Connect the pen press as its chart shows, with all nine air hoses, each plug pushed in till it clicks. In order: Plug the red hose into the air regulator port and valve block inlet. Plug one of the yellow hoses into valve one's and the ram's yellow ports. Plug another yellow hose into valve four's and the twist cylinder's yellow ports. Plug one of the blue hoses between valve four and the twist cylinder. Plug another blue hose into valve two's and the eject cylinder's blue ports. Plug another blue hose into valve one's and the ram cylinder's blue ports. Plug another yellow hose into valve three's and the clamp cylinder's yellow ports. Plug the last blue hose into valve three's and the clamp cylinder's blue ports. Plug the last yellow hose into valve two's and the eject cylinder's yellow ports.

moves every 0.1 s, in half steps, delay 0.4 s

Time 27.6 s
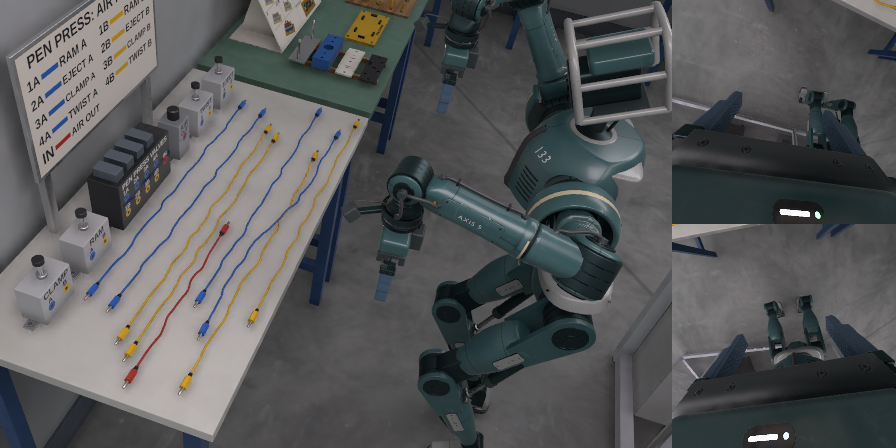C544 R584697558500600499521501598110e628657617 L550722448500600499520501598110e619680422

hold
B502501500
B507505499
B514510498
B522515497
B529520496
B535524495
B540528494
B545531493
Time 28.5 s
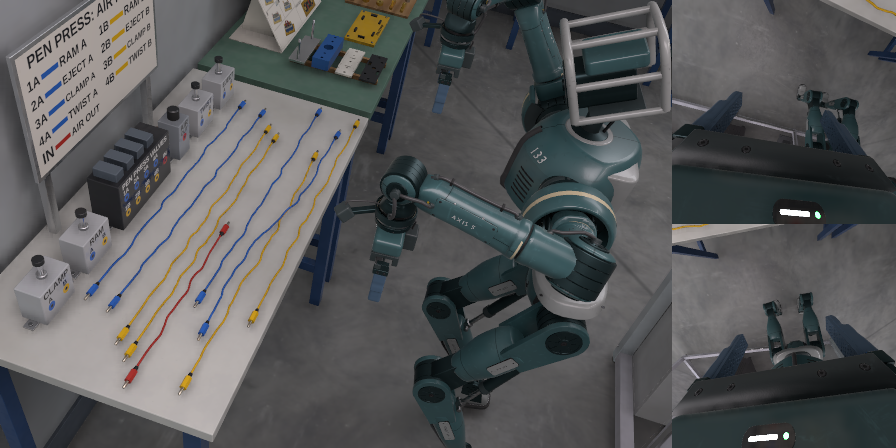C544 R580696557500600499522501598110e625657616 L546722446500600499521501598110e616680421

B549534493
B552536492
B555538492
B555538492
B555538492
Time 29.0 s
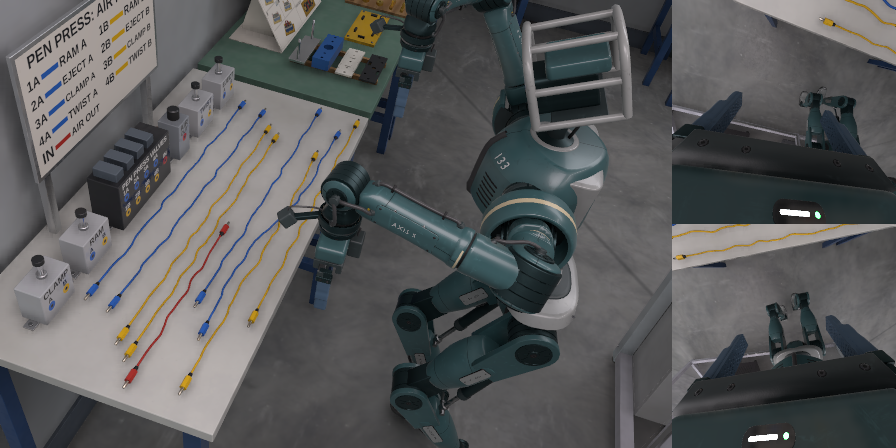C544 R558696549500600499524501597110e606657608 L521722440500600499523501597110e593680414

B554537492
B553536492
B550534493
B547532493
B541529494
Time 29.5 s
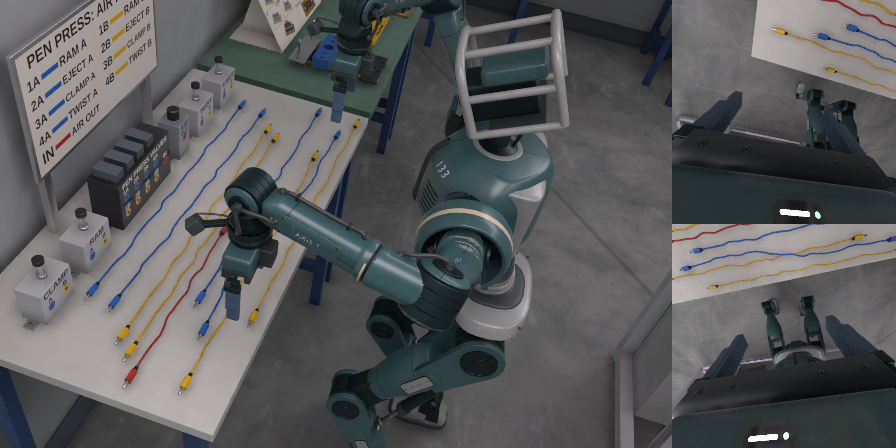C544 R526697539500600499526501596110e576657597 L486722431500600499526501597110e557680403

B536525495
B530521496
B524516497
B517512497
B509507498
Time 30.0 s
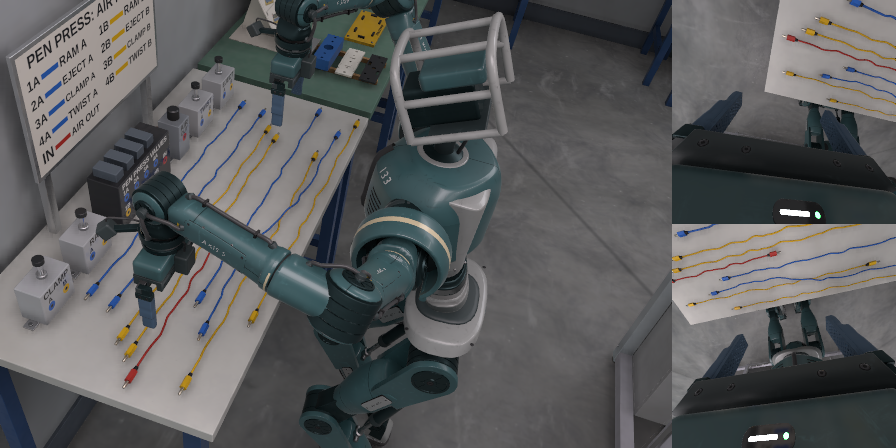C544 R498697532500600499529501596110e549657587 L456723424500600499528501596110e525680394

hold
hold
hold
hold
hold
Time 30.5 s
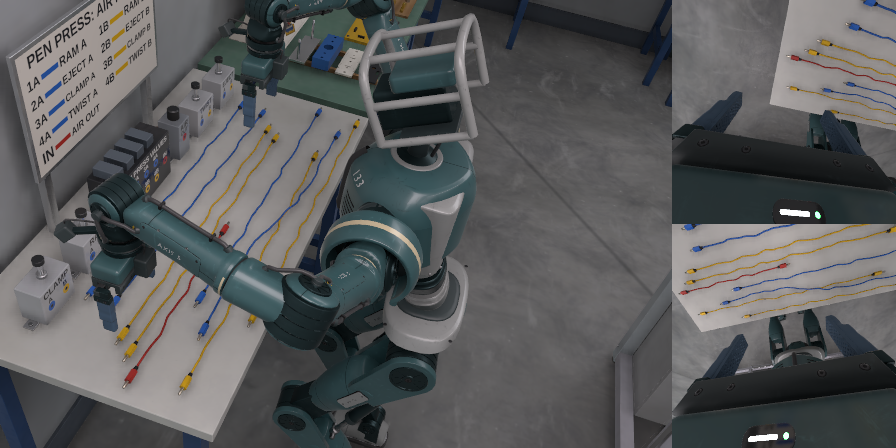C544 R487697529500600499530500595110e537657583 L444723421501600499529501596110e511680390

hold
hold
E500507
E498527
E496553
E495570
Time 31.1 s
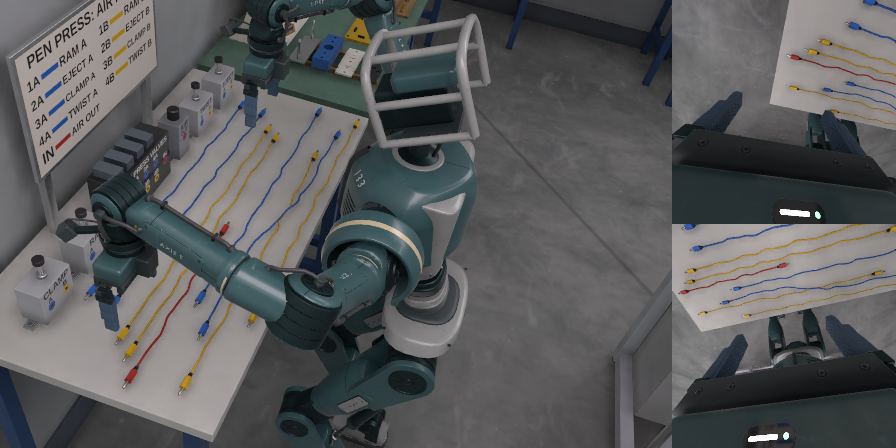C544 R488697529500600499530501595110e537657583 L445722422500600499529501596110e511680390

E495565
hold
hold
hold
hold
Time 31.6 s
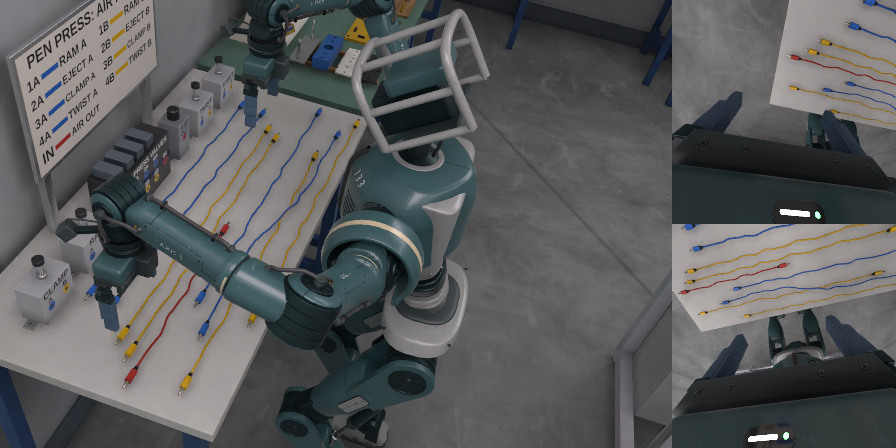C544 R488697529500600499530501595110e537657583 L445722422500600499529501596110e511680390

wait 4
L498502501501500502500
L496504499501500504500
L491506499504500505500
L487510498505498509500
L483512499506498513500e507510489
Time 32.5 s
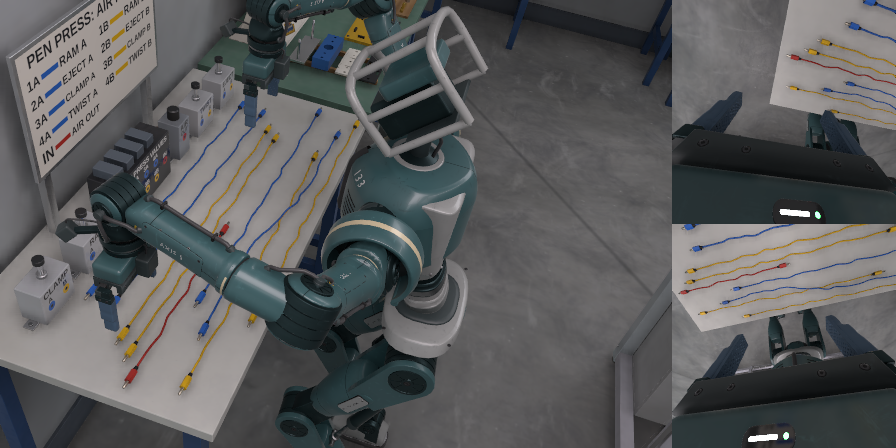C544 R488697529500600499530501595110e537657583 L445722422500600499529501596110e511680390

L479516500507498515500e511512488
L475518501508500519500e510518484
L470518503511500522500e511524482
L466518506513500523500e511528480
L463518509514500527500e511532480
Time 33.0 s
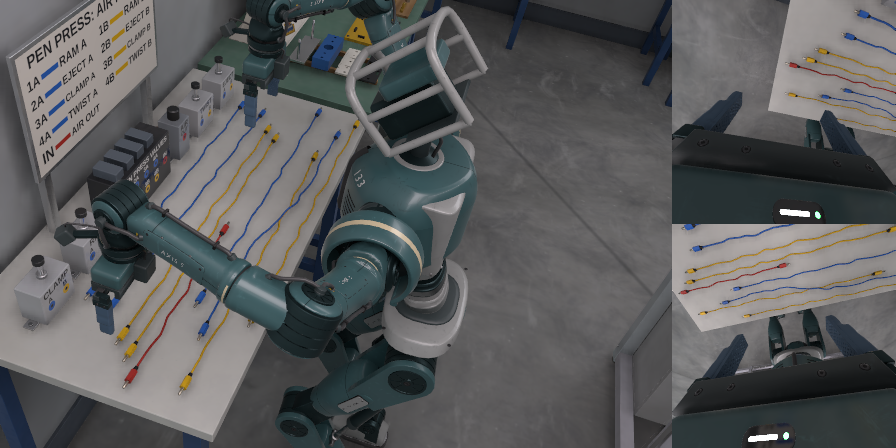C544 R488697529500600499530501595110e537657583 L442724421494600502528499596110e512683388

L460518514516500531500e512538478
L458516521518502532500e512542478
L459512529521504533500e508546479
L457506536522504537500e508552479
L458500546525506541500e507556481
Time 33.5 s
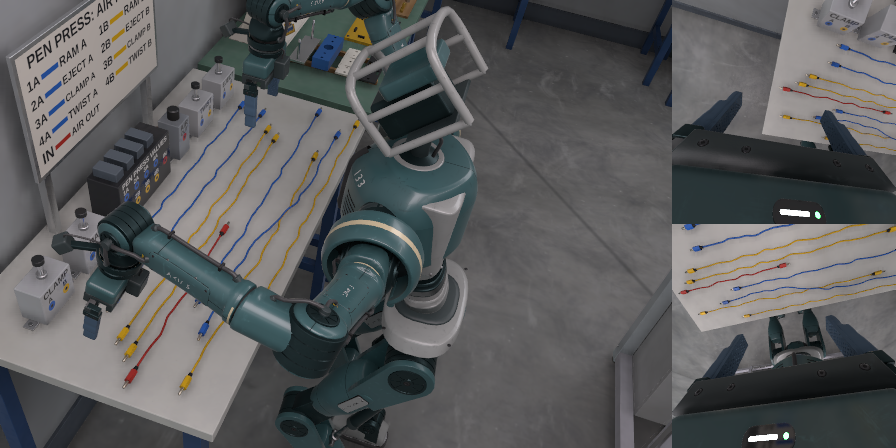C544 R488697529500600499530501595110e537657583 L434729422474596512528496596110e515689384

L461490558527510542500e504558484
L467480569530512545500e500562487
L471468578533514546500e495562491
L477452582534516550500e492564494
L480432579532516557500e487562498
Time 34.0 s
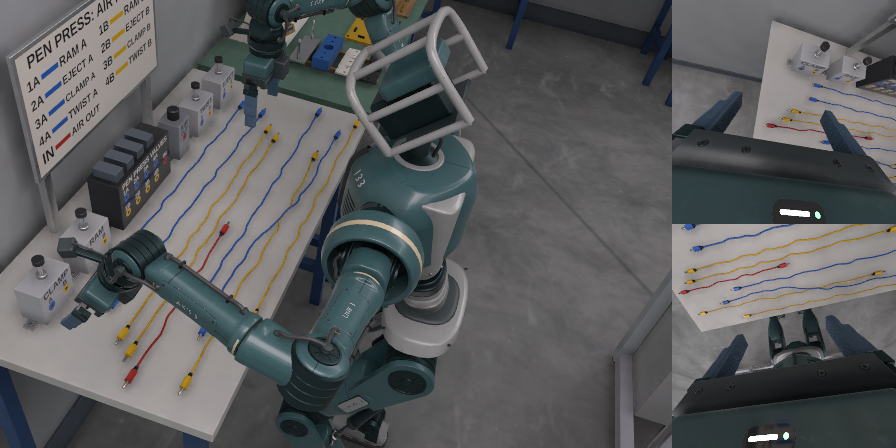C544 R488697529500600499530501595110e537657583 L423732431447579530534488593110e517701379

L484410563524514566500e486548502
L481388535512508574500e490532501
L483372507500504582500e494514500
L489372485486500586500e500498500
L501382477478496584500e508488498
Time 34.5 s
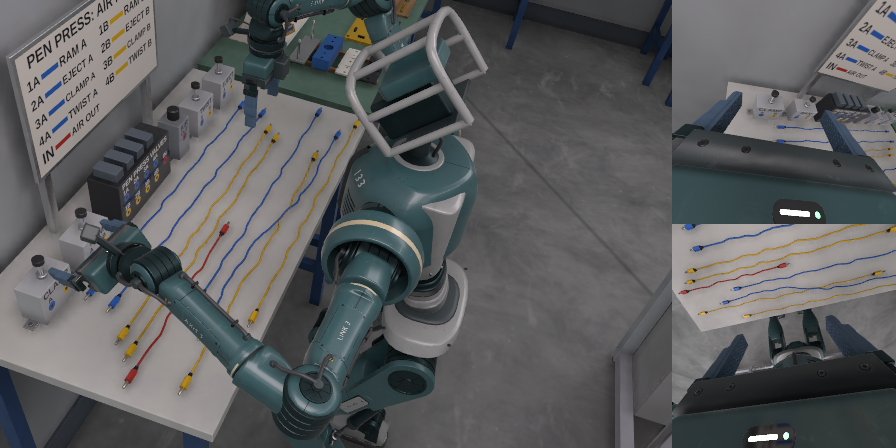C544 R488697529500600499530501595110e537657583 L416722451426538555553482583110e516716377

L517390480471498584500e508484498
L534408496464502582500e505488496
L548436515457506580500e499498498
L558474539452512577500e494514502
Re501498502 L565512564449518574500e485526505
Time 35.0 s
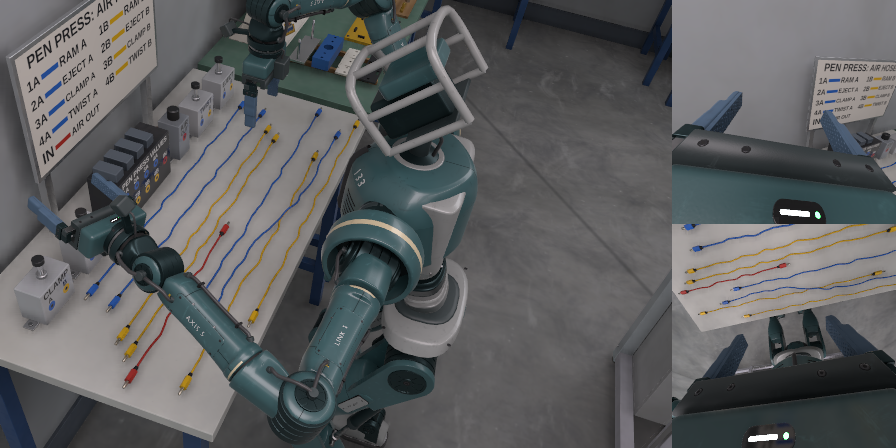C544 R488697529500600499530501595110e537656583 L413691453421484559554527580110e515718377

L572544587447522575500
L590568609443528582500
L596588617445532580500e458540521
L596598611448534576500e457528524
L601604605451540580500e454524527
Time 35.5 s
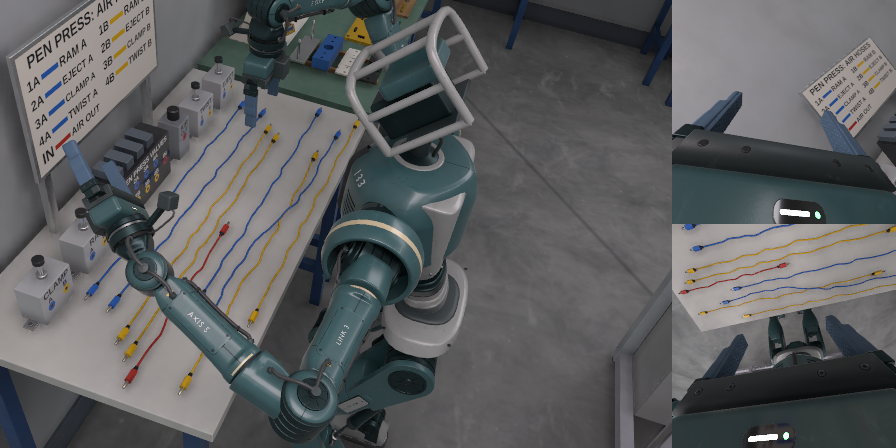C544 R488696529500600499530501595110e537656583 L425678458447462576522580555110e515719377

L602612594452544582500e452520529
L597618579454546581500e453518531
L593624564455548579500e454512533
L581626546455550579500e452502535
L568626532455552579500e454494535
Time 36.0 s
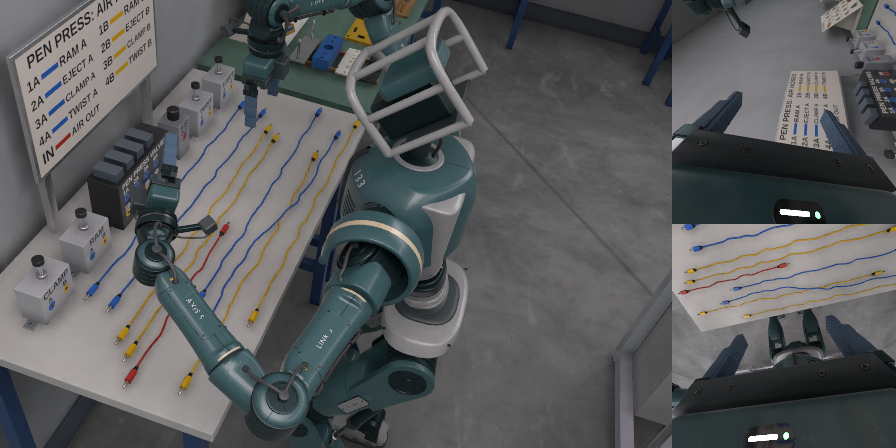C544 R488697529500600499530501595110e537657583 L449700487495484599464592513110e504728382

L553620515458552575500e455492539
L539616503458554574500e455484539
L520608490456552570500e458484540
L502594480458552567500e460480541
L489582472457550565500e464474540
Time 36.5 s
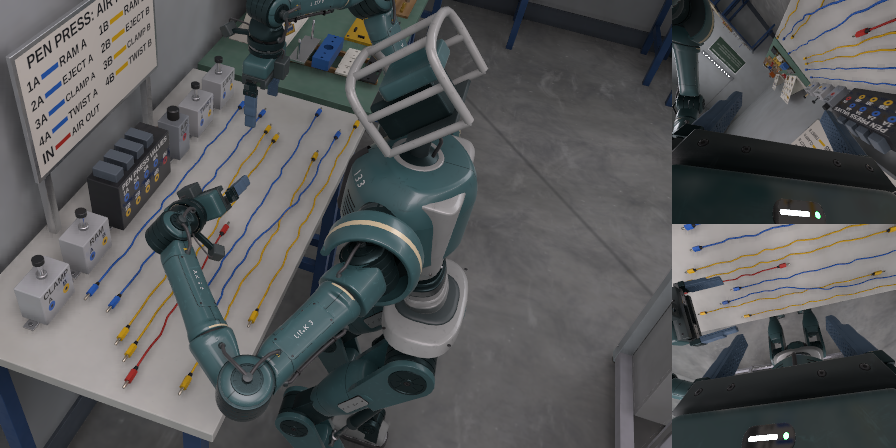C544 R488697529500600499530501595110e537657583 L471732503531535589414550510110e492730391

L477568467459548563500e468470539
L467554466459546558500e471470536
L458540465460542554500e474470537
L452526465461538552500e478472532
L450514467462534547500e482468529
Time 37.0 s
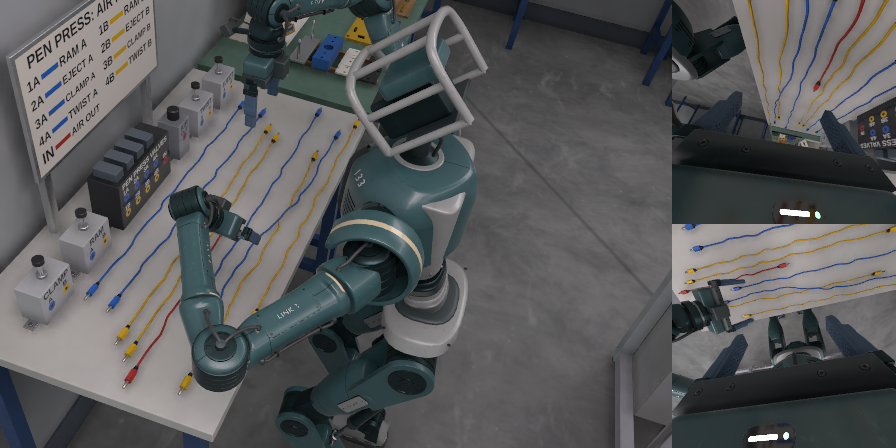C544 R488696529500600499530501595110e537656583 L476758500526582550411501545110e482725401

L451504471463532545500e483466528
L452496473467528542500e487470527
L455488476469524537500e489474526
L458482479471520534500e490476522
L463480482473518529500e492474523
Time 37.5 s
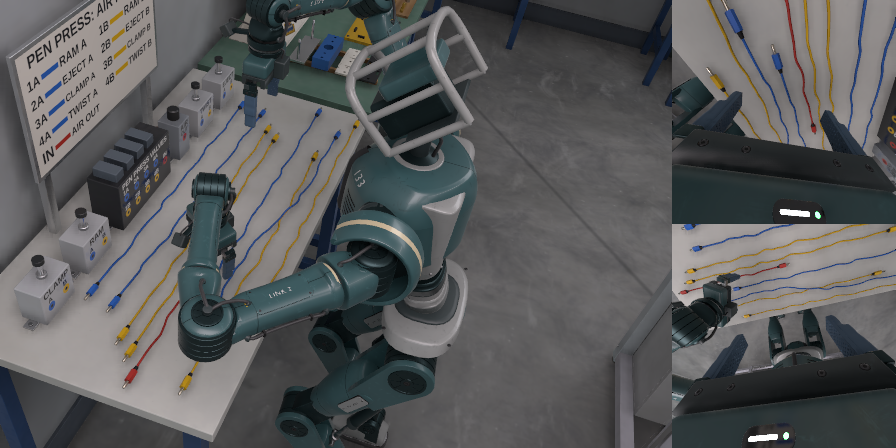C544 R488697529500600499530501595110e537657583 L465768492493599513437486577110e476718410

L468480485477514526500
L471482488482512522500
L477484492484510517500
L484486495488508514500
L488488495491506511500
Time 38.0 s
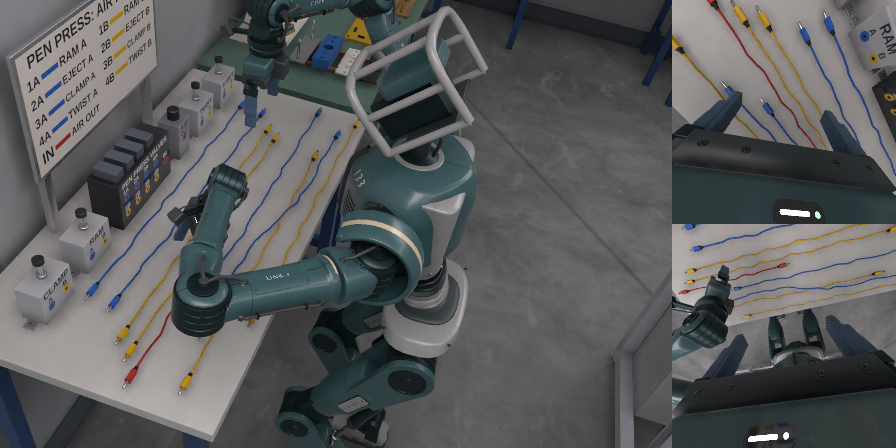C544 R488696529500600499530501595110e537656583 L454765486461592490460492591110e473711416

hold
L498498499
L500500500498500501500
hold
L500500500500500500500
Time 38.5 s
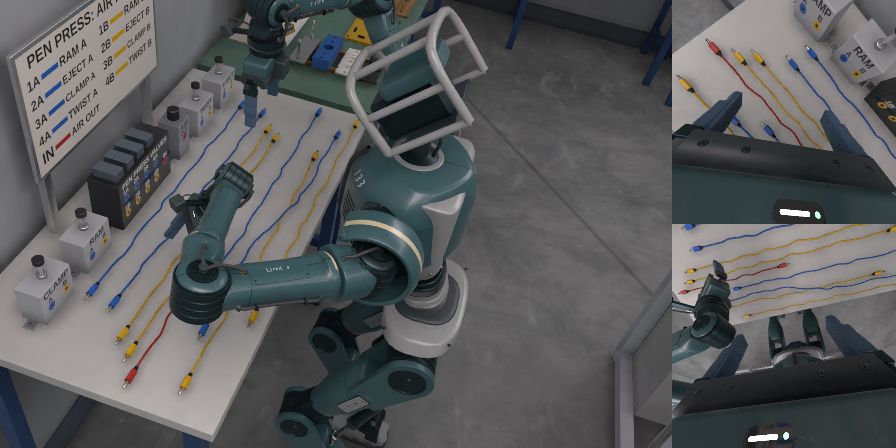C544 R488697529500600499530501595110e537657583 L448761483446583483468499595110e472708418

R500500500500500500460 L500500500500500500460
R500506508501502502460 L500500500500500500460
R501512518501502504460 L500500500500500500460
R502524539504506505460 L500500500500500500460
R501534558506510506460 L500500500500500500460
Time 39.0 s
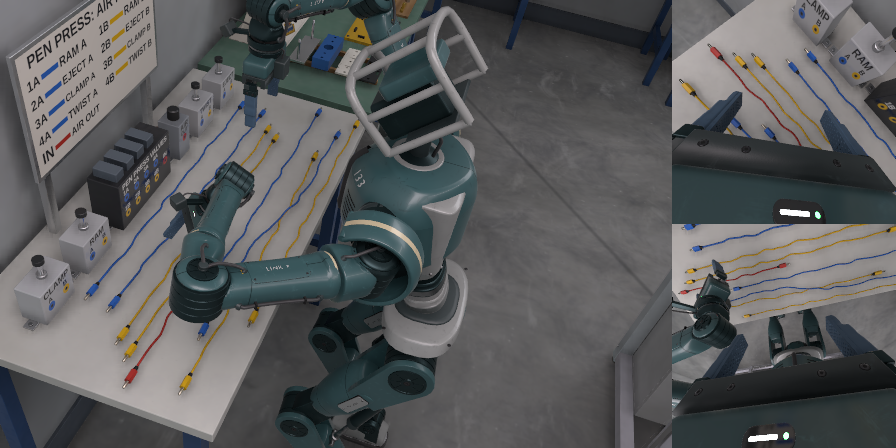C544 R488697529500600499530501595110e537657583 L448760483446582482469500595110e472707419

R502546577507512510460e533510555 L501500502500500500460
R504554589508514512460e541512561 L501500502500500500460
R503558593510516514465e542516562 L500498500500500500462
R503558593510516514500e541520561
R503558593510514514500e541524559
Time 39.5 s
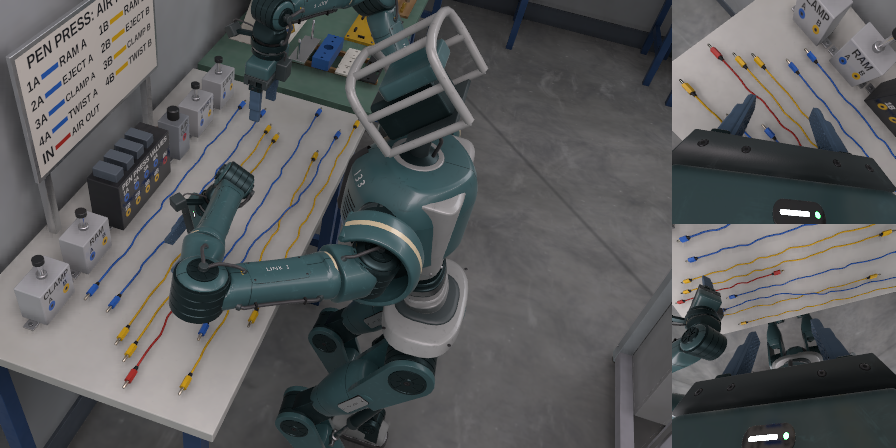C544 R488701536497600502534499594068e540658590 L448760483445582482469500595070e472707418

R504556595510514514500e542528556
R504556595510514514500e536538558
R506556594510516514500e529552562
R506558594510516512500
R503558593510516512500
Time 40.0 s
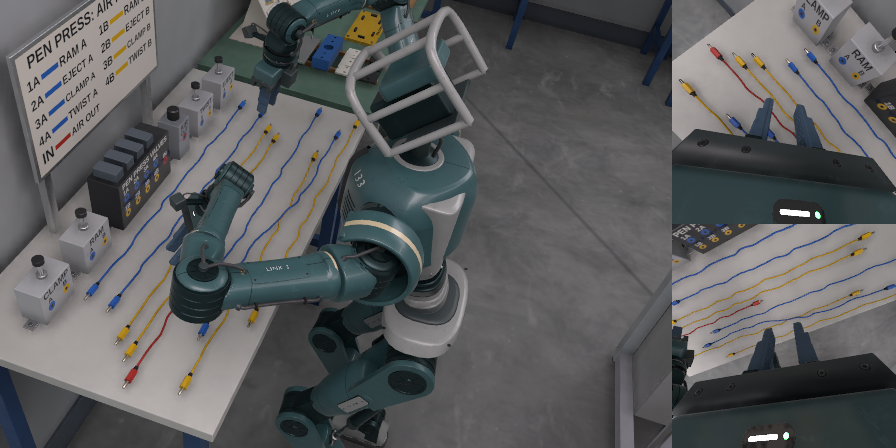C544 R489716560486598511546497589024e550662605 L448760483446582482469500595025e472707418

R503556593510514514500e533566555
R503558593510514514500e536578556
R504558595508514514500e538582549
R505558593510516514500e540580542
R505556593510516514500e542578535 L500500500
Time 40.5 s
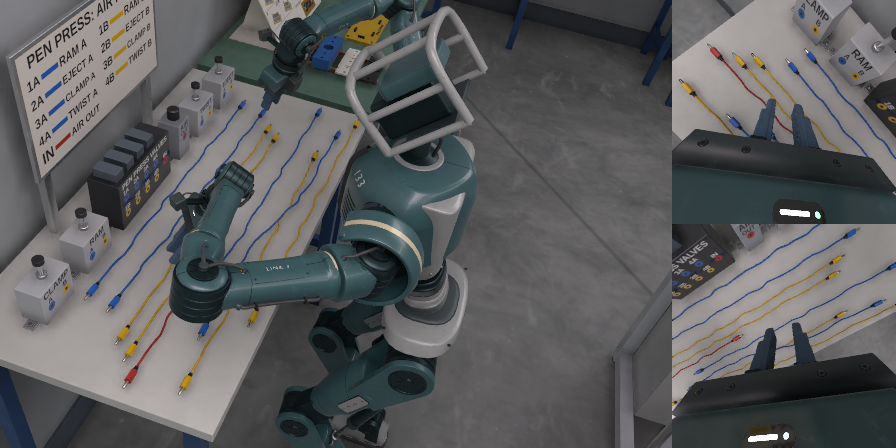C544 R490732584477595522559496581024e559675620 L448760483446582482469500595023e472707418

R505556593510516514500e544576528
R505554593510514514500e544572520
R503552587510514512500e542560514
R503542572507512510500e536546508
R502532554507508508500e526534504
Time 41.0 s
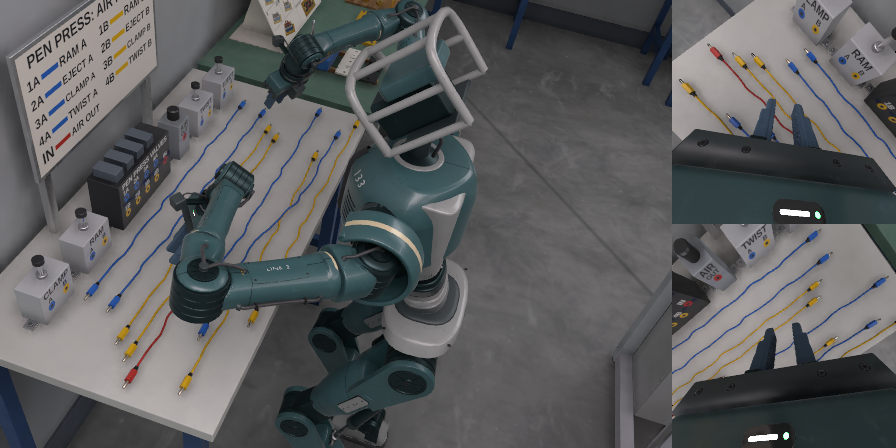C544 R491747609469589534570497572024e569696633 L448760483446582482469500595023e472707418

R502518533504504505500e515522502
R500510515
R499504504501502502500
hold
hold
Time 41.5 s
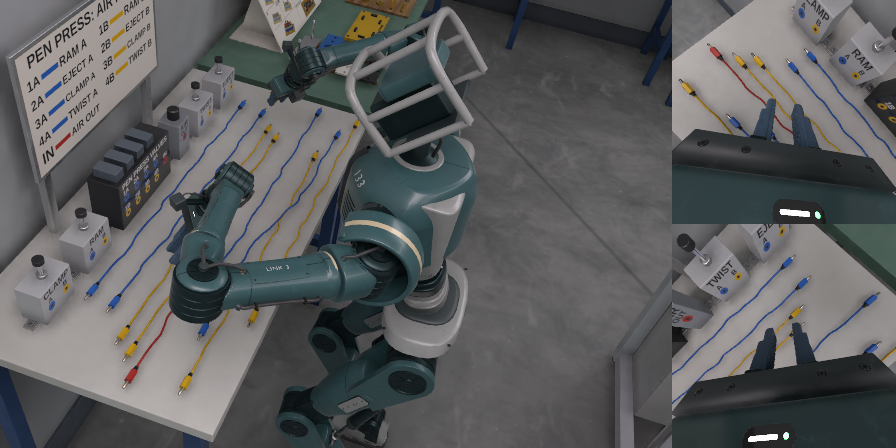C544 R492759629465583544578500563024e579710636 L448760483446582482469500595023e472707418

R498500488500504500497 L498500494500496500497
R494500473500508500500 L498502486500492500500
R487502450500514500500 L494504473500486500500
R483504430500520500500 L493504462500480500500
R479506412500526500500 L490504453500474500500
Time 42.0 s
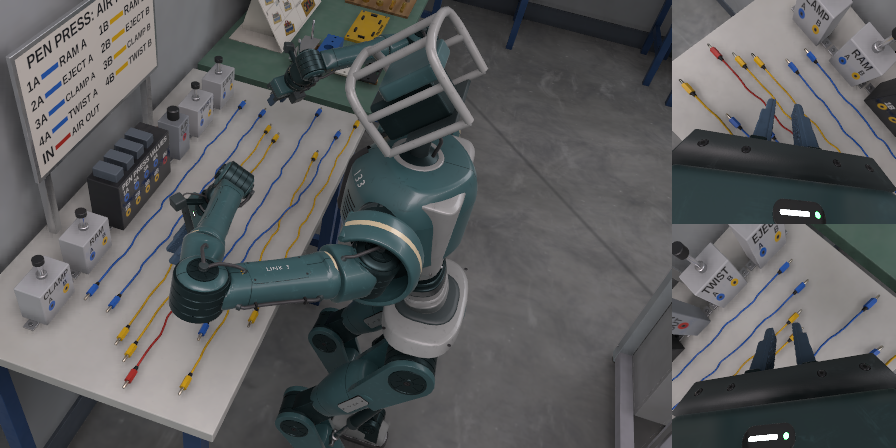C544 R492760631464582545578500562024e580711636 L448760483446582482469500595023e472707418

R476508401500530500500e372454466 L489506449500470500500
R475510397500532500500e363458450 L488510445500468500500
R475514397499532498500 L488514445500468500500
R475520397498532501500 L489518445500470500500
R475524397498532501500 L489522445498470501500
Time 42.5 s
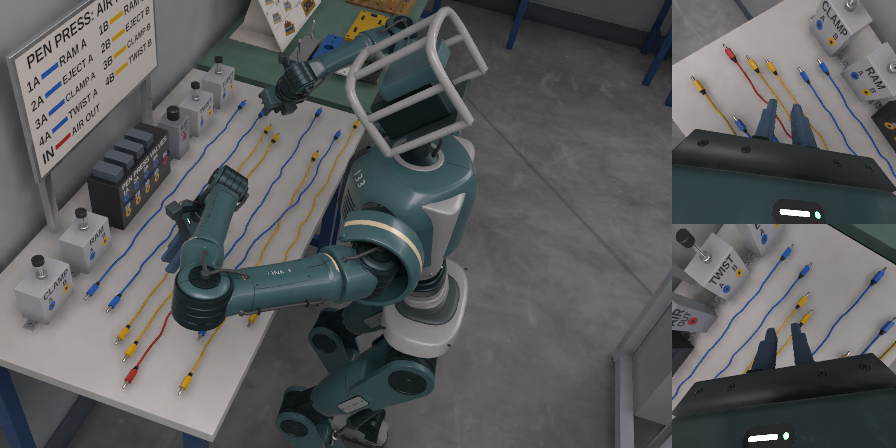C544 R489761617471582550587500550021e563704634 L446761476449582474455500589020e474708415

R474524395500532500500 L488524445498468501500
R474524395500532500500e404508410 L488524445500468500500
R477528396498532501500e414498397 L487526445500470500500
R477530398499530502500e427502397 L489528445500470500500
R476532401501530502500e436518398 L488532447500470500500
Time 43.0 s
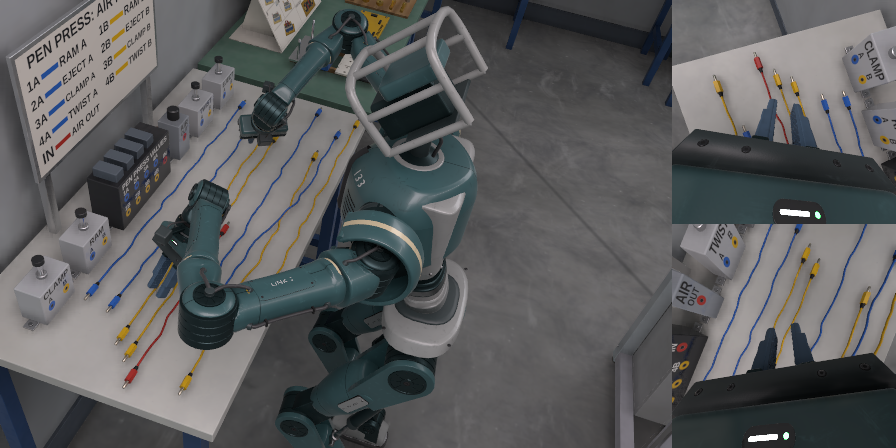C544 R482765590487582556597500523021e530699618 L443765461458582461432500573020e477711409

R476538401500530500500e445518394 L489536449500470500500
R475538405498528501500e456520396 L489538449500472500500
R478536408499526502500 L490536453500474500500
R484532426499522502500 L492530461498478501500
R487524443498518501500 L493524471498482501500
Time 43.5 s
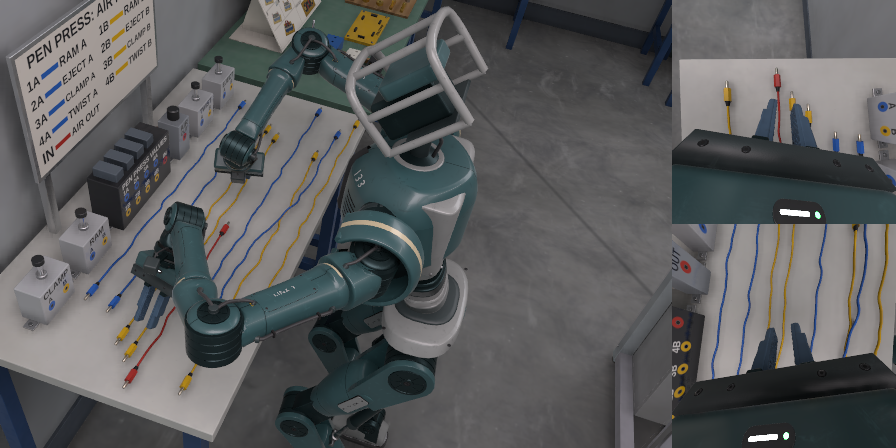C544 R476772563503582558600500494021e508701592 L440772447471582451414500552020e480715403

R490514467500510500500 L497514482500490500500
R495506485500504500500 L498506494
hold
R500500500 L500500500
L500500500
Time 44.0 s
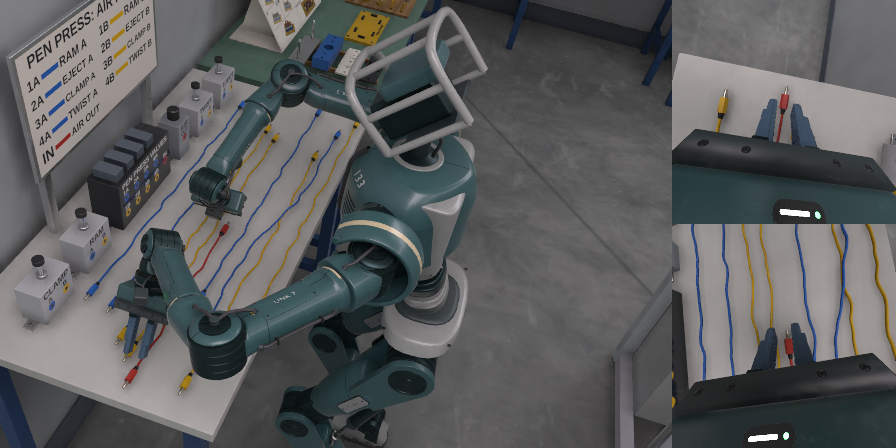C544 R471781542516582555596500472021e499709570 L437781436482582445405500531020e482719401

L500500500500498500500
hold
hold
R499506498 L498508499500502500500
R499512496 L495518497
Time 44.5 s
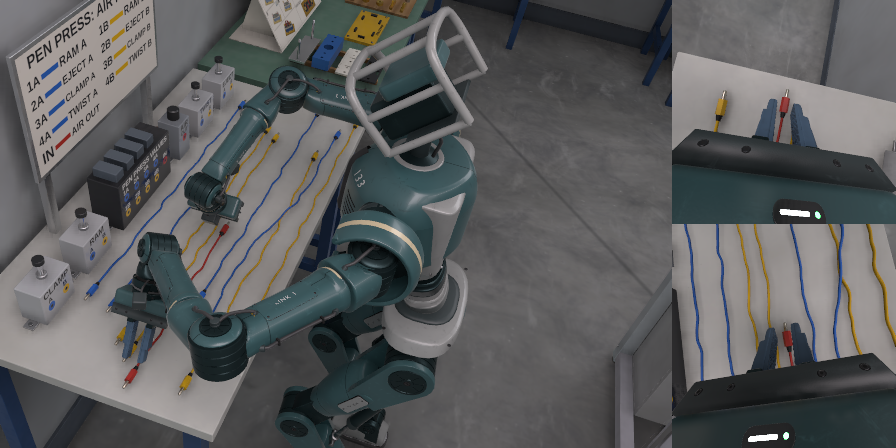C544 R470782540517582555595500470021e499710568 L437782435483582445405500530020e482719401

R496522493500502500500 L492530494500502500500
R495528491 L490538495500504500500e495506506
R496532493 L490540495
R499528496 L495534497
R499526498 L499528498
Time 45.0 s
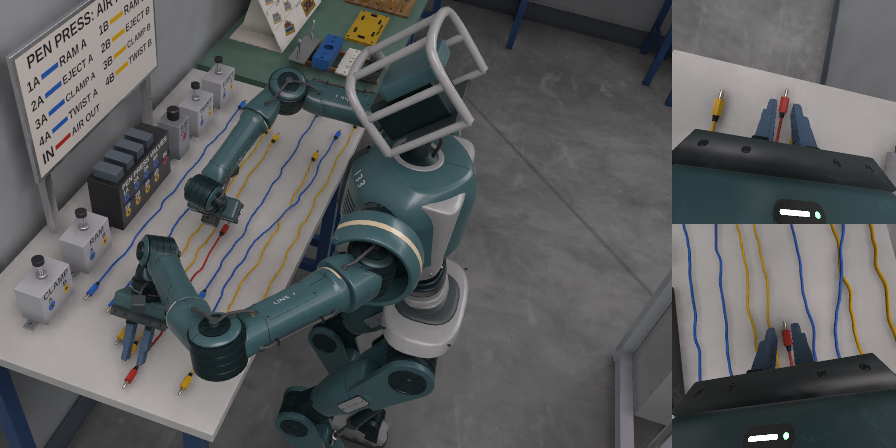C544 R470783540517582555595500470021e499711567 L436784435483582445405500530020e482720401

R499522498 L500524500
R500518500 L500518500
R500512500 L500514500
hold
hold
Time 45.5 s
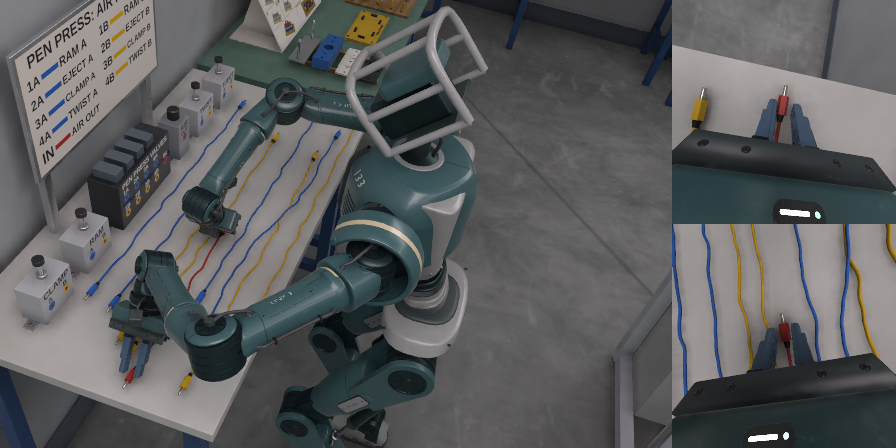C544 R469791538518582555595500469021e498716565 L435793434482582446405500532020e481722402

R498506501500500500479 L500514500501500498480
hold
hold
hold
hold
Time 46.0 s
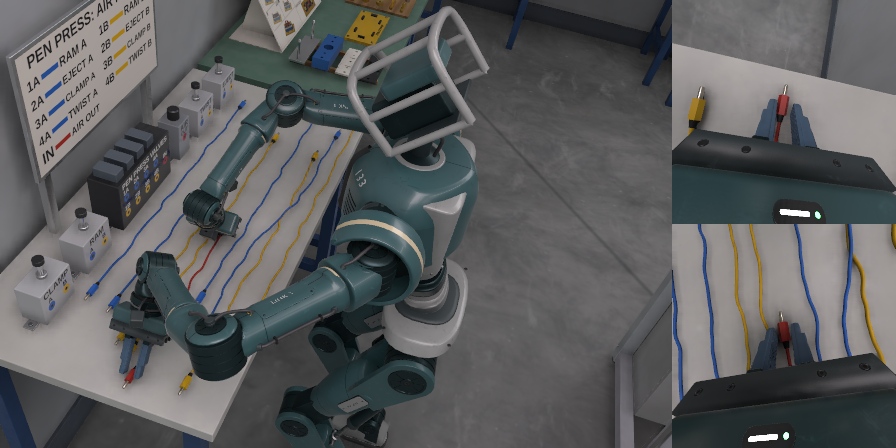C544 R469792538517582555595500469021e498717564 L435793434481581445405499531020e480722403

hold
R499496498 L506508500
R499488496 L507500504
R496474495 L507486508501502498500
R493464496500498500500 L503470516502504499500
R484460503499490502500 L494460529501510502500
R476460511499484502500 L486460544501516504500
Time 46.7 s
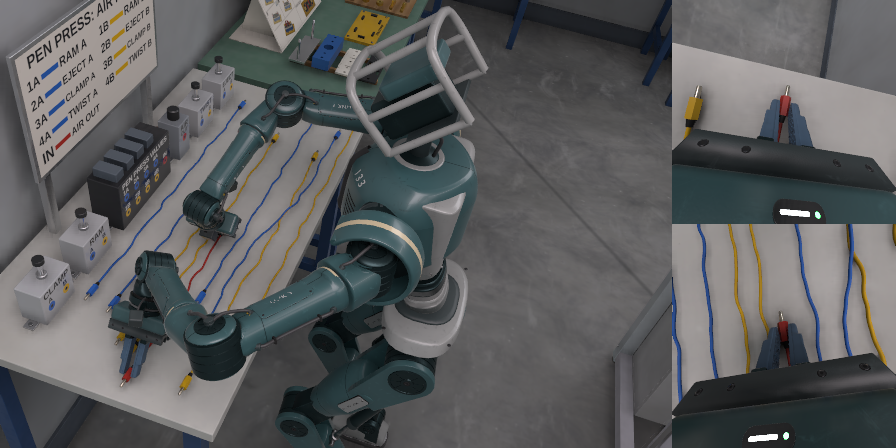C544 R469792538518582555595500469013e498717564 L434793434481581445405499531013e480722403

R466468525501476504500 L478466557504524505500
R460474535502468506500 L472472567506530506500
R456478541502464508500 L468476574506534506500
R454478541500464508500 L468476579505536509500
R457480543500464508500 L470478580505536509500
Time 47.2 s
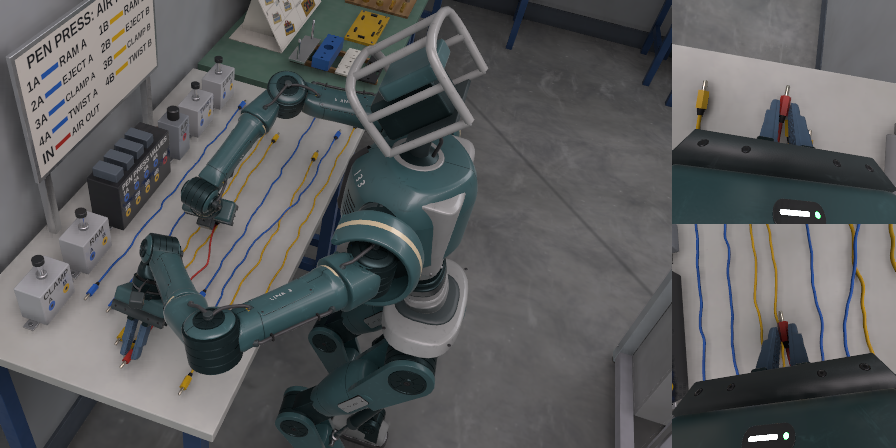C544 R465783539512582556597501477013e498712565 L433785441476582448408498540013e479720404

R463482543500464506500 L478482584506536506500e481486535
R472486546500466506500 L487484594508534506500
R479490548498468507500 L497486601508532506500
R488492550498470507500 L505490607507530504500
R493492552497472505500 L510492610507530504500
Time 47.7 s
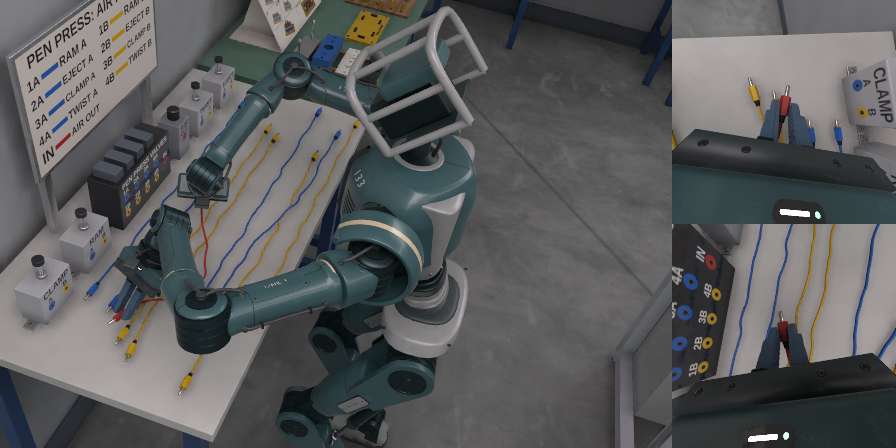C544 R454777550488582556599508509013e501705573 L426779461456582463425490566013e475718412

R495494552497472505500 L513494611507528504500
R494494550495470506500 L515494610507528504500
R494494550497470505500 L514492613507528502500
R495494552497472505500 L514492613507530502500
R497494551497472505500 L516492614507530504500
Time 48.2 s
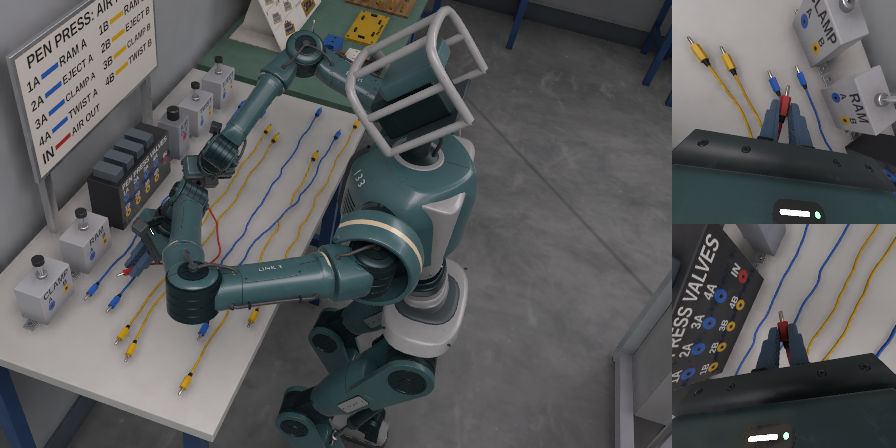C544 R450775563469581549592514536013e507699588 L426776488445581482447483583013e469716424

R497494551497470505500 L515492612509530503500
R498496549497468505500 L516492614509530503500
R500496548495470504500 L520496613509530501500
R503500549495470504500 L524498612509530501500
R504502549495468504500e567528561 L526500611509532501500
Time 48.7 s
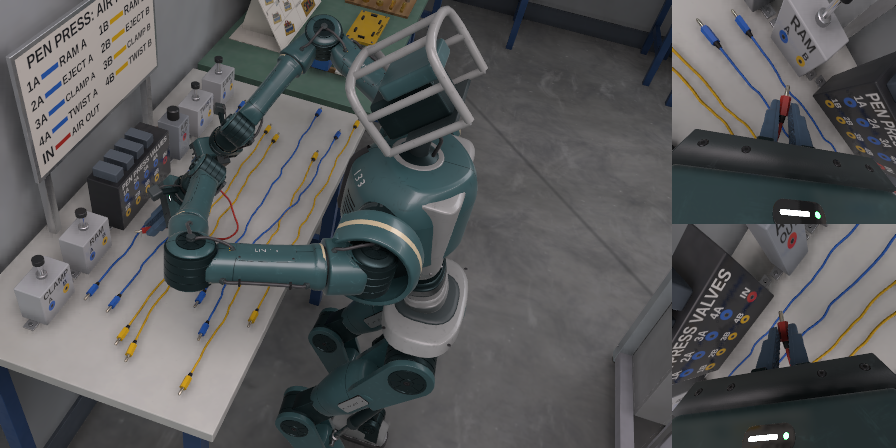C544 R449773576453580536579520559013e517696605 L430774518440580502471476593013e465717441

R508504548495468504500e570534558 L527502611508532500500
R510506547493468504500e570536552 L527502611508532500500e510506562
R510504547493468504500e568534544 L529502610510532499500
R510506547495468504500 L528504606510532499500
R505512543495472504500 L523510595508530500500
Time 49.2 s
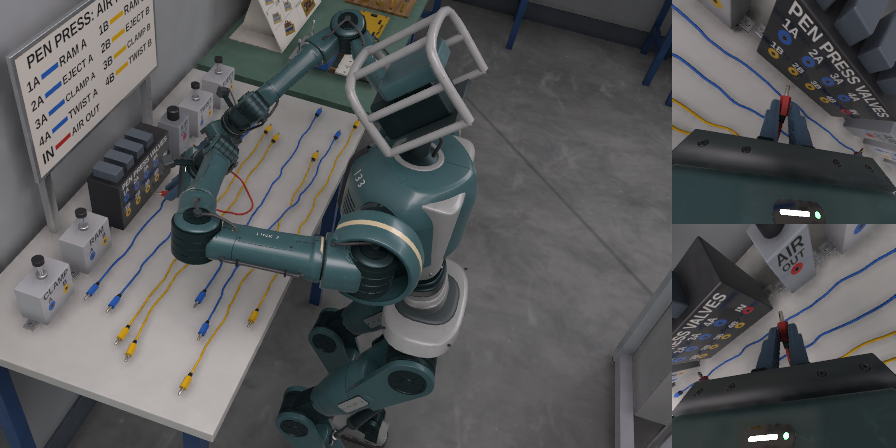C544 R449773589442580518558525577013e532699620 L436773547443579524497469595013e465718458

R498516536497476503500e532520515 L512514580508524500500
R494522527498484501500e516526510 L501520558506516498500
R489524518498490501500e504526505 L494524535504510499500
R488520510e494514500 L490520516
R492514502 L491516505
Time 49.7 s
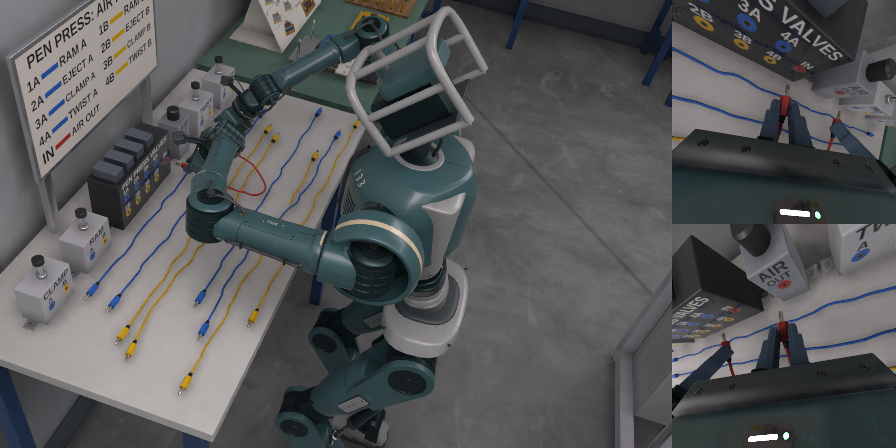C544 R451775600437578497534532588013e549706631 L443775574452577543523463590013e469721475

R496508501 L496508501
hold
L500502500
hold
hold
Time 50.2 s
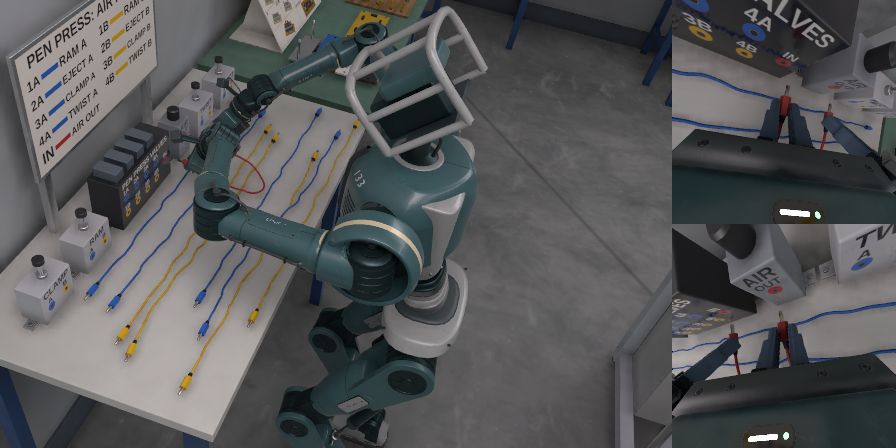C544 R449780604437577492528533590013e549711632 L441779581456576548528461588013e471726481

hold
R496498499 L497498497501500502500
R490498501 L492498494
R482496503501502502500 L484496490502502506500
R476496505 L480496489502504508500
R475496506501502502500 L479496492
R475498506 L478498496501502504500
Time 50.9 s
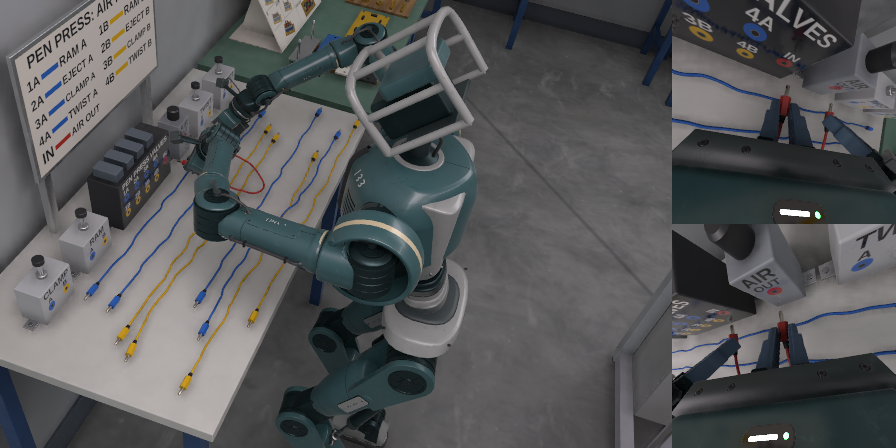C544 R448780604437577492528533590013e549711632 L441780581455575548528461588013e471726480

R477500507 L477498501
R479498506 L478500505
R481498506 L481500506
R479498506501500502500 L481498506
R475498508 L476496505
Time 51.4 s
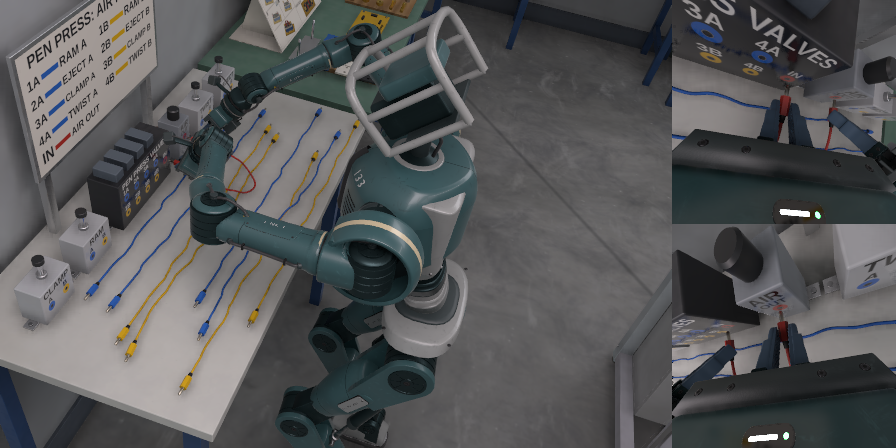C544 R442779605436577493529533590013e545711630 L436779579453572550532461586013e470726478

R475496508 L471494509
R471496509 L473494508
R470496511 L475494508
R473496508
L475494508
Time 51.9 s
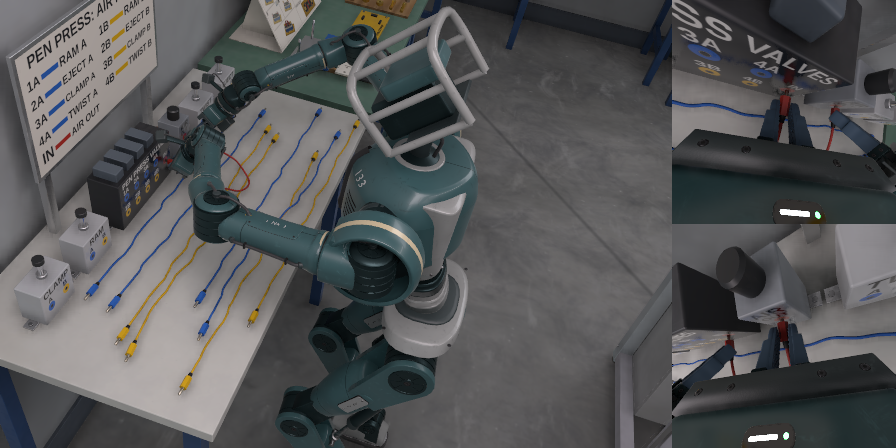C544 R439779606437577493529532590013e541712628 L432779580454574550532461587013e471726480

hold
hold
R481496506 L483494505
R489498504 L490496503
R496498501 L496496501
R502498499 L502496499
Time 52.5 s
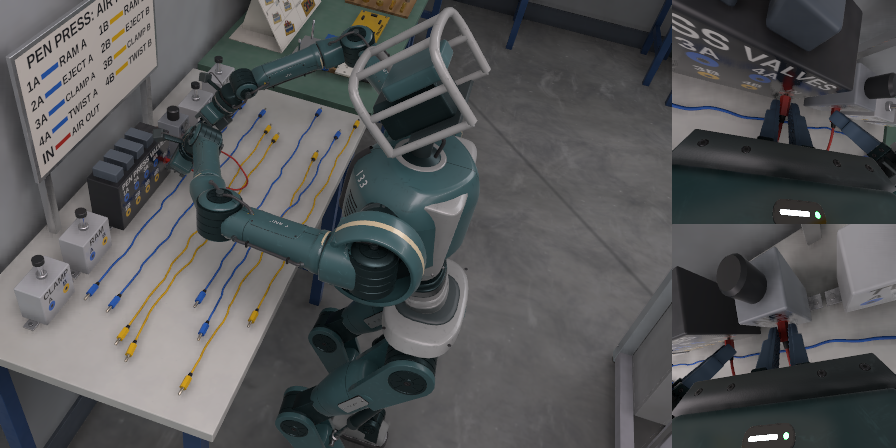C544 R438779607438578492529532590013e540712628 L431779580455574549531462587013e472727481

L502496499
hold
hold
L502496499501498502500
R502498499 L500498500501496504500
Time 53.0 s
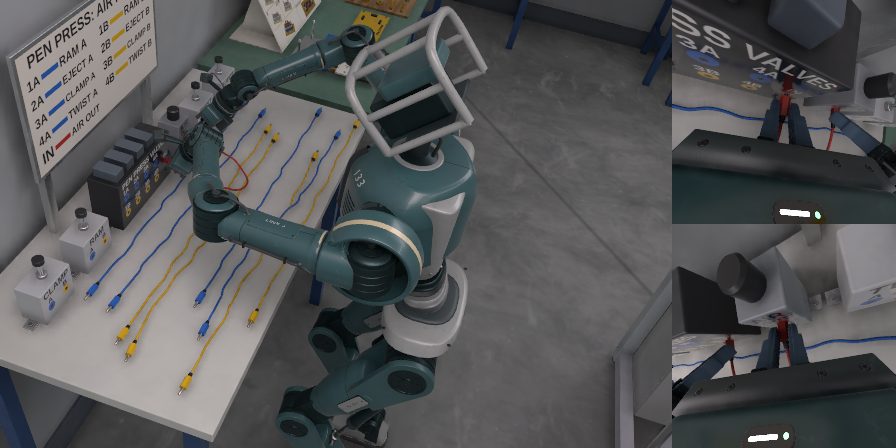C544 R438779607437577493529532590013e541712628 L431779580453573550532461587013e471726480

L498498501
L494500502501496502500
L490500503
L485498505
L479498506
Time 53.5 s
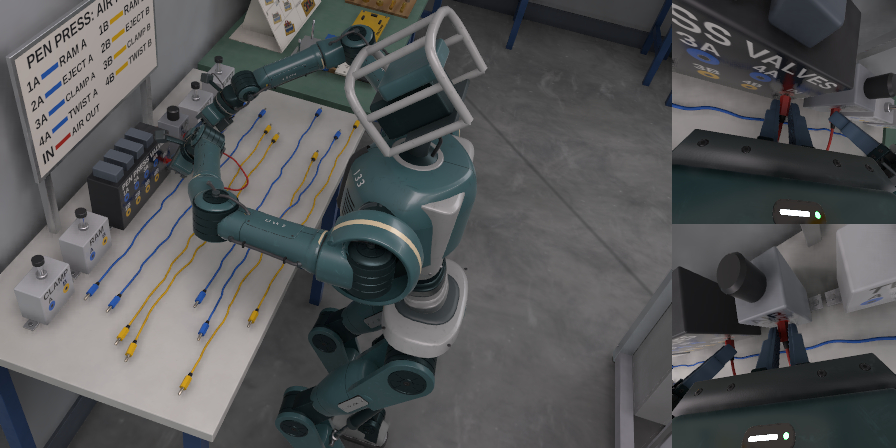C544 R438779607436577493529532590013e541712628 L431779581452572549531461587013e471726480

L473498506
L471498507
L473496506
hold
L471496507
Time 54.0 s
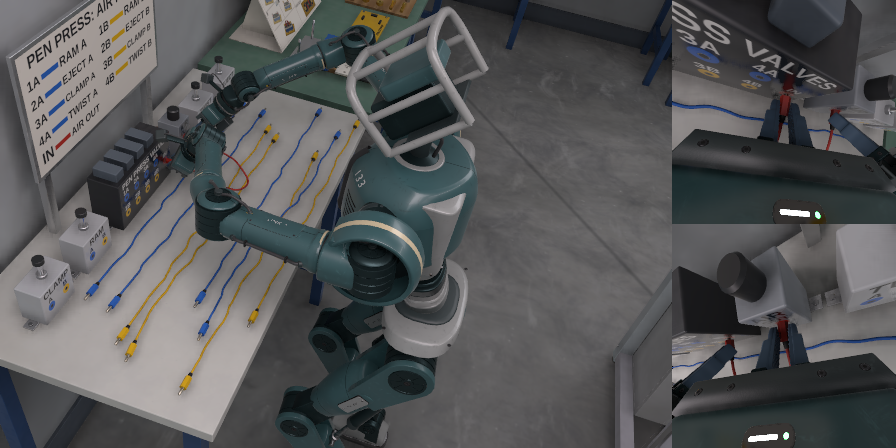C544 R438779607436576493529532590013e541712628 L431779581452573548529462588013e472726482

hold
hold
L478498504
L487498504
L494498502
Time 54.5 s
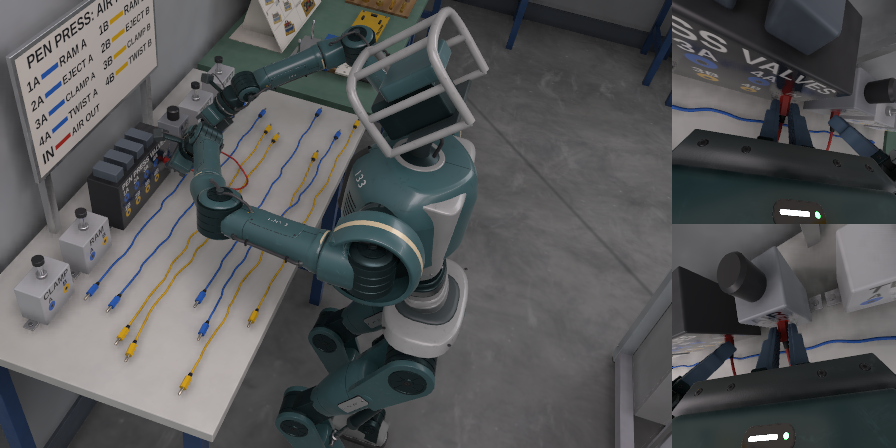C544 R438779607436576494529532590013e541712628 L430779581453574548529462588013e472727482

L502500499
R502498499
L502498499
L502498499501500502500
hold
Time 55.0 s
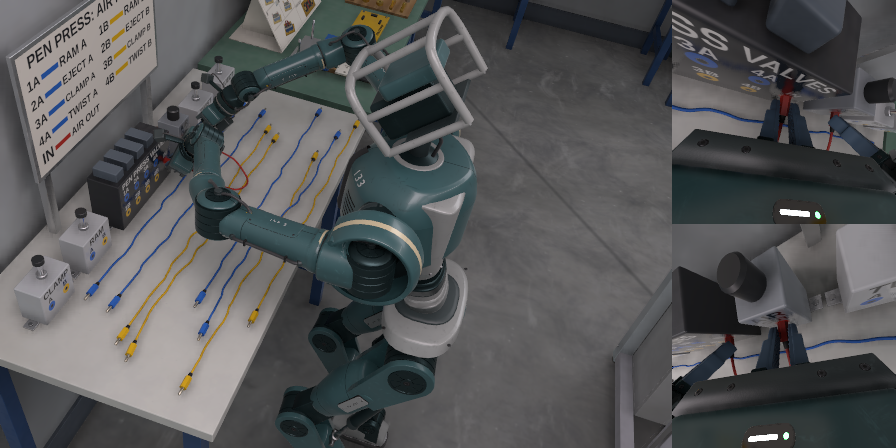C544 R438779607436576493529532590013e541712628 L430779581451573548529462588013e472726482

hold
R502498499500500500510 L504498499500500500510
hold
hold
hold
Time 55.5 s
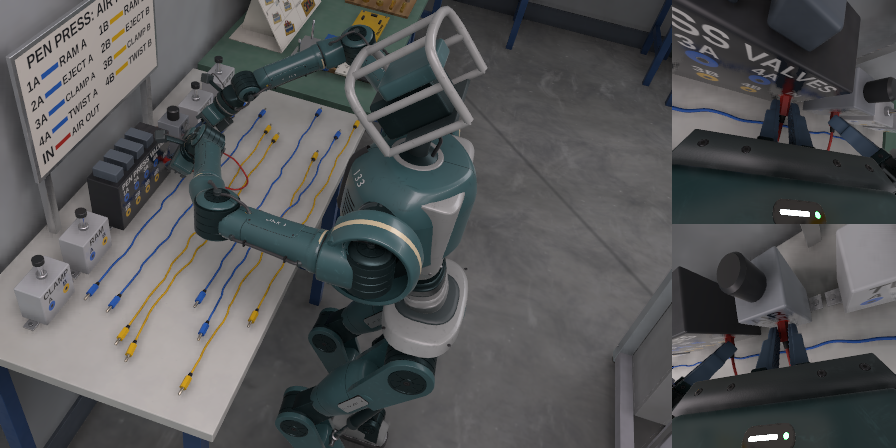C544 R438779607436576493529532590013e541712629 L430779581450572549530461587013e472727481

hold
R504496501 L503496497
R511490501 L506492494
R517482501500502500500 L512482486
R526476503500504500500 L515476474500496500500
R531474507502510499500e530478510 L516474457498490501500
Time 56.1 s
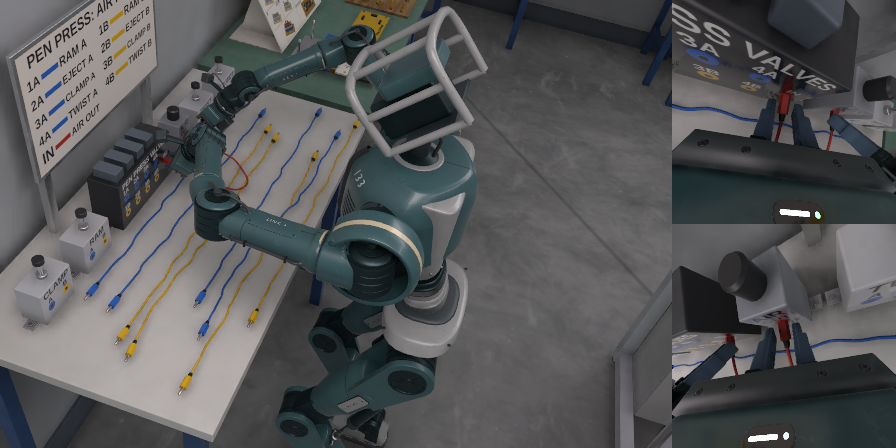C544 R438779607436576493529532590023e541712629 L431779581450572549530461587023e472726481

R535478510503516497500 L514480442496482499500
R538482514505524494500 L506484423492474500500
R539488517505530494500 L502490410492466500500
R539492519505536496500 L499490402489462499500
R539494519507538496500 L498492398489462499500
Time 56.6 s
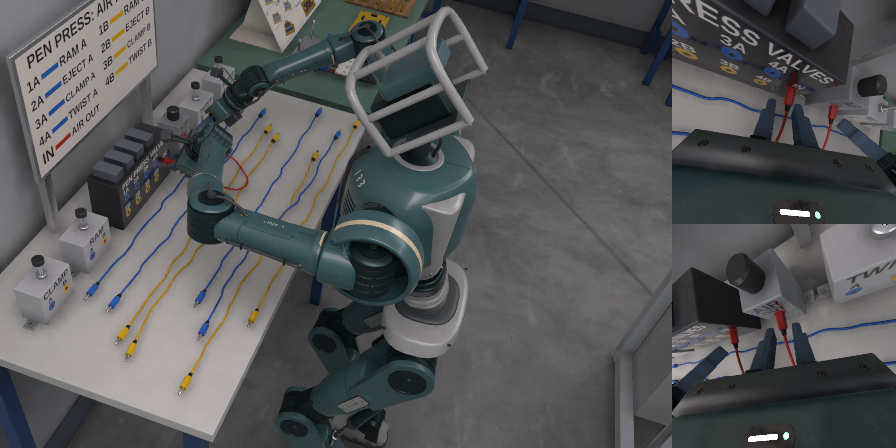C544 R445774608436577497534532589023e547709631 L435774574448572546526462589023e469723475

R537492520507538496500 L498494398489462499500
R538492522505538496497 L498496396489460497497
R538498522505538494500 L498498396491460497500
R538502522505536494500 L496500397491460497500
R537504520504536493500 L495504395490460495500
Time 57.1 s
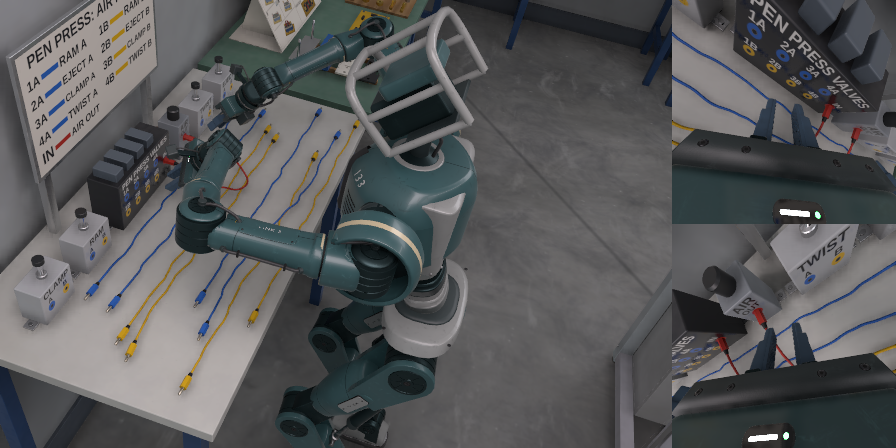C544 R455771612441579519559526576023e552707632 L435771550438575523498469595023e466718464

R538504522504538493500 L496506397489460493500
R540506521504538493500e488488493 L498506396491460492500
R540506521502538493500 L498506396492460494500
R540504521502538493500 L498506398492460494500
R540506521502538493500 L499506400492460494500
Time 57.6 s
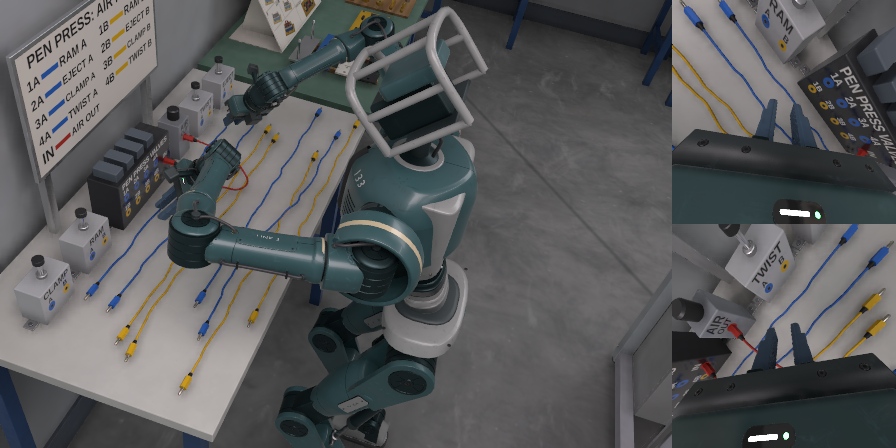C544 R465771618455580540582520553020e552706632 L434771523437578495464476590020e465715453

R540508521504536493500 L498506398492460494500
R539510519502536493500 L498508398491462492500
R539512519501538491500 L498512398493462492500e510488451
R538514522500538492500 L499514400496462493500e511488455
R540518521500538492500 L498516398496460493500e514494450
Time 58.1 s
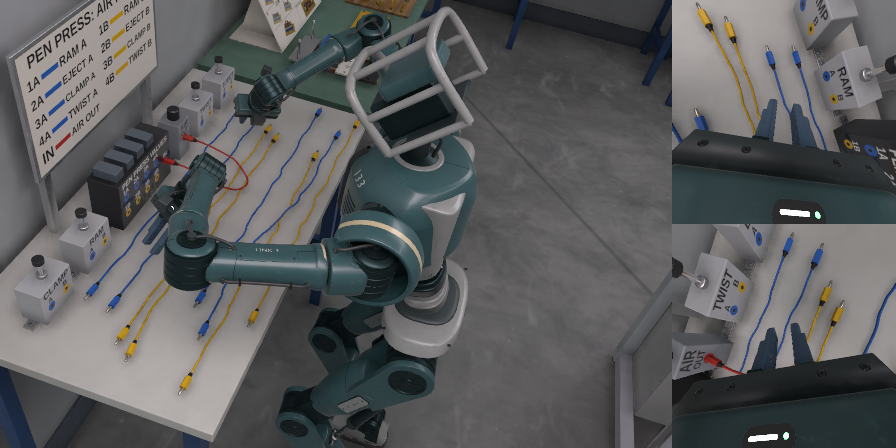C544 R475772623476581553597513522020e549705631 L433773497448580470433484573020e465715441

R541520523500538492500 L498518398495460491500e515508452
R538518522500536494500 L497518403497462490500
R536516521498534494500 L497516409497464490500
R530514516498528494500 L498512423498470492500
R522512512499522496500 L499510442498478494500
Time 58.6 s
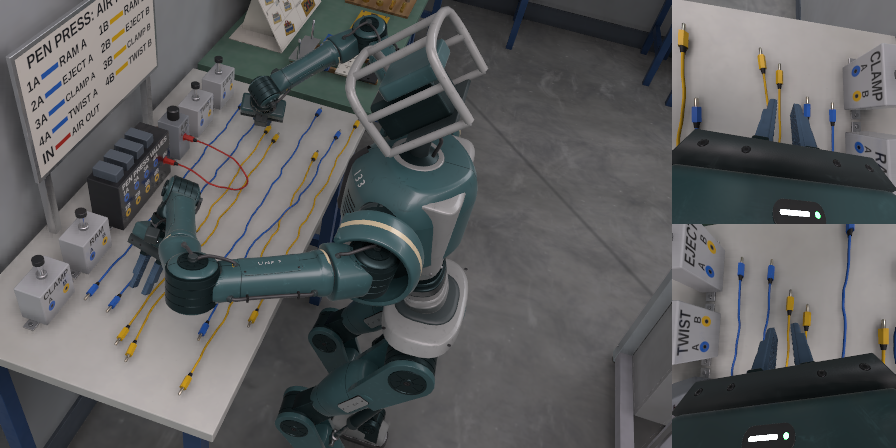C544 R486776628501582557599506489020e547706630 L432776470468581451411493546020e468714427

R512506507499514498500 L500506466499488498500
R507502502 L500502485498494501500
L499500496
hold
hold
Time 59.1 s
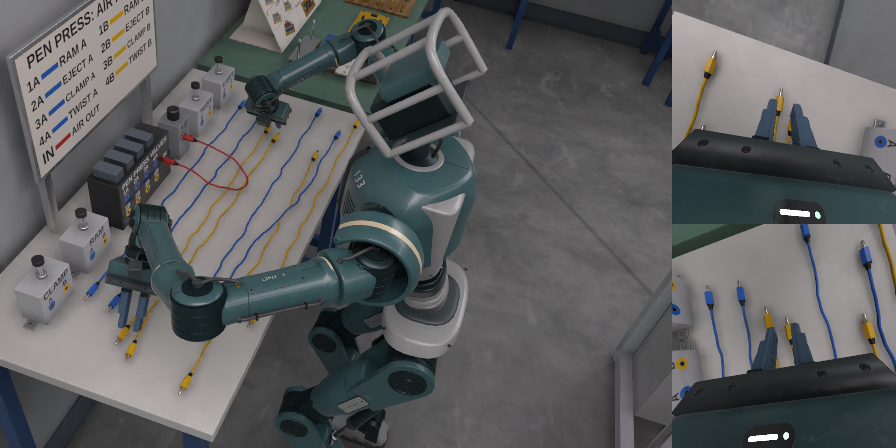C544 R494780633519582554593502464020e547708630 L432780450488582444402500521020e472717416

R500508500 L502508499
R500518500500498500500 L501516498500498500500
R502530499500494500500 L501530496
R501536498500494500500 L500538494500498500500
R502538499500496500500 L500538494500498500500
R500534500500496500500 L501534496
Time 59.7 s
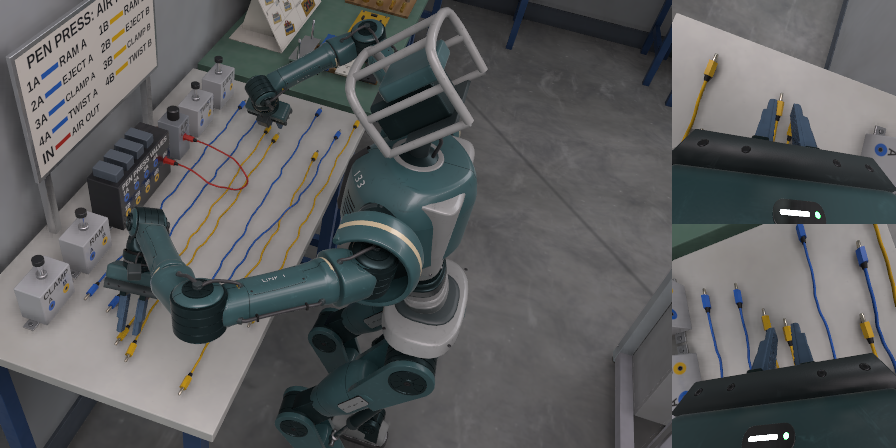C544 R494780633520582553593501463020e547709631 L432780449488581443402499519020e472717416

R500528500 L500528500
R500522500e491502497 L500524500
R500514500 L500516500
R499508498 L500510500
R502506499
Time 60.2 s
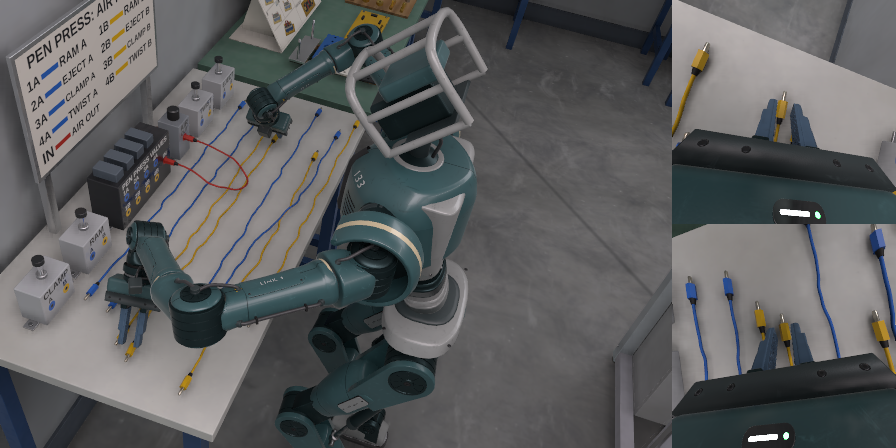C544 R494789633518582554594501467020e546712630 L432789447489581443402499517020e472721416

R500502500
L500500500
R500500500500500500480 L500500500500500500480
R500500500
hold
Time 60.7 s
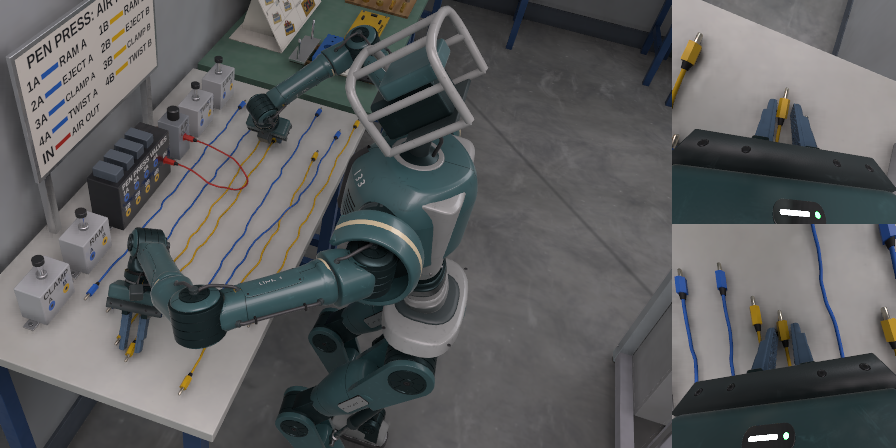C544 R494793633518582554594501467020e544713630 L432793448489581443402499517020e472722417

hold
hold
hold
R499494498 L501494502
R499486496 L501486504
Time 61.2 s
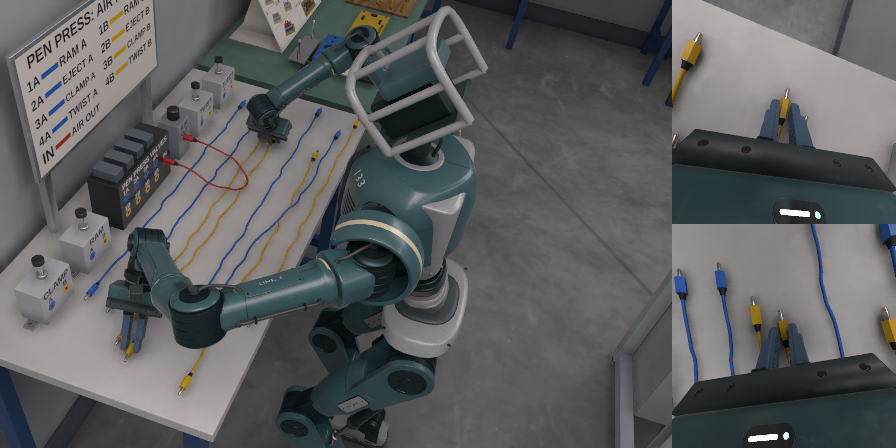C544 R494793633518582554594501467013e544713630 L432793448489581443402499517013e472722417

R495474491 L500474508
R490464488500498500500 L498466513500504500500
R480458483501490502500 L491462519502510501500
R470456478501484504500 L484464524502516501500
R456460474501476504500 L477468528501524504500
R447464470500470506500 L470474532502532506500
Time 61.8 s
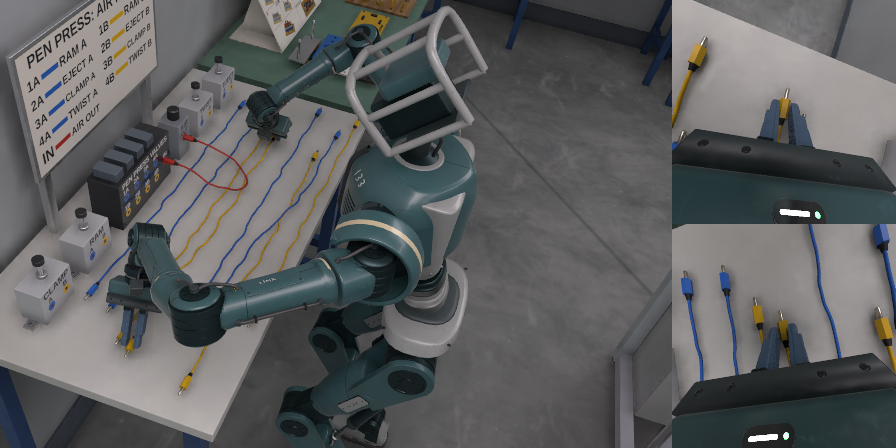C544 R494789631518582554594501467013e545712630 L432789449489581443402499518013e472721417

R442468467500466506500 L466480533504536507500
R440468466500466508500 L465482536504538507500
R440472462500466508500 L467484537504538507500
R440474454500464508500 L470484540504538507500
R443482442500464506500 L477486542506536506500
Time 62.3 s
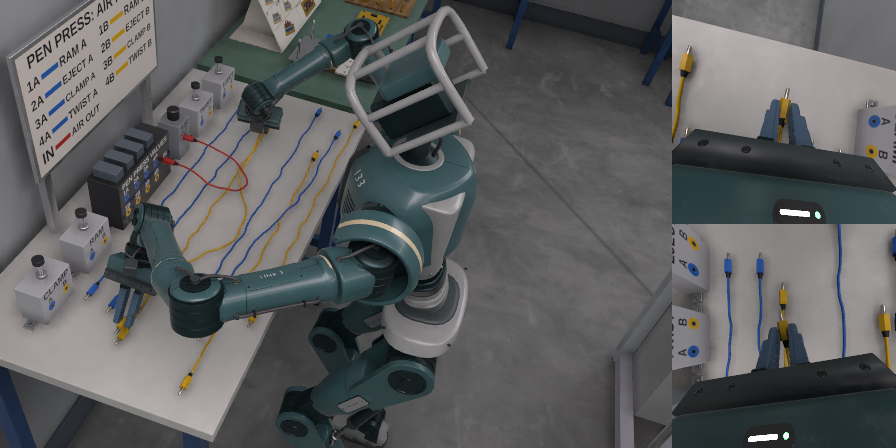C544 R483779625503582557599505486013e542707628 L426781456475582448407496538013e471717418

R444486431498466507500e468484476 L483490547506538505500
R446494418496466507500 L490494549506538505500
R447498409496464507500 L493496552507536504500
R450502404495464506500 L495496554507536504500
R449502403495466506500 L497498553507538504500
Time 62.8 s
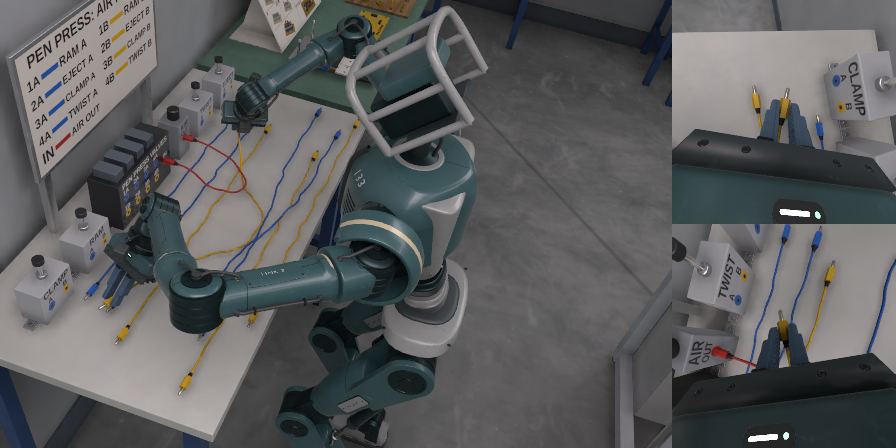C544 R468772613480581555598511518013e537704625 L419777466455581463425489566013e471715419

R447500403496466507500 L498498555507538504500
R449500403496464507500 L497498553507536504500e501492498
R449500403496464507500 L500498554507538504500e501494498
R454504405496466507500 L501498552507538502500
R456506405495466506500 L503500551509538501500
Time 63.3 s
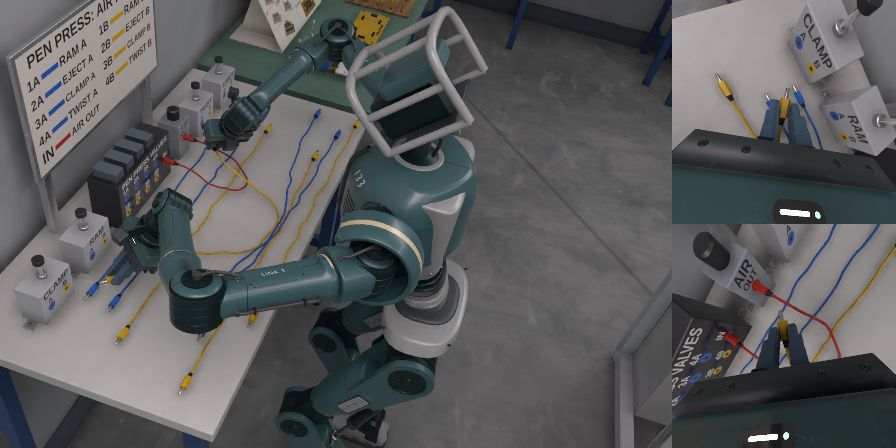C544 R454772589461581543587518546013e526703617 L418776480443581485452483586013e471715419

R460510403495464506500 L503502549509536501500
R463514405493464504500e469510461 L506506548508536500500
R465516406493464504500 L510508547508538500500
R466516408493464504500 L511508545508538500500
R468518409493466504500 L511508543508536500500
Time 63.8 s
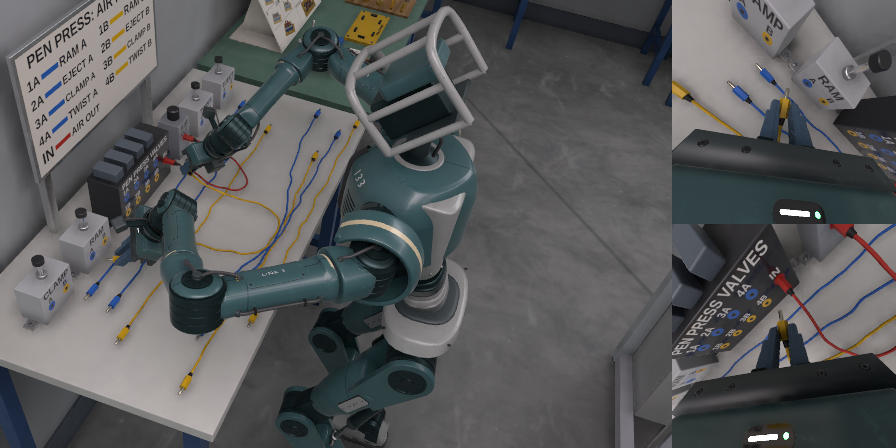C544 R442773564445580525567524570013e516705607 L418775494440579510484476596013e471714418

R469522419493470504500 L505512543508532500500
R469524434495474504500 L499518538506528500500
R473526458497482503500 L494524527504520499500
R476526476499490502500 L491524517502512499500
R483522493498496501500 L490520509
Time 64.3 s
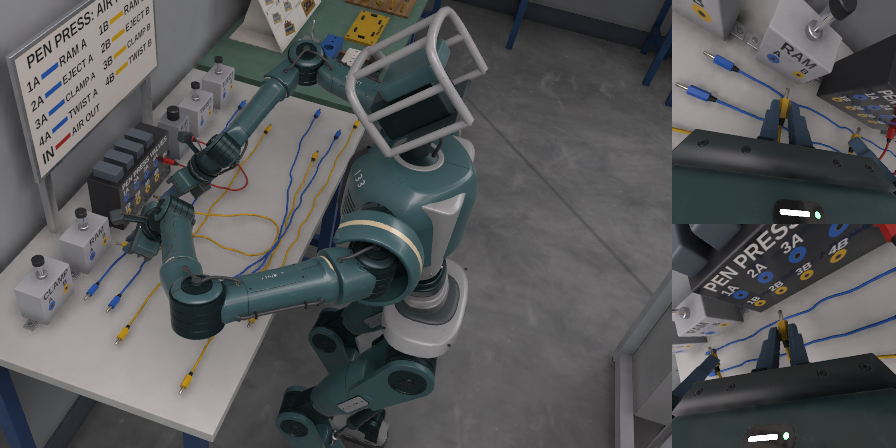C544 R432777540438578502541531586013e508709597 L421777506447578534515470594013e472716417

R492516500 L493516504
R497510503 L496510501
L498504501
hold
hold
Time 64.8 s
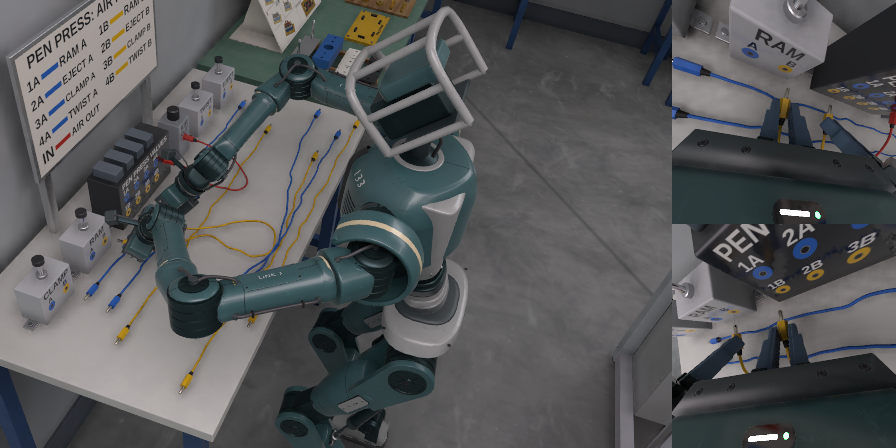C544 R426783532437577493531533589013e505715591 L419783511452577542527467591013e470719420

hold
R497500503 L496500499
R492500507501498502500 L491502499
R485502511 L485504498
R479504515501498502500 L479504498501502502500
R477504515 L477502501
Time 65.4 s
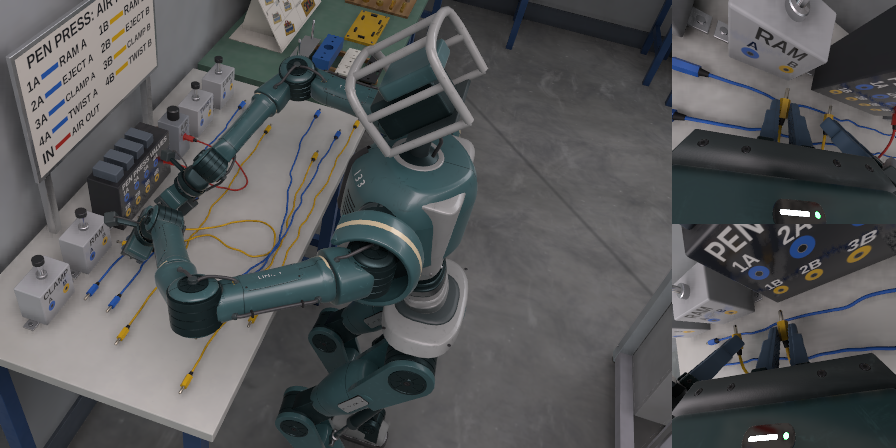C544 R426784532437577493531533589013e505716591 L418784511452577542527467591013e470720421

R479502513501500502500 L478502503
R480500508501500502500 L478500505
R479498506 L481500506e494494514
R481498506 L481498506
R476498509 L479498506
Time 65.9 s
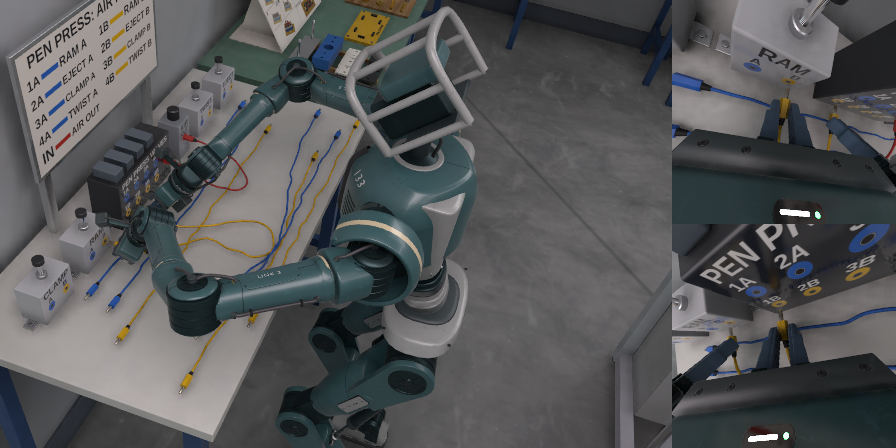C544 R421785536436577492529533590013e505717591 L413785511452576542528468590013e470721422

R474498510 L475498508
R474498510 L473498508
R470498511 L471498509
R466498512 L469498509
L471498509
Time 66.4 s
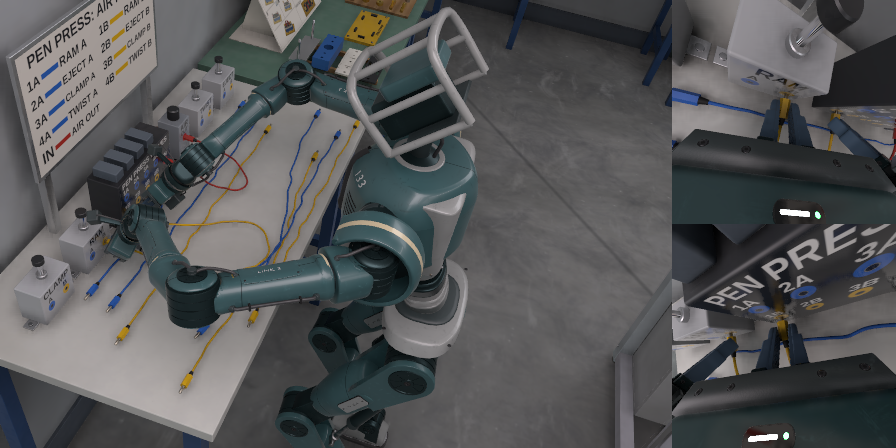C544 R418785537436577492529533590013e504718589 L409784512452577542528468590013e469720425

R472498511
L475496508
hold
hold
R480498508 L483498505
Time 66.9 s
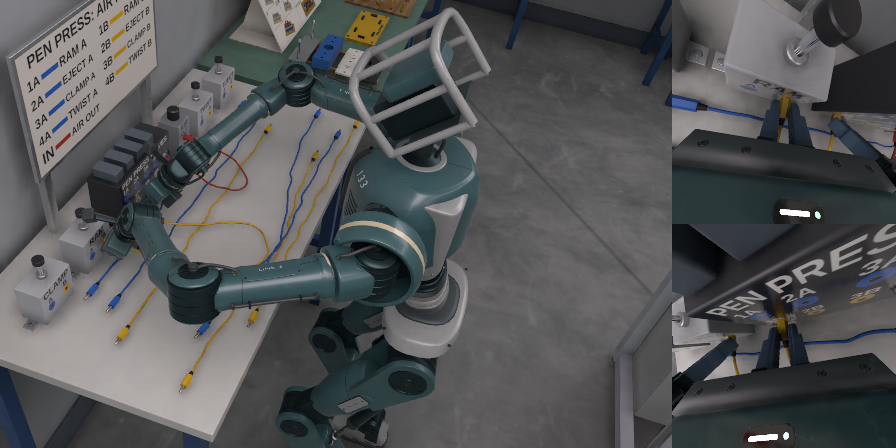C544 R416785537438578492529533590013e503719588 L408784513453578542528468591013e468720427

R487500506 L489498503504498505500
R494500502 L496498501
R502500499 L502500499
hold
R502500499
L502498499
hold
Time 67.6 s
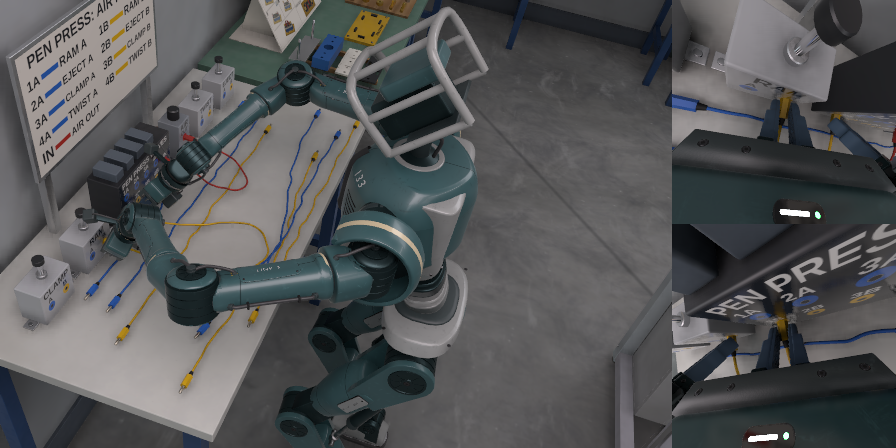C544 R416785537437577492529533590013e504718589 L408784513452577542528468590013e468720426

R502500499500500500510 L502498499500500500510
hold
hold
hold
R501500502
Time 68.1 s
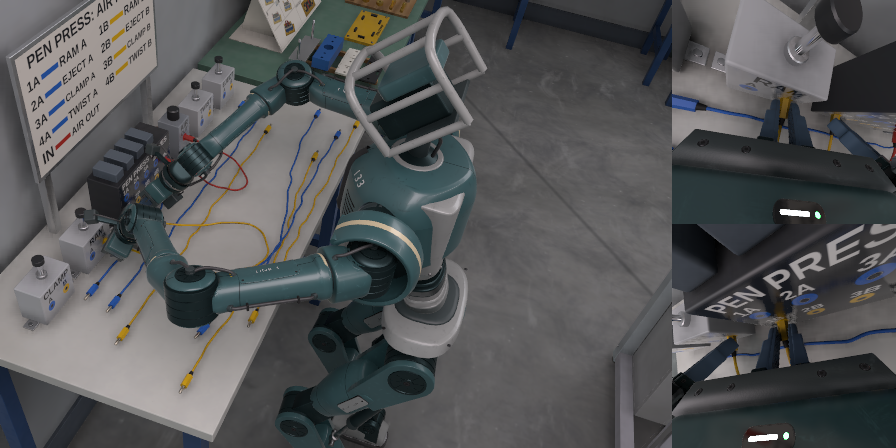C544 R416785537436576492529534590013e504718589 L408785513451576543528467590013e468720425

R504496501 L503496497
R509490501 L508492493
R516482504 L514484490
R524476509500502500500 L518476484500498500500
R534474521502510499500 L520472477498492501500
R542474535503516497500e517466528 L518476471496484499500
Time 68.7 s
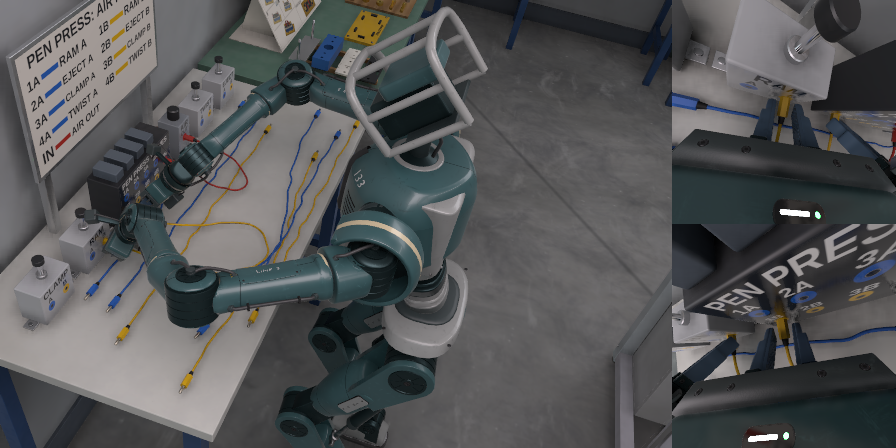C544 R417785537436576492529534590023e504718589 L408784512451576543528467590023e469720425

R546474555505524496500 L515480466494476500500
R547478571505532496500 L512484463494470500500
R550482581505536496500 L511486461492466500500
R551484585506538494500 L511486459492466500500
R553484584506538494500 L511490459492466500500
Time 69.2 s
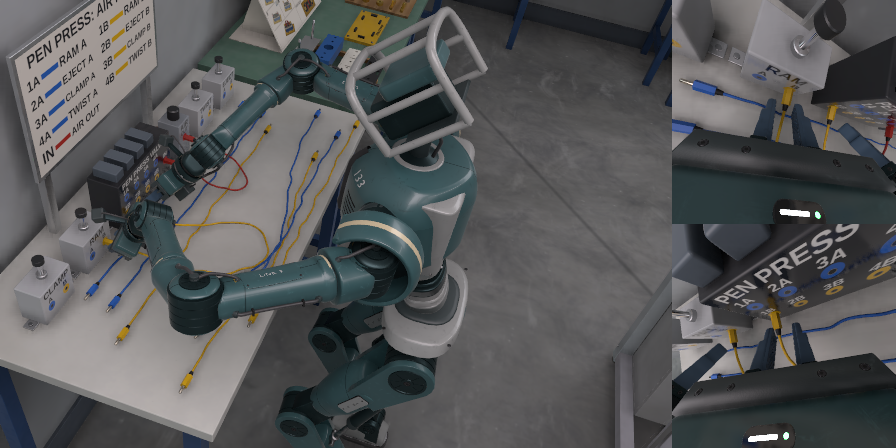C544 R424779541436577497534532588023e507712595 L413779507449577539522468592023e471717419

R553486584506538494497 L512492457492464500497
R551490585506538494500 L511494459491464499500
R552494589506538492500 L511496459491464497500
R552496587504538493500e530486529 L511498459493464496500
R553498586504538493500e532488530 L511500459493464496500
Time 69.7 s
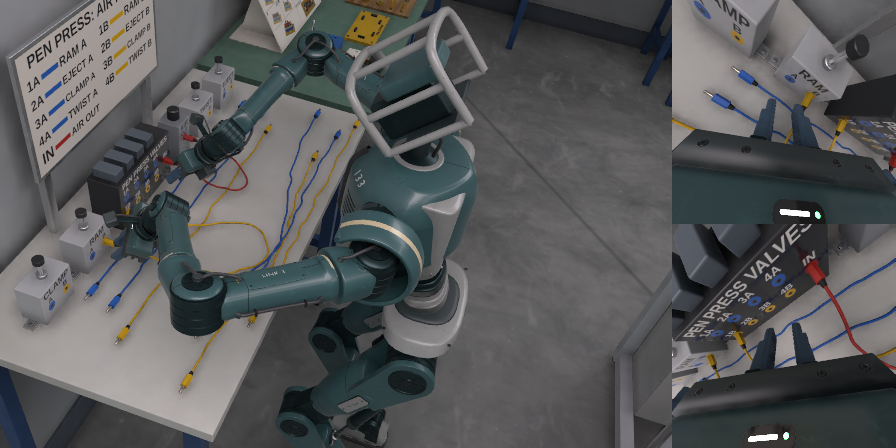C544 R438774561441578520561527575023e514706605 L416775497441578518495474596023e472715418

R553500584504538493500e532492528 L511502459493464496500
R553500586504538493500 L511502459491466497500
R551500585504538493500 L512500459491466497500e497494509
R553500584502540493500 L512500457493464496500e497494509
R553502584502538493500 L511502459493464496500e497496509
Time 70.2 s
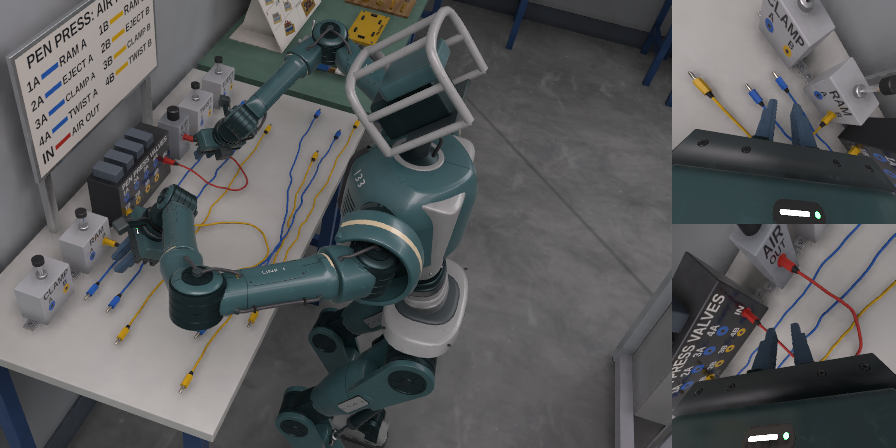C544 R452772584456580541584520551020e522703613 L419774486441580493463481591020e471713419

R553506584501538491500 L511506459493464496500e497500509
R553512586501538491500 L511508459494464494500
R553516584501538491500 L511510459496464493500
R553520584500538492500 L511512459496466493500
R551522585500536492500 L511514459494466494500
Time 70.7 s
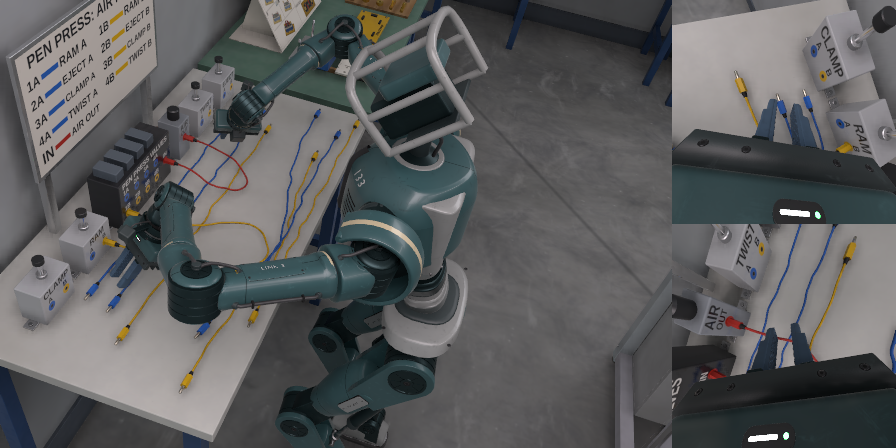C544 R466772606478581554597513520020e532702621 L421774475450581470435488575020e470712422

R550522583500536492500 L511514459494466494500
R549520577500534494500 L510514464496468495500
R540516561500528494500e517506509 L508510470497474497500
R529512546501520496500 L506508477497480497500
R514506527499512498500 L502504487499488496500
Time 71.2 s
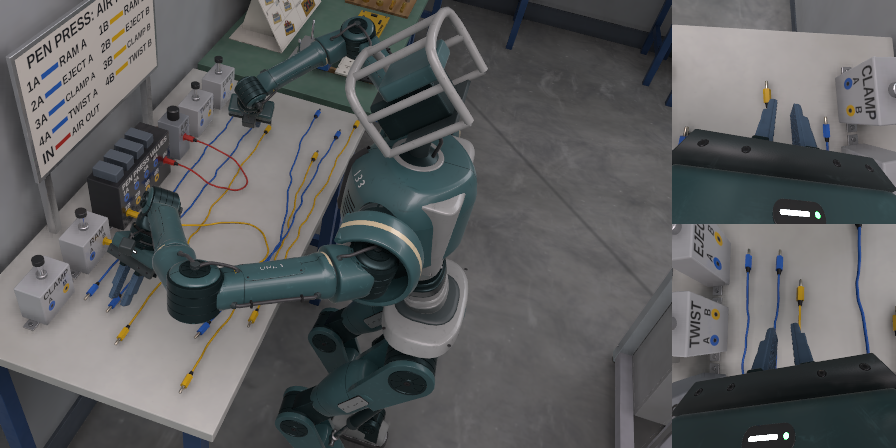C544 R479776628503582557599506486020e541706627 L424777464467582453414495552020e470714423

R508504512 L503502495499494498500
R501500504500502500500
hold
hold
hold
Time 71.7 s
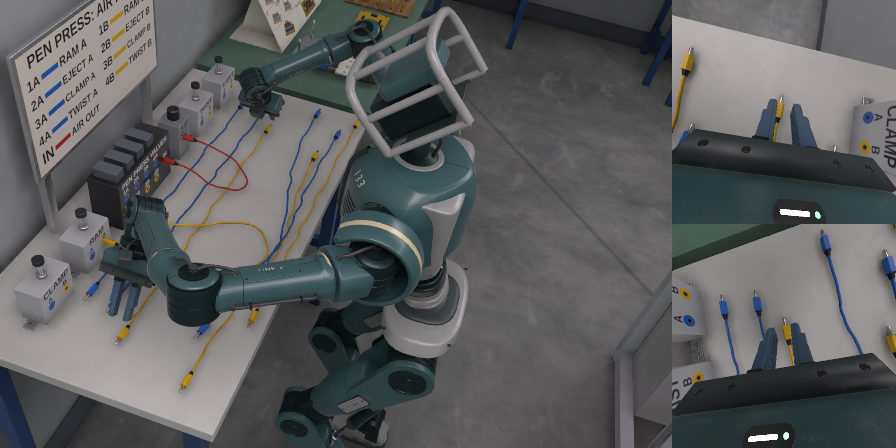C544 R489780642520582554593501464020e545708630 L426780457481581445405500532020e469716423

R500506500500498500500 L500508500
R499516498 L499516498
R500528500500496500500 L499530498
R498536501500496500500 L500540500
R498538501500496500500 L502542501
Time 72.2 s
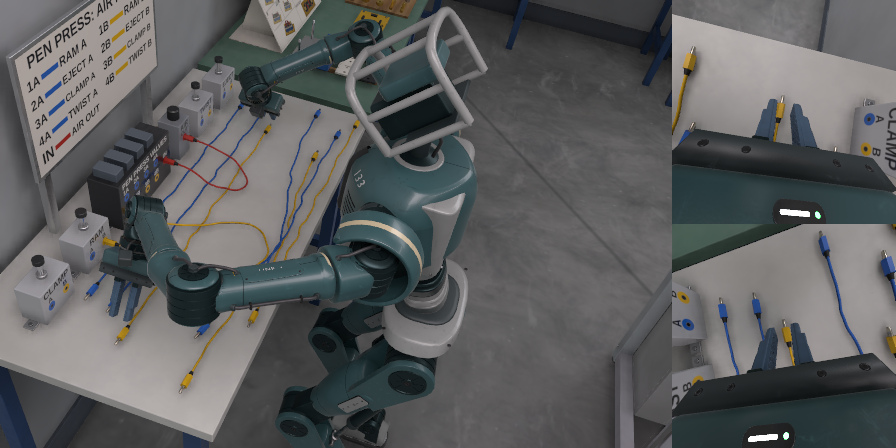C544 R489780642520582554593501464020e545709630 L426780457482581445405500531020e469716423

R498534499 L500536500
R500528500e496524501 L500528500
R500522500e501520502 L500522500
R501516502e498514501 L500516500
R500510500e502508501 L500510500
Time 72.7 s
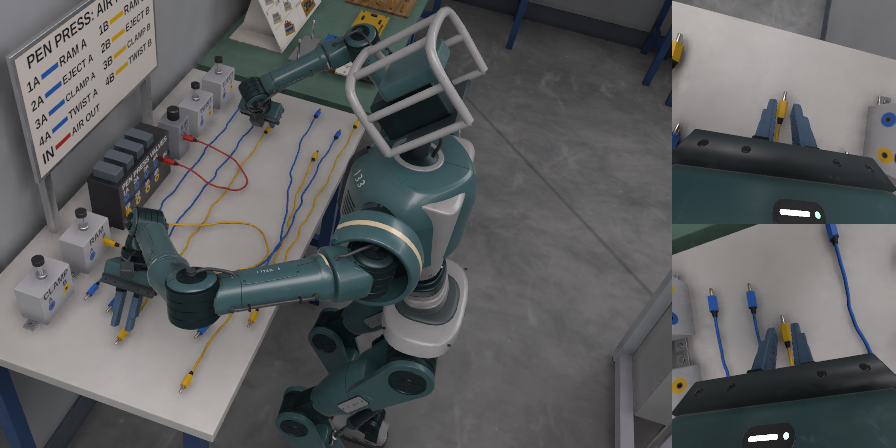C544 R488788642519582554594501467020e544711630 L426788457482581444405500532020e469719424

Re500502500 L500504500
hold
hold
R499500498500498500480 L500500500500500500480
hold
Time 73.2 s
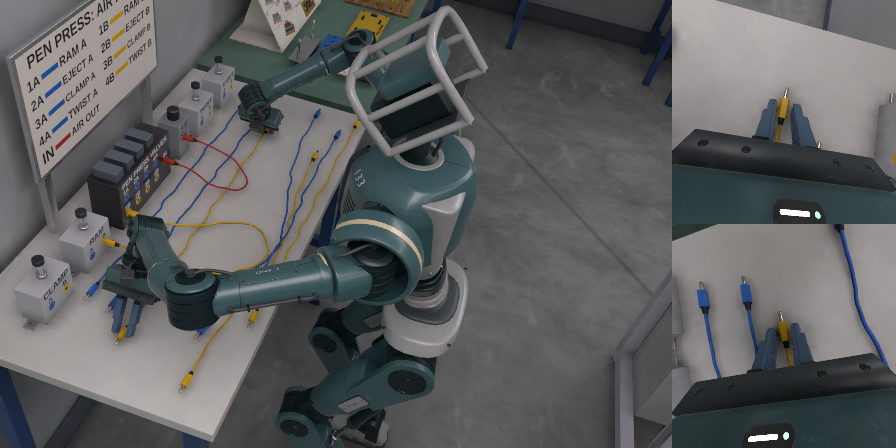C544 R488793643519582554594501466020e543715630 L426793457482581445405500532020e469722425

R500500500500500500500
hold
hold
hold
R499494498 L501494502
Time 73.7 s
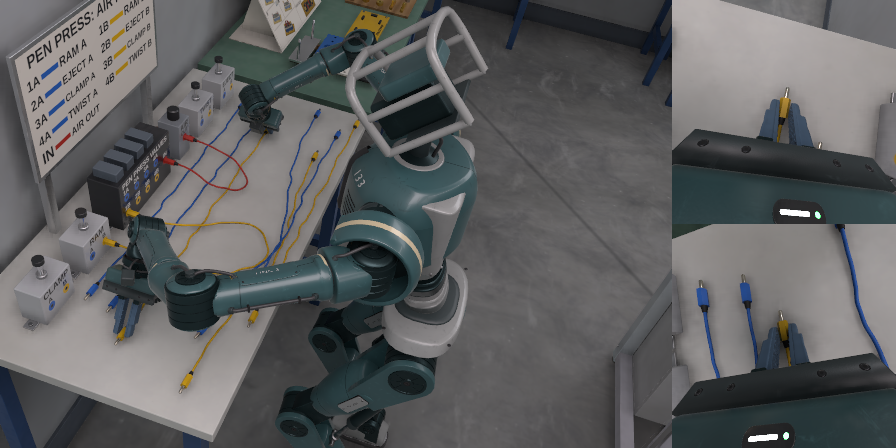C544 R488793642518582554594501467014e543715630 L426793457482581445405500532014e469722425

R499486496 L501486504
R496474495500498500500 L500474508
R494466494500496500500 L502466514500504500500
R488462493500492500500 L499460523500510500500
R482462495500484500500 L495460533500516500500
R473466500500474500500 L489466545502524501500
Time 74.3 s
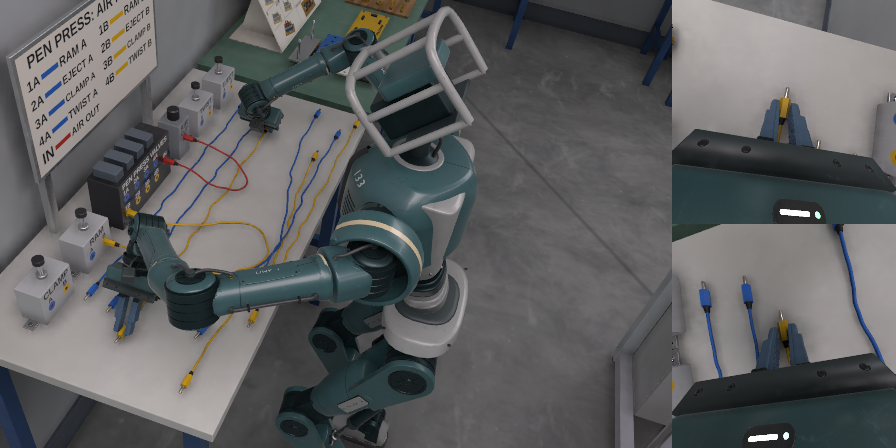C544 R488791642518582554594501467013e543715630 L426791457482581444405500532013e469721425

R468474504500468500500 L487472552502532501500
R464478505500464500500 L484474557501536502500
R464482505500464500500 L485476559501536502500
R466482506500462500500 L486478565501538502500
R468486504500462500500 L491480572502538501500
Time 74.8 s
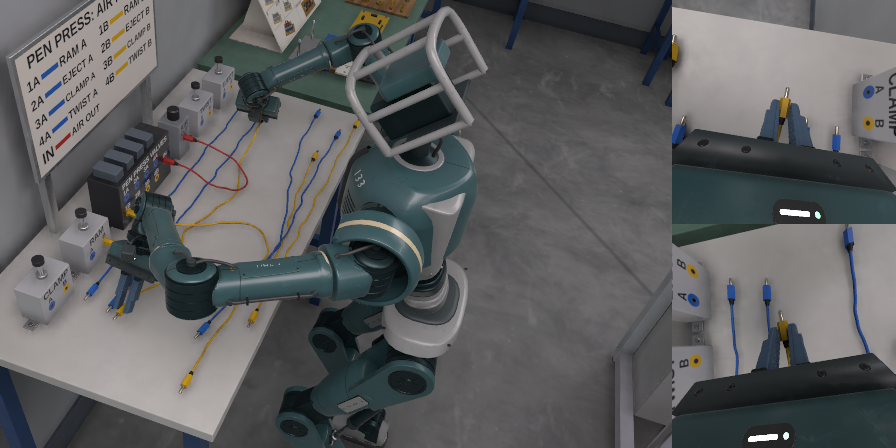C544 R483782641510582556598501481013e545711630 L425782466473581448411499545013e468717427

R473490502502462499500 L500482582502536501500
R477494499500462500500 L507484592502536501500
R479498498500462500500 L514488600502538501500
R480498496500462500500 L518490605502538501500
R482500495500462500500 L518490607502538501500
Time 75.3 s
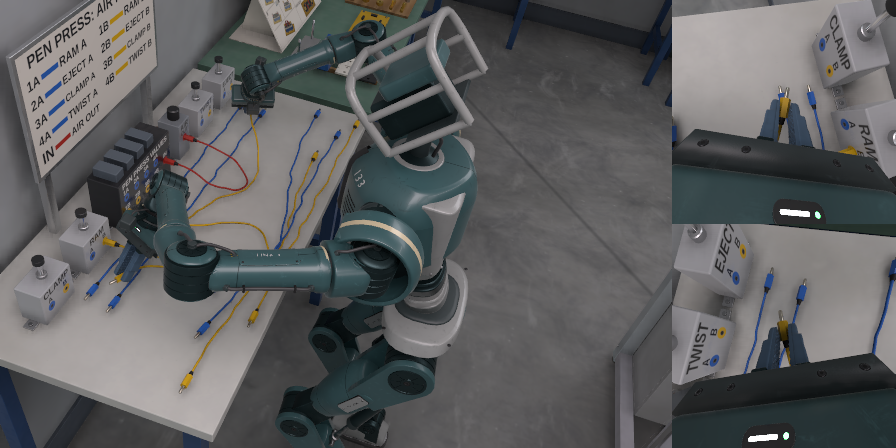C544 R475777642491582557599501515013e547709631 L422776483457581461430498572013e467714433

R484500495500464500500 L518490607502536499500
R484500495500464500500 L519490609502536499500
R484502495500462500500 L520490607502538501500
R484502495500462500500 L522494606502538501500
R488504493500462500500e523500506 L523496604502536501500
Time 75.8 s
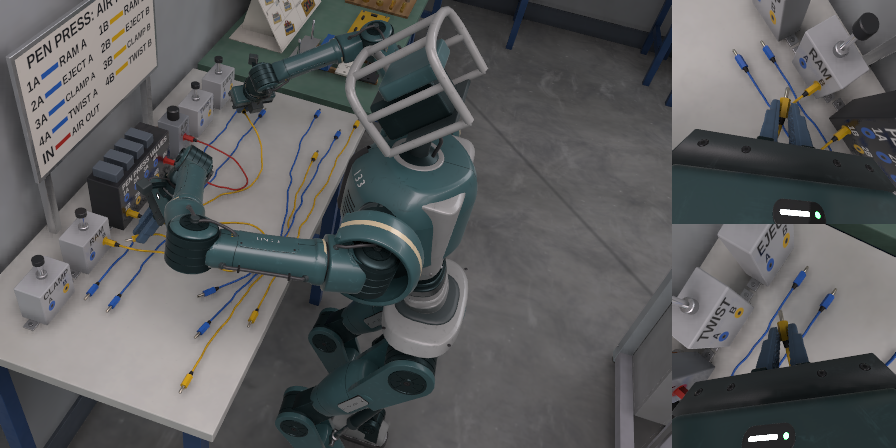C544 R469777641472582551588501547013e552710633 L426773510445581478458496591013e465712447

R489504493498462501500e520498504 L525498601502536501500
R494506494498462501500 L526500599502538501500
R494506494501462502500 L527502596504538499500
R496508493501464502500 L527504594504536499500
R493508492500466500500 L522512587502534499500
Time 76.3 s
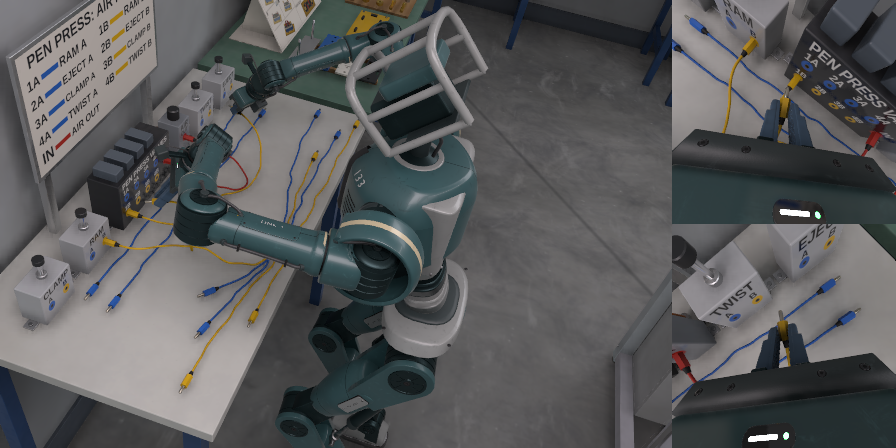C544 R465777640457582539567500574013e558711634 L432771537441581498490495599013e466712463

R493510496499472498500 L519520576502530501500
R491514497500480500500 L509532556502522501500
R487516500500486500500 L498542536502514499500
R488520502 L491546519
R489520503 L490542509
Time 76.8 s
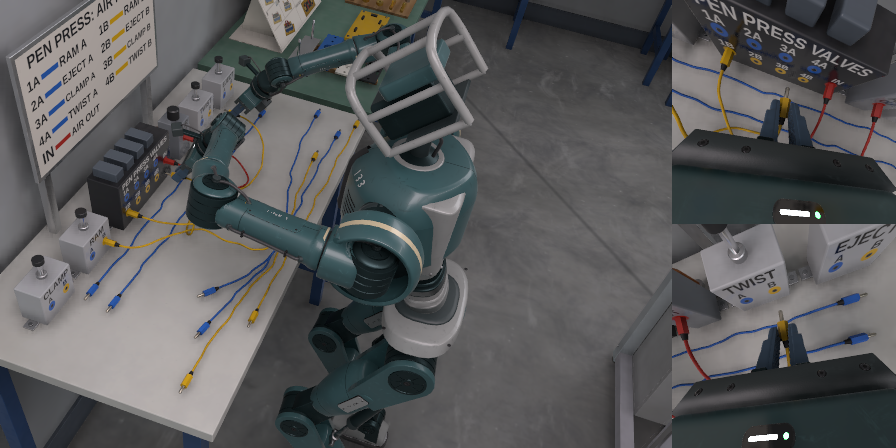C544 R464779638446581522540501592013e563712635 L438772562444581518522494597013e470714476

R492516502 L493532504
R494512502 L494520502
R496508501 L496508499
hold
hold
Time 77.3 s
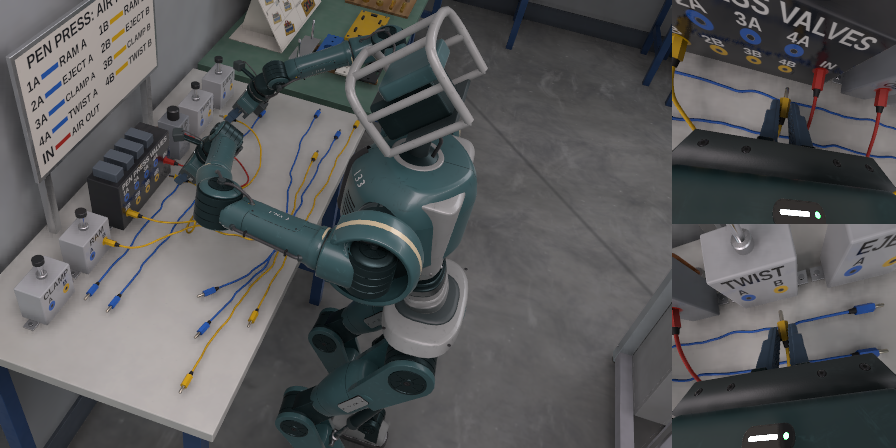C544 R461784638445581518532501595013e561713635 L438783569446581523530493595013e472721482

L500500500
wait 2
R497500503 L496500501
R492498507 L490502501501500502500
R485498511501498502500 L481502500
R479500513 L477502499501498504500
R477500513 L475502501
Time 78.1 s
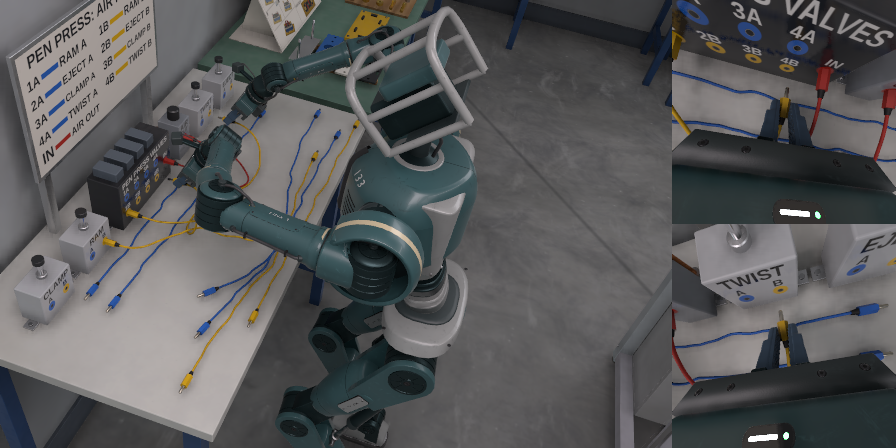C544 R460785639445581518532501595013e560713635 L437784569445580523530493595013e472722483

R478500511501500502500 L478502505
R480498510 L478500505
R480498508 L481498506
R481498506 L481498506
R478498509 L479498506
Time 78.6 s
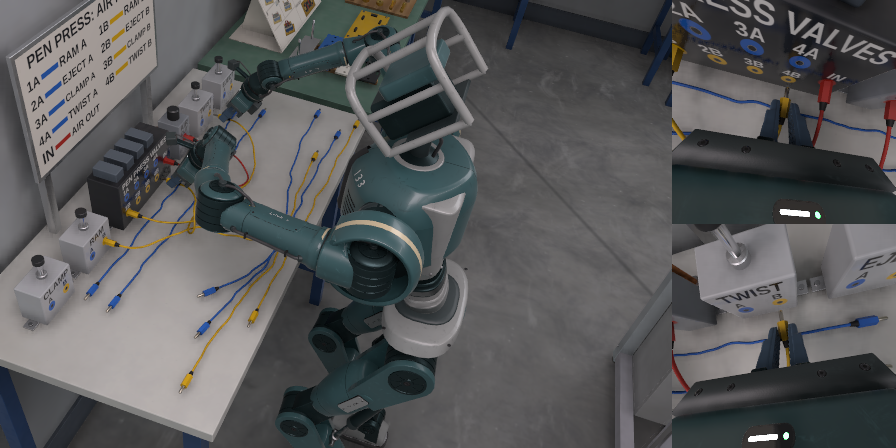C544 R456785641444581518531501595013e556714634 L432785569444579523530493595013e472723483

R476496509 L475498508
R474496510 L474498510
R472496511 L472498511
R468496512 L470498511
R472496511 L470498511
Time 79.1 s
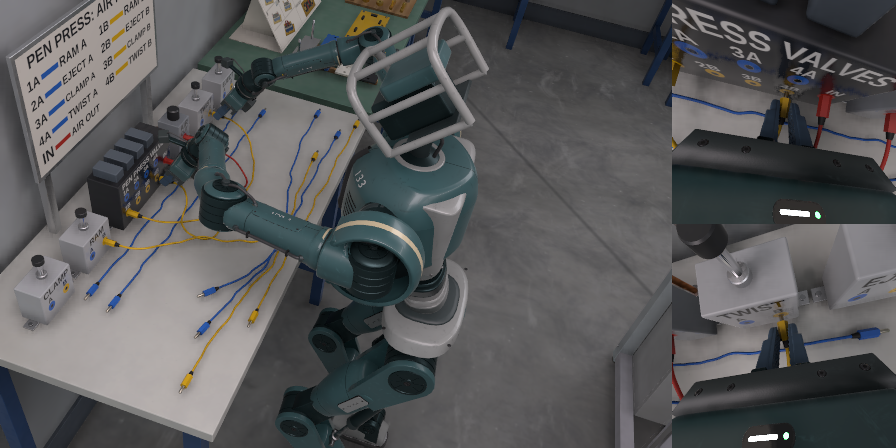C544 R452785643444581517531501595013e552714633 L428785570444580523529493595013e474724485

hold
hold
R481496508 L481498508
R489496505e504492501 L489498505
R497498503 L497500503
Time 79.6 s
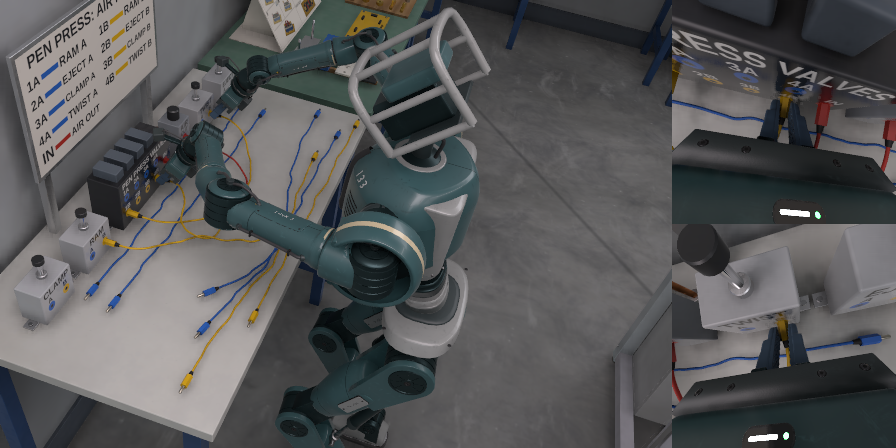C544 R450785644446582517531501595013e549714632 L426785570445581522529494595013e475725488

R502498499 L500500500
R502498499 L502500499
hold
L502500499501500502500
hold
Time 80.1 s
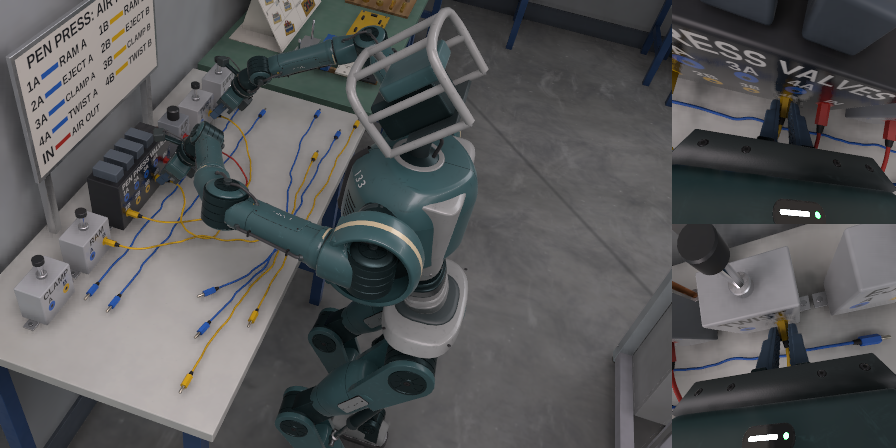C544 R450785644445582517531501595013e550713632 L426785570444580523529493595013e474725487

hold
hold
R502498499500500500510 L502498501500500500510
hold
hold
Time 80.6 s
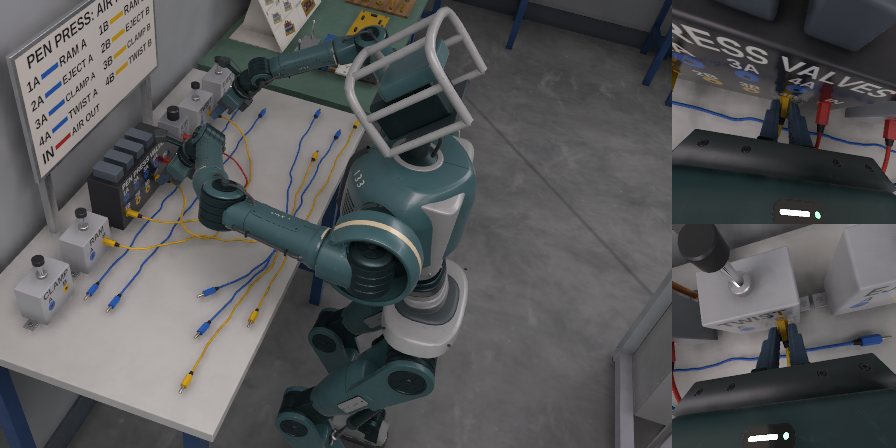C544 R450785644444581518531501595013e551713633 L426785570443579524530493595013e473724486

hold
R502500499 L499500498
R504496499 L503496497
R508490500 L507490496
R514482498 L513482494
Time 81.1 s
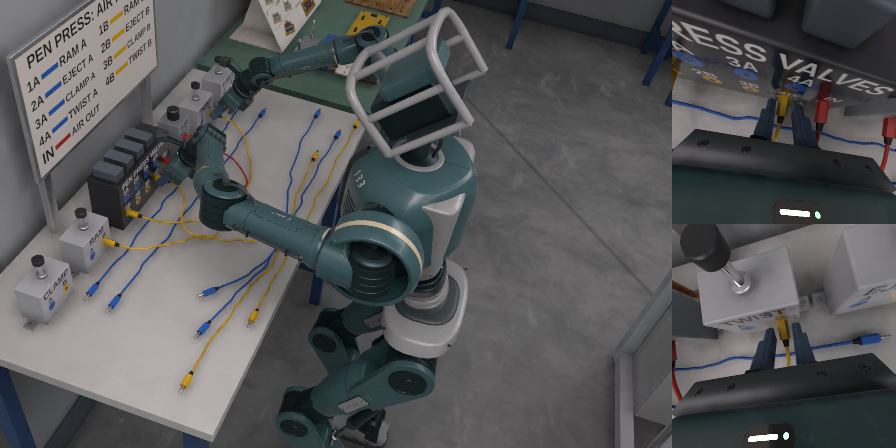C544 R450785643444581518531501595023e551713633 L427785571443579524530493595023e474724486

R520476496500502500500 L517476488500498500500
R524474497500508500500 L518474476499492498500
R525476501500516500500 L512472463498484499500
R525482507500524500500 L503474447498476499500
R524486511500530500500 L496478439498470501500
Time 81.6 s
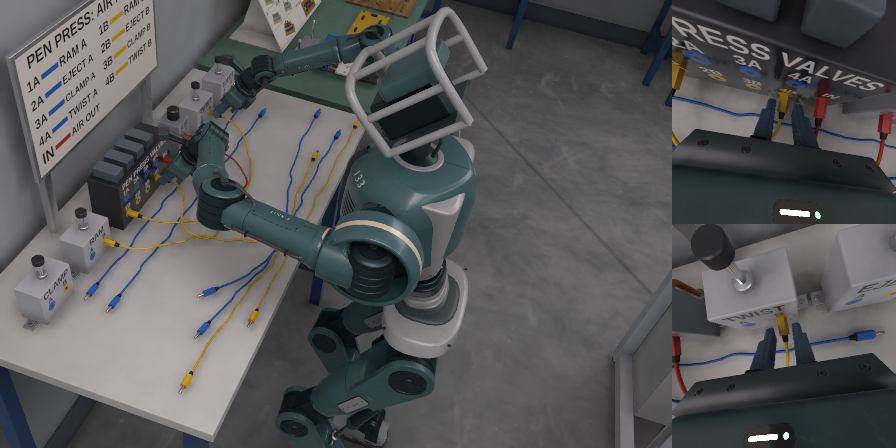C544 R453782643444581518532501595023e553713633 L428782569443579524530493595023e473723484

R523490514500536500500 L491482430498466501500
R521492514500538500500 L490484428498466499500
R521494514499538498500 L490484426498464499500
R521494514499536498497 L488486426498464499497
R522496516500536500500e491490497 L488490426498464499500
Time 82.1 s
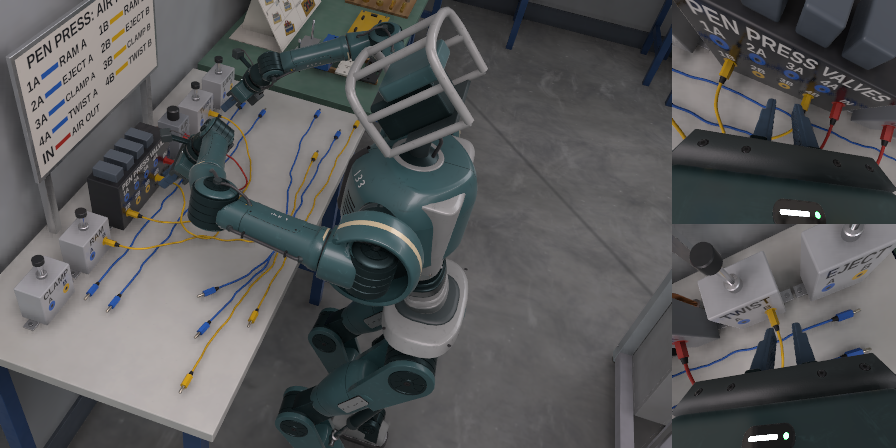C544 R459777644448581528549501587023e559711634 L430776557440579512511493599023e470717478

R522498516500538500500 L488496426498464499500
R522500516500538500500 L490502426498464499500
R522502516500538500500 L489506424498462499500
R522502516500538500500 L490506426498462499500
R522502516499538498500 L489506428498464499500
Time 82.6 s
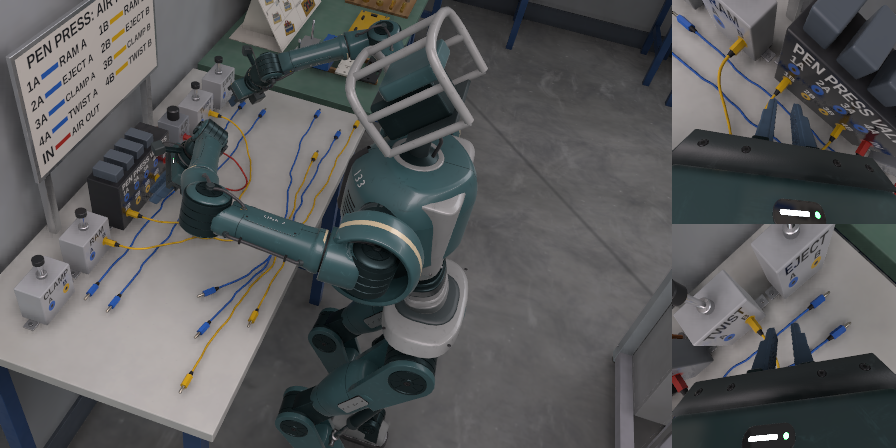C544 R465775648461581544575501566020e557710634 L427772538440580492479495598020e467713470

R522502516499538498500 L488506426498464499500
R523502514500538500500 L490506426498464499500
R523502514500538500500 L490506428499464498500
R522504516500538500500 L490508428499464498500
R522506516500538500500 L488510426499464498500
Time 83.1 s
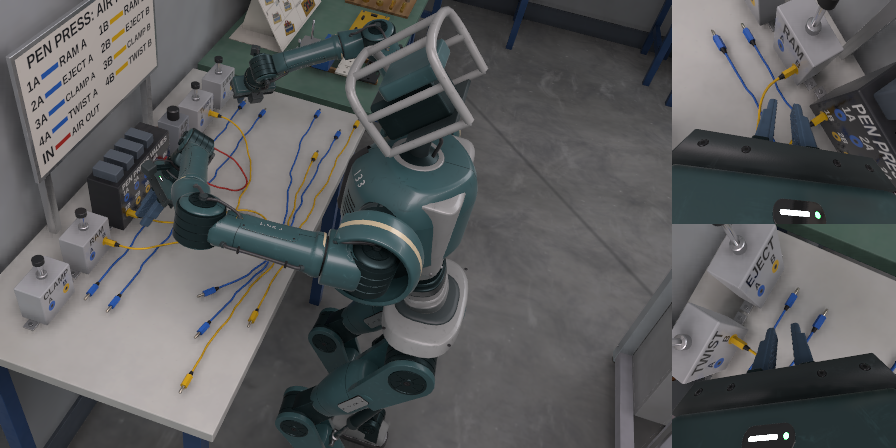C544 R471776653478581554593501536020e554709633 L424773519447580472449496586020e466713462

R524510516500538500500 L488512426498464499500
R522510516500538500500 L488514426498464499500
R522510516500536500500e483500493 L490514426499464496500
R520510517500536500500e481500491 L489514430499466498500
R519508515500534500500 L490512434499468498500
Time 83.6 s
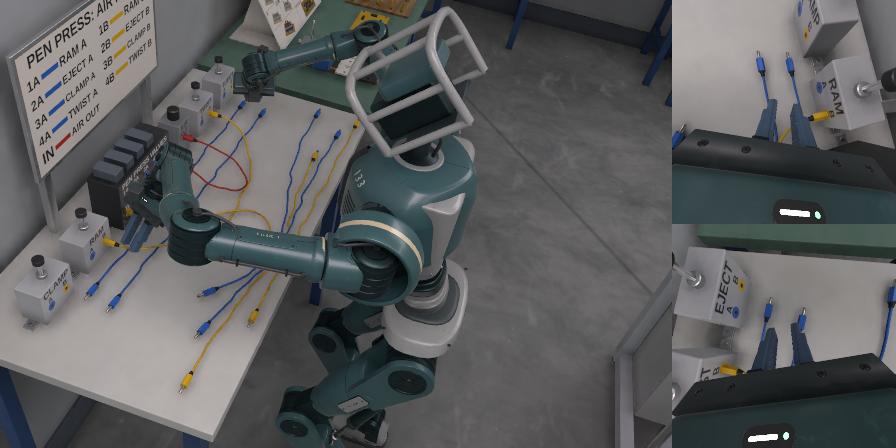C544 R477777656498582558600501502020e549709631 L421776499460581457424498565020e465715454

R516508512500528500500 L492512448499474498500
R513506509500520500500 L492508461500480500500
R507504504500512500500 L498504480500488500500
R502502501 L499502490
hold
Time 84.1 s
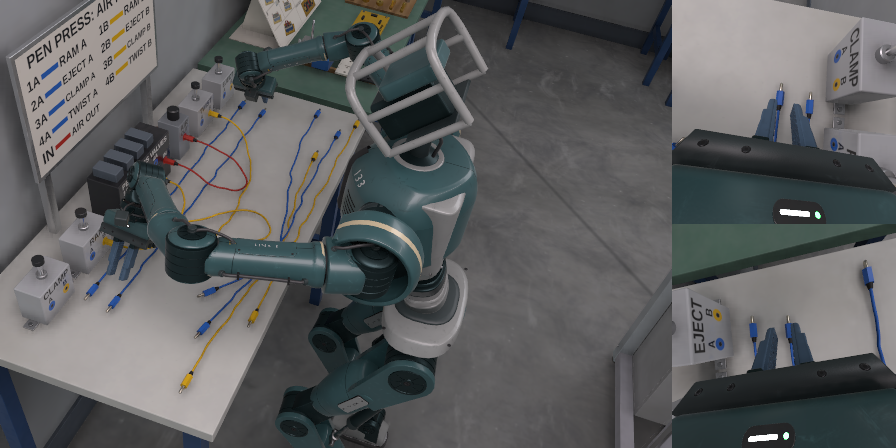C544 R482780660516582555596501471020e544710630 L418779481477581446408500539020e465718446

hold
hold
R501506502 L500506500
R501516502 L500516500
R500530500500498500500 L500528500
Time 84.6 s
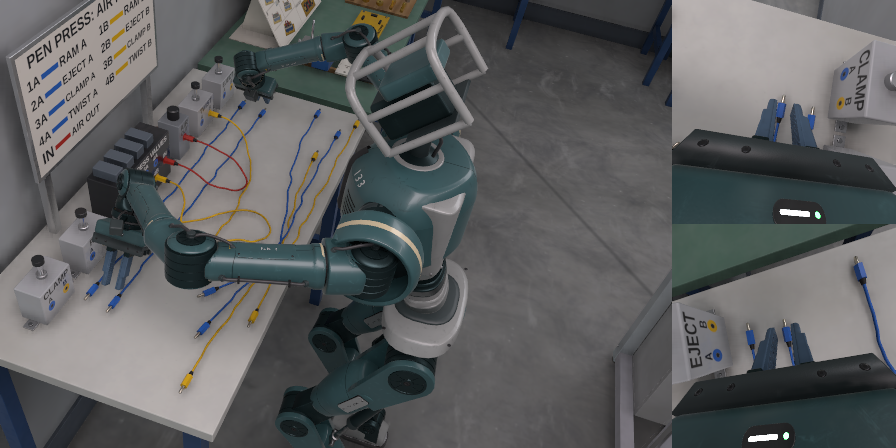C544 R483780661520582554593501464020e543711629 L417780477481581445405500532020e465718444

R498538501 L498536499500502500500
R498540501 L499540498
R498534501498498501500 L499536498
R500528500 L500528500
R502522499 L500522500
R500516500 L500516500
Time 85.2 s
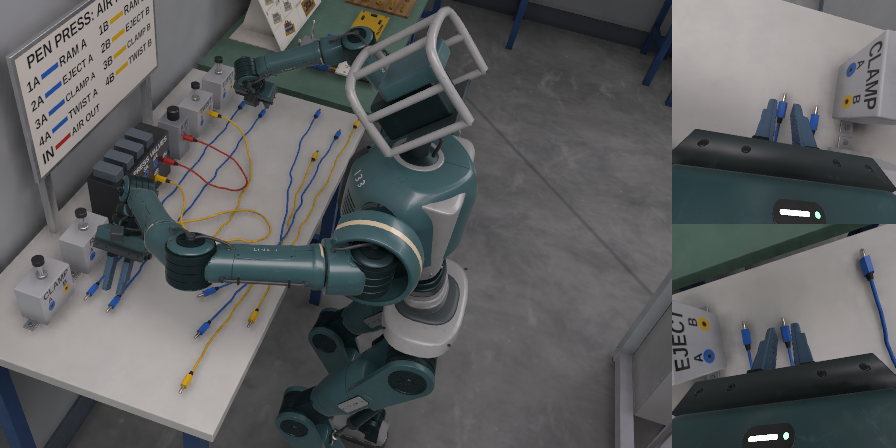C544 R483786661520582554593501465020e542714629 L417785477481581445405500532020e465721445

R500510500 L500510500
R500506500
hold
hold
R500502500500500500480 L500500500500500500480
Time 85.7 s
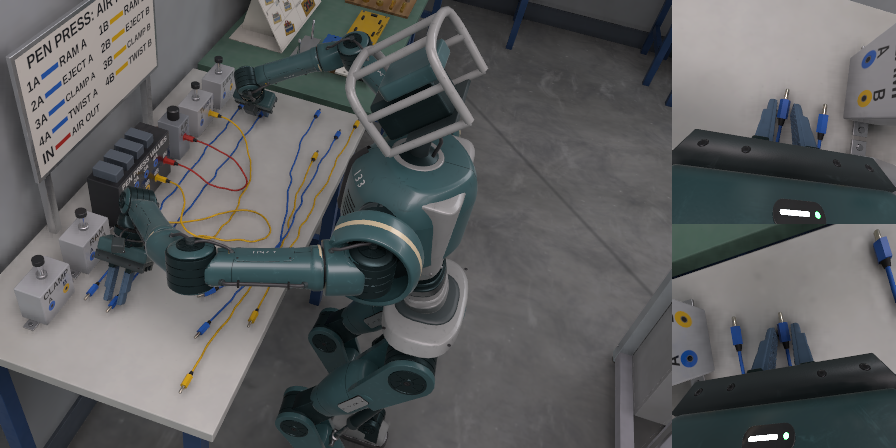C544 R483792662519582554594501465020e540717628 L417793477481581445406500533020e465725445

hold
hold
hold
hold
hold
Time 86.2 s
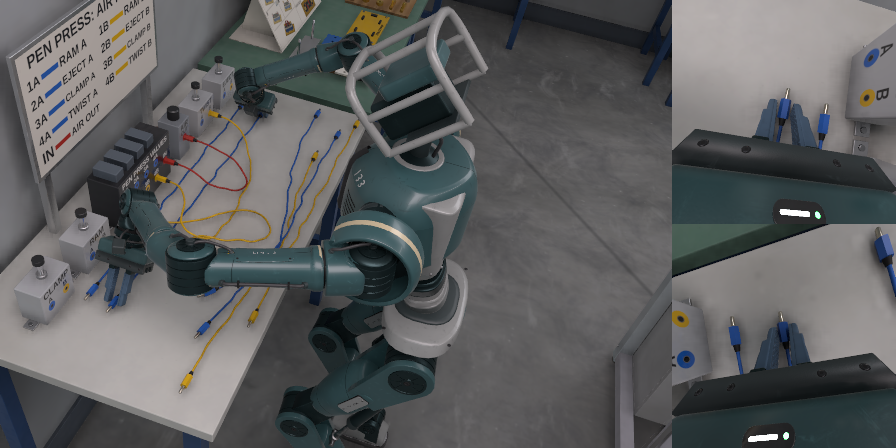C544 R483793661519582554594501465014e540717628 L417793477481581445406500533020e465725445

hold
hold
hold
hold
R499494498 L501494502
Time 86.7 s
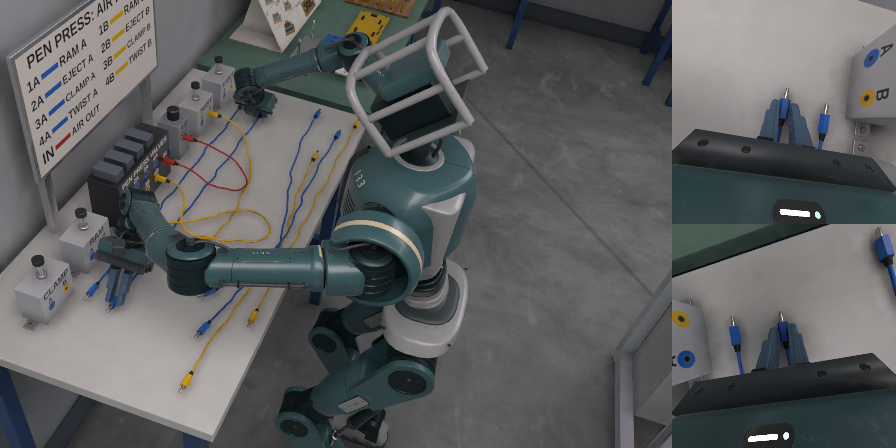C544 R483793661519582554594501465013e540717628 L417793477481581445406500533013e465725445

R497486497 L502486506
R496474493 L501474510500502500500
R495464489500496500500 L502464514500504500500
R490460488500490500500 L504458522500510500500
R486462488500482500500 L505458530500518500500
R481468487500474500500 L505464536501526502500
R478474488500466500500 L503468539501532502500
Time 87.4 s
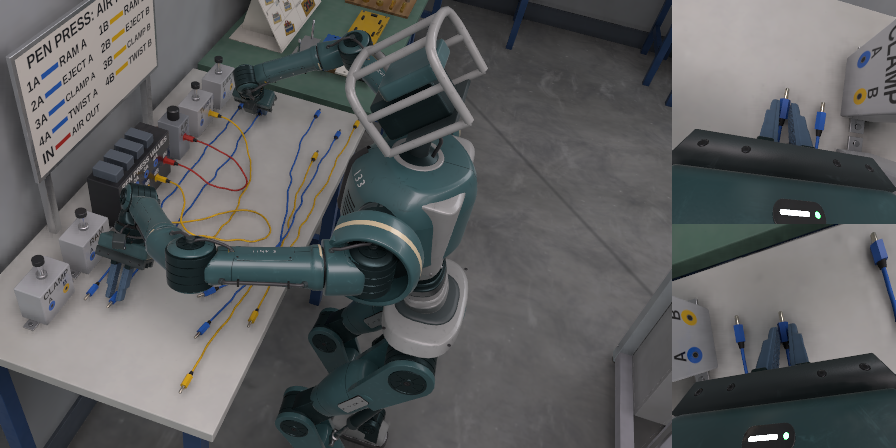C544 R482789660519582554594501466013e540716628 L417789478480581445406500534013e465724446

R478478488500462500500 L503470543502536501500
R475478487500462500500 L503472545502538499500
R476480484500462500500 L505474551502538499500
R477482480500460500500e516488505 L510476560502538501500
R478484475500460500500e518486505 L515478571502536501500
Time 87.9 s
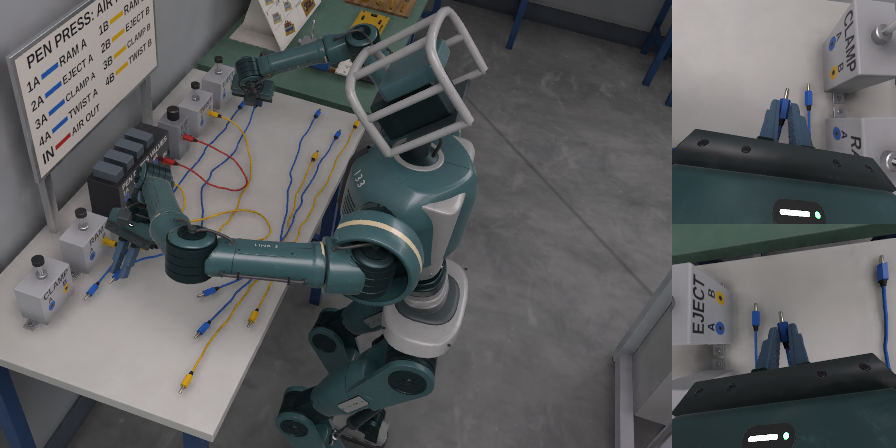C544 R478781657507582557599501487013e544711630 L419780486468581451415499553013e465718446

R479486471500462500500 L518482578502538501500
R479490467498462501500 L520486586502538501500
R481490464498462501500 L523486589502538501500
R481490464500460500500 L524484593502538501500
R480490462500460500500 L524484593502538499500
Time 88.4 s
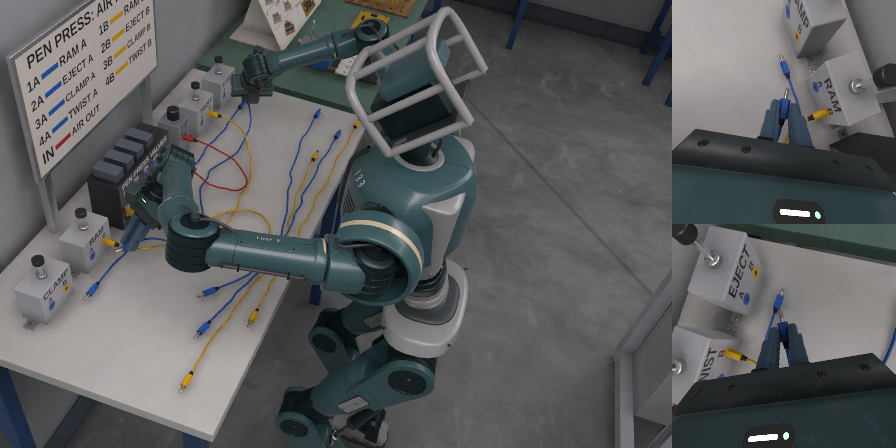C544 R472776652486582556597501522013e549708631 L421773502454581465437497578013e465713449

R480490462500462500500 L525486591502536499500
R481492464500462500500 L525488591502536501500
R483498463499462498500 L525490589502538501500
R485504465499462498500 L524494587502538499500
R485510465498462501500 L524496585502538499500
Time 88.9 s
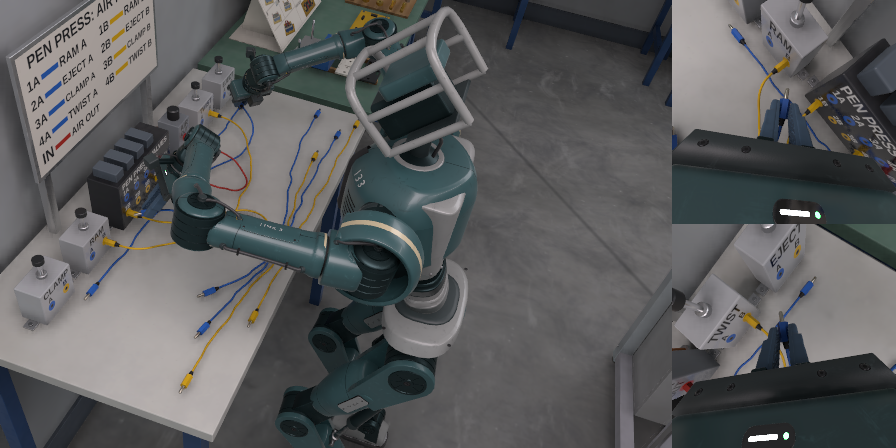C544 R467773643468582548584501555013e554708633 L427769526444582484467496594013e466711459

R488514466498460501500 L526498584504538499500
R488516466500460500500 L525500582504538499500
R488518466500462500500 L524502578504536501500
R485524471500468500500e496500499 L517506570502532501500
R485530479500476500500 L507512558502524499500
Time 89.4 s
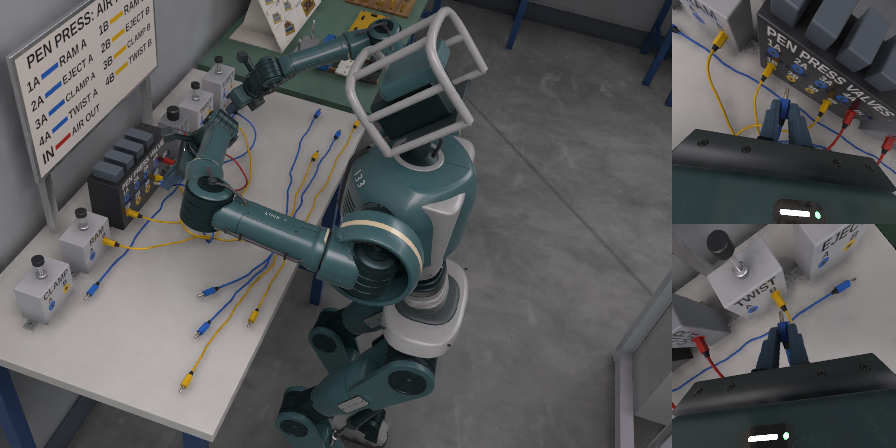C544 R462774634454582533560501580013e557708634 L434767549442581505501495600013e468710471

R482532489500484500500 L498518540502516499500
R484534495500490500500 L493522525502510499500
R487526500 L491520511
R492518502 L493516504
R496510501 L496508501
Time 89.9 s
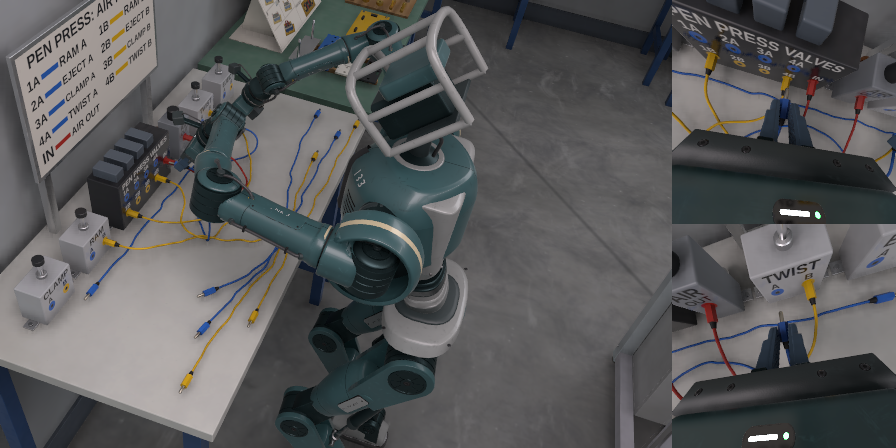C544 R459780627446582519535501594013e557710634 L439769567446581522528493596013e471713479

R498504501 L498502501
hold
L500500500
hold
hold
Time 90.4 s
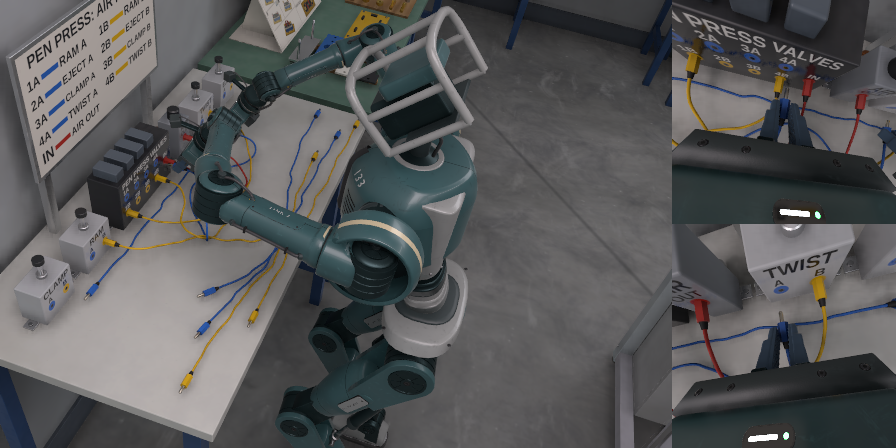C544 R456785627445582518532501595013e553712633 L437773569447581524531493595013e472716482

R497500503 L496500499
R492500507 L489502499501500502500
R485500511501498502500 L481502500
R479498515501498504500 L475502499501500502500
R477498515501498504500 L475500501501500502500
R478500511 L476500503
R480500508 L478500505501500502500
R480500508 L481500506
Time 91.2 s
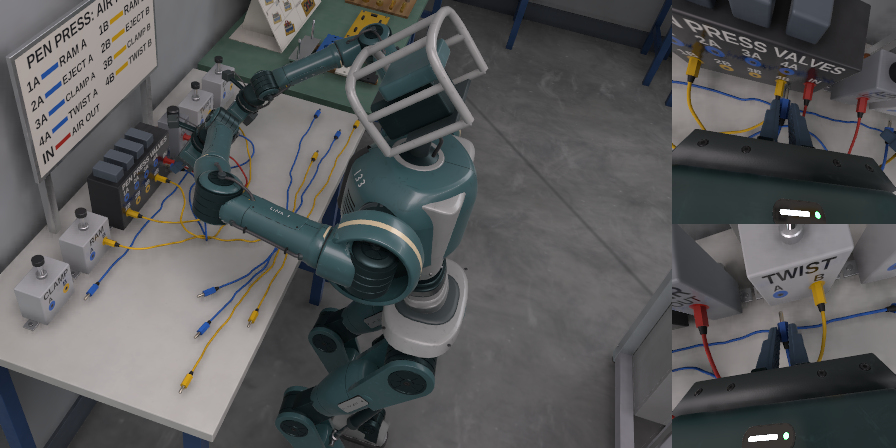C544 R454785628445582518532501595013e552712633 L435773569446581524531493595013e472716482

R479498506 L481500506
R479496506501500502500 L481498506
R476496509 L475498508
R473496508 L474498510
R474496510 L474498510
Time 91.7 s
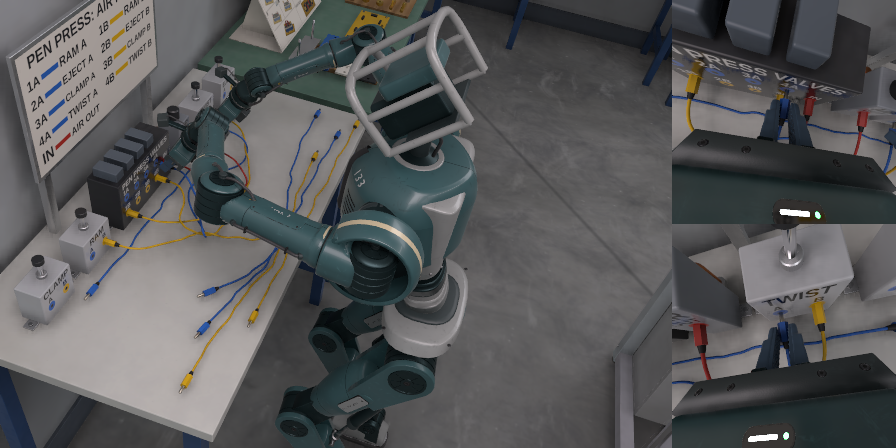C544 R449785631444581517531501595013e548712631 L429773569445580524531493595013e472717483

R470496511 L470498511
R470496511 L470498511
hold
L476498509
hold
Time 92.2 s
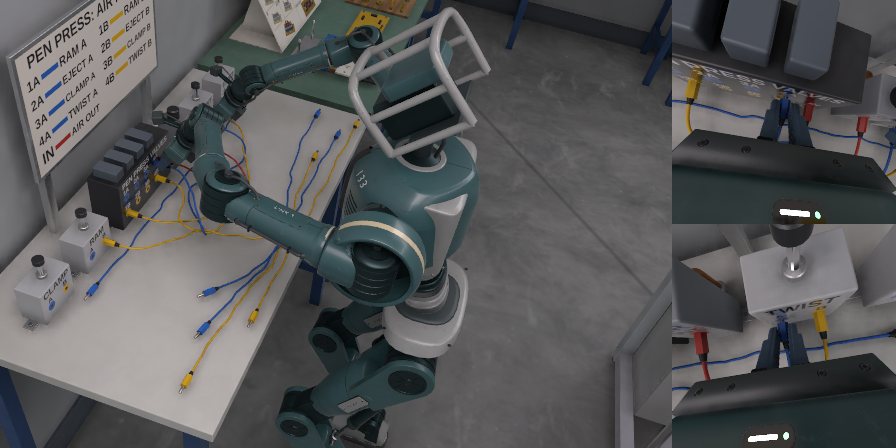C544 R447785631445582517531501595013e545713630 L427773570446581523530494595013e474718486

hold
R481496506 L481498508
R489496503 L489498503
R496498501 L496500501
R502498499 L502500499
R502498499
hold
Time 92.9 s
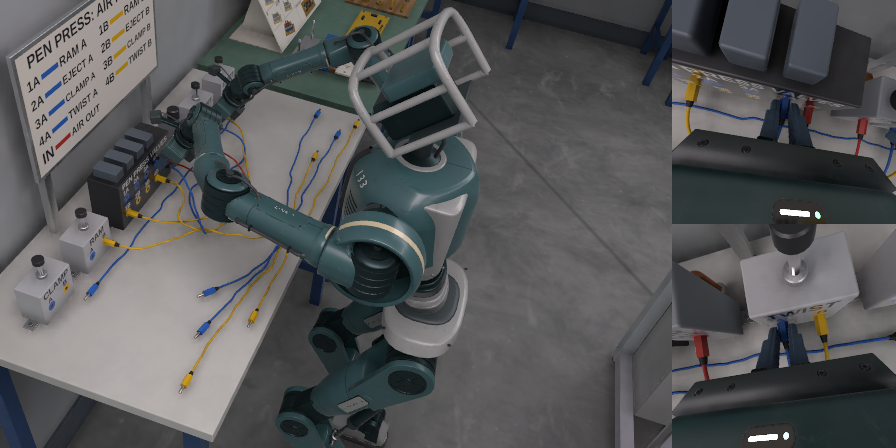C544 R446785632445582517531501595013e544713630 L426773570446581522530494595013e474719486

hold
hold
hold
L504498501
hold
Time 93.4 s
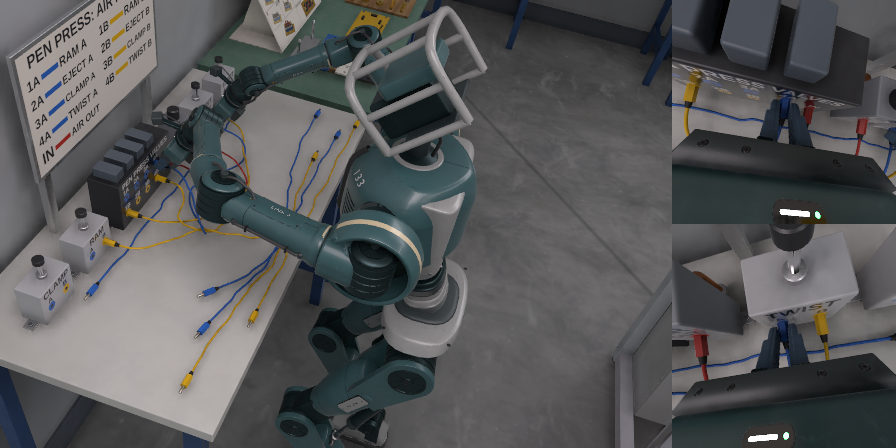C544 R446785632443581517531501595013e546713631 L426773570445580524531493595013e473718484

hold
R504498499500500500510 L506498500500500500510
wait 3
R502498499 L499498498
R506492498 L503494497
R512484498 L511486495
R518478497500502500500e518484505 L518478490
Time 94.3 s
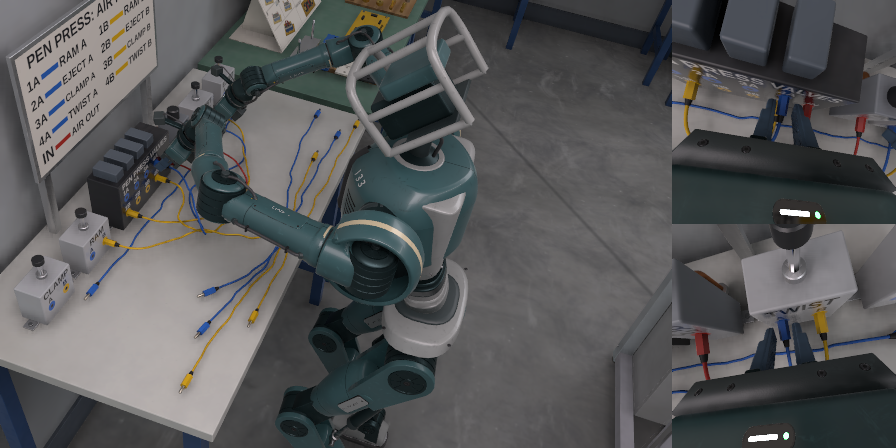C544 R447785632443581517531501595023e546713631 L427773570445580524531493595023e473718484

R523472499500506500500 L519474480500494500500
R525470505500514500500 L517474466500486500500
R521474514500522500500 L511482448498478499500
R518478524500530500500 L504488436498470499500
R517480528500536500500 L499496427498464499500
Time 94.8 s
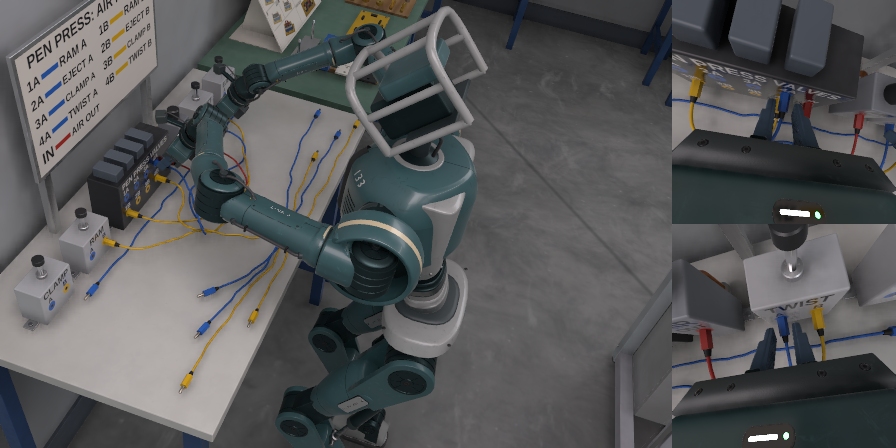C544 R449782631443580518531501595023e549711632 L429770569445580524531493595023e472716482

R518480530500540500500 L497496421498460501500
R516482531499540498528 L496498420496460501540
R516488533499540498500 L493500423496462499540
R516494533500538500500 L489504424498462499540
R517500535500540500500 L487508424498460499540
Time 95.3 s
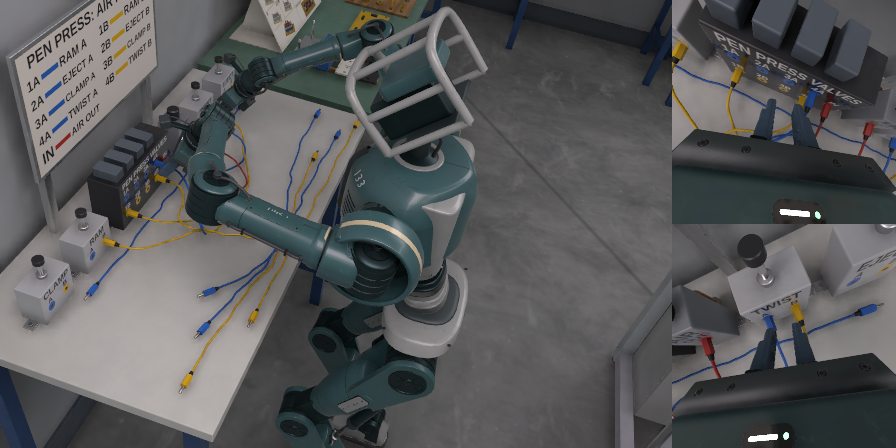C544 R454775635448580529551501586023e552709632 L431766556441580511510493599023e469711475

R516504533500540500500 L485510425498460499500
R516506533500540500500e476494491 L484512426498460499500
R516506531500538500500 L484512426498462499500
R516506533500540500500 L484512426498462499500
R516510533499540498500 L484514426498460499500
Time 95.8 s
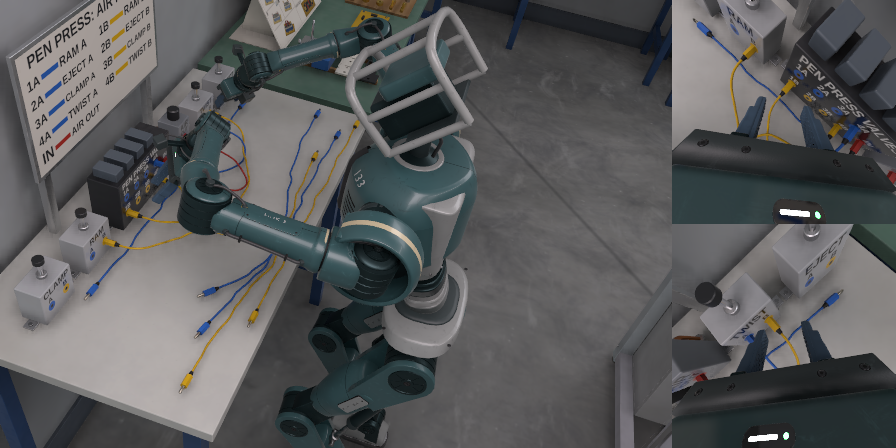C544 R459773644462581545578502563051e550708631 L429766535442580489475495597054e467709467

R516508531500540500500 L482514428498460499500
R516508531500540500500 L480516427498460499500
R516510533500538500500 L478518427499462498500
R516512533500538500500 L474522428499462498500
R516514533500540500500 L470524430499462498500
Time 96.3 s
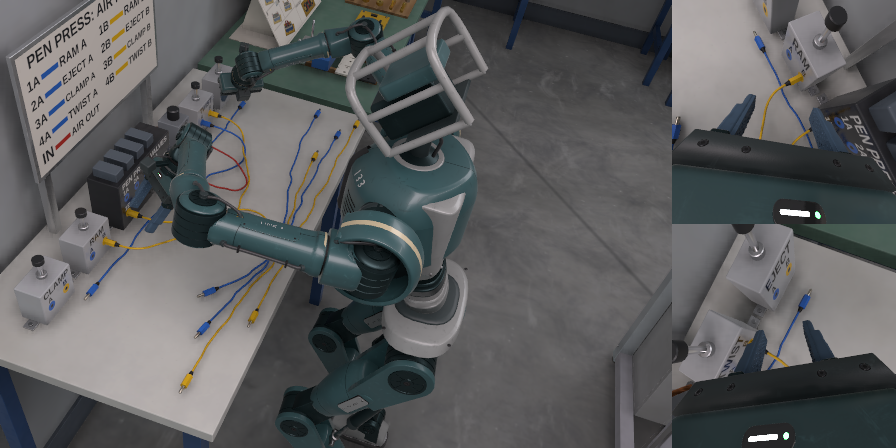C544 R463774652481581555595501531051e544707629 L424770516450581469443497582076e466711460

R516512533500540500500 L469526432498462499500
R516514531500538500500 L469524434498462499500
R514512527500534500500 L474524441499466498500
R511510522500526500500 L479518452500474500500
R507506515500518500500 L486512469500482500500
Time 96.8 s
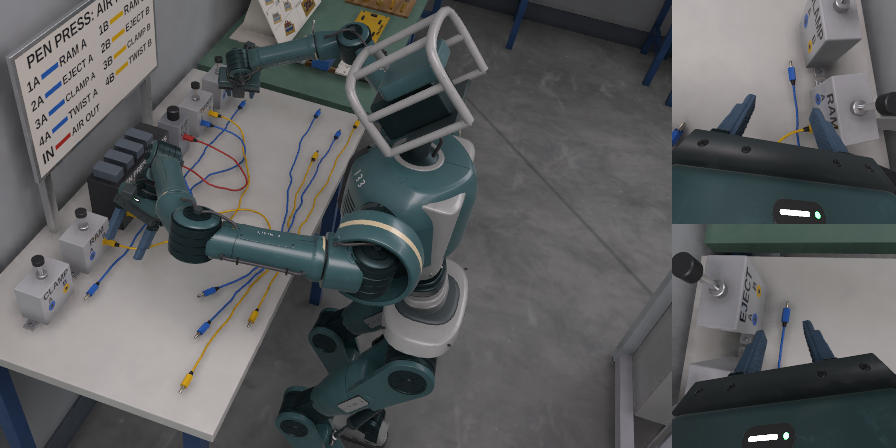C544 R467777660502582558600501495051e537710626 L418775497466581453418498557076e465715454

R505502509 L493506483
R501500504500504500500 L498502494500496500500
L499500498
hold
hold
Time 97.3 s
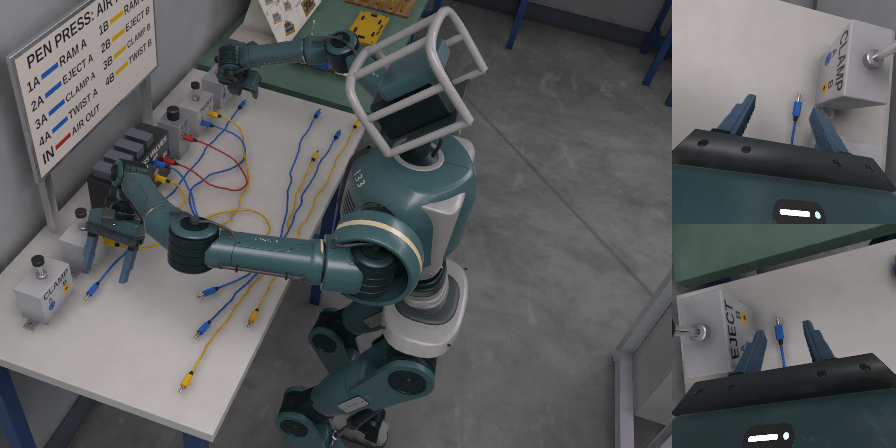C544 R471780667517582555595501469051e531714623 L412780483481581445406500533076e465719453

hold
hold
hold
L498500501
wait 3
R500508500500500500495 L500508500
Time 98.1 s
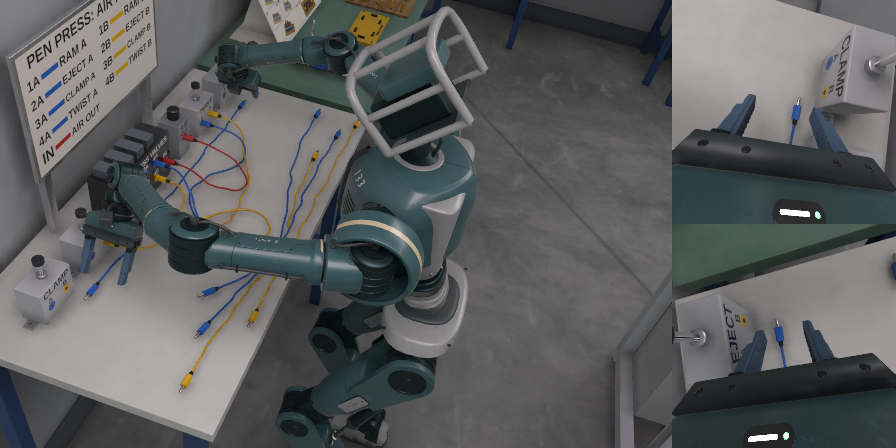C544 R471780667518582554594501467051e531714622 L411780482482581445405500531076e465719453

R501518502 L498516501
R499530502 L498528501
R499536502 L496536501
R498540501 L498540501
R499534502 L499534502500502500500
R500530500 L501528502
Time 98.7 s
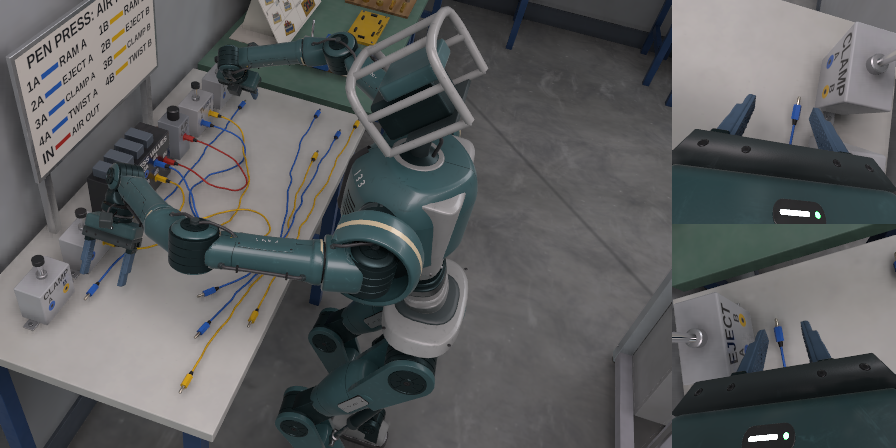C544 R471782667518582554594501467046e531715622 L411782482481581445405500531076e465720454

R500522500 L500522500
R500516500 L499516498
R500510500 L500510500
L500504500
R500502500
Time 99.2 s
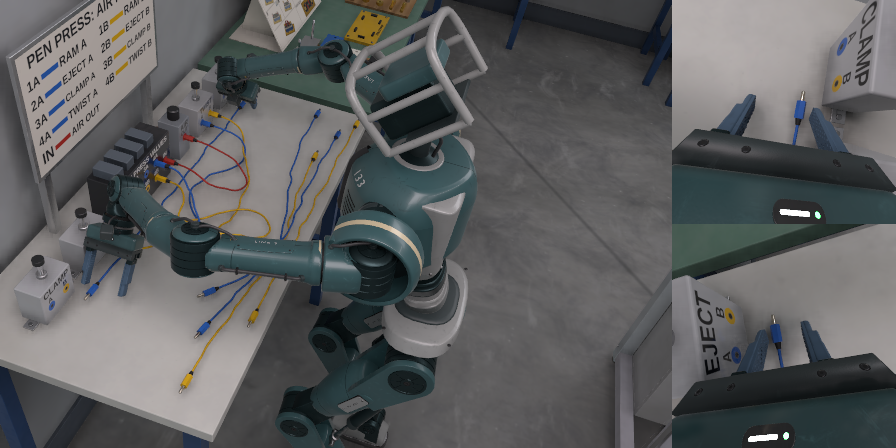C544 R470791668518582554594501467046e528720621 L411791483481581445405500532076e465725456

R500502500500500500460 L500502500500500500460
R500502500500500500460 L500502500500500500460
R498502501501500502460 L500502500499500498460
R498502501501500502467 L500500500499500498460
L500502500500500500460
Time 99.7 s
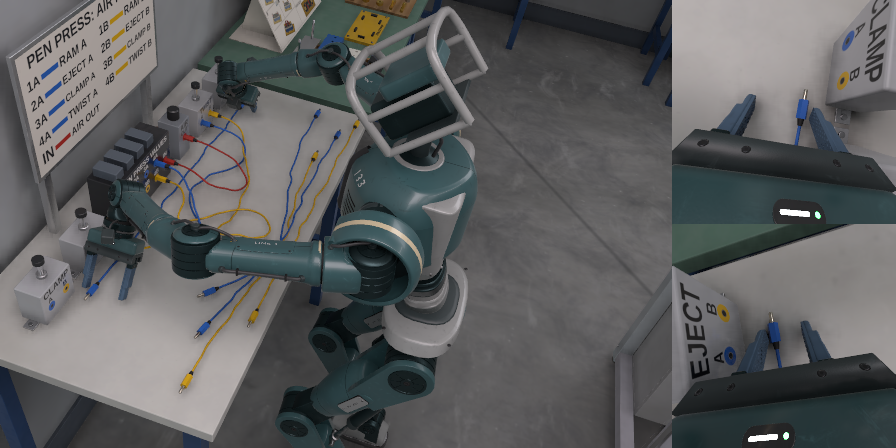C544 R471793668518582554594501467046e528722621 L410793483481581445405499532076e465726456

L500502500500500500460
L502500499500500500463
hold
L499500498
hold
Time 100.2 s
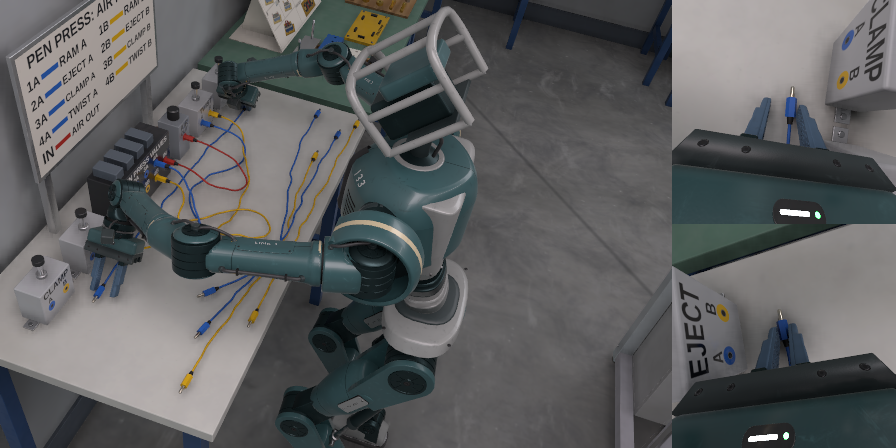C544 R471793668518582555594501467014e528721621 L410793483481581445405499532032e465726456

hold
hold
R500496500 L501494502
R497488497 L502486506
R498474494500498500500 L503472510
R497464490500496500500 L505462517500504500500
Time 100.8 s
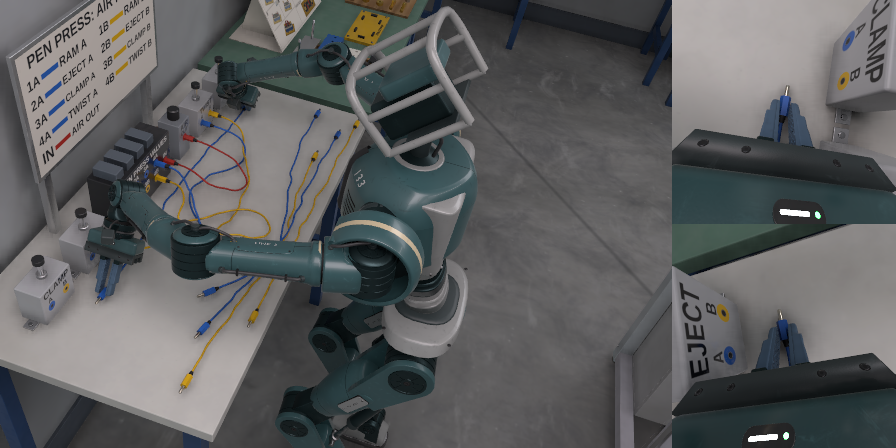C544 R471793668518582555594501467013e528721621 L411793482481581445405499532013e465726456

R499462490499490498500 L508458525500512500500
R497468490499482496500 L512458534500520500500
R500480494501472496500 L515462542499526498500
R501488496501466496500 L516464547499532498500
R503494495498464494500e532478517 L520470550500536500500
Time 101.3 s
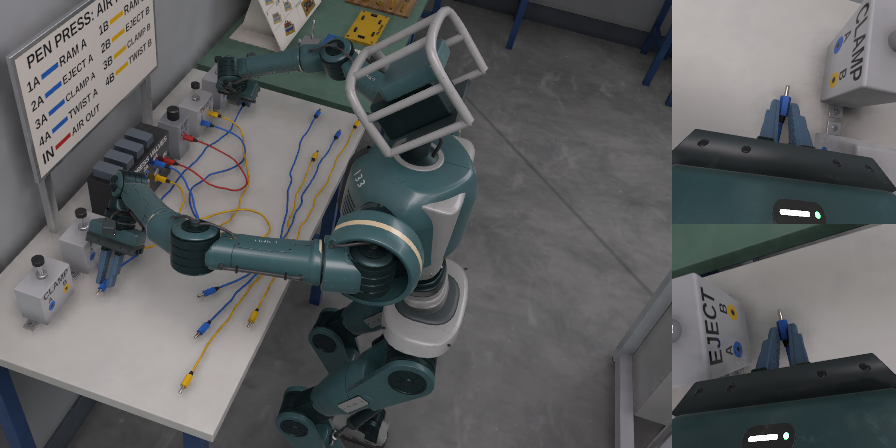C544 R470787666517582555595501469013e529719622 L411787485480581445406499534013e465724456

R503494495498462494500 L520470550502538499500
R501494496500462494500 L520474550502538499500
R501494496500462494500e535500519 L520476550500536500500
R501496496501464496500 L518480551500536500500
R501496498503462495500e541508519 L518480551502538499500
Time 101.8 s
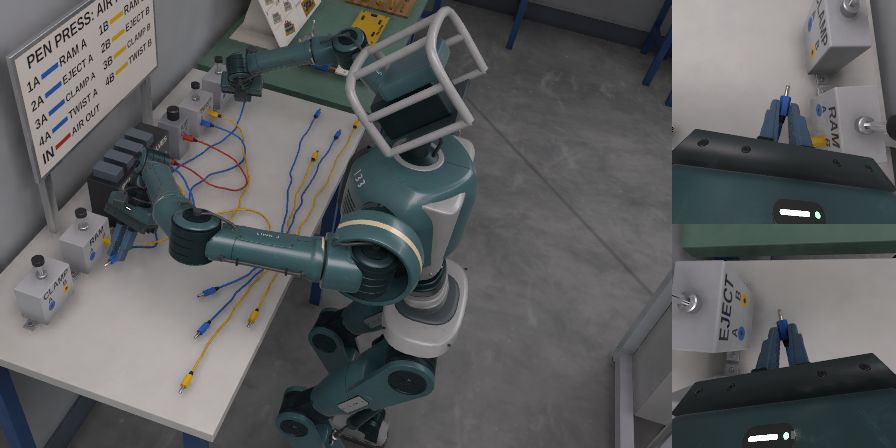C544 R470783665504582558600497496013e536713626 L416778497466581452419500558013e465717456

R501494498503462495500 L519484549502538499500
R503496497503462495500 L520484550500538500500
R501496498503462497500 L518484551500536500500
R501496496501462498500 L518484553502536499500
R503496495501462496500 L520486550502538499500
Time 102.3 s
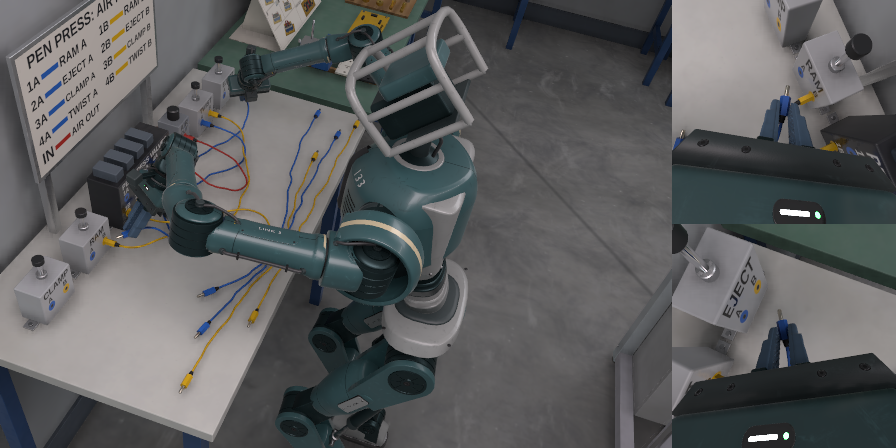C544 R470782664488581558595492531013e546712631 L421772510452581467443500582013e465712457

R503496495503462495500 L520486550500538500500
R501496498503462497500 L520488550500538500500
R501498498503464497500 L518492553502538499500
R501498498505464496500 L518496551502536499500
R501498496505462496500 L517498549500536500500
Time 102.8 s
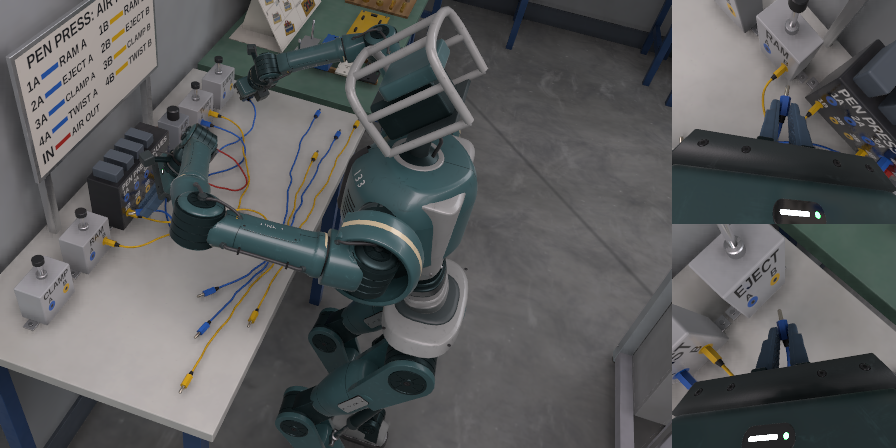C544 R471781663472580552579488561013e556712634 L426768523444581485474500597013e466709458

R501498498503462497500 L518498551500538500500
R501500498503464497500 L517500549500536500500
R498506499504468499500 L511508543502530499500
R492512500504476499500 L502518535502524499500
R488518502502484499500 L495526525500516500500
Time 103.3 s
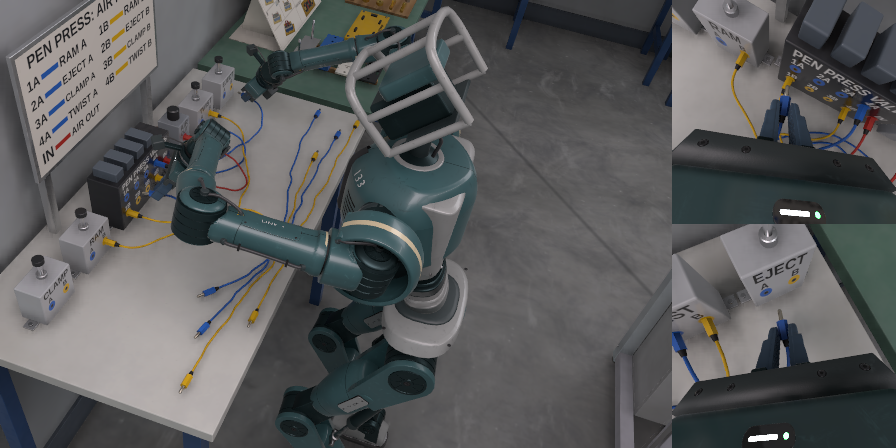C544 R471780662458580543553483583013e564713636 L431766537442581504507500600013e466708460

R486522502 L490530516500508500500
R490520503500496500500 L490524509
R492514502 L493518504
R496508501 L496510501500500500500
hold
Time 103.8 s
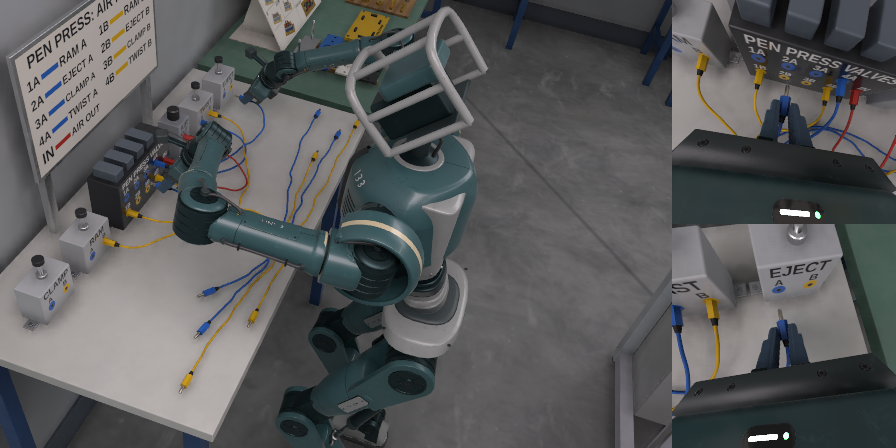C544 R469782662450579535533480592013e567715636 L432770546444581517529500596013e466710462

hold
R500500500
hold
hold
hold
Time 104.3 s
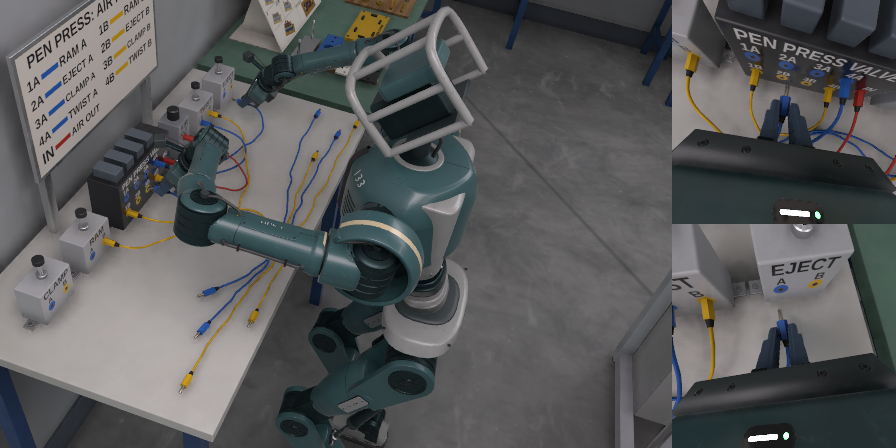C544 R468785662449579534532480593013e565715636 L431773547444581518530500595013e466713464

hold
R497500503 L496500499
R492500507 L489500499500502500500
R485498511 L480500498501504502500
R479498515 L476502497
R477498515 L474502497501502502500
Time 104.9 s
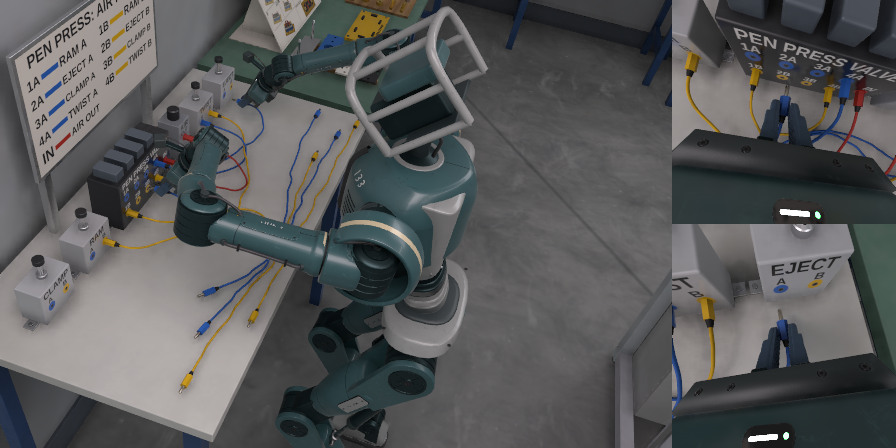C544 R468785662449579534532480593013e565715636 L431773547444581518530500595013e466713464

R479500513 L475502501
R480500510 L478500505
R481500506 L481498508
R481498506 L481498508
R479496506 L479498506
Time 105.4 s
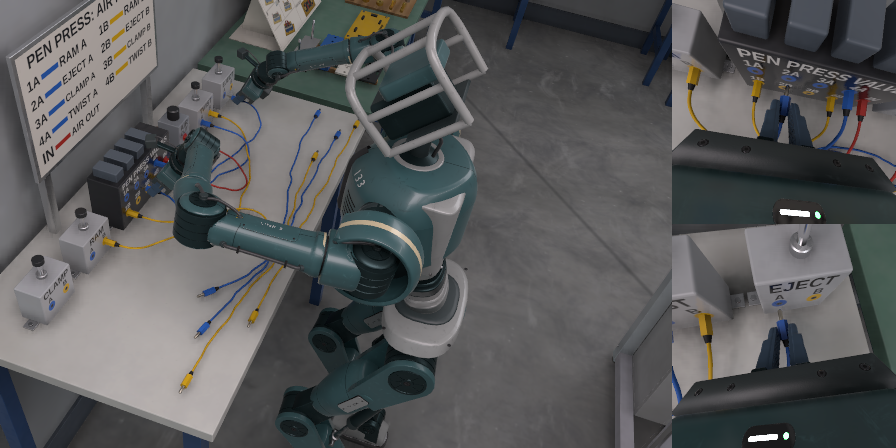C544 R463785665449579534532481593013e561715635 L425773546444580519532500595013e466713463

R475496508 L475498508
R473496508 L473498508
R471496509 L471498509
R467496510 L470498511
L472498511
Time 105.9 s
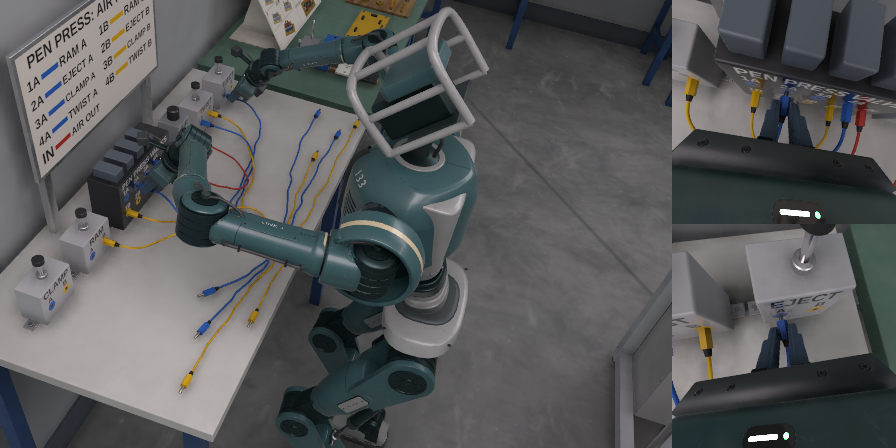C544 R459785667450580534532481593013e555716634 L421773548444581519532500595013e466714465

R475496508
hold
hold
R481496506 L481498506
R489496504 L489498504
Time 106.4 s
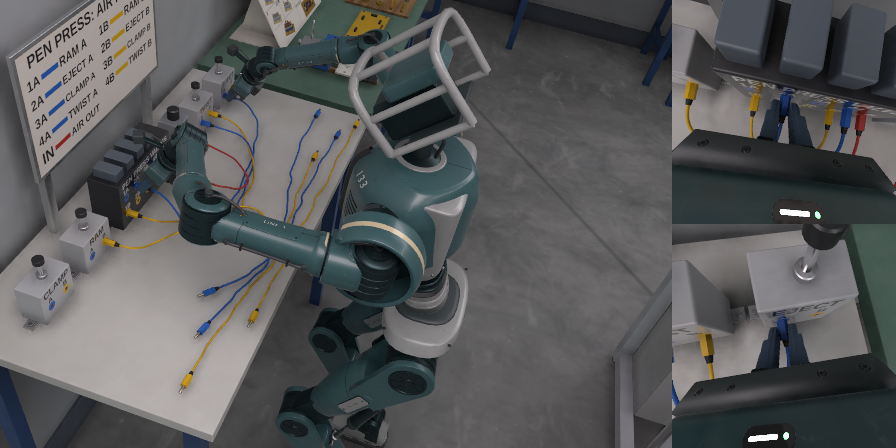C544 R458785667452581534532481593013e552716633 L420773548446582518532501595013e467715467

R496498501 L496498501
R502498499 L502500499
R502498499
hold
hold
L502498499
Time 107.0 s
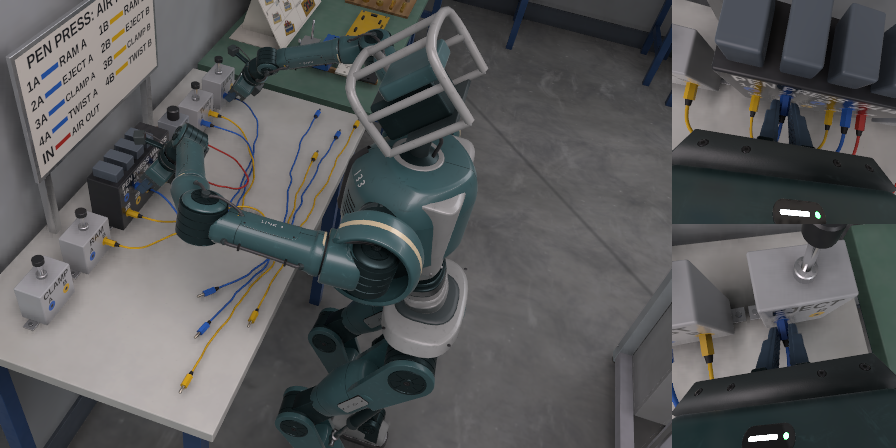C544 R458785667451580534532480593013e553716634 L420773548444581519532500595013e466714466

R502498499500500500510 L502498499500500500510
hold
hold
hold
R500500500
R504496499 L504496499
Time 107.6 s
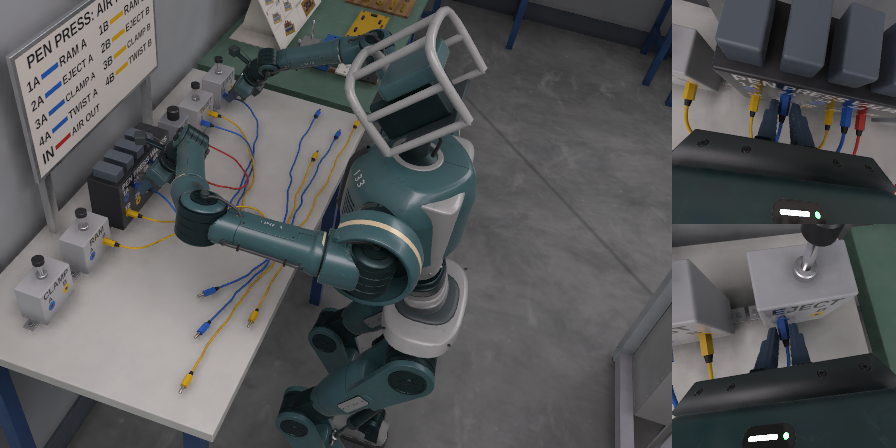C544 R458785667450579534532481593020e554716634 L420773548444581519532500595021e466714465

R507490496 L508490498
R514482492 L517482493
R522476489500502500500 L524476489500498500500
R533472492501510502500 L530474481500494500500
R540474494499518502500 L532476474500490500500
R546478499496528501500 L533484463500484500500
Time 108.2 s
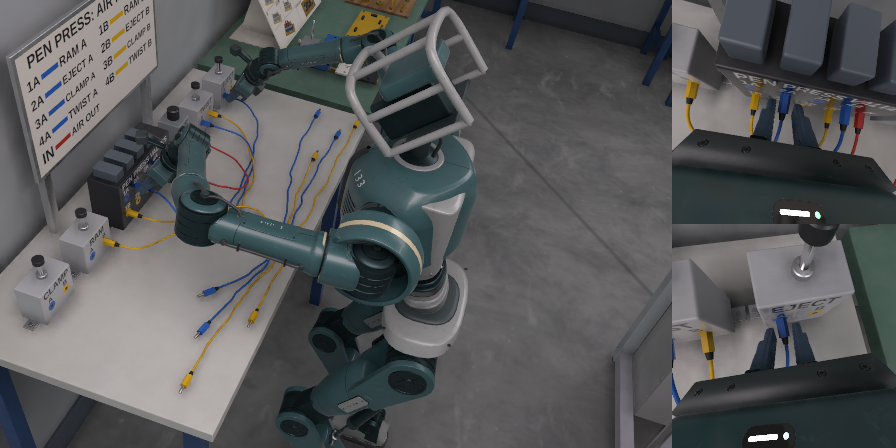C544 R459784667450579534533481593023e556716634 L421772548444580519532500595023e466714465

R549482502494534502500 L532492455500478500500
R550486506494536502500 L534496452498476501500
R552488507496538501497 L535498452498476501497
R552488507497540503500 L535498452500476500500
R552490507497540503500 L533500450499476498500
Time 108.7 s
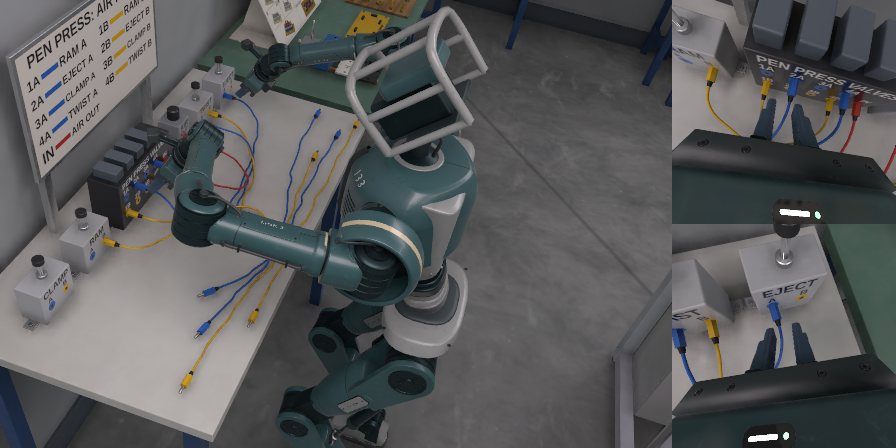C544 R468778665453579539544482588023e565714636 L428766542442580515525499597023e466709459

R553494509497540503500 L535504450498476499500
R553498509497538503500 L535510452498476499500
R553502509497538505500 L535512452500476500500
R552502507497540505500 L535512452500476500500
R552502507497540505500 L535512452498476501500
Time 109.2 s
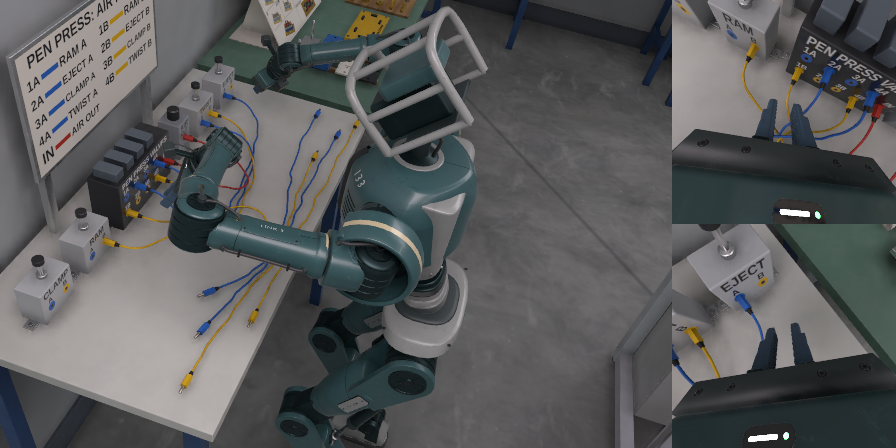C544 R481774667467580550572486569020e572714637 L437766529441580503504499600020e466706454

R552502507497540503500 L534512452498474499500
R552502507497538503500 L534512452499474498500
R552504507497538505500 L535514452500476500500
R552506507497540505500 L535516452500476500500
R552510507499540504500 L535520452500476500500e500504485
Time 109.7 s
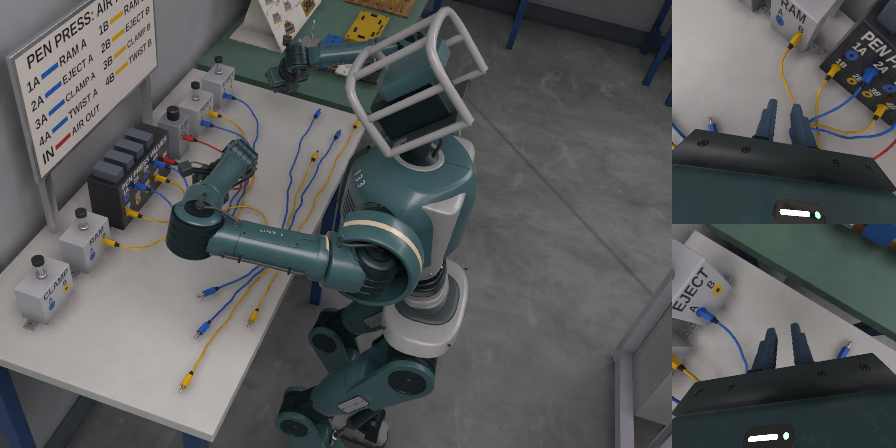C544 R495774669483580557591491540020e578716637 L447768517441580490483499598020e466707450

R552514507499540504500e514500498 L534522452499476498500e501494491
R552516507499538504500 L535524450498476499500e502484493
R553514509500538506500 L534524452498476501500e501486498
R550514508501536504500 L533524457500478500500e501498498
R540512507501530504500 L527520465500482500500e500504492
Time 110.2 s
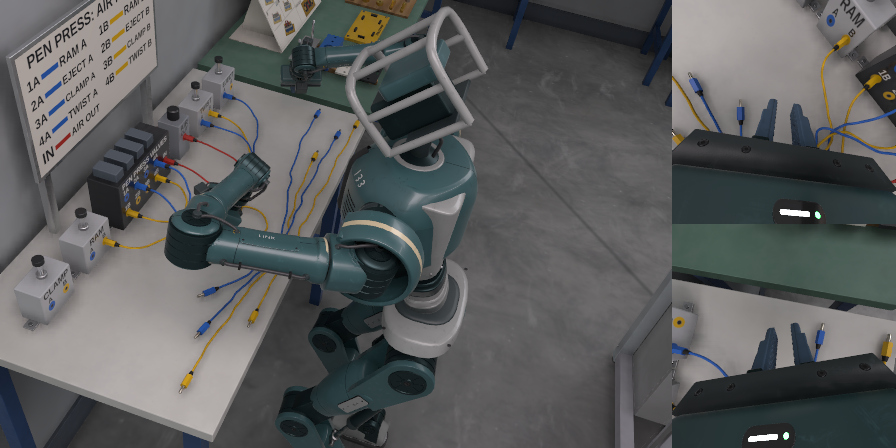C544 R509775670500581558600496505020e582717637 L456773504446581478461499592020e465709446

R530510503499524502500 L520516471500486500500
R520506502499514502500 L511508482500492500500
R509502501501506502500 L506504492499496498500
hold
hold
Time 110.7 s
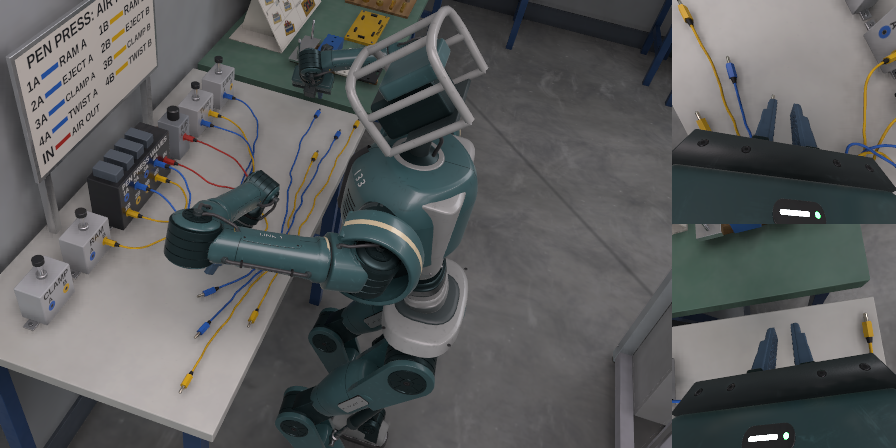C544 R522779672515582556596500473020e586718636 L464779492451581468444499583020e466707444

hold
R499504496 L502506499
R499510490 L502516499
R497522484 L503528497500502500500
R498528480 L503536497501504502500
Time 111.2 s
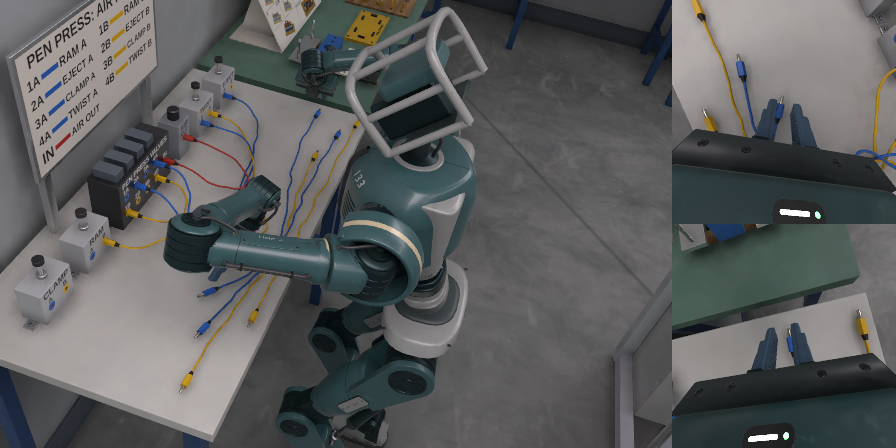C544 R524780672518582555594502467020e587719636 L465780490453581465441500580020e466708444

R499532482499498498500 L503538497500504500500
R500530487 L502534499
R500528494 L500526500500502500500
R499524498 L502520499
R500522500 L500516500
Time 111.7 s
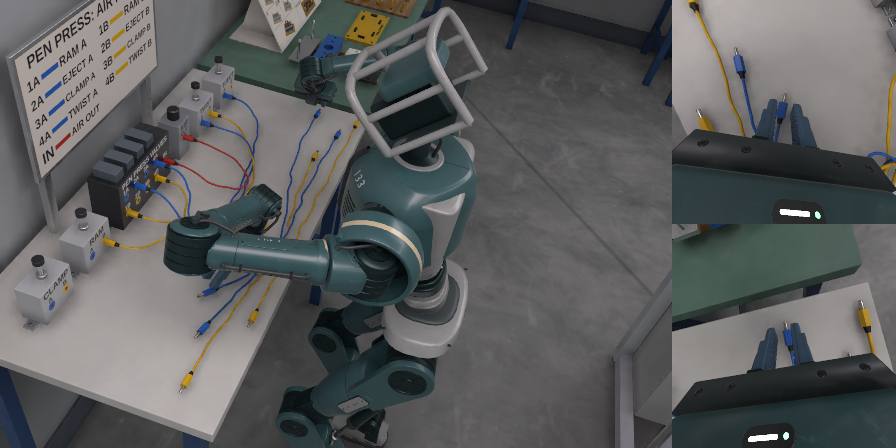C544 R524785669518582555594501467020e586719636 L466786489452581466442500581020e465711444

R500520500 L500516500
R500516500 L500512500
R500510500 L500508500
R500506500
hold
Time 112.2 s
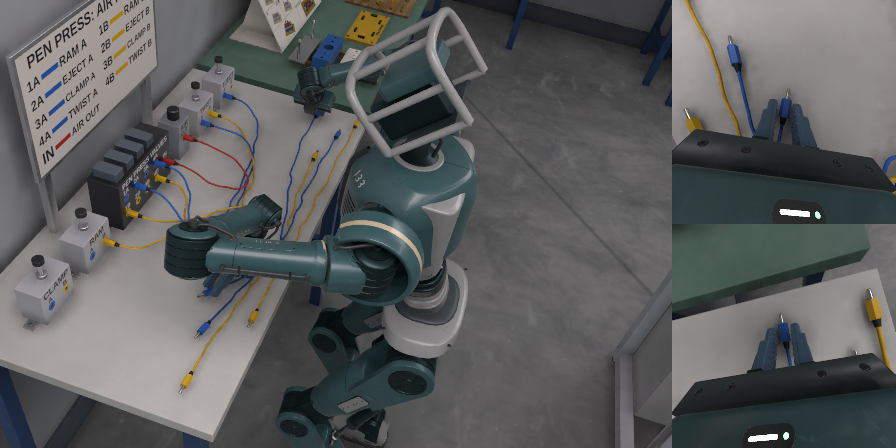C544 R524791668518582555595501468020e583719636 L466792489452581467443500582020e465715446

hold
R500502500498500501480 L500502500500500500480
hold
hold
hold
hold
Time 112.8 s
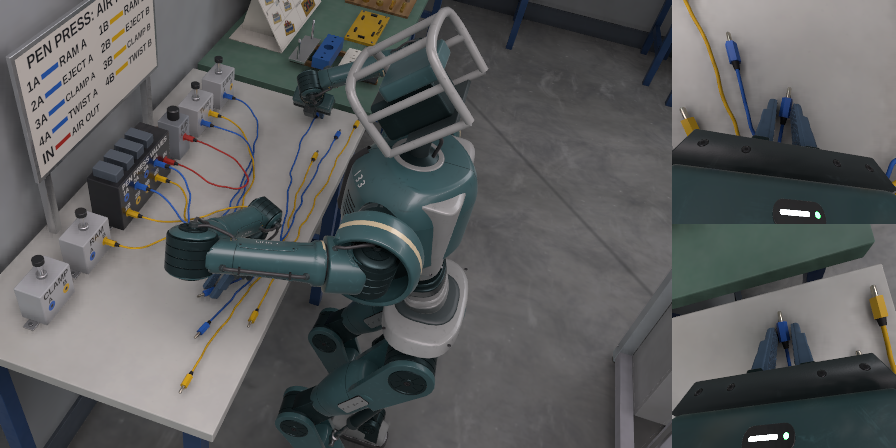C544 R524793668518582555595501468020e583720637 L466793489452581467443500582020e465716446

hold
R499494498 L502496501
R496486495 L502486501
R491472492501498502500 L502472506
R485462486500496500500 L498462507500502500500
R466456477500488500500 L483460513502508499500
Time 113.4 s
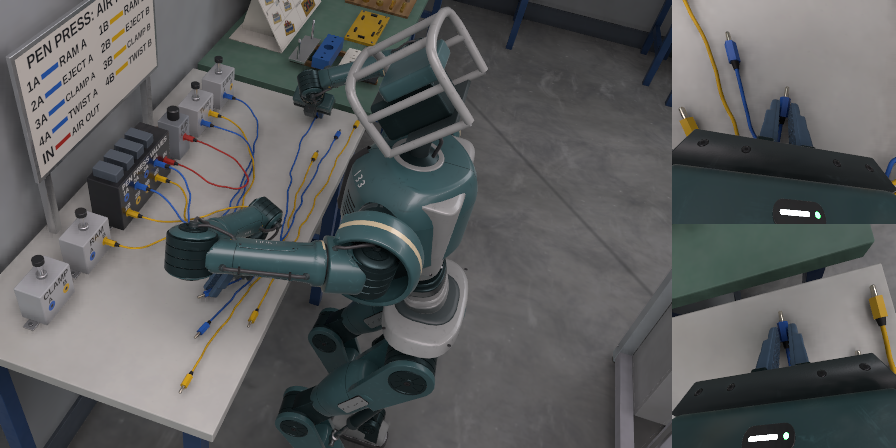C544 R524793668518582554595501468013e583720637 L466793489452581467443499582013e465716446

R445458469501480502500 L463462515502512499500
R423462461501472502500 L443468517502516501500
R409466457501466502500 L429472522502520501500
R402470453501464504500 L423476521502522501500
R401472451501462504500 L423478521504522501500
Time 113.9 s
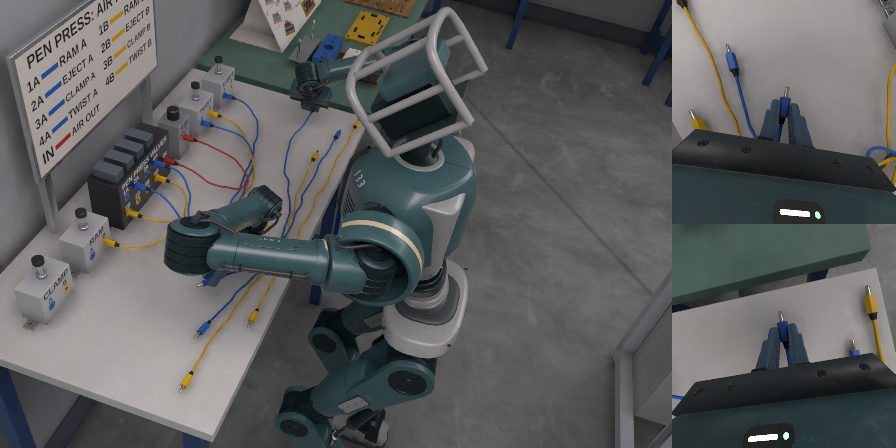C544 R519785664514582555596502473013e583719636 L465785492451581469446499584013e465712445

R407474443499464504500 L428482518505520503500
R415476434499466504500 L438484515505520503500
R426482422499468502500 L451490511502520501500
R434484414499470502500 L462492507502518501500
R438488406499474502500e443480486 L470494503502516501500
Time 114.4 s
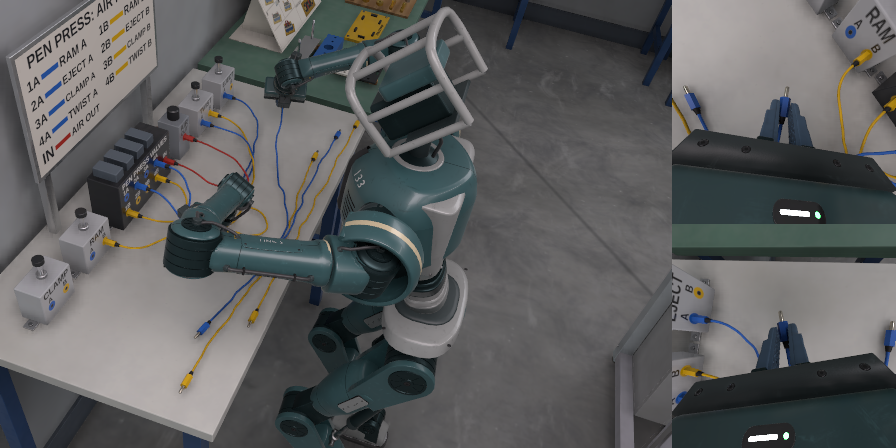C544 R495776652494582557600504504013e570715637 L446778497445581480462497592013e467706439

R441488403499474502500 L473496502502516501500
R442488400499474502500 L473498502502514501500
R444490400499474502500 L474498504504514501500
R445488402499474502500 L474496504504516499500e505494484
R445488402499474502500 L475496501502516499500
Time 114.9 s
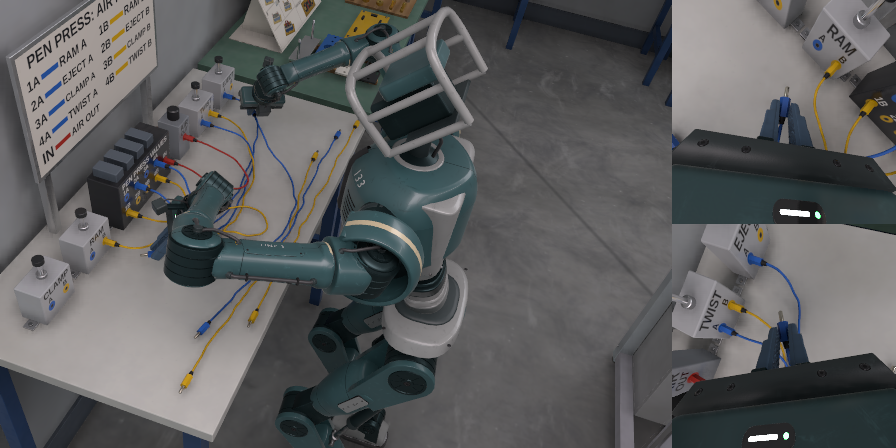C544 R476772630477582553595507530013e556712634 L435776499442581491477494597013e468705434

R443488402497474503500 L476496503502516501500
R442490400497474503500 L475498501502516501500
R444488400499472502500e438486454 L475498501504516501500
R446490399499472502500 L477498501504516499500
R450490398499472502500 L482500501504516499500
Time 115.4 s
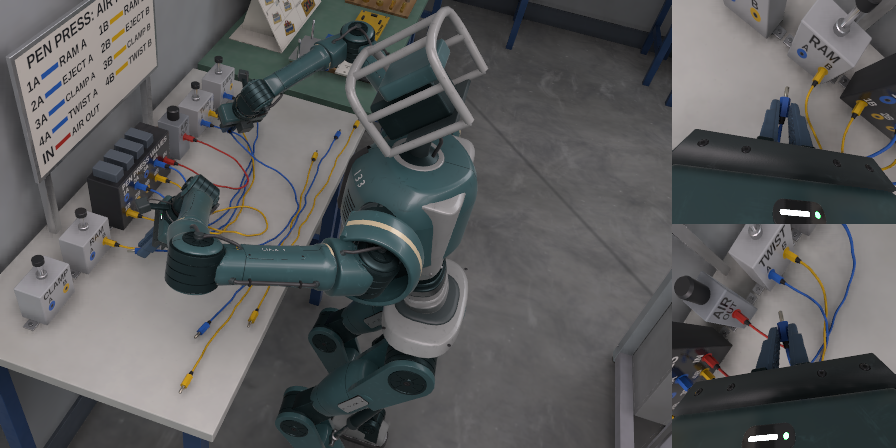C544 R462768605464581545585509552013e539709627 L428775500441581501491492599013e469704429

R453496395498472501500 L484502501502516499500
R457496392498472501500 L489504497502516501500
R459498391497470503500 L491506497504516501500
R461500393497470503500 L495506497504518499500
R462500395497470503500 L493506496502518499500
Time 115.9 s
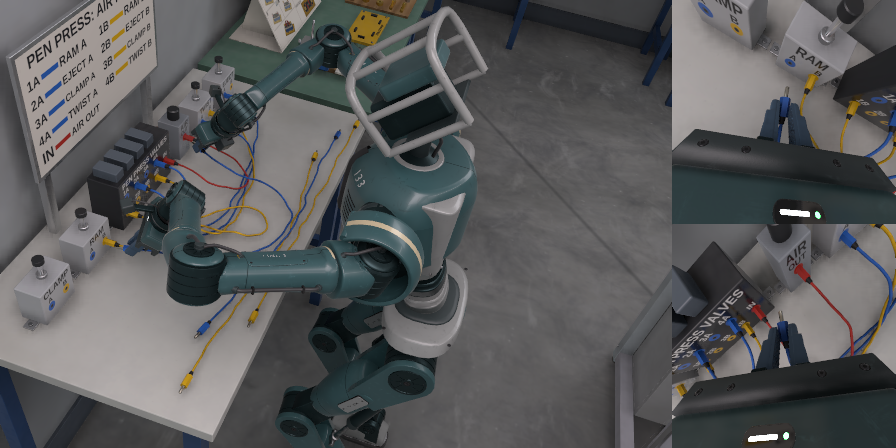C544 R447766578453581534570511571013e524707615 L422775500442581512506489599013e470705425

R461500393496470501500 L493506496502516499500
R460502395497472503500 L493508496504516499500
R462510411499476502500 L489512499504514499500
R467518433499480502500 L487522500502512499500
R473524458498486501500 L484528503500508500500
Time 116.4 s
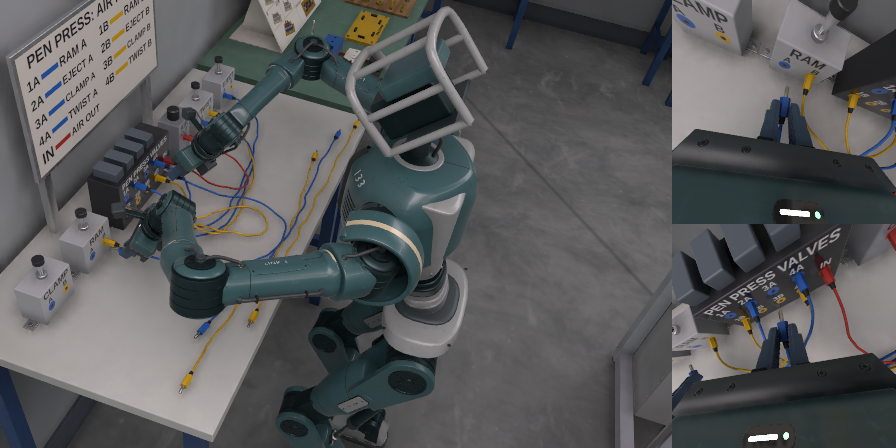C544 R437766551445581519549513586013e511708601 L420776499445580522521488597013e472707420

R477530480 L485532505500504500500
R484526495500498500500 L489526503
R492518500 L492518502
R498508501 L496508501
R498504501
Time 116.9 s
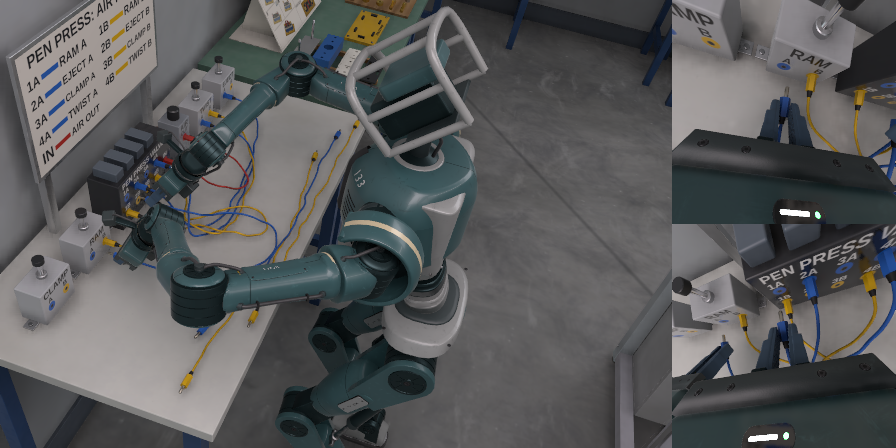C544 R428770532442581507533515593013e504712588 L417781499448580529531486594013e472710418

hold
R500500500
L500500500
hold
hold
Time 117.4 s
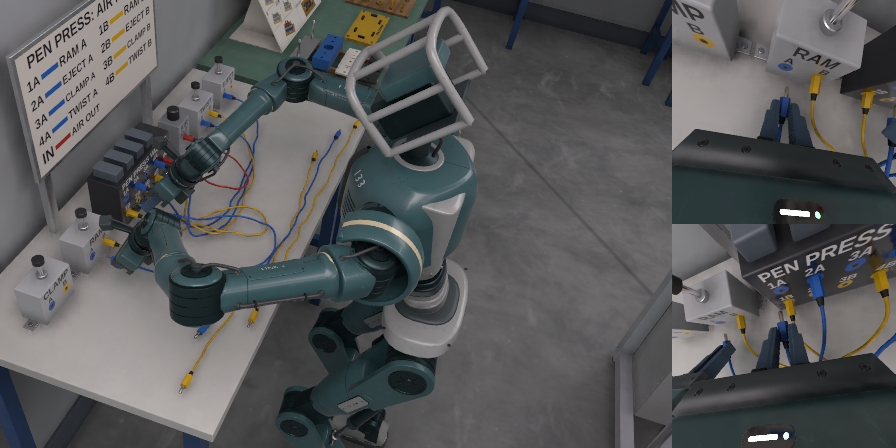C544 R426773532442581507533515593013e503714586 L415785499448580529531486594013e471712419

R497500505 L496500499
R492500509501498502500 L489502499501500502500
R485500513 L481502500
R482500516501498502500 L477502499501500504500
R479498515 L475502499
R479500513 L477502501
R480500508 L478498505e495492516
R481500506 L479498506e493494519
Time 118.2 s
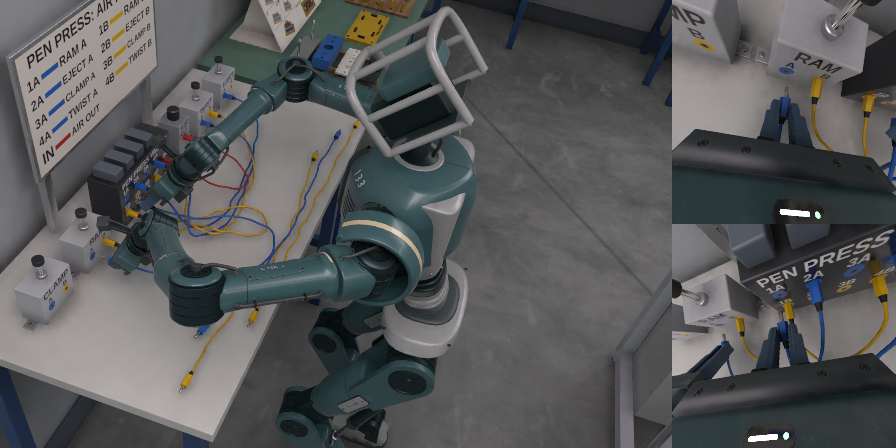C544 R424773534441580507532515594013e503715587 L413785499447580529531486594013e471712420

R481498506 L481498506
R480498508 L477500507
R476496509 L475500508
R474496510 L475498508
R472496511 L471498509
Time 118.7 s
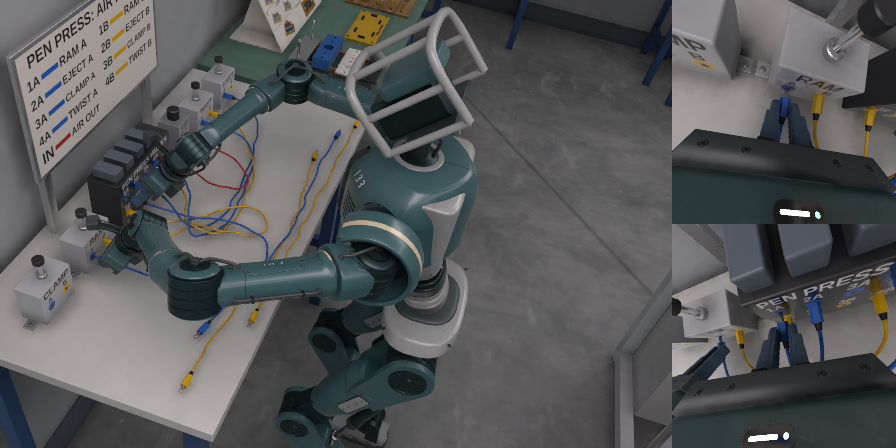C544 R419773536441580506531515594013e503716586 L408785500446579529531486594013e470712423

R470496511 L467498510
R472496513
L473498508
R476496509
hold
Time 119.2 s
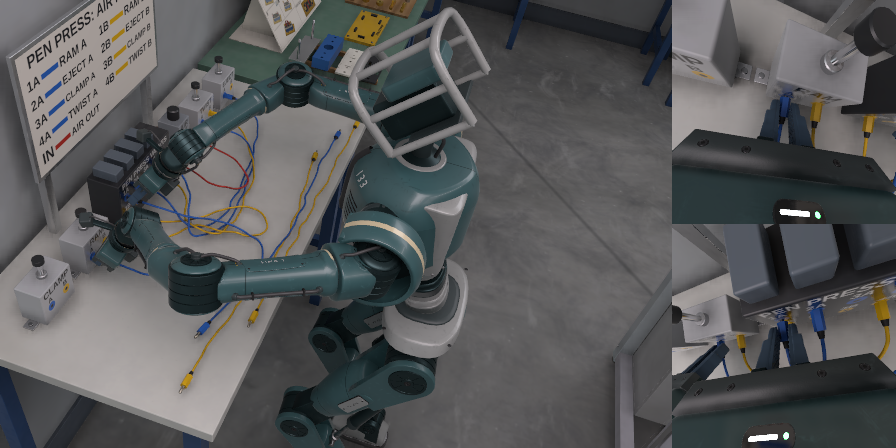C544 R417773537443582506531515594013e502716583 L405785501447580529531486594013e469712425

hold
R483496507 L481498506
R489498505 L489500503
R497498503 L497500503
R502498501 L502500501
R502498501
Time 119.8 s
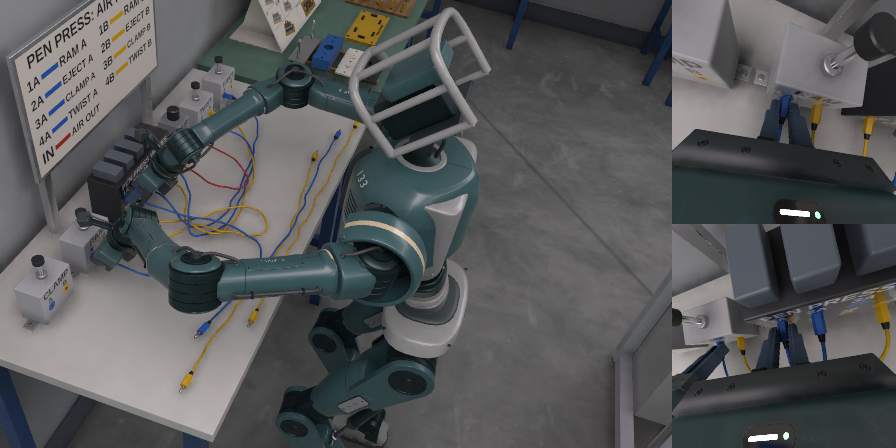C544 R416773537443582506531515594013e502717583 L404785501448580529531486594013e469712426

hold
R502498501
hold
R502498501500500500510 L502500499500500500510
hold
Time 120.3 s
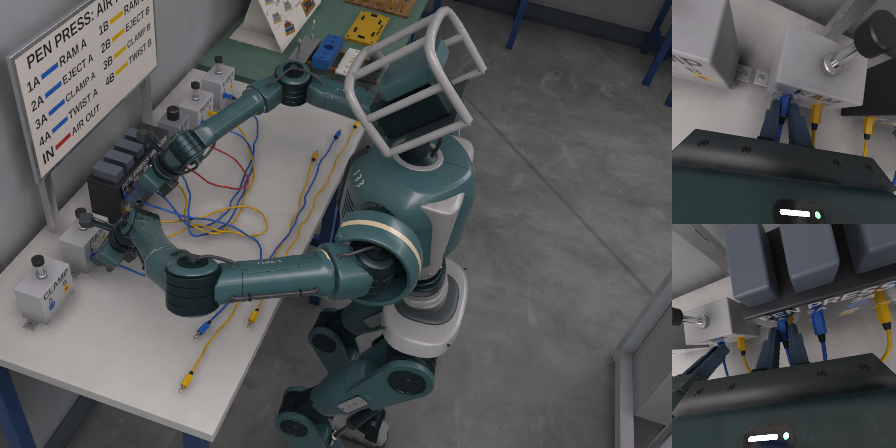C544 R416773537441580506531515594013e502716585 L404785501446579529531486594013e469712424

L502500499
hold
R502500499
R506496498 L504496499
R508490500 L507490496
R517482501 L514480492
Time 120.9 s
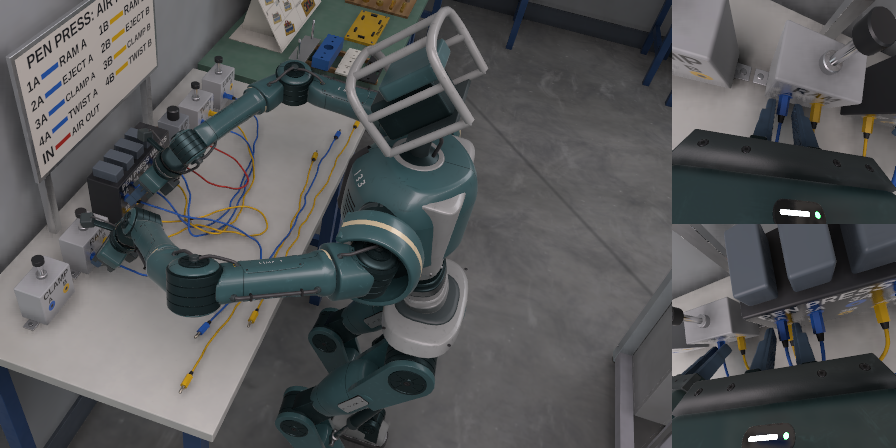C544 R417773538441580506531515594023e502716585 L405785501446579529531486594023e469712424

R526476504500502500500 L524476489500498500500
R541476517502508499500 L531474486500492500500
R554478532502514499500 L540476486500486500500
R566486551502520499500 L546480486498480499500
R575492567501524498500 L550484487496476499500
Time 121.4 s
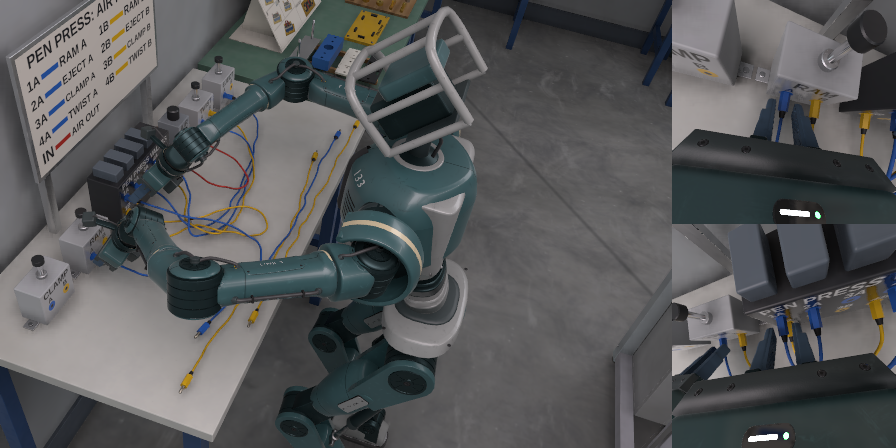C544 R419770538441580506531515594023e503715586 L407782499446579529531486594023e470711422

R582498577501528498500 L552488486496472499500
R583500581501528498500 L552492484496470501500
R585500581503530497500 L554490484496470501500e498484513
R585498581503530497497 L554490486496470501497e496482516
R585500581503530497500e552486553 L554490486498470499500e495490516
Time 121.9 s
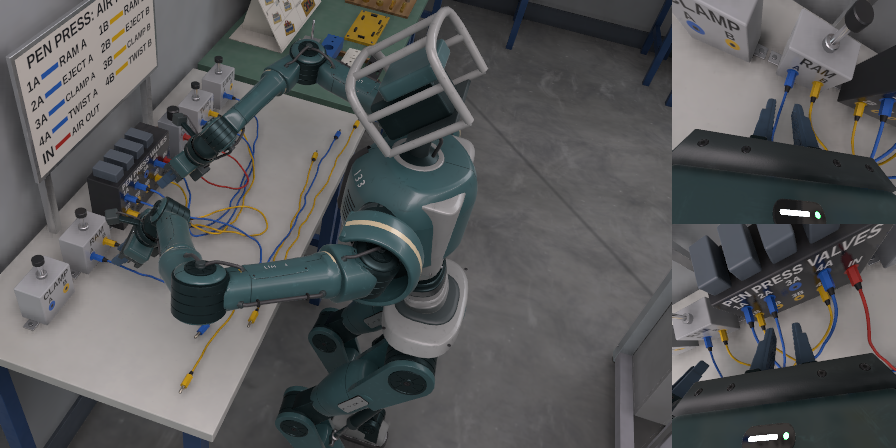C544 R435766549443580517545514588023e509709598 L418777496442579519515487598023e472708418

R586502583501530498500e556490552 L554494484498470499500
R585504581501530496500 L552496484498470499500
R585508581501530496500 L552498486496470499500
R584508583501530496500 L552500486496470499500
R584510583503530495500 L552502486497472497500
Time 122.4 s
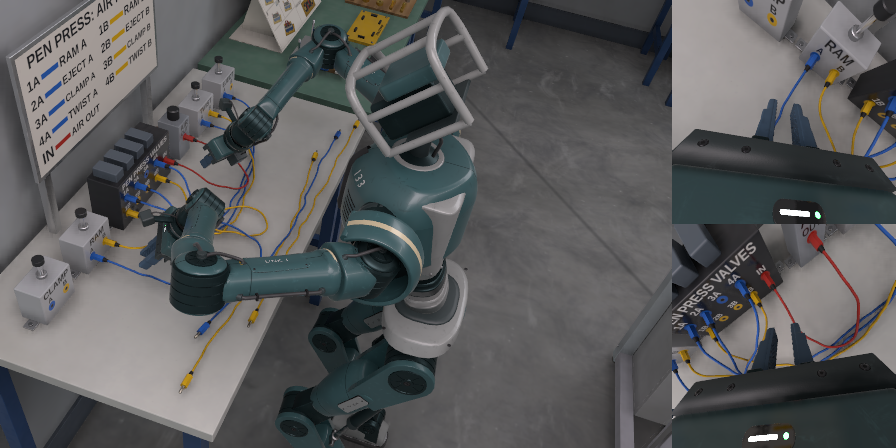C544 R458766570450580532567512574020e521706613 L432774492439580501488489599020e472705420

R583510581503530495500 L552500484497470497500
R583510579501530498500 L552500484498470499500
R583510581501530498500 L552502484496470499500
R585510581501530498500 L552502486498472499500
R585508581501530496500e596514525 L552500486498472499500e495498531
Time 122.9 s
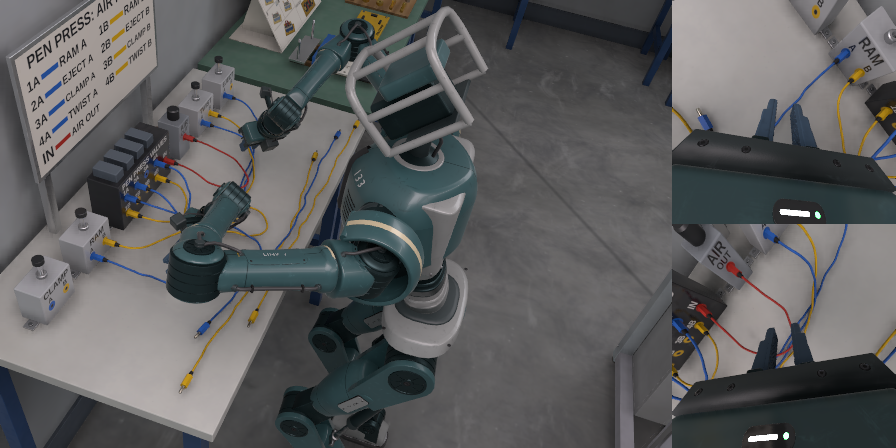C544 R480768591463581544584509554020e538707626 L446774488443580484463492592020e470705426

R585508579501530496500 L554500486497470497500e495488533
R583510579503528497500 L554502486497470497500e497480539
R583512579503528497500 L552504486498470499500e499476538
R583514579501530496500 L552506486498470499500e498480536
R582516577499530496500 L552508484497472497500e499490530
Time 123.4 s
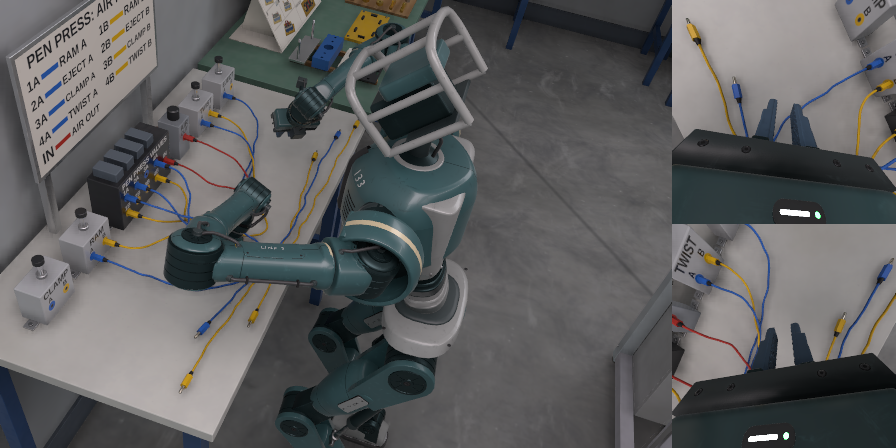C544 R502770611477582553595507530020e562711635 L460775484450580468439494579020e468705432

R580516578501528498500 L550510485499472496500e500492527
R580518578501528498500 L550512485499472498500e502488527
R580518578501528498500 L550510487499472498500e501494523
R582518577501528498500 L550510487499472496500
R579518574501526498500 L550510487499472496500
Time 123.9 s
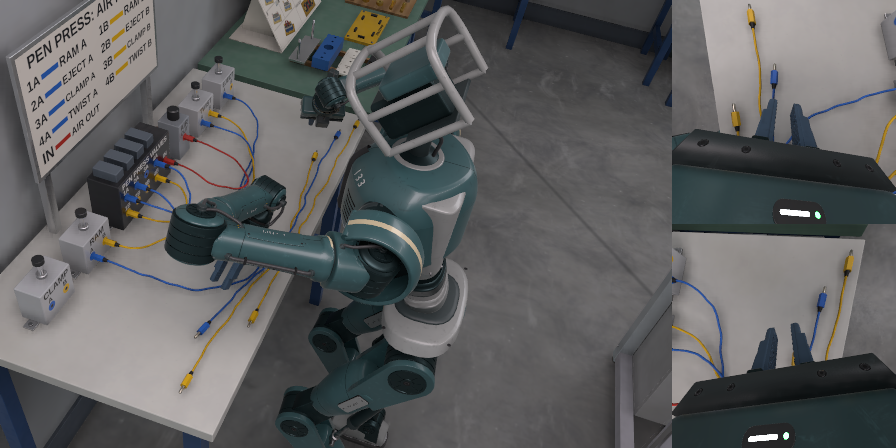C544 R523774632494582557600504505020e590719636 L474776480462581455421497561020e467701441

R573516570499526496500 L546510486498474499500
R559514557499522498500 L537508491498478499500
R544510543501516498500 L527506494499484498500
R527506525e514510490 L517504495501490498500
R512502511500504500500
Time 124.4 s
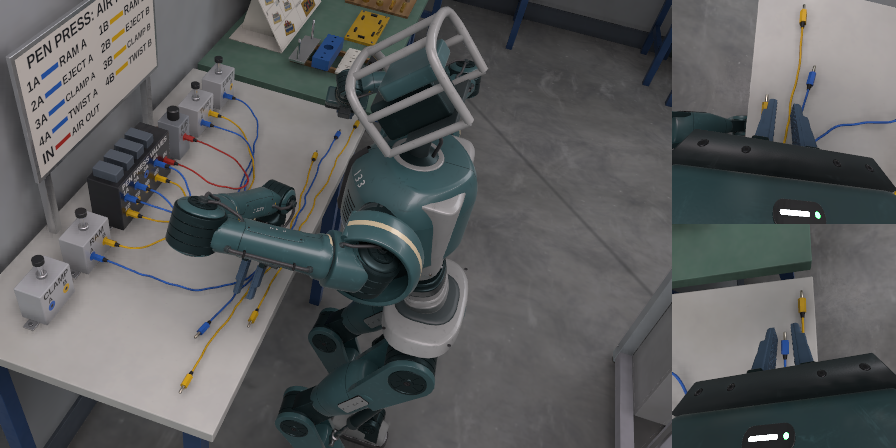C544 R544779651510582556598502480020e612726628 L487779476477581446408499539020e467701446

R503500503 L502502499500498500500
hold
hold
hold
R500508500 L500508500
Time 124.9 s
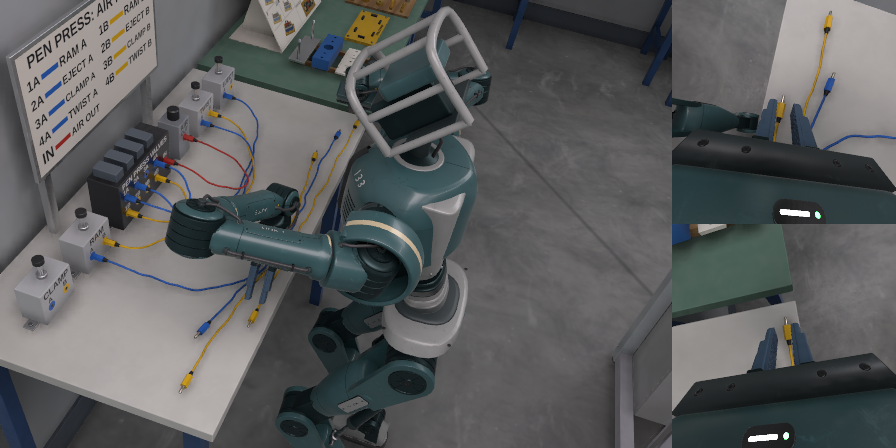C544 R553781659516582555595501470020e618728624 L492780475483581444404500529020e466703447

R501516502500502500500 L500516500500502500500
R502526501 L500530500
R502536501500504500500 L500538500500504500500
R502538501 L500542500
R501534502500502500500 L498536501
R500528500 L500528500
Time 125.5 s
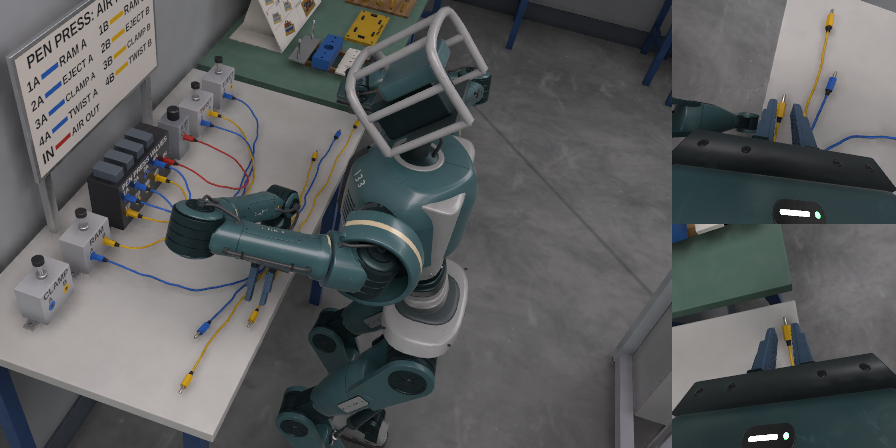C544 R553782659516582555595501470020e618728624 L492782475483581444404500529020e466704448

R500524500 L500522500
R500516500 L500516500
R500510500e493492504 L500510500
Re495490504
R500502500 L500502500
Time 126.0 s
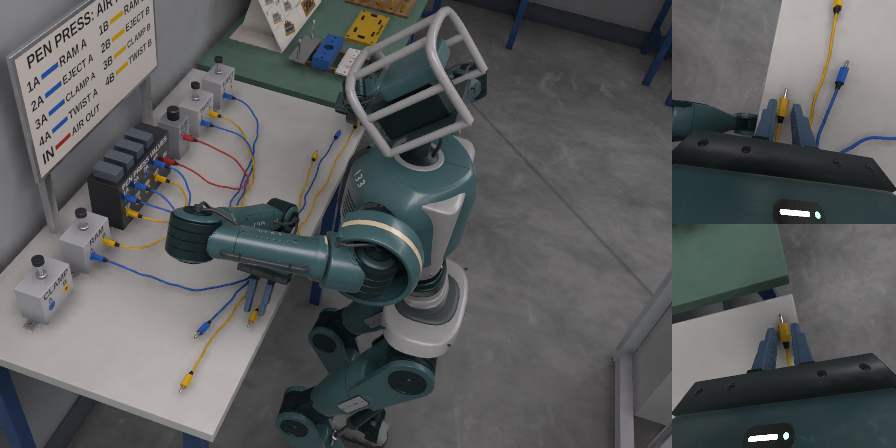C544 R553791660518582554595501467020e615727625 L492791475482581444405500531020e465711451

hold
R500500500500500500480 L500500500500500500480
hold
hold
hold
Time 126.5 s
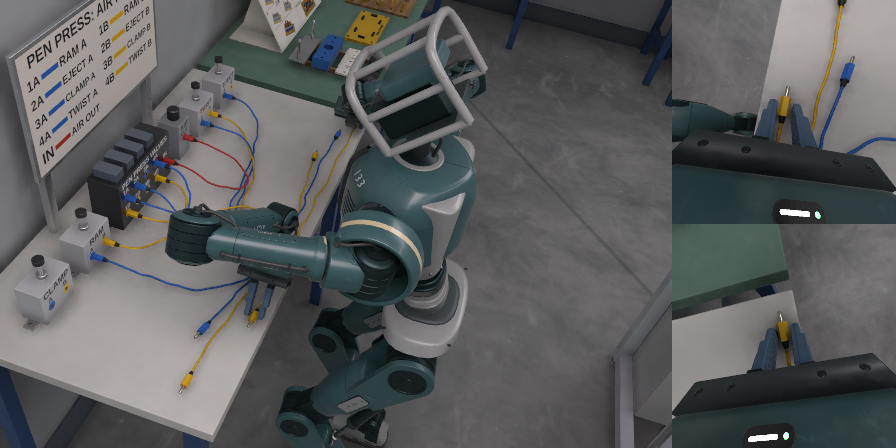C544 R553793660518582554595501468020e614725626 L492794475482581444405500531020e465712451

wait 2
R499494498 L501494502
R499486496 L501486504
R493474492 L499474509500502500500
R484464488500498500500 L491464511500504500500
R464460486500492500500 L474460516500508500500
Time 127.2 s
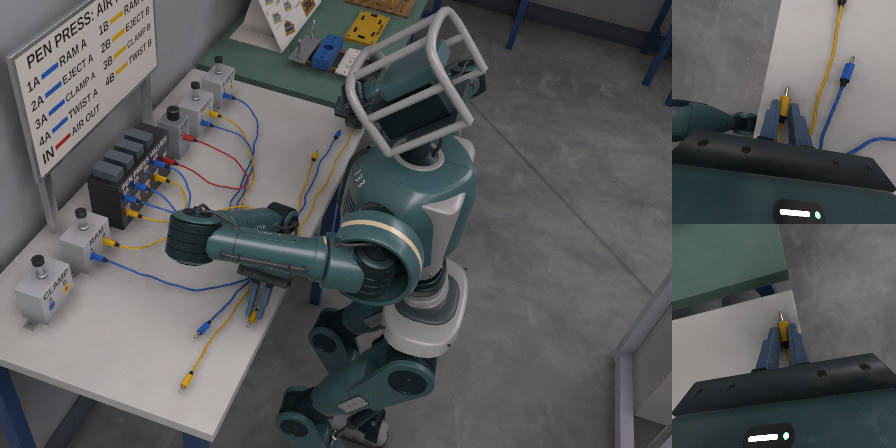C544 R553793660518582554595501468013e614725626 L492794475482581444405500531013e465712451

R442460486500486500500 L455464518500514500500
R416468484500478500500 L431472519500520500500
R399472483500474500500 L414478520500526500500e507468481
R388476482500470500500 L403482519500530500500
R387476484500470500500 L401482520500530500500
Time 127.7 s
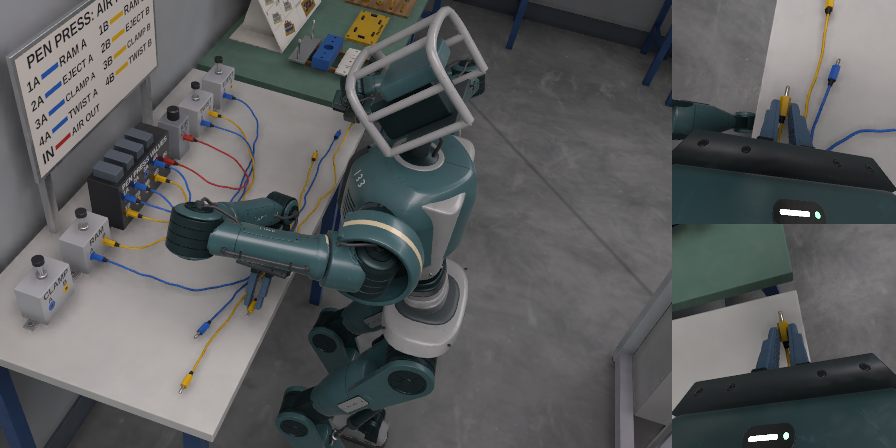C544 R550786658516582555595501470013e613725627 L490787477480581445406500534013e465708451

R386478482500470500500 L402482521500530500500
R387478480500470500500e414478514 L404484521500530500500
R393480470500468500500e416472507 L409484517500530500500
R400480459501470502500e424474504 L417488511501530502500
R407480443501470502500 L430492505501530502500
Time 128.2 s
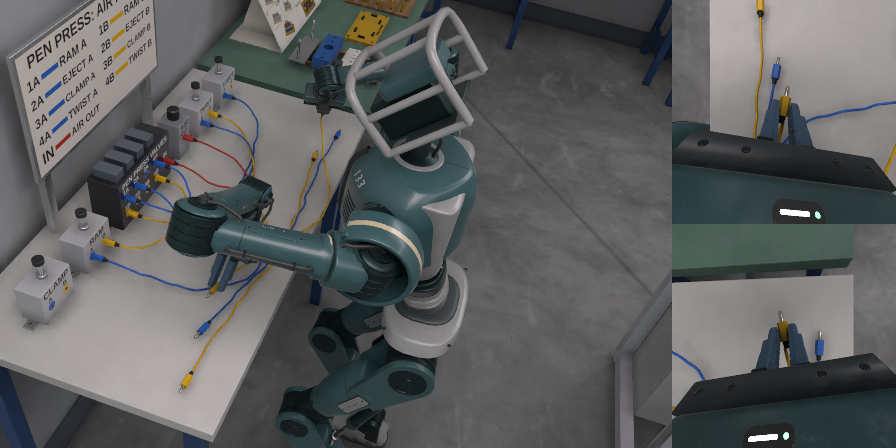C544 R524778653504582557600501493013e594721635 L468780483469581451416500554013e467701446

R417484427500470500500 L441496499502530499500
R422486417500470500500 L448498495502530499500
R423488413498470501500 L450498492501530502500
R425488410498470501500 L451498492501530502500
R425488410500470500500e422480478 L452500494500530500500
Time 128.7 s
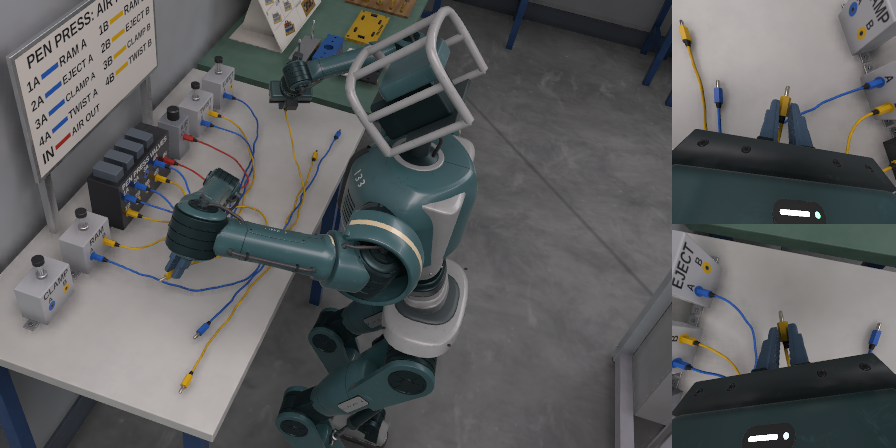C544 R497773644488582556598501520013e573715637 L445777486456581460433500574013e468698441

R425486410500470500500e423478473 L453500491500530500500
R427486411500470500500e426480468 L454500493502528499500
R427486411498470501500 L454498493502528499500
R428486409498470501500 L454500493500530500500e508520458
R432488406501470502500 L457500490501532502500
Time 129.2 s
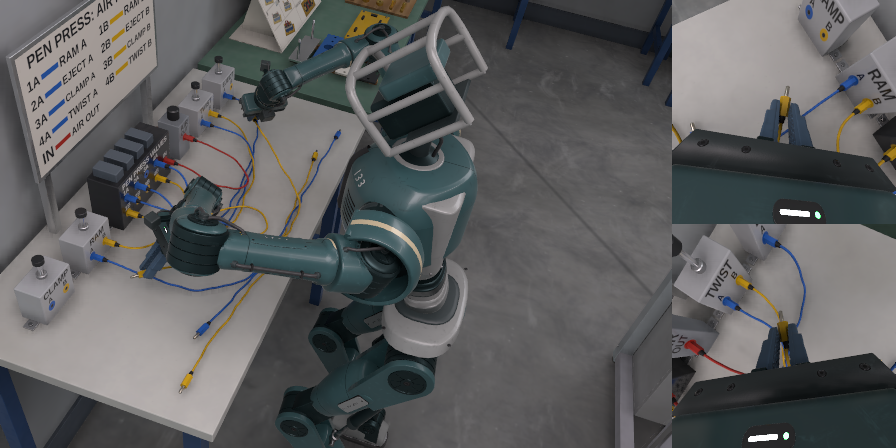C544 R476770622474582551589501545013e553711633 L432776485447580474456500590013e470698432

R437492402501468502500 L464504486501532502500
R444496398500466500500 L473504485500532500500
R450500396500466500500 L478506484502534499500e518518450
R453500393498466501500 L482508481502534499500e521528446
R454500391498464501500 L483510480502534499500
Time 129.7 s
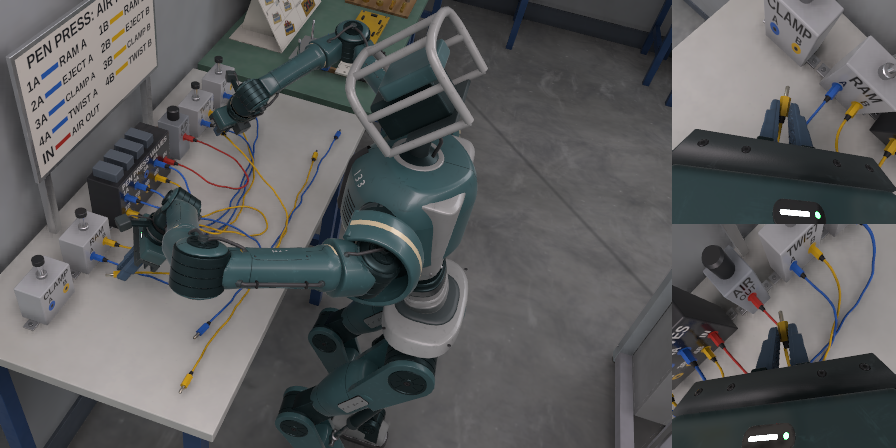C544 R457766599461582542574501567013e534707624 L420776482442580489481500598013e472701423

R458502396500466500500 L484508482501532502500
R461508405501468502500 L485508484501530502500
R466522423500474500500 L485510486500526500500
R473536446498482501500 L487512491500518500500e509514483
R481552472498490501500 L489514497500510500500e500522494
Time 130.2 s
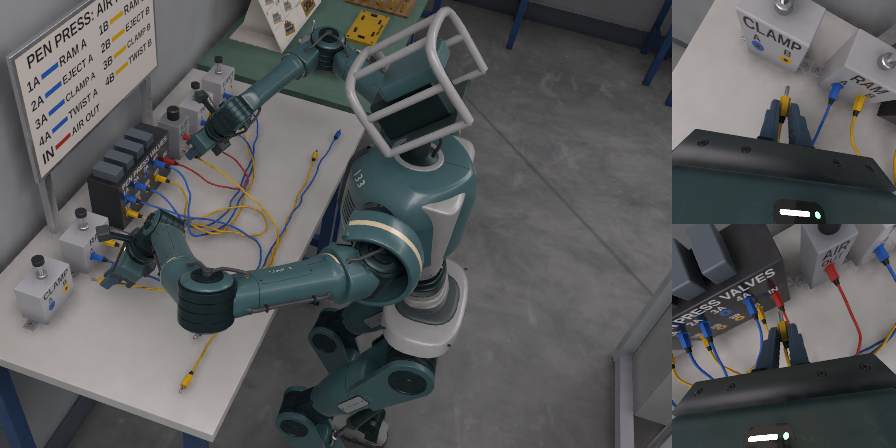C544 R444766571450582528550501587013e519707611 L414778478441580507512500599013e476706411

R487562491 L488514502e498518499
R489560499 L489516503
R490552503 L490518503
R492536502 L492514502
R494524502 L494512502
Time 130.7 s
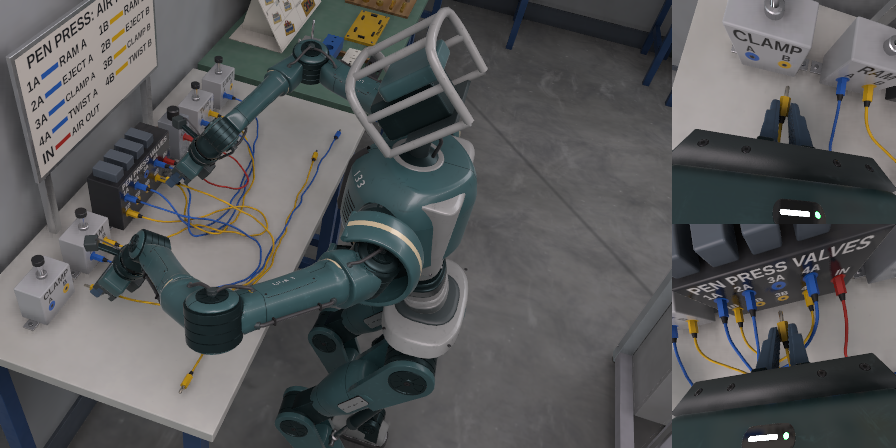C544 R436773554446582517532501595013e511712601 L411781475443580518531500595013e479709405

hold
R500504500 L498502501
L500500500
hold
hold
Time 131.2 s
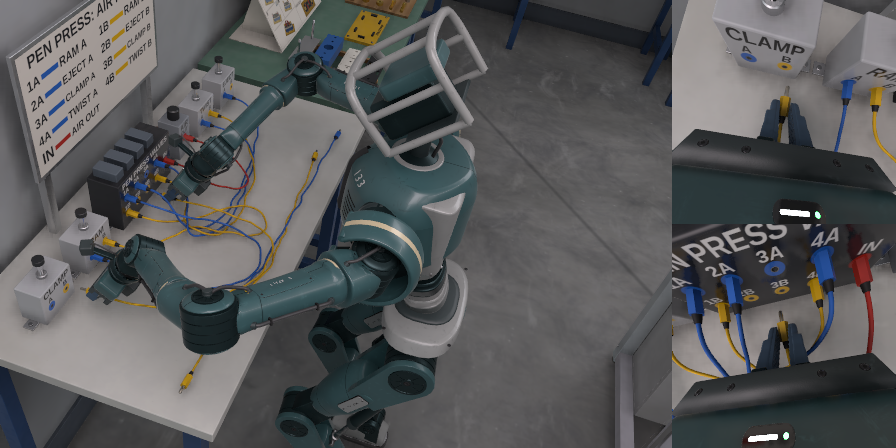C544 R433785554445582517532501595013e509718599 L408784476443580519531500595013e478712407

R495500504 L496500499
R492500509501498502500 L491500499
R485500513 L482500497501500502500
R480500517501498504500 L476500497
R477500515 L475500499501500502500
R479500515 L477500501
R480498510 L478500505
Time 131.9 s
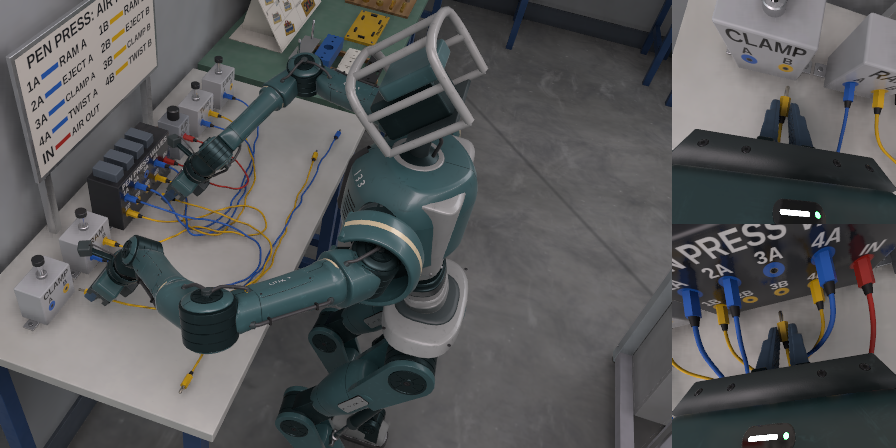C544 R432785555445582517531501595013e509719599 L407785475443580519531500595013e477712408

R479498506 L479500506
R480498504 L481500506
R480498508 L481498506
R474498510 L475498508
R474498510 L473498508
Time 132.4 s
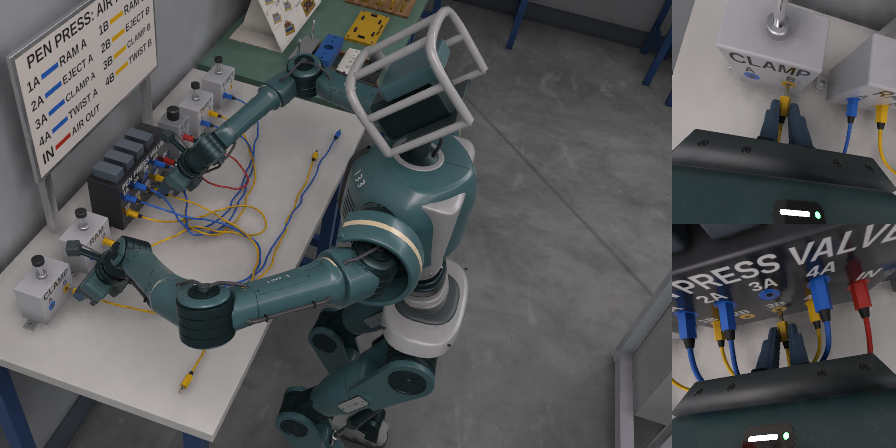C544 R427785559444581517531501595013e509719599 L401785475442579519531500595013e476712410

R472496511 L471498509
R468496512502500506500 L469498509
R470496511 L473498508
L475496508
hold
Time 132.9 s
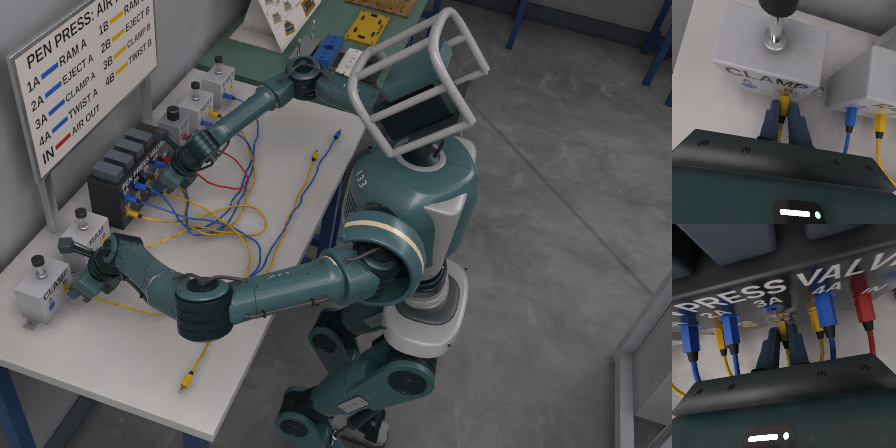C544 R424785559445582516530501595013e508720597 L398785476443580518531500595013e474713413

hold
R481498508 L483498505
R489498505 L489498503
R497500503 L496498501
R501500502 L502500499
R502500501
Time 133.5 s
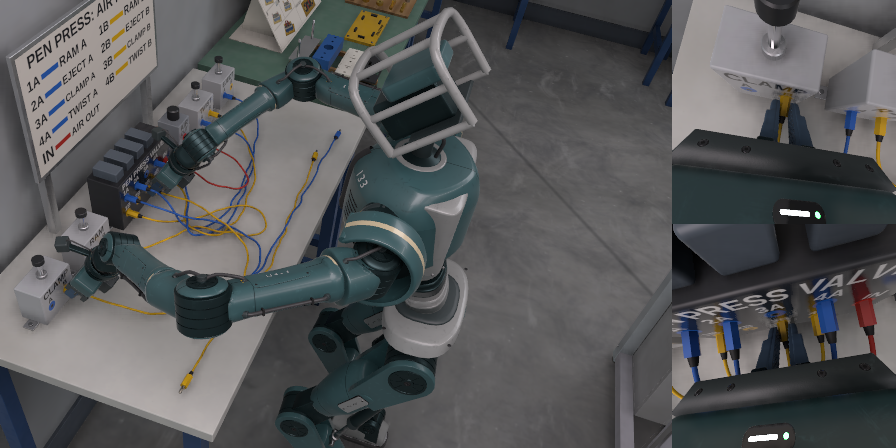C544 R423785559446582517530501595013e507720596 L397785477444581518531500595013e473713415

hold
hold
L502498501
hold
R502498501500502500510 L502498501500500500510
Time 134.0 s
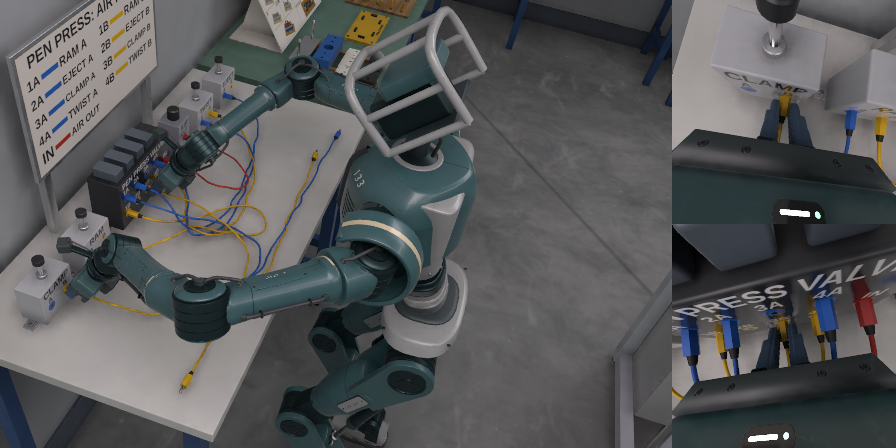C544 R423785559443581517530501595013e508720598 L397785477442579519531500595013e474713413

hold
L502498499
hold
R502498499 L501498498
R506494498 L506494498
R511486497 L511486497
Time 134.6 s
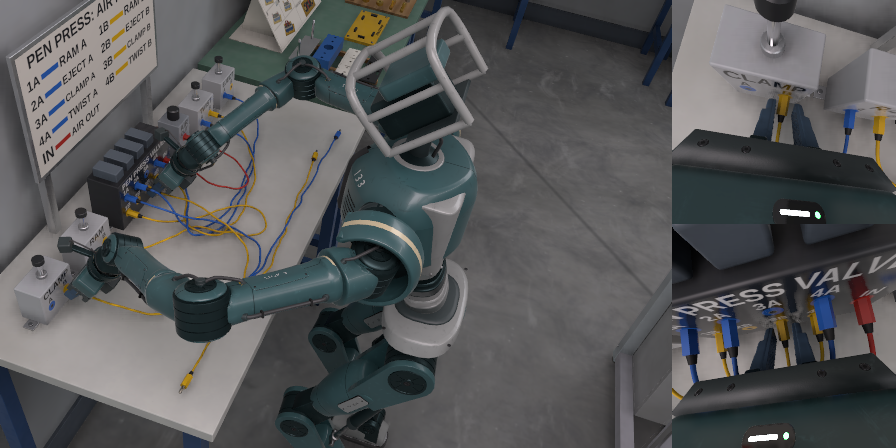C544 R424785560443581517531501595023e508720598 L398785477442579519531500595023e474713413

R520478496 L519478494500498500500
R533470505502506499500 L529474491500494500500
R547466517500512500500 L535474491500488500500
R560464534499520498500 L539476492500482500500
R572466551499528498500 L546482492500474500500
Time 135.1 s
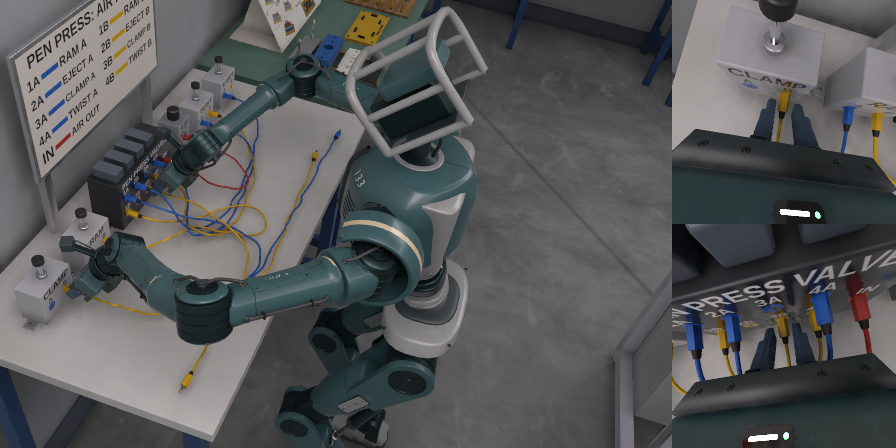C544 R425783559443580517531501595023e508719598 L399783476442579519531500595023e475712411

R579466562499534498500 L548486492500468500500e504484499
R587466572501538498500e546470547 L548486494500466500500e499484504
R592468576501540498500e547470546 L548486494498466499500e497488509
R592472576501540498500 L550488493498466499500
R588480569499538498497 L550492493498466499497
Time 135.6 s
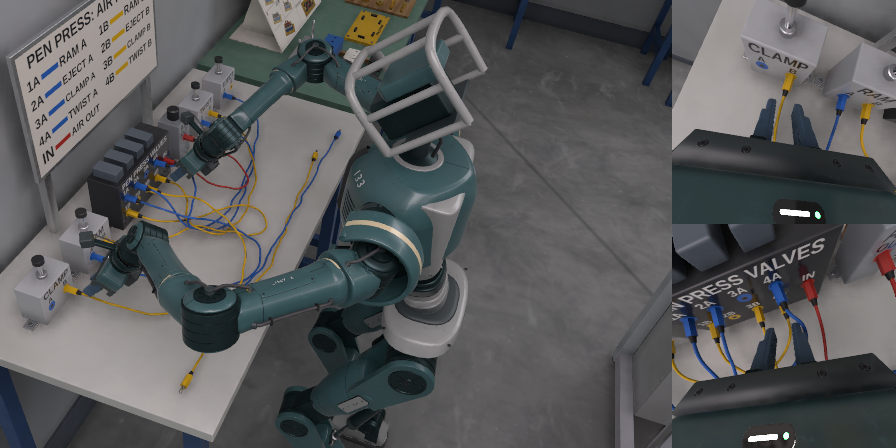C544 R439774566447581525545502589023e514713606 L409777474440579510515500599023e478710407

R586492570499538498500 L550496493499466498500
R587504572499540498500 L550498493500464500500
R589514573501540498500 L550500491500464500500
R589518573501540498500 L550500491499464498500
R589520573499540498500 L550502491499464498500
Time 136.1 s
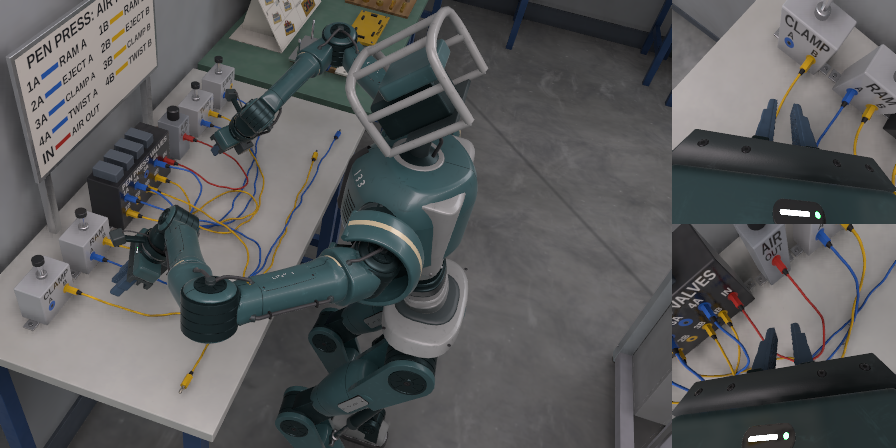C544 R462767584458581541572502570020e528707619 L422774472440580491485500599020e477707409

R589520571500538500500 L550502493498466499500
R591522571500538500500 L550502493498466499500
R591520571499538498500 L552502492500464500500
R591518571499540498500 L552502492500464500500
R588516569499538498500 L550506493499464498500
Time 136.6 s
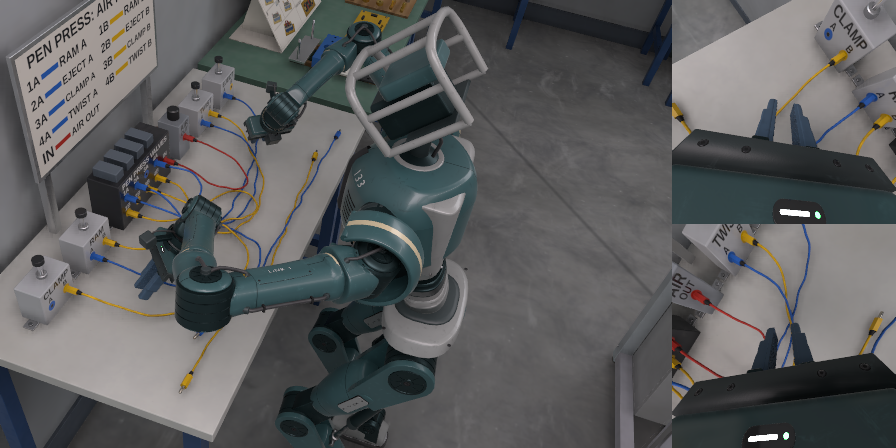C544 R486770603475582552591502540020e544710629 L435774470447580473454500589020e475706413

R589518571500538500500 L550510491499464498500
R589516571500538500500 L550512491500464500500e491500519
R589514571502538499500 L550512491500466500500e493488525
R586514570501536498500 L548512494500466500500e492490523
R584514569499536498500 L546514494500466500500e493494519
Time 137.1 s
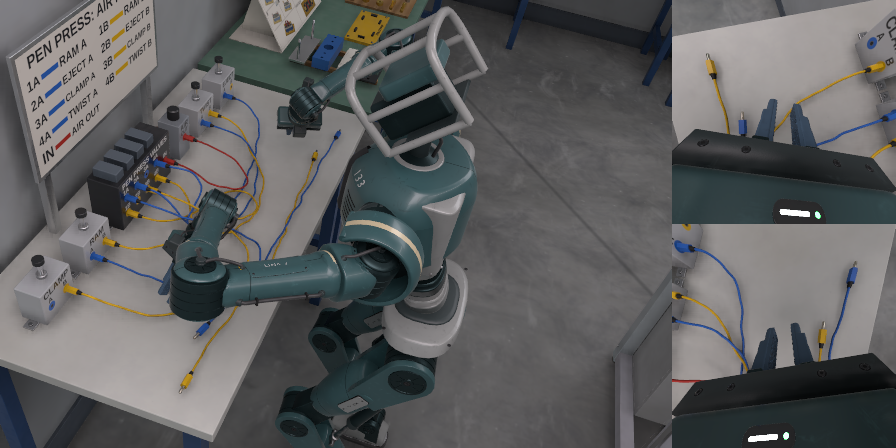C544 R509775621495582557600501507020e566715636 L448775468459581457428500569020e472707419

R572512559500532500500 L542512493499470498500e495494518
R558510545500526500500 L532510494499476498500e497490511
R538506530500516500500 L522506497500484500500e498492507
R520504517500508500500 L512504498500492500500
R506500506502504499500
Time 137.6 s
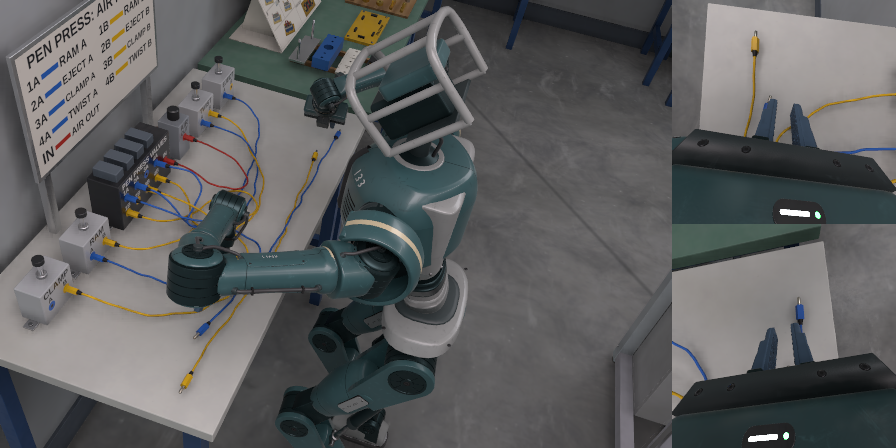C544 R532779639514582555597501474020e590720635 L461779466474581447410500544020e470707425

hold
R500500500500500500500
R500500500
hold
hold
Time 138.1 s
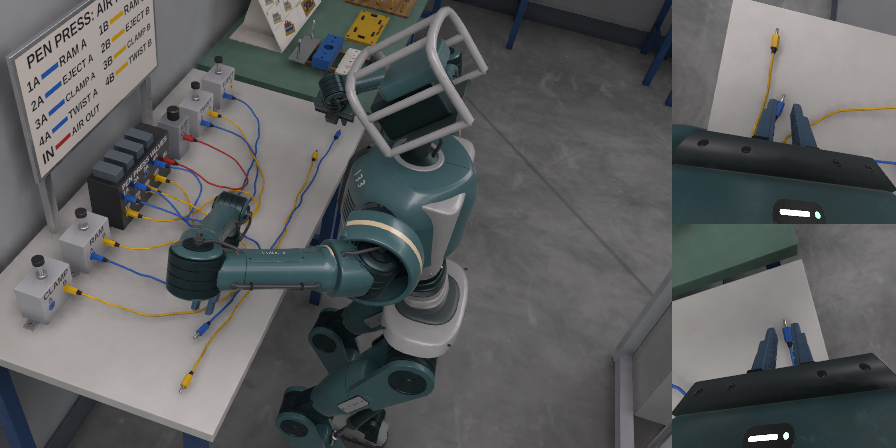C544 R539781645520582554593501464020e599722633 L465780465480581445406500535020e469705427

R500508500 L501508498500504500500
R500516500 L501516498500512500500
R500528500500498500500 L503530495500522500500
R500536500500496500500 L502538493502526499500
R501538498 L502538493502522499500
R502532499500498500500 L501536498500516500500
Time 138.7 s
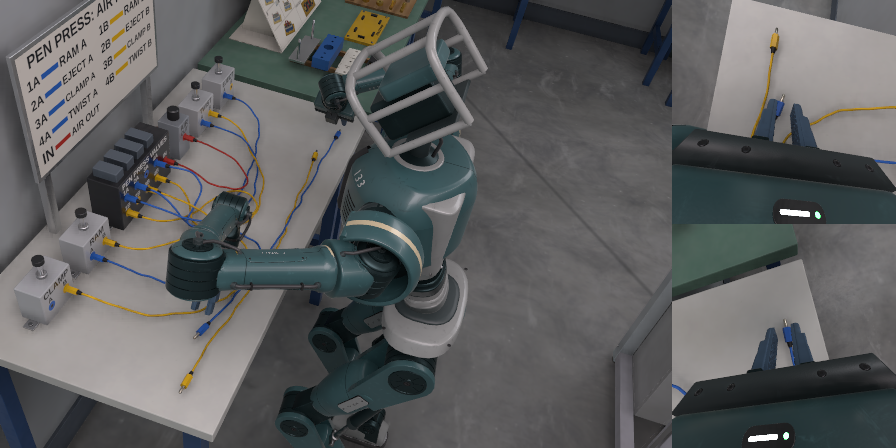C544 R539781645520582554593501464020e599722633 L465781465479581445407500536020e469706427

R500526500 L500530500
R500524500 L500526500
R500516500 L500520500
R500510500 L500514500
hold
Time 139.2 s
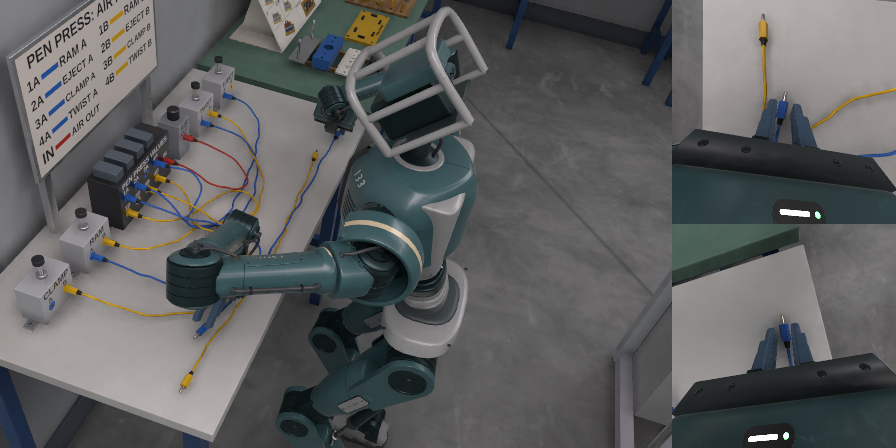C544 R539789645519582554594501466020e597722634 L466789464469581450415500553020e469710426

hold
R500502500500500500480 L500504500500500500480
hold
hold
R498502501
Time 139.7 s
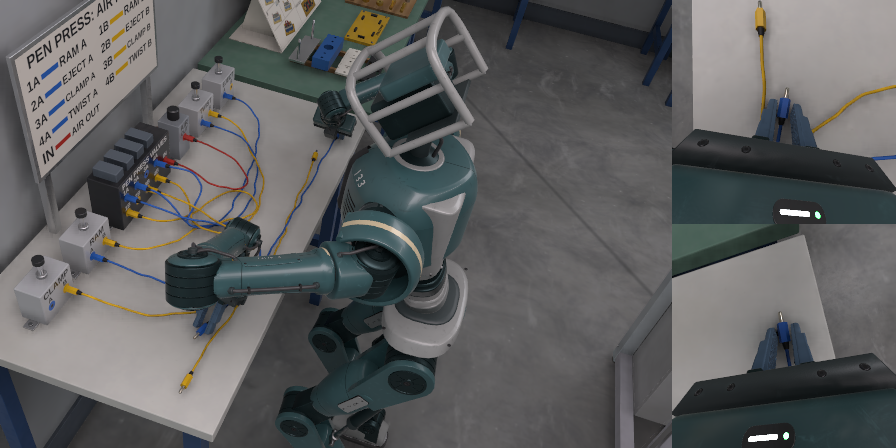C544 R539793645519582554594501466020e595722634 L466793464469581450415500553020e468712427

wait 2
R498496499 L504496499
R497488497 L504488501
R493474492500498500500 L500474506
R484462488500496500500 L497464509500504500500
R465458488500492500500 L483460513500508500500
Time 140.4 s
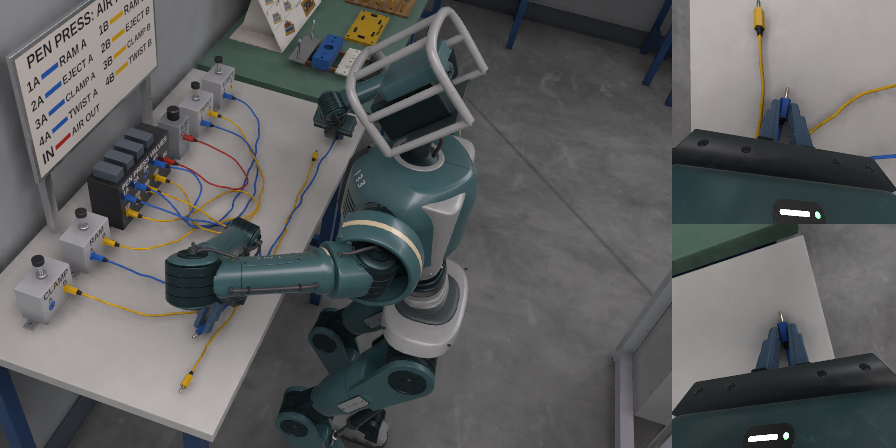C544 R539793645519582554594501466013e595722634 L465794464468581450416499554013e468712427

R443460486500484500500 L465464515500512500500
R418466485500476500500 L444470515500518500500
R399470485500470500500e422478511 L429476515502524499500e509474487
R391472485500468500500e414472507 L421478516502528499500
R387472484500466500500 L419478516500528500500
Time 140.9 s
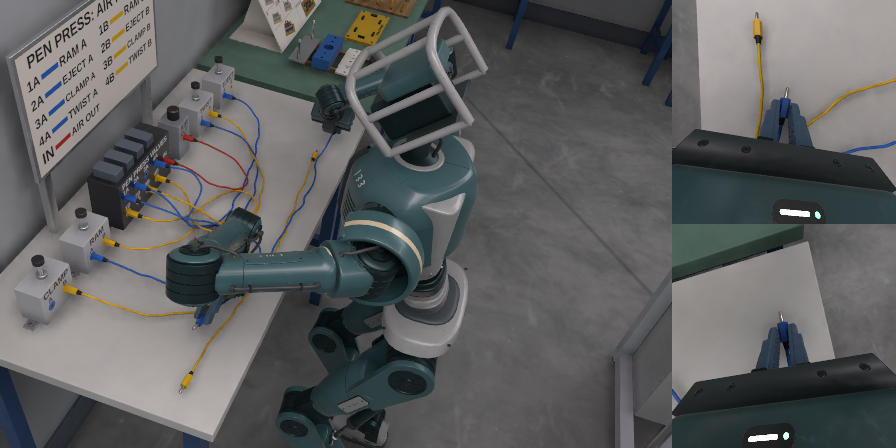C544 R535786642517582555595501469013e594721635 L465787466467581451417500556013e469708427

R390476481500466500500 L421482516500528500500
R392476474500466500500 L423482515502528499500
R400478459501466502500 L432486510502528499500
R406480445501464502500 L440488504501528502500
R416482431498466501500 L451492498501528502500
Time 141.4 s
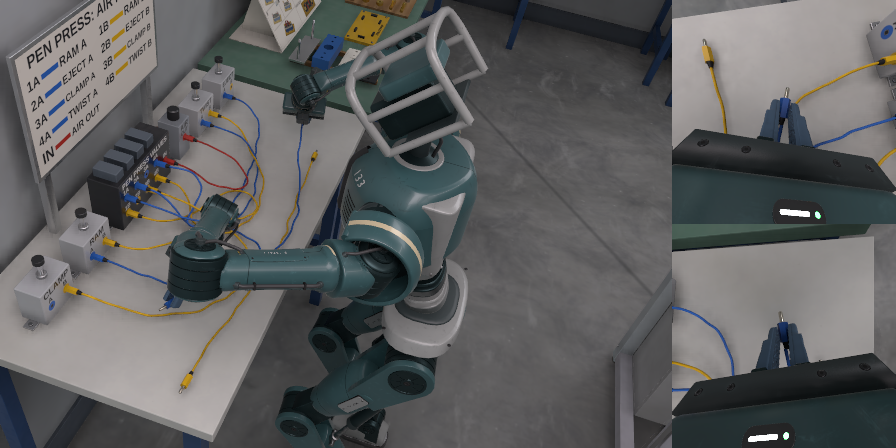C544 R510778639503582557600500494013e575716637 L447780470458581459430501572013e471703424

R421484420498466501500e428478476 L455494495500528500500
R423484413500466500500e427480474 L458496492502528499500e513496475
R425484412500466500500e433484472 L460498491502528499500
R425486412498466501500e434488468 L460496493501528502500
R425486412500464500500e435488463 L460498493500528500500e512516469
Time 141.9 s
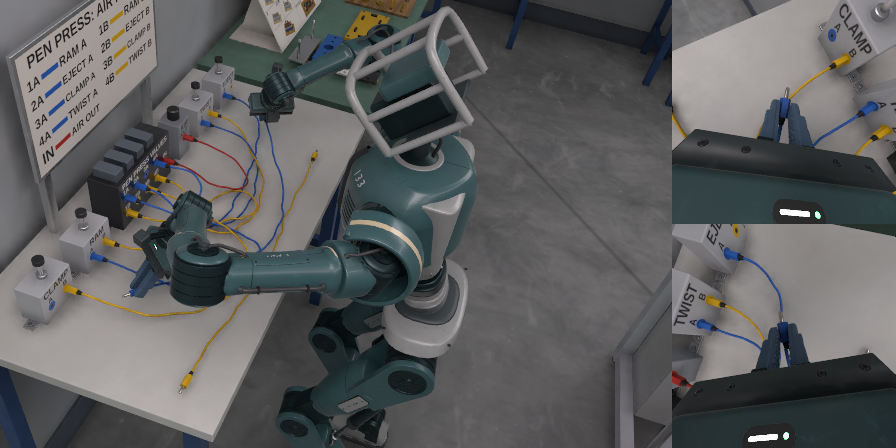C544 R485772627485582555597501525013e555712634 L430776472449581471451500587013e473702420

R427484411500464500500e438490460 L462496493500528500500e512526465
R430486408500466500500e442490459 L464498490502528499500e513520469
R433488405499464502500 L467500489502530499500
R440492405499462502500 L471500488500530500500
R449496403500462500500 L479504487501530502500
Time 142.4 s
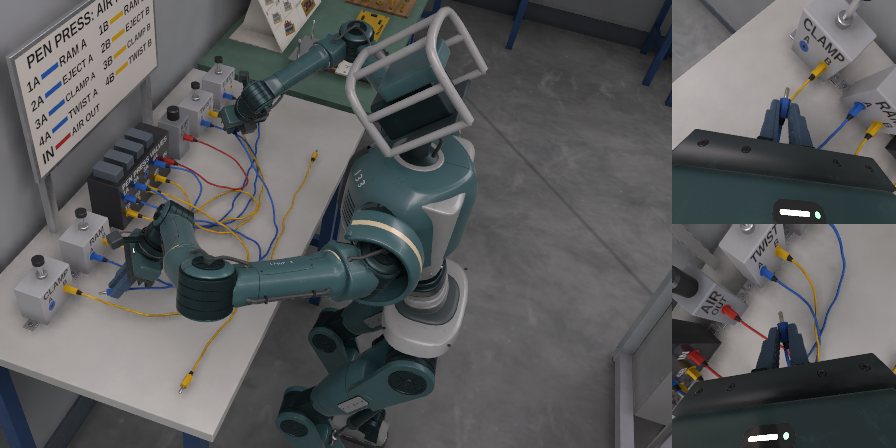C544 R464768604469582548585500553013e537708625 L419775470443581485474500597013e476702413

R454500397500462500500 L483506486501530502500
R456500396500462500500 L487508483502532499500
R458502402500462500500 L487510483502532499500
R462510415498466501500 L483514486500526500500e514524477
R464518431498472501500 L483524491500522500500
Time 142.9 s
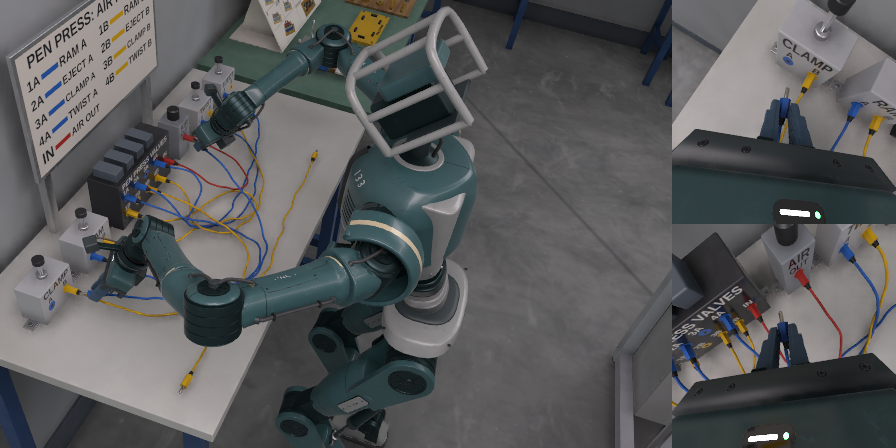C544 R448766580455582535563501578013e522706614 L411775467441581500501500600013e480706406

R471526459500482500500 L482530497500514500500
R477530480500490500500 L484530501500508500500
R484526495 L487526504
R490518501 L490518503
R496510501 L496510501
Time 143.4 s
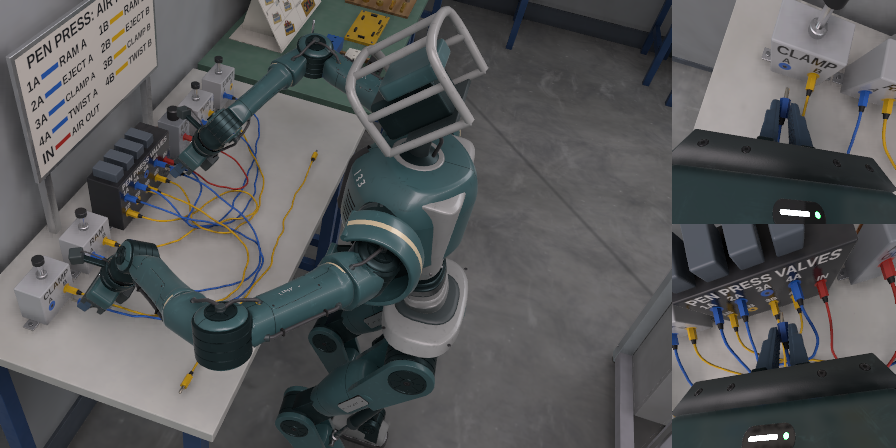C544 R437768557447582520536501593013e512708603 L407779463443581515526500597013e483711400

hold
L500500500
R500500500
hold
hold
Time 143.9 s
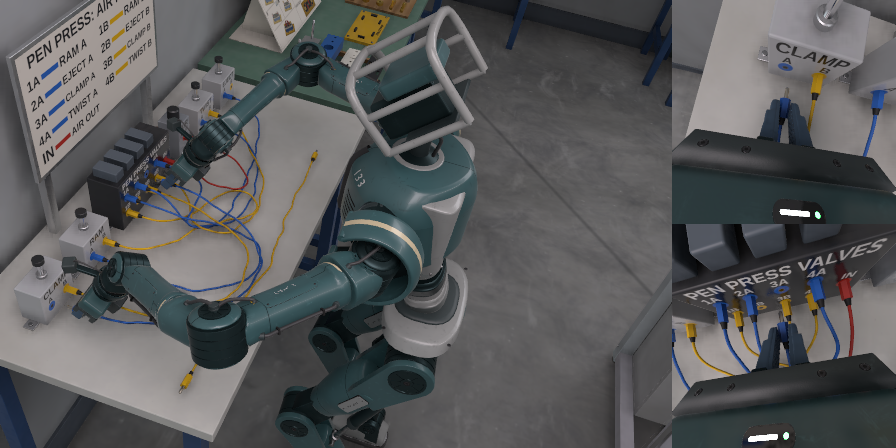C544 R433773554446582517532501595013e510712600 L404785464444581517529500596013e481713402

R497500503 L496500499
R492498507501500502500 L489500499501502502500
R485498513 L482500497501502504500
R482498516501498502500 L476500497501502504500
R479500515501498502500 L475500499501502504500
R478500511 L476500503
R478500509 L478500503
R479498506 L478500505
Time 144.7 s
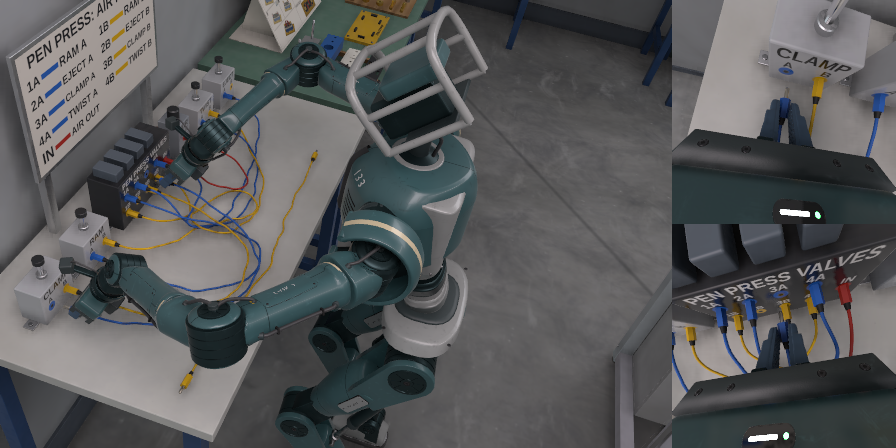C544 R431773556445582518532501595013e510712600 L402785463443580518530500595013e481713402

R481498506 L481498506
R481498506501500502500 L481498508
R475496508 L476496509
R473496508 L474496510
R473496508 L474496510
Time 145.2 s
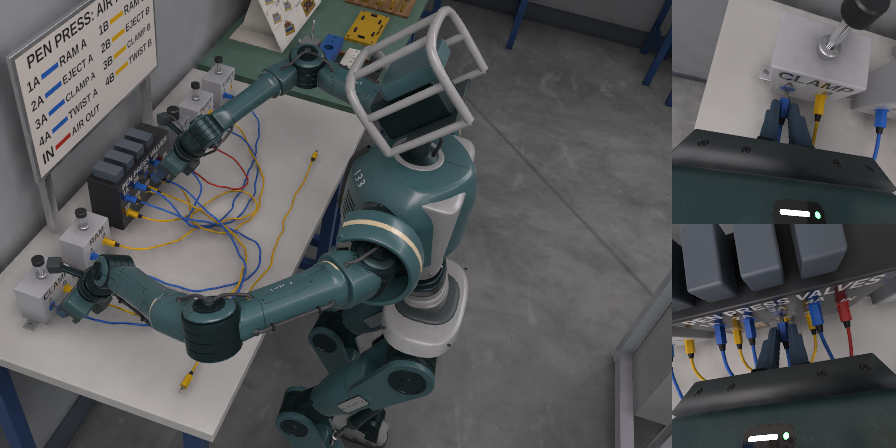C544 R426773558445582517531501595013e509713599 L396785464442579518531500595013e479714405

R469496509 L470496511
R469496509 L472496511
L478496509
hold
hold
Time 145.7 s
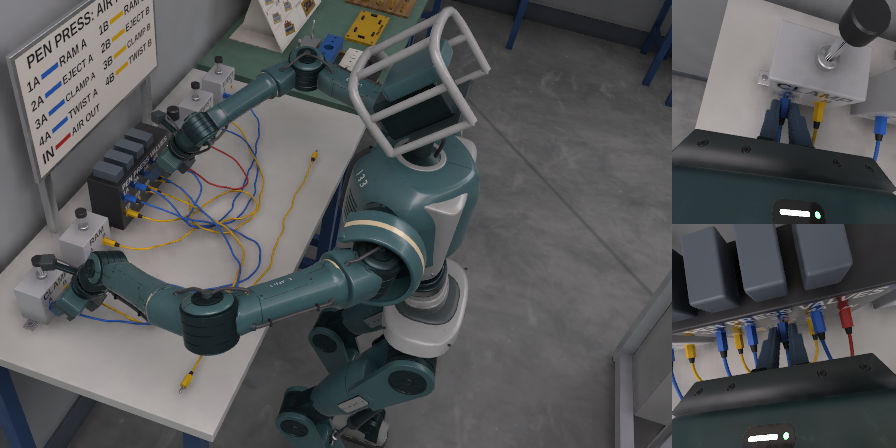C544 R424773559446583517531500595013e508714597 L394785464443581517530501595013e477714408

R483496505 L483496507
R489496503 L491496505
R496498501 L497498503
R502498501 L502498501
R502498501 L502498501
hold
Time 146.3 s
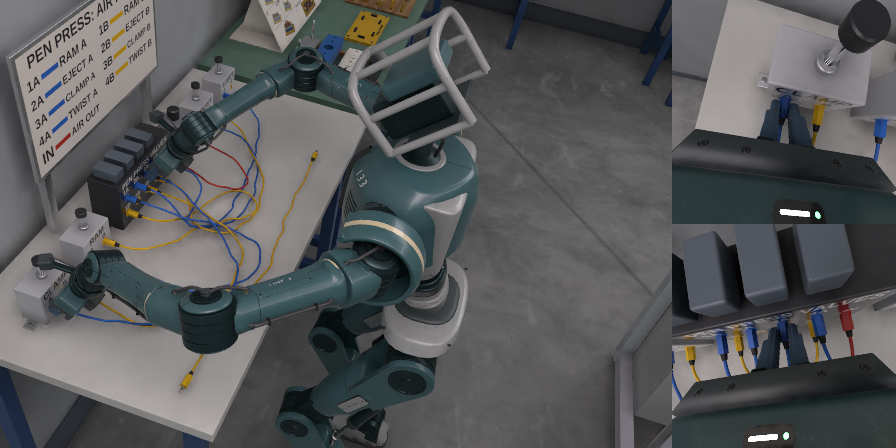C544 R423773559446583517531500595013e508714597 L393785465443580517530501595013e476714409

hold
R502498499500500500510 L502498501501500502510
hold
hold
hold
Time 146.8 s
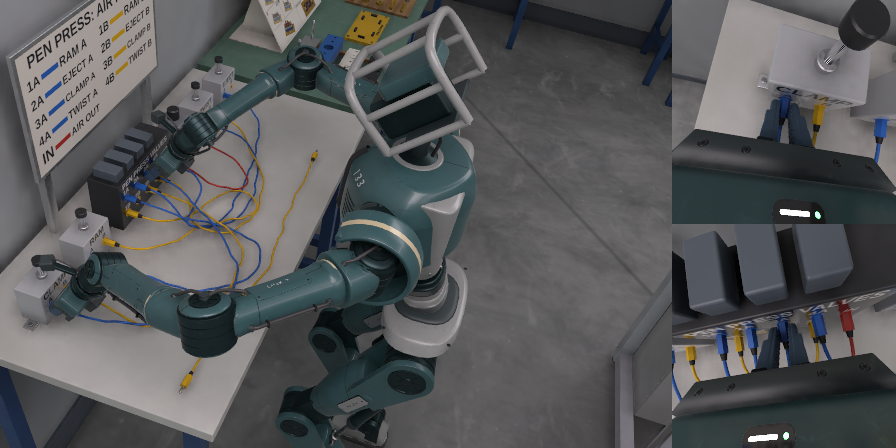C544 R423773559444581517531501595013e508713598 L393785465442579518530500595013e477714407

R502498499 L501498498
R506494498 L505494496
R512486498 L511486497
R520480498500502500500 L519480494e514484483
R530476501500506500500 L527474492500494500500
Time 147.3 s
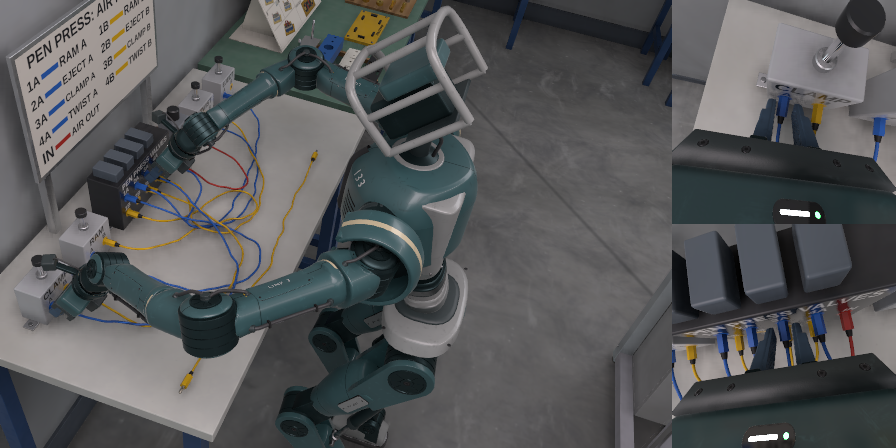C544 R423773559445581517531501595023e509713598 L393785465441579518531500595023e477714407

R540476509500512500500 L533472486500488500500
R553480522500518500500 L541476483499480498500
R562488533500526500500 L546482480499472498500
R571494541500532500500 L548486479499466498500
R575498546499534498500e528482531 L549488477499464498500
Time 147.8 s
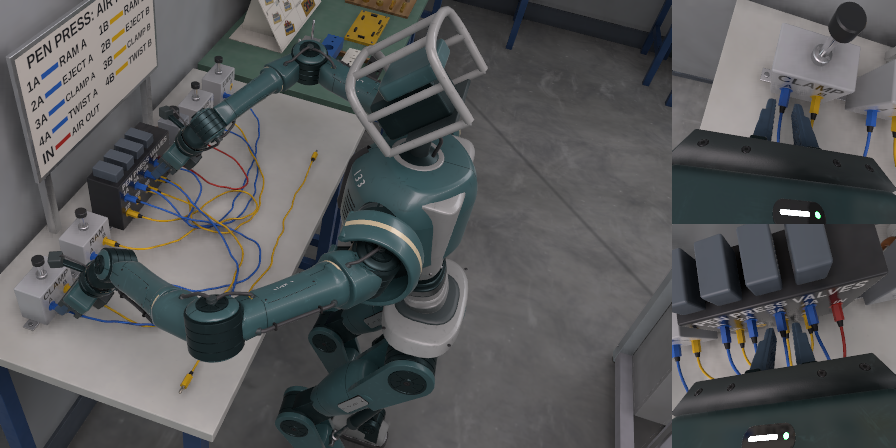C544 R429768559445581519533501594023e510711600 L398780463441579517528500596023e480712404

R575498548499534498500 L549488475500462500500
R575500548499536498500 L549488475498462501500
R575502548499536498497 L549492477498462499497
R578506549501536498500 L549494477499462498500
R578508549502538499500 L549498477499462498500
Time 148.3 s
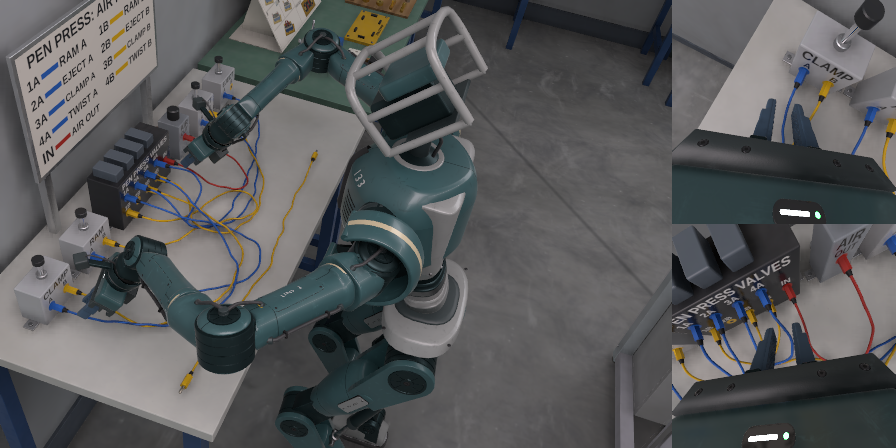C544 R446766569451581532556501583023e517706608 L410775458439579501501500600023e485710398

R577510548500538500500 L549498475500462500500
R576512550499536498500 L549502477500462500500e497494505
R576514550499536498500 L551502476499462498500
R575512548499536498500 L549500477499462498500
R577512548499536498500 L551500476499460498500
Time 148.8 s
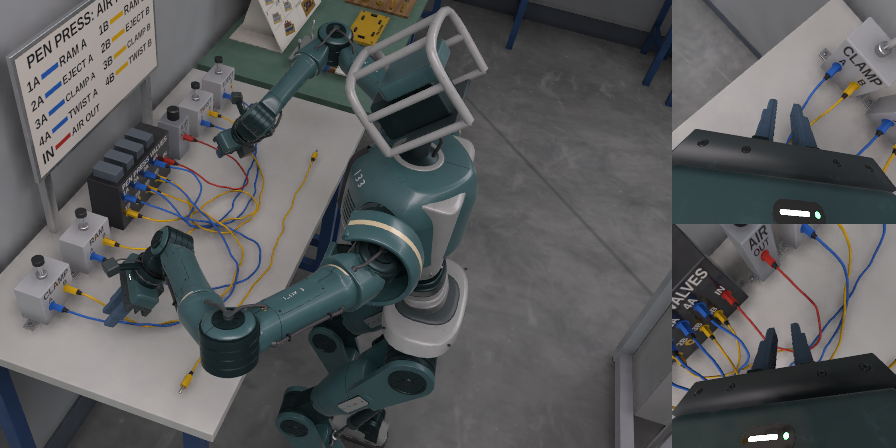C544 R466767581464581546579501561020e525705616 L423774451443580480467500594020e486710397

R577512548500536500500 L551502476498462499500
R578514549500536500500 L551504476498462499500
R578518549499536498500 L551508476499462498500
R575520548499536498500 L549510477500462500500
R575522548502536499500 L549512477500462500500
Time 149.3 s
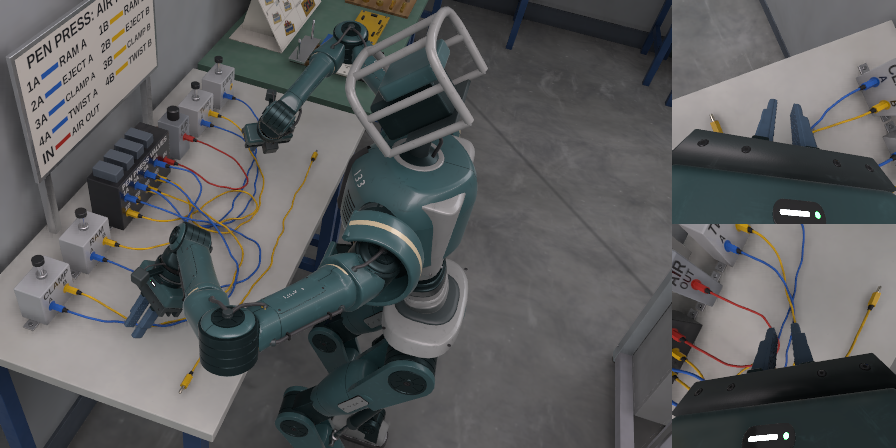C544 R486770593480582554594501533020e535708624 L436774445454580463437500578020e486709397

R575522548502536499500 L549512477499462498500
R575524546500534500500e562512519 L549514477499462498500
R572524545499534498500 L545514478500464500500
R562520540500530500500 L540512480500470500500
R549516531500522500500 L531508484500476500500
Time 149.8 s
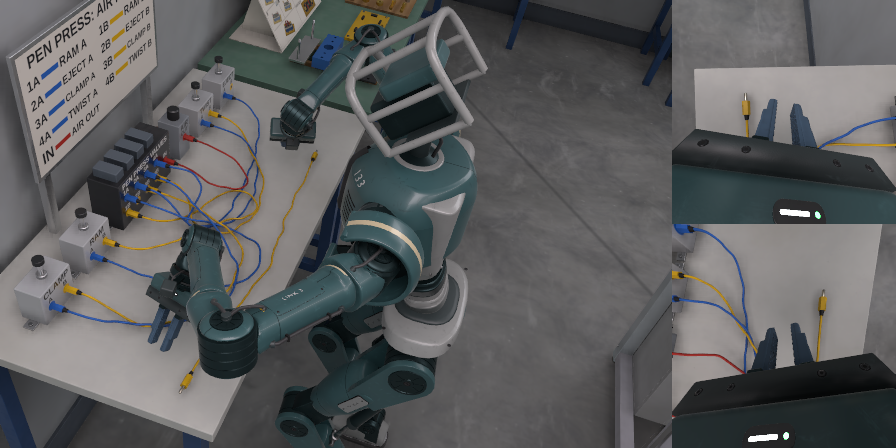C544 R506775606498582558600501501020e549712632 L449776439469581449414500552020e486711397

R531510520500514500500 L520506492500484500500
R516504510499508498500 L511504497500492500500
hold
hold
hold
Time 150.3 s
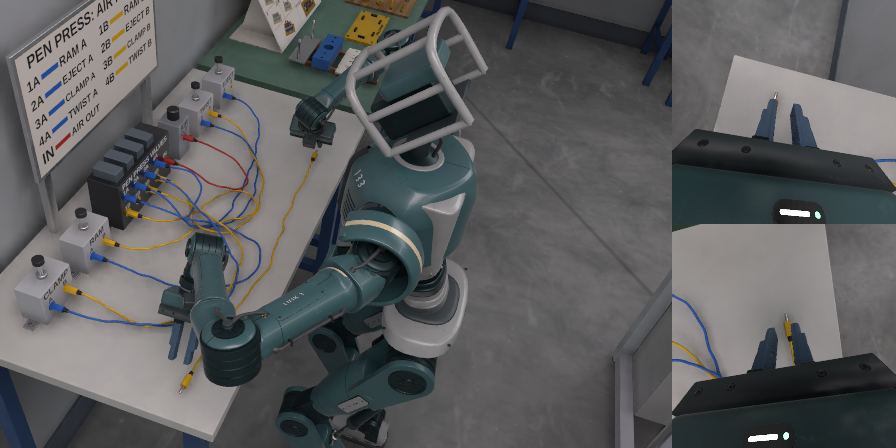C544 R522780616513582556597501476020e565716636 L459779434484581443404500527020e487713395

hold
R499508502 L501508498500502500500
R499518502 L505518494500504500500
R499530504500498500500 L506532492499508498500e504502493
R499538504 L508540491500512500500
R499538502500498500500 L506540494500510500500
R500530500 L505536496
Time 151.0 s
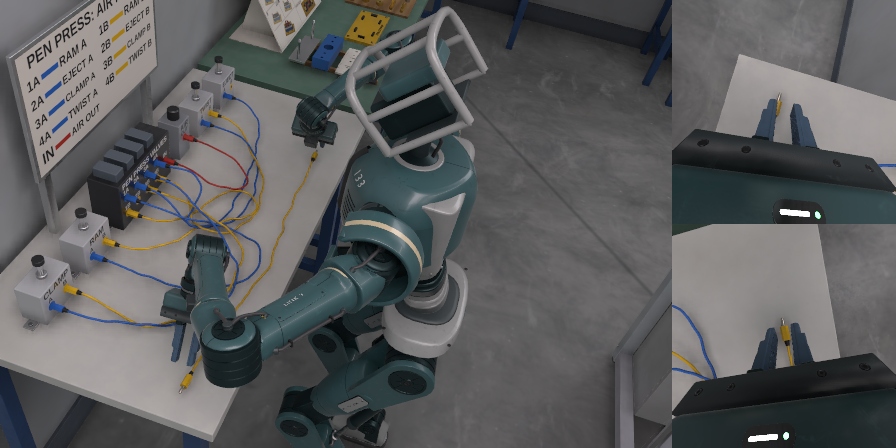C544 R523781617515582555596501474020e567716636 L460780433485581443403500525020e487714395

R500526500 L501530498
R500522500 L500524500
R500516500 L500518500
R500510500 L500512500
L500506500
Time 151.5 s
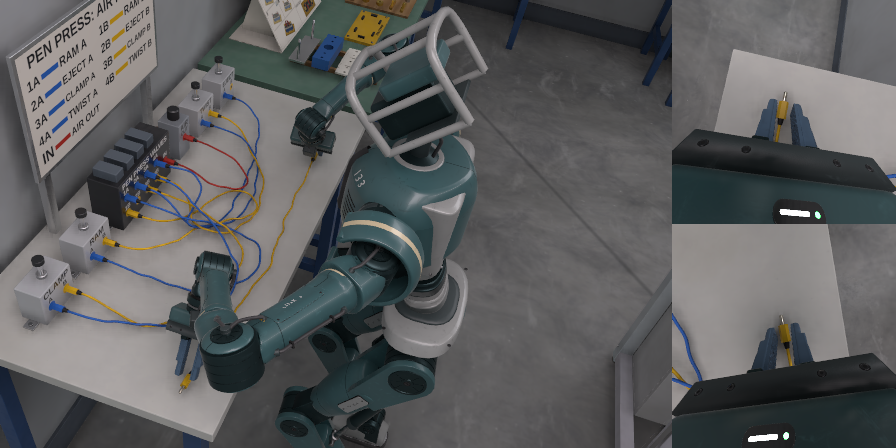C544 R523789617514582556597501475020e565719636 L462790432482581444405501532020e488716395

hold
hold
R500500500500500500480 L500504500502502499480
hold
hold
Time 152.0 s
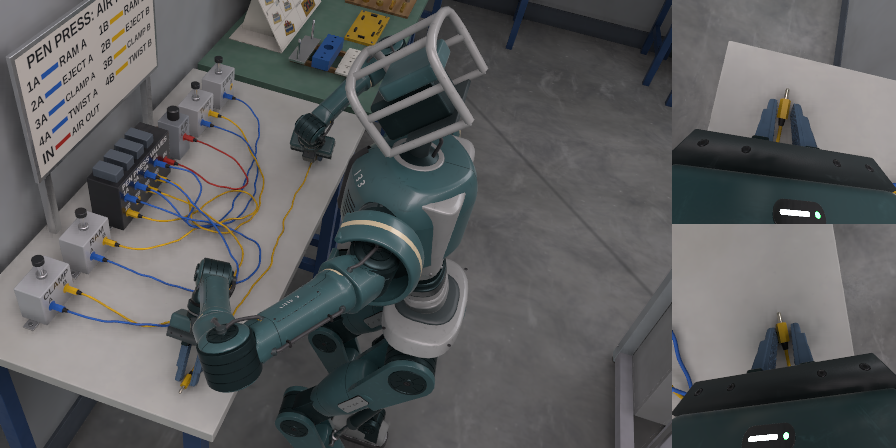C544 R523793617514582556597501475020e564720636 L462793432482581444405500532020e487718395

hold
hold
hold
R499494498 L504496499
R497486497 L505488503
R494474495500498500500 L500474508
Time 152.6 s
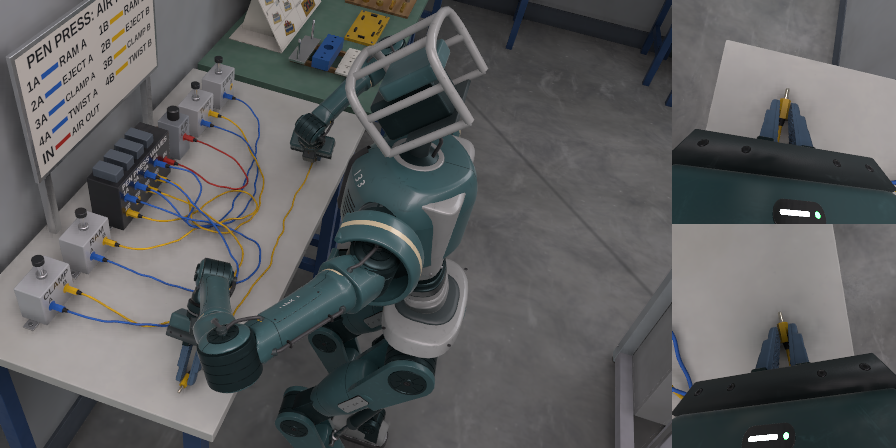C544 R523793618514582556597501475013e564720636 L461793432480581445405499533013e487718395

R488466495500496500500 L495464516500504500500
R470460505499490498500 L480460529500510500500
R451462517501482496500 L463462543500518500500
R430468532500474494500e480476496 L443466559500526500500
R415474543500468492500 L431472567500532500500
R404476550501464491500 L422476574500536500500
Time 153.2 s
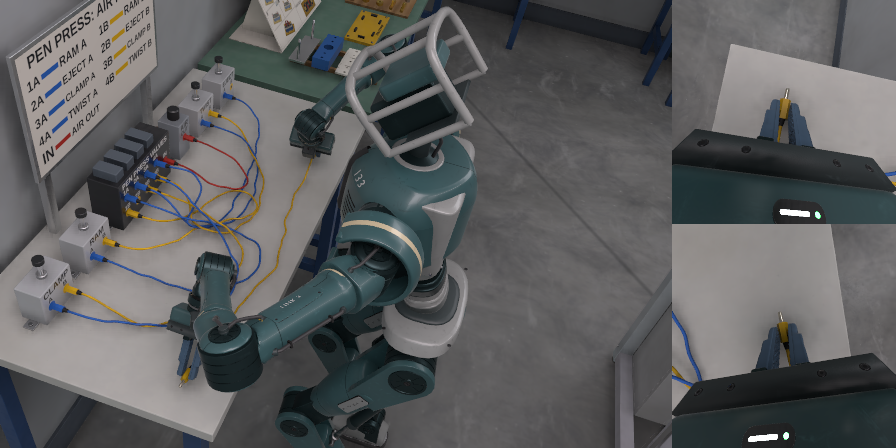C544 R522788617513582556597501476013e564719636 L462789433481581445406500533013e487716395

R405480552501464491500 L423478576500538500500
R412482554501462491500 L429476584501540502500e469478555
R423484555502462493500 L441474589502540501500e473476556
R440488556504462493500 L458474596502540499500
R452492554504462493500 L471476603500540500500
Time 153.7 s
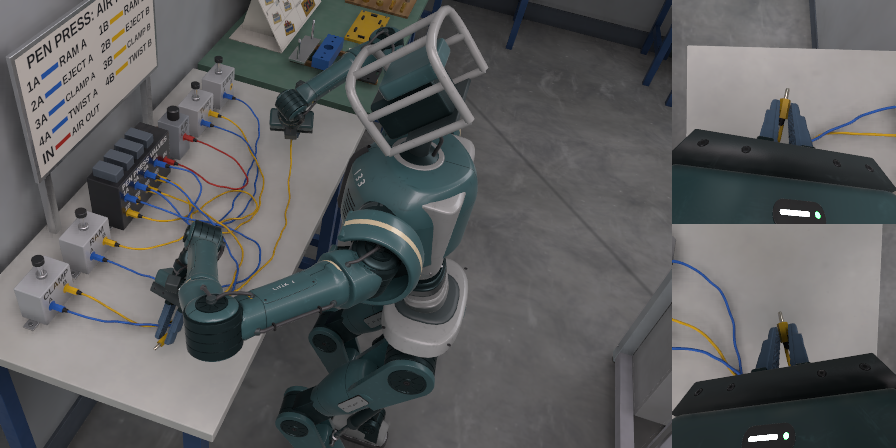C544 R503780625505582558600494499013e559714635 L447781448469581451416501555013e479711406

R461494556504462493500 L481476608501538502500
R467496556504464493500 L487478608502538501500
R469496555506464492500 L490476612502538499500
R471496555506464492500e509494501 L490478612500538500500
R471496555506462492500 L492482611500538500500
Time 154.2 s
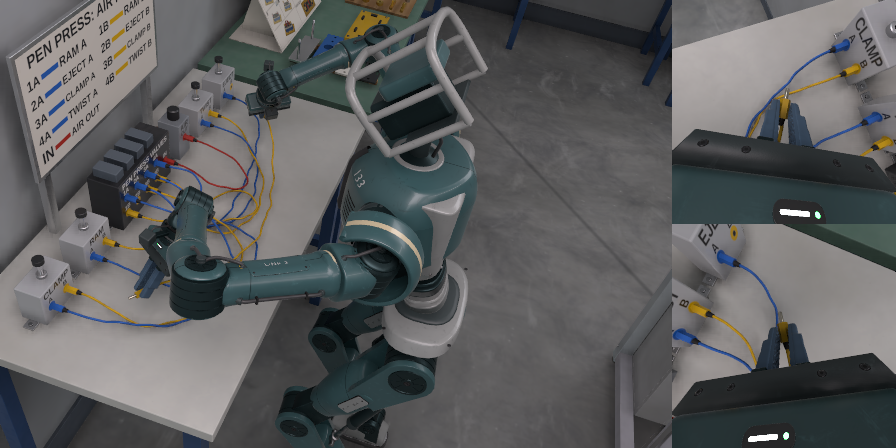C544 R485776639492581558594486532013e556712634 L433774473453581465441501581013e471706421

R474496552506462492500 L495488608502540499500
R482500550506462494500 L501502606502540499500
R489504547506464494500 L508518600501538502500
R497508545506464494500 L515534598501538502500
R502508541507464496500 L518544595502540499500
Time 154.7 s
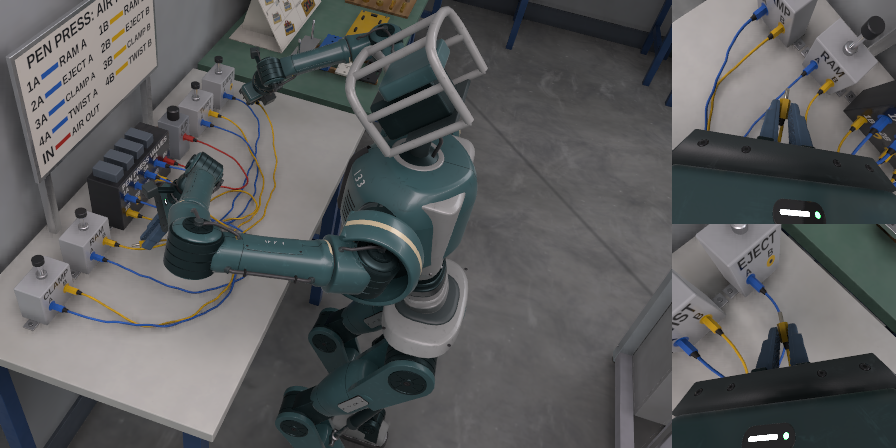C544 R477775654479579557577478559013e559712635 L431768501444581482471501596013e467704439

R503510539507464496500 L517548591502538499500
R501512537507466496500 L516548585502536499500
R497520532507472496500 L506544575500530500500
R493528525505478496500 L495536560502522499500
R488532516504486499500 L483526541502514499500
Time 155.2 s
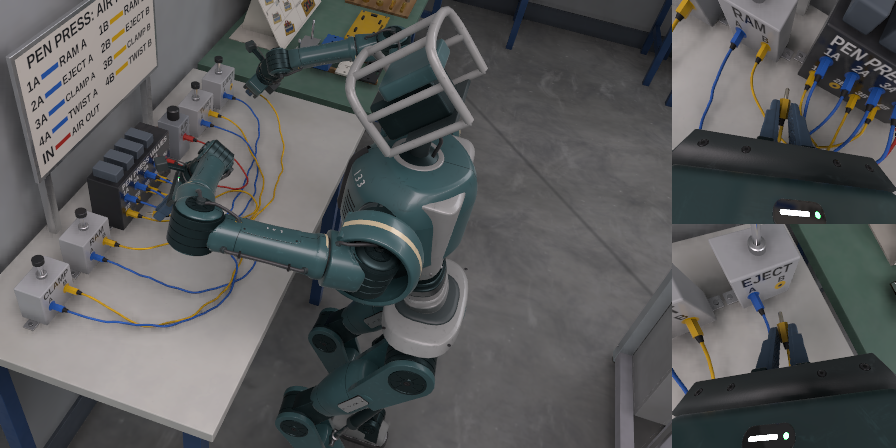C544 R474776666465578552552470580013e565714636 L433774528441581503506501600013e466708454

R486530510 L478518523
R489522505500498500500 L481510514500504500500
R493514504 L486506508
R496508501 L491504505
hold
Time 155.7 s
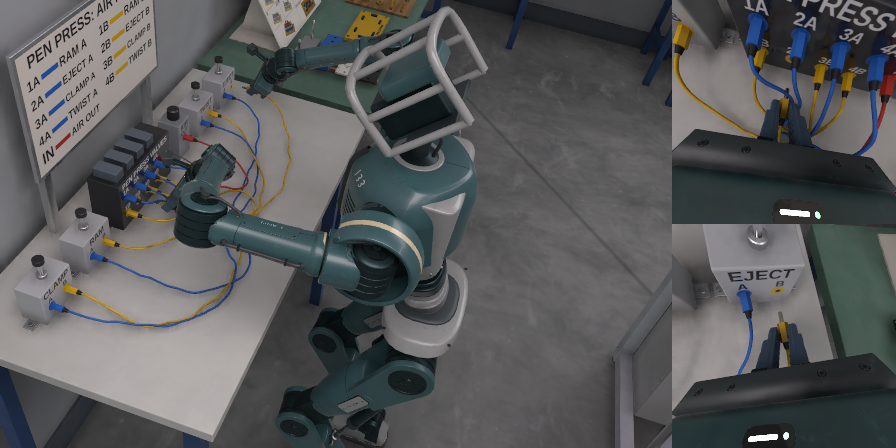C544 R473782674456576547532465588013e567716636 L433783545443581516529501596013e466715465

hold
hold
hold
hold
R499500504 L498504499
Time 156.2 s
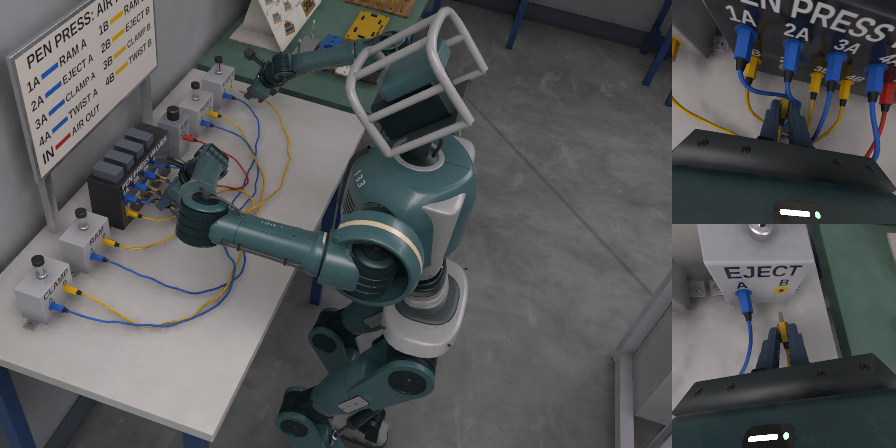C544 R471786674455576547531465588013e564717636 L430784547443580517530501595013e466716466

R498498507 L496508495
R495498510501498502500 L495514491
R491498513 L491516490501500502500
R489500512 L486514494
R486500508 L479510500
R485500507 L476504503
R485500505 L476502505
R487500504 L483498507
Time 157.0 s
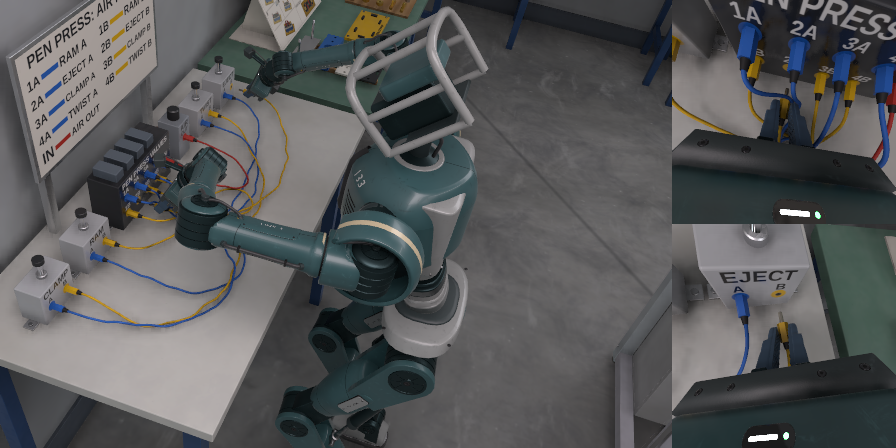C544 R470785676454576546531465588013e563717636 L429786546443580518530501595013e466717465

R490502503 L490494507
R493502504 L494492506
L495494504502498499500
hold
hold
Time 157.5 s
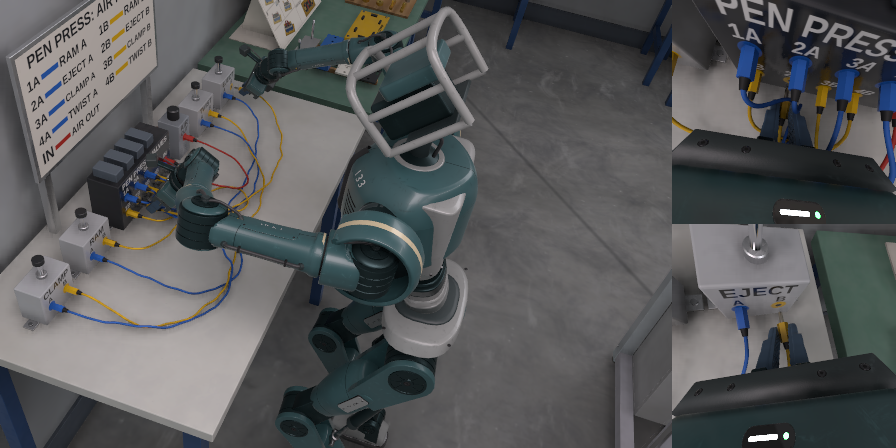C544 R467785678454576546531465588013e560717635 L425786546443580518531501595013e466718466

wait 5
R499502502 L494500500
R497502503 L492498500
R492502502 L488498502
R488500502 L484498503
R484500503 L480498504
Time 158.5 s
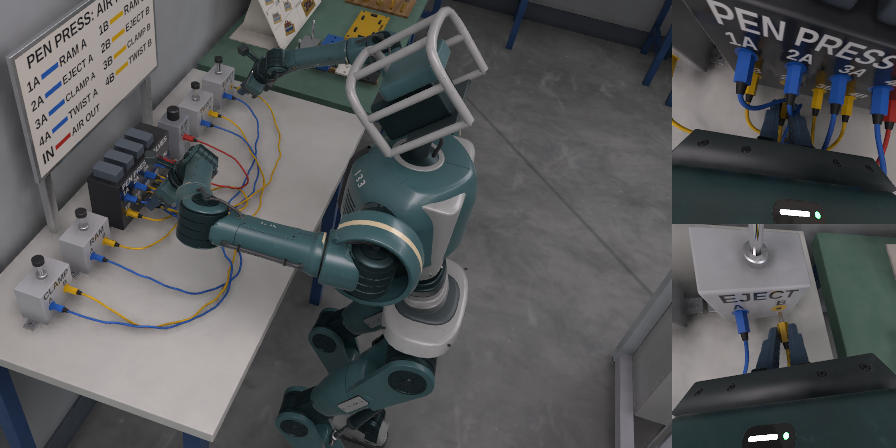C544 R466785678454576546531465588013e559717635 L424785547443580518530500595013e466718467

R482500503 L476498505
R483500505501500502500 L475498506500498500500
R477498507 L467498508
R473498508 L466498510
R473498508 L466498510
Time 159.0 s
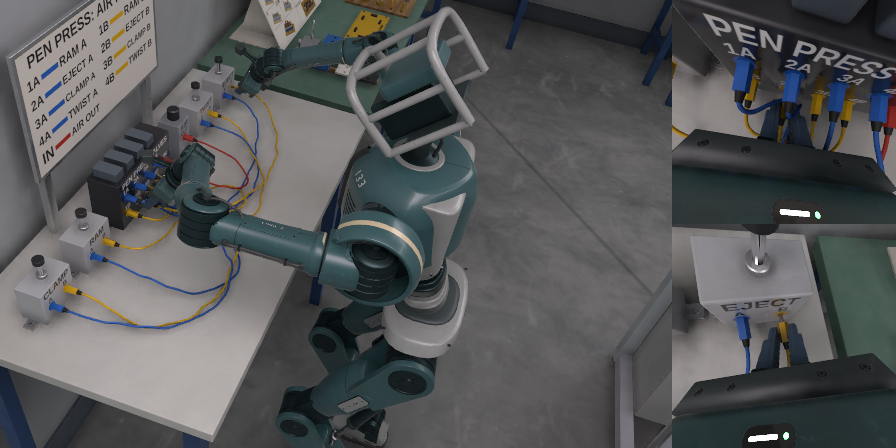C544 R464785679454576546531465588013e556717634 L422785548443580518530500595013e467718467

R471498509 L466496510
R469498509 L462496512
hold
R477498507 L462496512503502503500
hold
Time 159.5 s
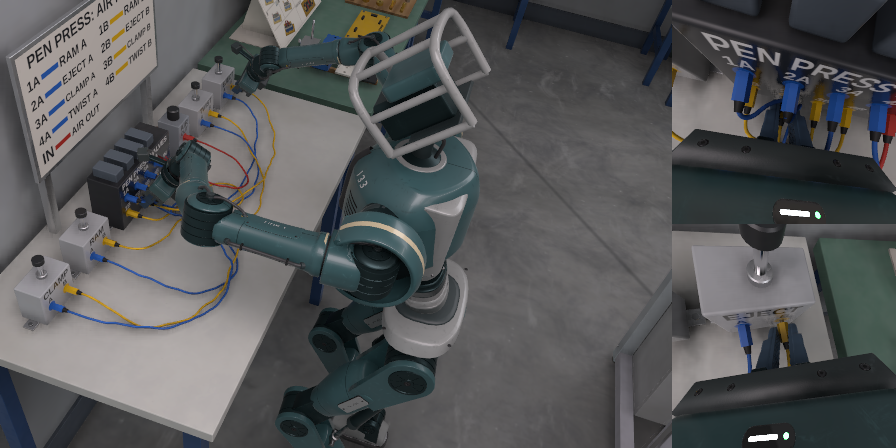C544 R462785679456577546531465588013e552718633 L420785548444581516529501596013e467719469

hold
R483498505e498492499 L471498509
R490498503 L479498506
R497500503 L487500504
R502500501 L492500502
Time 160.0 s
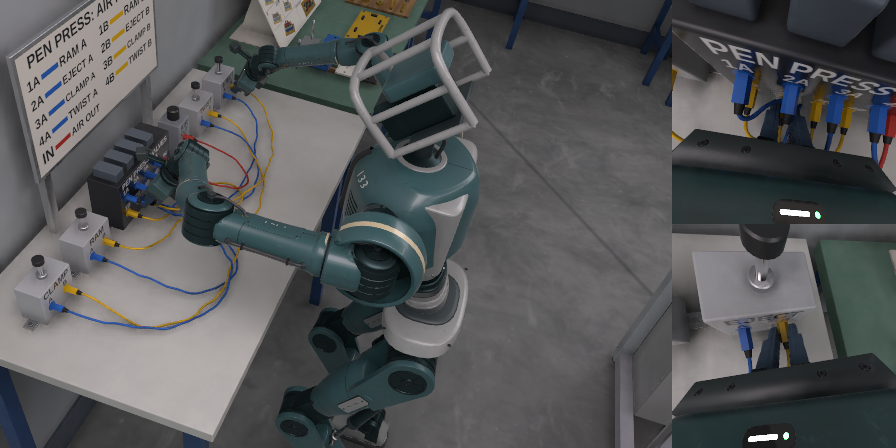C544 R461785680456577546531465588013e551718633 L420785548445582516529501596013e467719470

L494500502
hold
hold
hold
L490500503500500500510
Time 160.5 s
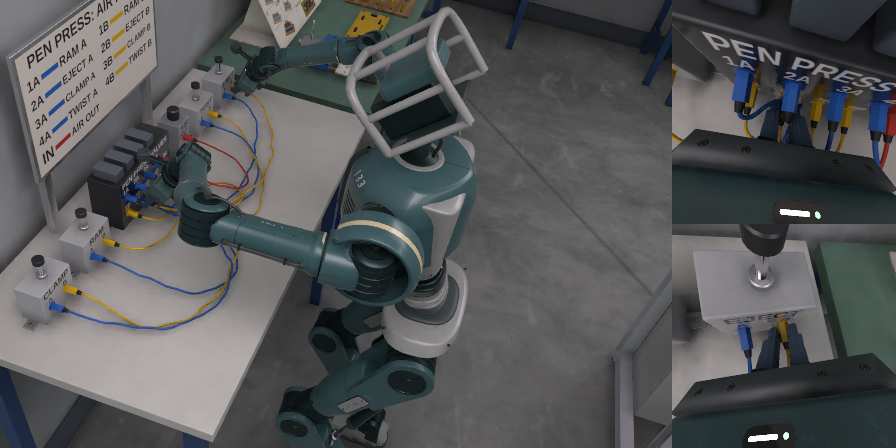C544 R461785680454576546531465588013e552717633 L420785548443580517530501595013e467718468

L492498502500500500508
hold
L489500499
hold
hold
hold
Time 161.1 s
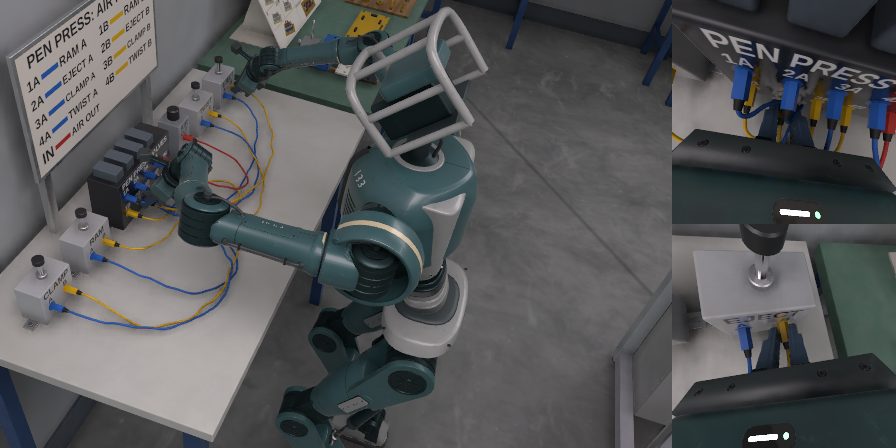C544 R461785680454576546531465588013e553717633 L421785548442580517530501595019e467718468

L492500500
L496502499
L503504497
L507506496
L509506495
L507506496
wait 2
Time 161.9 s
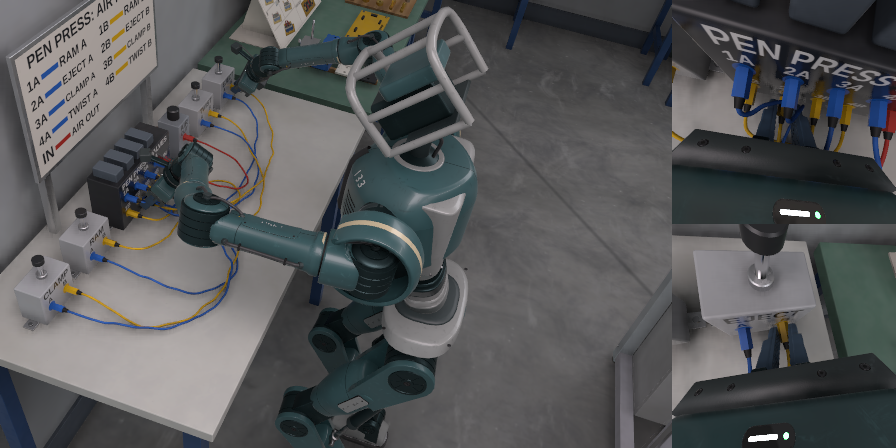C544 R461785680453575546531465588013e553717633 L421785548443580517530501595020e467718468

hold
L502502499
L506504498
L507506496
L509506495
hold
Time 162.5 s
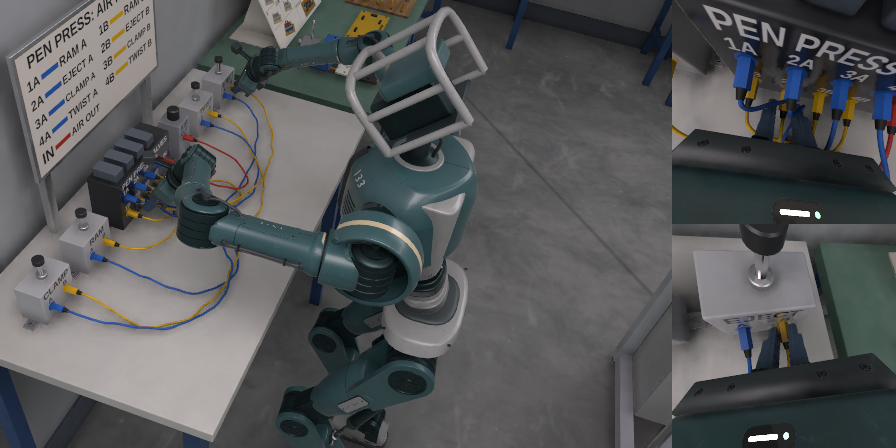C544 R461785680453575546531465588013e553717633 L423786547443580518530501595021e467718467

hold
L501502498
L501502498499500498479
hold
hold
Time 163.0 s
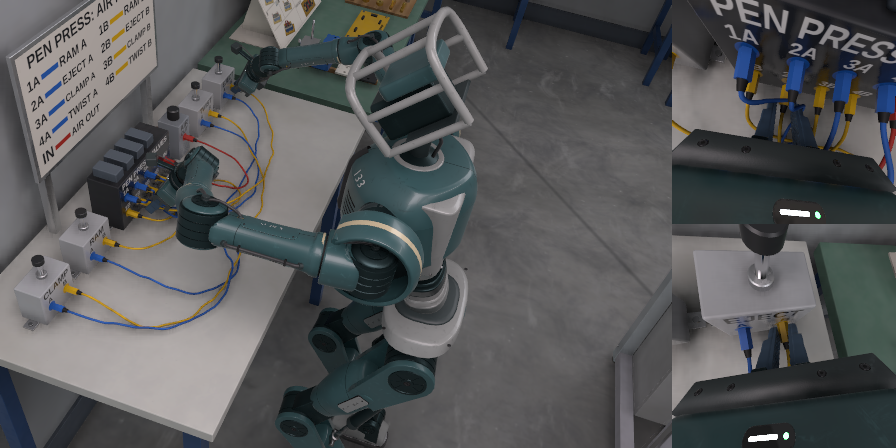C544 R461785680453575546531465588013e553717633 L425786547443580518530501595021e466718466

hold
hold
hold
hold
hold
hold
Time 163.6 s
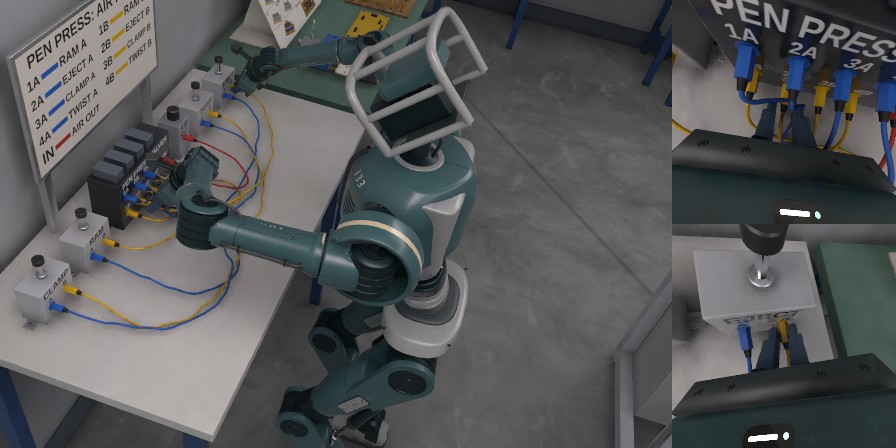C544 R461785680453575546531465588013e553717633 L425786547443580518530501595020e466718466

hold
L496502499500498500500
L494500500
L488500502
L480500504
L475498506
L469498507
L467498508
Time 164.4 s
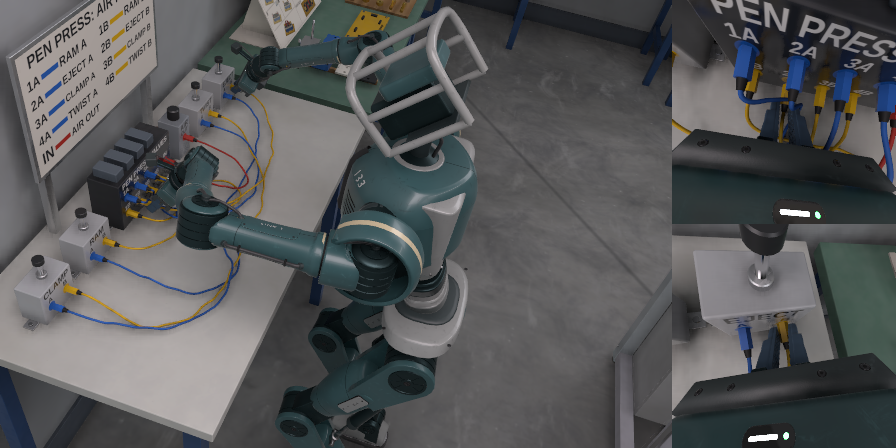C544 R461785680453575546531465588013e553717633 L425786547443581517530500595013e466718466

L465498509
L471500507
hold
hold
L478500504
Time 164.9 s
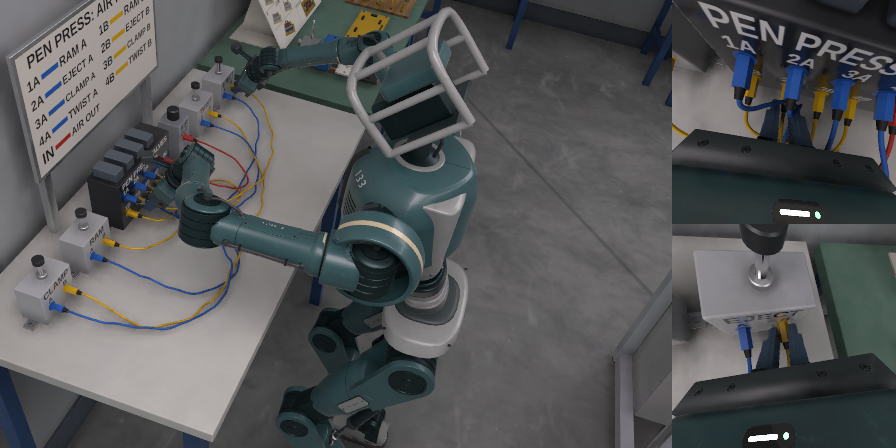C544 R461785680453575546531465588013e553717633 L423786547445582516530501596013e467719468

L486500502
L494502500
L499502498e500490500
Le501492502
L502502499
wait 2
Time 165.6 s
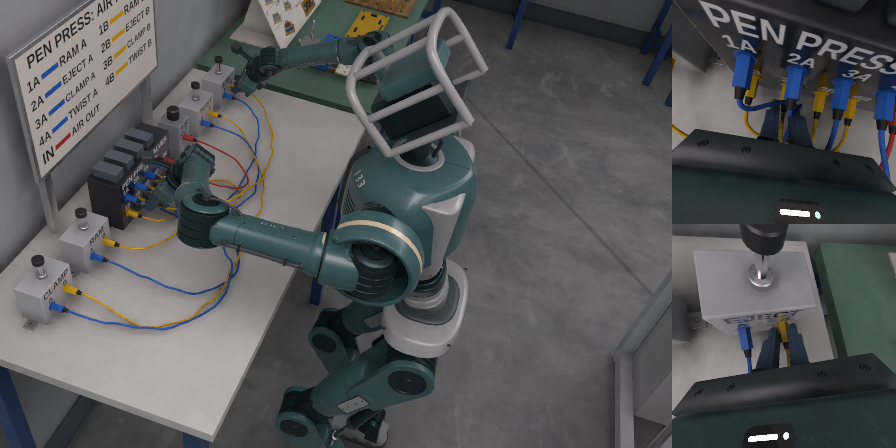C544 R461785680453575546531465588013e553717633 L423786547444581517530501595013e467718467

R502500501500500500510 L501500498500500500510
hold
R502500499 L500502500
hold
hold
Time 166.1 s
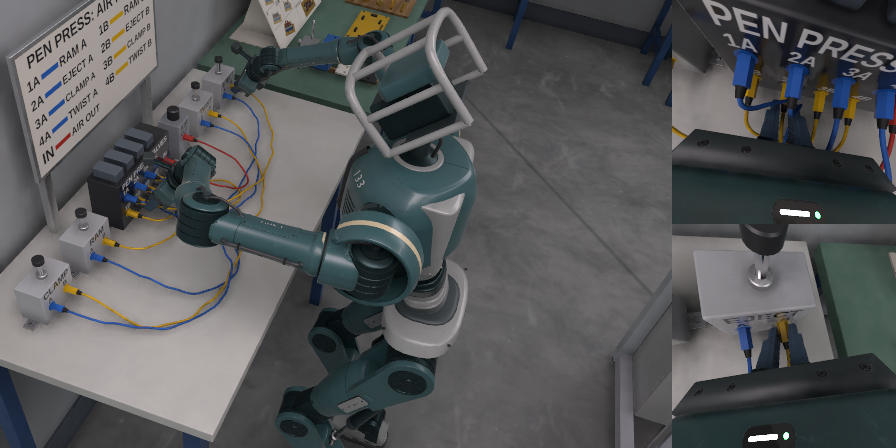C544 R461785680453575546531465588013e553717634 L423786547443580518530500595013e467717467

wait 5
R501498498 L503498503
R505492496 L507492502
R512484492 L514484498
R519476486 L521472494
R528464483496500501500 L526456488
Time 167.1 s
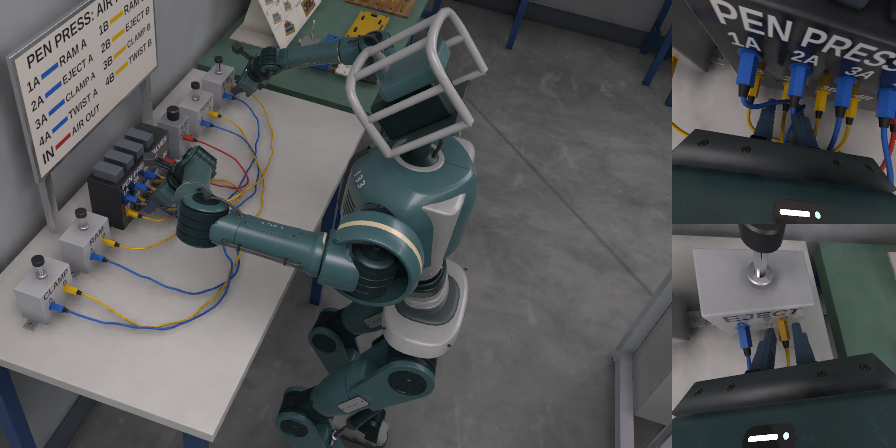C544 R461785680453575546531465588023e554717634 L423786546443580518530500595023e467717467

R537456483492500500500 L530442482
R545450484488500502500 L537434476499500498500
R552448486485500505500 L541430471
R565446486479500506500 L548432465
R569448485475498506500 L551440461499500498500
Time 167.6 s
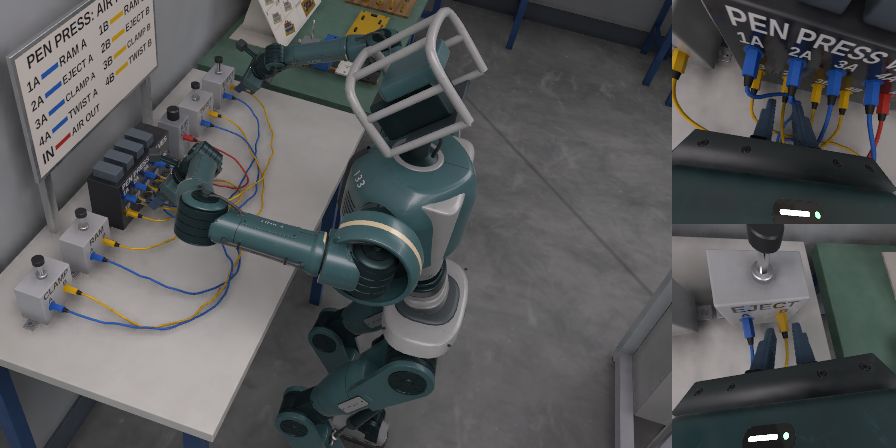C544 R465780677453576545531466589023e560715635 L428781545443580518530500595023e466713464

R561458488476498505500 L545458463
R546472492484500503500e551502495 L535474471e503488482
R530486495490500501500e530496497 L530482476499500498500e504484478
R512494498496500501500e512496498 L523486480
L513492488499500498500
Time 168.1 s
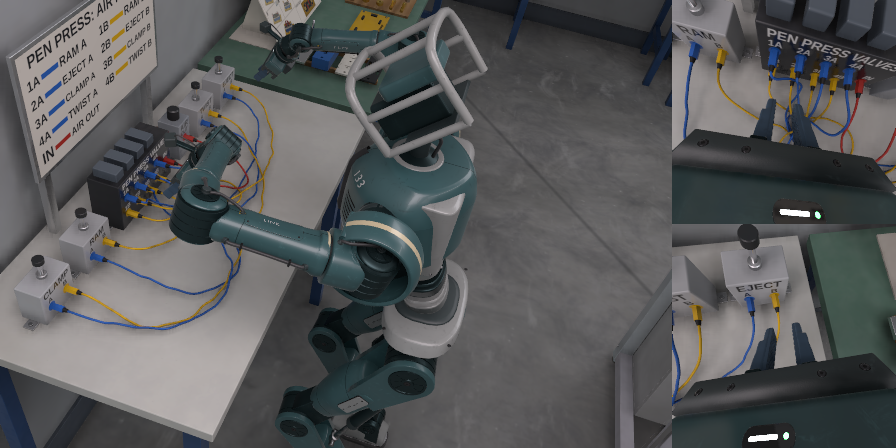C544 R480766673450580533531482593023e580715637 L439764537444581518530500595023e467702454

hold
hold
hold
hold
hold
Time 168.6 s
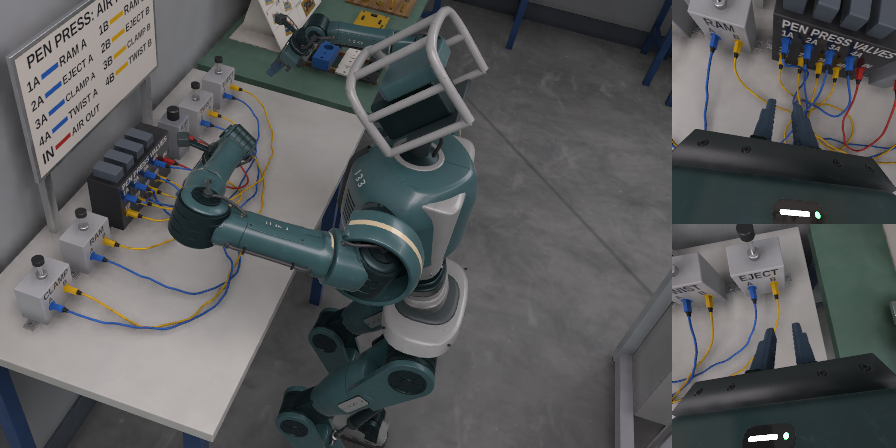C544 R487763671448581526531490594023e587715636 L446758531445581518530500595023e468698448

hold
R499498498
hold
hold
hold
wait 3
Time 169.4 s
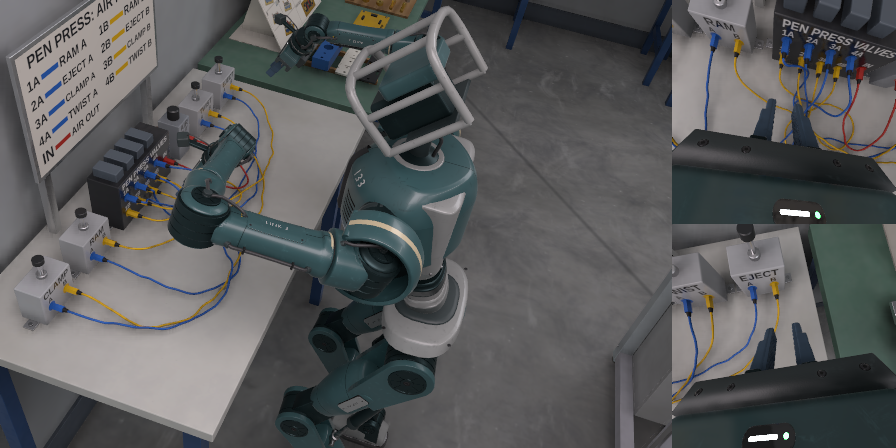C544 R487762671448581526531490594023e587715636 L446759531445582518530500595023e468698449

hold
hold
hold
hold
hold
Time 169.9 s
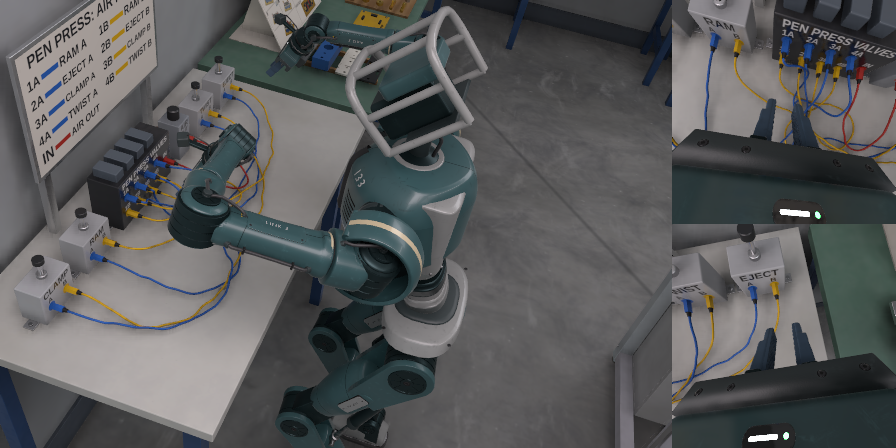C544 R487762671448581526531490594023e587715636 L446759531445582518530500595023e468698449

hold
hold
hold
hold
hold
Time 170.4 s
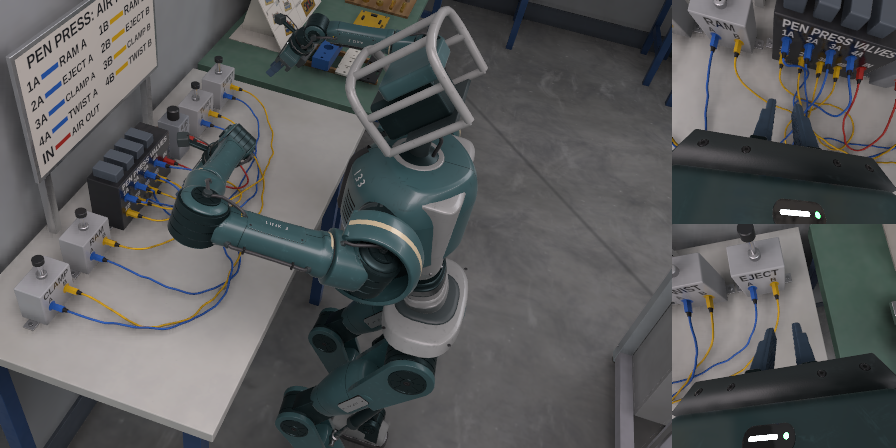C544 R487762671448581526531490594023e587715636 L446759531445582518530500595023e468698449

done
